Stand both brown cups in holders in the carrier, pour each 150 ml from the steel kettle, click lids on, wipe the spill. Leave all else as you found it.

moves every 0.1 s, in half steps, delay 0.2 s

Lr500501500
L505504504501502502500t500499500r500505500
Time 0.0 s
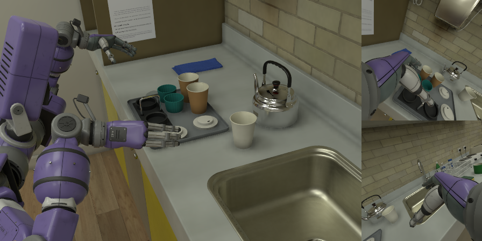C530 R477632467559549564580475445096t515488623i521606624m504606625r487607622e425653385 L438632600572553455448500415096t515512623i521394624m504394625r487393622e351671615

L514512508503504505500t500488503i500506502m500504501
L530526519508508508500t500498501i500502501m500503500r500502500
L548540530513512514500t500490502i500504501r500501500
L562552538517516519500t500481502i500509502m500505500
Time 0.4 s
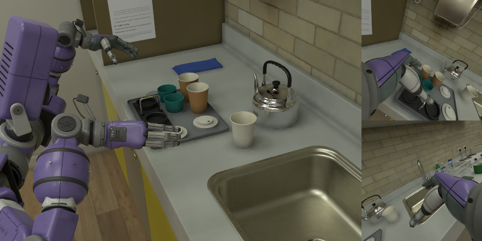C530 R477632467559549564580475445096t515488623i521606624m504606625r487607622e425653385 L441635602569557455445500417093t515505625i521398625m504396626r488398622e352670615

L569560544519518522500t500499500i500499500m500501500
L573562545521518522500t500508499
L576564546521520522500t500514498
L573562543521518520500i500496499
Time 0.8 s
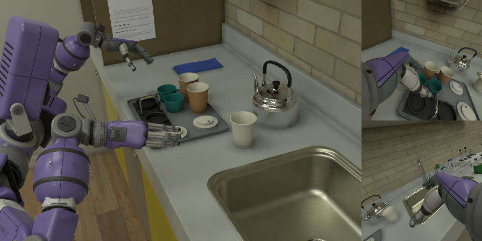C530 R477632467559549564580475445096t515488623i521606624m504606625r487607622e425653385 L455648611552573455434501425086t515501626i521402627m504399626r488398622e357664616

L565558541520516518500r500499500
L552546531515512514500
L534530520510508509500
L518514511507504506500
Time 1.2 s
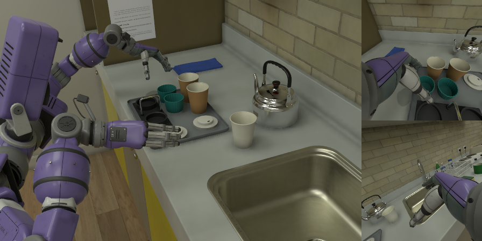C530 R477632467559549564580475445096t515488623i521606624m504606625r487607622e425653385 L468661620535585460424500435095t515508624i521398626m504398626r488397622e366655617

hold
hold
L500502500
L502510499
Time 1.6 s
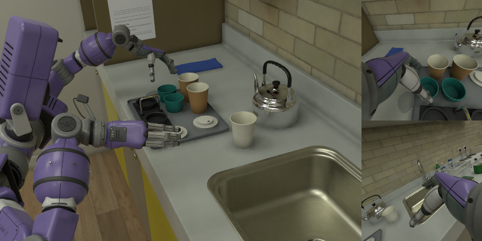C530 R477632467559549564580475445096t515488623i521606624m504606625r487607622e425653385 L470663621532587462423500436095t515508624i521398626m504398626r487397622e368654617

L505522495
L508536494
L511548491
L511550491
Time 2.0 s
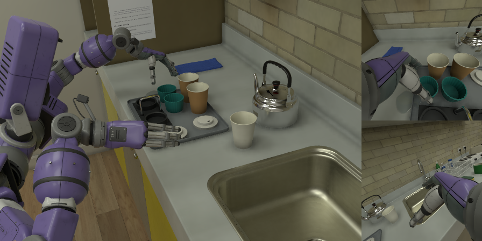C530 R477632467559549564580475445096t515488623i521606624m504606625r487607622e425653385 L472667621532587462423500436095t515508624i521398626m504398626r487397622e368655617

L508540492
L506532493
L504522495
L503512497
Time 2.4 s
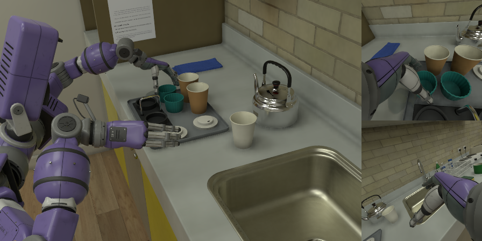C530 R477632467559549564580475445096t515488623i521606624m504606625r487607622e425653385 L474677619532587462423500436095t515508624i521398626m504398626r487397622e367656617

hold
hold
hold
Lt500495500i500503500m500505500r500506500
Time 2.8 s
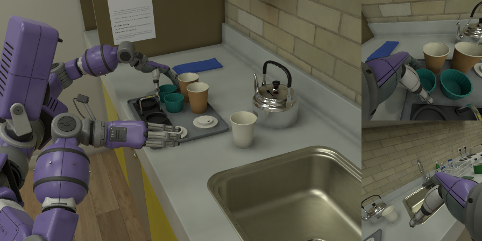C530 R477632467559549564580475445096t515488623i521606624m504606625r487607622e425653385 L474678618532587462423500436095t515508624i521398626m504398626r487397622e367657617

Lt500489500i500509500m500511500r500511500
Lt500489500i500511500m500511500r500512500
Lt500489500i500510500m500512500r500512500
Lt500496500i500509500m500505500r500505500
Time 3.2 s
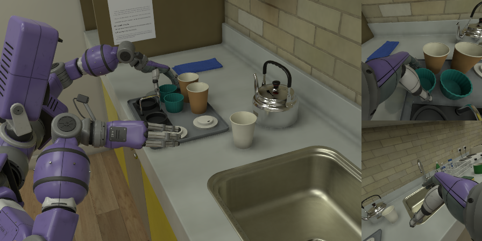C530 R477632467559549564580475445096t515488623i521606624m504606625r487607622e425653385 L474678618532587462423500436077t515499625i521407626m504407626r488407622e367657617

Li500503500m500501500r500505500
Lt500497500i500498500
Lt500490500i500499500m500502499
Lt500485500i500504500m500504499
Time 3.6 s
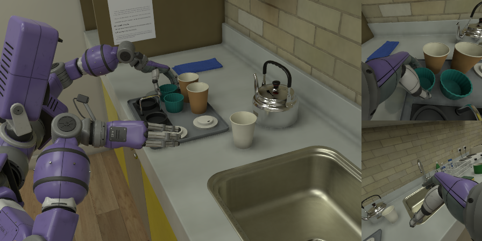C530 R477632467559549564580475445096t515488623i521606624m504606625r487607622e425653385 L474678618532587462423500436070t515496624i521411626m504411626r488414622e367657617

Lt500485500i500508500m500506500
Li500509500m500507500r500501500
Lm500508499
Lt501487499
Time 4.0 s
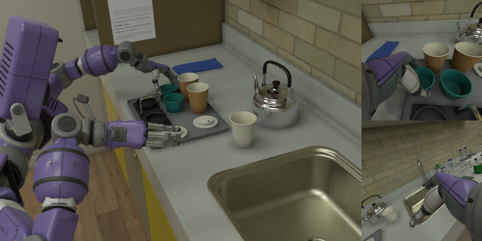C530 R477632467559549564580475445096t515488623i521606624m504606625r487607622e425653385 L474678618532587462423500436066t515492625i521411626m504411625r488415622e367657617

Lm500507499r500501500
hold
hold
hold
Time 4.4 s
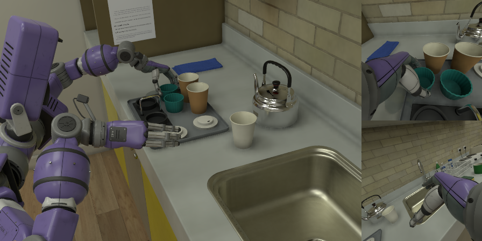C530 R477632467559549564580475445096t515488623i521606624m504606625r487607622e425653385 L474678618532587462423500436065t515492624i521412626m504412625r488416622e367657617

hold
L500494500
L500482500
L495464495
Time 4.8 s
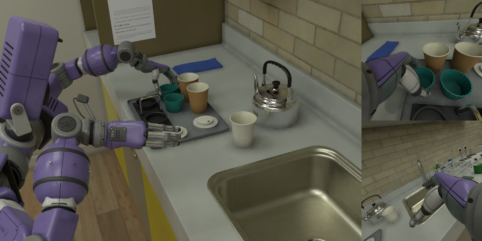C530 R477632467559549564580475445096t515488623i521606624m504606625r487607622e425653385 L474678618532587462423500436065t515492624i521412626m504412625r488416622e367657617

L485446486500504500500
L472434474500508500500
L457430461500510500500
L449432451500512500500
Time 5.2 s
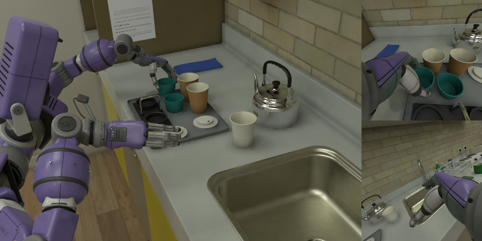C530 R477632467559549564580475445096t515488623i521606624m504606625r487607622e425653385 L471667615531587461421500438065t515492624i521412626m504412625r488416622e367655617

L451434445500512500500
L458438434499514502500
L468448422499516502500
L482464410498516499500
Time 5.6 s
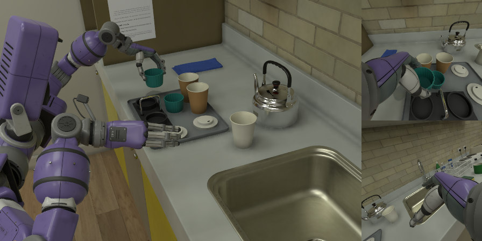C530 R477632467559549564580475445096t515488623i521606624m504606625r487607622e425653385 L460652603528587459416501445065t515492624i521412626m504412625r488416622e365655617

L498482404498514499500
L514506406499514502500
L524534415499516502500
L528554437498516499500
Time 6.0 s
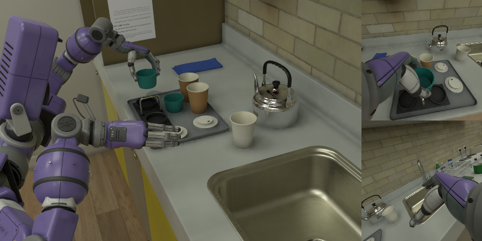C530 R477632467559549564580475445096t515488623i521606624m504606625r487607622e425653385 L459648582523587456411500455065t515492624i521412626m504412625r488416622e369650617

L528566468498514499500
L522564489500512500500
L515546500
L508524502498502499500
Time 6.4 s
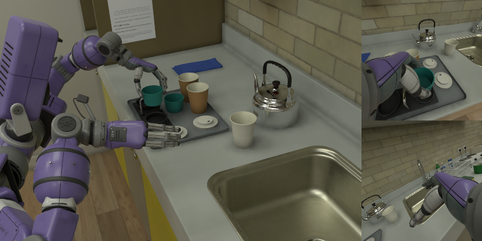C530 R477632467559549564580475445096t515488623i521606624m504606625r487607622e425653385 L464661573517587454406500465065t515492624i521412626m504412625r488416622e370651617

hold
L499502502
hold
hold
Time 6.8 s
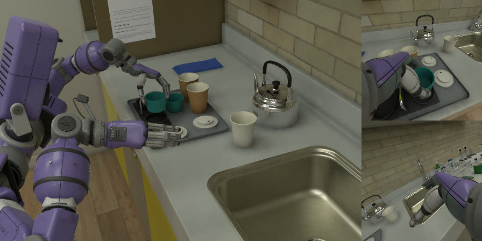C530 R477632467559549564580475445096t515488623i521606624m504606625r487607622e425653385 L465664573517586453406500466065t515492624i521412626m504412625r488416622e370652617

L501508498502500501500
L499520498
L499534496503500505500
L499546496503500505500
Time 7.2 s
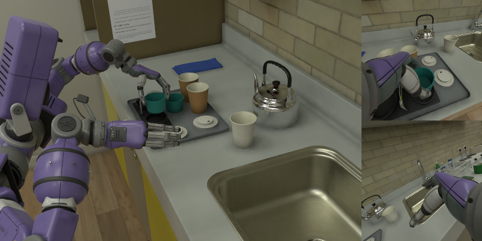C530 R477632467559549564580475445096t515488623i521606624m504606625r487607622e425653385 L465666573517587453406500466065t515492624i521412626m504412625r488416622e369653617

L499544496501500502500
L498538499t499487500m501506500
L498528499
L500518500
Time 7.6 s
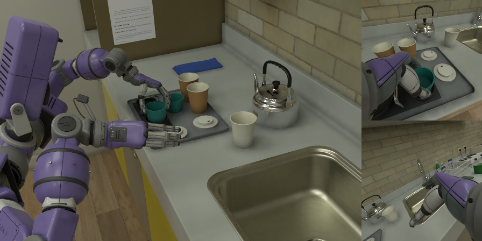C530 R477632467559549564580475445096t515488623i521606624m504606625r487607622e425653385 L465675572515588454406498466065t515492624i521412626m504412625r488416622e368655617

L500510500
L500508500501500502500
hold
hold
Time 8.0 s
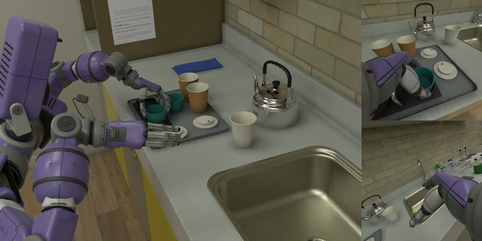C530 R477632467559549564580475445096t515488623i521606624m504606625r487607622e425653385 L464677572515588455406498466065t515492625i522413626m505412625r488416622e368655617

Lt500490500i499505500m500504500
Lt500497500i500502500m500502500
Lt500501500i500499500m500499500r500499500
Lt500501500r500498500
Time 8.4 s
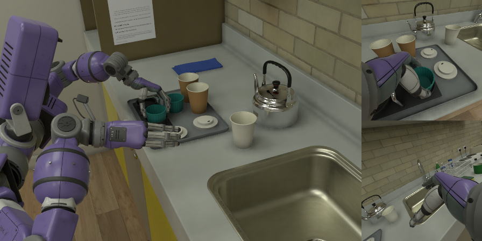C530 R477632467559549564580475445096t515488623i521606624m504606625r487607622e425653385 L464677572515588455406498466066t515493625i522412626m505412625r488416622e368655617

Lt500501500i500498500m500498500r500497500
Lt500502500i500497500m500497500r500497500
Lt499505500i500495500m500495500r500493500
Lt500505500m500497500r500490500
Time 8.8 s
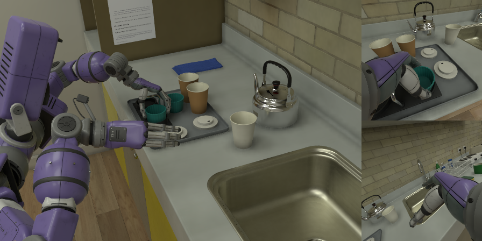C530 R477632467559549564580475445096t515488623i521606624m504606625r487607622e425653385 L464678572514588455406498466070t515495625i522410626m505409625r488414621e368655617

Lt500504500i499498500m499498500r500491500
Lr500497500
L500498500
L499488504
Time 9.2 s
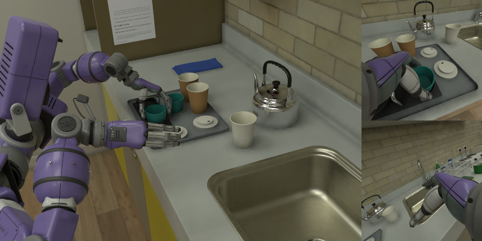C530 R477632467559549564580475445096t515488623i521606624m504606625r487607622e425653385 L464678572514588455406498466079t515500625i521406626m504406625r488404622e368655617

L500472508
L500454516500494500500
L499446525500486500500
L503456526501476498500
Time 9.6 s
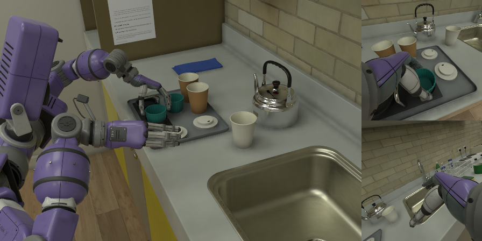C530 R477632467559549564580475445096t515488623i521606624m504606625r487607622e425653385 L464672575515588455407498464079t515500625i521406626m504406625r488405622e369654617

L508472525501466498500
L510486524500464500500
L510494524500462500500
L511498522501462498500
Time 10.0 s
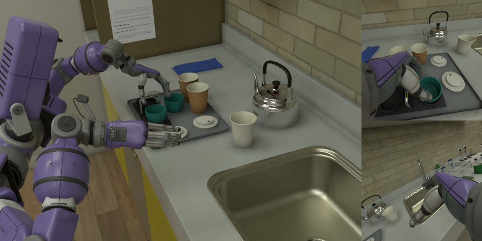C530 R477632467559549564580475445096t515488623i521606624m504606625r487607622e425653385 L466665580525588460417498444079t515500625i521406626m504406625r488405622e370652617

L513496522501462498500
L513496520501464498500
L513496520501464498500
L511498520501462498500
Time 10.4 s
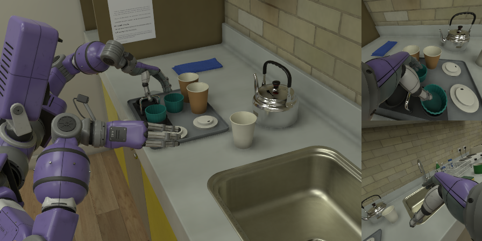C530 R477632467559549564580475445096t515488623i521606624m504606625r487607622e425653385 L469664586537587469437499423079t515500625i521406626m504406625r488405622e373648616

L511498520500462500500
L513498520500464500500
L513496520502464499500e534476489
L513498520502462499500e536482489
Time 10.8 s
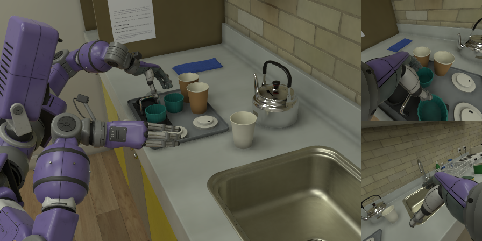C530 R477632467559549564580475445096t515488623i521606624m504606625r487607622e425653385 L472664591545587480461499408079t515500625i521406626m504406625r488405622e378642615

L513498520500462500500e535476487
L514496518500466500500
L510496515501470498500
L507500510501478498500
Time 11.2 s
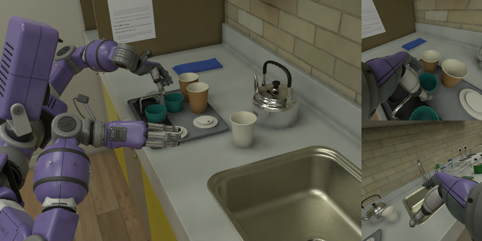C530 R477632467559549564580475445096t515488623i521606624m504606625r487607622e425653385 L475663596549587494488500401079t515500625i521406626m504406625r488405622e385637612

L506500508500486500500
hold
L499500502500498500500
hold
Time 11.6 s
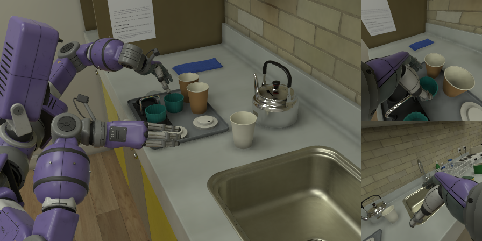C530 R477632467559549564580475445096t515488623i521606624m504606625r487607622e425653385 L476663598550587500500500400079t515500625i521406626m504406625r488405622e389635610

hold
L502510499t500503500i500496500m500497500r500497500
L507520498t500508500i500493500m500492500r500493500
L511536499i500493500r500493500
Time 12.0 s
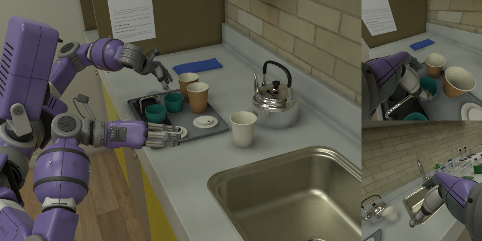C530 R477632467559549564580475445096t515488623i521606624m504606625r487607622e425653385 L476664598550586500500500400081t515501625i521406626m504405625r488405622e389635610

L513548499
L515548500
L513542499
L509530498
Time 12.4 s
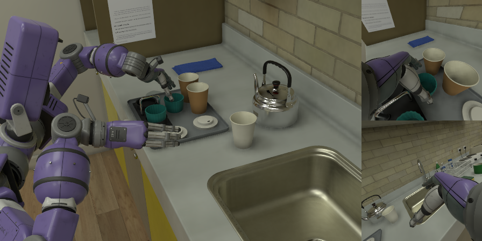C530 R477632467559549564580475445096t515488623i521606624m504606625r487607622e425653385 L479673597550587500500500400095t515508624i521398626m504398625r488398622e391637610

L507520498
L504512499
hold
hold
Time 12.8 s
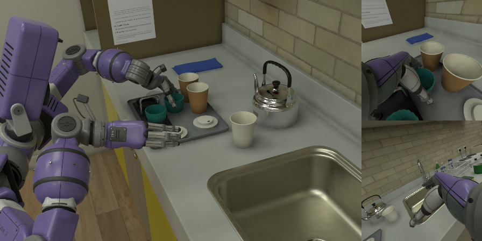C530 R477632467559549564580475445096t515488623i521606624m504606625r487607622e425653385 L481678597550587500500500400095t515508624i521398626m504398625r488398622e392638610

hold
Lt500494500i500503500m500505500r500505500
Lt500488500i500509500m500511500r500511500
Lt500488500i500510500m500512500r500512500
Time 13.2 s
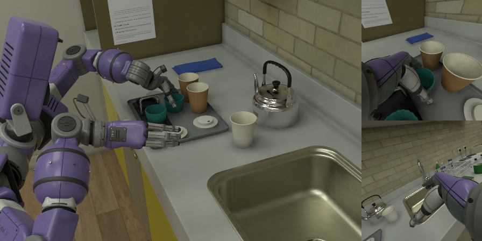C530 R477632467559549564580475445096t515488623i521606624m504606625r487607622e425653385 L481678597550587500500500400093t515507624i521399626m504399625r488399622e392638610

Lt500489500i500509499m500512500r500512500
Lt500495500i500509500m500505500r500505500
Lt500499500i500503500m501500500r500504500
Lt500496500i501500500m500501500r500503500
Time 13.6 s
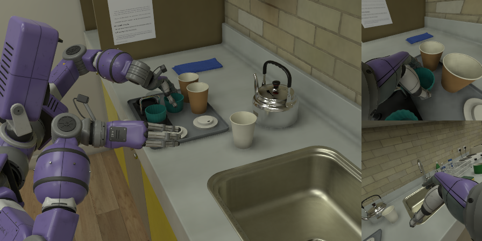C530 R477632467559549564580475445096t515488623i521606624m504606625r487607622e425653385 L481678597550587500500500400069t515495624i521411625m504411625r488413622e392638610

Lt500489500i500502500m500502500
Lt501484500i500506500m500504500
Lt501484499i499508500m500505499
Li499509500m500507499r500502500
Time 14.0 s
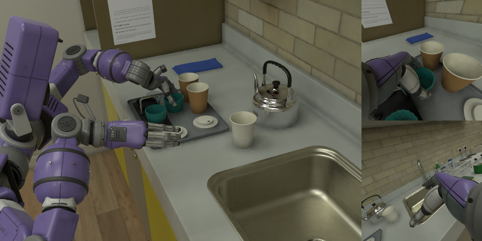C530 R477632467559549564580475445096t515488623i521606624m504606625r487607622e425653385 L481678597550587500500500400067t515493624i521411625m504410626r488415622e392638610

Lt500486499r500503500
Li500509500
hold
hold
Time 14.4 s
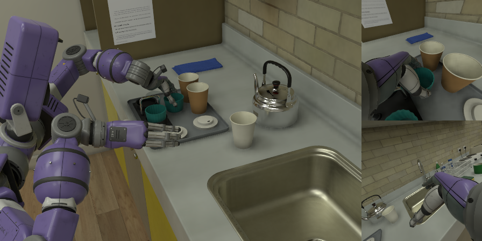C530 R477632467559549564580475445096t515488623i521606624m504606625r487607622e425653385 L481678597550587500500500400065t516492624i521412625m504411625r488416622e392638610

hold
hold
hold
L500492500
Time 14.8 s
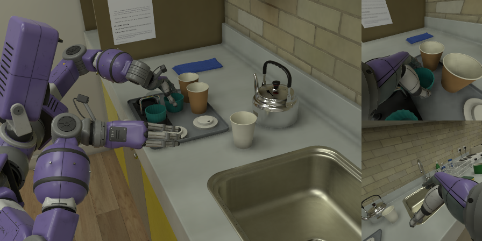C530 R477632467559549564580475445096t515488623i521606624m504606625r487607622e425653385 L481678597550587500500500400065t516492624i521412625m504412625r488416622e392638610

L500480500
L490466512
L472456532
L454454554t499485499i500508500m500507500r500503500
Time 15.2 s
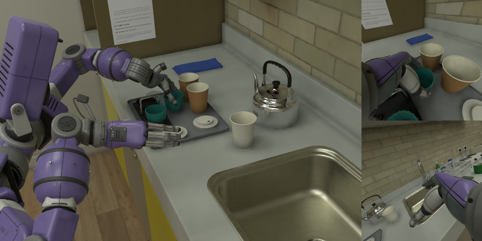C530 R477632467559549564580475445096t515488623i521606624m504606625r487607622e425653385 L480674598550587500500500400064t516492624i521413625m504412625r488416622e391637610

L440462573
L430472572
L417476558
L422484518
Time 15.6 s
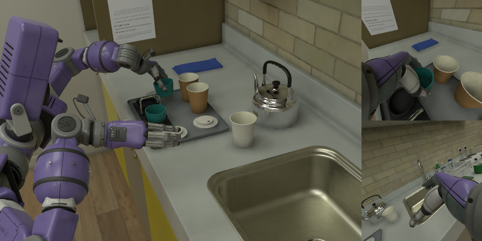C530 R477632467559549564580475445096t515488623i521606624m504606625r487607622e425653385 L468665612550586500500500400064t515492624i521414625m504412625r487417622e377645615

L439496464
L462504444
L480506451
L493504471t500486499i499507500m501506499
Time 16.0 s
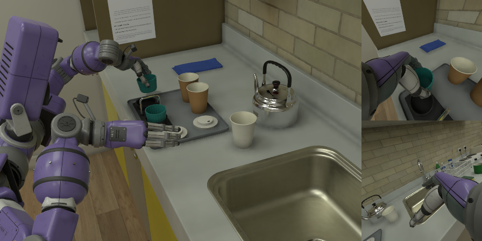C530 R477632467559549564580475445096t515488623i521606624m504606625r487607622e425653385 L454663609551586500500500400064t515492624i521414625m504412625r487417622e369652617

L497502489
hold
hold
hold
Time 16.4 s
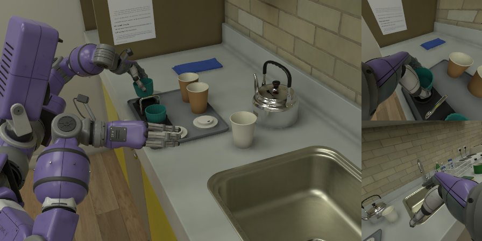C530 R477632467559549564580475445096t515488623i521606624m504606625r487607622e425653385 L453664605550586500500500400064t515492624i521414625m504413625r487417622e370651617

L502506499501500502500
L503516497502500507500
L503530497504500509500
L503540497503500511500
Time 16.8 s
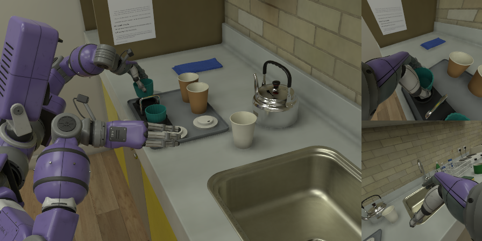C530 R477632467559549564580475445096t515488623i521606624m504606625r487607622e425653385 L453666605548588501500501400064t515492624i521414625m504413625r487417622e370650617

L501542496502500507500
L501534498501500502500
L500526500
L500518500
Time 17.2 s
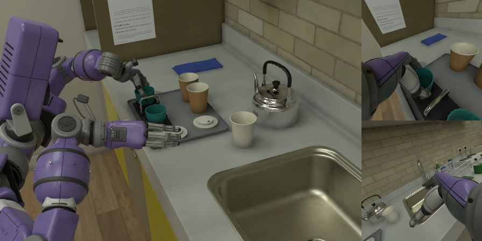C530 R477632467559549564580475445096t515488623i521606624m504606625r487607622e425653385 L453674604543590502500503400064t515492624i521414625m504413625r487417622e371651617

hold
hold
L500500500
hold
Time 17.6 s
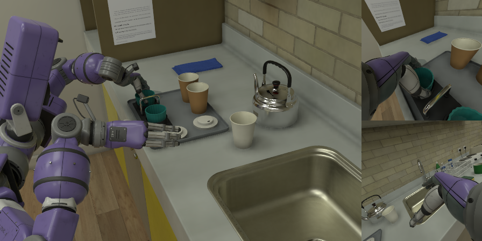C530 R477632467559549564580475445096t515488623i521606624m504606625r487607622e425653385 L453676604543590502500503400064t515492624i521414625m504413625r487417622e371652617

Lt500489500i500505500m500504500
Lt500496500i500502500m500501500r500501500
Lt500501500i500499500m500499500r500499500
Lt500501500i500498500m500499500r500498500
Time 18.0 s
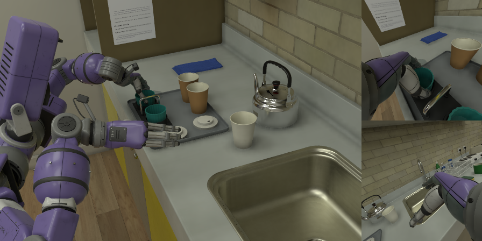C530 R477632467559549564580475445096t515488623i521606624m504606625r487607622e425653385 L453677604543590502500503400065t515493624i521414625m504412625r487417622e371652617

Lt500501500i500498500m500498500r500497500
Lt500502500i500498500m500498500r500497500
Lt500506500i500495500m500494500r500493500
Lt500506500i500495500r500491500
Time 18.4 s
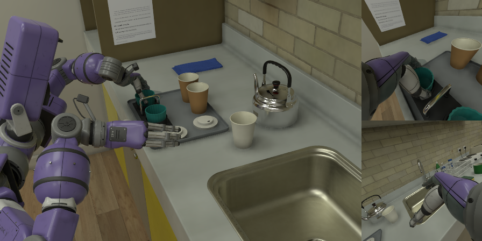C530 R477632467559549564580475445096t515488623i521606624m504606625r487607622e425653385 L453677604543590502500503400070t515495624i521411625m504410625r487414622e371652617

Lm500497500
Lt500501500
L498498499m500501500
L496490499
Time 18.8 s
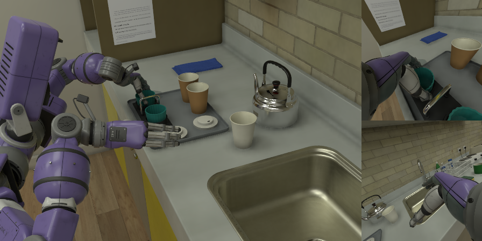C530 R477632467559549564580475445096t515488623i521606624m504606625r487607622e425653385 L453677604543590502500503400080t515501624i521406625m504405625r487406622e371652617

L494478500
L494456500
L497440503500502500500
L526442511501506498500
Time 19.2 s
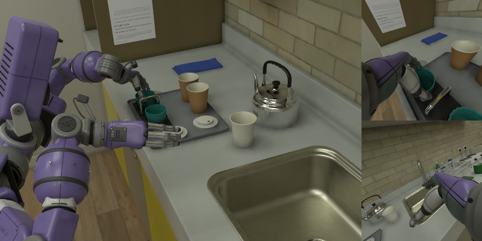C530 R477632467559549564580475445096t515488623i521606624m504606625r487607622e425653385 L452671604544590502500503400079t515500624i521406625m504406625r487406622e371651617

L561452521499508496500e529466493
L582462527497510495500e538464490
L588470529497512495500e541462487
L589470529500512494500e546464484
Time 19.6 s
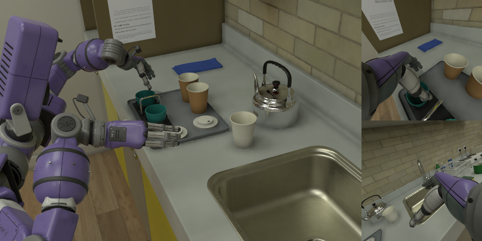C530 R477632467559549564580475445096t515488623i521606624m504606625r487607622e425653385 L463660608545589499494501400079t515500624i521406625m504406625r487406622e376643615

L592470528500510494500e551466481
L584474526498510493500
L574478525498510493500
L551484518
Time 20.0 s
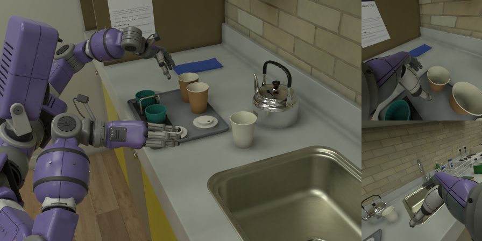C530 R477632467559549564580475445096t515488623i521606624m504606625r487607622e425653385 L483653614548588493486500401079t515500624i521406625m504406625r487406622e387636611

L530492511501502496500
L513498504
hold
L500500500500500500500
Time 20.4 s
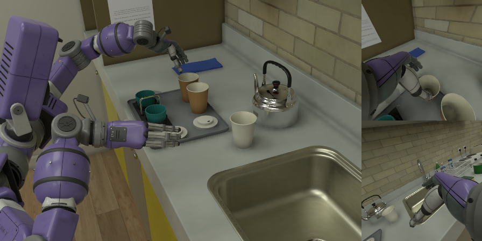C530 R477632467559549564580475445096t515488623i521606624m504606625r487607622e425653385 L490651616549587491483500402079t515500624i521406625m504406625r487406622e391633609

hold
hold
Lt500503500i500497500m500497500r500497500
Lt500508500i500492500m500492500r500492500
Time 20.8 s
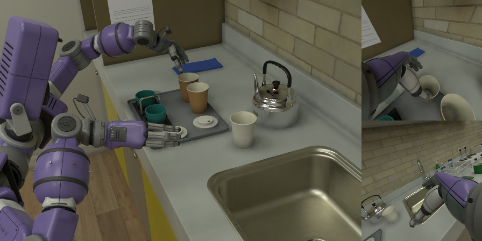C530 R477632467559549564580475445096t515488623i521606624m504606625r487607622e425653385 L490651616549587491483500402079t515500624i521406625m504406625r487406622e391633609

Lt500510499i500493500m500490500r500491500
Li500494500r500493500
Li500497499
hold
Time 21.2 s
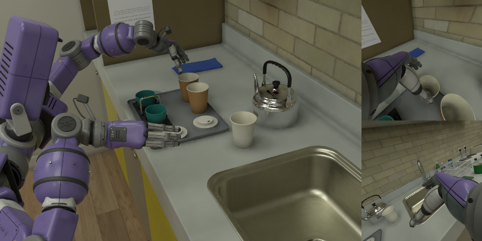C530 R477632467559549564580475445096t515488623i521606624m504606625r487607622e425653385 L490651616549587491483500402096t515509624i521398625m504397625r487397622e391633609

hold
L504510501
L508522500
L513538497
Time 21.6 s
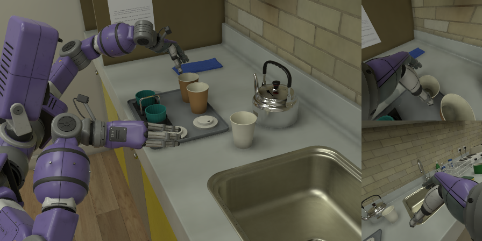C530 R477632467559549564580475445096t515488623i521606624m504606625r487607622e425653385 L491652616549587491483500402096t515511623i521400626m504396625r487395622e391633609

L516548496
L515548498
L513542497
L511532499
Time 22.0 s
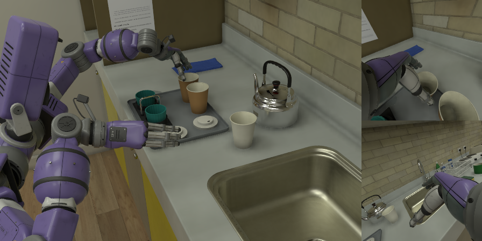C530 R477632467559549564580475445096t515488623i521606624m504606625r487607622e425653385 L494661616549587491483500402096t515511623i521400626m504396625r487395622e393635609

L507522498
L502512499
hold
L500500500
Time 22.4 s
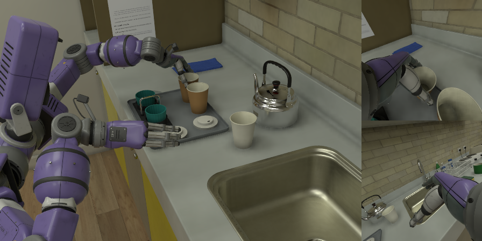C530 R477632467559549564580475445096t515488623i521606624m504606625r487607622e425653385 L495667615549587491483500402096t515511623i521400626m504396625r487395622e394637609

hold
Lt500494501i500498499m500503500r500502500
Lt500488501i500504499m500508500r500507500
Lt500485501i500507499m500512500r500511500
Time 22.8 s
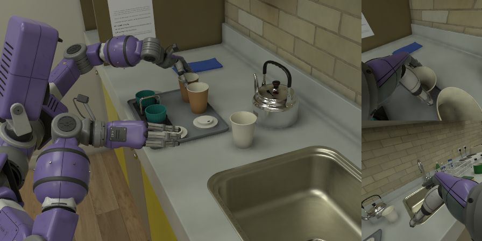C530 R477632467559549564580475445096t515488623i521606624m504606625r487607622e425653385 L495667615549587491483500402096t515510624i521401626m504396625r487396622e394637609

Lt500488500i500507499m500512500r500511500
Lt500491500i500508499m500512500r500511500
Lt500501500i500499500m501500500r500509500
Lt500495500i500501500m500499500r500504500
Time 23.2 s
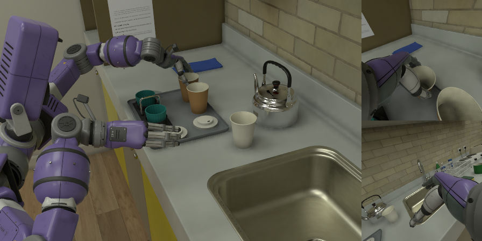C530 R477632467559549564580475445096t515488623i521606624m504606625r487607622e425653385 L495667615549587491483500402073t515496624i521408625m504409625r487409622e394637609

hold
Li500502500m500501500
Li500503500m500503500r500501500
hold
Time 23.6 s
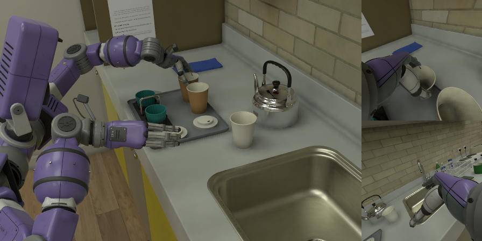C530 R477632467559549564580475445096t515488623i521606624m504606625r487607622e425653385 L495667615549587491483500402072t515495624i521408625m504407625r487413622e394637609

hold
hold
hold
hold
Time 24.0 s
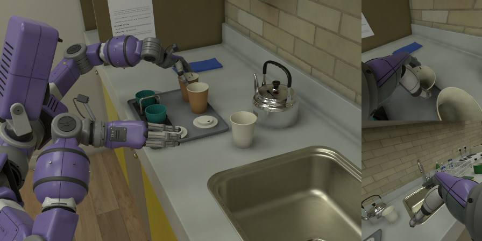C530 R477632467559549564580475445096t515488623i521606624m504606625r487607622e425653385 L495667615549587491483500402071t515495624i521409625m504408625r487413622e394637609

hold
hold
Lt500495500i500503501m500502500
hold
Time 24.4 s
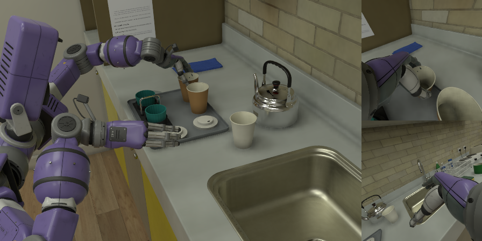C530 R477632467559549564580475445096t515488623i521606624m504606625r487607622e425653385 L495667615549587491483500402071t515495624i521409625m504409625r487413622e394637609

hold
L500498500
L500486500
L496472499
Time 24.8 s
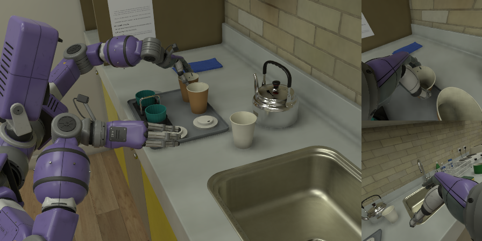C530 R477632467559549564580475445096t515488623i521606624m504606625r487607622e425653385 L495666615549587491483500402071t515494624i521409626m504409625r487413622e394637609

L475456493
L447446487
L422448480
L405458476
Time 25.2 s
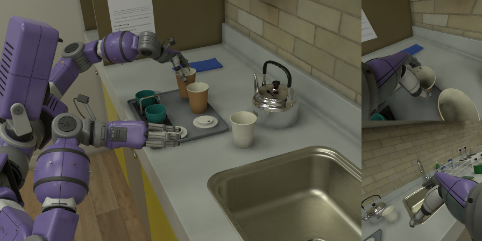C530 R477632467559549564580475445096t515488623i521606624m504606625r487607622e425653384 L490658614549586491483500401070t515494624i521409626m504409626r487413622e390635610

L397464473
L397470473
L403474475
L413478478
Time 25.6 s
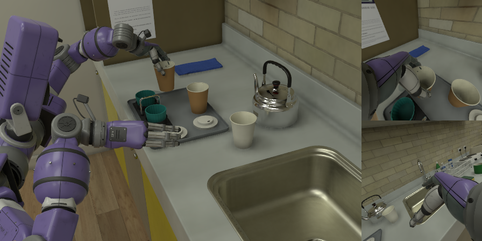C530 R477632467559549564580475445096t515488623i521606624m504606625r487607622e425653384 L468649608550586492483500401070t515494624i521409626m504409626r487413622e377640614

L436486484
L461492491
L481496495
hold
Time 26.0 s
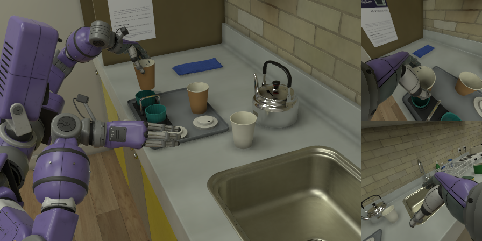C530 R477632467559549564580475445096t515488623i521606624m504606625r487607622e425653384 L454645605550586492483500401070t515494624i521409626m504409626r487413622e370645616

L500500500
hold
L500502500
L499514498502500501500
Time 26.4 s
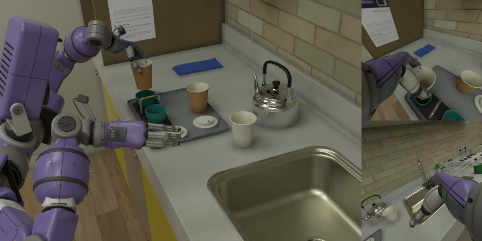C530 R477632467559549564580475445096t515488623i521606624m504606625r487607622e425653385 L453645605549587491483500402070t515494624i521409626m504409626r487413622e370645616

L499528496506500502500
L501546496506500502500
L501558498504500501500
L499558498
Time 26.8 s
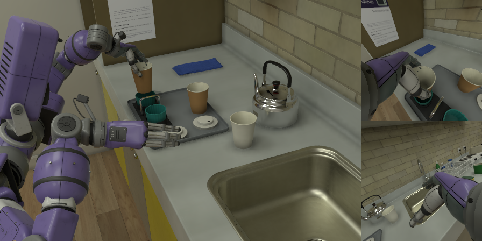C530 R477632467559549564580475445096t515488623i521606624m504606625r487607622e425653385 L453651604549587494483503402070t515494624i521409626m504409626r487413622e369648616

L499554498
L500542500
L500524500
L500512500
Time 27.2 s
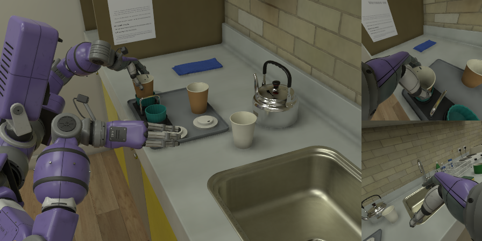C530 R477632467559549564580475445096t515488623i521606624m504606625r487607622e425653385 L453663604549587495483504402070t515494624i521409626m504409626r487413622e367654617

hold
hold
Lt500497500i500502500
L500500500502500501500t500499500i500501500m500501500
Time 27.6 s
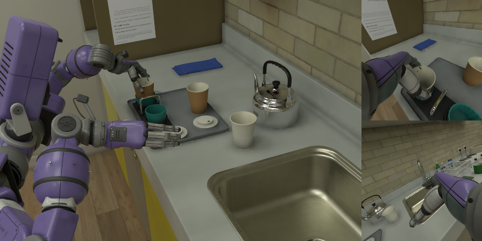C530 R477632467559549564580475445096t515488623i521606624m504606625r487607622e425653385 L453664604549587494483503402070t515494624i521409626m504409626r487413622e366655617

Lt500501500i500499500m500499500r500499500
Lt500501500i500498500m500498500r500498500
Lt500502500i500498500m500497500r500497500
Lt500503500i500497500m500497500r500497500
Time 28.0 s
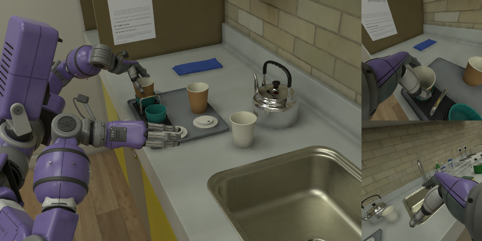C530 R477632467559549564580475445096t515488623i521606624m504606625r487607622e425653385 L453664604548587495483504402073t515496624i521408626m504408626r487413622e367655617

Lt500507500i500494500m500494500r500493500
Lt500507500i500494500m500496500r500492500
Li500497500m500498500r500493500
Li500501500
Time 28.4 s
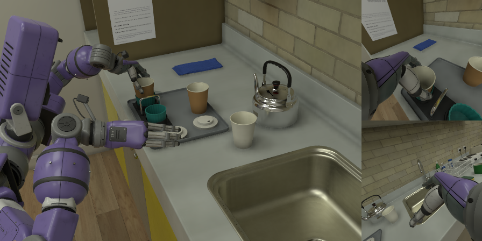C530 R477632467559549564580475445096t515488623i521606624m504606625r487607622e425653385 L453664604548587495483504402085t515502624i521402626m504403626r487406622e367655617

hold
L496490501
L494476500
L494454500500502500500
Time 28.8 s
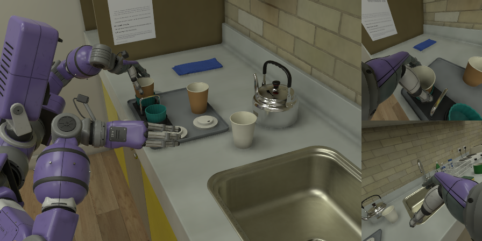C530 R477632467559549564580475445096t515488623i521606624m504606625r487607622e425653385 L452663604548587495483504402086t515504624i521403626m504402626r487402622e367655617

L500440500498508499500
L532452496498518499500
L567476490498528499500
L586492489498534501500e533470495
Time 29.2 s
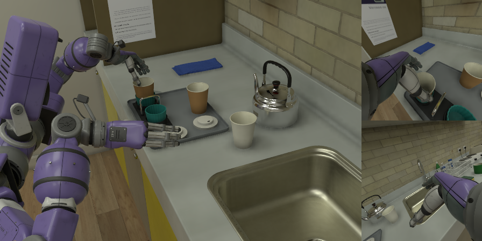C530 R477632467559549564580475445096t515488623i521606624m504606625r487607622e425653385 L454653603548587491476503403086t515504624i521403626m504403626r487402622e369649617

L593496488498536499500r500500499
L591500488498534499500
L591498486499536498500
L593500486499536498500
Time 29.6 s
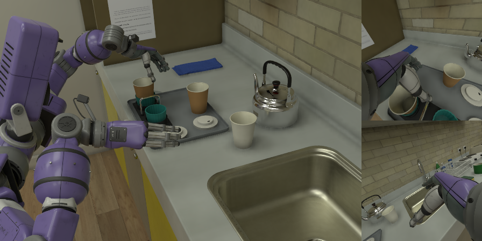C530 R477632467559549564580475445096t515488623i521606624m504606625r487607622e425653385 L473652600543588478452501412086t515504624i521403626m504403626r487403621e377642615

L593500488499534498500
L584500488499530498500
L574500489497528497500
L554500494499520498500
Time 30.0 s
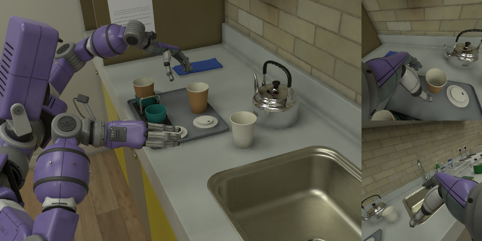C530 R477632467559549564580475445096t515488623i521606624m504606625r487607622e425653385 L493651597536587466431500428086t515504624i521403626m504403626r487402621e388635610

L532500496501512498500
L515500498
hold
hold
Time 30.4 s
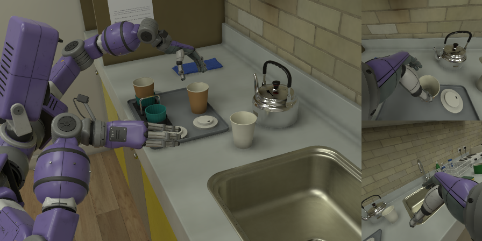C530 R477632467559549564580475445096t515488623i521606624m504606625r487607622e425653385 L501651595532587462423500436086t515504624i521403626m504403626r487402621e394632607

hold
L502510499t500505500i500495500m500495500r500494500
L505524495t500507499i500494499m500493499r500493500
L509540490i500495499m500494500
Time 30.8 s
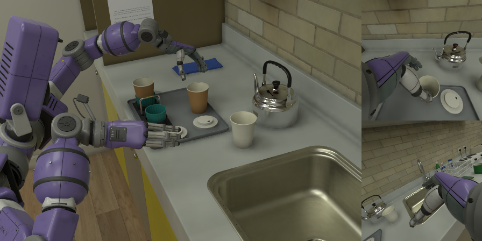C530 R477632467559549564580475445096t515488623i521606624m504606625r487607622e425653385 L501652595533587462423501436089t515505624i521401626m504402626r487401621e394633607

L510550486e507518504
L510548486t500501500m500499500e507520504
L509542490
L507532491
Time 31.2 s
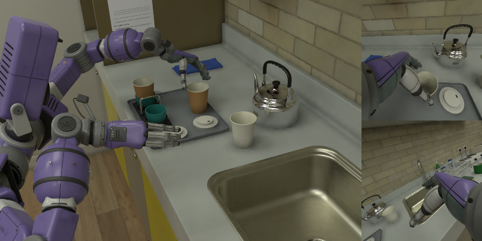C530 R477632467559549564580475445096t515488623i521606624m504606625r487607622e425653385 L503661593533587462424501436096t515511623i521399626m504396625r487396621e395636608

L504522495
L501512498
L500504500
hold
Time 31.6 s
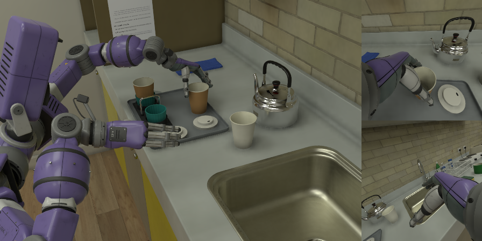C530 R477632467559549564580475445096t515488623i521606624m504606625r487607622e425653385 L504667591533587462423501436096t515511623i521398626m504396625r487396621e396637608

hold
Lt500498501i500500499m500503500r500504500
Lt500492501i500506500m500509500r500509500
Lt500489501i500509500m500512500r500513500
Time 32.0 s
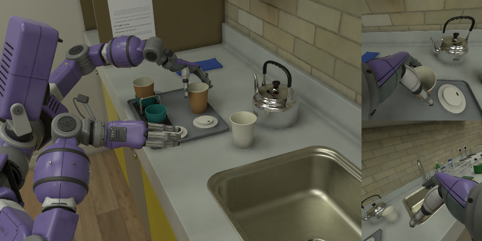C530 R477632467559549564580475445096t515488623i521606624m504606625r487607622e425653385 L504667591533587462423501436096t515510624i521399626m504396625r487396621e396637608

Lt500488500i500507499m500512500r500513500
Lt500490500i500508499m500512500r500511500
Lt500491499i500508499m500505500r500506500
Lt500501500i500499500m500499500r500503500
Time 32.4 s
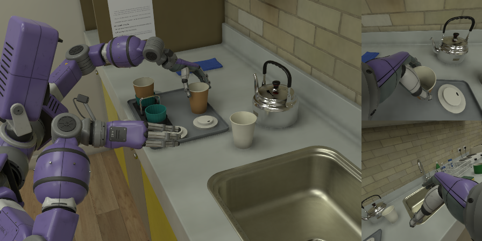C530 R477632467559549564580475445096t515488623i521606624m504606625r487607622e425653385 L504667591533587462423501436074t515498624i521409626m504410625r487412621e396637608

Lt500495500i500499500m500501500
hold
Lt500494500i500503500
Lm500503500r500501500
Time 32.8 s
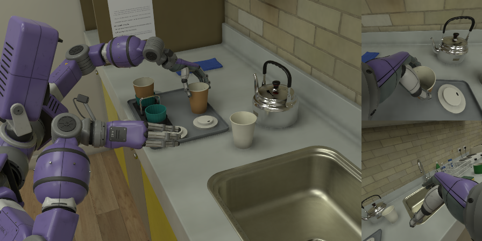C530 R477632467559549564580475445096t515488623i521606624m504606625r487607622e425653385 L504667591533587462423501436072t515496624i521409625m504409625r487415621e396637608

Lm500504500
hold
hold
hold
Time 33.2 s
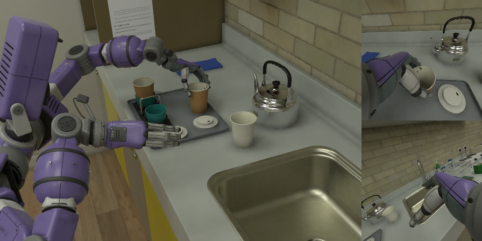C530 R477632467559549564580475445096t515488623i521606624m504606625r487607622e425653385 L504667591533587462423501436071t515496624i521410625m504410625r487415621e396637608

hold
hold
hold
hold
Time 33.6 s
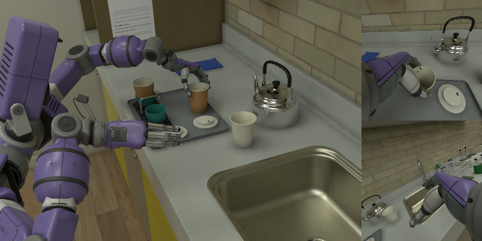C530 R477632467559549564580475445096t515488623i521606624m504606625r487607622e425653385 L504667591533587462423501436070t515496624i521411625m504411625r487415621e396637608

hold
L500498500
L500486500
L497472497
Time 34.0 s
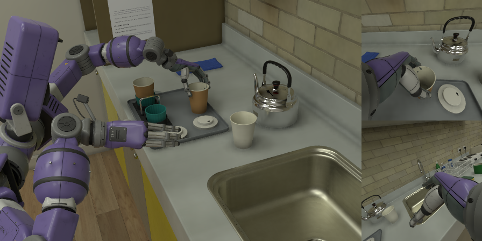C530 R477632467559549564580475445096t515488623i521606624m504606625r487607622e425653385 L504666591533587462423501436070t515495624i521411625m504411625r487415621e396637608

L476456489499504502500
L452444480499508502500
L428446469500510500500
L413454463500510500500
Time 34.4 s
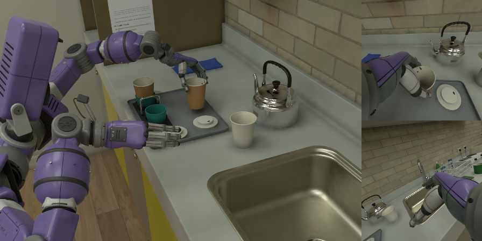C530 R477632467559549564580475445096t515488623i521606624m504606625r487607622e425653385 L499657589531587461422500438070t515495624i521411625m504411625r487415621e392635609

L405456459500512500500
L404458459499514502500
L410468458499512502500
L422478460499512502500
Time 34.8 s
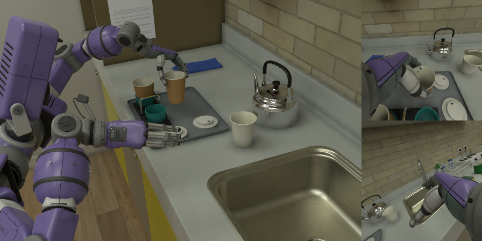C530 R477632467559549564580475445096t515488623i521606624m504606625r487607622e425653385 L478648581528587459417501444070t515495624i521411625m504411625r487415621e380638613

L445492468499510502500
L467502476
L487504488
hold
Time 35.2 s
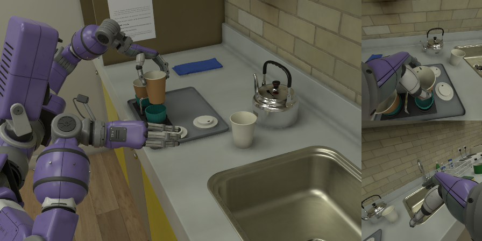C530 R477632467559549564580475445096t515488623i521606624m504606625r487607622e425653385 L466645573526587457414501449070t515495624i521411625m504411625r487415621e375641615

hold
hold
L498508499502502501500
L499520498505502497500
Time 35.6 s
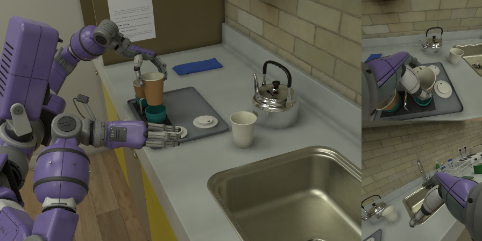C530 R477632467559549564580475445096t515488623i521606624m504606625r487607622e425653385 L465645573525587457414500450070t515495624i521411625m504411625r487415621e375641615

L499534498509500496500
L499546498511500497500
L499550498507500498500
L500550500
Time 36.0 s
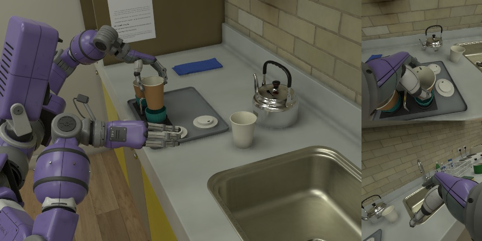C530 R477632467559549564580475445096t515488623i521606624m504606625r487607622e425653385 L465652573527589462413505450070t515495624i521411625m504411625r487415621e373645616

L499546502
L500540500
L500528500
L500518500t499495500
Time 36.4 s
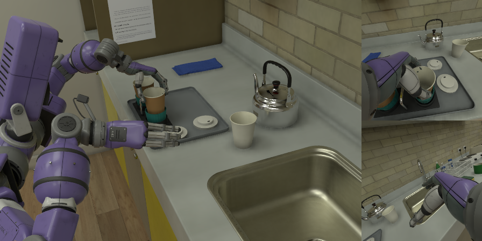C530 R477632467559549564580475445096t515488623i521606624m504606625r487607622e425653385 L465663573527589463413506450070t515495624i521411625m504411625r487415621e371650617

L500510500
hold
hold
hold
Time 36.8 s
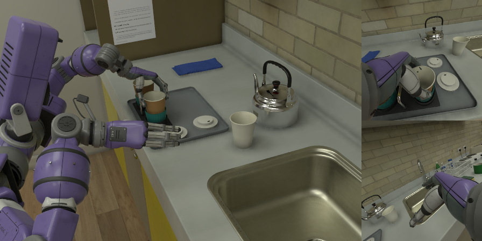C530 R477632467559549564580475445096t515488623i521606624m504606625r487607622e425653385 L465665573527589463413506450069t515495624i521411625m504411625r487415621e370651617

Lt499497500
Lt500499500i500501500m500501500
Lt500501500i500499500m500499500
Lt500501500r500499500
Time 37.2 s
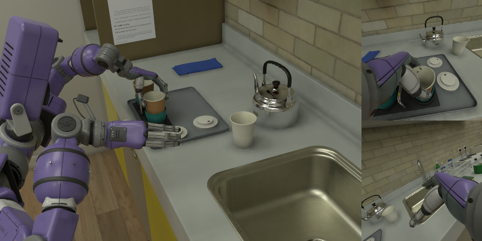C530 R477632467559549564580475445096t515488623i521606624m504606625r487607622e425653385 L465665573527589463413506450069t515495624i521411625m504411625r487415621e370651617

Lt500502500i500498500m500498500r500497500
Lt500502500i500497500m500497500r500496500
Lt500505500i500495500m500495500r500494500
Lt500508500i500493500m500493500r500489500
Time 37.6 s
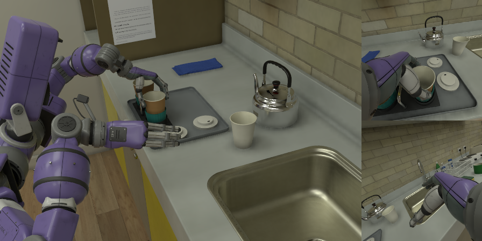C530 R477632467559549564580475445096t515488623i521606624m504606625r487607622e425653385 L465665573527589463413506450073t515497624i521409625m504409625r487413621e370651617

Lt500506500i500495500m500495500
Li500498500
hold
L499492502
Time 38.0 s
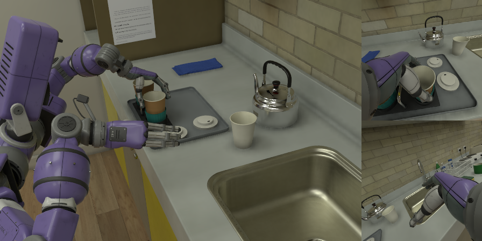C530 R477632467559549564580475445096t515488623i521606624m504606625r487607622e425653385 L465665573527589463413506451087t515504624i521402625m504403625r487402621e370651617

L496480505
L493462510
L487446515
L473436522
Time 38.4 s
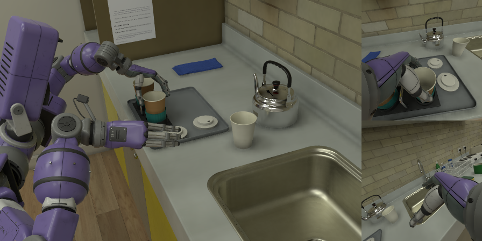C530 R477632467559549564580475445096t515488623i521606624m504606625r487607622e425653385 L464661574527589463413506450087t515504624i521403625m504403625r487402621e370650617

L458434532
L449442536
L447450533
L460464524
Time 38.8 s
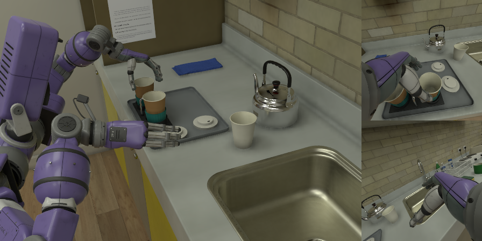C530 R477632467559549564580475445096t515488623i521606624m504606625r487607622e425653385 L456647580527589463413506450087t515504624i521403625m504403625r487402621e368650617

L475480516502500501500
L489490509
L497496503
L500500500
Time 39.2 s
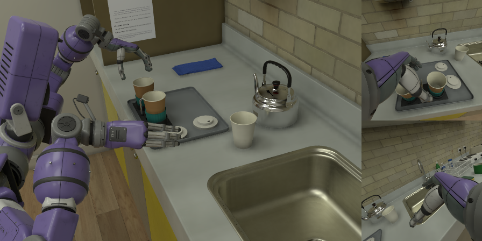C530 R477632467559549564580475445096t515488623i521606624m504606625r487607622e425653385 L449641584528589463413507450087t515504624i521403625m504403625r487402621e366652617

hold
hold
B505497496
B515492488
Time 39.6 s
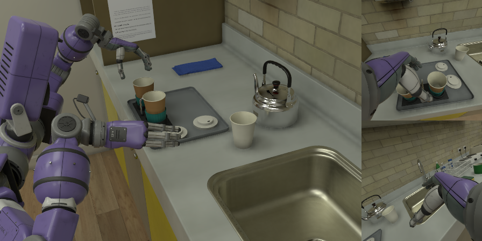C530 R477632467559549564580475445096t515488623i521606624m504606625r487607622e425653385 L449641584527589464413506450087t515504624i521403625m504403625r487402621e366652617

B527485478
B537478470
B545472463
B550469459
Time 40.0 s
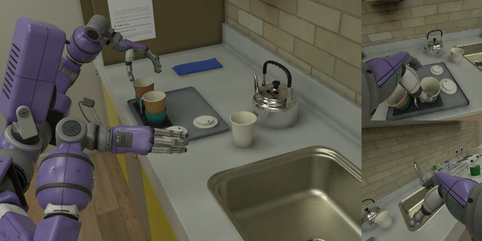C530 R486632454563549560576475440096t515488623i521606624m504606625r487607622e429653375 L465641573525589462411506456087t515504624i521403625m504403625r487402621e385652610

B552468458
B550469458
B546472461
B540476466
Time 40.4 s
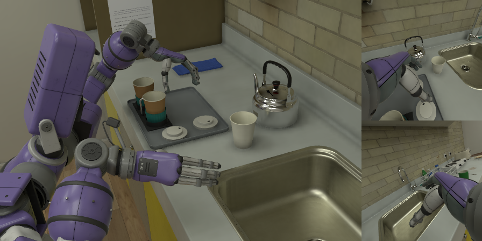C530 R504632423570549552568475431096t515488623i521606624m504606625r487607622e437653352 L499642543520589459406506468087t515504624i521403625m504403625r487402621e422652591

B531482474
B520488483
B508495493
hold
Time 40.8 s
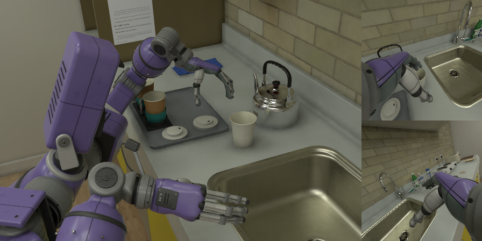C530 R513632401574549546562475426096t515488623i521606624m504606625r487607622e440653337 L518642522516589458403506476087t515504624i521403625m504403625r487402621e446651576

hold
hold
hold
hold
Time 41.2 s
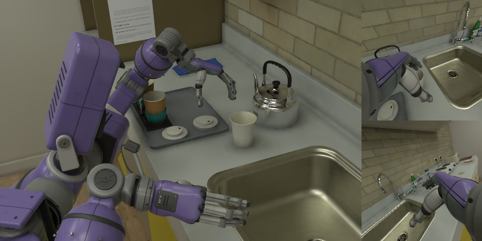C530 R512632402574549546562475426096t515488623i521606624m504606625r487607622e439653337 L517641522517589458403506476087t515504624i521403625m504403625r487402621e446652576

hold
L505490504502500501500t500501500i500499500m500499500r500499500
L512478510506498500500t500507500i500496500m500493500r500493500
L522458517514496502500t500508499i500494500m500491500r500491500
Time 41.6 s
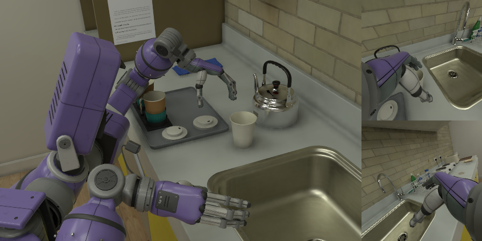C530 R512632402574549546562475426096t515488623i521606624m504606625r487607622e439653337 L518641523516589458403506476087t515504624i521402625m504402625r487402621e446651576

L530442525520496502500i500493499r501494500
L541430532525494501500r501497500
L552428537527494501500
L563434541529494502500
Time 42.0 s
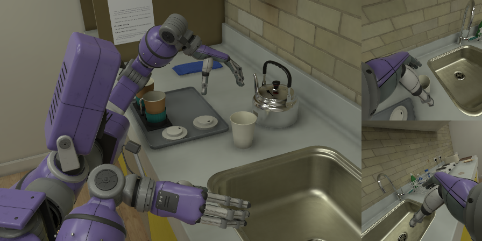C530 R512632402574549545562475426096t515488623i521606624m504606625r487607622e440653337 L524629528516594471404509474096t515512623i521394624m504394626r488394621e451637572

L573450543531492502500
L583468546531492500500
L587486545531492500500
L592498544529492500500
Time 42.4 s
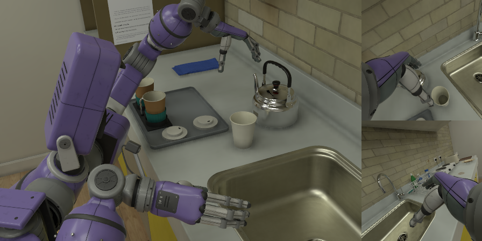C530 R512632402574549545562475425096t515488623i521606624m504606625r487607622e440653337 L540618538515599493405513471096t515512623i521394624m504394625r488393621e458622562

L592504542529492500500
L592506542529494500500
L592508542527494499500
L588508541525494499500
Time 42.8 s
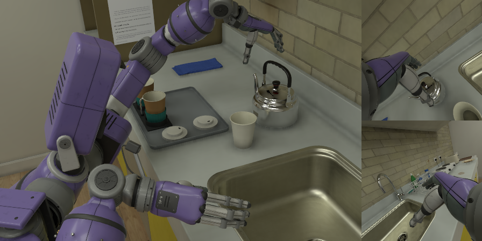C530 R512632402574549545562475425096t515488623i521606624m504606625r487607622e440653337 L559618549513598515406517470096t515512623i521394624m504394625r488393621e469615549

L577506536523494500500
L553504525517496499500
L533504515511498497500
L516502511
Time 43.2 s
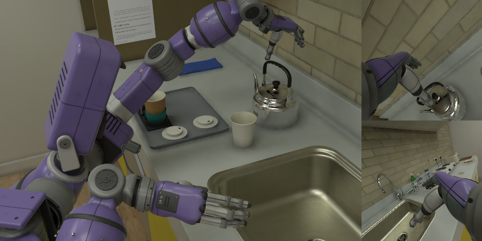C530 R512632402574549545562475425096t515488623i521606624m504606625r487607622e440653337 L575619556512595530407521469096t515512623i521394624m504394625r488393621e482614532

hold
L502500501502500501500
hold
hold
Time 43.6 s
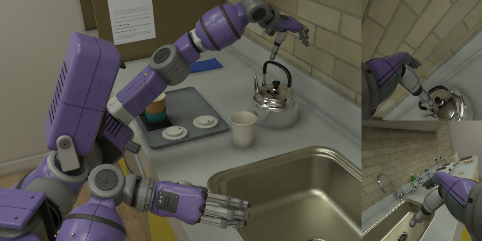C530 R512632402574549546562475426096t515488623i521606624m504606625r487607622e440653337 L577619558512594533407522469096t515512623i521394624m504394625r488393621e484615529

hold
Lt517495501i501493497m500497500
Lt546463498i502480490m501485497r499493498
Lt560432481i504472483m501473492r497480491
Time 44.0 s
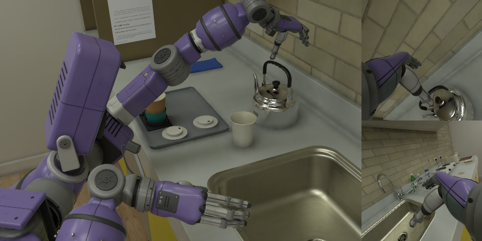C530 R512632402574549546562475426096t515488623i521606624m504606625r487607622e440653337 L577619558512594533407522469096t518512623i521394624m503393626r488393621e484615529

Lt541410461i505467474m501465484r496474486
Lt500416454i504480482m500472484r496472481
Lm500481485r497484488
Lt482476486i500499498m500494494r499491493
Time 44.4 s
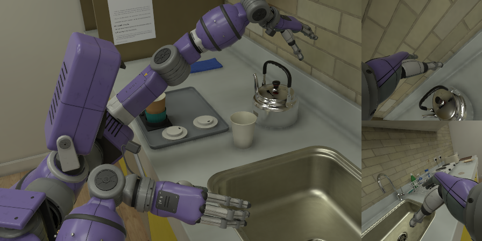C530 R512632402574549546562475426096t515488623i521606624m504606625r487607622e440653337 L577619558512594533407522469050t579423590i526360602m504357612r484367608e484615529

Lt490492496i499506504m500502501r499498498
Lt498500501i498527512m500521512r501510507
Lt501503502i497547507m500545513r502533514
Lt501503503i498550496m500554503r504552508
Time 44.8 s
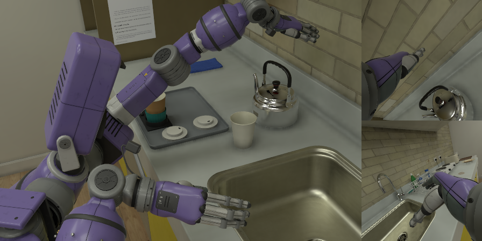C530 R512632402574549546562475426096t515488623i521606624m504606625r487607622e440653337 L577619558512594533407522469021t559398576i525369610m504356610r483360603e484615529

Lt505504501m500544494r503550497
Lr502530493
Lt504503501i500503498
Lr500504498
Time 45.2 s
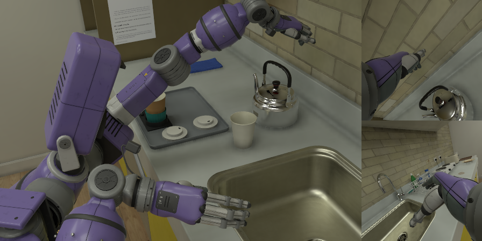C530 R512632402574549546562475426096t515488623i521606624m504606625r487607622e440653337 L577619558512594533407522469000t563403578i523418606m504414612r487418608e484615529

L500502500i500501499r500502498
L501512504
L502526509
L502548515
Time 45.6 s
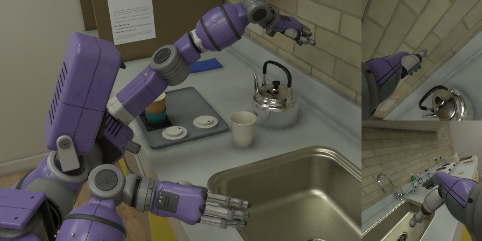C530 R512632402574549546562475426096t515488623i521606624m504606625r487607622e440653337 L577620558512594533407522469000t565405580i523420605m504416611r487422606e484615530

L501564519
L498570520
L495568517e478536556
L492564514
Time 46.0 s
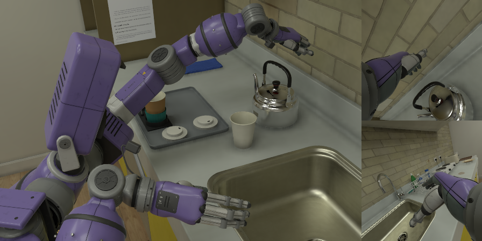C530 R512632402574549546562475426096t515488623i521606624m504606625r487607622e439653337 L577632562512594533407522469000t565405580i523420605m504416611r487422606e480620542

L490562514
L488558513
L490550512
L493540509
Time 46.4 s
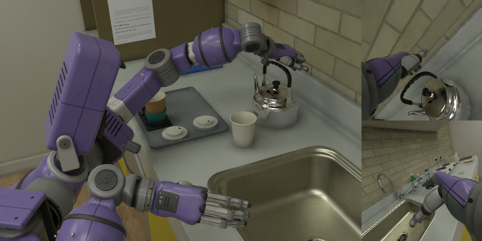C530 R512632402574549546562475426096t515488623i521606624m504606625r487607622e439653337 L575646565512594533407523469000t565405580i523420605m504416611r487422606e475627552

L494530507
L497516503
L499504502
hold
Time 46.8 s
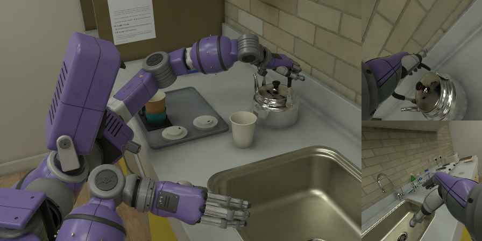C530 R512632402574549546562475426096t515488623i521606624m504606625r487607622e439653337 L574653567512594533407522469000t565405580i523420605m504416611r487422606e473630556

L500500500
Li499508496m500509496r500508496
Li499513493m500515492r501513492
Li499513493m500514492r501513492
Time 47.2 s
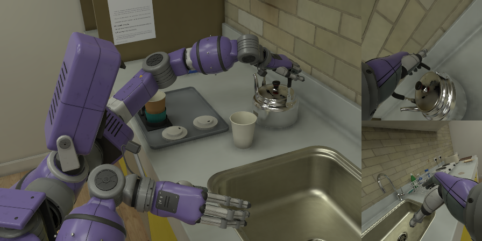C530 R512632402574549546562475426096t515488623i521606624m504606625r487607622e440653337 L574653567512594533407522469000t565405580i523421604m504417610r487423605e473630556

Li500511492m500512491r501512491
Li500509491m501511490r500510490
Li500508490m501509489r500509490
Li500507490m500508489r500507489
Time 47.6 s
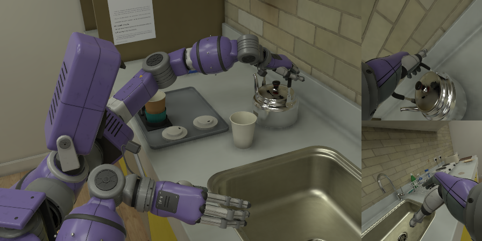C530 R512632402574549546562475426096t515488623i521606624m504606625r487607622e440653337 L574653567512594533407522469000t565405580i522437593m505435599r488440593e473630556

Li500506490m500506489r500506489
Li500506490m500507488r500506489
Li500506489m500507488r500506488
Li500506489m500507488r500506488
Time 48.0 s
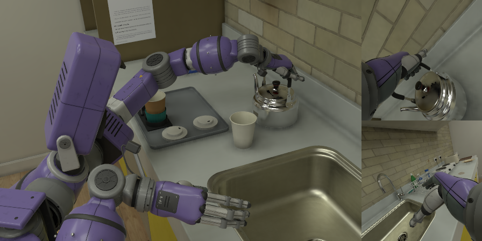C530 R512632402574549546562475426096t515488623i521606624m504606625r487607622e440653337 L574653567512594533407522469000t565405580i522446580m505445584r488449579e473630556

Li500502497m500502497r500500501
Lt499499500r500499500
Lt497499500i500500499m500500499r500500499
Lt496498499i500500498m500500498r500500498
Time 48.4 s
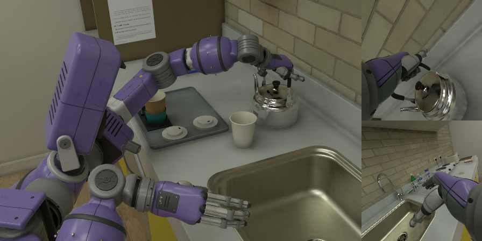C530 R512632402574549546562475426096t515488623i521606624m504606625r487607622e440653337 L574653566512594533407522469000t565404580i522450573m505450576r488453573e473630556

Lt496498499m500500497r500500498
Lt495498499i500500497m500500497r500500497
L497494503t495498499m500500497r500500497
L495490509i500500496m500500496r500500497
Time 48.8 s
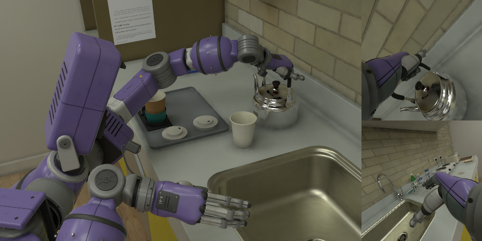C530 R512632402574549546562475426096t515488623i521606624m504606625r487607622e440653337 L574653567512594533407522469000t560402579i522450571m505450573r488453570e473630556

L492486514t497499499i500500497m500500496r500500497
L492482514i500500497m500500496r500500497
L492474512t498499500i500500497m500500496r500500497
L493464510i501500497m500500496r500500497
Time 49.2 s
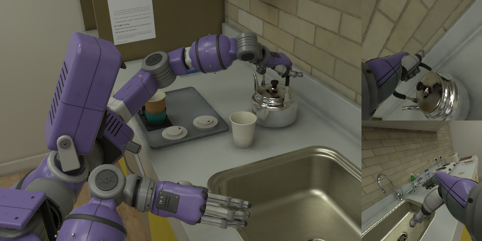C530 R512632402574549546562475426096t515488623i521606624m504606625r487607622e440653337 L573651569511594533407522469000t555401578i522450567m505450568r488454568e472630557

L492454506i501500497m500500496r500500496
L494446500i500500497m500499496
L496454499r500500496
L498468499i500499497m500499497
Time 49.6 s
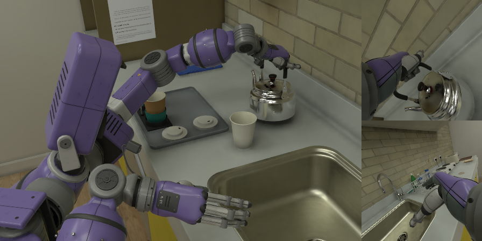C530 R512632402574549545562475426096t515488623i521606624m504606625r487607622e440653337 L572644571512594532408522469000t554400578i523450565m505451564r488455566e472627555

L498482499i500499497m500499497r500500497
Lm500499497
Li500499497m500499497r500500496
Lm500499496
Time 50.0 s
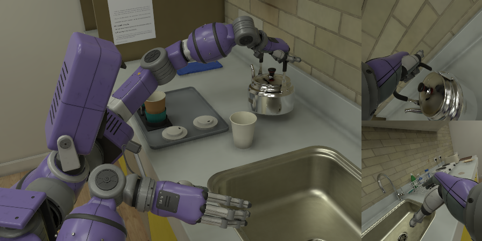C530 R512632402574549545562475426096t515488623i521606624m504606625r487607622e440653337 L572641572512594532408522469000t554400578i523451563m505452562r488455565e473626554

Li501499497
Lr500500496
Li500499497m500499496
L494492498i500499497
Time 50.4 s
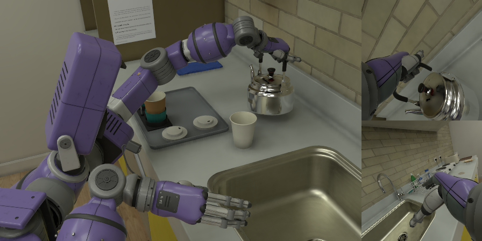C530 R512632402574549545562475426096t515488623i521606624m504606625r487607622e440653337 L572640571512594532408523469000t554400578i523452561m505453560r488456564e473626554

Lr500500497
Li500499497m500499496
hold
Li500499497r499499496
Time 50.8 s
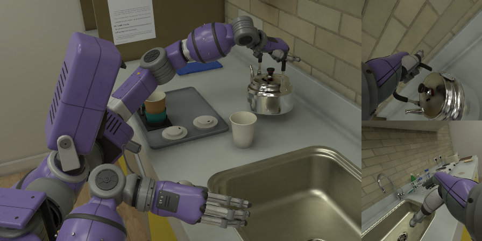C530 R512632402574549545562475426096t515488623i521606624m504606625r487607622e440653337 L571640571512594532408523469000t554400578i523453559m505454557r488458562e472626554

L494492498501500502500m500499497
L488492499m500498497
L472490503501496502500i501499497m500498497r500499496
L456488509499494502500m500498497
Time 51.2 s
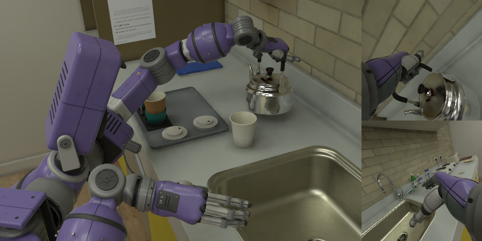C530 R512632402574549546562475426096t515488623i521606624m504606625r487607622e440653337 L571640572512594533407523469000t554400578i523454558m505455555r488458561e472626555

L440484514500492500500
L422484518500490500500
L412482519499488502500r500499497
L405482519499486502500r500499497e454536539
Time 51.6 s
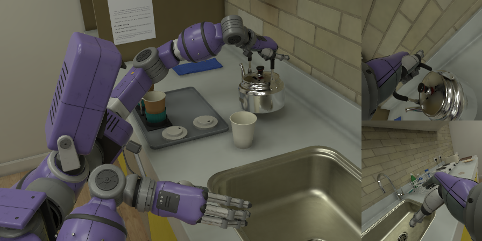C530 R512632402574549546562475426096t515488623i521606624m504606625r487607622e439653337 L558639575511594533410524464000t554400578i523455556m505455554r488458559e463629563

L404480515499486502500
L404480511499484502500r500499497
L406478495499484502500r500499497
L409480477499484504500
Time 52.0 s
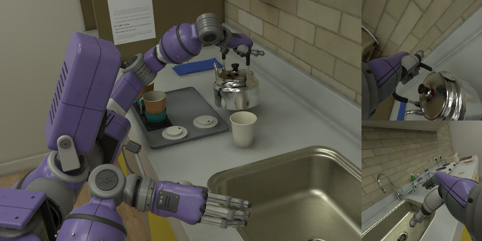C530 R512632402574549546562475426096t515488623i521606624m504606625r487607622e439653337 L537636579509594533414524454000t554400578i523455556m505455554r488459559e452638572

L422482466499486504500r500499497
L449486465499490504500
L466488466499492504500
L472486465499492504500r499499497
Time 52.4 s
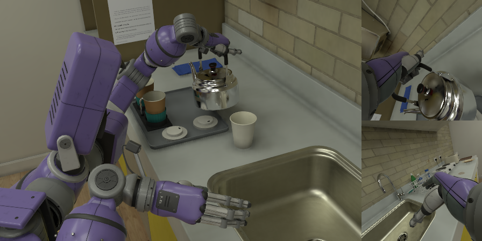C530 R512632402574549546562475426096t515488623i521606624m504606625r487607622e440653337 L521634573506594533419524446000t554400578i523455556m505455553r488459557e449642574

L472486465499494502500e488472497
L466486457499494502500e472454496
L457484446499490502500r500499497e457434492
L451482437498488501500e452422485
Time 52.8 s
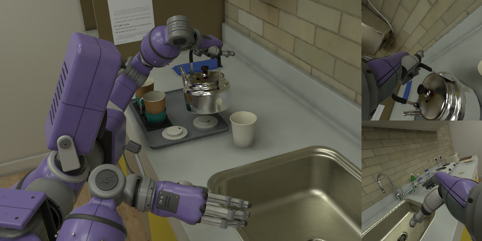C530 R512632402574549545562475426096t515488623i521606624m504606625r487607622e440653337 L515633566505594533422524442000t554400578i523455556m505455553r488459556e446637574

L447482431496486501500r500499497e450420480
L445480435494488498500e453428476
L452478447490490493500r500499497e459450482
L465478468485492487500e466478495
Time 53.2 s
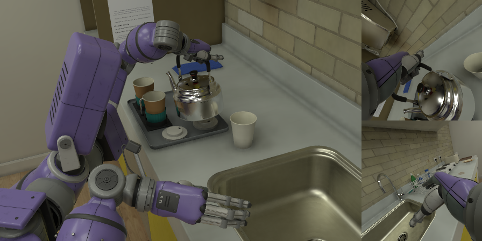C530 R512632402574549546562475426096t515488623i521606624m504606625r487607622e440653337 L503631551503595531428524435000t554400578i523455556m505455553r488458555e436621570

L480478488484496483500r500499497e470500504
L489478501483498481500e470514512
L492480506481500480500r500499497e472520513
L493482504481500480500e470518512
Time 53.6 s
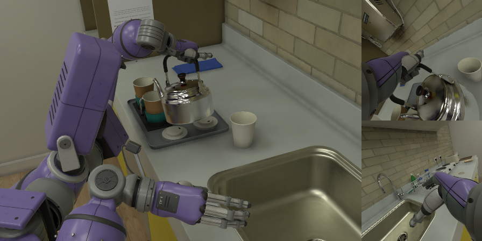C530 R512632402574549546562475426096t515488623i521606624m504606625r487607622e440653337 L499628547515597520434525429000t554400578i523455556m505455553r488458554e430621570

L493482504482498483500r500499497e471512508
L493484502487500488500e476506504
L496488501492500492500e477502502
Lr500499498e482498499
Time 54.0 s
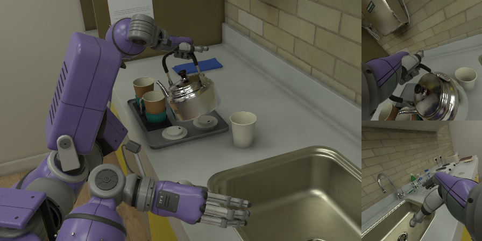C530 R512632402574549546562475426096t515488623i521606624m504606625r487607622e439653337 L498625548528596508438525426000t554400578i523455557m506455553r488457552e424625572

L498492499498500499500r500499498e490496499
L498494499498500499500e492498500
Le494496498
Lr500499497
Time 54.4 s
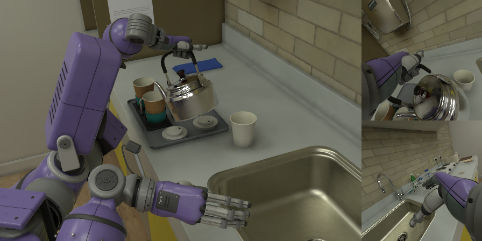C530 R512632402574549546562475426096t515488623i521606624m504606625r487607622e440653337 L498625548531595506438525425000t554400578i523455557m506456553r488457551e422625572

hold
hold
hold
hold
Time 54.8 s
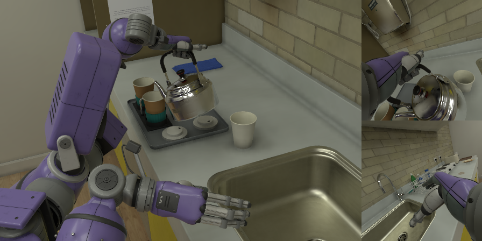C530 R512632402574549545562475426096t515488623i521606624m504606625r487607622e440653337 L498625548531595506439525425000t554400578i524455557m506456552r488457550e422625572

hold
hold
hold
hold
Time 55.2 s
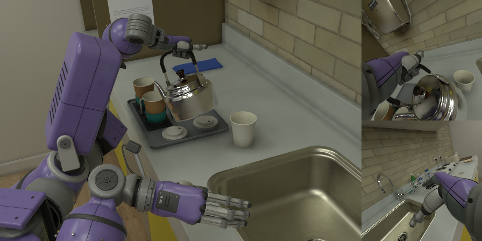C530 R512632402574549546562475426096t515488623i521606624m504606625r487607622e440653337 L498625548531595506439525425000t554400578i524455557m506456552r488458550e422625572

L495492503497502497500e493508504
L492494506495504495500e488516507
L491494510492506492500e487528511
L491494510490506491500r499499497e486534515
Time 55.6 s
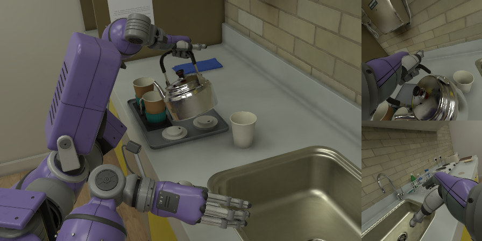C530 R512632402574549546562475426096t515488623i521606624m504606625r487607622e440653337 L497625549533594504438525426000t554400578i524455557m506456552r488458550e421627573

L492494508492506492500e486530513
L492494506494504492500e485522508
L493496502497502497500e488512505
Le494500500
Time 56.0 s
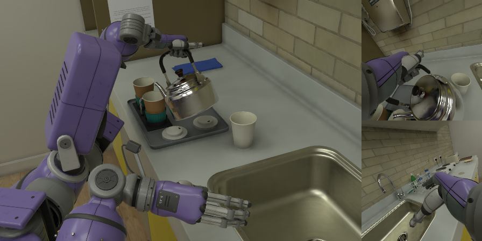C530 R512632402574549546562475426096t515488623i521606624m504606625r487607622e439653337 L496625550540591497437525427000t554400578i524455557m506456552r487458549e419634576

hold
hold
hold
hold
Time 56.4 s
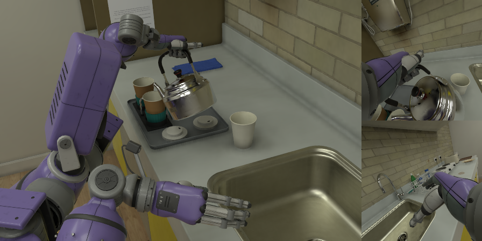C530 R512632402574549545562475426096t515488623i521606624m504606625r487607622e440653337 L496625550540591496436525427000t554400578i524455557m506456552r487458549e418635576

hold
hold
hold
L500492500497502497500e491506504
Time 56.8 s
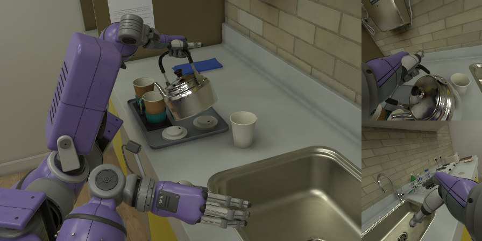C530 R512632402574549545562475426096t515488623i521606624m504606625r487607622e440653337 L496625550540591496436525427000t554400578i524455557m506456552r487458549e418634576

L499492502492504492500e487512503
L499490502490504491500e484516506
L499492502492504492500r500498498e485510502
Le489508501
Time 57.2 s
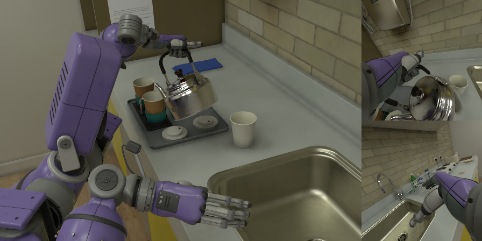C530 R512632402574549546562475426096t515488623i521606624m504606625r487607622e440653337 L497624550545589491436525428000t554400578i524455557m506456552r487458549e417637576

hold
L498492499500500500500
Lr500498497
hold
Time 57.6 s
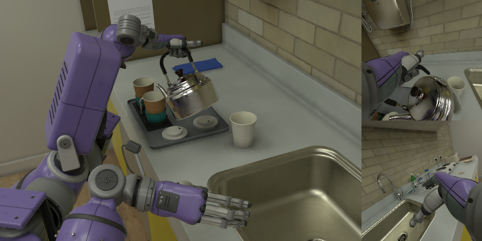C530 R512632402574549546562475426096t515488623i521606624m504606625r487607622e439653337 L497624550547588489436525428000t554400578i524455557m506456552r487458548e416638576

hold
L495492503497500497500
L493490504493500494500
L493490504493500494500
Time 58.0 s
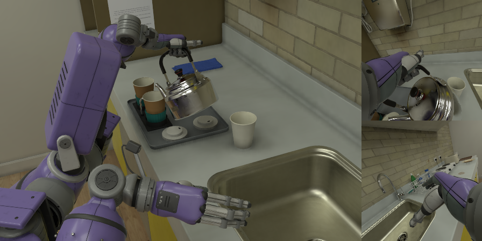C530 R512632402574549546562475426096t515488623i521606624m504606625r487607622e439653337 L497624551548587489436526428000t554400578i524455557m506456552r488458548e416638576

L493490502495500495500
L496492501497500497500
hold
hold
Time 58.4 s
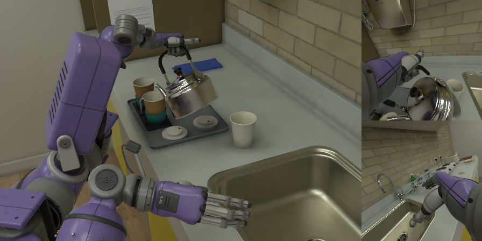C530 R512632402574549546562475426096t515488623i521606624m504606625r487607622e439653337 L496623551551585486437526427000t554400578i524455557m506456552r488458547e415641577

hold
hold
hold
L496496501
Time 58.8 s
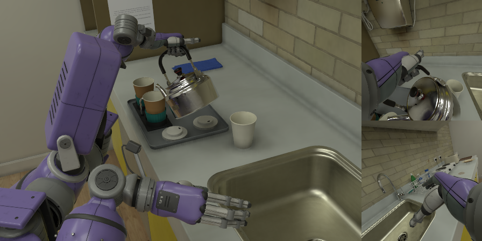C530 R512632402574549545562475426096t515488623i521606624m504606625r487607622e440653337 L496623551551585485437526427000t554400578i524455557m506456552r488458547e415641577

hold
L498494501
hold
hold
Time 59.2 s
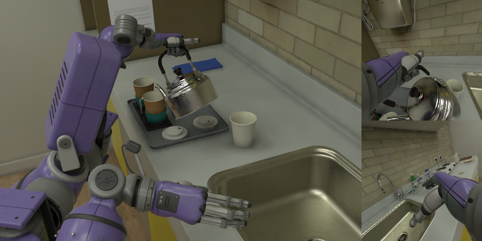C530 R512632402574549546562475426096t515488623i521606624m504606625r487607622e440653337 L496623551551585485437526427000t554400578i524455557m506456552r488458547e415641577

hold
hold
L496492501497500497500
L493490504493500494500
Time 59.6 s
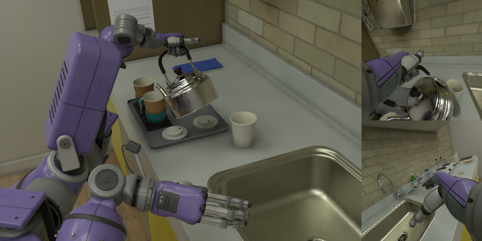C530 R512632402574549546562475426096t515488623i521606624m504606625r487607622e440653337 L496623551551585485437526427000t554400578i524455557m506456552r488458547e415641577

L490490506493500494500
L491490504493500494500
L493490502
hold
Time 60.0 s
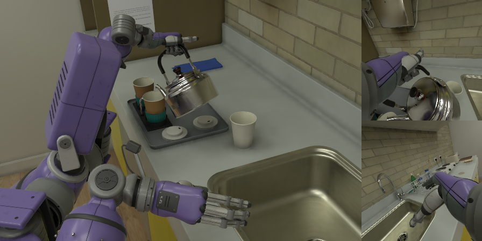C530 R512632402574549546562475426096t515488623i521606624m504606625r487607622e439653337 L495622552555581482438525426000t554400578i524455557m506456552r488458547e413643577

hold
L498496499
hold
hold
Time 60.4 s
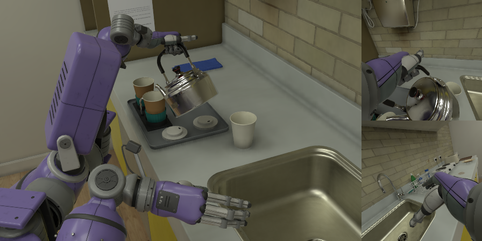C530 R512632402574549545562475426096t515488623i521606624m504606625r487607622e439653337 L495622552555581482438525426000t554400578i524455557m506456552r488458547e413643577

hold
L495492503497500497500
L493490504493500494500
L492490506493500494500
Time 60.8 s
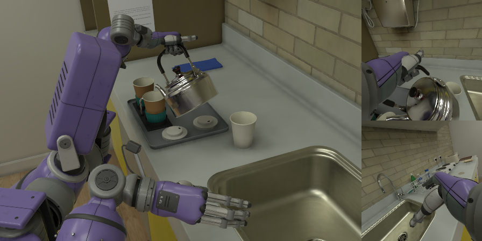C530 R512632402574549546562475426096t515488623i521606624m504606625r487607622e439653337 L495621552556581481438525425000t554400578i524455557m506456552r488458547e413644577

L493490504493500494500
hold
L496494501
hold
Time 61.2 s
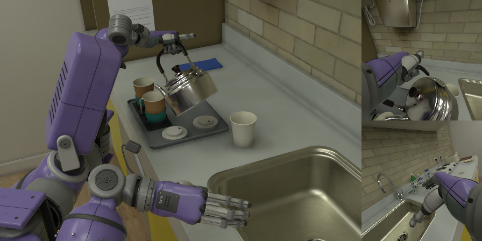C530 R512632402574549546562475426096t515488623i521606624m504606625r487607622e439653337 L494620553559577478439525424000t554400578i524455557m506456552r488458547e411646577

hold
hold
hold
L493488502497500497500
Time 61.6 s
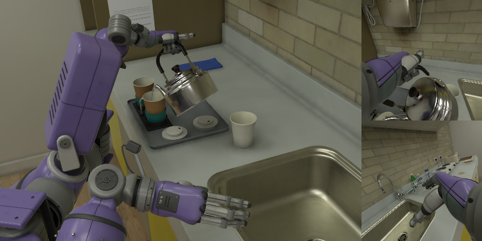C530 R512632402574549545562475426096t515488623i521606624m504606625r487607622e439653337 L494620553559577478439525424000t554400578i524455557m506456552r488458547e411646577

L490480506493500494500
L490478507494500492500
L490480506493500494500
L493488502495500496500
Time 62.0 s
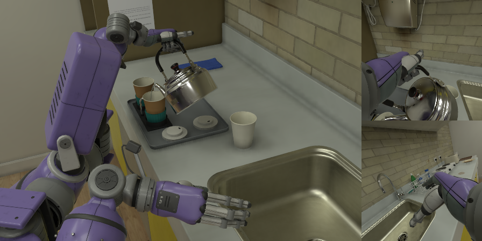C530 R512632402574549546562475426096t515488623i521606624m504606625r487607622e439653337 L493618554562574476440525424000t554400578i524455557m506456552r488458547e410647577

L498492501
hold
hold
hold
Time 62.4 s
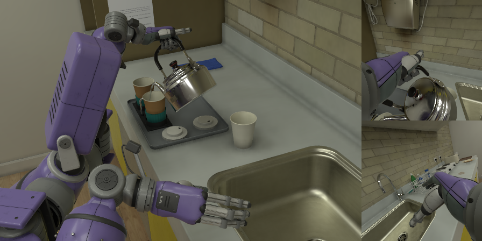C530 R512632402574549546562475426096t515488623i521606624m504606625r487607622e440653337 L492617555563573474441524423000t554400578i524455557m506456552r488458547e410647577

hold
hold
hold
hold
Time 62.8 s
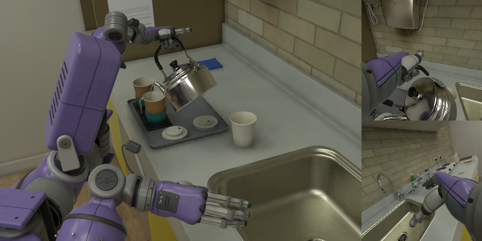C530 R512632402574549545562475426096t515488623i521606624m504606625r487607622e440653337 L492617555563573474441524423000t554400578i524455557m506456552r488458547e410647577

hold
hold
hold
hold
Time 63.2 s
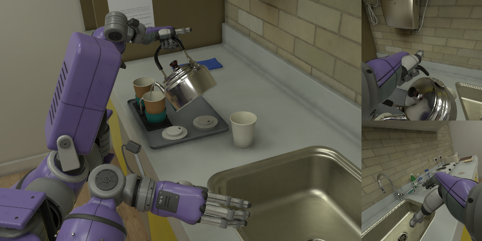C530 R512632402574549545562475426096t515488623i521606624m504606625r487607622e440653337 L492617555563573474441524423000t554400578i524455557m506456552r488458547e410647577

hold
hold
hold
hold
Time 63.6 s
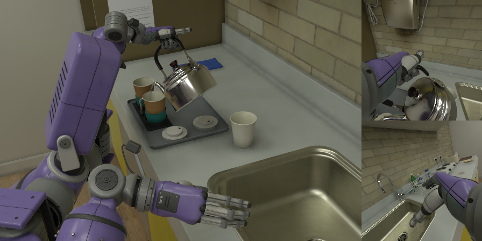C530 R512632402574549546562475426096t515488623i521606624m504606625r487607622e440653337 L492617555563573474441524423000t554400578i524455557m506456552r488458547e410647577

hold
hold
hold
hold
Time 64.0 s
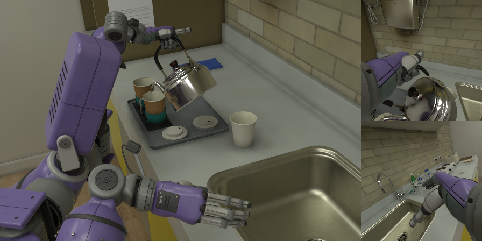C530 R512632402574549546562475426096t515488623i521606624m504606625r487607622e440653337 L492617555563573474441524423000t554400578i524455557m506456552r488458547e410647577

hold
hold
hold
hold
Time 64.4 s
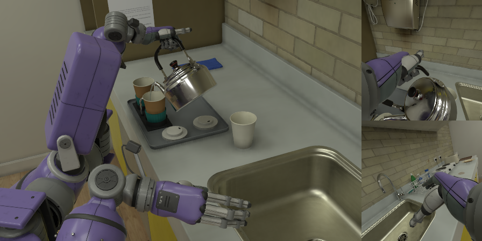C530 R512632402574549545562475426096t515488623i521606624m504606625r487607622e440653337 L492617555563573474441524423000t554400578i524455557m506456552r488458547e410647577

hold
hold
hold
hold
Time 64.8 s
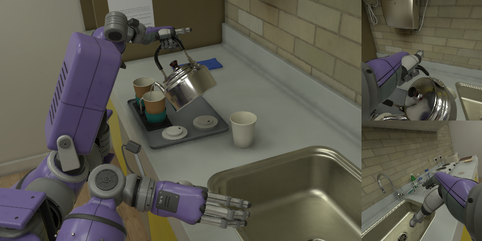C530 R512632402574549545562475426096t515488623i521606624m504606625r487607622e440653337 L492617555563573474441524423000t554400578i524455557m506456552r488458547e410647577

hold
hold
hold
hold
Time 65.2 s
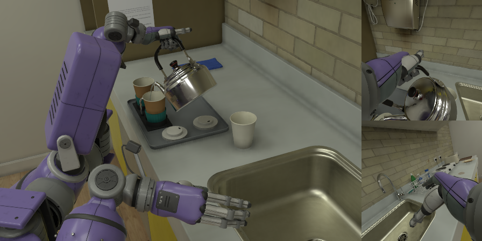C530 R512632402574549546562475426096t515488623i521606624m504606625r487607622e440653337 L492617555563573474441524423000t554400578i524455557m506456552r488458547e410647577

hold
hold
hold
hold
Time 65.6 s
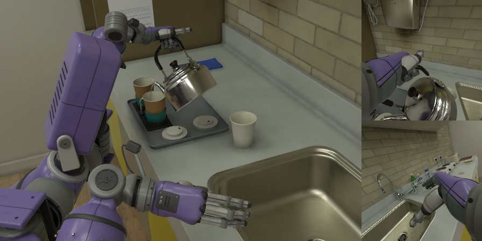C530 R512632402574549546562475426096t515488623i521606624m504606625r487607622e440653337 L492617555563573474441524423000t554400578i524455557m506456552r488458547e410647577

hold
hold
hold
hold
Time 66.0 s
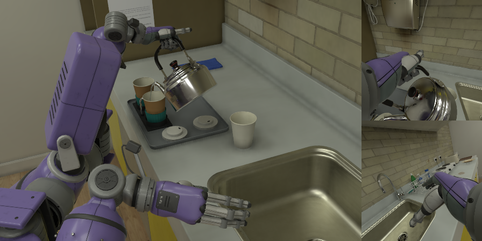C530 R512632402574549546562475426096t515488623i521606624m504606625r487607622e440653337 L492617555563573474441524423000t554400578i524455557m506456552r488458547e410647577

hold
hold
hold
hold
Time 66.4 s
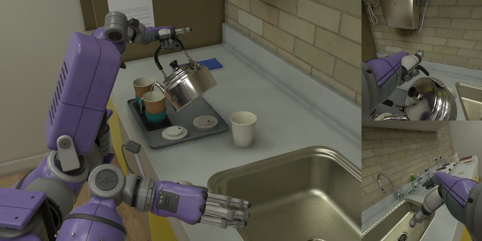C530 R512632402574549546562475426096t515488623i521606624m504606625r487607622e440653337 L492617555563573474441524423000t554400578i524455557m506456552r488458547e410647577

hold
hold
hold
hold
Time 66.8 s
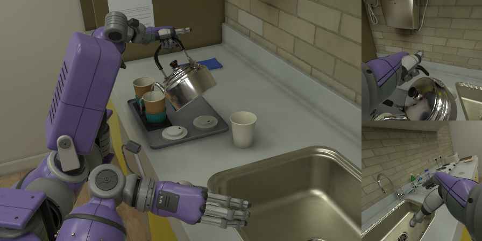C530 R512632402574549546562475426096t515488623i521606624m504606625r487607622e440653337 L492617555563573474441524423000t554400578i524455557m506456552r488458547e410647577

hold
hold
hold
hold
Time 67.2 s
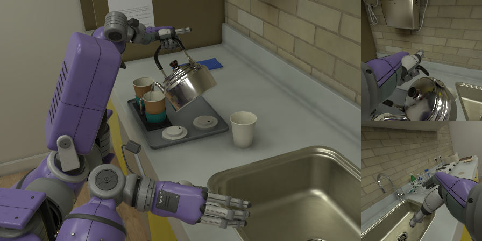C530 R512632402574549546562475426096t515488623i521606624m504606625r487607622e440653337 L492617555563573474441524423000t554400578i524455557m506456552r488458547e410647577

hold
hold
hold
hold
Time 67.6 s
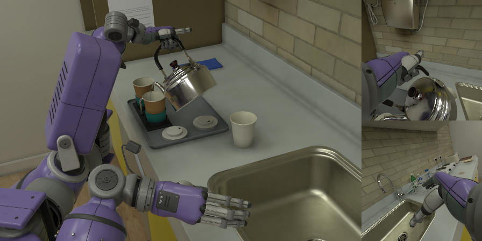C530 R512632402574549546562475426096t515488623i521606624m504606625r487607622e440653337 L492617555563573474441524423000t554400578i524455557m506456552r488458547e410647577

hold
hold
hold
hold
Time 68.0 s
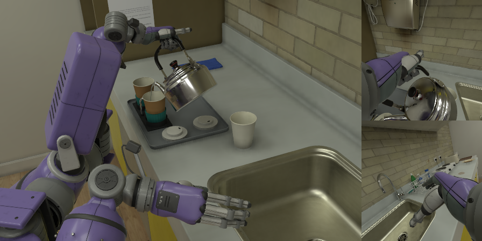C530 R512632402574549546562475426096t515488623i521606624m504606625r487607622e440653337 L492617555563573474441524423000t554400578i524455557m506456552r488458547e410647577

hold
hold
hold
hold
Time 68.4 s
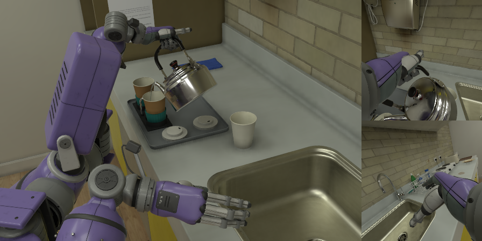C530 R512632402574549546562475426096t515488623i521606624m504606625r487607622e440653337 L492617555563573474441524423000t554400578i524455557m506456552r488458547e410647577

hold
hold
hold
hold
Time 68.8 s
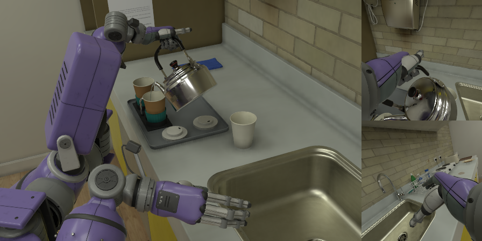C530 R512632402574549546562475426096t515488623i521606624m504606625r487607622e440653337 L492617555563573474441524423000t554400578i524455557m506456552r488458547e410647577

hold
hold
hold
hold
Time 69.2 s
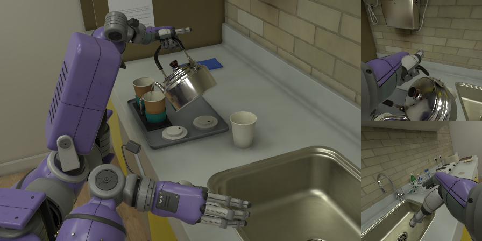C530 R512632402574549546562475426096t515488623i521606624m504606625r487607622e440653337 L492617555563573474441524423000t554400578i524455557m506456552r488458547e410647577

hold
hold
hold
hold
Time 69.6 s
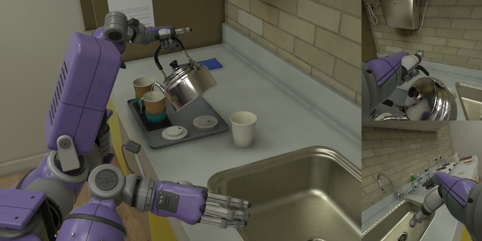C530 R512632402574549546562475426096t515488623i521606624m504606625r487607622e440653337 L492617555563573474441524423000t554400578i524455557m506456552r488458547e410647577

hold
hold
hold
hold
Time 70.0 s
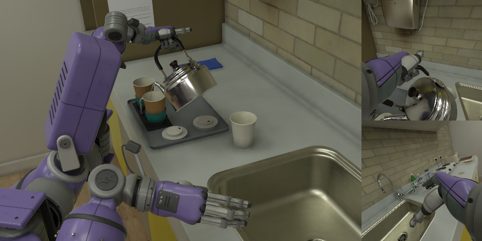C530 R512632402574549546562475426096t515488623i521606624m504606625r487607622e440653337 L492617555563573474441524423000t554400578i524455557m506456552r488458547e410647577

hold
hold
L498496499500500500500
L504500493505500505500
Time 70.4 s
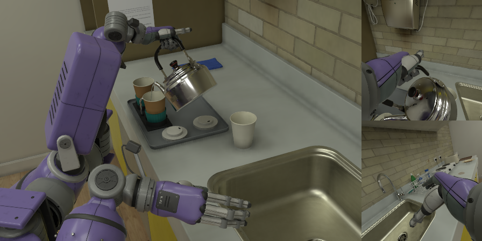C530 R512632402574549546562475426096t515488623i521606624m504606625r487607622e440653337 L492617555563573474441524423000t554400578i524455557m506456552r488458547e410647577

L512504487511500513500
L520506481516500519500
L525508478517500521500
L519506483514502518500
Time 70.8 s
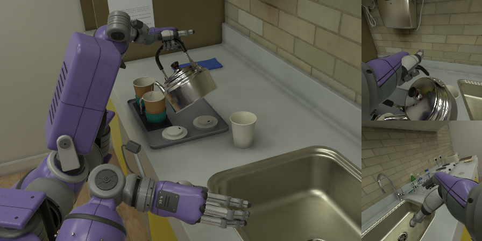C530 R512632402574549545562475426096t515488623i521606624m504606625r487607622e440653337 L495618552557580480439525425000t554400578i524455557m506456552r488458547e414642577

L508502492507502510500
hold
hold
hold
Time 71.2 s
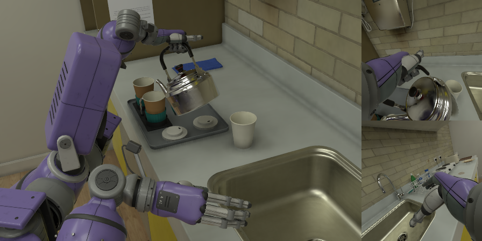C530 R512632402574549545562475426096t515488623i521606624m504606625r487607622e440653337 L498620550549586486436524427000t554400578i524455557m506456552r488458547e416637576

hold
hold
L498496499
hold
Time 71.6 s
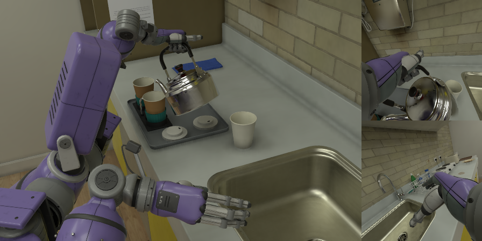C530 R512632402574549546562475426096t515488623i521606624m504606625r487607622e440653337 L498620550549586486436525427000t554400578i524455557m506456552r488458547e416637576

hold
L495490503
L493484510
L490476520
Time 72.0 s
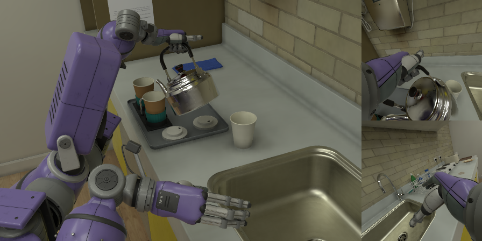C530 R512632402574549545562475426096t515488623i521606624m504606625r487607622e439653337 L498620550549586486436525427000t554400578i524455557m506456552r488458547e416637576

L488470528
L486464536
L483460539
L482460543
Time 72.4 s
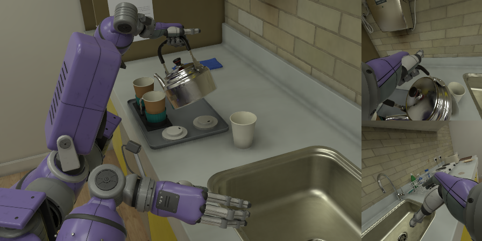C530 R512632402574549546562475426096t515488623i521606624m504606625r487607622e439653337 L496614556549586485436524428000t554400578i524455557m506456552r488458547e415636576

L481464545
L480472548
L479480552
L479488552
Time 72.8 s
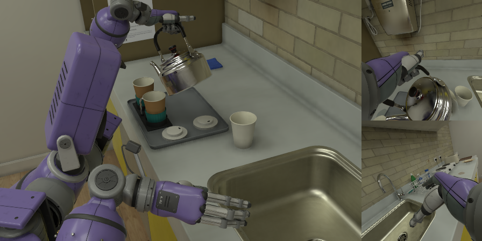C530 R512632402574549546562475426096t515488623i521606624m504606625r487607622e439653337 L492608566549586485436524428000t554400578i524455557m506456552r488458547e413634575

L479494552
L476502547497500497500
L477506539492500492500e486536506
L480508528491500489500e477530502
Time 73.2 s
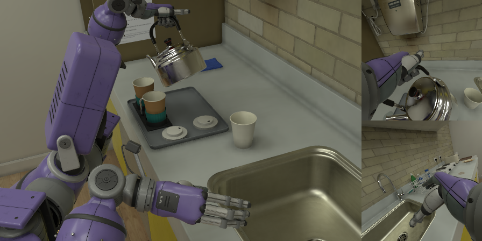C530 R512632402574549546562475426096t515488623i521606624m504606625r487607622e439653337 L487607578550585484436524427000t554400578i524455557m506456552r488458547e412639576

L484506514493498490500e475524499
L488502505494498492500e485518500
L493500504495500496500e494510500
L495498503
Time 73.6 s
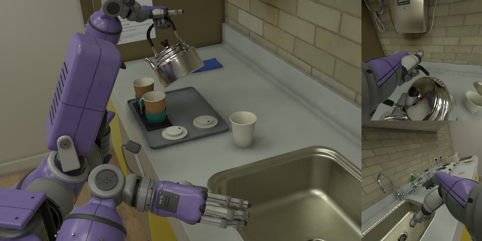C530 R512632402574549546562475426096t515488623i521606624m504606625r487607622e440653337 L485609582557580479438525426000t554400578i524455557m506456552r488458547e409645577

hold
hold
hold
hold
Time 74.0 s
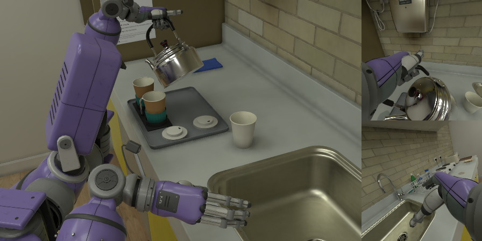C530 R512632402574549545562475426096t515488623i521606624m504606625r487607622e440653337 L484610582557579478438524426000t554400578i524455557m506456552r488458547e408645577

hold
hold
hold
hold
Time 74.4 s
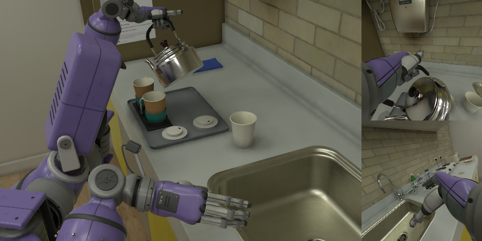C530 R512632402574549545562475426096t515488623i521606624m504606625r487607622e440653337 L484610582557579478438524426000t554400578i524455557m506456552r488458547e408645577

hold
hold
L491498504495500495500
L483500510493502490500
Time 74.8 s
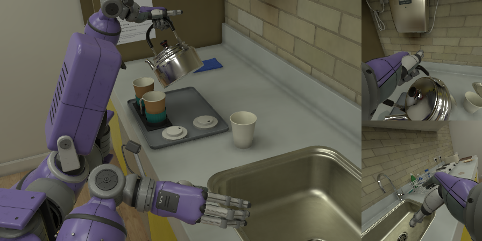C530 R512632402574549546562475426096t515488623i521606624m504606625r487607622e440653337 L484610582557579478438524426000t554400578i524455557m506456552r488458547e408645577

L475500516489504487500
L472502517487504486500
L475502514489504489500
L480502511492502492500
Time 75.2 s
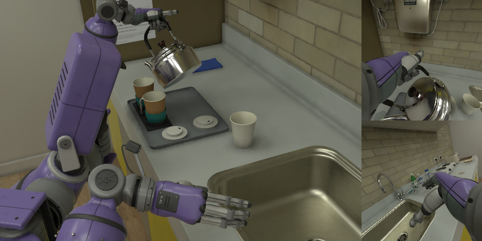C530 R512632402574549546562475426096t515488623i521606624m504606625r487607622e440653337 L480610585564572472439525425000t554400578i524455557m506456552r488458547e406652577

L488498507495502495500
L496496501
L499496498498500499500
hold
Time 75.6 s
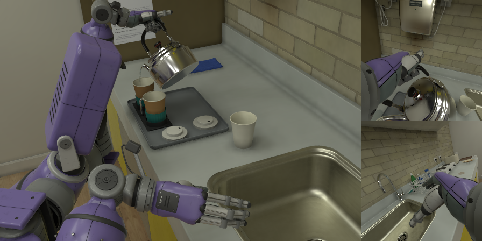C530 R512632402574549546562475426096t515488623i521606624m504606625r487607622e440653337 L478611587566568468438525425000t554400578i523455557m506456552r488458547e405655577

L498496499
hold
hold
L495490503497500497500
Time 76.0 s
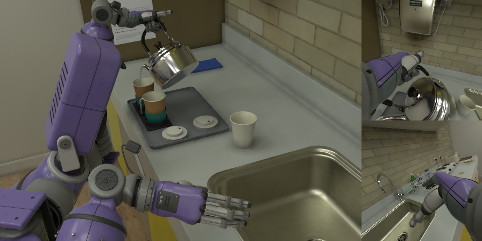C530 R512632402574549545562475426096t515488623i521606624m504606625r487607622e440653337 L478611586566568468439525425000t554400578i523455557m506456552r488458547e405655577

L490486507493500494500
L488486507494500492500
L488486507494500492500
hold
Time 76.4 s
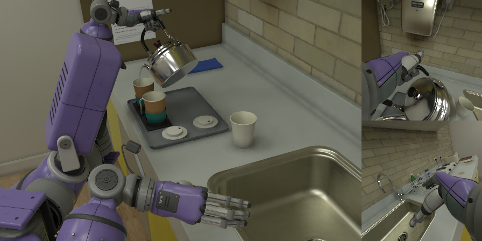C530 R512632402574549546562475426096t515488623i521606624m504606625r487607622e440653337 L477609588569564466439525424000t554400578i523455557m506456552r488458547e405656577

hold
L498496499498500499500
hold
hold
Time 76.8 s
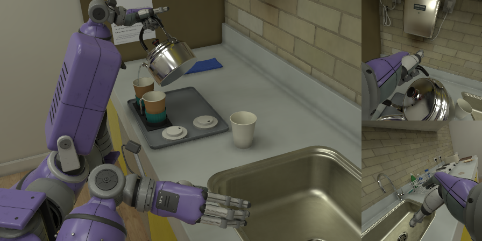C530 R512632402574549546562475426096t515488623i521606624m504606625r487607622e440653337 L476609588570563465440524424000t554400578i523455557m506456552r488458547e405656577

hold
hold
hold
hold
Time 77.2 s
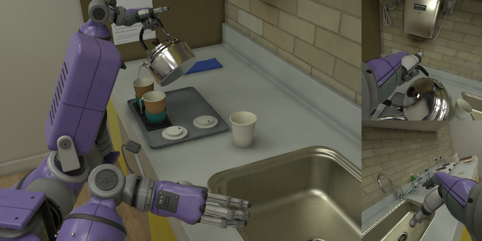C530 R512632402574549545562475426096t515488623i521606624m504606625r487607622e440653337 L476609588570562465440524424000t554400578i523455557m506456552r488458547e405656577

hold
hold
hold
hold
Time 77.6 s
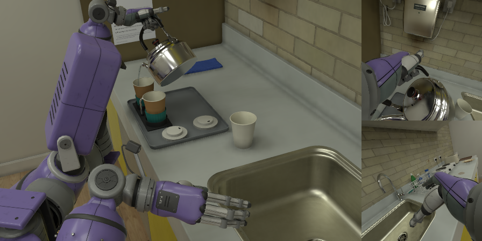C530 R512632402574549545562475426096t515488623i521606624m504606625r487607622e440653337 L476609588570562465440524424000t554400578i523455557m506456552r488458547e405656577

hold
hold
hold
hold
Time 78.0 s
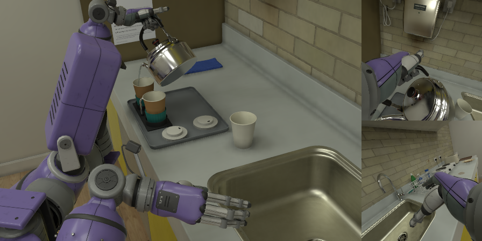C530 R512632402574549545562475426096t515488623i521606624m504606625r487607622e440653337 L476608588570562465440524424000t554400578i523455557m506456552r488458547e405656577

hold
hold
hold
hold
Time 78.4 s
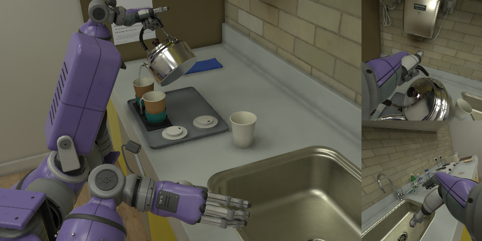C530 R512632402574549545562475426096t515488623i521606624m504606625r487607622e440653337 L476608588570562465440524424000t554400578i523455557m506456552r488458547e405656577

hold
hold
hold
hold
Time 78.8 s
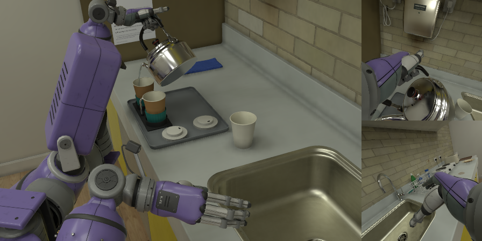C530 R512632402574549545562475426096t515488623i521606624m504606625r487607622e440653337 L476608588570562465440524424000t554400578i523455557m506456552r488458547e405656577

hold
hold
hold
hold
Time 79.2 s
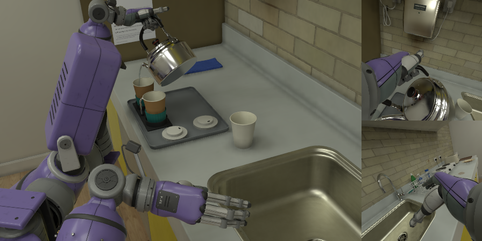C530 R512632402574549545562475426096t515488623i521606624m504606625r487607622e440653337 L476608588570562465440524424000t554400578i523455557m506456552r488458547e405656577

hold
hold
hold
hold
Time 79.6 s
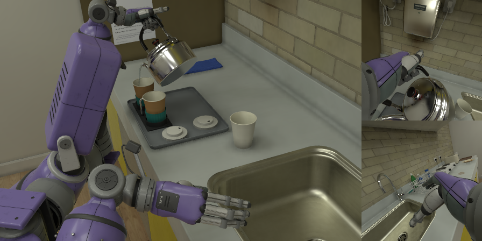C530 R512632402574549545562475426096t515488623i521606624m504606625r487607622e440653337 L476608588570562465440524424000t554400578i523455557m506456552r488458547e405656577

hold
hold
hold
hold
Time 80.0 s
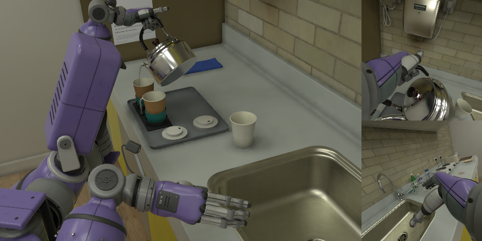C530 R512632402574549546562475426096t515488623i521606624m504606625r487607622e440653337 L476608588570562465440524424000t554400578i523455557m506456552r488458547e405656577

hold
hold
hold
hold
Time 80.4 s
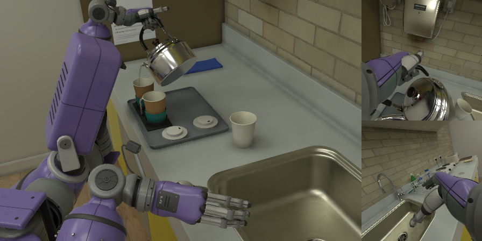C530 R512632402574549545562475426096t515488623i521606624m504606625r487607622e440653337 L476608588570562465440524424000t554400578i523455557m506456552r488458547e405656577

hold
hold
hold
hold
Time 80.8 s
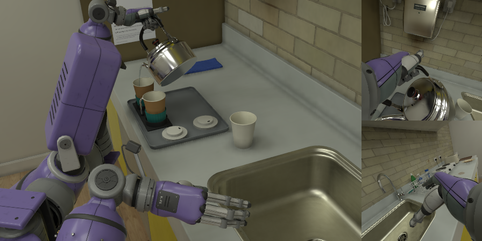C530 R512632402574549546562475426096t515488623i521606624m504606625r487607622e440653337 L476608588570562465440524424000t554400578i523455557m506456552r488458547e405656577

hold
hold
hold
L501496498500500500500
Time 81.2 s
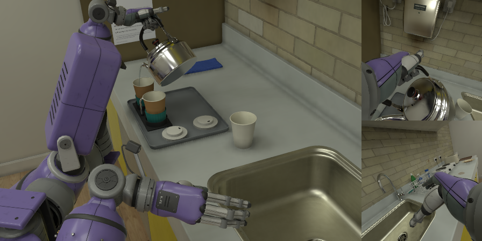C530 R512632402574549546562475426096t515488623i521606624m504606625r487607622e440653337 L476608588570562465440524424000t554400578i523455557m506456552r488458547e405656577

L504494495501500502500
L517490484509500511500
L530488473516500519500
L536488468517500521500
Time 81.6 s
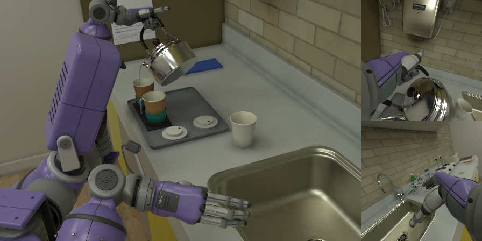C530 R512632402574549545562475426096t515488623i521606624m504606625r487607622e440653337 L477608587567566467439525425000t554400578i523455557m506456552r488458547e406653577

L530488473516500519500
L517490484509500511500
L504494495503500503500
hold
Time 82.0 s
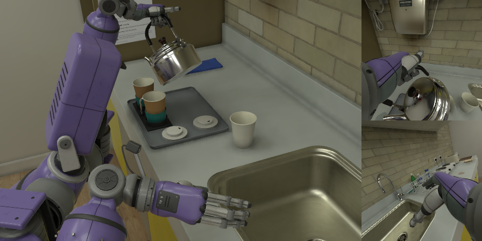C530 R512632402574549545562475426096t515488623i521606624m504606625r487607622e440653337 L484607582557578475436524427000t554400578i523455557m506456552r488458547e409644577

hold
hold
hold
hold
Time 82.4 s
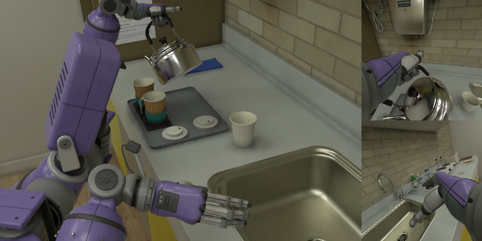C530 R512632402574549546562475426096t515488623i521606624m504606625r487607622e440653337 L484607582558578476436525428000t554400578i523455557m506456552r488458547e409644577

hold
hold
hold
hold
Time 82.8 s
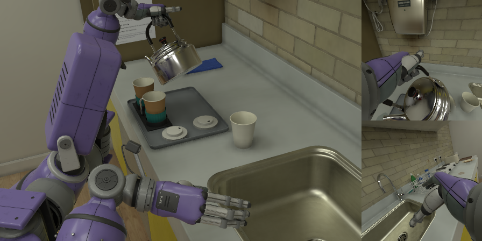C530 R512632402574549546562475426096t515488623i521606624m504606625r487607622e440653337 L484607582558578476436525428000t554400578i523455557m506456552r488458547e409644577

hold
hold
L493500502499498498500
L486502506493498494500
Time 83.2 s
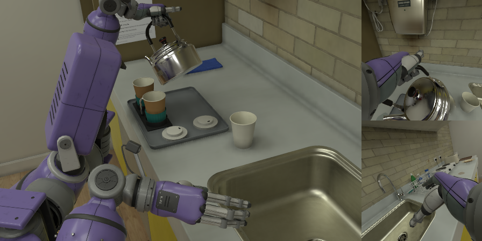C530 R512632402574549545562475426096t515488623i521606624m504606625r487607622e440653337 L484607582558578476436525428000t554400578i523455557m506456552r488458547e409644577

L480502513490496491500
L477504516491496489500
L477506516489496489500
L479506515489496489500
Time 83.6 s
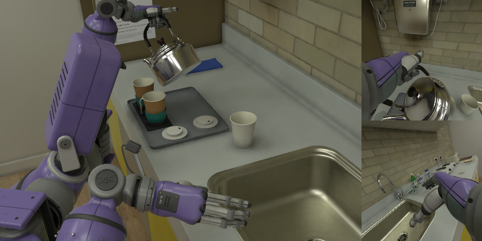C530 R512632402574549546562475426096t515488623i521606624m504606625r487607622e440653337 L480608584563573473439525424000t554400578i523455557m506456552r488458547e407649577

L482506514491496489500
L485504510492496492500
L490500506
hold
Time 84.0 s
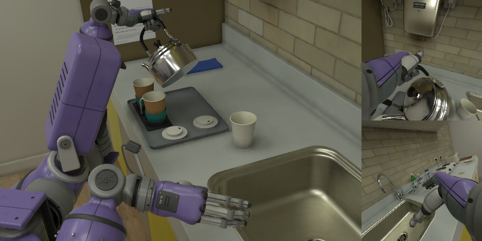C530 R512632402574549546562475426096t515488623i521606624m504606625r487607622e440653337 L477610587570565470444524421000t554400578i523455557m506456552r488458547e404655577

hold
hold
hold
hold
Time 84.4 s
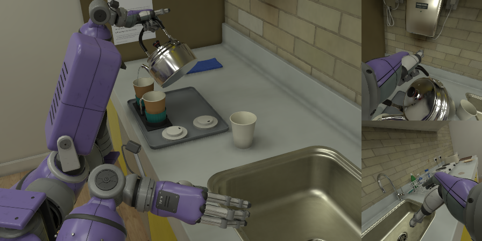C530 R512632402574549545562475426096t515488623i521606624m504606625r487607622e440653337 L477610587570565470444524421000t554400578i523455557m506456552r488458547e404656577

L499494498
L499494498499500498500
hold
hold
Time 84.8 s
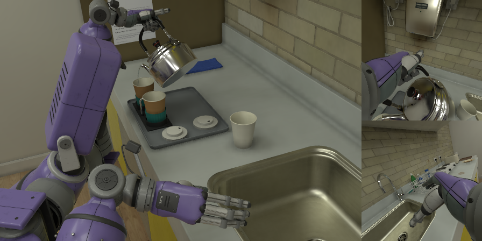C530 R512632402574549545562475426096t515488623i521606624m504606625r487607622e440653337 L477609587570565470444524421000t554400578i523455557m506456552r488458547e404656577

hold
hold
hold
L508492492505500505500
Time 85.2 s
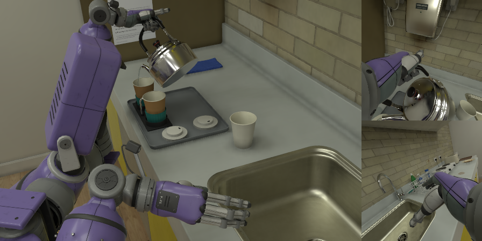C530 R512632402574549546562475426096t515488623i521606624m504606625r487607622e440653337 L477609587570564470444524421000t554400578i523455557m506456552r488458547e404656577

L519486483511500513500
L530480473516500519500
L534478468519498522500
L525484476514500516500e521456498
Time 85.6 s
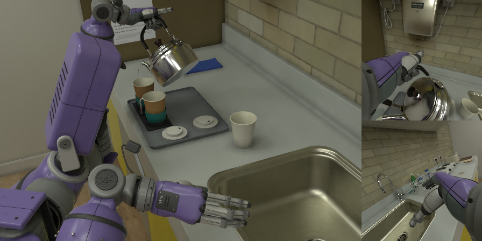C530 R512632402574549545562475426096t515488623i521606624m504606625r487607622e440653337 L480608584564573475442525423000t554400578i523455557m506456552r488458547e407649577

L511490489506500508500
L503494497501500502500
hold
hold
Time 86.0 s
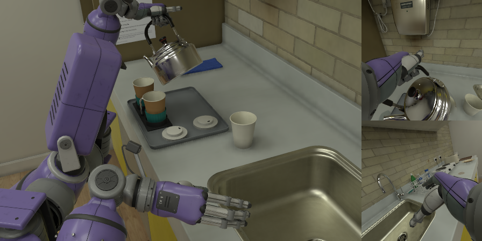C530 R512632402574549545562475426096t515488623i521606624m504606625r487607622e440653337 L484606581558580481440525424000t554400578i523455557m506456552r488458547e410642576

hold
hold
hold
L498498501
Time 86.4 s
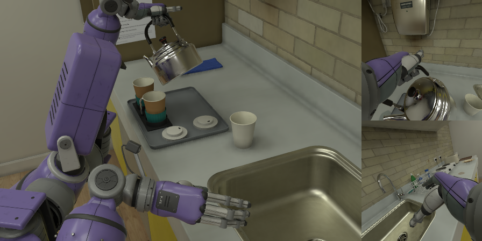C530 R512632402574549546562475426096t515488623i521606624m504606625r487607622e440653337 L484606581558579481440525424000t554400578i524455557m506456552r488458547e410642576

hold
hold
hold
hold
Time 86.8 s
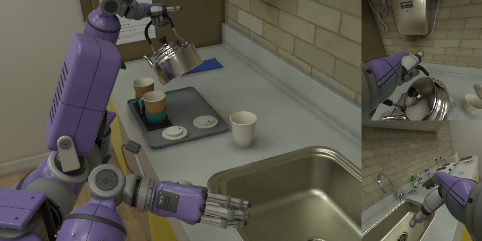C530 R512632402574549546562475426096t515488623i521606624m504606625r487607622e440653337 L484606581558579481440525424000t554400578i523455557m506456552r488458547e410643576

hold
hold
hold
hold
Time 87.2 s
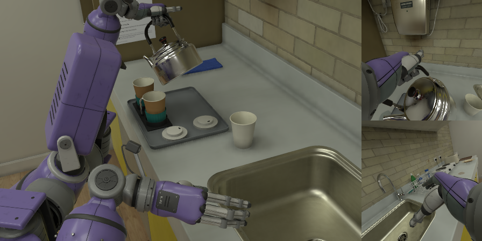C530 R512632402574549545562475426096t515488623i521606624m504606625r487607622e440653337 L484606581558579481440525424000t554400578i523455557m506456552r488458547e410643576

hold
hold
hold
hold
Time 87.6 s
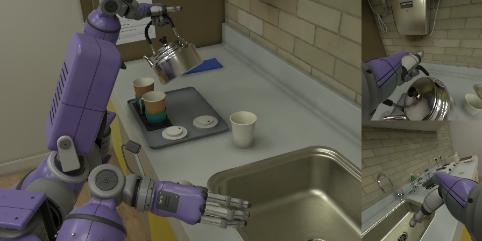C530 R512632402574549545562475426096t515488623i521606624m504606625r487607622e440653337 L484606581558579481440525424000t554400578i523455557m506456552r488458547e410643576

hold
hold
hold
hold
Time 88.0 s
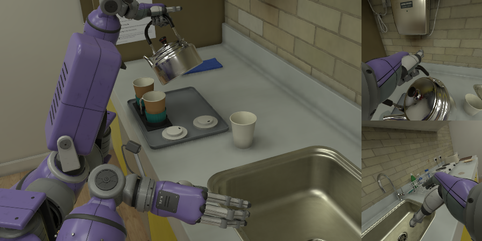C530 R512632402574549546562475426096t515488623i521606624m504606625r487607622e440653337 L484606581558579481440525424000t554400578i523455557m506456552r488458547e410643576

hold
L499496498501500502500
L502498494503500505500
L504500493506502510500
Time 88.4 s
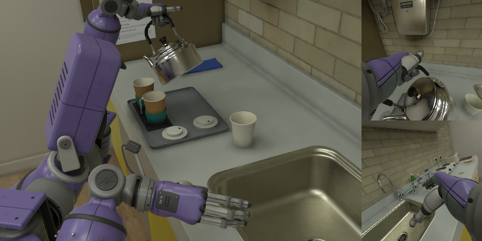C530 R512632402574549545562475426096t515488623i521606624m504606625r487607622e440653337 L484606581557580481440525424000t554400578i523455557m506456552r488458547e410642576

L508502492511502513500
L511504489516502519500
L514504485517504521500
L515506483518504524500
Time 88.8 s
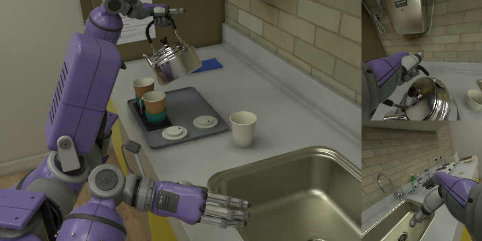C530 R512632402574549545562475426096t515488623i521606624m504606625r487607622e440653337 L486608579549586487436525427000t554400578i524455557m506456552r488458547e410638575

L514508485518502524500
L514508487520502524500
L511508489520502524500
L510508488520502524500
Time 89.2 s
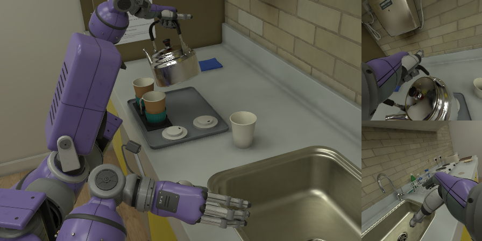C530 R512632402574549545562475426096t515488623i521606624m504606625r487607622e440653337 L489611577532595499430523432000t554400578i524455557m506456552r488458547e411630573

L511510491518502524500
L515512490520502524500
L524516490520502524500
L544522490517504521500
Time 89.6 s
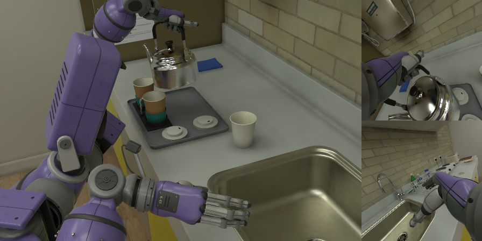C530 R512632402574549545562475426096t515488623i521606624m504606625r487607622e440653337 L491614575515598513426520436000t554400578i524455556m506456552r488458548e413622570

L567526490512508516500
L583528492508512508500
L587528493505512504500
L587528493503512503500
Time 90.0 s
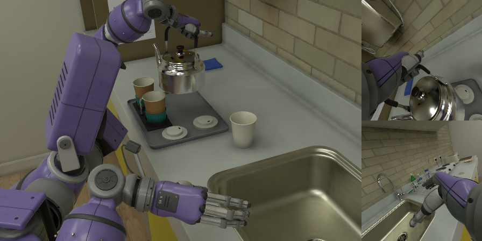C530 R512632402574549545562475425096t515488623i521606624m504606625r487607622e440653337 L505620574504597522420517442000t554400578i524455556m506456552r488458548e422617568

L588526491501512502500
L586526491501512502500
L590526492501514502500
L587526493502512501500
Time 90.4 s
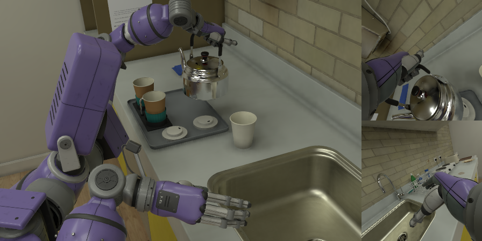C530 R512632402574549545562475425096t515488623i521606624m504606625r487607622e440653337 L524627572504597523415515450000t554400578i524455556m506456552r488458548e434615566

L585524493502512501500
L587524493504512501500
L588524491504512501500
L588524491502514501500
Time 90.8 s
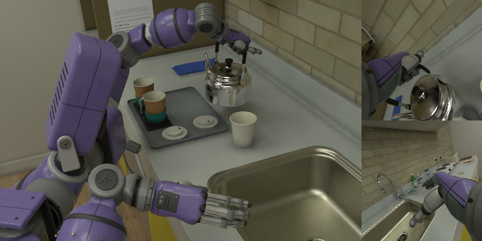C530 R512632402574549545562475425096t515488623i521606624m504606625r487607622e440653337 L544634571504597523410514458000t554400578i524455556m506456552r488458548e448613560

L585522493502514501500
L585522493504512501500
L583520492504512501500
L571516493502510501500
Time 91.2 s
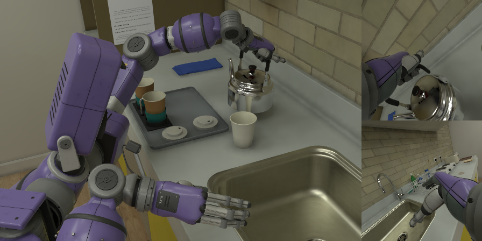C530 R512632402574549545562475426096t515488623i521606624m504606625r487607622e440653337 L563641569505597524407513467000t554400578i524455556m506456552r488458548e464614552

L555510495502508499500
L537504496502506499500
L521500498
L509496498
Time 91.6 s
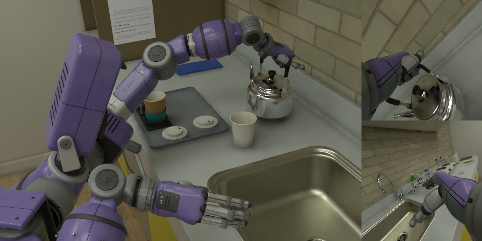C530 R512632402574549545562475426096t515488623i521606624m504606625r487607622e440653337 L576646568506597524405512473000t554400578i524455556m506456552r488458548e477619544

hold
hold
L498492499504500501500
hold
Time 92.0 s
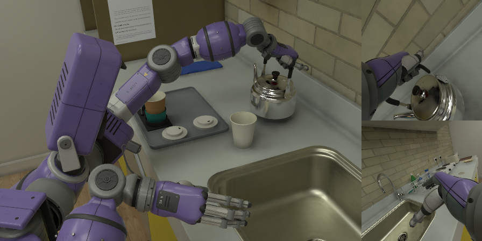C530 R512632402574549546562475426096t515488623i521606624m504606625r487607622e440653337 L577646568506597524405513473000t554400578i524455556m506456552r488458548e479619543

L499494498
L497500497500500500500
L497504495499500498500
L499512498497500495500
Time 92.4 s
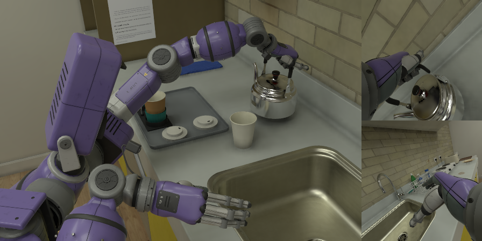C530 R512632402574549546562475426096t515488623i521606624m504606625r487607622e440653337 L577646568507597524405513473000t554400578i524455556m506456552r488458548e478619543

L501520496496498493500
L501522496
L499518496499500498500
L497514497
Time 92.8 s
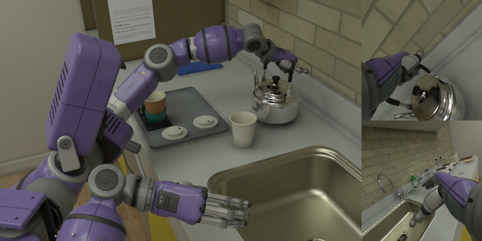C530 R512632402574549546562475426096t515488623i521606624m504606625r487607622e440653337 L578651567511597521406517472000t554400578i524455556m506456552r488458548e475620547

L497510497
L499502498
hold
hold
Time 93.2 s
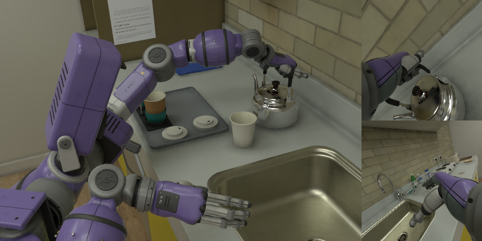C530 R512632402574549546562475426096t515488623i521606624m504606625r487607622e440653337 L578654567512597520406518472000t554400578i524455556m506456552r488458548e474621549

L498502499500500500500i499498498m500498497r500499497
Lt502501500i499501509m500502510r500503509
Lt506503501i499492532m499495536r501498533
Lt509504502i500471546m499469557r500475553
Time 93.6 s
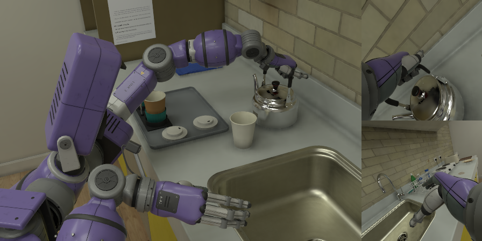C530 R512632402574549546562475426096t515488623i521606624m504606625r487607622e440653337 L578655567513597520406518472000t554400578i523456557m506457551r488459548e474621549

Li503462539m500459548r499462548
Lt505502501i503475518m500464525r498468526
Li499487505m500483506
Li499495501m500493501r499492501
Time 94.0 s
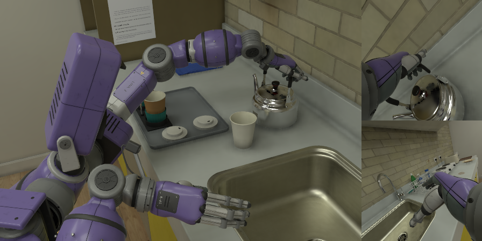C530 R512632402574549546562475426096t515488623i521606624m504606625r487607622e440653337 L578655567512597520406518472000t563404580i524424604m505423610r487429604e474621549

L500498500r500495501
L499486498
L497472495
L494454490
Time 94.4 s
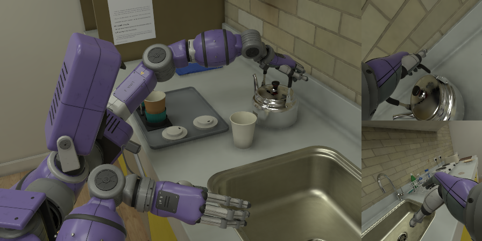C530 R512632402574549546562475426096t515488623i521606624m504606625r487607622e440653337 L577653567512597520406517472000t564404580i523419605m505416611r487422606e474620549

L495440488
L497430487
L499426487
L493422488
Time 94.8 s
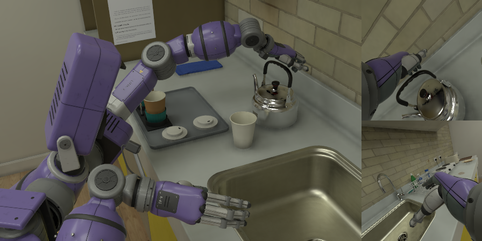C530 R512632402574549545562475426096t515488623i521606624m504606625r487607622e440653337 L577641564512597520406518472000t564404580i523419605m505416611r487422606e475617544

L484424491
L457452505
L434484515
L437502518e427482561
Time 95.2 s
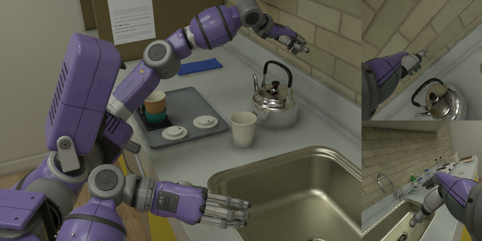C530 R512632401574549546562475426096t515488623i521606624m504606625r487607622e440653337 L572626563512597520406518472000t564404580i523419605m505416611r487422606e475612540

L459504512
L483504501
L496502501
hold
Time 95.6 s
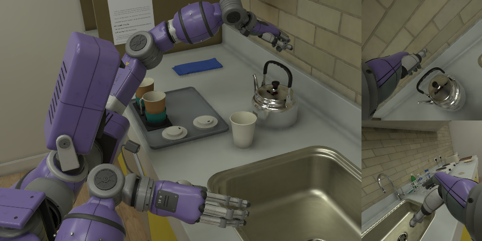C530 R512632402574549546562475426096t515488623i521606624m504606625r487607622e439653337 L562627565512597520406518472000t564404580i523419605m505416611r487422606e463610550

L500500500
hold
B498502500
B496505500
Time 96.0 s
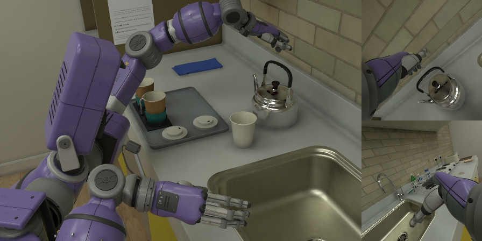C530 R512632402574549546562475426096t515488623i521606624m504606625r487607622e439653337 L562627565512597520406518472000t564404580i523419605m505416611r487422606e463610550

B493508500
B489512500
B486515500
B484518500
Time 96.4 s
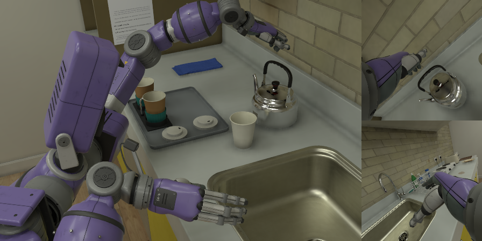C530 R510632405574549546562475426096t515488623i521606624m504606625r487607622e437653341 L560627569512597520406517472000t564404580i523419605m505416611r487422606e461610554

B481522500
B479525499
B476527499
B474529500
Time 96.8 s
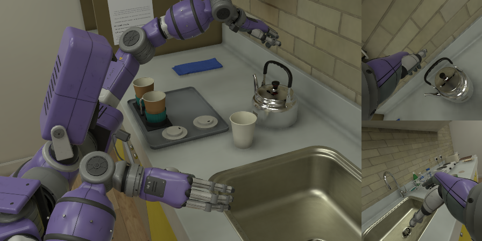C530 R504632416574549546562475426096t515488623i521606624m504606625r487607622e431653351 L554627580512597520406518472000t564404580i523419605m505416611r487422606e455610564

B472532500
B470534500
B470535500
B469536499
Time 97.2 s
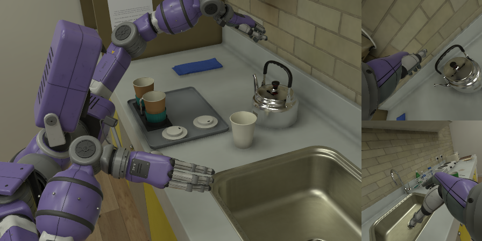C530 R495632432574549545562475425096t515488623i521606624m504606625r487607622e422653367 L545627596512597520406518472000t564404580i523419605m505416611r487422606e446610580

B468537499
B467538500
B466539500
B466539499
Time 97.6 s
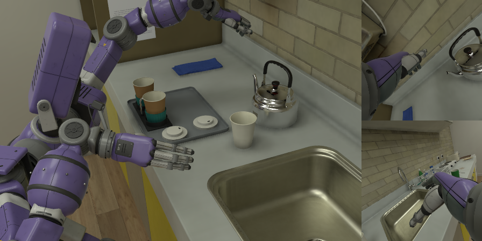C530 R484632451575549545562475425096t515488623i521606624m504606625r487607622e411653386 L535627614512597520406518472000t564404580i523419605m505416611r487422606e436610599

B466538499
B467537500
B469536500
B470535500
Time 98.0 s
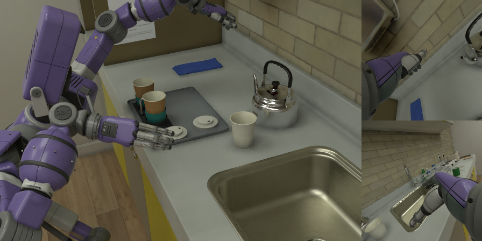C530 R473632471575549545562475425096t515488623i521606624m504606625r487607622e400653406 L524627634512597520406518472000t564404580i523419605m505416611r487422606e425610619

B470533500
B472531499
B474530499
B477527500
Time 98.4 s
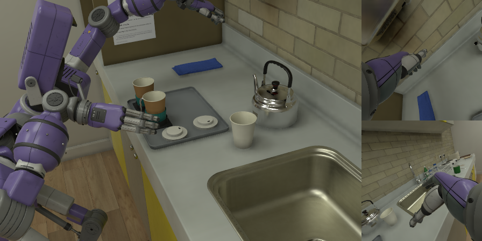C530 R463632488575549545562475425096t515488623i521606624m504606625r487607622e390653423 L514627651512597520406518472000t564404580i523419605m505416611r487422606e416610636

B479524500
B481522500
B484519500
B487515500
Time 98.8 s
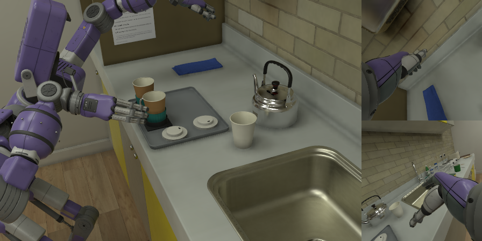C530 R456632500575549545561475425096t515488623i521606624m504606625r487607622e383653436 L508627664512597520405518472000t564404580i523419605m505416611r487422606e409610649

B490511500
B493508500
B496504500
hold
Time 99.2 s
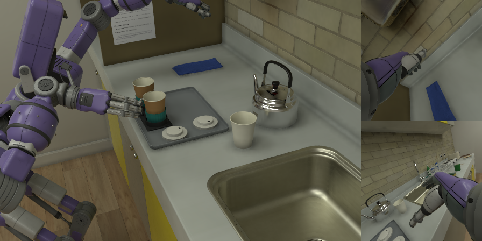C530 R453632507575549545561475425096t515488623i521606624m504606625r487607622e380653442 L504627670512597520406518472000t564404580i523419605m505416611r487422606e405610655

hold
hold
hold
hold
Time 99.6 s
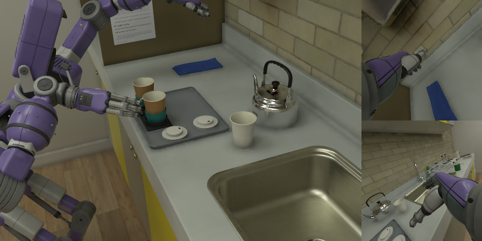C530 R453632507575549545561475425096t515488623i521606624m504606625r487607622e380653442 L504627670512597520405518472000t564404580i523419605m505416611r487422606e405610655

hold
hold
Lt501501501i500500501
Lt510515510i500496509m500498503r500499501
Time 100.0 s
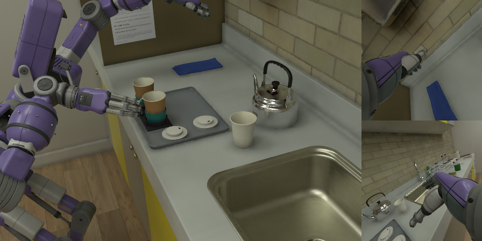C530 R453632507575549545561475425096t515488623i521606624m504606625r487607622e380653442 L504627670512597520405518472000t564404580i523419605m505416611r487422606e405610655

Lt510545528i499487517m500495506r500494507
Lt488575541i498479517m499484512r500484513
Lt447591534i498483510m499484511r501478513
Lt447567518i499493503r501481508
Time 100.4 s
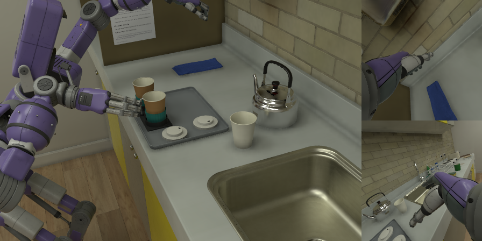C530 R453632507575549545561475425096t515488623i521606624m504606625r487607622e380653442 L504627670512597520405518472021t574443606i522405622m505409618r487415613e405610655

Li500497500m500493503
Lt487515497m500495501r500496501
Lt492506498r500497500
Lt494503499m500499500r500498500
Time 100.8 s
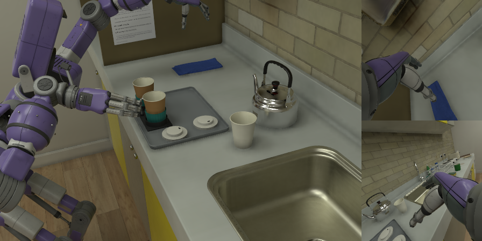C530 R453632507575549545561475425096t515488623i521606624m504606625r487607622e380653442 L504627670512597520405518472096t521509624i521395625m504395625r488395621e405610655

L499500498
L493502494496502501500
L485506487489504501500
L475512477481508501500
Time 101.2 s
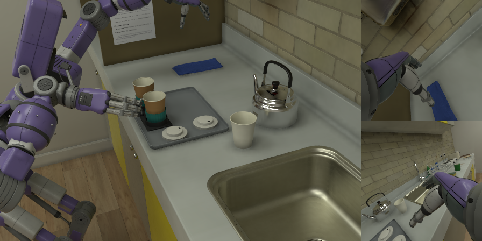C530 R453632507575549545561475425096t515488623i521606624m504606625r487607622e380653442 L503627670512597519405517473096t516512623i521396625m504394625r488393621e404610656

L466516466475510501500
L459518460470512502500
L456518457468512504500
L456520457466514503500
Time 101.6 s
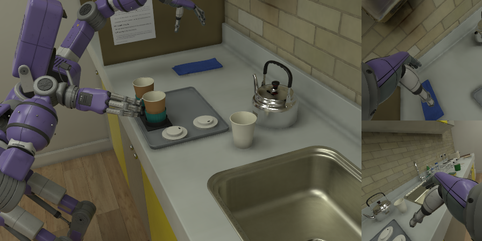C530 R453632507575549545562475425096t515488623i521606624m504606625r487607622e380653442 L496630662512599501403512477096t515512623i521396625m504394625r488393621e398614663

L458520457466514503500
L456522457466512503500
L457522455466514503500
L456522457468514504500
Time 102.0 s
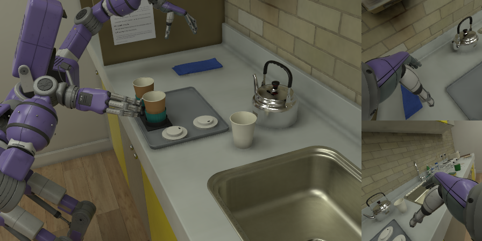C530 R453632507575549545562475425096t515488623i521606624m504606625r487607622e380653442 L486635651509596475401506484096t515512623i521396625m504394625r488393621e392623672

L456524457468514504500
L457524455466514503500
L458522457466514503500
L457524455466514503500
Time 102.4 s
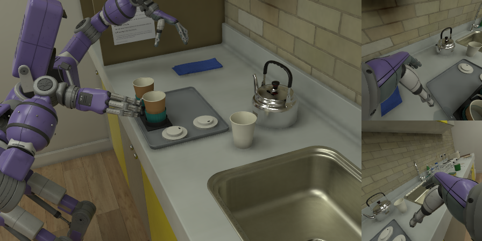C530 R453632507575549545562475425096t515488623i521606624m504606625r487607622e380653442 L477639640504587452400501494096t515512623i521396625m504394625r488393621e388637679

L457524455468514504500
L458524455468514504500
L457526455465514505500
L458524455468514504500
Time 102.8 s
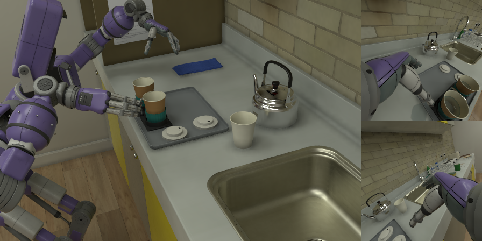C530 R453632507575549545562475425096t515488623i521606624m504606625r487607622e380653442 L467644629496572431400499504096t515512623i521396625m504394625r488393621e388657682

L460524456468514504500
L463522461472512503500
L468518466477510502500
L479512478483506501500
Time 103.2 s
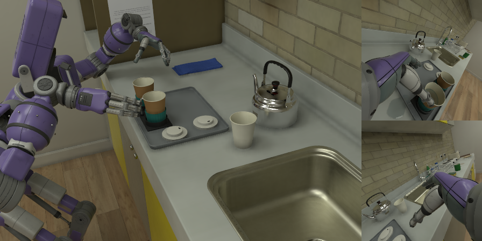C530 R453632507575549545561475425096t515488623i521606624m504606625r487607622e380653442 L457648619488554417401500514096t515512623i521396625m504394625r488393621e389677679

L501502502500500500500
L500500500
hold
hold
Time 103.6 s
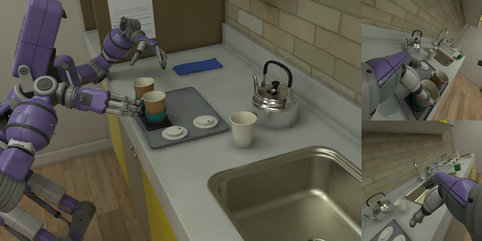C530 R452632507575549545561475425096t515488623i521606624m504606625r487607622e380653442 L456648618487552416401500515096t515512623i521396625m504394625r488393621e389679678

hold
hold
R501494502e503498503 L502494501e500494500
R499480502e507492506 L501482502e500482500
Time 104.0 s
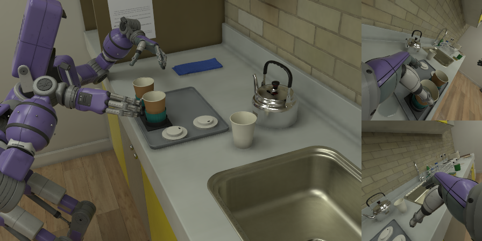C530 R452632507575549545561475425096t515488623i521606624m504606625r487607622e380653442 L456648618487552416401500515096t515512623i521396625m504394625r488393621e389679678

R498466499e507482506 L499466502e500468500
R498454499e506472508 L498454499e499456502
R500448500e506466508 L498448499e499448502
R500452500e502464507 L500452500e498450501
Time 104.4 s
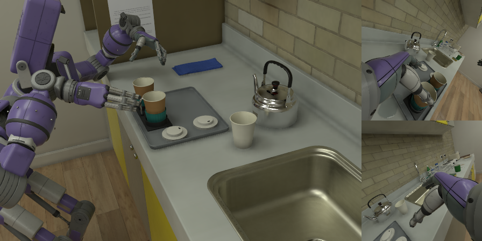C530 R452625507575549545561475425096t515488623i521606624m504606625r487607622e381649444 L456641618487552416401500515096t515512623i521396625m504394625r488393621e389672679

R500456500e499464504 L502456501e498454501
R500456500501500498500e499462504 L502456501e498456501
R500458500e499464504 L500458500e498458501
R500464500e499468504 L500464500e498464499
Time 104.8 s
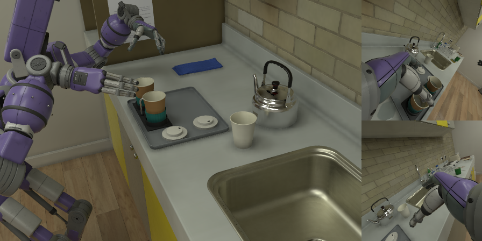C530 R452614507575548545561475425096t515488623i521606624m504606625r487607622e381641445 L456631618487552416401500515096t515512623i521396625m504394625r488393621e389661679

R502462501e501466504 L500460500e498460499
R502460501e499462504 L500458500e498458499
R500464500e497464503 L502464501e498462499
R500474500499500502500e496472501 L502476499e499474498
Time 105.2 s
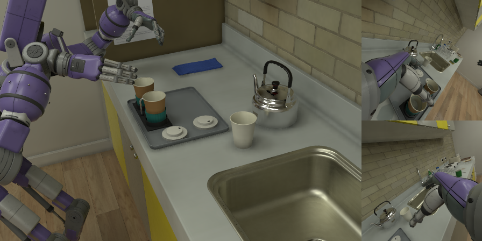C530 R452605507575548545561475425096t515488623i521606624m504606625r487607622e381633446 L456622618487552416401500515096t515512623i521396625m504394625r488393621e389652679

R502488499e498486501 L502488499e499488496
R502500499
hold
hold
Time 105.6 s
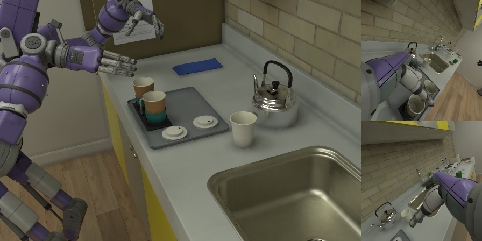C530 R453602507575549545562475425096t515488623i521606624m504606625r487607622e380629446 L456618618487552416401500515096t515512623i521396625m504394625r488393621e389649678

hold
L500510500
L498526499
L497546497498502501500
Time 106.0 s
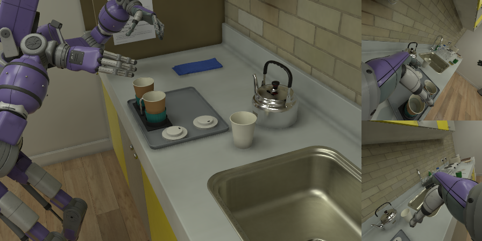C530 R453602507575549545562475425096t515488623i521606624m504606625r487607622e380629446 L456619618487552416401500515096t515512623i521396625m504394625r488393621e389650678

L495566496496502501500
L493584496496502501500
L493594494496502501500
L493586494496502501500
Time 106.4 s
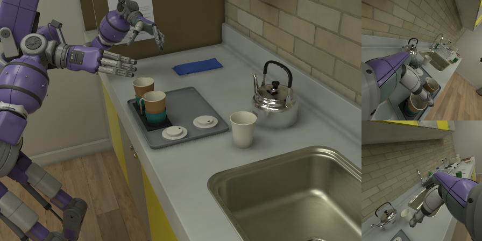C530 R453602507575549545562475425096t515488623i521606624m504606625r487607622e380629446 L455634617486550414401500516096t515512623i521396625m504394625r488393621e386664674

L495574495496502501500
L497554497
L498532499
L498516499
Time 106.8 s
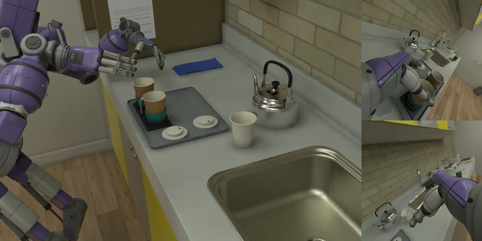C530 R453602507575549545562475425096t515488623i521606624m504606625r487607622e380629446 L454650616485547413401500517096t515512623i521396625m504394625r488393621e380676668

hold
hold
hold
hold
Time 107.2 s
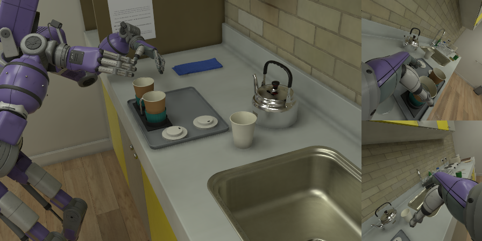C530 R453602507575549545562475425096t515488623i521606624m504606625r487607622e380629446 L454652616485547413401500517096t515512623i521396625m504394625r488393621e379677667

L502498501
hold
hold
hold
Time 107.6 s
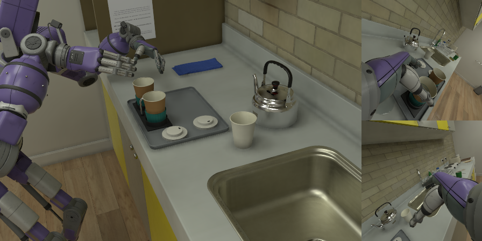C530 R453602507575549545562475425096t515488623i521606624m504606625r487607622e380629446 L454651616485547413402500517096t515512623i521396625m504394625r488393621e379677667

Le495490511
Le481468530
Le472452540
Le473448538
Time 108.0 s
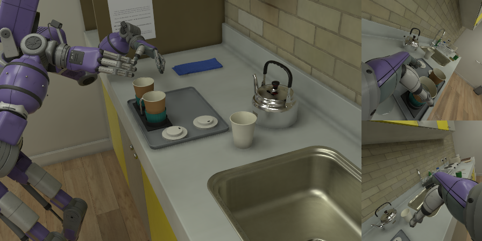C530 R453602507575549545562475425096t515488623i521606624m504606625r487607622e381630446 L454652616485547413402500517096t515512623i521396625m504394625r488393621e377673671

Le476446535
Le479444531
Le480446528
Le485448523
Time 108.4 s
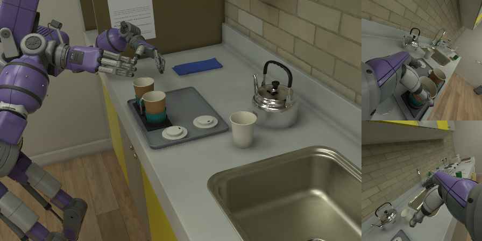C530 R453602507575549545562475425096t515488623i521606624m504606625r487607622e381629446 L454651616485547413402500517096t515512623i521396625m504394625r488393621e372662678

Le492464514
hold
L500500500
hold
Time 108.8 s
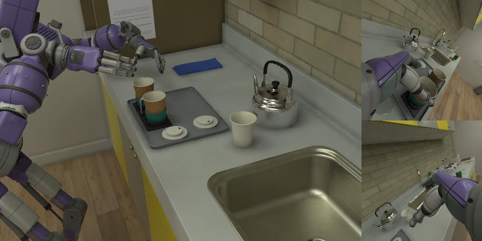C530 R453602507575549545562475425096t515488623i521606624m504606625r487607622e381630446 L454652616485547413402500517096t515512623i521396625m504394625r488393621e369654682

hold
L500508494
L499516487
L498526479
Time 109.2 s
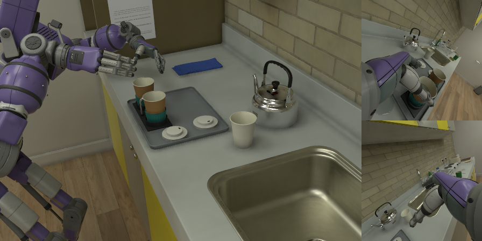C530 R453602507575549545562475425096t515488623i521606624m504606625r487607622e381630446 L454652615485547413402500517096t515512623i521396625m504394625r488393621e369654682

L497534474
L495538472
L495538472
L496532476
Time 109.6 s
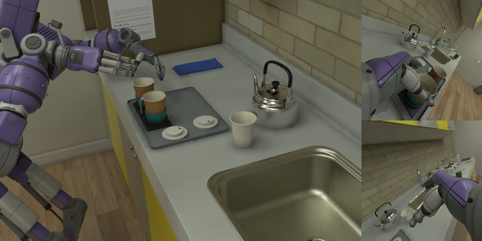C530 R453602507575549545562475425096t515488623i521606624m504606625r487607622e381630446 L453659610485547413402500517096t515512623i521396625m504394625r488393621e369656681

L497526481
L498522485
L497516489
L498508493
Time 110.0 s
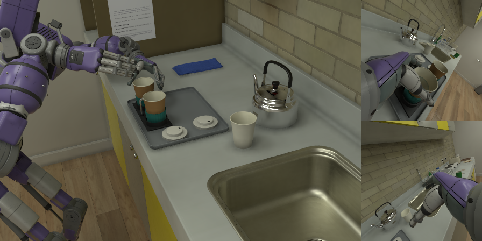C530 R453602507575549545562475425096t515488623i521606624m504606625r487607622e381630446 L453665605485547413402500517096t515512623i521396625m504394625r488393621e368657681

hold
hold
hold
Lt500494501i500505500m500506500r500506500
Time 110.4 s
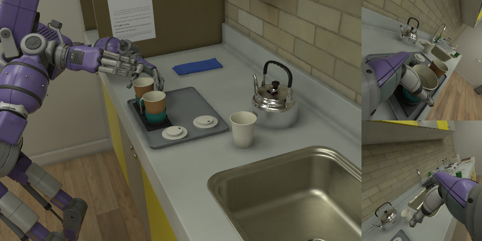C530 R453602507575549545562475425096t515488623i521606624m504606625r487607622e381630446 L452666605485547413402500517096t515512623i521396625m504394625r488393621e368657681

Lt500489501i500511500m500511500r500512500
Lt500487501i500510500m500512500r500512500
Lt500496501i500503499m500512500r500512500
Lt500502501i500491499m500512500r500511500
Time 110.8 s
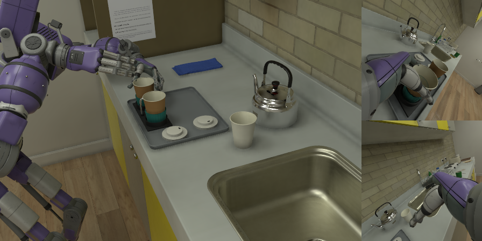C530 R453602507575549545562475425096t515488623i521606624m504606625r487607622e381630446 L452666605485547413402500517087t515506623i521405626m504403625r488404621e368657681

Lt500501501i500503501m500499500r500503500
Lt500497501i500507501m500497500
hold
Lt500495501i500504500r500499500
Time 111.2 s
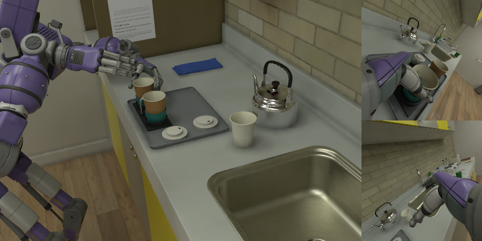C530 R453602507575549545562475425096t515488623i521606624m504606625r487607622e381630446 L452666605485547413402500517083t515505625i521406626m504408625r488411621e368657681

hold
hold
Li500502500m500501500r500501500
hold
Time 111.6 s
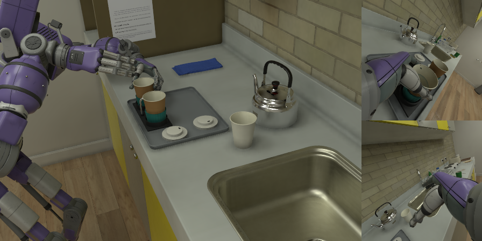C530 R453602507575549545562475425096t515488623i521606624m504606625r487607622e381630446 L452666605485547413402500517078t515501626i521409626m504407625r488410621e368657681

hold
Lt500498500
Lr500501500
Lm500501500
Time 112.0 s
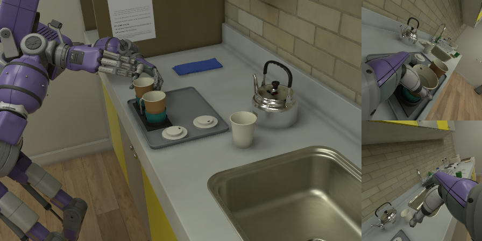C530 R453602507575549545562475425096t515488623i521606624m504606625r487607622e381630446 L452666605485547413402500517077t515501626i521410626m504408625r488411621e368657681

Li500502500
Lt500498500r500501500
Lm500501500
hold
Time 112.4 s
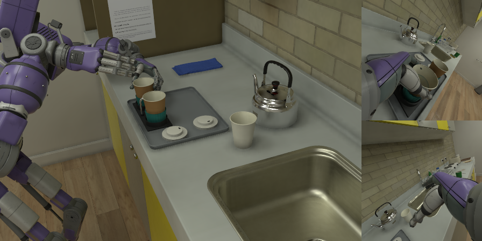C530 R453602507575549545562475425096t515488623i521606624m504606625r487607622e381630446 L452666605485547413402500517075t515499626i521410626m504408625r488412621e368657681

Li500502500m500501500r500501500
Lm500501500
Lt500498500
Li500502500m500501500r500501500
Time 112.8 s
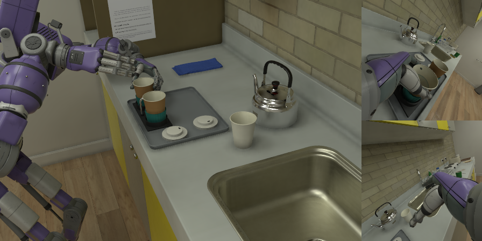C530 R453602507575549545562475425096t515488623i521606624m504606625r487607622e381630446 L452666605485547413402500517074t515499626i521410626m504409625r488413621e368657681

Li500503500
Lm500501500
L500496500t500498500m500501500r500501500
L500488500i500503500
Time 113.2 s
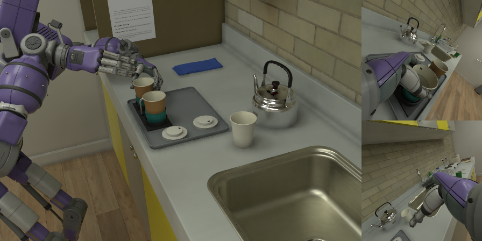C530 R453602507575549545562475425096t515488623i521606624m504606625r487607622e381630446 L452666605485547413402500517073t515498626i521411626m504410625r488413621e368657681

L500478500t501497500m500501500e503486505
L500472500t501497500m500501500r500501500
L500472500i500503500
L500476500t501496500i500504500m500502500r500502500
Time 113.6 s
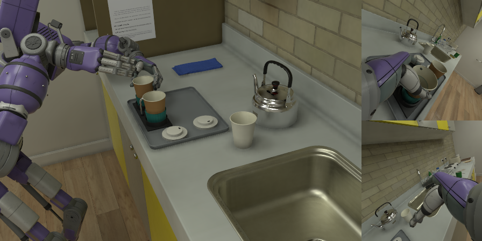C530 R453602507575549545562475425096t515488623i521606624m504606625r487607622e381629446 L452662605485547413401500517072t515498625i521411626m504411625r488414621e369655681

L500482500
hold
Lt500495500i500504500m500502500r500502500
hold
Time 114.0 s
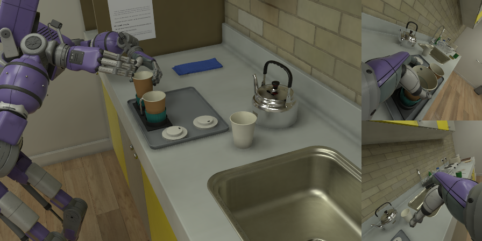C530 R453602507575549545562475425096t515488623i521606624m504606625r487607622e381630446 L452659605485547413402500517071t515498625i521412626m504412625r488415621e369654682

Li500504500
L500496500t501494501i500505500m500502500
L500488500
L500476500
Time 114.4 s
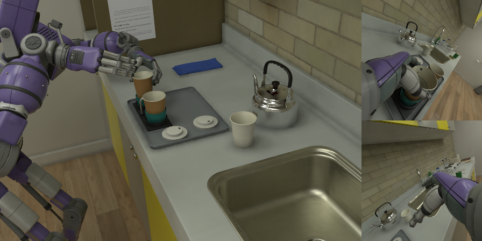C530 R453602507575549545562475425096t515488623i521606624m504606625r487607622e381630446 L452658605485547413402500517070t514498625i521413626m504413626r488416621e370654682

L500464500
L502458499
L505456497502500501500
L512460493508500500500
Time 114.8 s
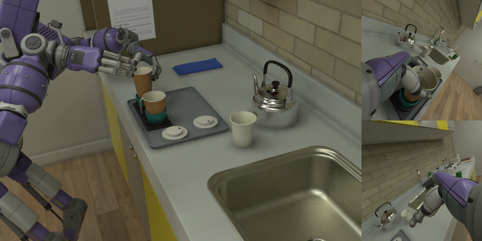C530 R453602507575549545562475425096t515488623i521606624m504606625r487607622e381630446 L453651604485547413402500517069t514497625i521413625m504413626r488416621e371651682

L521466485515500498500
L526476480518500497500
L529488479518500495500
L528492481520500495500
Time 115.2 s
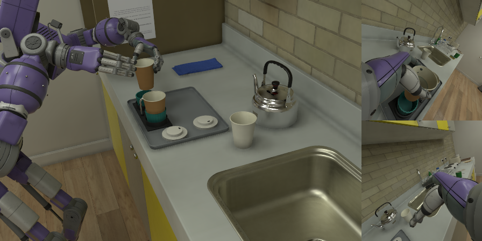C530 R453602507575549545562475425096t515488623i521606624m504606625r487607622e381629446 L457645602485556418402499518069t514497625i521413625m504413626r488416621e378640683

L526494480519500497500
L524494480518498497500
R500500500 L521498483518498497500
L517498484518500497500
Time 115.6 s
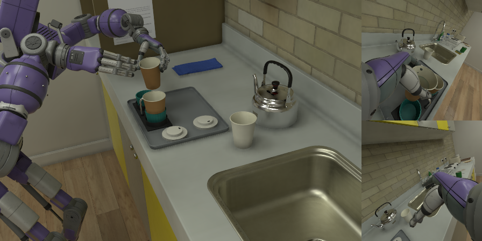C530 R453602507575549545561475425096t515488623i521606624m504606625r487607622e381629446 L463644598487567427402500517069t514497625i521413625m504413626r488417621e386625682

L513498483519500497500
L511500482518500497500
L509500482518500497500
L506500485518500497500
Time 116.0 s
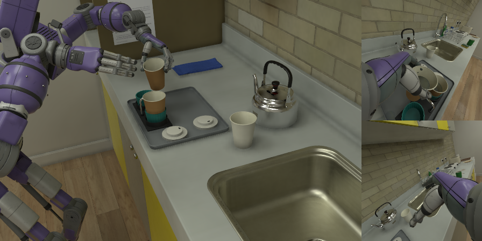C530 R453602507575549545562475425096t515488623i521606624m504606625r487607622e381629446 L466644594488577437402499517069t515497625i521413625m504413626r488417621e391614679

L506500485518500497500
L504500485518500497500
L502502486518500497500e515474483
L502502486516500496500e515476483
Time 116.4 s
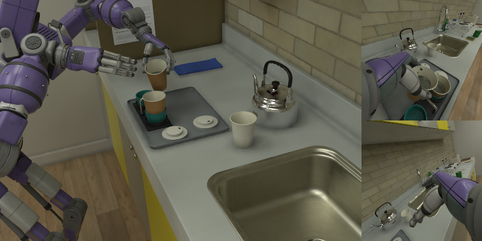C530 R453602507575549545562475425096t515488623i521606624m504606625r487607622e381629446 L467645591490585448402499517069t515497625i521413625m504413626r488417621e395605674

L500504485516500496500
L499502487516500496500
L497504487516500496500
L499502489513500497500
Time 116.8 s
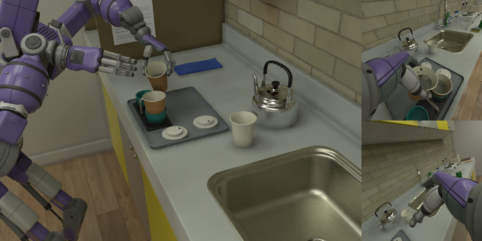C530 R453602507575549545562475425096t515488623i521606624m504606625r487607622e381629446 L468646588493591459402500517069t515497625i521413625m504413626r488417621e398600670

L498502491511500499500
hold
hold
hold
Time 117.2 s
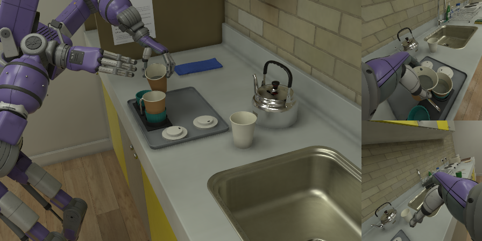C530 R453602507575549545562475425096t515488623i521606624m504606625r487607622e381629446 L467647587494594466402500518069t515497625i521413625m504413626r488417621e400595667

L499492502
L501484502
L501476504
L500470506
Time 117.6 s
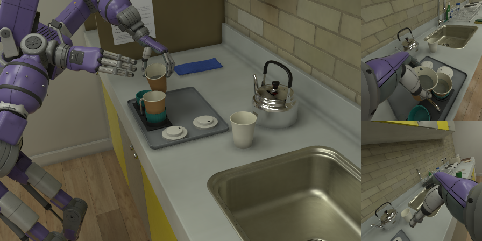C530 R453602507575549545562475425096t515488623i521606624m504606625r487607622e381629446 L467645587494594466402500517069t515497625i521413625m504413626r488417621e399595667

L502468507
L503470505
L503470503501502498500
L504470499497504495500
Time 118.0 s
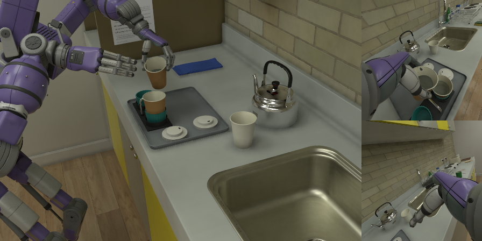C530 R453602507575549545562475425096t515488623i521606624m504606625r487607622e381629446 L468639588494594466402500517069t515497625i521413625m504413626r488417621e398594668

L508476492494508492500
L510486488493512488500
L510494486493512488500
L511498484491510489500
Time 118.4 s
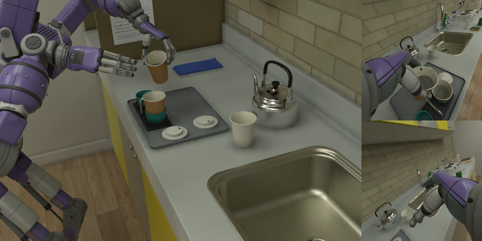C530 R453602507575549545562475425096t515488623i521606624m504606625r487607622e380629446 L469634587497593463403507523069t515497625i521413625m504413626r488417621e398595668

L511498484491510489500
L508500486493510490500
L508500486493510490500
L508502486493510490500
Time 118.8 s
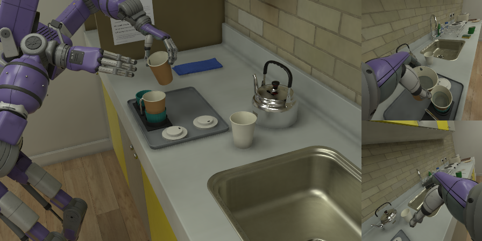C530 R453602507575549545562475425096t515488623i521606624m504606625r487607622e381629446 L472634583502590457406516530069t515497625i521413625m504413626r488417621e399597669

L510502486493510490500
L510502486493508490500
L510502486493508490500
L508502486494510490500
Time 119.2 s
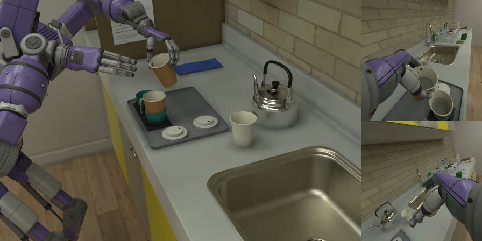C530 R453602507575549545562475425096t515488623i521606624m504606625r487607622e381629446 L474634580506588452410525536069t515497625i521413625m504413626r488417621e400599669

L508502486493510490500
L509502484493510490500
L509502484493510490500
L508502486493510490500
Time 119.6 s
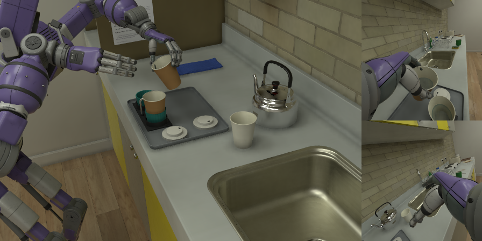C530 R453602507575549545562475425096t515488623i521606624m504606625r487607622e381629446 L476635576508585447415534541069t515497625i521413625m504413626r488417621e403602668

L510502488493510490500
L510500486493510490500
L508502486494510490500
L508502488494508490500
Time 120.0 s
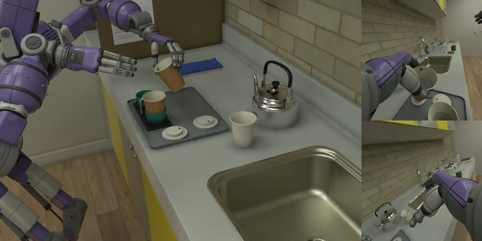C530 R453602507575549545562475425096t515488623i521606624m504606625r487607622e381629446 L478635573510581442422543545069t515497625i521413625m504413626r488417621e405605668

L507502491494506492500
L504502495495504495500
L503500497
L501498498
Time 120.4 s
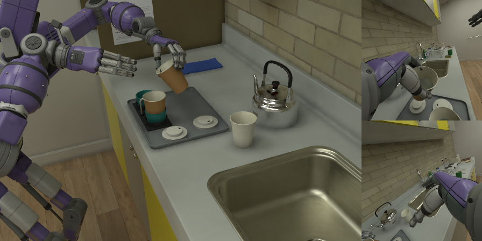C530 R453602507575549545562475425096t515488623i521606624m504606625r487607622e381629446 L480636571512578439427549547069t515497625i521413625m504413626r488417621e407609668

Lt499494500m500502499r500501500
hold
hold
hold
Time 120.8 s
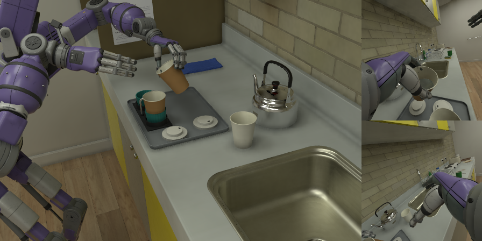C530 R453602507575549545562475425096t515488623i521606624m504606625r487607622e381629446 L480635570512578438427549547068t515497625i521414625m504414625r488418621e408609668

hold
hold
hold
hold
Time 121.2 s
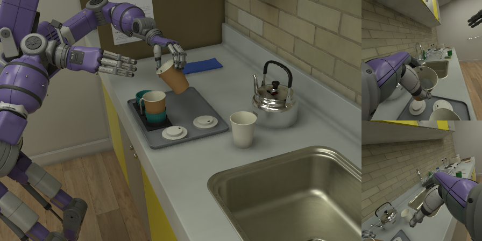C530 R453602507575549545562475425096t515488623i521606624m504606625r487607622e381629446 L480635570512578438427549547068t514497625i521414626m504414625r488418621e408609668

hold
hold
L500502500
L498504501499502496500
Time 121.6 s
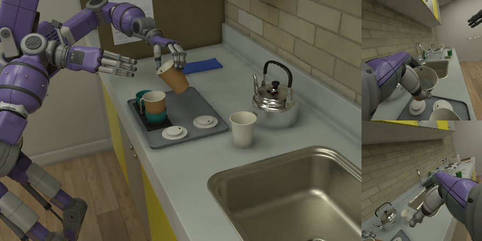C530 R453602507575549545562475425096t515488623i521606624m504606625r487607622e381629446 L480635570512578438427549547068t514497625i521414626m504414625r488418621e408609668

L496508501498504493500
L495510503498504493500
L495512503498504491500
L496512501496504491500
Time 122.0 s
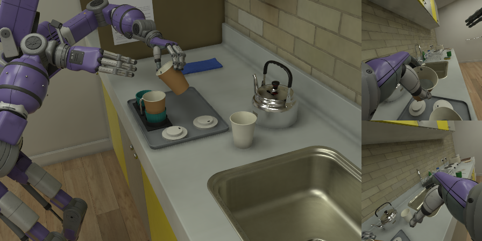C530 R453602507575549545562475425096t515488623i521606624m504606625r487607622e381629446 L479637571514577437430552548068t514497625i521414626m504414625r488418621e407612669

L496512501496504493500
L495510503498502493500
L493510502498502491500
L494512500498502491500
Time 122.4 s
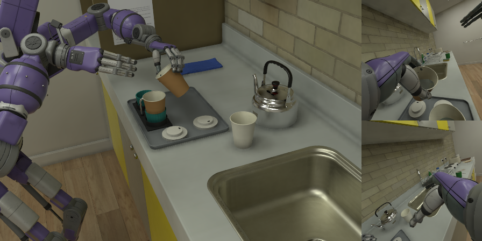C530 R453602507575549545562475425096t515488623i521606624m504606625r487607622e381629446 L479640571517574435434557549068t514497625i521414626m504414625r488418621e407616670

L498510501498502493500
L498508501500502494500
L496508501500502494500t501494500r500501500
L494508500498502493500
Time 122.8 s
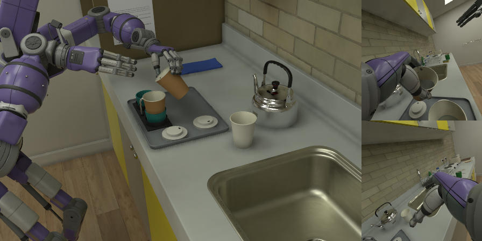C530 R453602507575549545562475425096t515488623i521606624m504606625r487607622e381629446 L478642571520573434438561549068t514497625i521414626m504414625r488418621e406619671

L496508501500502494500
L498508501500502494500
L498506499499502496500
L498504499499500496500
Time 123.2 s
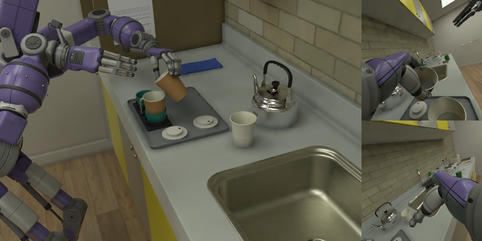C530 R453602507575549545562475425096t515488623i521606624m504606625r487607622e381629446 L477644571522571434442565550068t515497625i521414626m504414625r488419621e405623672

L498500499
hold
hold
hold
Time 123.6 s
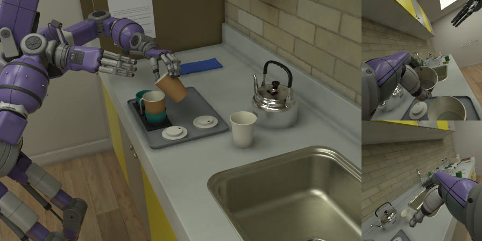C530 R453602507575549545562475425096t515488623i521606624m504606625r487607622e381629446 L477645571524571433443566550069t515497625i521414626m504414625r488419621e405624672

hold
L500500500
hold
hold
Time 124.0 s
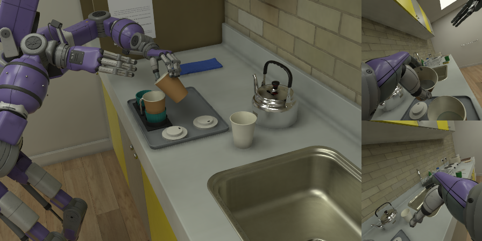C530 R453602507575549545562475425096t515488623i521606624m504606625r487607622e381629446 L477645571524571433443566550069t515497625i521414626m504414625r488419621e405624672

L498500499
hold
hold
hold
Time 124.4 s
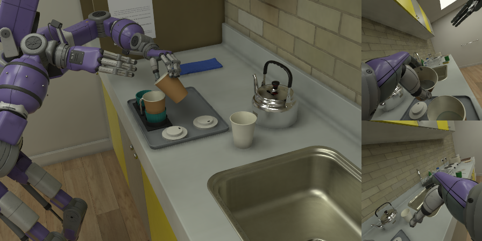C530 R453602507575549545562475425096t515488623i521606624m504606625r487607622e381629446 L477645571524571433443566550069t515497625i521414626m504414625r488419621e405624672

hold
hold
hold
hold
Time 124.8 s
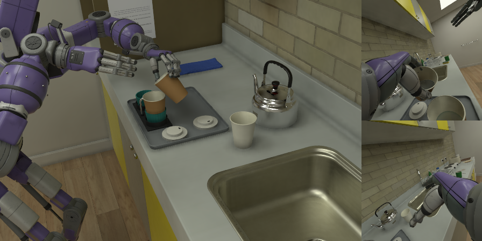C530 R453602507575549545562475425096t515488623i521606624m504606625r487607622e381629446 L477645571524571433443566550069t515497625i521414626m504414625r488419621e405624672

hold
hold
hold
hold
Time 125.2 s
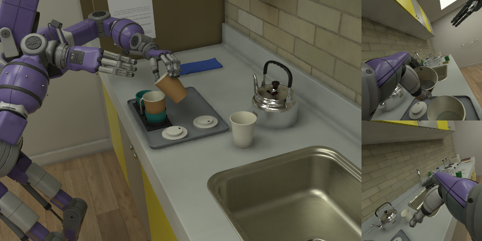C530 R453602507575549545562475425096t515488623i521606624m504606625r487607622e381629446 L477645571524571433443566550069t515497625i521414626m504414625r488419621e405624672

L500500500499500498500
L498500499499498496500
L498498499499498496500
L498496499497498495500
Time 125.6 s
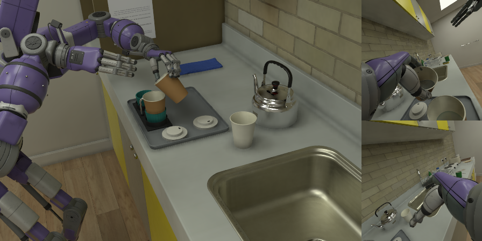C530 R453602507575549545562475425096t515488623i521606624m504606625r487607622e381629446 L477645571525570433444567549069t515497625i521414626m504414625r488419621e405624673

L498502499497496497500
L498500499
L498498499499498498500
L498500499499498496500
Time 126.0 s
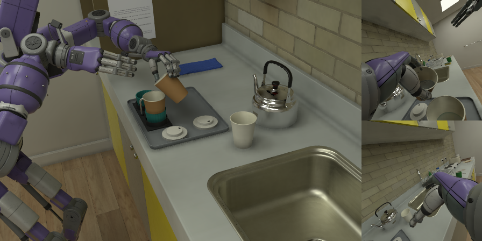C530 R453602507575549545562475425096t515488623i521606624m504606625r487607622e381629446 L476645571528568433445569547069t515497625i521414626m504414625r488419621e404622673

L498500499499498496500
L498500499497498495500
hold
L498500501499496498500
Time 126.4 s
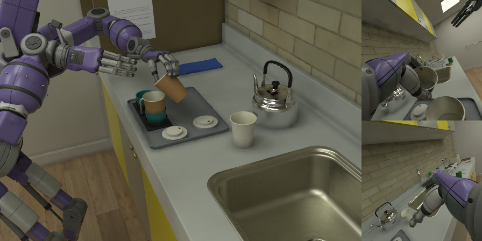C530 R453602507575549545562475425096t515488623i521606624m504606625r487607622e381629446 L476645571531566432446571545069t515497625i521414626m504414625r488419621e404621673

L498500499499496498500
L498498499499498496500
L498502499499498496500
L498500499497498497500
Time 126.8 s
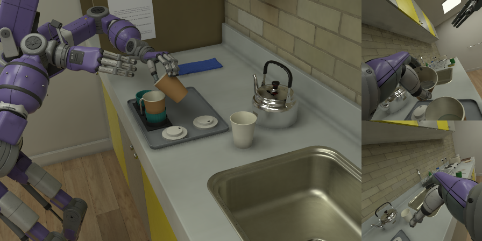C530 R453602507575549545562475425096t515488623i521606624m504606625r487607622e381629446 L476645571534565432447573543069t515497625i521414626m504414625r488419621e404619673

L498500499499498498500
hold
L500498500
hold
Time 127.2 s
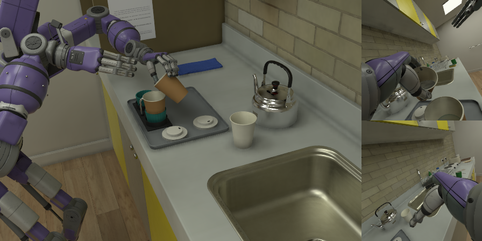C530 R453602507575549545562475425096t515488623i521606624m504606625r487607622e381629446 L476645571536564432447574542069t515497625i521414626m504414625r488419621e404619673

L500500500498500499500
hold
hold
hold
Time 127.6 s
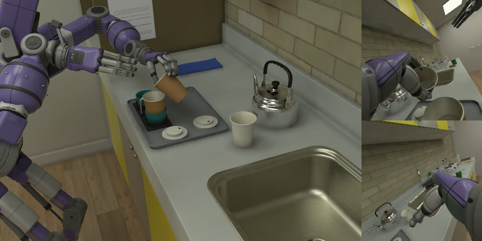C530 R453602507575549545562475425096t515488623i521606624m504606625r487607622e381629446 L476645571536563432447574541069t515497625i521414626m504414625r488419621e404619673

hold
L500498500
hold
hold
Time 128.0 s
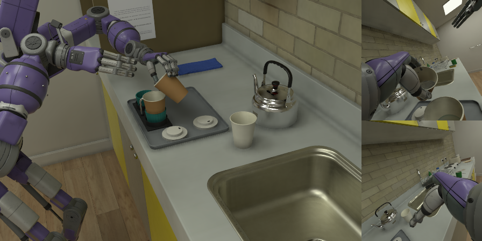C530 R453602507575549545562475425096t515488623i521606624m504606625r487607622e381629446 L476645571536563432447574541069t515497625i521414626m504414625r488419621e404619673

hold
hold
hold
hold
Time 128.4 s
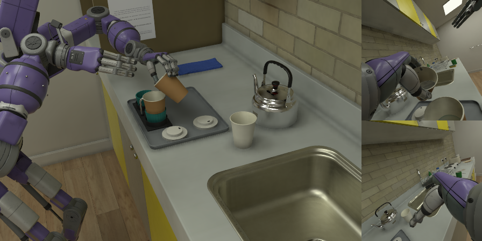C530 R453602507575549545562475425096t515488623i521606624m504606625r487607622e381629446 L476645571536563432447574541069t515497625i521414626m504414625r488419621e404619673

hold
L498500499501500498500
hold
L498500499501498496500
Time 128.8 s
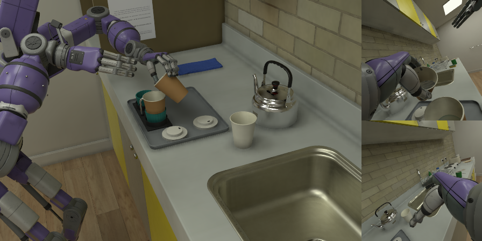C530 R453602507575549545562475425096t515488623i521606624m504606625r487607622e381629446 L476645571537563432448575541069t515497625i521414626m504414625r488419621e404619673

hold
L498498501501500496500
L499500502501500496500
L499500502501498496500
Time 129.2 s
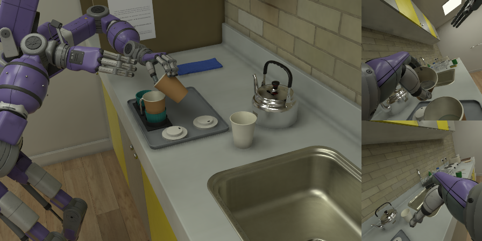C530 R453602507575549545562475425096t515488623i521606624m504606625r487607622e381629446 L475645570539563433449576541069t515497625i521414626m504414625r488419621e404619673

L498500499501498496500
L498500499501498496500
hold
L500498500501500498500
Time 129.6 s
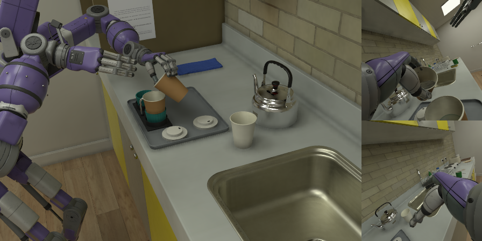C530 R453602507575549545562475425096t515488623i521606624m504606625r487607622e381629446 L475645571541562434451577541069t515497625i521414626m504414625r488419621e404618673

hold
hold
L498500499
hold
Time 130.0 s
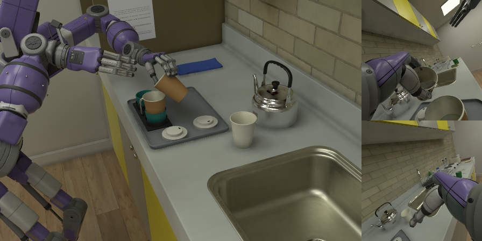C530 R453602507575549545562475425096t515488623i521606624m504606625r487607622e381629446 L475645571542562434451577542069t515497625i521414626m504414625r488419621e404618673

hold
hold
hold
hold
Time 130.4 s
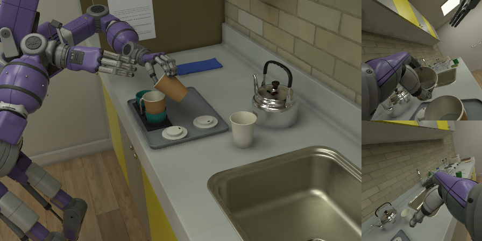C530 R453602507575549545562475425096t515488623i521606624m504606625r487607622e381629446 L475645571542562434451577542069t515497625i521414626m504414625r488419621e404618673

hold
hold
hold
hold
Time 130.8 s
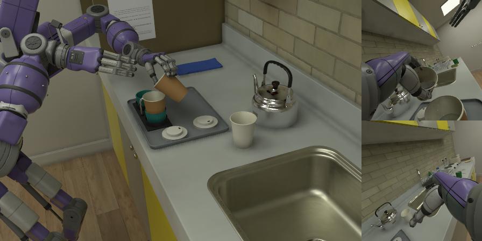C530 R453602507575549545562475425096t515488623i521606624m504606625r487607622e381629446 L475645571542562434451577542069t515497625i521414626m504414625r488419621e404618673

hold
hold
hold
hold
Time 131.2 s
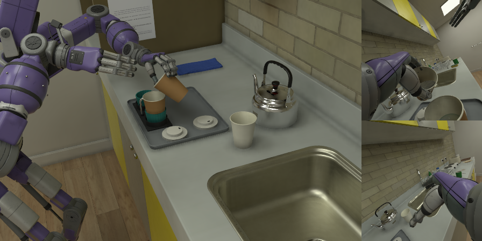C530 R453602507575549545562475425096t515488623i521606624m504606625r487607622e381629446 L475645571542562434451577542069t515497625i521414626m504414625r488419621e404618673

hold
hold
hold
hold
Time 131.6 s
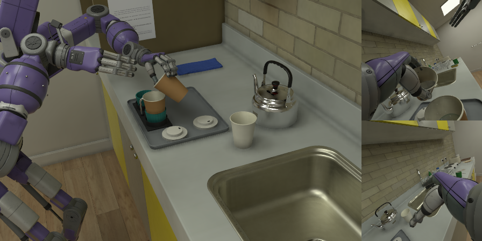C530 R453602507575549545562475425096t515488623i521606624m504606625r487607622e381629446 L475645571542562434451577542069t515497625i521414626m504414625r488419621e404618673

hold
hold
hold
hold
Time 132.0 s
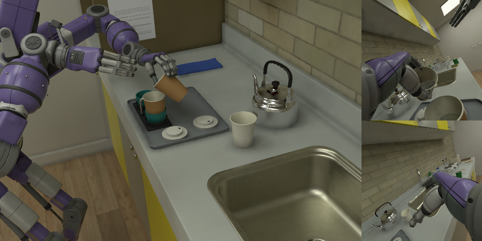C530 R453602507575549545562475425096t515488623i521606624m504606625r487607622e381629446 L475645571542562434451577542069t515497625i521414626m504414625r488419621e404618673

hold
hold
hold
hold
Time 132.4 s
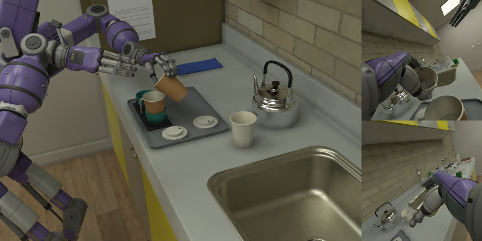C530 R453602507575549545562475425096t515488623i521606624m504606625r487607622e381629446 L475645571542562434451577542069t515497625i521414626m504414625r488419621e404618673

hold
hold
L500498500501500498500
hold
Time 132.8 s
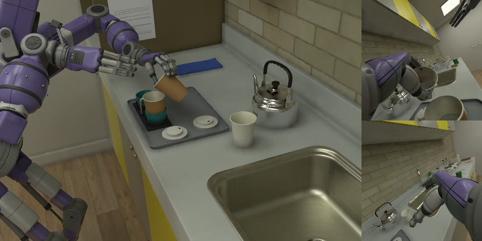C530 R453602507575549545562475425096t515488623i521606624m504606625r487607622e381629446 L475645571542562434451577542069t515497625i521414626m504414625r488419621e404618673

hold
hold
hold
hold
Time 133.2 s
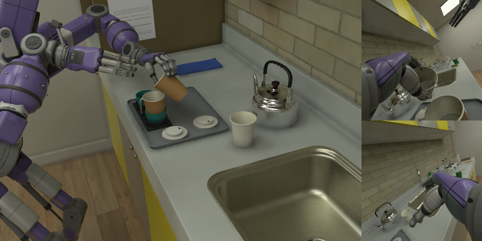C530 R453602507575549545562475425096t515488623i521606624m504606625r487607622e381629446 L475645571542562434452577542069t515497625i521414626m504414625r488419621e404618673

hold
hold
hold
hold
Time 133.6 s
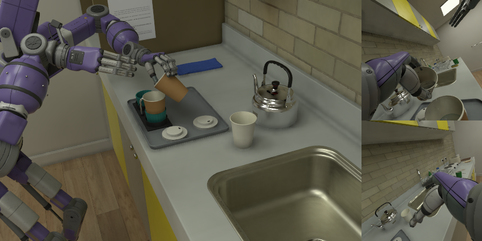C530 R453602507575549545562475425096t515488623i521606624m504606625r487607622e381629446 L475645571542562434452577542069t515497625i521414626m504414625r488419621e404618673

hold
hold
hold
hold
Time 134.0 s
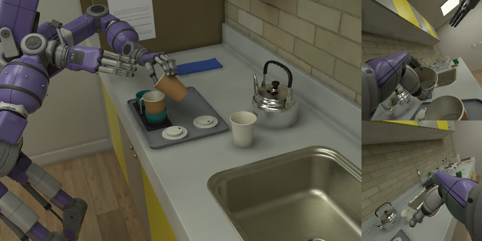C530 R453602507575549545562475425096t515488623i521606624m504606625r487607622e381629446 L475645571542562434452577542069t515497625i521414626m504414625r488419621e404618673

hold
hold
hold
hold
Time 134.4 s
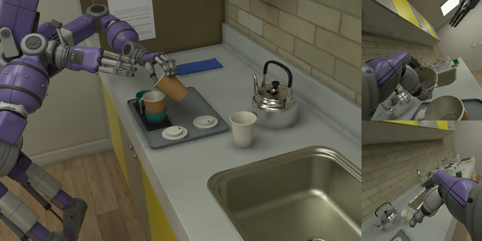C530 R453602507575549545562475425096t515488623i521606624m504606625r487607622e381629446 L475645571542562434452577542069t515497625i521414626m504414625r488419621e404618673

hold
hold
hold
hold
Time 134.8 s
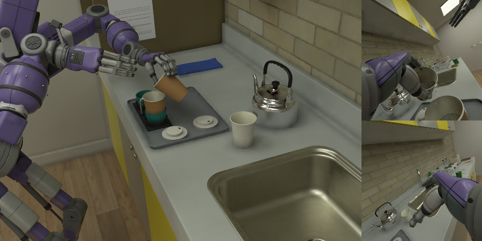C530 R453602507575549545562475425096t515488623i521606624m504606625r487607622e381629446 L475645571542562434452577542069t515497625i521414626m504414625r488419621e404618673

hold
hold
hold
hold
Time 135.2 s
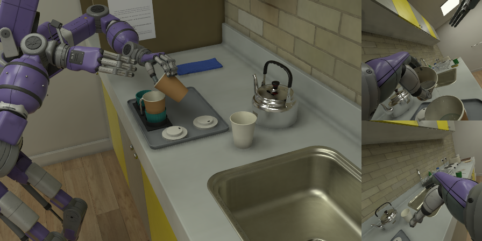C530 R453602507575549545562475425096t515488623i521606624m504606625r487607622e381629446 L475645571542562434452577542069t515497625i521414626m504414625r488419621e404618673

hold
hold
hold
hold
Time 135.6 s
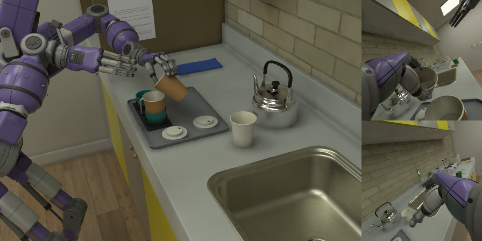C530 R453602507575549545562475425096t515488623i521606624m504606625r487607622e381629446 L475645571542562434452577542069t515497625i521414626m504414625r488419621e404618673

hold
hold
hold
L499500502499500498500
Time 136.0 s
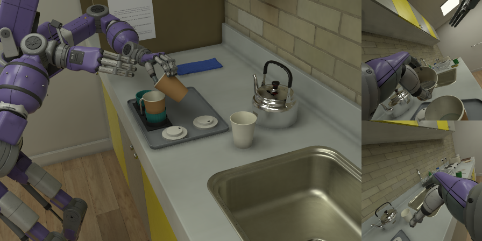C530 R453602507575549545562475425096t515488623i521606624m504606625r487607622e381629446 L475645571542562434452577542069t515497625i521414626m504414625r488419621e404618673

hold
hold
L498498499
hold
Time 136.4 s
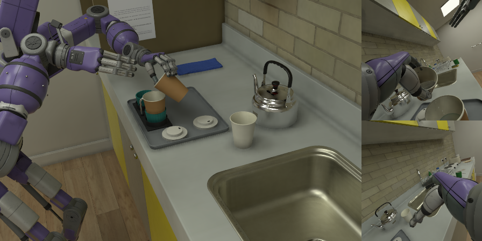C530 R453602507575549545562475425096t515488623i521606624m504606625r487607622e381629446 L475645571543561434453578541069t515497625i521414626m504414625r488419621e403619673

hold
L500500500
hold
hold
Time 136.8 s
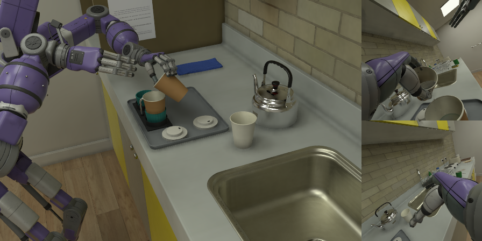C530 R453602507575549545562475425096t515488623i521606624m504606625r487607622e381629446 L475645571543561434453578541069t515497625i521414626m504414625r488419621e403618673

hold
hold
hold
hold
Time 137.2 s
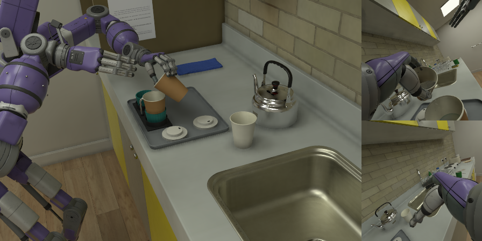C530 R453602507575549545562475425096t515488623i521606624m504606625r487607622e381629446 L475645571543561434453578541069t515497625i521414626m504414625r488419621e403618673

hold
hold
hold
hold
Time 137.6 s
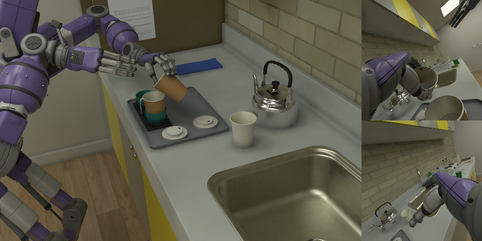C530 R453602507575549545562475425096t515488623i521606624m504606625r487607622e381629446 L475645571543561434453578541069t515497625i521414626m504414625r488419621e403618673

hold
hold
hold
hold
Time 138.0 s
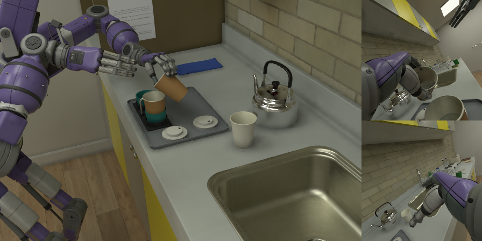C530 R453602507575549545562475425096t515488623i521606624m504606625r487607622e381629446 L475645571543561434453578541069t515497625i521414626m504414625r488419621e403618673

hold
hold
hold
hold
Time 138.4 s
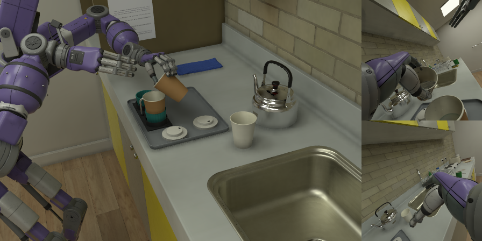C530 R453602507575549545562475425096t515488623i521606624m504606625r487607622e381629446 L475645571543561434453578541069t515497625i521414626m504414625r488419621e403618673

hold
hold
hold
hold
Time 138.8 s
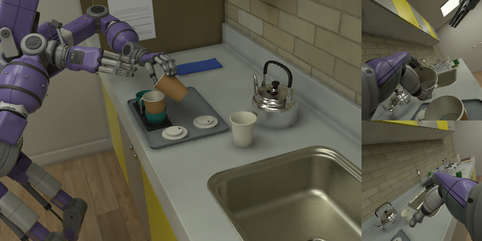C530 R453602507575549545562475425096t515488623i521606624m504606625r487607622e381629446 L475645571543561434453578541069t515497625i521414626m504414625r488419621e403618673

hold
hold
hold
hold
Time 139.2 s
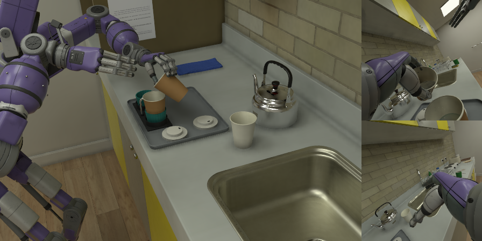C530 R453602507575549545562475425096t515488623i521606624m504606625r487607622e381629446 L475645571543561434453578541069t515497625i521414626m504414625r488419621e403618673

hold
hold
hold
hold
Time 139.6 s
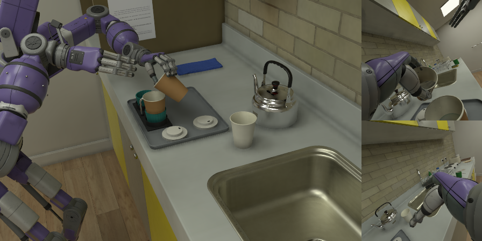C530 R453602507575549545562475425096t515488623i521606624m504606625r487607622e381629446 L475645571543561434453578541069t515497625i521414626m504414625r488419621e403618673

hold
hold
hold
hold
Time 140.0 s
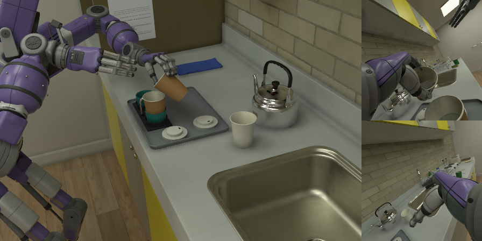C530 R453602507575549545562475425096t515488623i521606624m504606625r487607622e381629446 L475645571543561434453578541069t515497625i521414626m504414625r488419621e403618673

hold
hold
hold
hold
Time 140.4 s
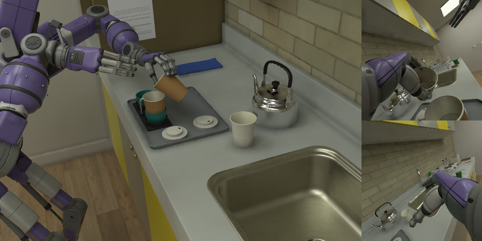C530 R453602507575549545562475425096t515488623i521606624m504606625r487607622e381629446 L475645571543561434453578541069t515497625i521414626m504414625r488419621e403618673

hold
hold
hold
hold
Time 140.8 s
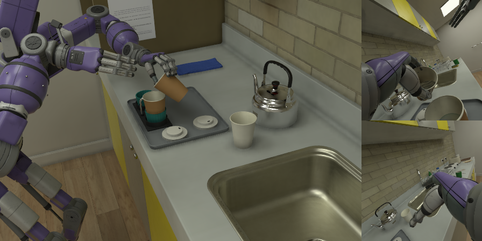C530 R453602507575549545562475425096t515488623i521606624m504606625r487607622e381629446 L475645571543561434453578541069t515497625i521414626m504414625r488419621e403618673

hold
hold
hold
hold
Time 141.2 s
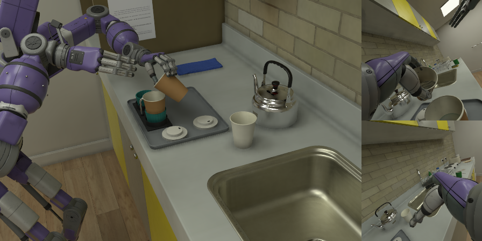C530 R453602507575549545562475425096t515488623i521606624m504606625r487607622e381629446 L475645571543561434453578541069t515497625i521414626m504414625r488419621e403618673

hold
hold
hold
hold
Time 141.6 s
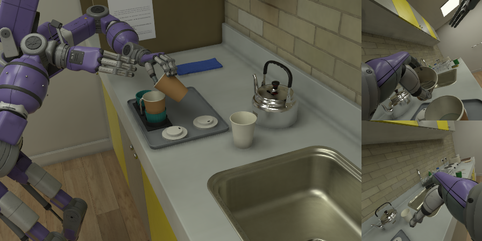C530 R453602507575549545562475425096t515488623i521606624m504606625r487607622e381629446 L475645571543561434453578541069t515497625i521414626m504414625r488419621e403618673

hold
hold
hold
hold
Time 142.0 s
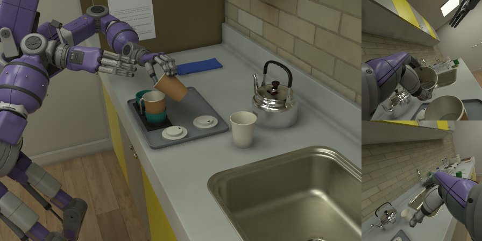C530 R453602507575549545562475425096t515488623i521606624m504606625r487607622e381629446 L475645571543561434453578541069t515497625i521414626m504414625r488419621e403618673

hold
hold
hold
hold
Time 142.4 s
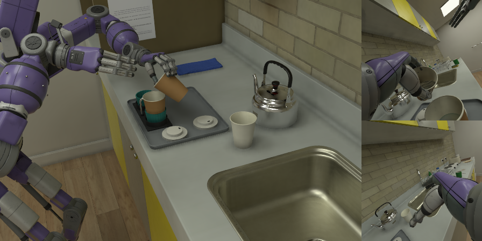C530 R453602507575549545562475425096t515488623i521606624m504606625r487607622e381629446 L475645571543561434453578541069t515497625i521414626m504414625r488419621e403618673

hold
L500498500499500502500
L502498499501500502500
L502498499503498505500
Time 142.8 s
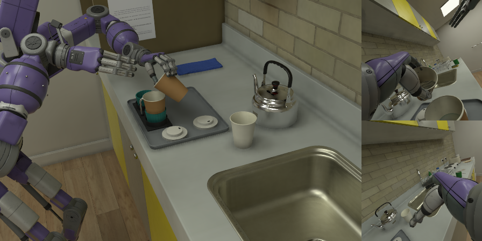C530 R453602507575549545562475425096t515488623i521606624m504606625r487607622e381629446 L475645571542562433452577541069t515497625i521414626m504414625r488419621e403618673

L502498499502498509500
L502496499502498509500
L504496499502498509500
L504492499503498511500
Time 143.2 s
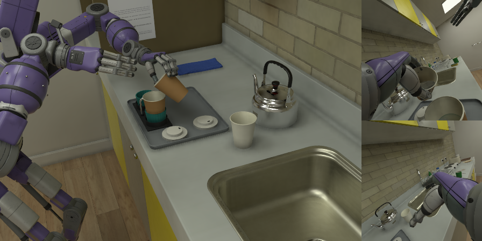C530 R453602507575549545562475425096t515488623i521606624m504606625r487607622e381629446 L476645570539565435447574542069t515497625i521414626m504414625r488419621e404615672

L507490498503496513500
L507486498503496513500
L509484498502498515500
L509482498502498515500
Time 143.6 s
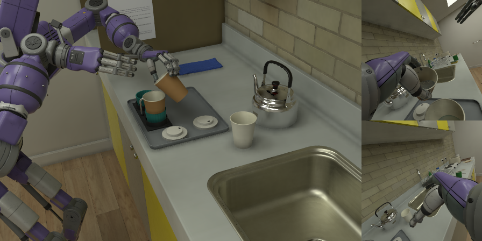C530 R453602507575549545562475425096t515488623i521606624m504606625r487607622e381629446 L477643570534570437440568542069t515497625i521414626m504414625r488419621e405608669

L508484500502496515500
L508484502502496515500
L506486508502496515500
L504488514504494516500
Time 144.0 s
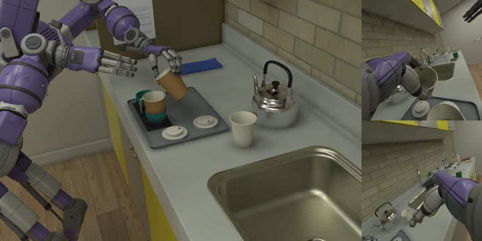C530 R453602507575549545562475425096t515488623i521606624m504606625r487607622e381629446 L478640570527574439431559541069t515497625i521414626m504414625r488419621e405599666

L503490519503492518500
L501494525501492517500
L499498533501492517500
L498500539503490518500
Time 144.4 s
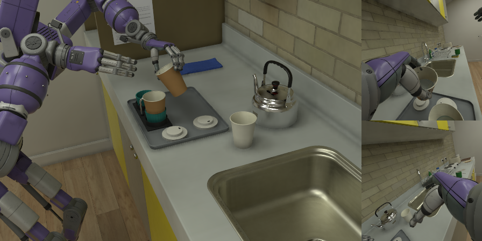C530 R453602507575549545562475425096t515488623i521606624m504606625r487607622e381629446 L479638574520578441422549538069t515497625i521414626m504414625r488419621e402592664

L495500540503490518500e475480501
L495500540503490518500
L496502543503490519500
L493502542501490519500e478496511
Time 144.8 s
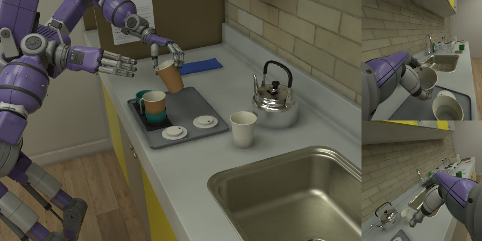C530 R453602507575549545562475425096t515488623i521606624m504606625r487607622e381630446 L478639583513582444413537533068t515497625i521414626m504414625r488419621e396587664

L488504542501490517500e478500513
L482504541503490518500e474498511
L477506537503490518500e472500513
L468506533503492513500
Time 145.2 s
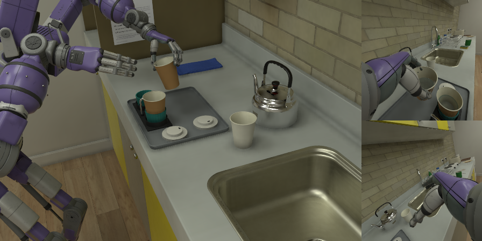C530 R453602507575549545562475425096t515488623i521606624m504606625r487607622e381630446 L475640593506584446406524526068t515497625i521414626m504414625r488419621e391587667

L461506529501494511500
L456508525501496511500
L453510520502496509500
L453510518502496509500
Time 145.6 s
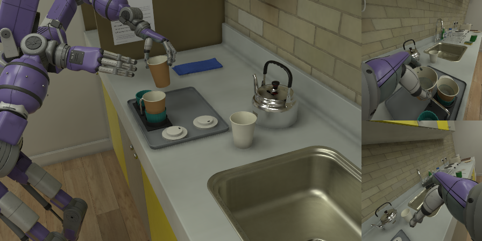C530 R453602507575549545562475425096t515488623i521606624m504606625r487607622e381630446 L467642599501584446403515521068t515497625i521414626m504414625r488419621e382587670

L453508518502496509500
L458506515502496507500
L465506513502498507500
L475504510
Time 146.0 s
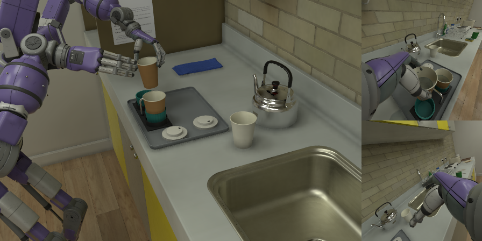C530 R453602507575549545562475425096t515488623i521606624m504606625r487607622e381630446 L457644603498585447402509518068t515497625i521414626m504414625r488419621e373585672

L484502506501500502500
L493502504
L498500501499500502500t502493500i500505500m500502500r500501500
hold
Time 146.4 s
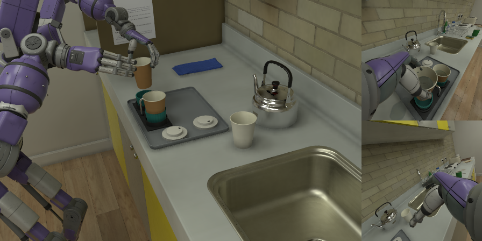C530 R453602507575549545562475425096t515488623i521606624m504606625r487607622e381630446 L452644605497585448402507518068t515497625i521414626m504414625r488419621e369585672

hold
hold
hold
hold
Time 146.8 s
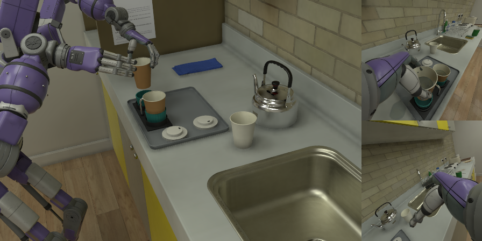C530 R453602507575549545562475425096t515488623i521606624m504606625r487607622e381630446 L452644605496585447402506518068t516497624i521414626m504414625r488420622e369585672

hold
hold
hold
hold
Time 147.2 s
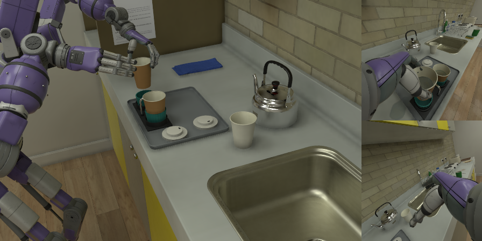C530 R453602507575549545562475425096t515488623i521606624m504606625r487607622e381630446 L452644605496585447402506518068t516497624i521414626m504414625r488420622e369585672

Lt500494501m500502500r500501500
L500500500
L502506501
L502516501
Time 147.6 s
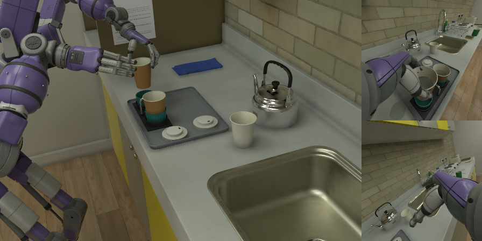C530 R453602507575549545562475425096t515488623i521606624m504606625r487607622e381630446 L452644605496585447402506518068t516497625i521414626m504414625r488420622e369585672

L502530501
L501540502
L501542502
L500540500
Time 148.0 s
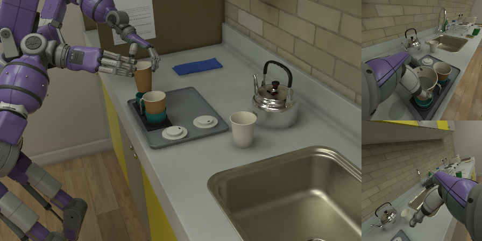C530 R453602507575549545562475425096t515488623i521606624m504606625r487607622e381630446 L453651605496585447402506518068t515497625i521414626m504414625r488420622e372587673

L498540499
L500538500
L500534500
L500530500
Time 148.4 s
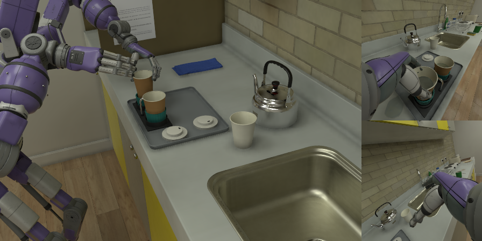C530 R453602507575549545562475425096t515488623i521606624m504606625r487607622e381630446 L453660605496585447402506518068t515497625i521414626m504414625r488420622e376588673

L500522500
L499516502
L499508502
hold
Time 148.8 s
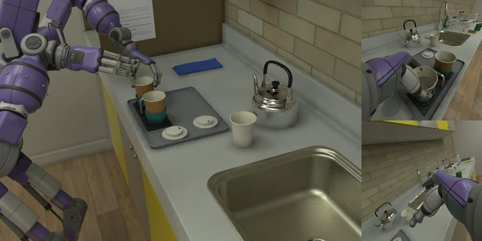C530 R453602507575549545562475425096t515488623i521606624m504606625r487607622e381630446 L453665605496585447402506518068t515497625i521414626m504414625r488420622e379589673

L500502500
hold
Rt500501501i500499501m500498500r500498500 L500502500t499495500
R503506505498498501500t500507501i500493501m500493500r500493500 Lt499498500i500502500m500501500
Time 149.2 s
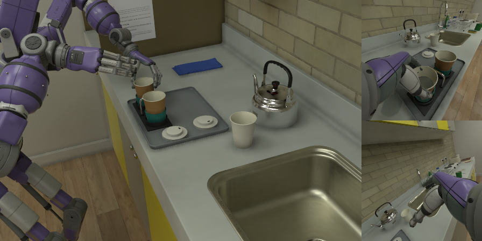C530 R453602507575549545562475425096t515488623i521606624m504606625r487607622e381630446 L453665605496585447402506518068t516497625i521414626m504415625r488420622e379589673

R509516513495496505500t500511501i500488501m500488500r500488500 Lt500501500i500499500m500499500
R516532523489492511500t500515501i500486501m500488500r500488500 Lt500501500r500499500
R524546534483490516500t500513500i500488500m500488500r500488500 Lt500502500i500498500m500498500r500497500
R530558542478486519500t500504500i500499500m500499500r500494500 Lt500502500i500498500m500497500r500496500
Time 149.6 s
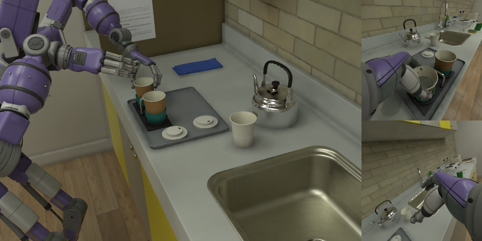C530 R454606510571554545565474429081t515499624i521594626m504595625r488595622e383630448 L453665605496585447402506518070t516498625i521413625m504414625r488420622e379589672

R533564546478484521500t500516500i500491500m500494500r500495500 Lt500505500i500495500m500494500r500494500
R534566549477484523500t500502500i500498500m500497500 L501490504t500510499i500487500m500486500r500485500
R534566549475484522500t500511500i500495500r500498500 L500476508t499509499i500489500m500488500r500485500
R534568551475484524500t500495500i500502500m500498500 L500456515t499505499r500487500e469500508
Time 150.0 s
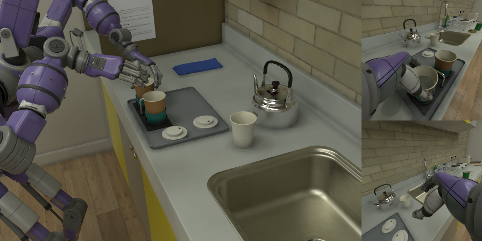C530 R461620519556572542577475441059t515512625i521585626m504588625r488588622e391631454 L453665605496585448402506518083t516504625i521406626m504407625r488412622e378589673

R534568551475484522500 L503438519t499500500r500493500
R536568551475484522500 L507426519
R536568551475484522500 L510420517
R536568551475484522500 L509434511
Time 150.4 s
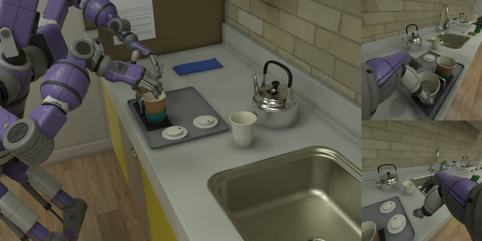C530 R468636530537587532587479456063t515508625i521586626m504587625r488587622e400632463 L454652609496585448402506517095t515508624i521399626m504399625r488399622e371589675

R536570551475484522500 L507456506
R536568551477484523500 L503478503
R533568553477484523500 L502492501
R532564550478486519500
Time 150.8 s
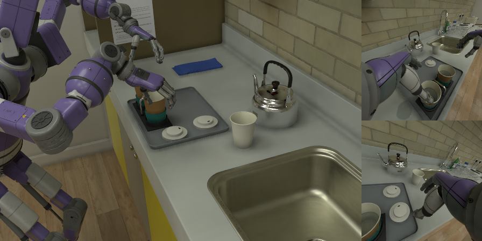C530 R475652541517597518595489470064t515508625i521586626m504587625r488587622e409632476 L455642611496585448402506518094t515508624i521399626m504399625r488399622e368590675

R529558545479486517500
R522544533484490514500
R515528521492494508500
R507514510497496503500
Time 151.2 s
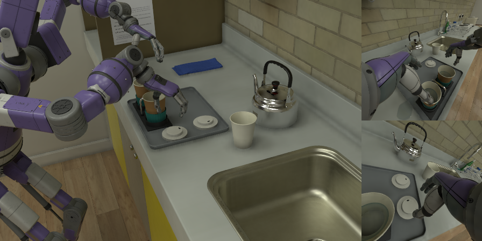C530 R481665550502600503598499481064t515508625i521586626m504587625r488587622e415632490 L455641611496585448402506518094t515508624i521399626m504399625r488399622e368590675

hold
hold
R500510500
R500524500
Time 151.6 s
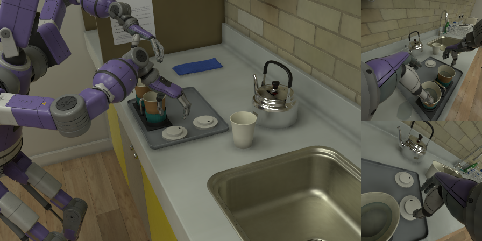C530 R482667551500600502599500483064t515508625i521586626m504587625r488587622e416632492 L455641611496585448402506518094t515508624i521399626m504399625r488399622e368590675

R500540500
R500552500
R500554500
R500546500
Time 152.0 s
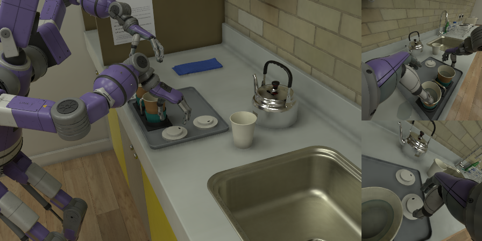C530 R482675551500600502598500483064t515508625i521586626m504587625r488587622e415636492 L455641611496585447402506518094t515508624i521399626m504399625r488399622e368590675

R500532500
R498524499
hold
R500502500
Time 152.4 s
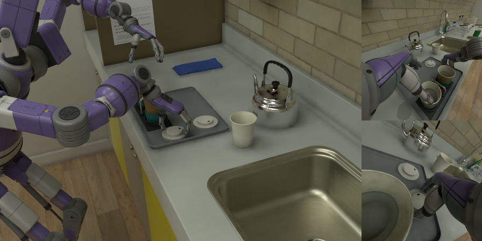C530 R481683551500600502598500483064t515508625i521586626m504587625r488587622e415640491 L455641611496585447402506518094t515508624i521399626m504399625r488399622e368590675

hold
hold
Rt500504500i500496500m500494500r500495500
Rt500510500i500490500m500489500r500489500
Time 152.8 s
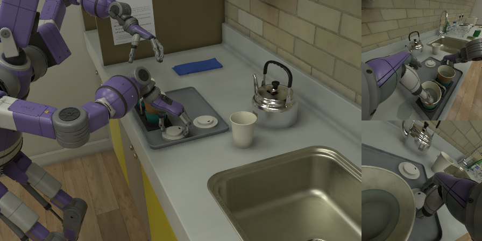C530 R481683551500600502598500483064t515508625i521586626m504586625r488587622e415640491 L455641611496585447402506518094t515508624i521399626m504399625r488399622e368590675

Rt500511500i500489500m500489500r500489500
Rt500498500i500496500m500495500r500495500
Rt500500499m500499500r500496500
Rt500506499i500498499
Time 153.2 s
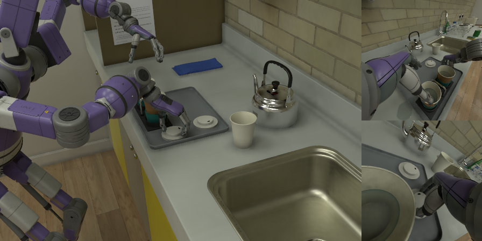C530 R481683551500600502598500483052t515512625i521578626m504579626r488577622e415640491 L455641611496585447402506518094t515508624i521399626m504399625r488399622e368590675

Rt501513499i500495499m500499500
Rt501513499i500494499m500498499
Rt500513499i500492499m500495499r500499500
Rt500512499m500494499r500498500
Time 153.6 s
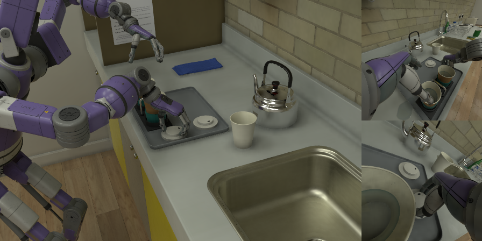C530 R481683551500600502598500483051t515513624i521578625m504579626r488574622e415640491 L455641611496585447402506518094t515508624i521399626m504399625r488399622e368590675

hold
hold
R500494500
R500482500
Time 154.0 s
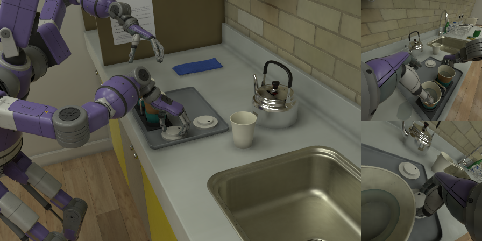C530 R481683551500600502598500483050t515513624i521578625m504578625r488572622e415640491 L455641611496585447402506518094t515508624i521399626m504399625r488399622e368590675

R500458500
R500434500e505470504
R500412500e506460508
R500400500 L500500500
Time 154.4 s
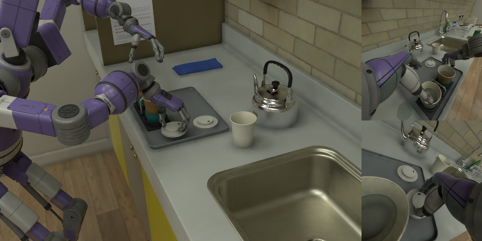C530 R481674551501600502598500483050t515513624i521578625m504578625r488572622e415636492 L455642611496585447402506518094t515508624i521399626m504399625r488399622e368590675

R496396507
R487398517
R473414536
R454448562
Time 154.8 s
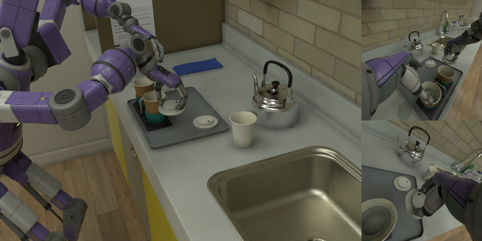C530 R480652553500600502598500483050t515513624i521578625m504578625r488572622e416624494 L455642611496585447402506518094t515508624i521399626m504399625r488399622e368590675

R443478578e505462543
R444500574e500462537
R454508560e499468533
R470512539
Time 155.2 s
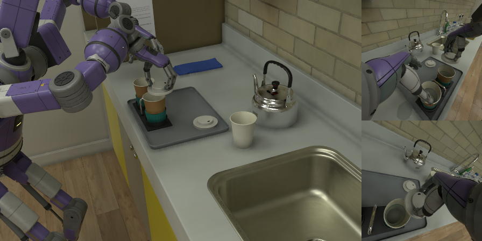C530 R469645568501600502598500483050t515513624i521578625m504578625r488572622e417615503 L455642611496585447402506518094t515508624i521399626m504399625r488399622e368590675

R484510520
hold
hold
R500500500
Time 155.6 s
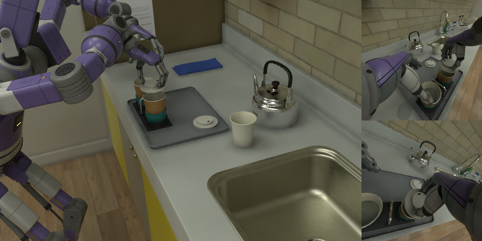C530 R465647574500600502598500483050t515513624i521578625m504578625r488572622e417614506 L455642611496585447402506518094t515508624i521399626m504399625r488399622e368590675

hold
R500506500
R502516501
R502528501
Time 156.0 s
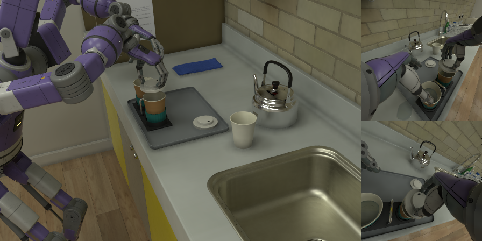C530 R465647574500600502598500483050t515513624i521578625m504578625r488572622e417614506 L455642611496585447402506518094t515508624i521399626m504399625r488399622e368590675

R502540501
R502542501
R501534502
R500528500
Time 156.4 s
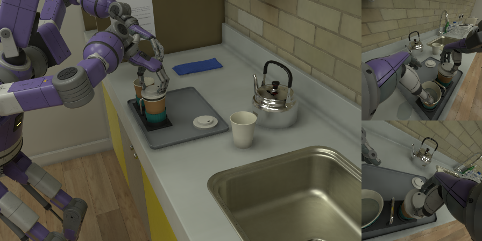C530 R465655574500600502598500483050t515513624i521578625m504578625r488572622e418618505 L455642611496585447402506518094t515508624i521399626m504399625r488399622e368590675

R500524500
R500530500
R500536500
R499540502
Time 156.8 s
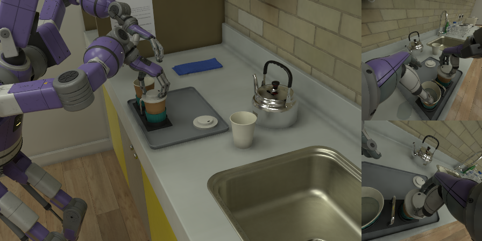C530 R465657574501600503598499482050t515512624i521577625m504578625r488572622e418619505 L455641611496585448402506518094t515508624i521399626m504399625r488399622e368590675

hold
R499540502497500503500
hold
R499534502
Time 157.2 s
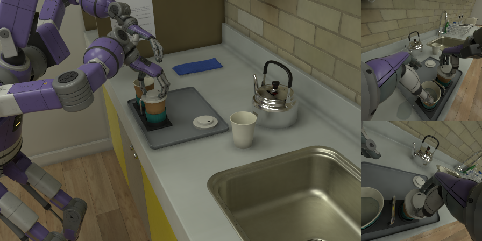C530 R465657574501600503598499482050t514512624i521577625m504578624r488572622e418619505 L455641611496585448402506518094t515508624i521399626m504399625r488399622e368590675

R500528500
R500516500
R499502502
R500486500
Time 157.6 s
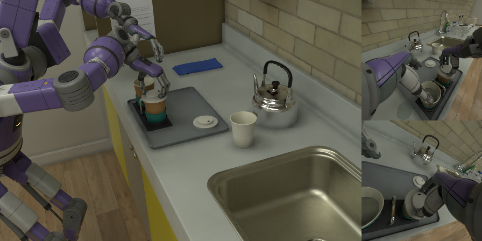C530 R465657574501600502598500482050t514512624i521577625m504578625r488572622e418619505 L455642611496585447402506518094t515508624i521399626m504399625r488399622e368590675

R501472498
R503466497
R503476497
R503484497
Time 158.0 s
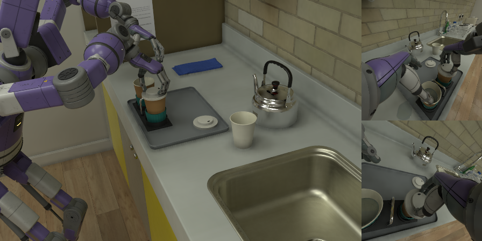C530 R465653574500600502598500482050t515513624i521577625m504578625r488572622e417616506 L455641611496585447402506518094t515508624i521399626m504399625r488399622e368590675

hold
hold
R500498500
hold
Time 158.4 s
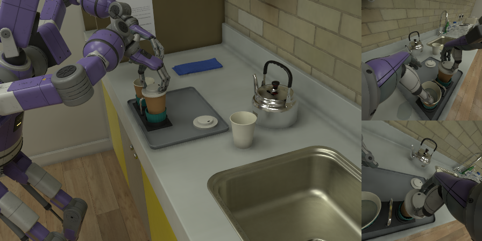C530 R466651573500600502598500482050t515513624i521577625m504578625r488572622e417615506 L455641611496585447402506518094t515508624i521399626m504399625r488399622e368590675

hold
hold
hold
hold
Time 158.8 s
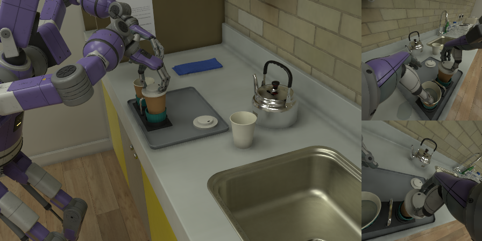C530 R466651573500600502598500482050t515513624i521577625m504578625r488572622e417615506 L455641611496585447402506518094t515508624i521399626m504399625r488399622e368590675

hold
hold
R499506502
R497516503
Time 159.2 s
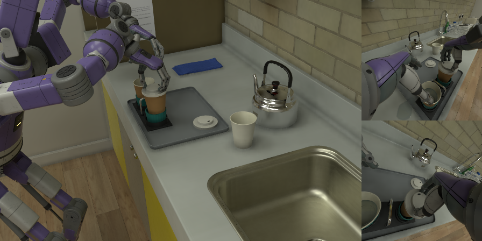C530 R466651573500600502598500482050t515513624i521577625m504578625r488572622e417615506 L455642611496585447402506518094t515508624i521399626m504399625r488399622e368590675

R495522505
R495522503
R498520501
R500516500
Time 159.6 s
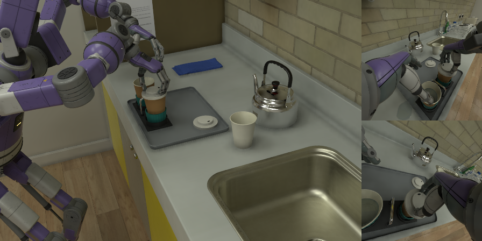C530 R465655574500600502598500482050t515513624i521577625m504578625r488572622e418617506 L455642611496585447402506518094t515508624i521399626m504399625r488399622e368590675

R500508500
hold
hold
hold
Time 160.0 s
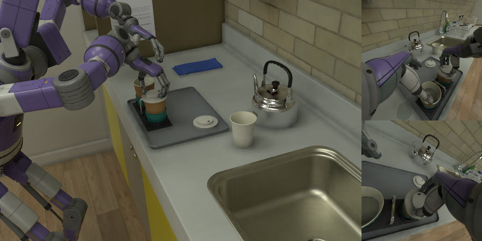C530 R465657574500600502598500482050t515513624i521577625m504578625r488572622e418618506 L455641611496585447402506518094t515508624i521399626m504399625r488399622e368590675

hold
hold
hold
hold
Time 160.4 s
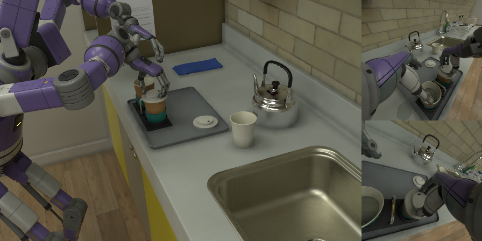C530 R465657574500600502598500482050t515513624i521577625m504578625r488572622e418618506 L455642611496585447402506518094t515508624i521399626m504399625r488399622e368590675

hold
hold
hold
hold
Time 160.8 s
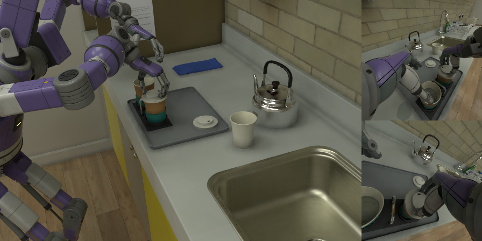C530 R465657574500600502598500482050t515513624i521577625m504578625r488572622e418618506 L455642611496585447402506518094t515508624i521399626m504399625r488399622e368590675

hold
hold
hold
hold
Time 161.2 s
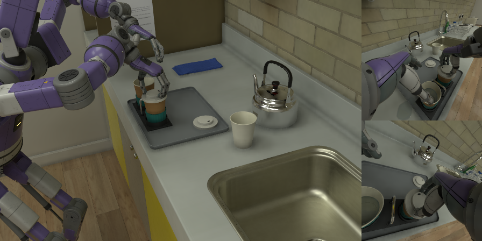C530 R465657574500600502598500482050t515513624i521577625m504578625r488572622e418618506 L455642611496585447402506518094t515508624i521399626m504399625r488399622e368590675

hold
R500502500t500506500i500496500m500497500 Lt500493500i500505500m500506500r500505500
Rt500499500i500499500m500499500 Lt500488500i500511500m500512500r500510500
Ri500501500m500501500r500501500 Lt500488500i500511500m500512500r500511500
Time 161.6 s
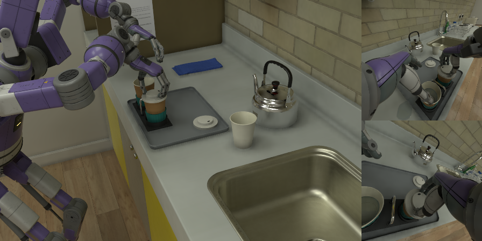C530 R465657574500600502598500482050t514512624i521577625m504578625r488572622e418618506 L455642611496585447402506518092t515507624i521400626m504400625r488399622e368590675

Rt500499500i500502500m500502500r500502500 Lt500496500i500502500m500501500r500506500
Rt500498500i500502500m500503500r500503500 Lt500494500i500502500m500502500r500506500
Rt500497500i500503500m500503500r500504500 Lt500497500m500503500r500501500
Rt500495500i500506500m500508500r500511500 Li500503500r500503500
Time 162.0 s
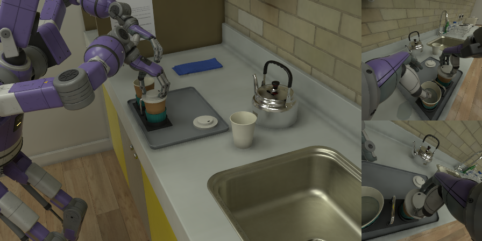C530 R465657574500600502598500482054t514511624i522580625m504580625r488574622e418618506 L455642611496585447402506518073t515496624i521409626m504408625r488410622e368590675

Rt501497500m500509500r500512500 Lt500499500i500504500m500504500
Lt500495500i500501500m500501500
Rm501505500 Lt500499500m500501500
Rr500501500 Li500501500
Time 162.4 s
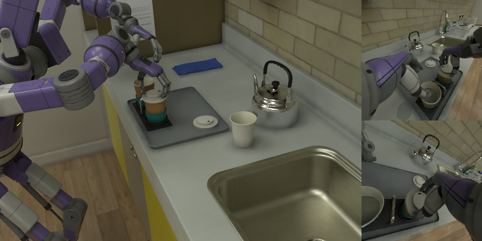C530 R465657574500600502598500482065t515507625i522585625m504587625r488586622e418618506 L455642611496585447402506518064t515492624i521413626m504413625r488413622e368590675

Ri499501500 Lt500502500e501522513
Rt500501500m500501501 Le504542522
Rm500500501 Le506550524
Rm500499501 Le508554523
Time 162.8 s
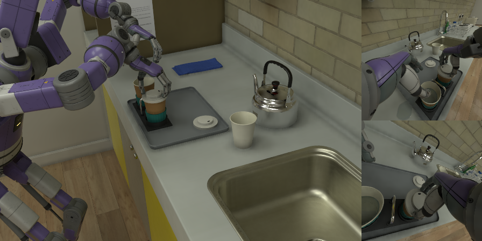C530 R465657574500600502598500482066t515507624i521586625m504590625r488587622e418618505 L455641611496585447402506518064t515492624i521414626m504414625r488413622e369594678

Rm500498500 Le509554521
Rm500498500 Le512556518
Rm500498500 Le512558516
Le511550511
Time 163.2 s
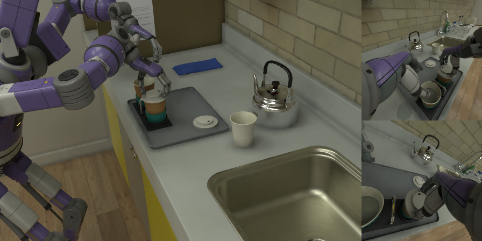C530 R465657574500600502598500482065t515507624i521586625m504588625r488587622e418618505 L455641611496585447402506518064t515492624i521414626m504414625r488413622e371606682

Rm500498500 Le512544508
Rm500497500 Le513542506
Le511538505
Rm499497500 Le510528503
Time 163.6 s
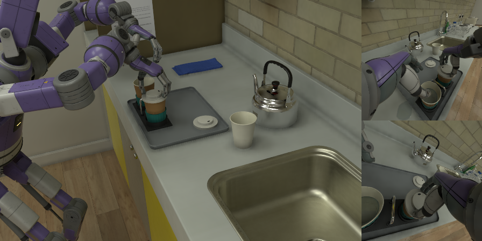C530 R465657574500600502598500482065t515507624i521586625m504588625r488587622e418618505 L455641611496585447402506518064t515492624i521414626m504414625r488413622e373617684

Le508524502
Le510524501
hold
Le506514502
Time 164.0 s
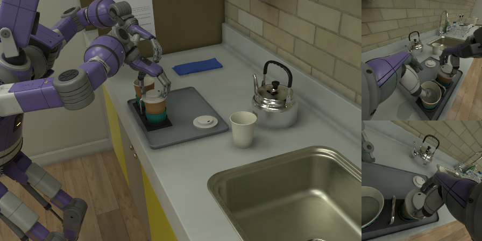C530 R465657574500600502598500483064t515507624i521586625m504586625r488587622e418618506 L455641611496585447402506518064t515492624i521414626m504414625r488413622e375623685

hold
Rm500499500 Le506512502
hold
hold
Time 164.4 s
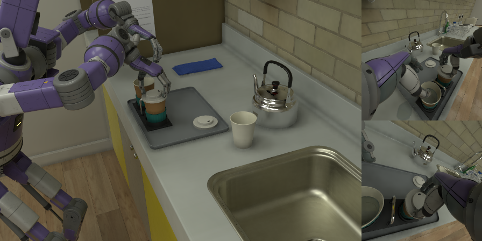C530 R465657574500600502598500483064t515507624i521586625m504586625r488587622e418618505 L455642611496585447402506518064t515492624i521414626m504414625r488413622e376625685

R500494500 L505502497502498501500
R500482500 L511502491504494501500e521508498
R498464491 L522504479505488504500e541506493
R495448474m500501500 L539506465509480505500e567502481
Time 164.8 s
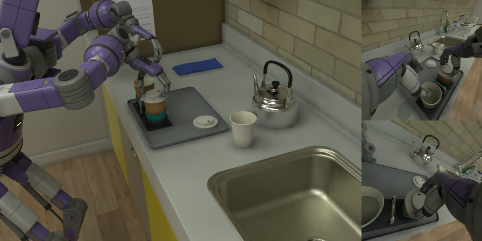C530 R465655574500600502598500482063t515507624i521586625m504585625r488587622e418618506 L456642610497586449401506516064t515492624i521414626m504414625r488413622e378626684

R490448445 L552510454515472506500
R484470415 L560512448517468507500
R479484397e467482402 L564512443517466507500e604480446
R478488394 L561512444517466507500
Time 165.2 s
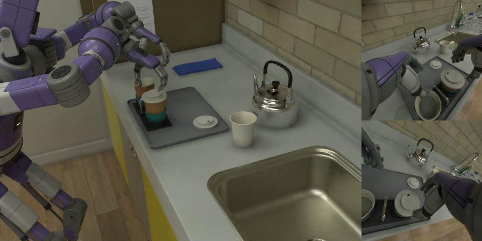C530 R463646562500600502598500482064t515507624i521586625m504586625r488587622e415613495 L467644601501590457400500497064t515492624i521414626m504414625r488413622e397627677

R476488394 L560514448517466507500
R477492396 L558524448516468509500
R480490399 L560528448517468507500
R481490405 L560532448517466507500e574484404
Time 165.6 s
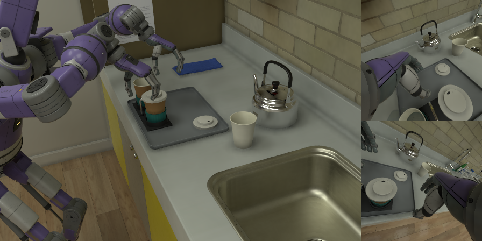C530 R458643539501600502598500482064t515507624i521586625m504586625r488587622e406612474 L481648590505595468404496472064t515492624i521414626m504414625r488413622e418623662

R484492423 L558536448517466507500e563480401
R487494449 L557536452517466507500e557486393
R495496474 L557540452517466507500e547494391
R498502491 L557546453517468507500
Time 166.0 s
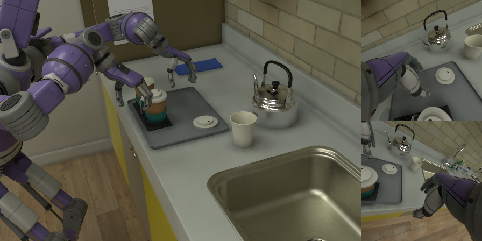C530 R454641522501600502598500482064t515507624i521586625m504586625r488587622e396614461 L494655579506598482415495448064t515492624i521414626m504414625r488413622e432619640

L555544453517468507500
L552540456515470506500
L541532466511476505500
L525524478508484502500
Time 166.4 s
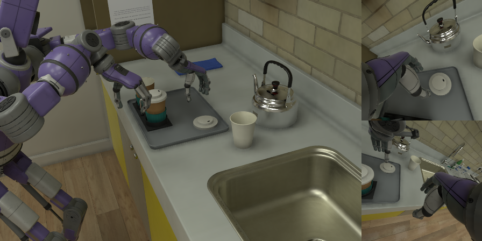C530 R454641521500600502598500482064t515507624i521586625m504586625r488587622e395614460 L506664570503600495430498429064t515492624i521414626m504414625r488413622e439621613

L513514489506492502500
hold
hold
L500502500
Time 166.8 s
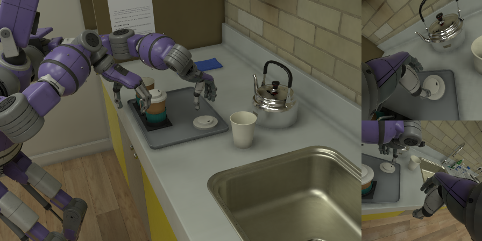C530 R454641521500600502598500482064t515507624i521586625m504586625r488587622e395614460 L509667567501600499436500423064t515492624i521414626m504414625r488413622e439622602

hold
L501506498
L500516500
L500530500
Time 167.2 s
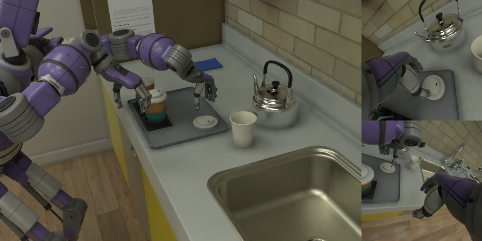C530 R454641521500600502598500482064t515507624i521586625m504586625r488587622e395614460 L509667567501600499436500424064t515492624i521414626m504414625r488413622e439623602

L502546501
L502554501
L500550500
L500536500
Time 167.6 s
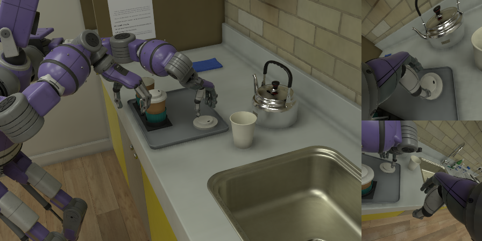C530 R454641521500600502598500482064t515507624i521586625m504586625r488587622e395614460 L509677567501600499436500424064t515492624i521414626m504414625r488413622e439628602

L500528500
L500520500
hold
hold
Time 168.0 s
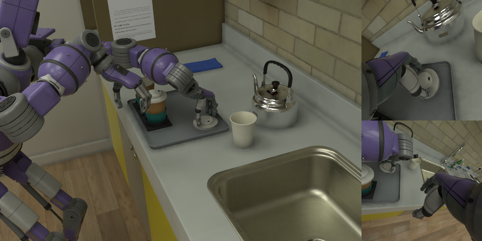C530 R454641521500600502598500482064t515507624i521586625m504586625r488587622e395614460 L509683567501600499436500423064t515492624i521414626m504414625r488413622e439631602

hold
hold
Lt500498500i500501500m500502501r500502500
Lt500492500i500507500m500508501r500507500
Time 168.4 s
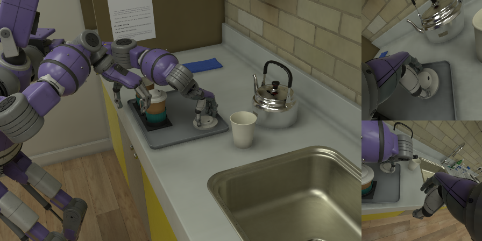C530 R454641521500600502598500482064t515507624i521586625m504586625r488587622e395614460 L509683567501600499436500424064t515492624i521414626m504414625r488413622e439631602

Lt500488500i500511500m500512500r500511500
Lt500501500i500510500r499510500
Lt500497500i500497500m500498500r499501500
Lt500492499i500498499
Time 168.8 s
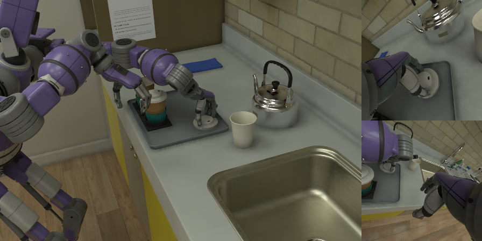C530 R454641521500600502598500482064t515507624i521586625m504586625r488587622e395614460 L509683567501600499436500424052t515488625i521421626m504422626r488423622e439631602

Lt501486499i500499500m500495500
Lt501490499i500503499m500500499
Lt500490499i499509499m500507499r500504500
hold
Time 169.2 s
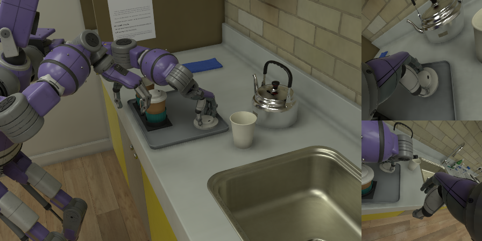C530 R454641521500600502598500482064t515507624i521586625m504586625r488587622e395614460 L509683567501600499436500424052t515484624i521418626m504417625r487420622e439631602

L500500500
L500490500
L498476501m501505500e500480506
L487456515
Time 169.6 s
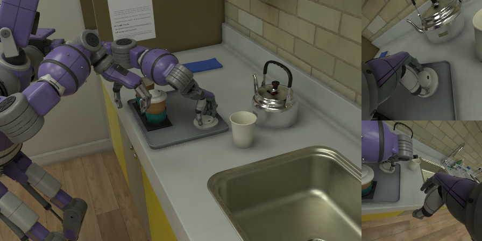C530 R454641521500600502598500482064t515507624i521586625m504586625r488587622e395614460 L509682567501600499436500424051t515485624i521420625m504420625r487424622e439631602

L472440534
L457438550
L444442565
L438448572e480468600
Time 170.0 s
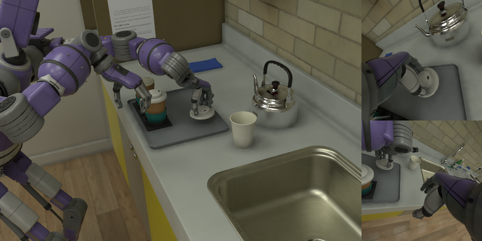C530 R454641521500600502598500482064t515507624i521586625m504586625r488587622e395614460 L503671574502600499436500424051t515485624i521420625m504420626r487424622e439624614

L435444575e473454598
Re500500500 L438444574e463440587
L436446572e455432581
L435448571e447436577
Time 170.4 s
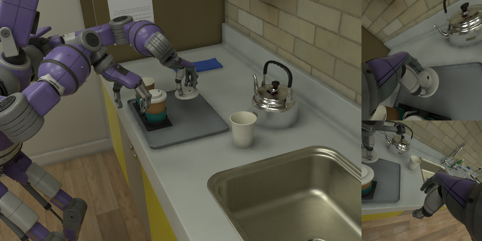C530 R454642521500600502598500482064t515507624i521586625m504586625r488587622e395614460 L490659590502600499435501424051t515485624i521420625m504420626r487424622e433615635

L432450566e447456572
L418458556e448476568
L406470540
L403482519
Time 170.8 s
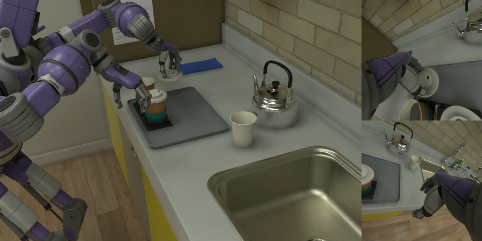C530 R454641521500600502598500482064t515507624i521586625m504586625r488587622e395614460 L474648603502600499435500424051t515485624i521420625m504420626r487424622e422605651

L413494501
L433502494
L458504493e496492501
L481502495e496488499
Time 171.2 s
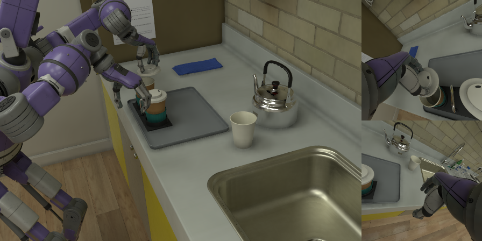C530 R454641521500600502598500482064t515507624i521586625m504586625r488587622e395614460 L456646606502600499435501424051t515485624i521420625m504420626r487424622e416605658

Le498494499
hold
hold
L499512498
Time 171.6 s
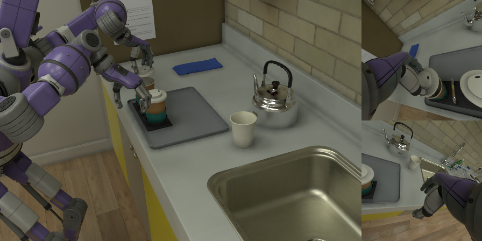C530 R454641521500600502598500482064t515507624i521586625m504586625r488587622e395614460 L453647605501600499436500424051t515485624i521420625m504420626r487424622e416604658

L499524498
L499534498
L499540498
L498536499
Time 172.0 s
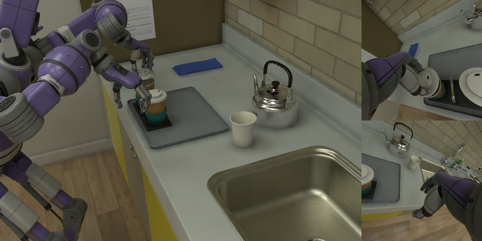C530 R454641521500600502598500482064t515507624i521586625m504586625r488587622e395614460 L453651604501600499436500424051t515485624i521420625m504420626r487424622e417606658

L498530499
L500526500
L500524500t501489499i501507500m499504500
L500532500e502506501
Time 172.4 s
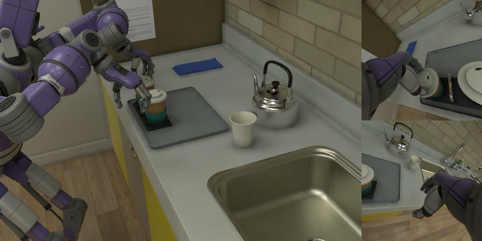C530 R453641521500600502598500482064t515507624i521586625m504586625r488587622e395614460 L453657604502600499436500423051t515486624i521420625m504420625r487424622e418608658

L498536499t501488499i500506500m500503500
L498536501
Le502506499
L499536502
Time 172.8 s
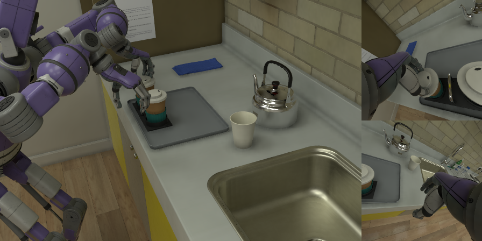C530 R453641521500600502598500482064t515507624i521586625m504586625r488587622e395614460 L453657604503600499436501423051t515485624i521420625m504419624r487424622e417608658

hold
L499528502
L499520502e501496498
L499506502e499490496
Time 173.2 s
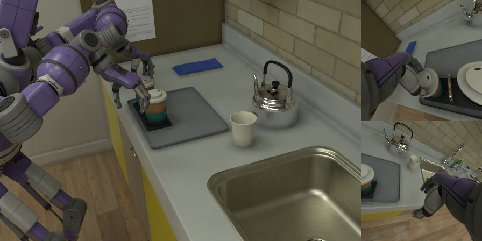C530 R453641521500600502598500482064t515507624i521586625m504586625r488587622e395614460 L453657604503600498436500423051t515485624i521420625m504419624r487424622e417607658

L499492502e499492498
L499478502e495490503
L501466504e491484504
L500468506e491486504
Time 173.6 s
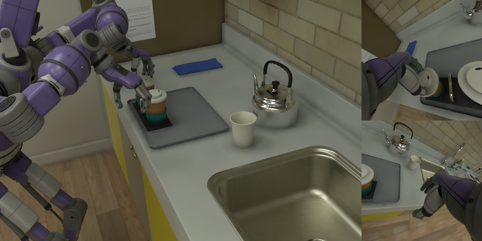C530 R454642521500600502598500482064t515507624i521586625m504586625r488587622e395614460 L453655604501600499435500424051t515485624i521419626m504419625r487424622e416605658

L500478506e495496503
L501488502e498498501
L500496500
hold
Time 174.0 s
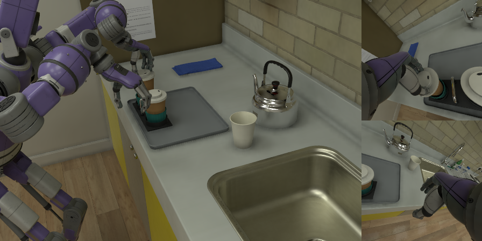C530 R454641521500600502598500482064t515507624i521586625m504586625r488587622e395614460 L453650606501600499436500424051t515485624i521419626m504419625r487424622e415604659

hold
hold
L501508498
L499516496
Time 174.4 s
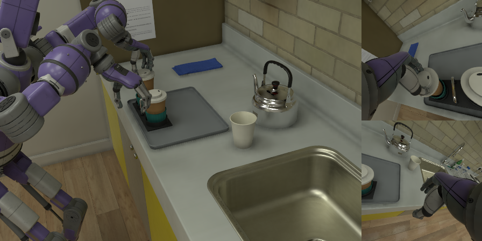C530 R454641521500600502598500482064t515507624i521586625m504586625r488587622e395614460 L453650606501600499436500424051t515485624i521419626m504419625r487424622e415603659

L500520494
L500522494
L499520498
L500516500
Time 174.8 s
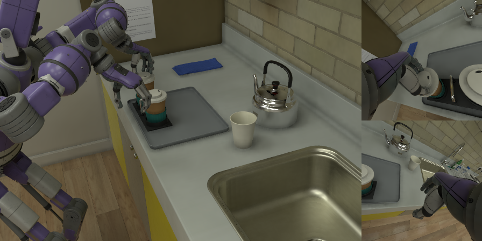C530 R454641521500600502598500482064t515507624i521586625m504586625r488587622e395614460 L453655604501600499436500424051t515485624i521419626m504419625r487424622e416605658

hold
L500502500
hold
hold
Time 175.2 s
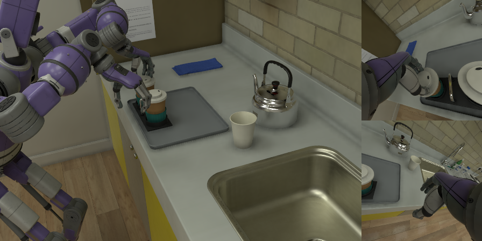C530 R454641521500600502598500482064t515507624i521586625m504586625r488587622e395614460 L453657604501600499436500424051t515485624i521419626m504419625r487424622e417606658

L500500500t500495500i500504500m500503500
Lt499500500i500501500m500501500
Lt500501500i500499500m500499500r500499500
Lt500501500i500498500m500498500r500498500
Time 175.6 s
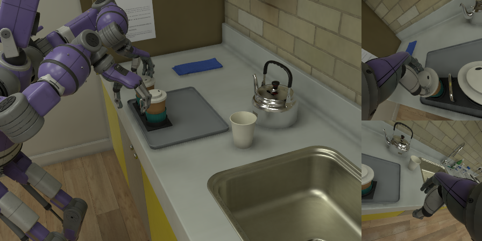C530 R454641521500600502598500482064t515507624i521586625m504586625r488587622e395614460 L453657604501600499436500424052t515486625i522419626m504419626r487424622e417606658

Lt500502500i500497500m500497500r500497500
Lt500503500i500497500m500497500r500496500
Lt500506500i500496500m500495500r500490500
Li500498500m500498500
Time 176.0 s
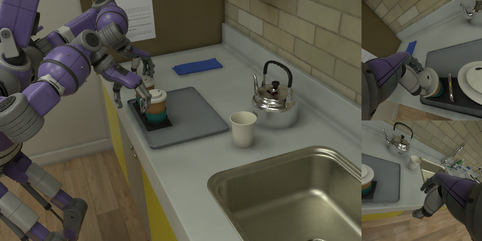C530 R454641521500600502598500482064t515507624i521586625m504586625r488587622e395614460 L453657604501600499436500424057t515488625i522416626m504416625r487422622e417606658

Lm500499500
hold
L500494500
L500482500
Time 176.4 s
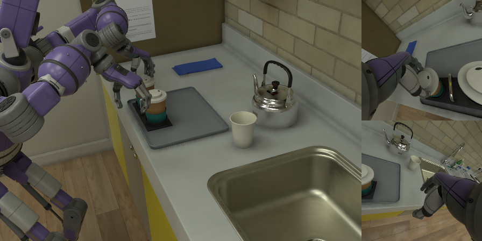C530 R454641521500600502598500482064t515507624i521586625m504586625r488587622e395614460 L453657604501600499436500424064t515493625i522414626m504414625r487413622e417606658

L504468509499500498500
L512454524497502497500
L524462548495504496500
L536492572493506494500e448530558
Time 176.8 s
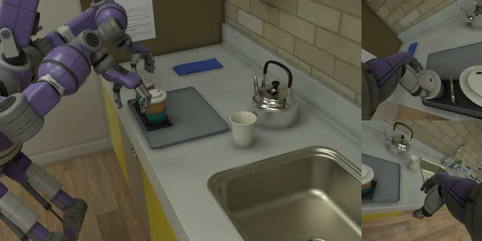C530 R454641521500600502598500482064t515507624i521586625m504586625r488587622e395614460 L454650607502600498435500424064t515493625i522414626m504414625r487413622e414605660

L544514589492506492500e438546566
L546520596490506491500
L546520596490508491500
L548520596491508489500
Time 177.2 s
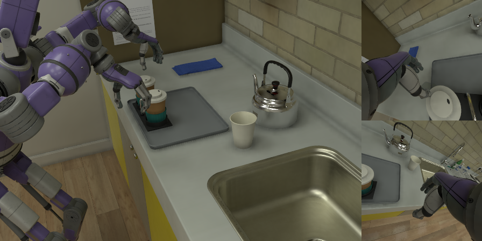C530 R454641521500600502598500482064t515507624i521586625m504586625r488587622e395614460 L463651624507599491432498427064t515493625i522414626m504414626r487413622e402614673

L548520596491506489500
L547520594491506489500
L547520594491508489500
L547518594491508489500
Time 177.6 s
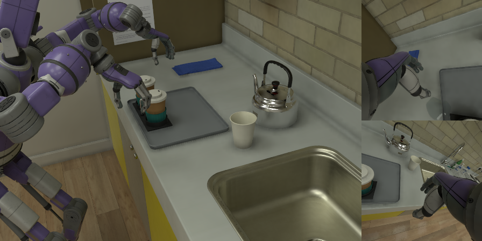C530 R454641521500600502598500482064t515507624i521586625m504586625r488587622e395614460 L474655645513598483427498431064t515493625i522414626m504414625r487413622e390624681

L547518594491506489500
L548520596491506489500
L548522596491506489500
L547520594491506489500
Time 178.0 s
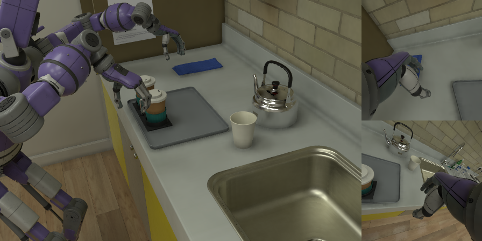C530 R454641521500600502598500482064t515507624i521586625m504586625r488587622e395614460 L484659665518595475423498436064t515493625i522414626m504414626r487413622e385628683

L548520594490508491500
L549520593490508491500
L546518588493506490500
L541518582493504490500
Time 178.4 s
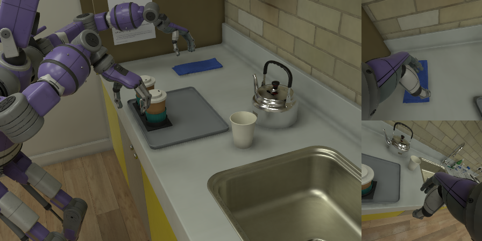C530 R454641521500600502598500482064t515507624i521586625m504586625r488587622e395614460 L494663686522592466420498441064t515493625i522414626m504414626r487413622e389627681

L534512565494504492500e555490474
L526508542498502493500e546492477
L517504521499500496500e529498485
L506502508e512502495
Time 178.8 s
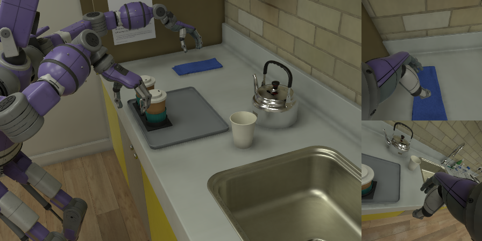C530 R454641521500600502598500482064t515507624i521586625m504586625r488587622e395613460 L502665700526589461417500444064t515493625i522414626m504414626r487413622e400625676

Le502500501
hold
hold
Li499499500m500501500
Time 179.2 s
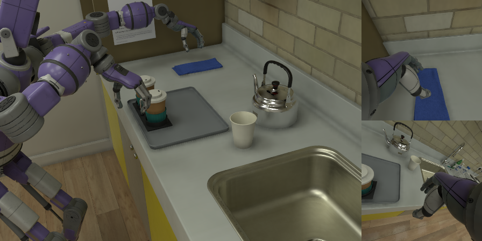C530 R454641521500600502598500482064t515507624i521586625m504586625r488587622e395614460 L502665701527588461418500443064t515493625i522414626m504414626r487413622e401625675

Lt500505500i498494500m500512496r501507499
Lt500512500i496487500m501531481r501528489
Lt500517499i495483498m502537463r502545466
Lt501515498i496487498m502529460r502538450
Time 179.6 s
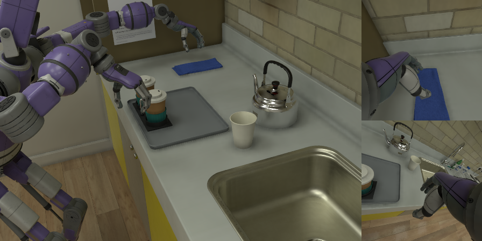C530 R454641521500600502598500482064t515507624i521586625m504586625r488587622e395614460 L502666701527588461418500443065t515497625i520408626m504428620r488423620e401625675

Lt500508498m502513471r502518457
Lt500503499m501504487
Lm500502493r501501494
Lm500500495r500500498
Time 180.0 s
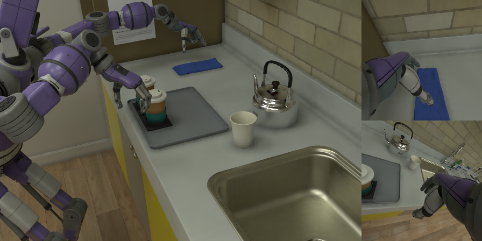C530 R454641521500600502598500482064t515507624i521586625m504586625r488587622e395614460 L502666701527588461418500443071t515512623i516394624m506456579r490460568e401625675

hold
hold
Lt500489502i499505502
L500502500t500484502i499511502
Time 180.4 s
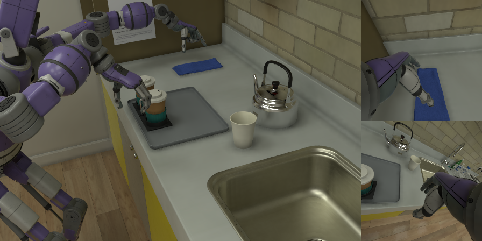C530 R454641521500600502598500482064t515507624i521586625m504586625r488587622e395614460 L502666701527588461418500443072t515512623i516395624m506456574r490460567e401625675

Lt500484501i499511501
Lt500489500i500512500
Lt500498500i500510500
Lt500497500i500504500
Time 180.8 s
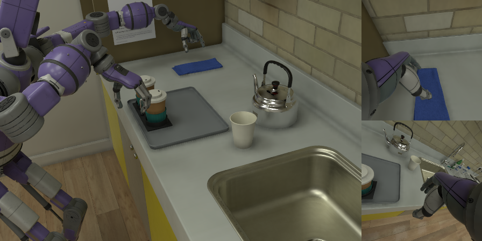C530 R454641521500600502598500482064t515507624i521586625m504586625r488587622e395614460 L502666701527588461418500443048t515495625i515408625m506456574r490460566e401625675

Lt500497500
Lt500492500i500503500m500500499r500500499
Lt500500499i500501500m500500501
Lt500499500i500503500m500501500
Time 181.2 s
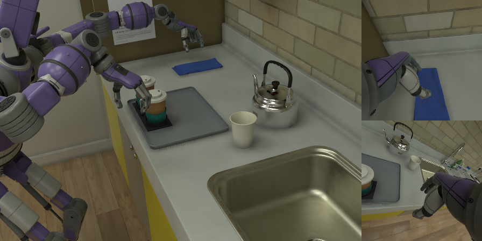C530 R454641521500600502598500482064t515507624i521586625m504586625r488587622e395614460 L502666701527588461418500443042t515491625i515413626m506456574r490460566e401625675

Lt500502500i500501500m500500501
Lt500501500
hold
hold
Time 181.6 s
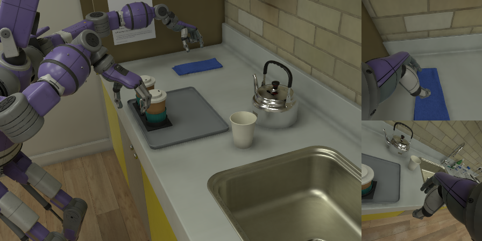C530 R454641521500600502598500482064t515507624i521586625m504586625r488587622e395614460 L502666701527588461418500443040t515491624i515415626m506457575r490460566e401625675

L501504498
L503512497
L506528493
L508544488
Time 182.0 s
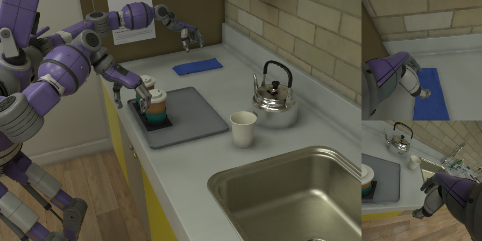C530 R454641521500600502598500482064t515507624i521586625m504586625r488587622e395614460 L503667700527588461418500443041t515492624i515415626m506456575r490460566e402626675

L509554484
L510556486
L510548488
L507540490
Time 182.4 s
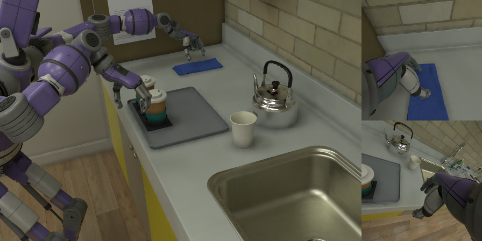C530 R454641521500600502598500482064t515507624i521586625m504586625r488587622e395614460 L505678697527588461418500443041t515492624i515415626m506456575r490460566e403629674

L505532491
L504524493
L503514497
hold
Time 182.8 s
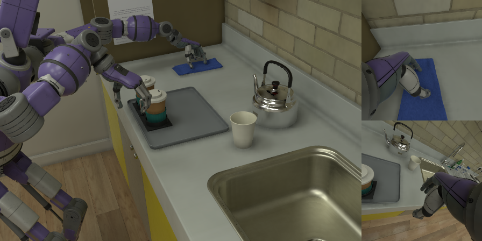C530 R454641521500600502598500482064t515507624i521586625m504586625r488587622e395614460 L506685695527588461418500443041t515492624i515415626m506456575r490460566e404631673

Li500499500
hold
hold
L499494502t500499500
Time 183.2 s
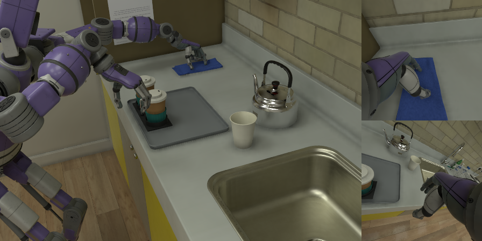C530 R454641521500600502598500482064t515507624i521586625m504586625r488587622e395614460 L506686695527588461418500443041t515492624i515415626m506456575r490460566e405632673

L496482505
L493466509
L490452512
L490446514e494476507
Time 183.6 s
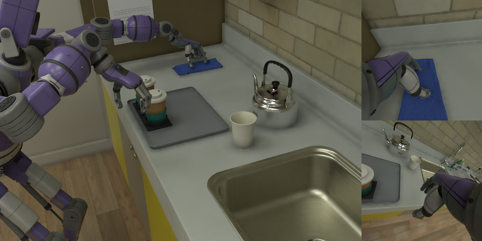C530 R454641521500600502598500482064t515507624i521586625m504586625r488587622e395614460 L505682696527588461418500443041t515492624i515415626m506456575r490460566e403630674

L492448512
L493460509
L494476507
L499486504
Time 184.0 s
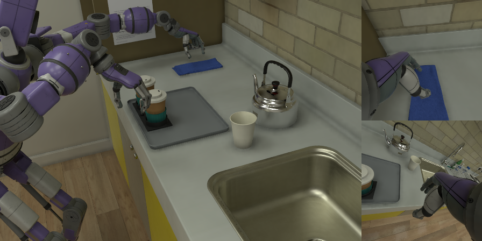C530 R454642521500600502598500482064t515507624i521586625m504586625r488587622e395613460 L503671699527588461418500443041t515491624i515415626m506456575r490460566e402626675

L499494502
hold
hold
L504512495
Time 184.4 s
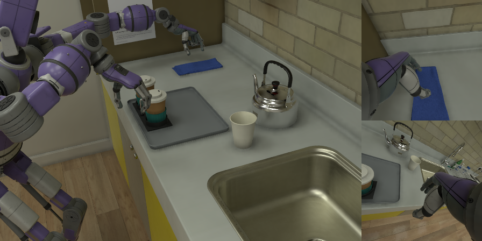C530 R454641521500600502598500482064t515507624i521586625m504586625r488587622e395613460 L503669700527588461418500443041t515491624i515415626m506456575r490460566e402626675

L505526491
L509542484
L512552480
L512554480
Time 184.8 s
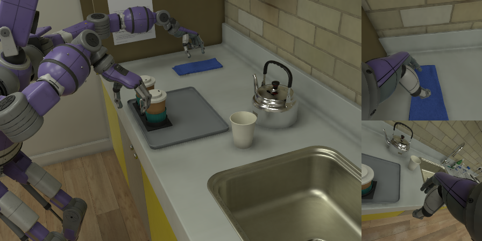C530 R454641521500600502598500482064t515507624i521586625m504586625r488587622e395613460 L504674698527588461418500443041t515491624i515414626m506456575r490460566e402627675

L508546486
L505534491
L504524495
L503512497
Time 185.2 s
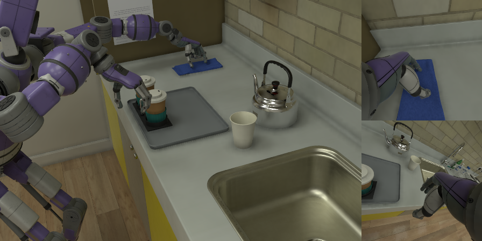C530 R454641521500600502598500482064t515507624i521586625m504586625r488587622e395613460 L506684694527588461418500443041t515491624i515414626m506456575r490460566e404631673

L501504498
hold
hold
L499494502t499500500
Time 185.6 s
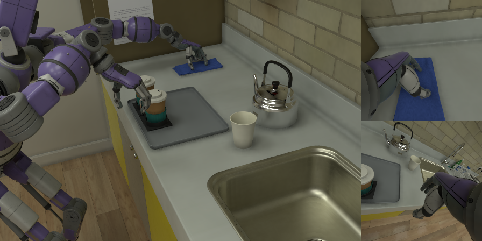C530 R454641521500600502598500482064t515507624i521586625m504586625r488587622e395613460 L506686694527588461418500443041t515491624i515414626m506456575r490460566e404631673

L496482505
L493466510
L490450512
L490446512
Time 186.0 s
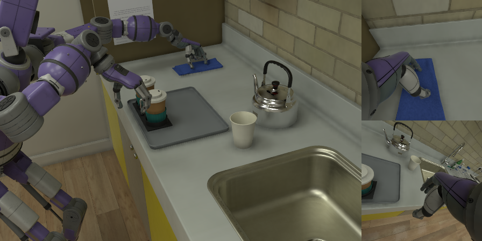C530 R454641521500600502598500482064t515507624i521586625m504586625r488587622e395613460 L506682695527588461418500443041t515491624i515414626m506456575r490460566e403630674

L492448512
L493460510
L494474507
L497488503
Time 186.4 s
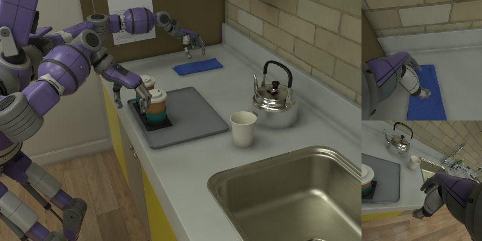C530 R454641521500600502598500482064t515507624i521586625m504586625r488587622e395613460 L504671698527588462418500443041t515491624i515414626m506456575r490460566e401627675

L499496502
hold
hold
L503512497
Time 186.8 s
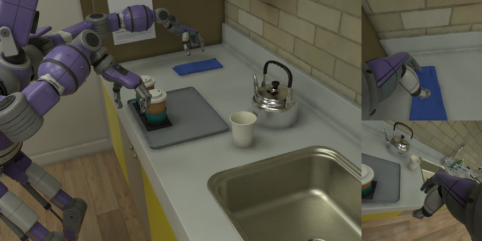C530 R454641521500600502598500482064t515507624i521586625m504586625r488587622e395613460 L503669698527588461418500443041t515491624i515414626m506456575r490460566e401626675

L506526493
L509544490
L511554489
L510552488
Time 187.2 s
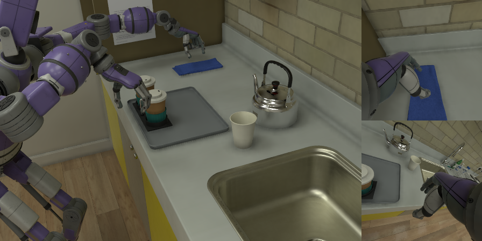C530 R454641521500600502598500482064t515507624i521586625m504586625r488587622e395613460 L505675697527588461418500443041t515491624i515414626m506456575r490460566e402628674

L508544488
L507532491
L505522495
L501514496
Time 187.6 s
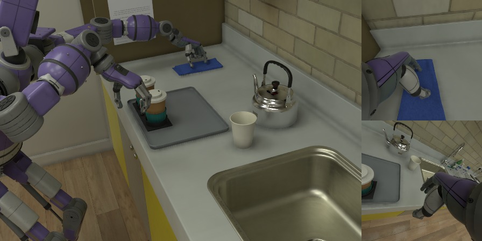C530 R454641521500600502598500482064t515507624i521586625m504586625r488587622e395613460 L506684694527588461418500443041t515491624i515414626m506456575r490460566e405632673

hold
L500504500i500501500
Lt500501500
hold
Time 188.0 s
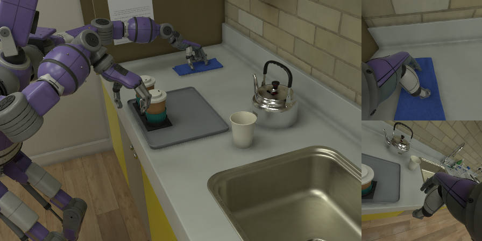C530 R454641521500600502598500482064t515507624i521586625m504586625r488587622e395613460 L507686694527588461418500443041t515491624i515414626m506456575r490460566e405632673

Lt500497500i500502500
Lt500495500i500505500
hold
Lt500495500i500505500
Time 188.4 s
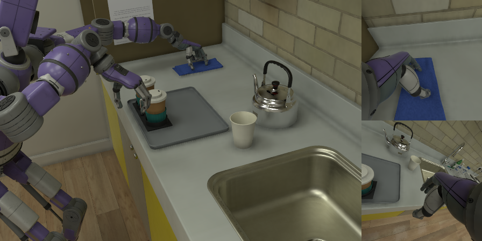C530 R454641521500600502598500482064t515507624i521586625m504586625r488587622e395613460 L507686694527588461418500443040t515490624i515416625m506456575r490460566e405632673

Li500505500
Lt499496500i500505500
Li500505500
Lt499496500i500505500
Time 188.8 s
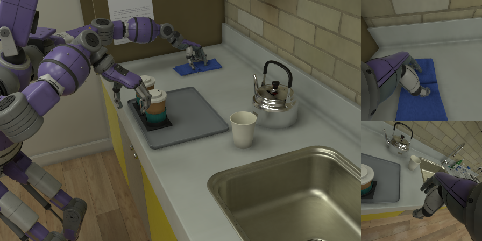C530 R454641521500600502598500482064t515507624i521586625m504586625r488587622e395613460 L507686694527588461418500443033t516487624i515420626m506456575r490460566e405632673

Lt499496500i500505500
Lt499496500i500505500
Lt499496500i500506500
Lt499496500i500506500
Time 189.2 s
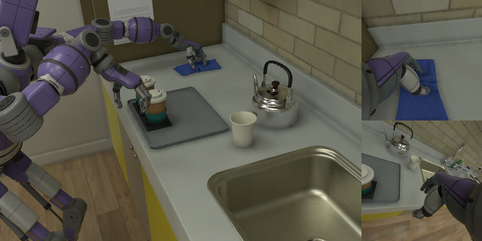C530 R454641521500600502598500482064t515507624i521586625m504586625r488587622e395613460 L507686694527588461418500443028t516484624i515425626m506456575r490460566e405632673

Lt499496500i500506500
Lt499496500i500506500
Lt499495500i500506500
Lt499495500i500507500
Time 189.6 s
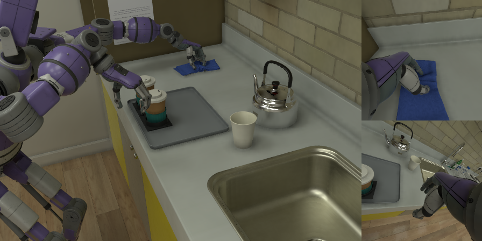C530 R454641521500600502598500482064t515507624i521586625m504586625r488587622e395613460 L507686694527588461418500443022t516481624i516431626m506456575r490460566e405632673

Lt499495500i500507500
Lt499495500i500507500
Lt498495500i500508500
Lt499494499i501509499
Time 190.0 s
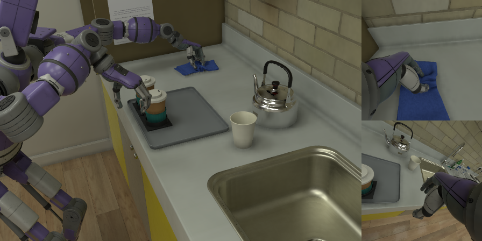C530 R454641521500600502598500482064t515507624i521586625m504586625r488587622e395613460 L507686694527588461418500443015t516477625i516437626m506456575r490460566e405632673

Lt499493500i501510499
Li501509498
Lt499494499i501508498
Lt499496499
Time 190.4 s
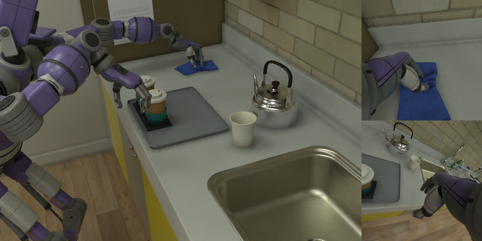C530 R454641521500600502598500482064t515507624i521586625m504586625r488587622e395613460 L507686694527588461418500443008t516473625i516445627m506456575r490460566e405632673

Lt500484495i503515494m500500498r500500499
Lt501471490i505527487m500500497r500500497
Lt503463484i507535480m500500497
Li506532481m500500497r500500497
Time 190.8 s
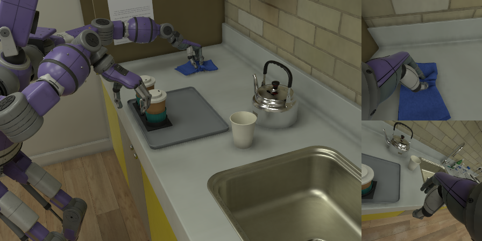C530 R454641521500600502598500482064t515507624i521586625m504586625r488587622e395613460 L507686694527588461418500443002t516470624i518450625m506456573r490460565e405632673

Lm500500497r500500497
Lt504464484i507532480m500500497
Lm500500497r500500497
Lm500500497r500499497
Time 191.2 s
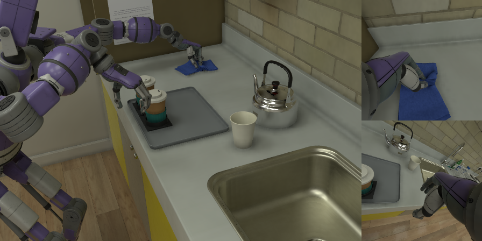C530 R454641521500600502598500482064t515507624i521586625m504586625r488587622e395613460 L507686694527588461418500443001t516469624i517451625m506456569r490460561e405632673

Lt503463484i507533480m500500497
Lm500500497r500499498
Lm500500497r500499498
Lt504462483i508534478
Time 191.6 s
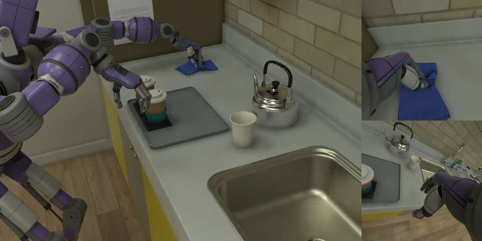C530 R454641521500600502598500482064t515507624i521586625m504586625r488587622e395613460 L507686694527588461418500443000t516469624i517451625m506456566r490459558e405632673

Lt504461483m500499498r500499499
Lr500499499
L500502500
L499492502
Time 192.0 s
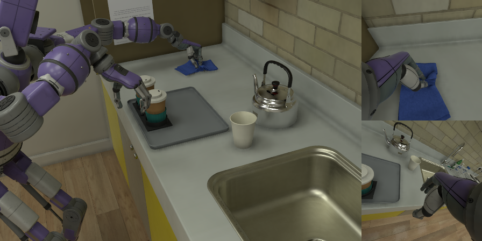C530 R454641521500600502598500482064t515507624i521586625m504586625r488587622e395613460 L507685694527588461418500443001t516469625i517451625m506455563r490457556e405632673

L499476502
L500450500t504462482
L500428500
L501416498
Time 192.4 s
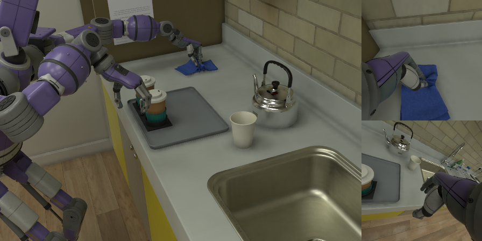C530 R454641521500600502598500482064t515507624i521586625m504586625r488587622e395613460 L507680694527588461418500443000t516468625i517451625m506455563r490457555e404630673

L499416496
Re499500502 L492418483500502500500e485470508
L483428464500504500500
L470456436502508501500
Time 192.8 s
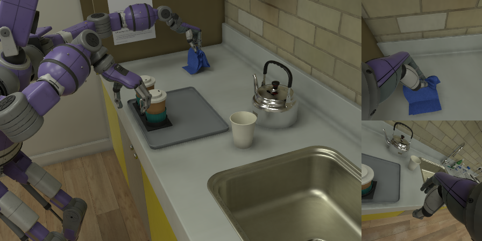C530 R454641521500600502598500482064t515507624i521586625m504586625r488587622e395613460 L506661692527588461417500444000t516468625i517451625m506455563r490457555e402624675

L460484412501510502500
L456498403499510502500
L456502403500510500500
L455504400500512500500
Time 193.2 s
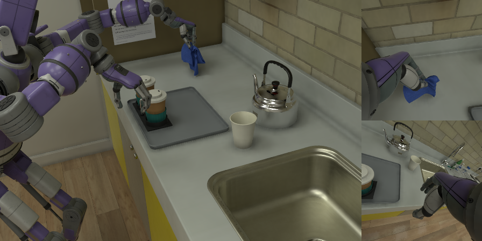C530 R454641521500600502598500482064t515507624i521586625m504586625r488587622e395613460 L498656675524589461414500448000t516468625i517451625m506455563r490457555e391625680

L456506398499512502500
L457506401499512502500
L455504400499512502500
L455504402499512502500
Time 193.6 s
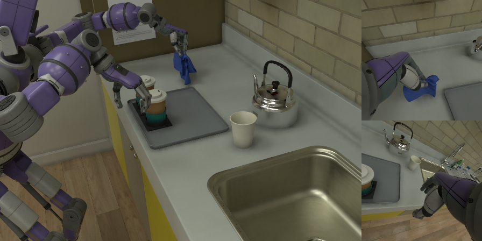C530 R454641521500600502598500482064t515507624i521586625m504586625r488587622e395613460 L488656653521589460410501456000t516468625i517451625m506455563r490457555e384627683

L456506403499512502500
L461506410499510502500
L465504418501508502500
L475502441501506502500
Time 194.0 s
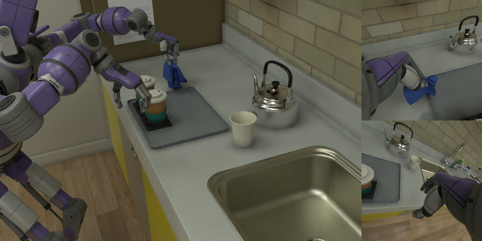C530 R454641521500600502598500482064t515507624i521586625m504586625r488587622e395613460 L478657632517590459407501462000t516468625i517451625m506455563r490457555e384627683

L484502462499506502500
L492500483
hold
L500500500
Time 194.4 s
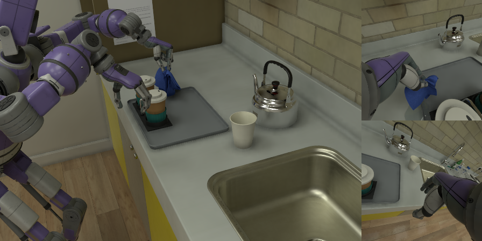C530 R454641521500600502598500482064t515507624i521586625m504586625r488587622e395613460 L474658623515590459406500466000t516468625i517451625m506455563r490457555e386626682

hold
hold
hold
hold
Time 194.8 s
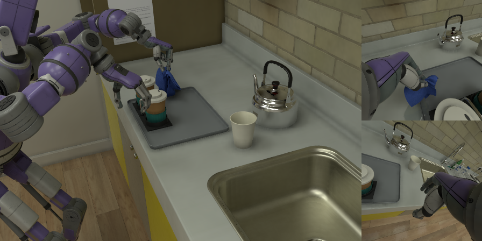C530 R454641521500600502598500482064t515507624i521586625m504586625r488587622e395613460 L474658623515590459406500466000t516469625i517451625m506455563r490457555e386626682

hold
hold
hold
hold
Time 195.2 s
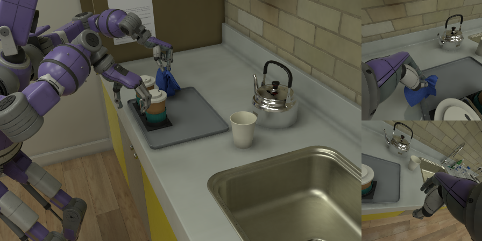C530 R454641521500600502598500482064t515507624i521586625m504586625r488587622e395613460 L474658623515590459406500466000t516469625i517451625m506455563r490457555e386626682

L498512501
L494530500
L487550501
L483566501
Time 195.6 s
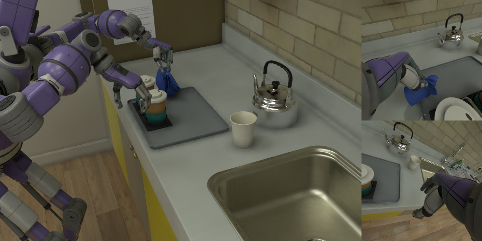C530 R454641521500600502598500482064t515507624i521586625m504586625r488587622e395613460 L474661623515590459406500466000t516469625i517451625m506455563r490457555e385627682

L481574503
L481574503
L479562500
L476548497
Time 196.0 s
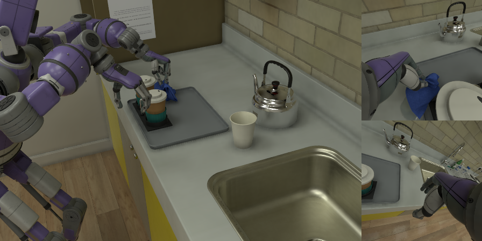C530 R454641521500600502598500482064t515507624i521586625m504586625r488587622e395613460 L470676624515590459406500466000t516469625i517451625m506455563r490457555e381628684

L476530495
L478516496
L477508500
L479504502
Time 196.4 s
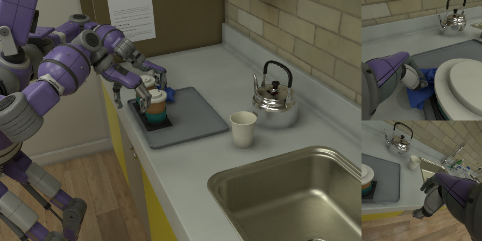C530 R454641521500600502598500482064t515507624i521586625m504586625r488587622e395613460 L465682623515590459406500466000t516468625i517451625m506455563r490457555e378629684

L490502506
L506502510i508535478
L517504513
L521504514
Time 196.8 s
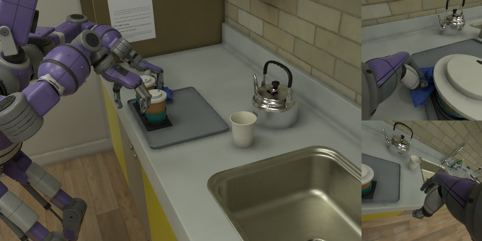C530 R454641521500600502598500482064t515507624i521586625m504586625r488587622e395613460 L464682623515590459406500466000t517469625i517451625m506455563r490457555e376629685

L516502519t503461482
L506500524
L499502527
L494506528
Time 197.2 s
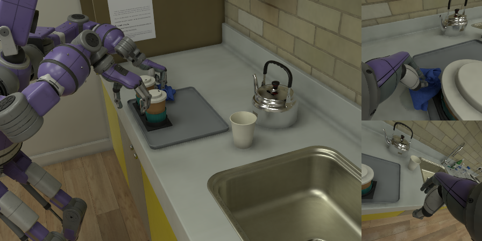C530 R454641521500600502598500482064t515507624i521586625m504586625r488587622e395613460 L466681626515590458406500466000t517469625i517452625m506455563r490457555e377629685

L494514528
L494522528
L490528522
L485530517e484506504
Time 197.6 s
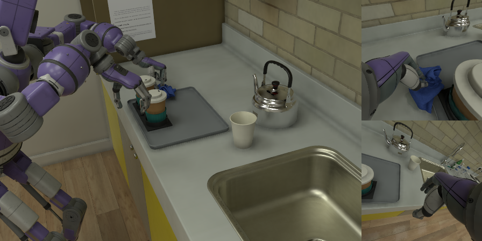C530 R453641521500600502598500482064t515507624i521586625m504586625r488587622e395613460 L466681631516589458406501466000t517469625i517452625m506455563r490457555e373628685

L481524501e489506503
L480514490e489504501
L477510485e489502503
L475510487
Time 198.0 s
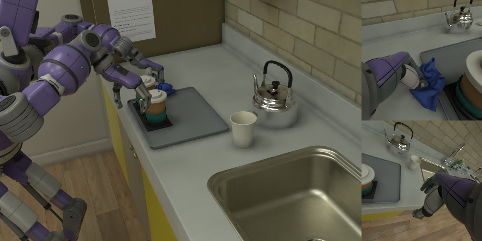C530 R454641521500600502598500482064t515507624i521586625m504586625r488587622e395614460 L462684633516590459406500466000t517468625i517451625m506455563r490457555e369629686

L475508487
L475508487
L475508487
L474508489
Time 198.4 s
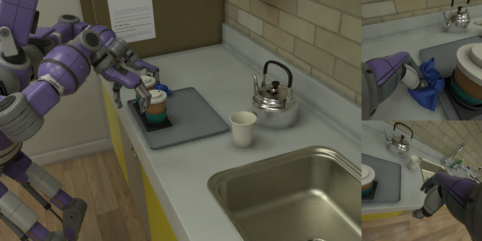C530 R454641521500600502598500482064t515507624i521586625m504586625r488587622e395614460 L457684631516590459406500466000t517468625i517451625m506455563r490457555e365629686

L474508495
L478508504
L482506512
L486506519
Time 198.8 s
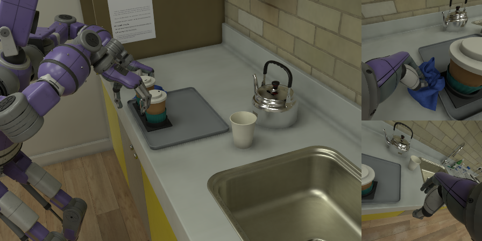C530 R454641521500600502598500482064t515507624i521586625m504586625r488587622e395614460 L452684630515590459406500466000t517468625i517451625m506455563r490457555e361629686

L493506525
L501506527
L507506527e494502500
L511506526e498508499
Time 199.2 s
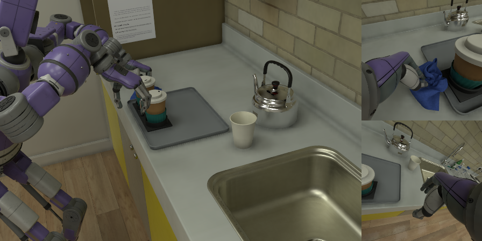C530 R453641521500600502598500482064t515507624i521586625m504586625r488587622e395614460 L450684634515590458406500466000t517469625i517452625m506455563r490457555e357628686

L508506517e500500500
L504506507
hold
hold
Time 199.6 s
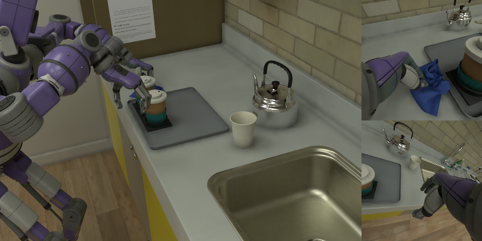C530 R453641521500600502598500482064t515507624i521586625m504586625r488587622e395613460 L452684637515590458406500466000t517469625i517452625m506455563r490457555e357628686

hold
L509506511
L519506516
L522506517
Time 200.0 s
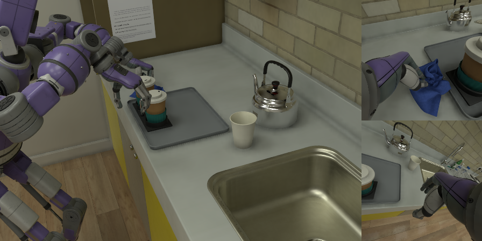C530 R453641521500600502598500482064t515507624i521586625m504586625r488587622e395613460 L452684638515590459406500466000t517469625i517452625m506455563r490457555e357628686

L523506513
L525506507
L528506504
L527506499
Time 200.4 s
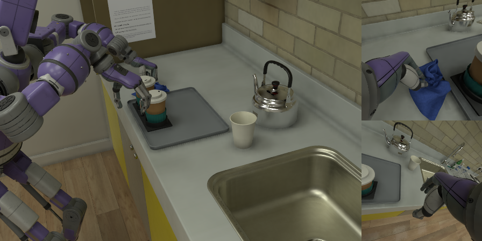C530 R453641521500600502598500482064t515507624i521586625m504586625r488587622e395613460 L457684640515590459406500466000t517469625i517452625m506455563r490457555e361628686

L526506495
L524506490
L521506485
L518506480
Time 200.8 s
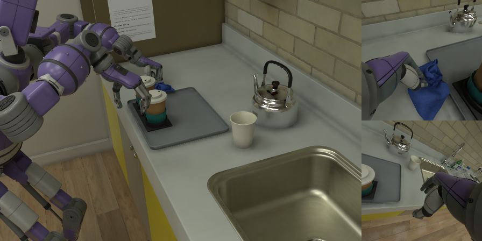C530 R453641521500600502598500482064t515507624i521586625m504586625r488587622e395613460 L462684639515590459406500466000t517469625i517452625m506455563r490457555e366628686

L512506478
L502506478
L491506479
L485506479
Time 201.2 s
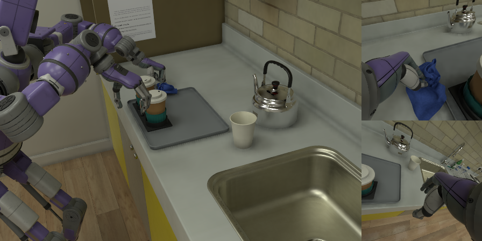C530 R454641521500600502598500482064t515507624i521586625m504586625r488587622e395613460 L464684635515590459406500466000t517468625i517451625m506455563r490457555e370628686

L482504483
L477504485
L477504487
L476506489
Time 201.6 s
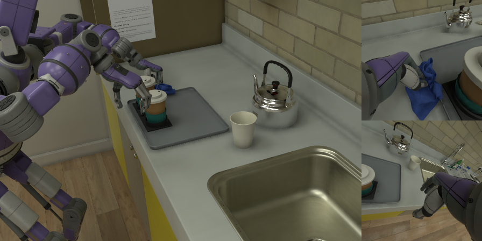C530 R454641521500600502598500482064t515507624i521586625m504586625r488587622e395613460 L460684632515590459406500466000t517468625i517451625m506455563r490457555e368628686

L477506492e482506503
L477504500
L482504512
L490506520
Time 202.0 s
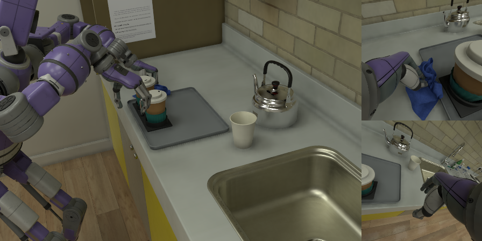C530 R454641521500600502598500482064t515507624i521586625m504586625r488587622e395613460 L456684631515590459406500466000t517468625i517451625m506455563r490457555e364629686

L500504523
L511504522
L519502520
L521496520
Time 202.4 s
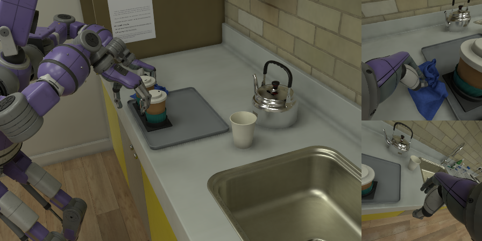C530 R453641521500600502598500482064t515507624i521586625m504586625r488587622e395613460 L455685635515590459406500466000t517469625i517452625m506455563r490457555e362628686

L521488522
L519474528
L518460532
L518442534
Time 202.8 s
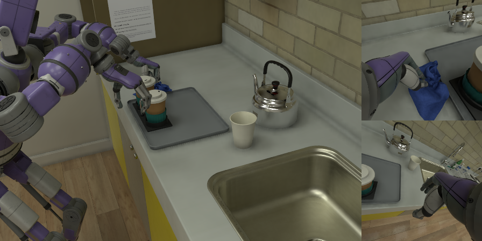C530 R454641521500600502598500482064t515507624i521586625m504586625r488587622e395613460 L459682640514590459406500466000t517468625i517451625m506455563r490457555e363628686

L518426538
L520418541e502502501
L521418543e513506499
L527420551e521506500
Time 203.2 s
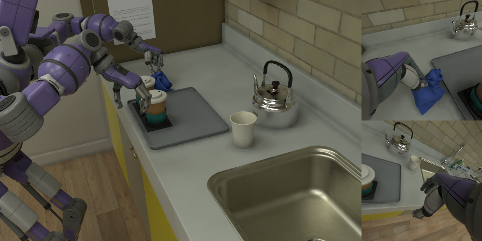C530 R454641521500600502598500482064t515507624i521586625m504586625r488587622e395613460 L463667649515590459406500466000t517468625i517451625m506455563r490457555e362627686

L532426563
L537440575
L541452584
L543460585
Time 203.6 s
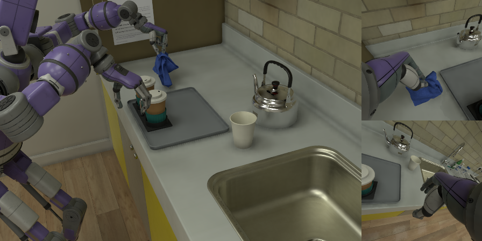C530 R454641521500600502598500482064t515507624i521586625m504586625r488587622e395613460 L470651662514590459406499466000t517468625i517451625m506455563r490457555e368627686

L537468575
L527478553
L518486534
L508494515
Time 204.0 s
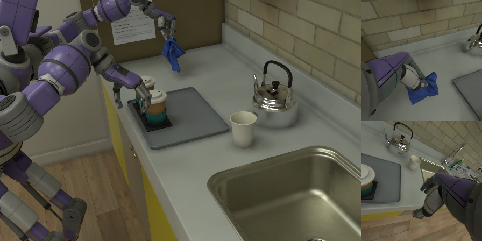C530 R454641521500600502598500482064t515507624i521586625m504586625r488587622e395613460 L478643678514590458406499466000t517468625i517451625m506455563r490457555e378626684

L503498505
hold
hold
hold
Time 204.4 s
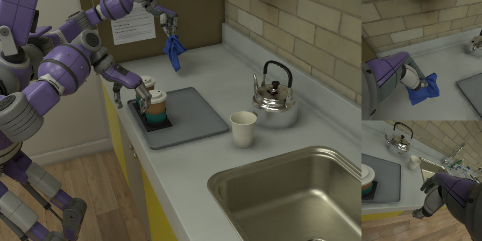C530 R454641521500600502598500482064t515507624i521586625m504586625r488587622e395613460 L479643680515590459406500466000t517468625i517451625m506455563r490457555e379625684

hold
hold
hold
hold
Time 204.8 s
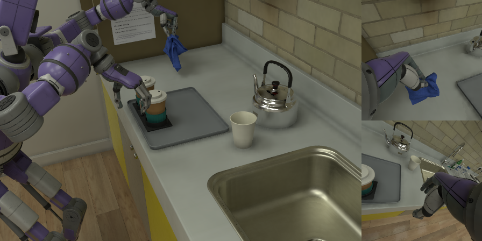C530 R454641521500600502598500482064t515507624i521586625m504586625r488587622e395613460 L479643680515590459406500466000t517468625i517451625m506455563r490457555e379625684

hold
hold
hold
hold
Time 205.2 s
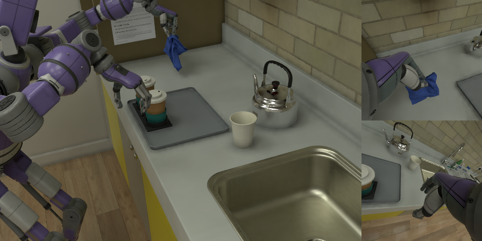C530 R454641521500600502598500482064t515507624i521586625m504586625r488587622e395613460 L479643680515590459406500466000t517468625i517451625m506455563r490457555e379625684

hold
hold
hold
hold
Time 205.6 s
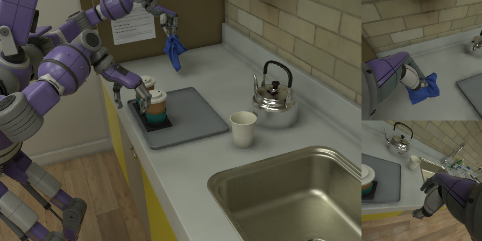C530 R454641521500600502598500482064t515507624i521586625m504586625r488587622e395613460 L479643680515590459406500466000t517468625i517451625m506455563r490457555e379625684

hold
hold
hold
hold
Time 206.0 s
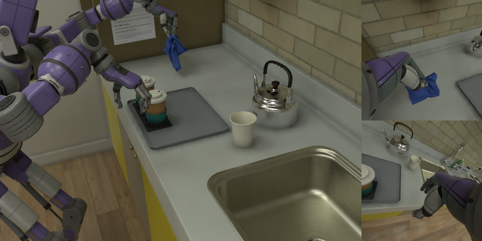C530 R454641521500600502598500482064t515507624i521586625m504586625r488587622e395613460 L479643680515590459406500466000t517468625i517451625m506455563r490457555e379625684

hold
hold
hold
L509504505500498500500
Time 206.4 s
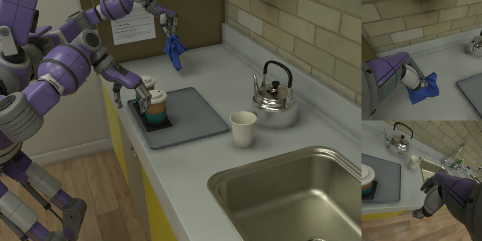C530 R454641521500600502598500482064t515507624i521586625m504586625r488587622e395613460 L479643680515590459406500466000t517468625i517451625m506455563r490457555e379625684

L522512512498494499500
L542526522498488499500
L560536531499484498500
L573544537499480498500
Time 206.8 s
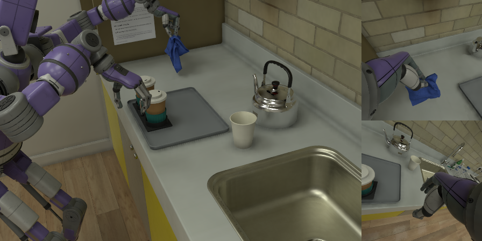C530 R454641521500600502598500482064t515507624i521586625m504586625r488587622e395613460 L484645683517590459408500461000t517468625i517451625m506455563r490457555e383625683

L580550541499478498500
L575556537499480498500
L566566533498482499500
L542576522500486500500
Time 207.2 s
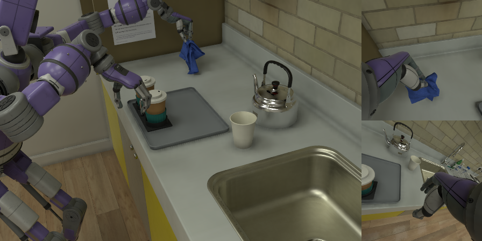C530 R454641521500600502598500482064t515507624i521586625m504586625r488587622e395613460 L501656691524588460414500449000t516468625i517451625m506455563r490457555e398626677

L520582512
L505576505
L501566502
L500548500e502508499
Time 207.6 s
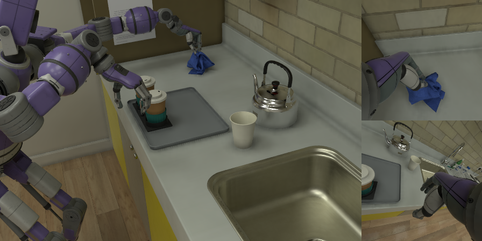C530 R454641521500600502598500482064t515507624i521586625m504586625r488587622e395613460 L507673694526588461417499444000t516468625i517451625m506455563r490457555e404631673

L500530500
L499516502
hold
hold
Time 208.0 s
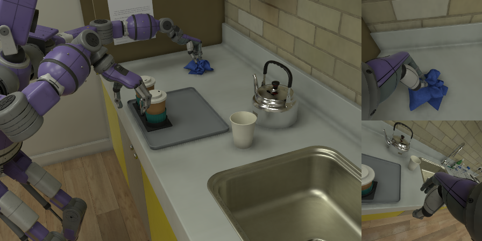C530 R454641521500600502598500482064t515507624i521586625m504586625r488587622e395613460 L507680694526588461417500444000t516468625i517451625m506455563r490457555e404633673

hold
Lt503467487i506528484m500500501r500500501
Lt500496500i500497501m500501505r500502505
Lt499530501i498457502m500501509r500503507
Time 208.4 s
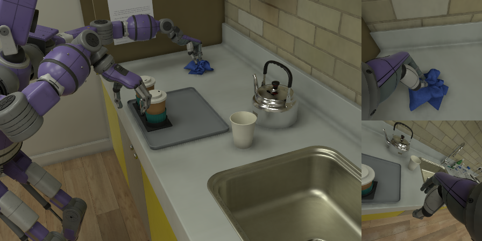C530 R454641521500600502598500482064t515507624i521586625m504586625r488587622e395613460 L507681694526588461417500444000t516468625i517451625m506455563r490457556e404633673

Lt500542498i499447499m500499508r500501506
Lt500548495i499447495m500500506r500501506
Lt500525495i500472494m500501503
Lt500508498i500489497m500501502
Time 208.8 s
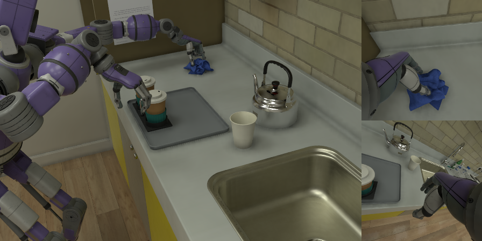C530 R454641521500600502598500482064t515507624i521586625m504586625r488587622e395613460 L507681694526588461417500444060t516505625i515405627m506455572r490459563e404633673

Lr500500501
Lt500498501
hold
hold
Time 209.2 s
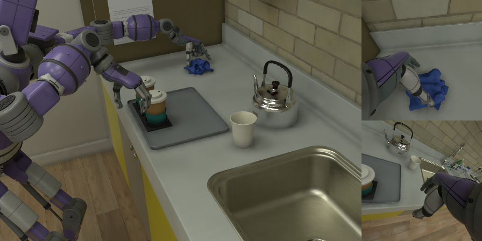C530 R454641521500600502598500482064t515507624i521586625m504586625r488587622e395613460 L507681694526588461417500444073t515513623i515394624m506456574r490460566e404633673

hold
hold
hold
hold
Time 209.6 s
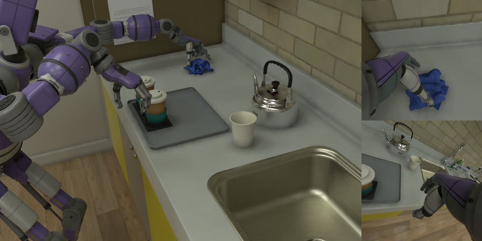C530 R454641521500600502598500482064t515507624i521586625m504586625r488587622e395613460 L507681694526588461417500444072t515512623i515394624m506456574r490460566e404633673

hold
hold
hold
hold
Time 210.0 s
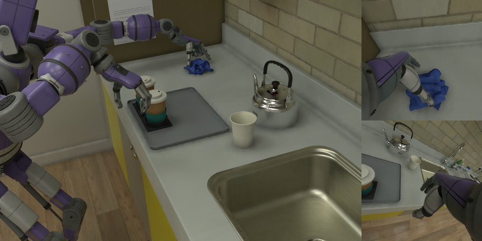C530 R454641521500600502598500482064t515507624i521586625m504586625r488587622e395613460 L507681694526588461417500444072t515512623i515394624m506456574r490460566e404633673

hold
L500494500
L500484500
L500464500
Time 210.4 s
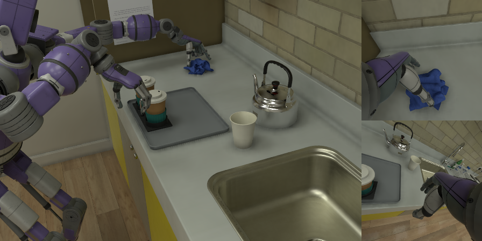C530 R454641521500600502598500482064t515507624i521586625m504586625r488587622e395613460 L507680694526588461417500444072t515512623i515394624m506456574r490460566e404633673

L500444500
L497434497
L495426495
L485424486
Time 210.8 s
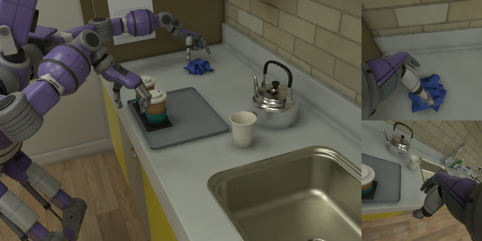C530 R454641521500600502598500482064t515507624i521586625m504586625r488587622e395613460 L506669694526588461417500444072t515512623i515394624m506456574r490460566e403629674

L470426473
L455432459
L444440447
L441448444
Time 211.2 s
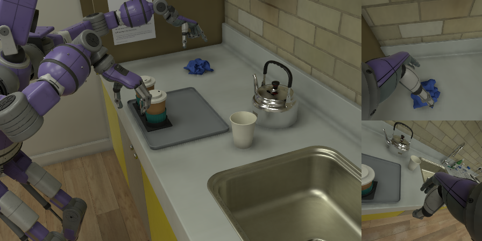C530 R454641521500600502598500482064t515507624i521586625m504586625r488587622e395613460 L500653688526589462418500443072t515512623i515394624m506456574r490460566e395625678

L446456450
L457466459
L473478472
L485488486
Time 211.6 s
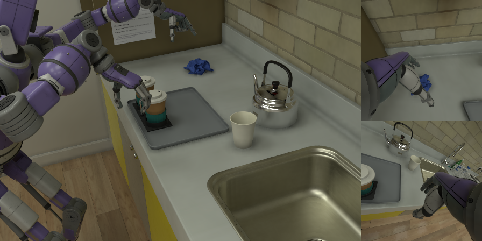C530 R454641521500600502598500482064t515507624i521586625m504586625r488587622e395613460 L489643678527589462418500443072t515512623i515394624m506456574r490460566e384625683

L495496495
hold
L500502500500500500500
hold
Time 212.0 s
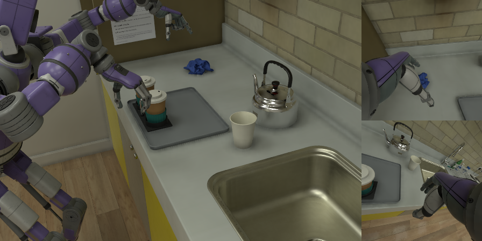C530 R454641521500600502598500482064t515507624i521586625m504586625r488587622e395613460 L487642676526588461417500444072t515512623i515394624m506456574r490460566e383625683

hold
L500500500
hold
hold
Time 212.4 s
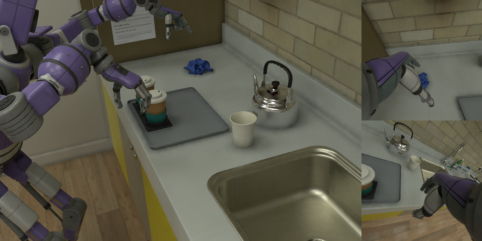C530 R454641521500600502598500482064t515507624i521586625m504586625r488587622e395613460 L487642676526588462418500443072t515512623i515394624m506456574r490460566e382625683

hold
hold
hold
hold
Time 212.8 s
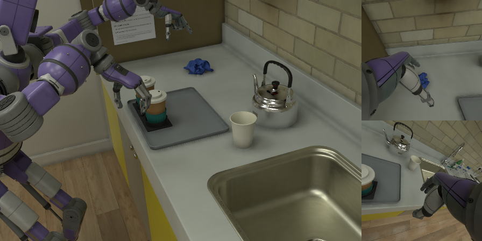C530 R454641521500600502598500482064t515507624i521586625m504586625r488587622e395613460 L487642676526588462418500443072t515512623i515394624m506456574r490460566e383625683

hold
hold
hold
hold
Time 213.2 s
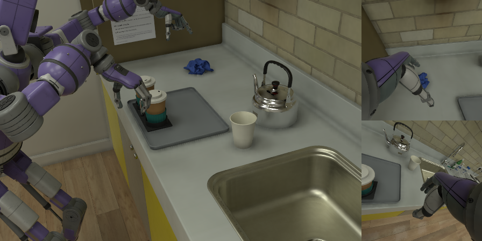C530 R454641521500600502598500482064t515507624i521586625m504586625r488587622e395613460 L487642676526588462418500443072t515512623i515394624m506456574r490460566e383625683

hold
hold
hold
hold
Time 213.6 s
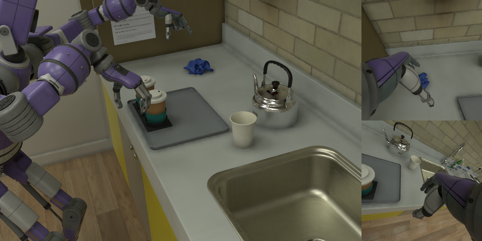C530 R454641521500600502598500482064t515507624i521586625m504586625r488587622e395613460 L487642676526588462418500443072t515512623i515394624m506456574r490460566e383625683

done
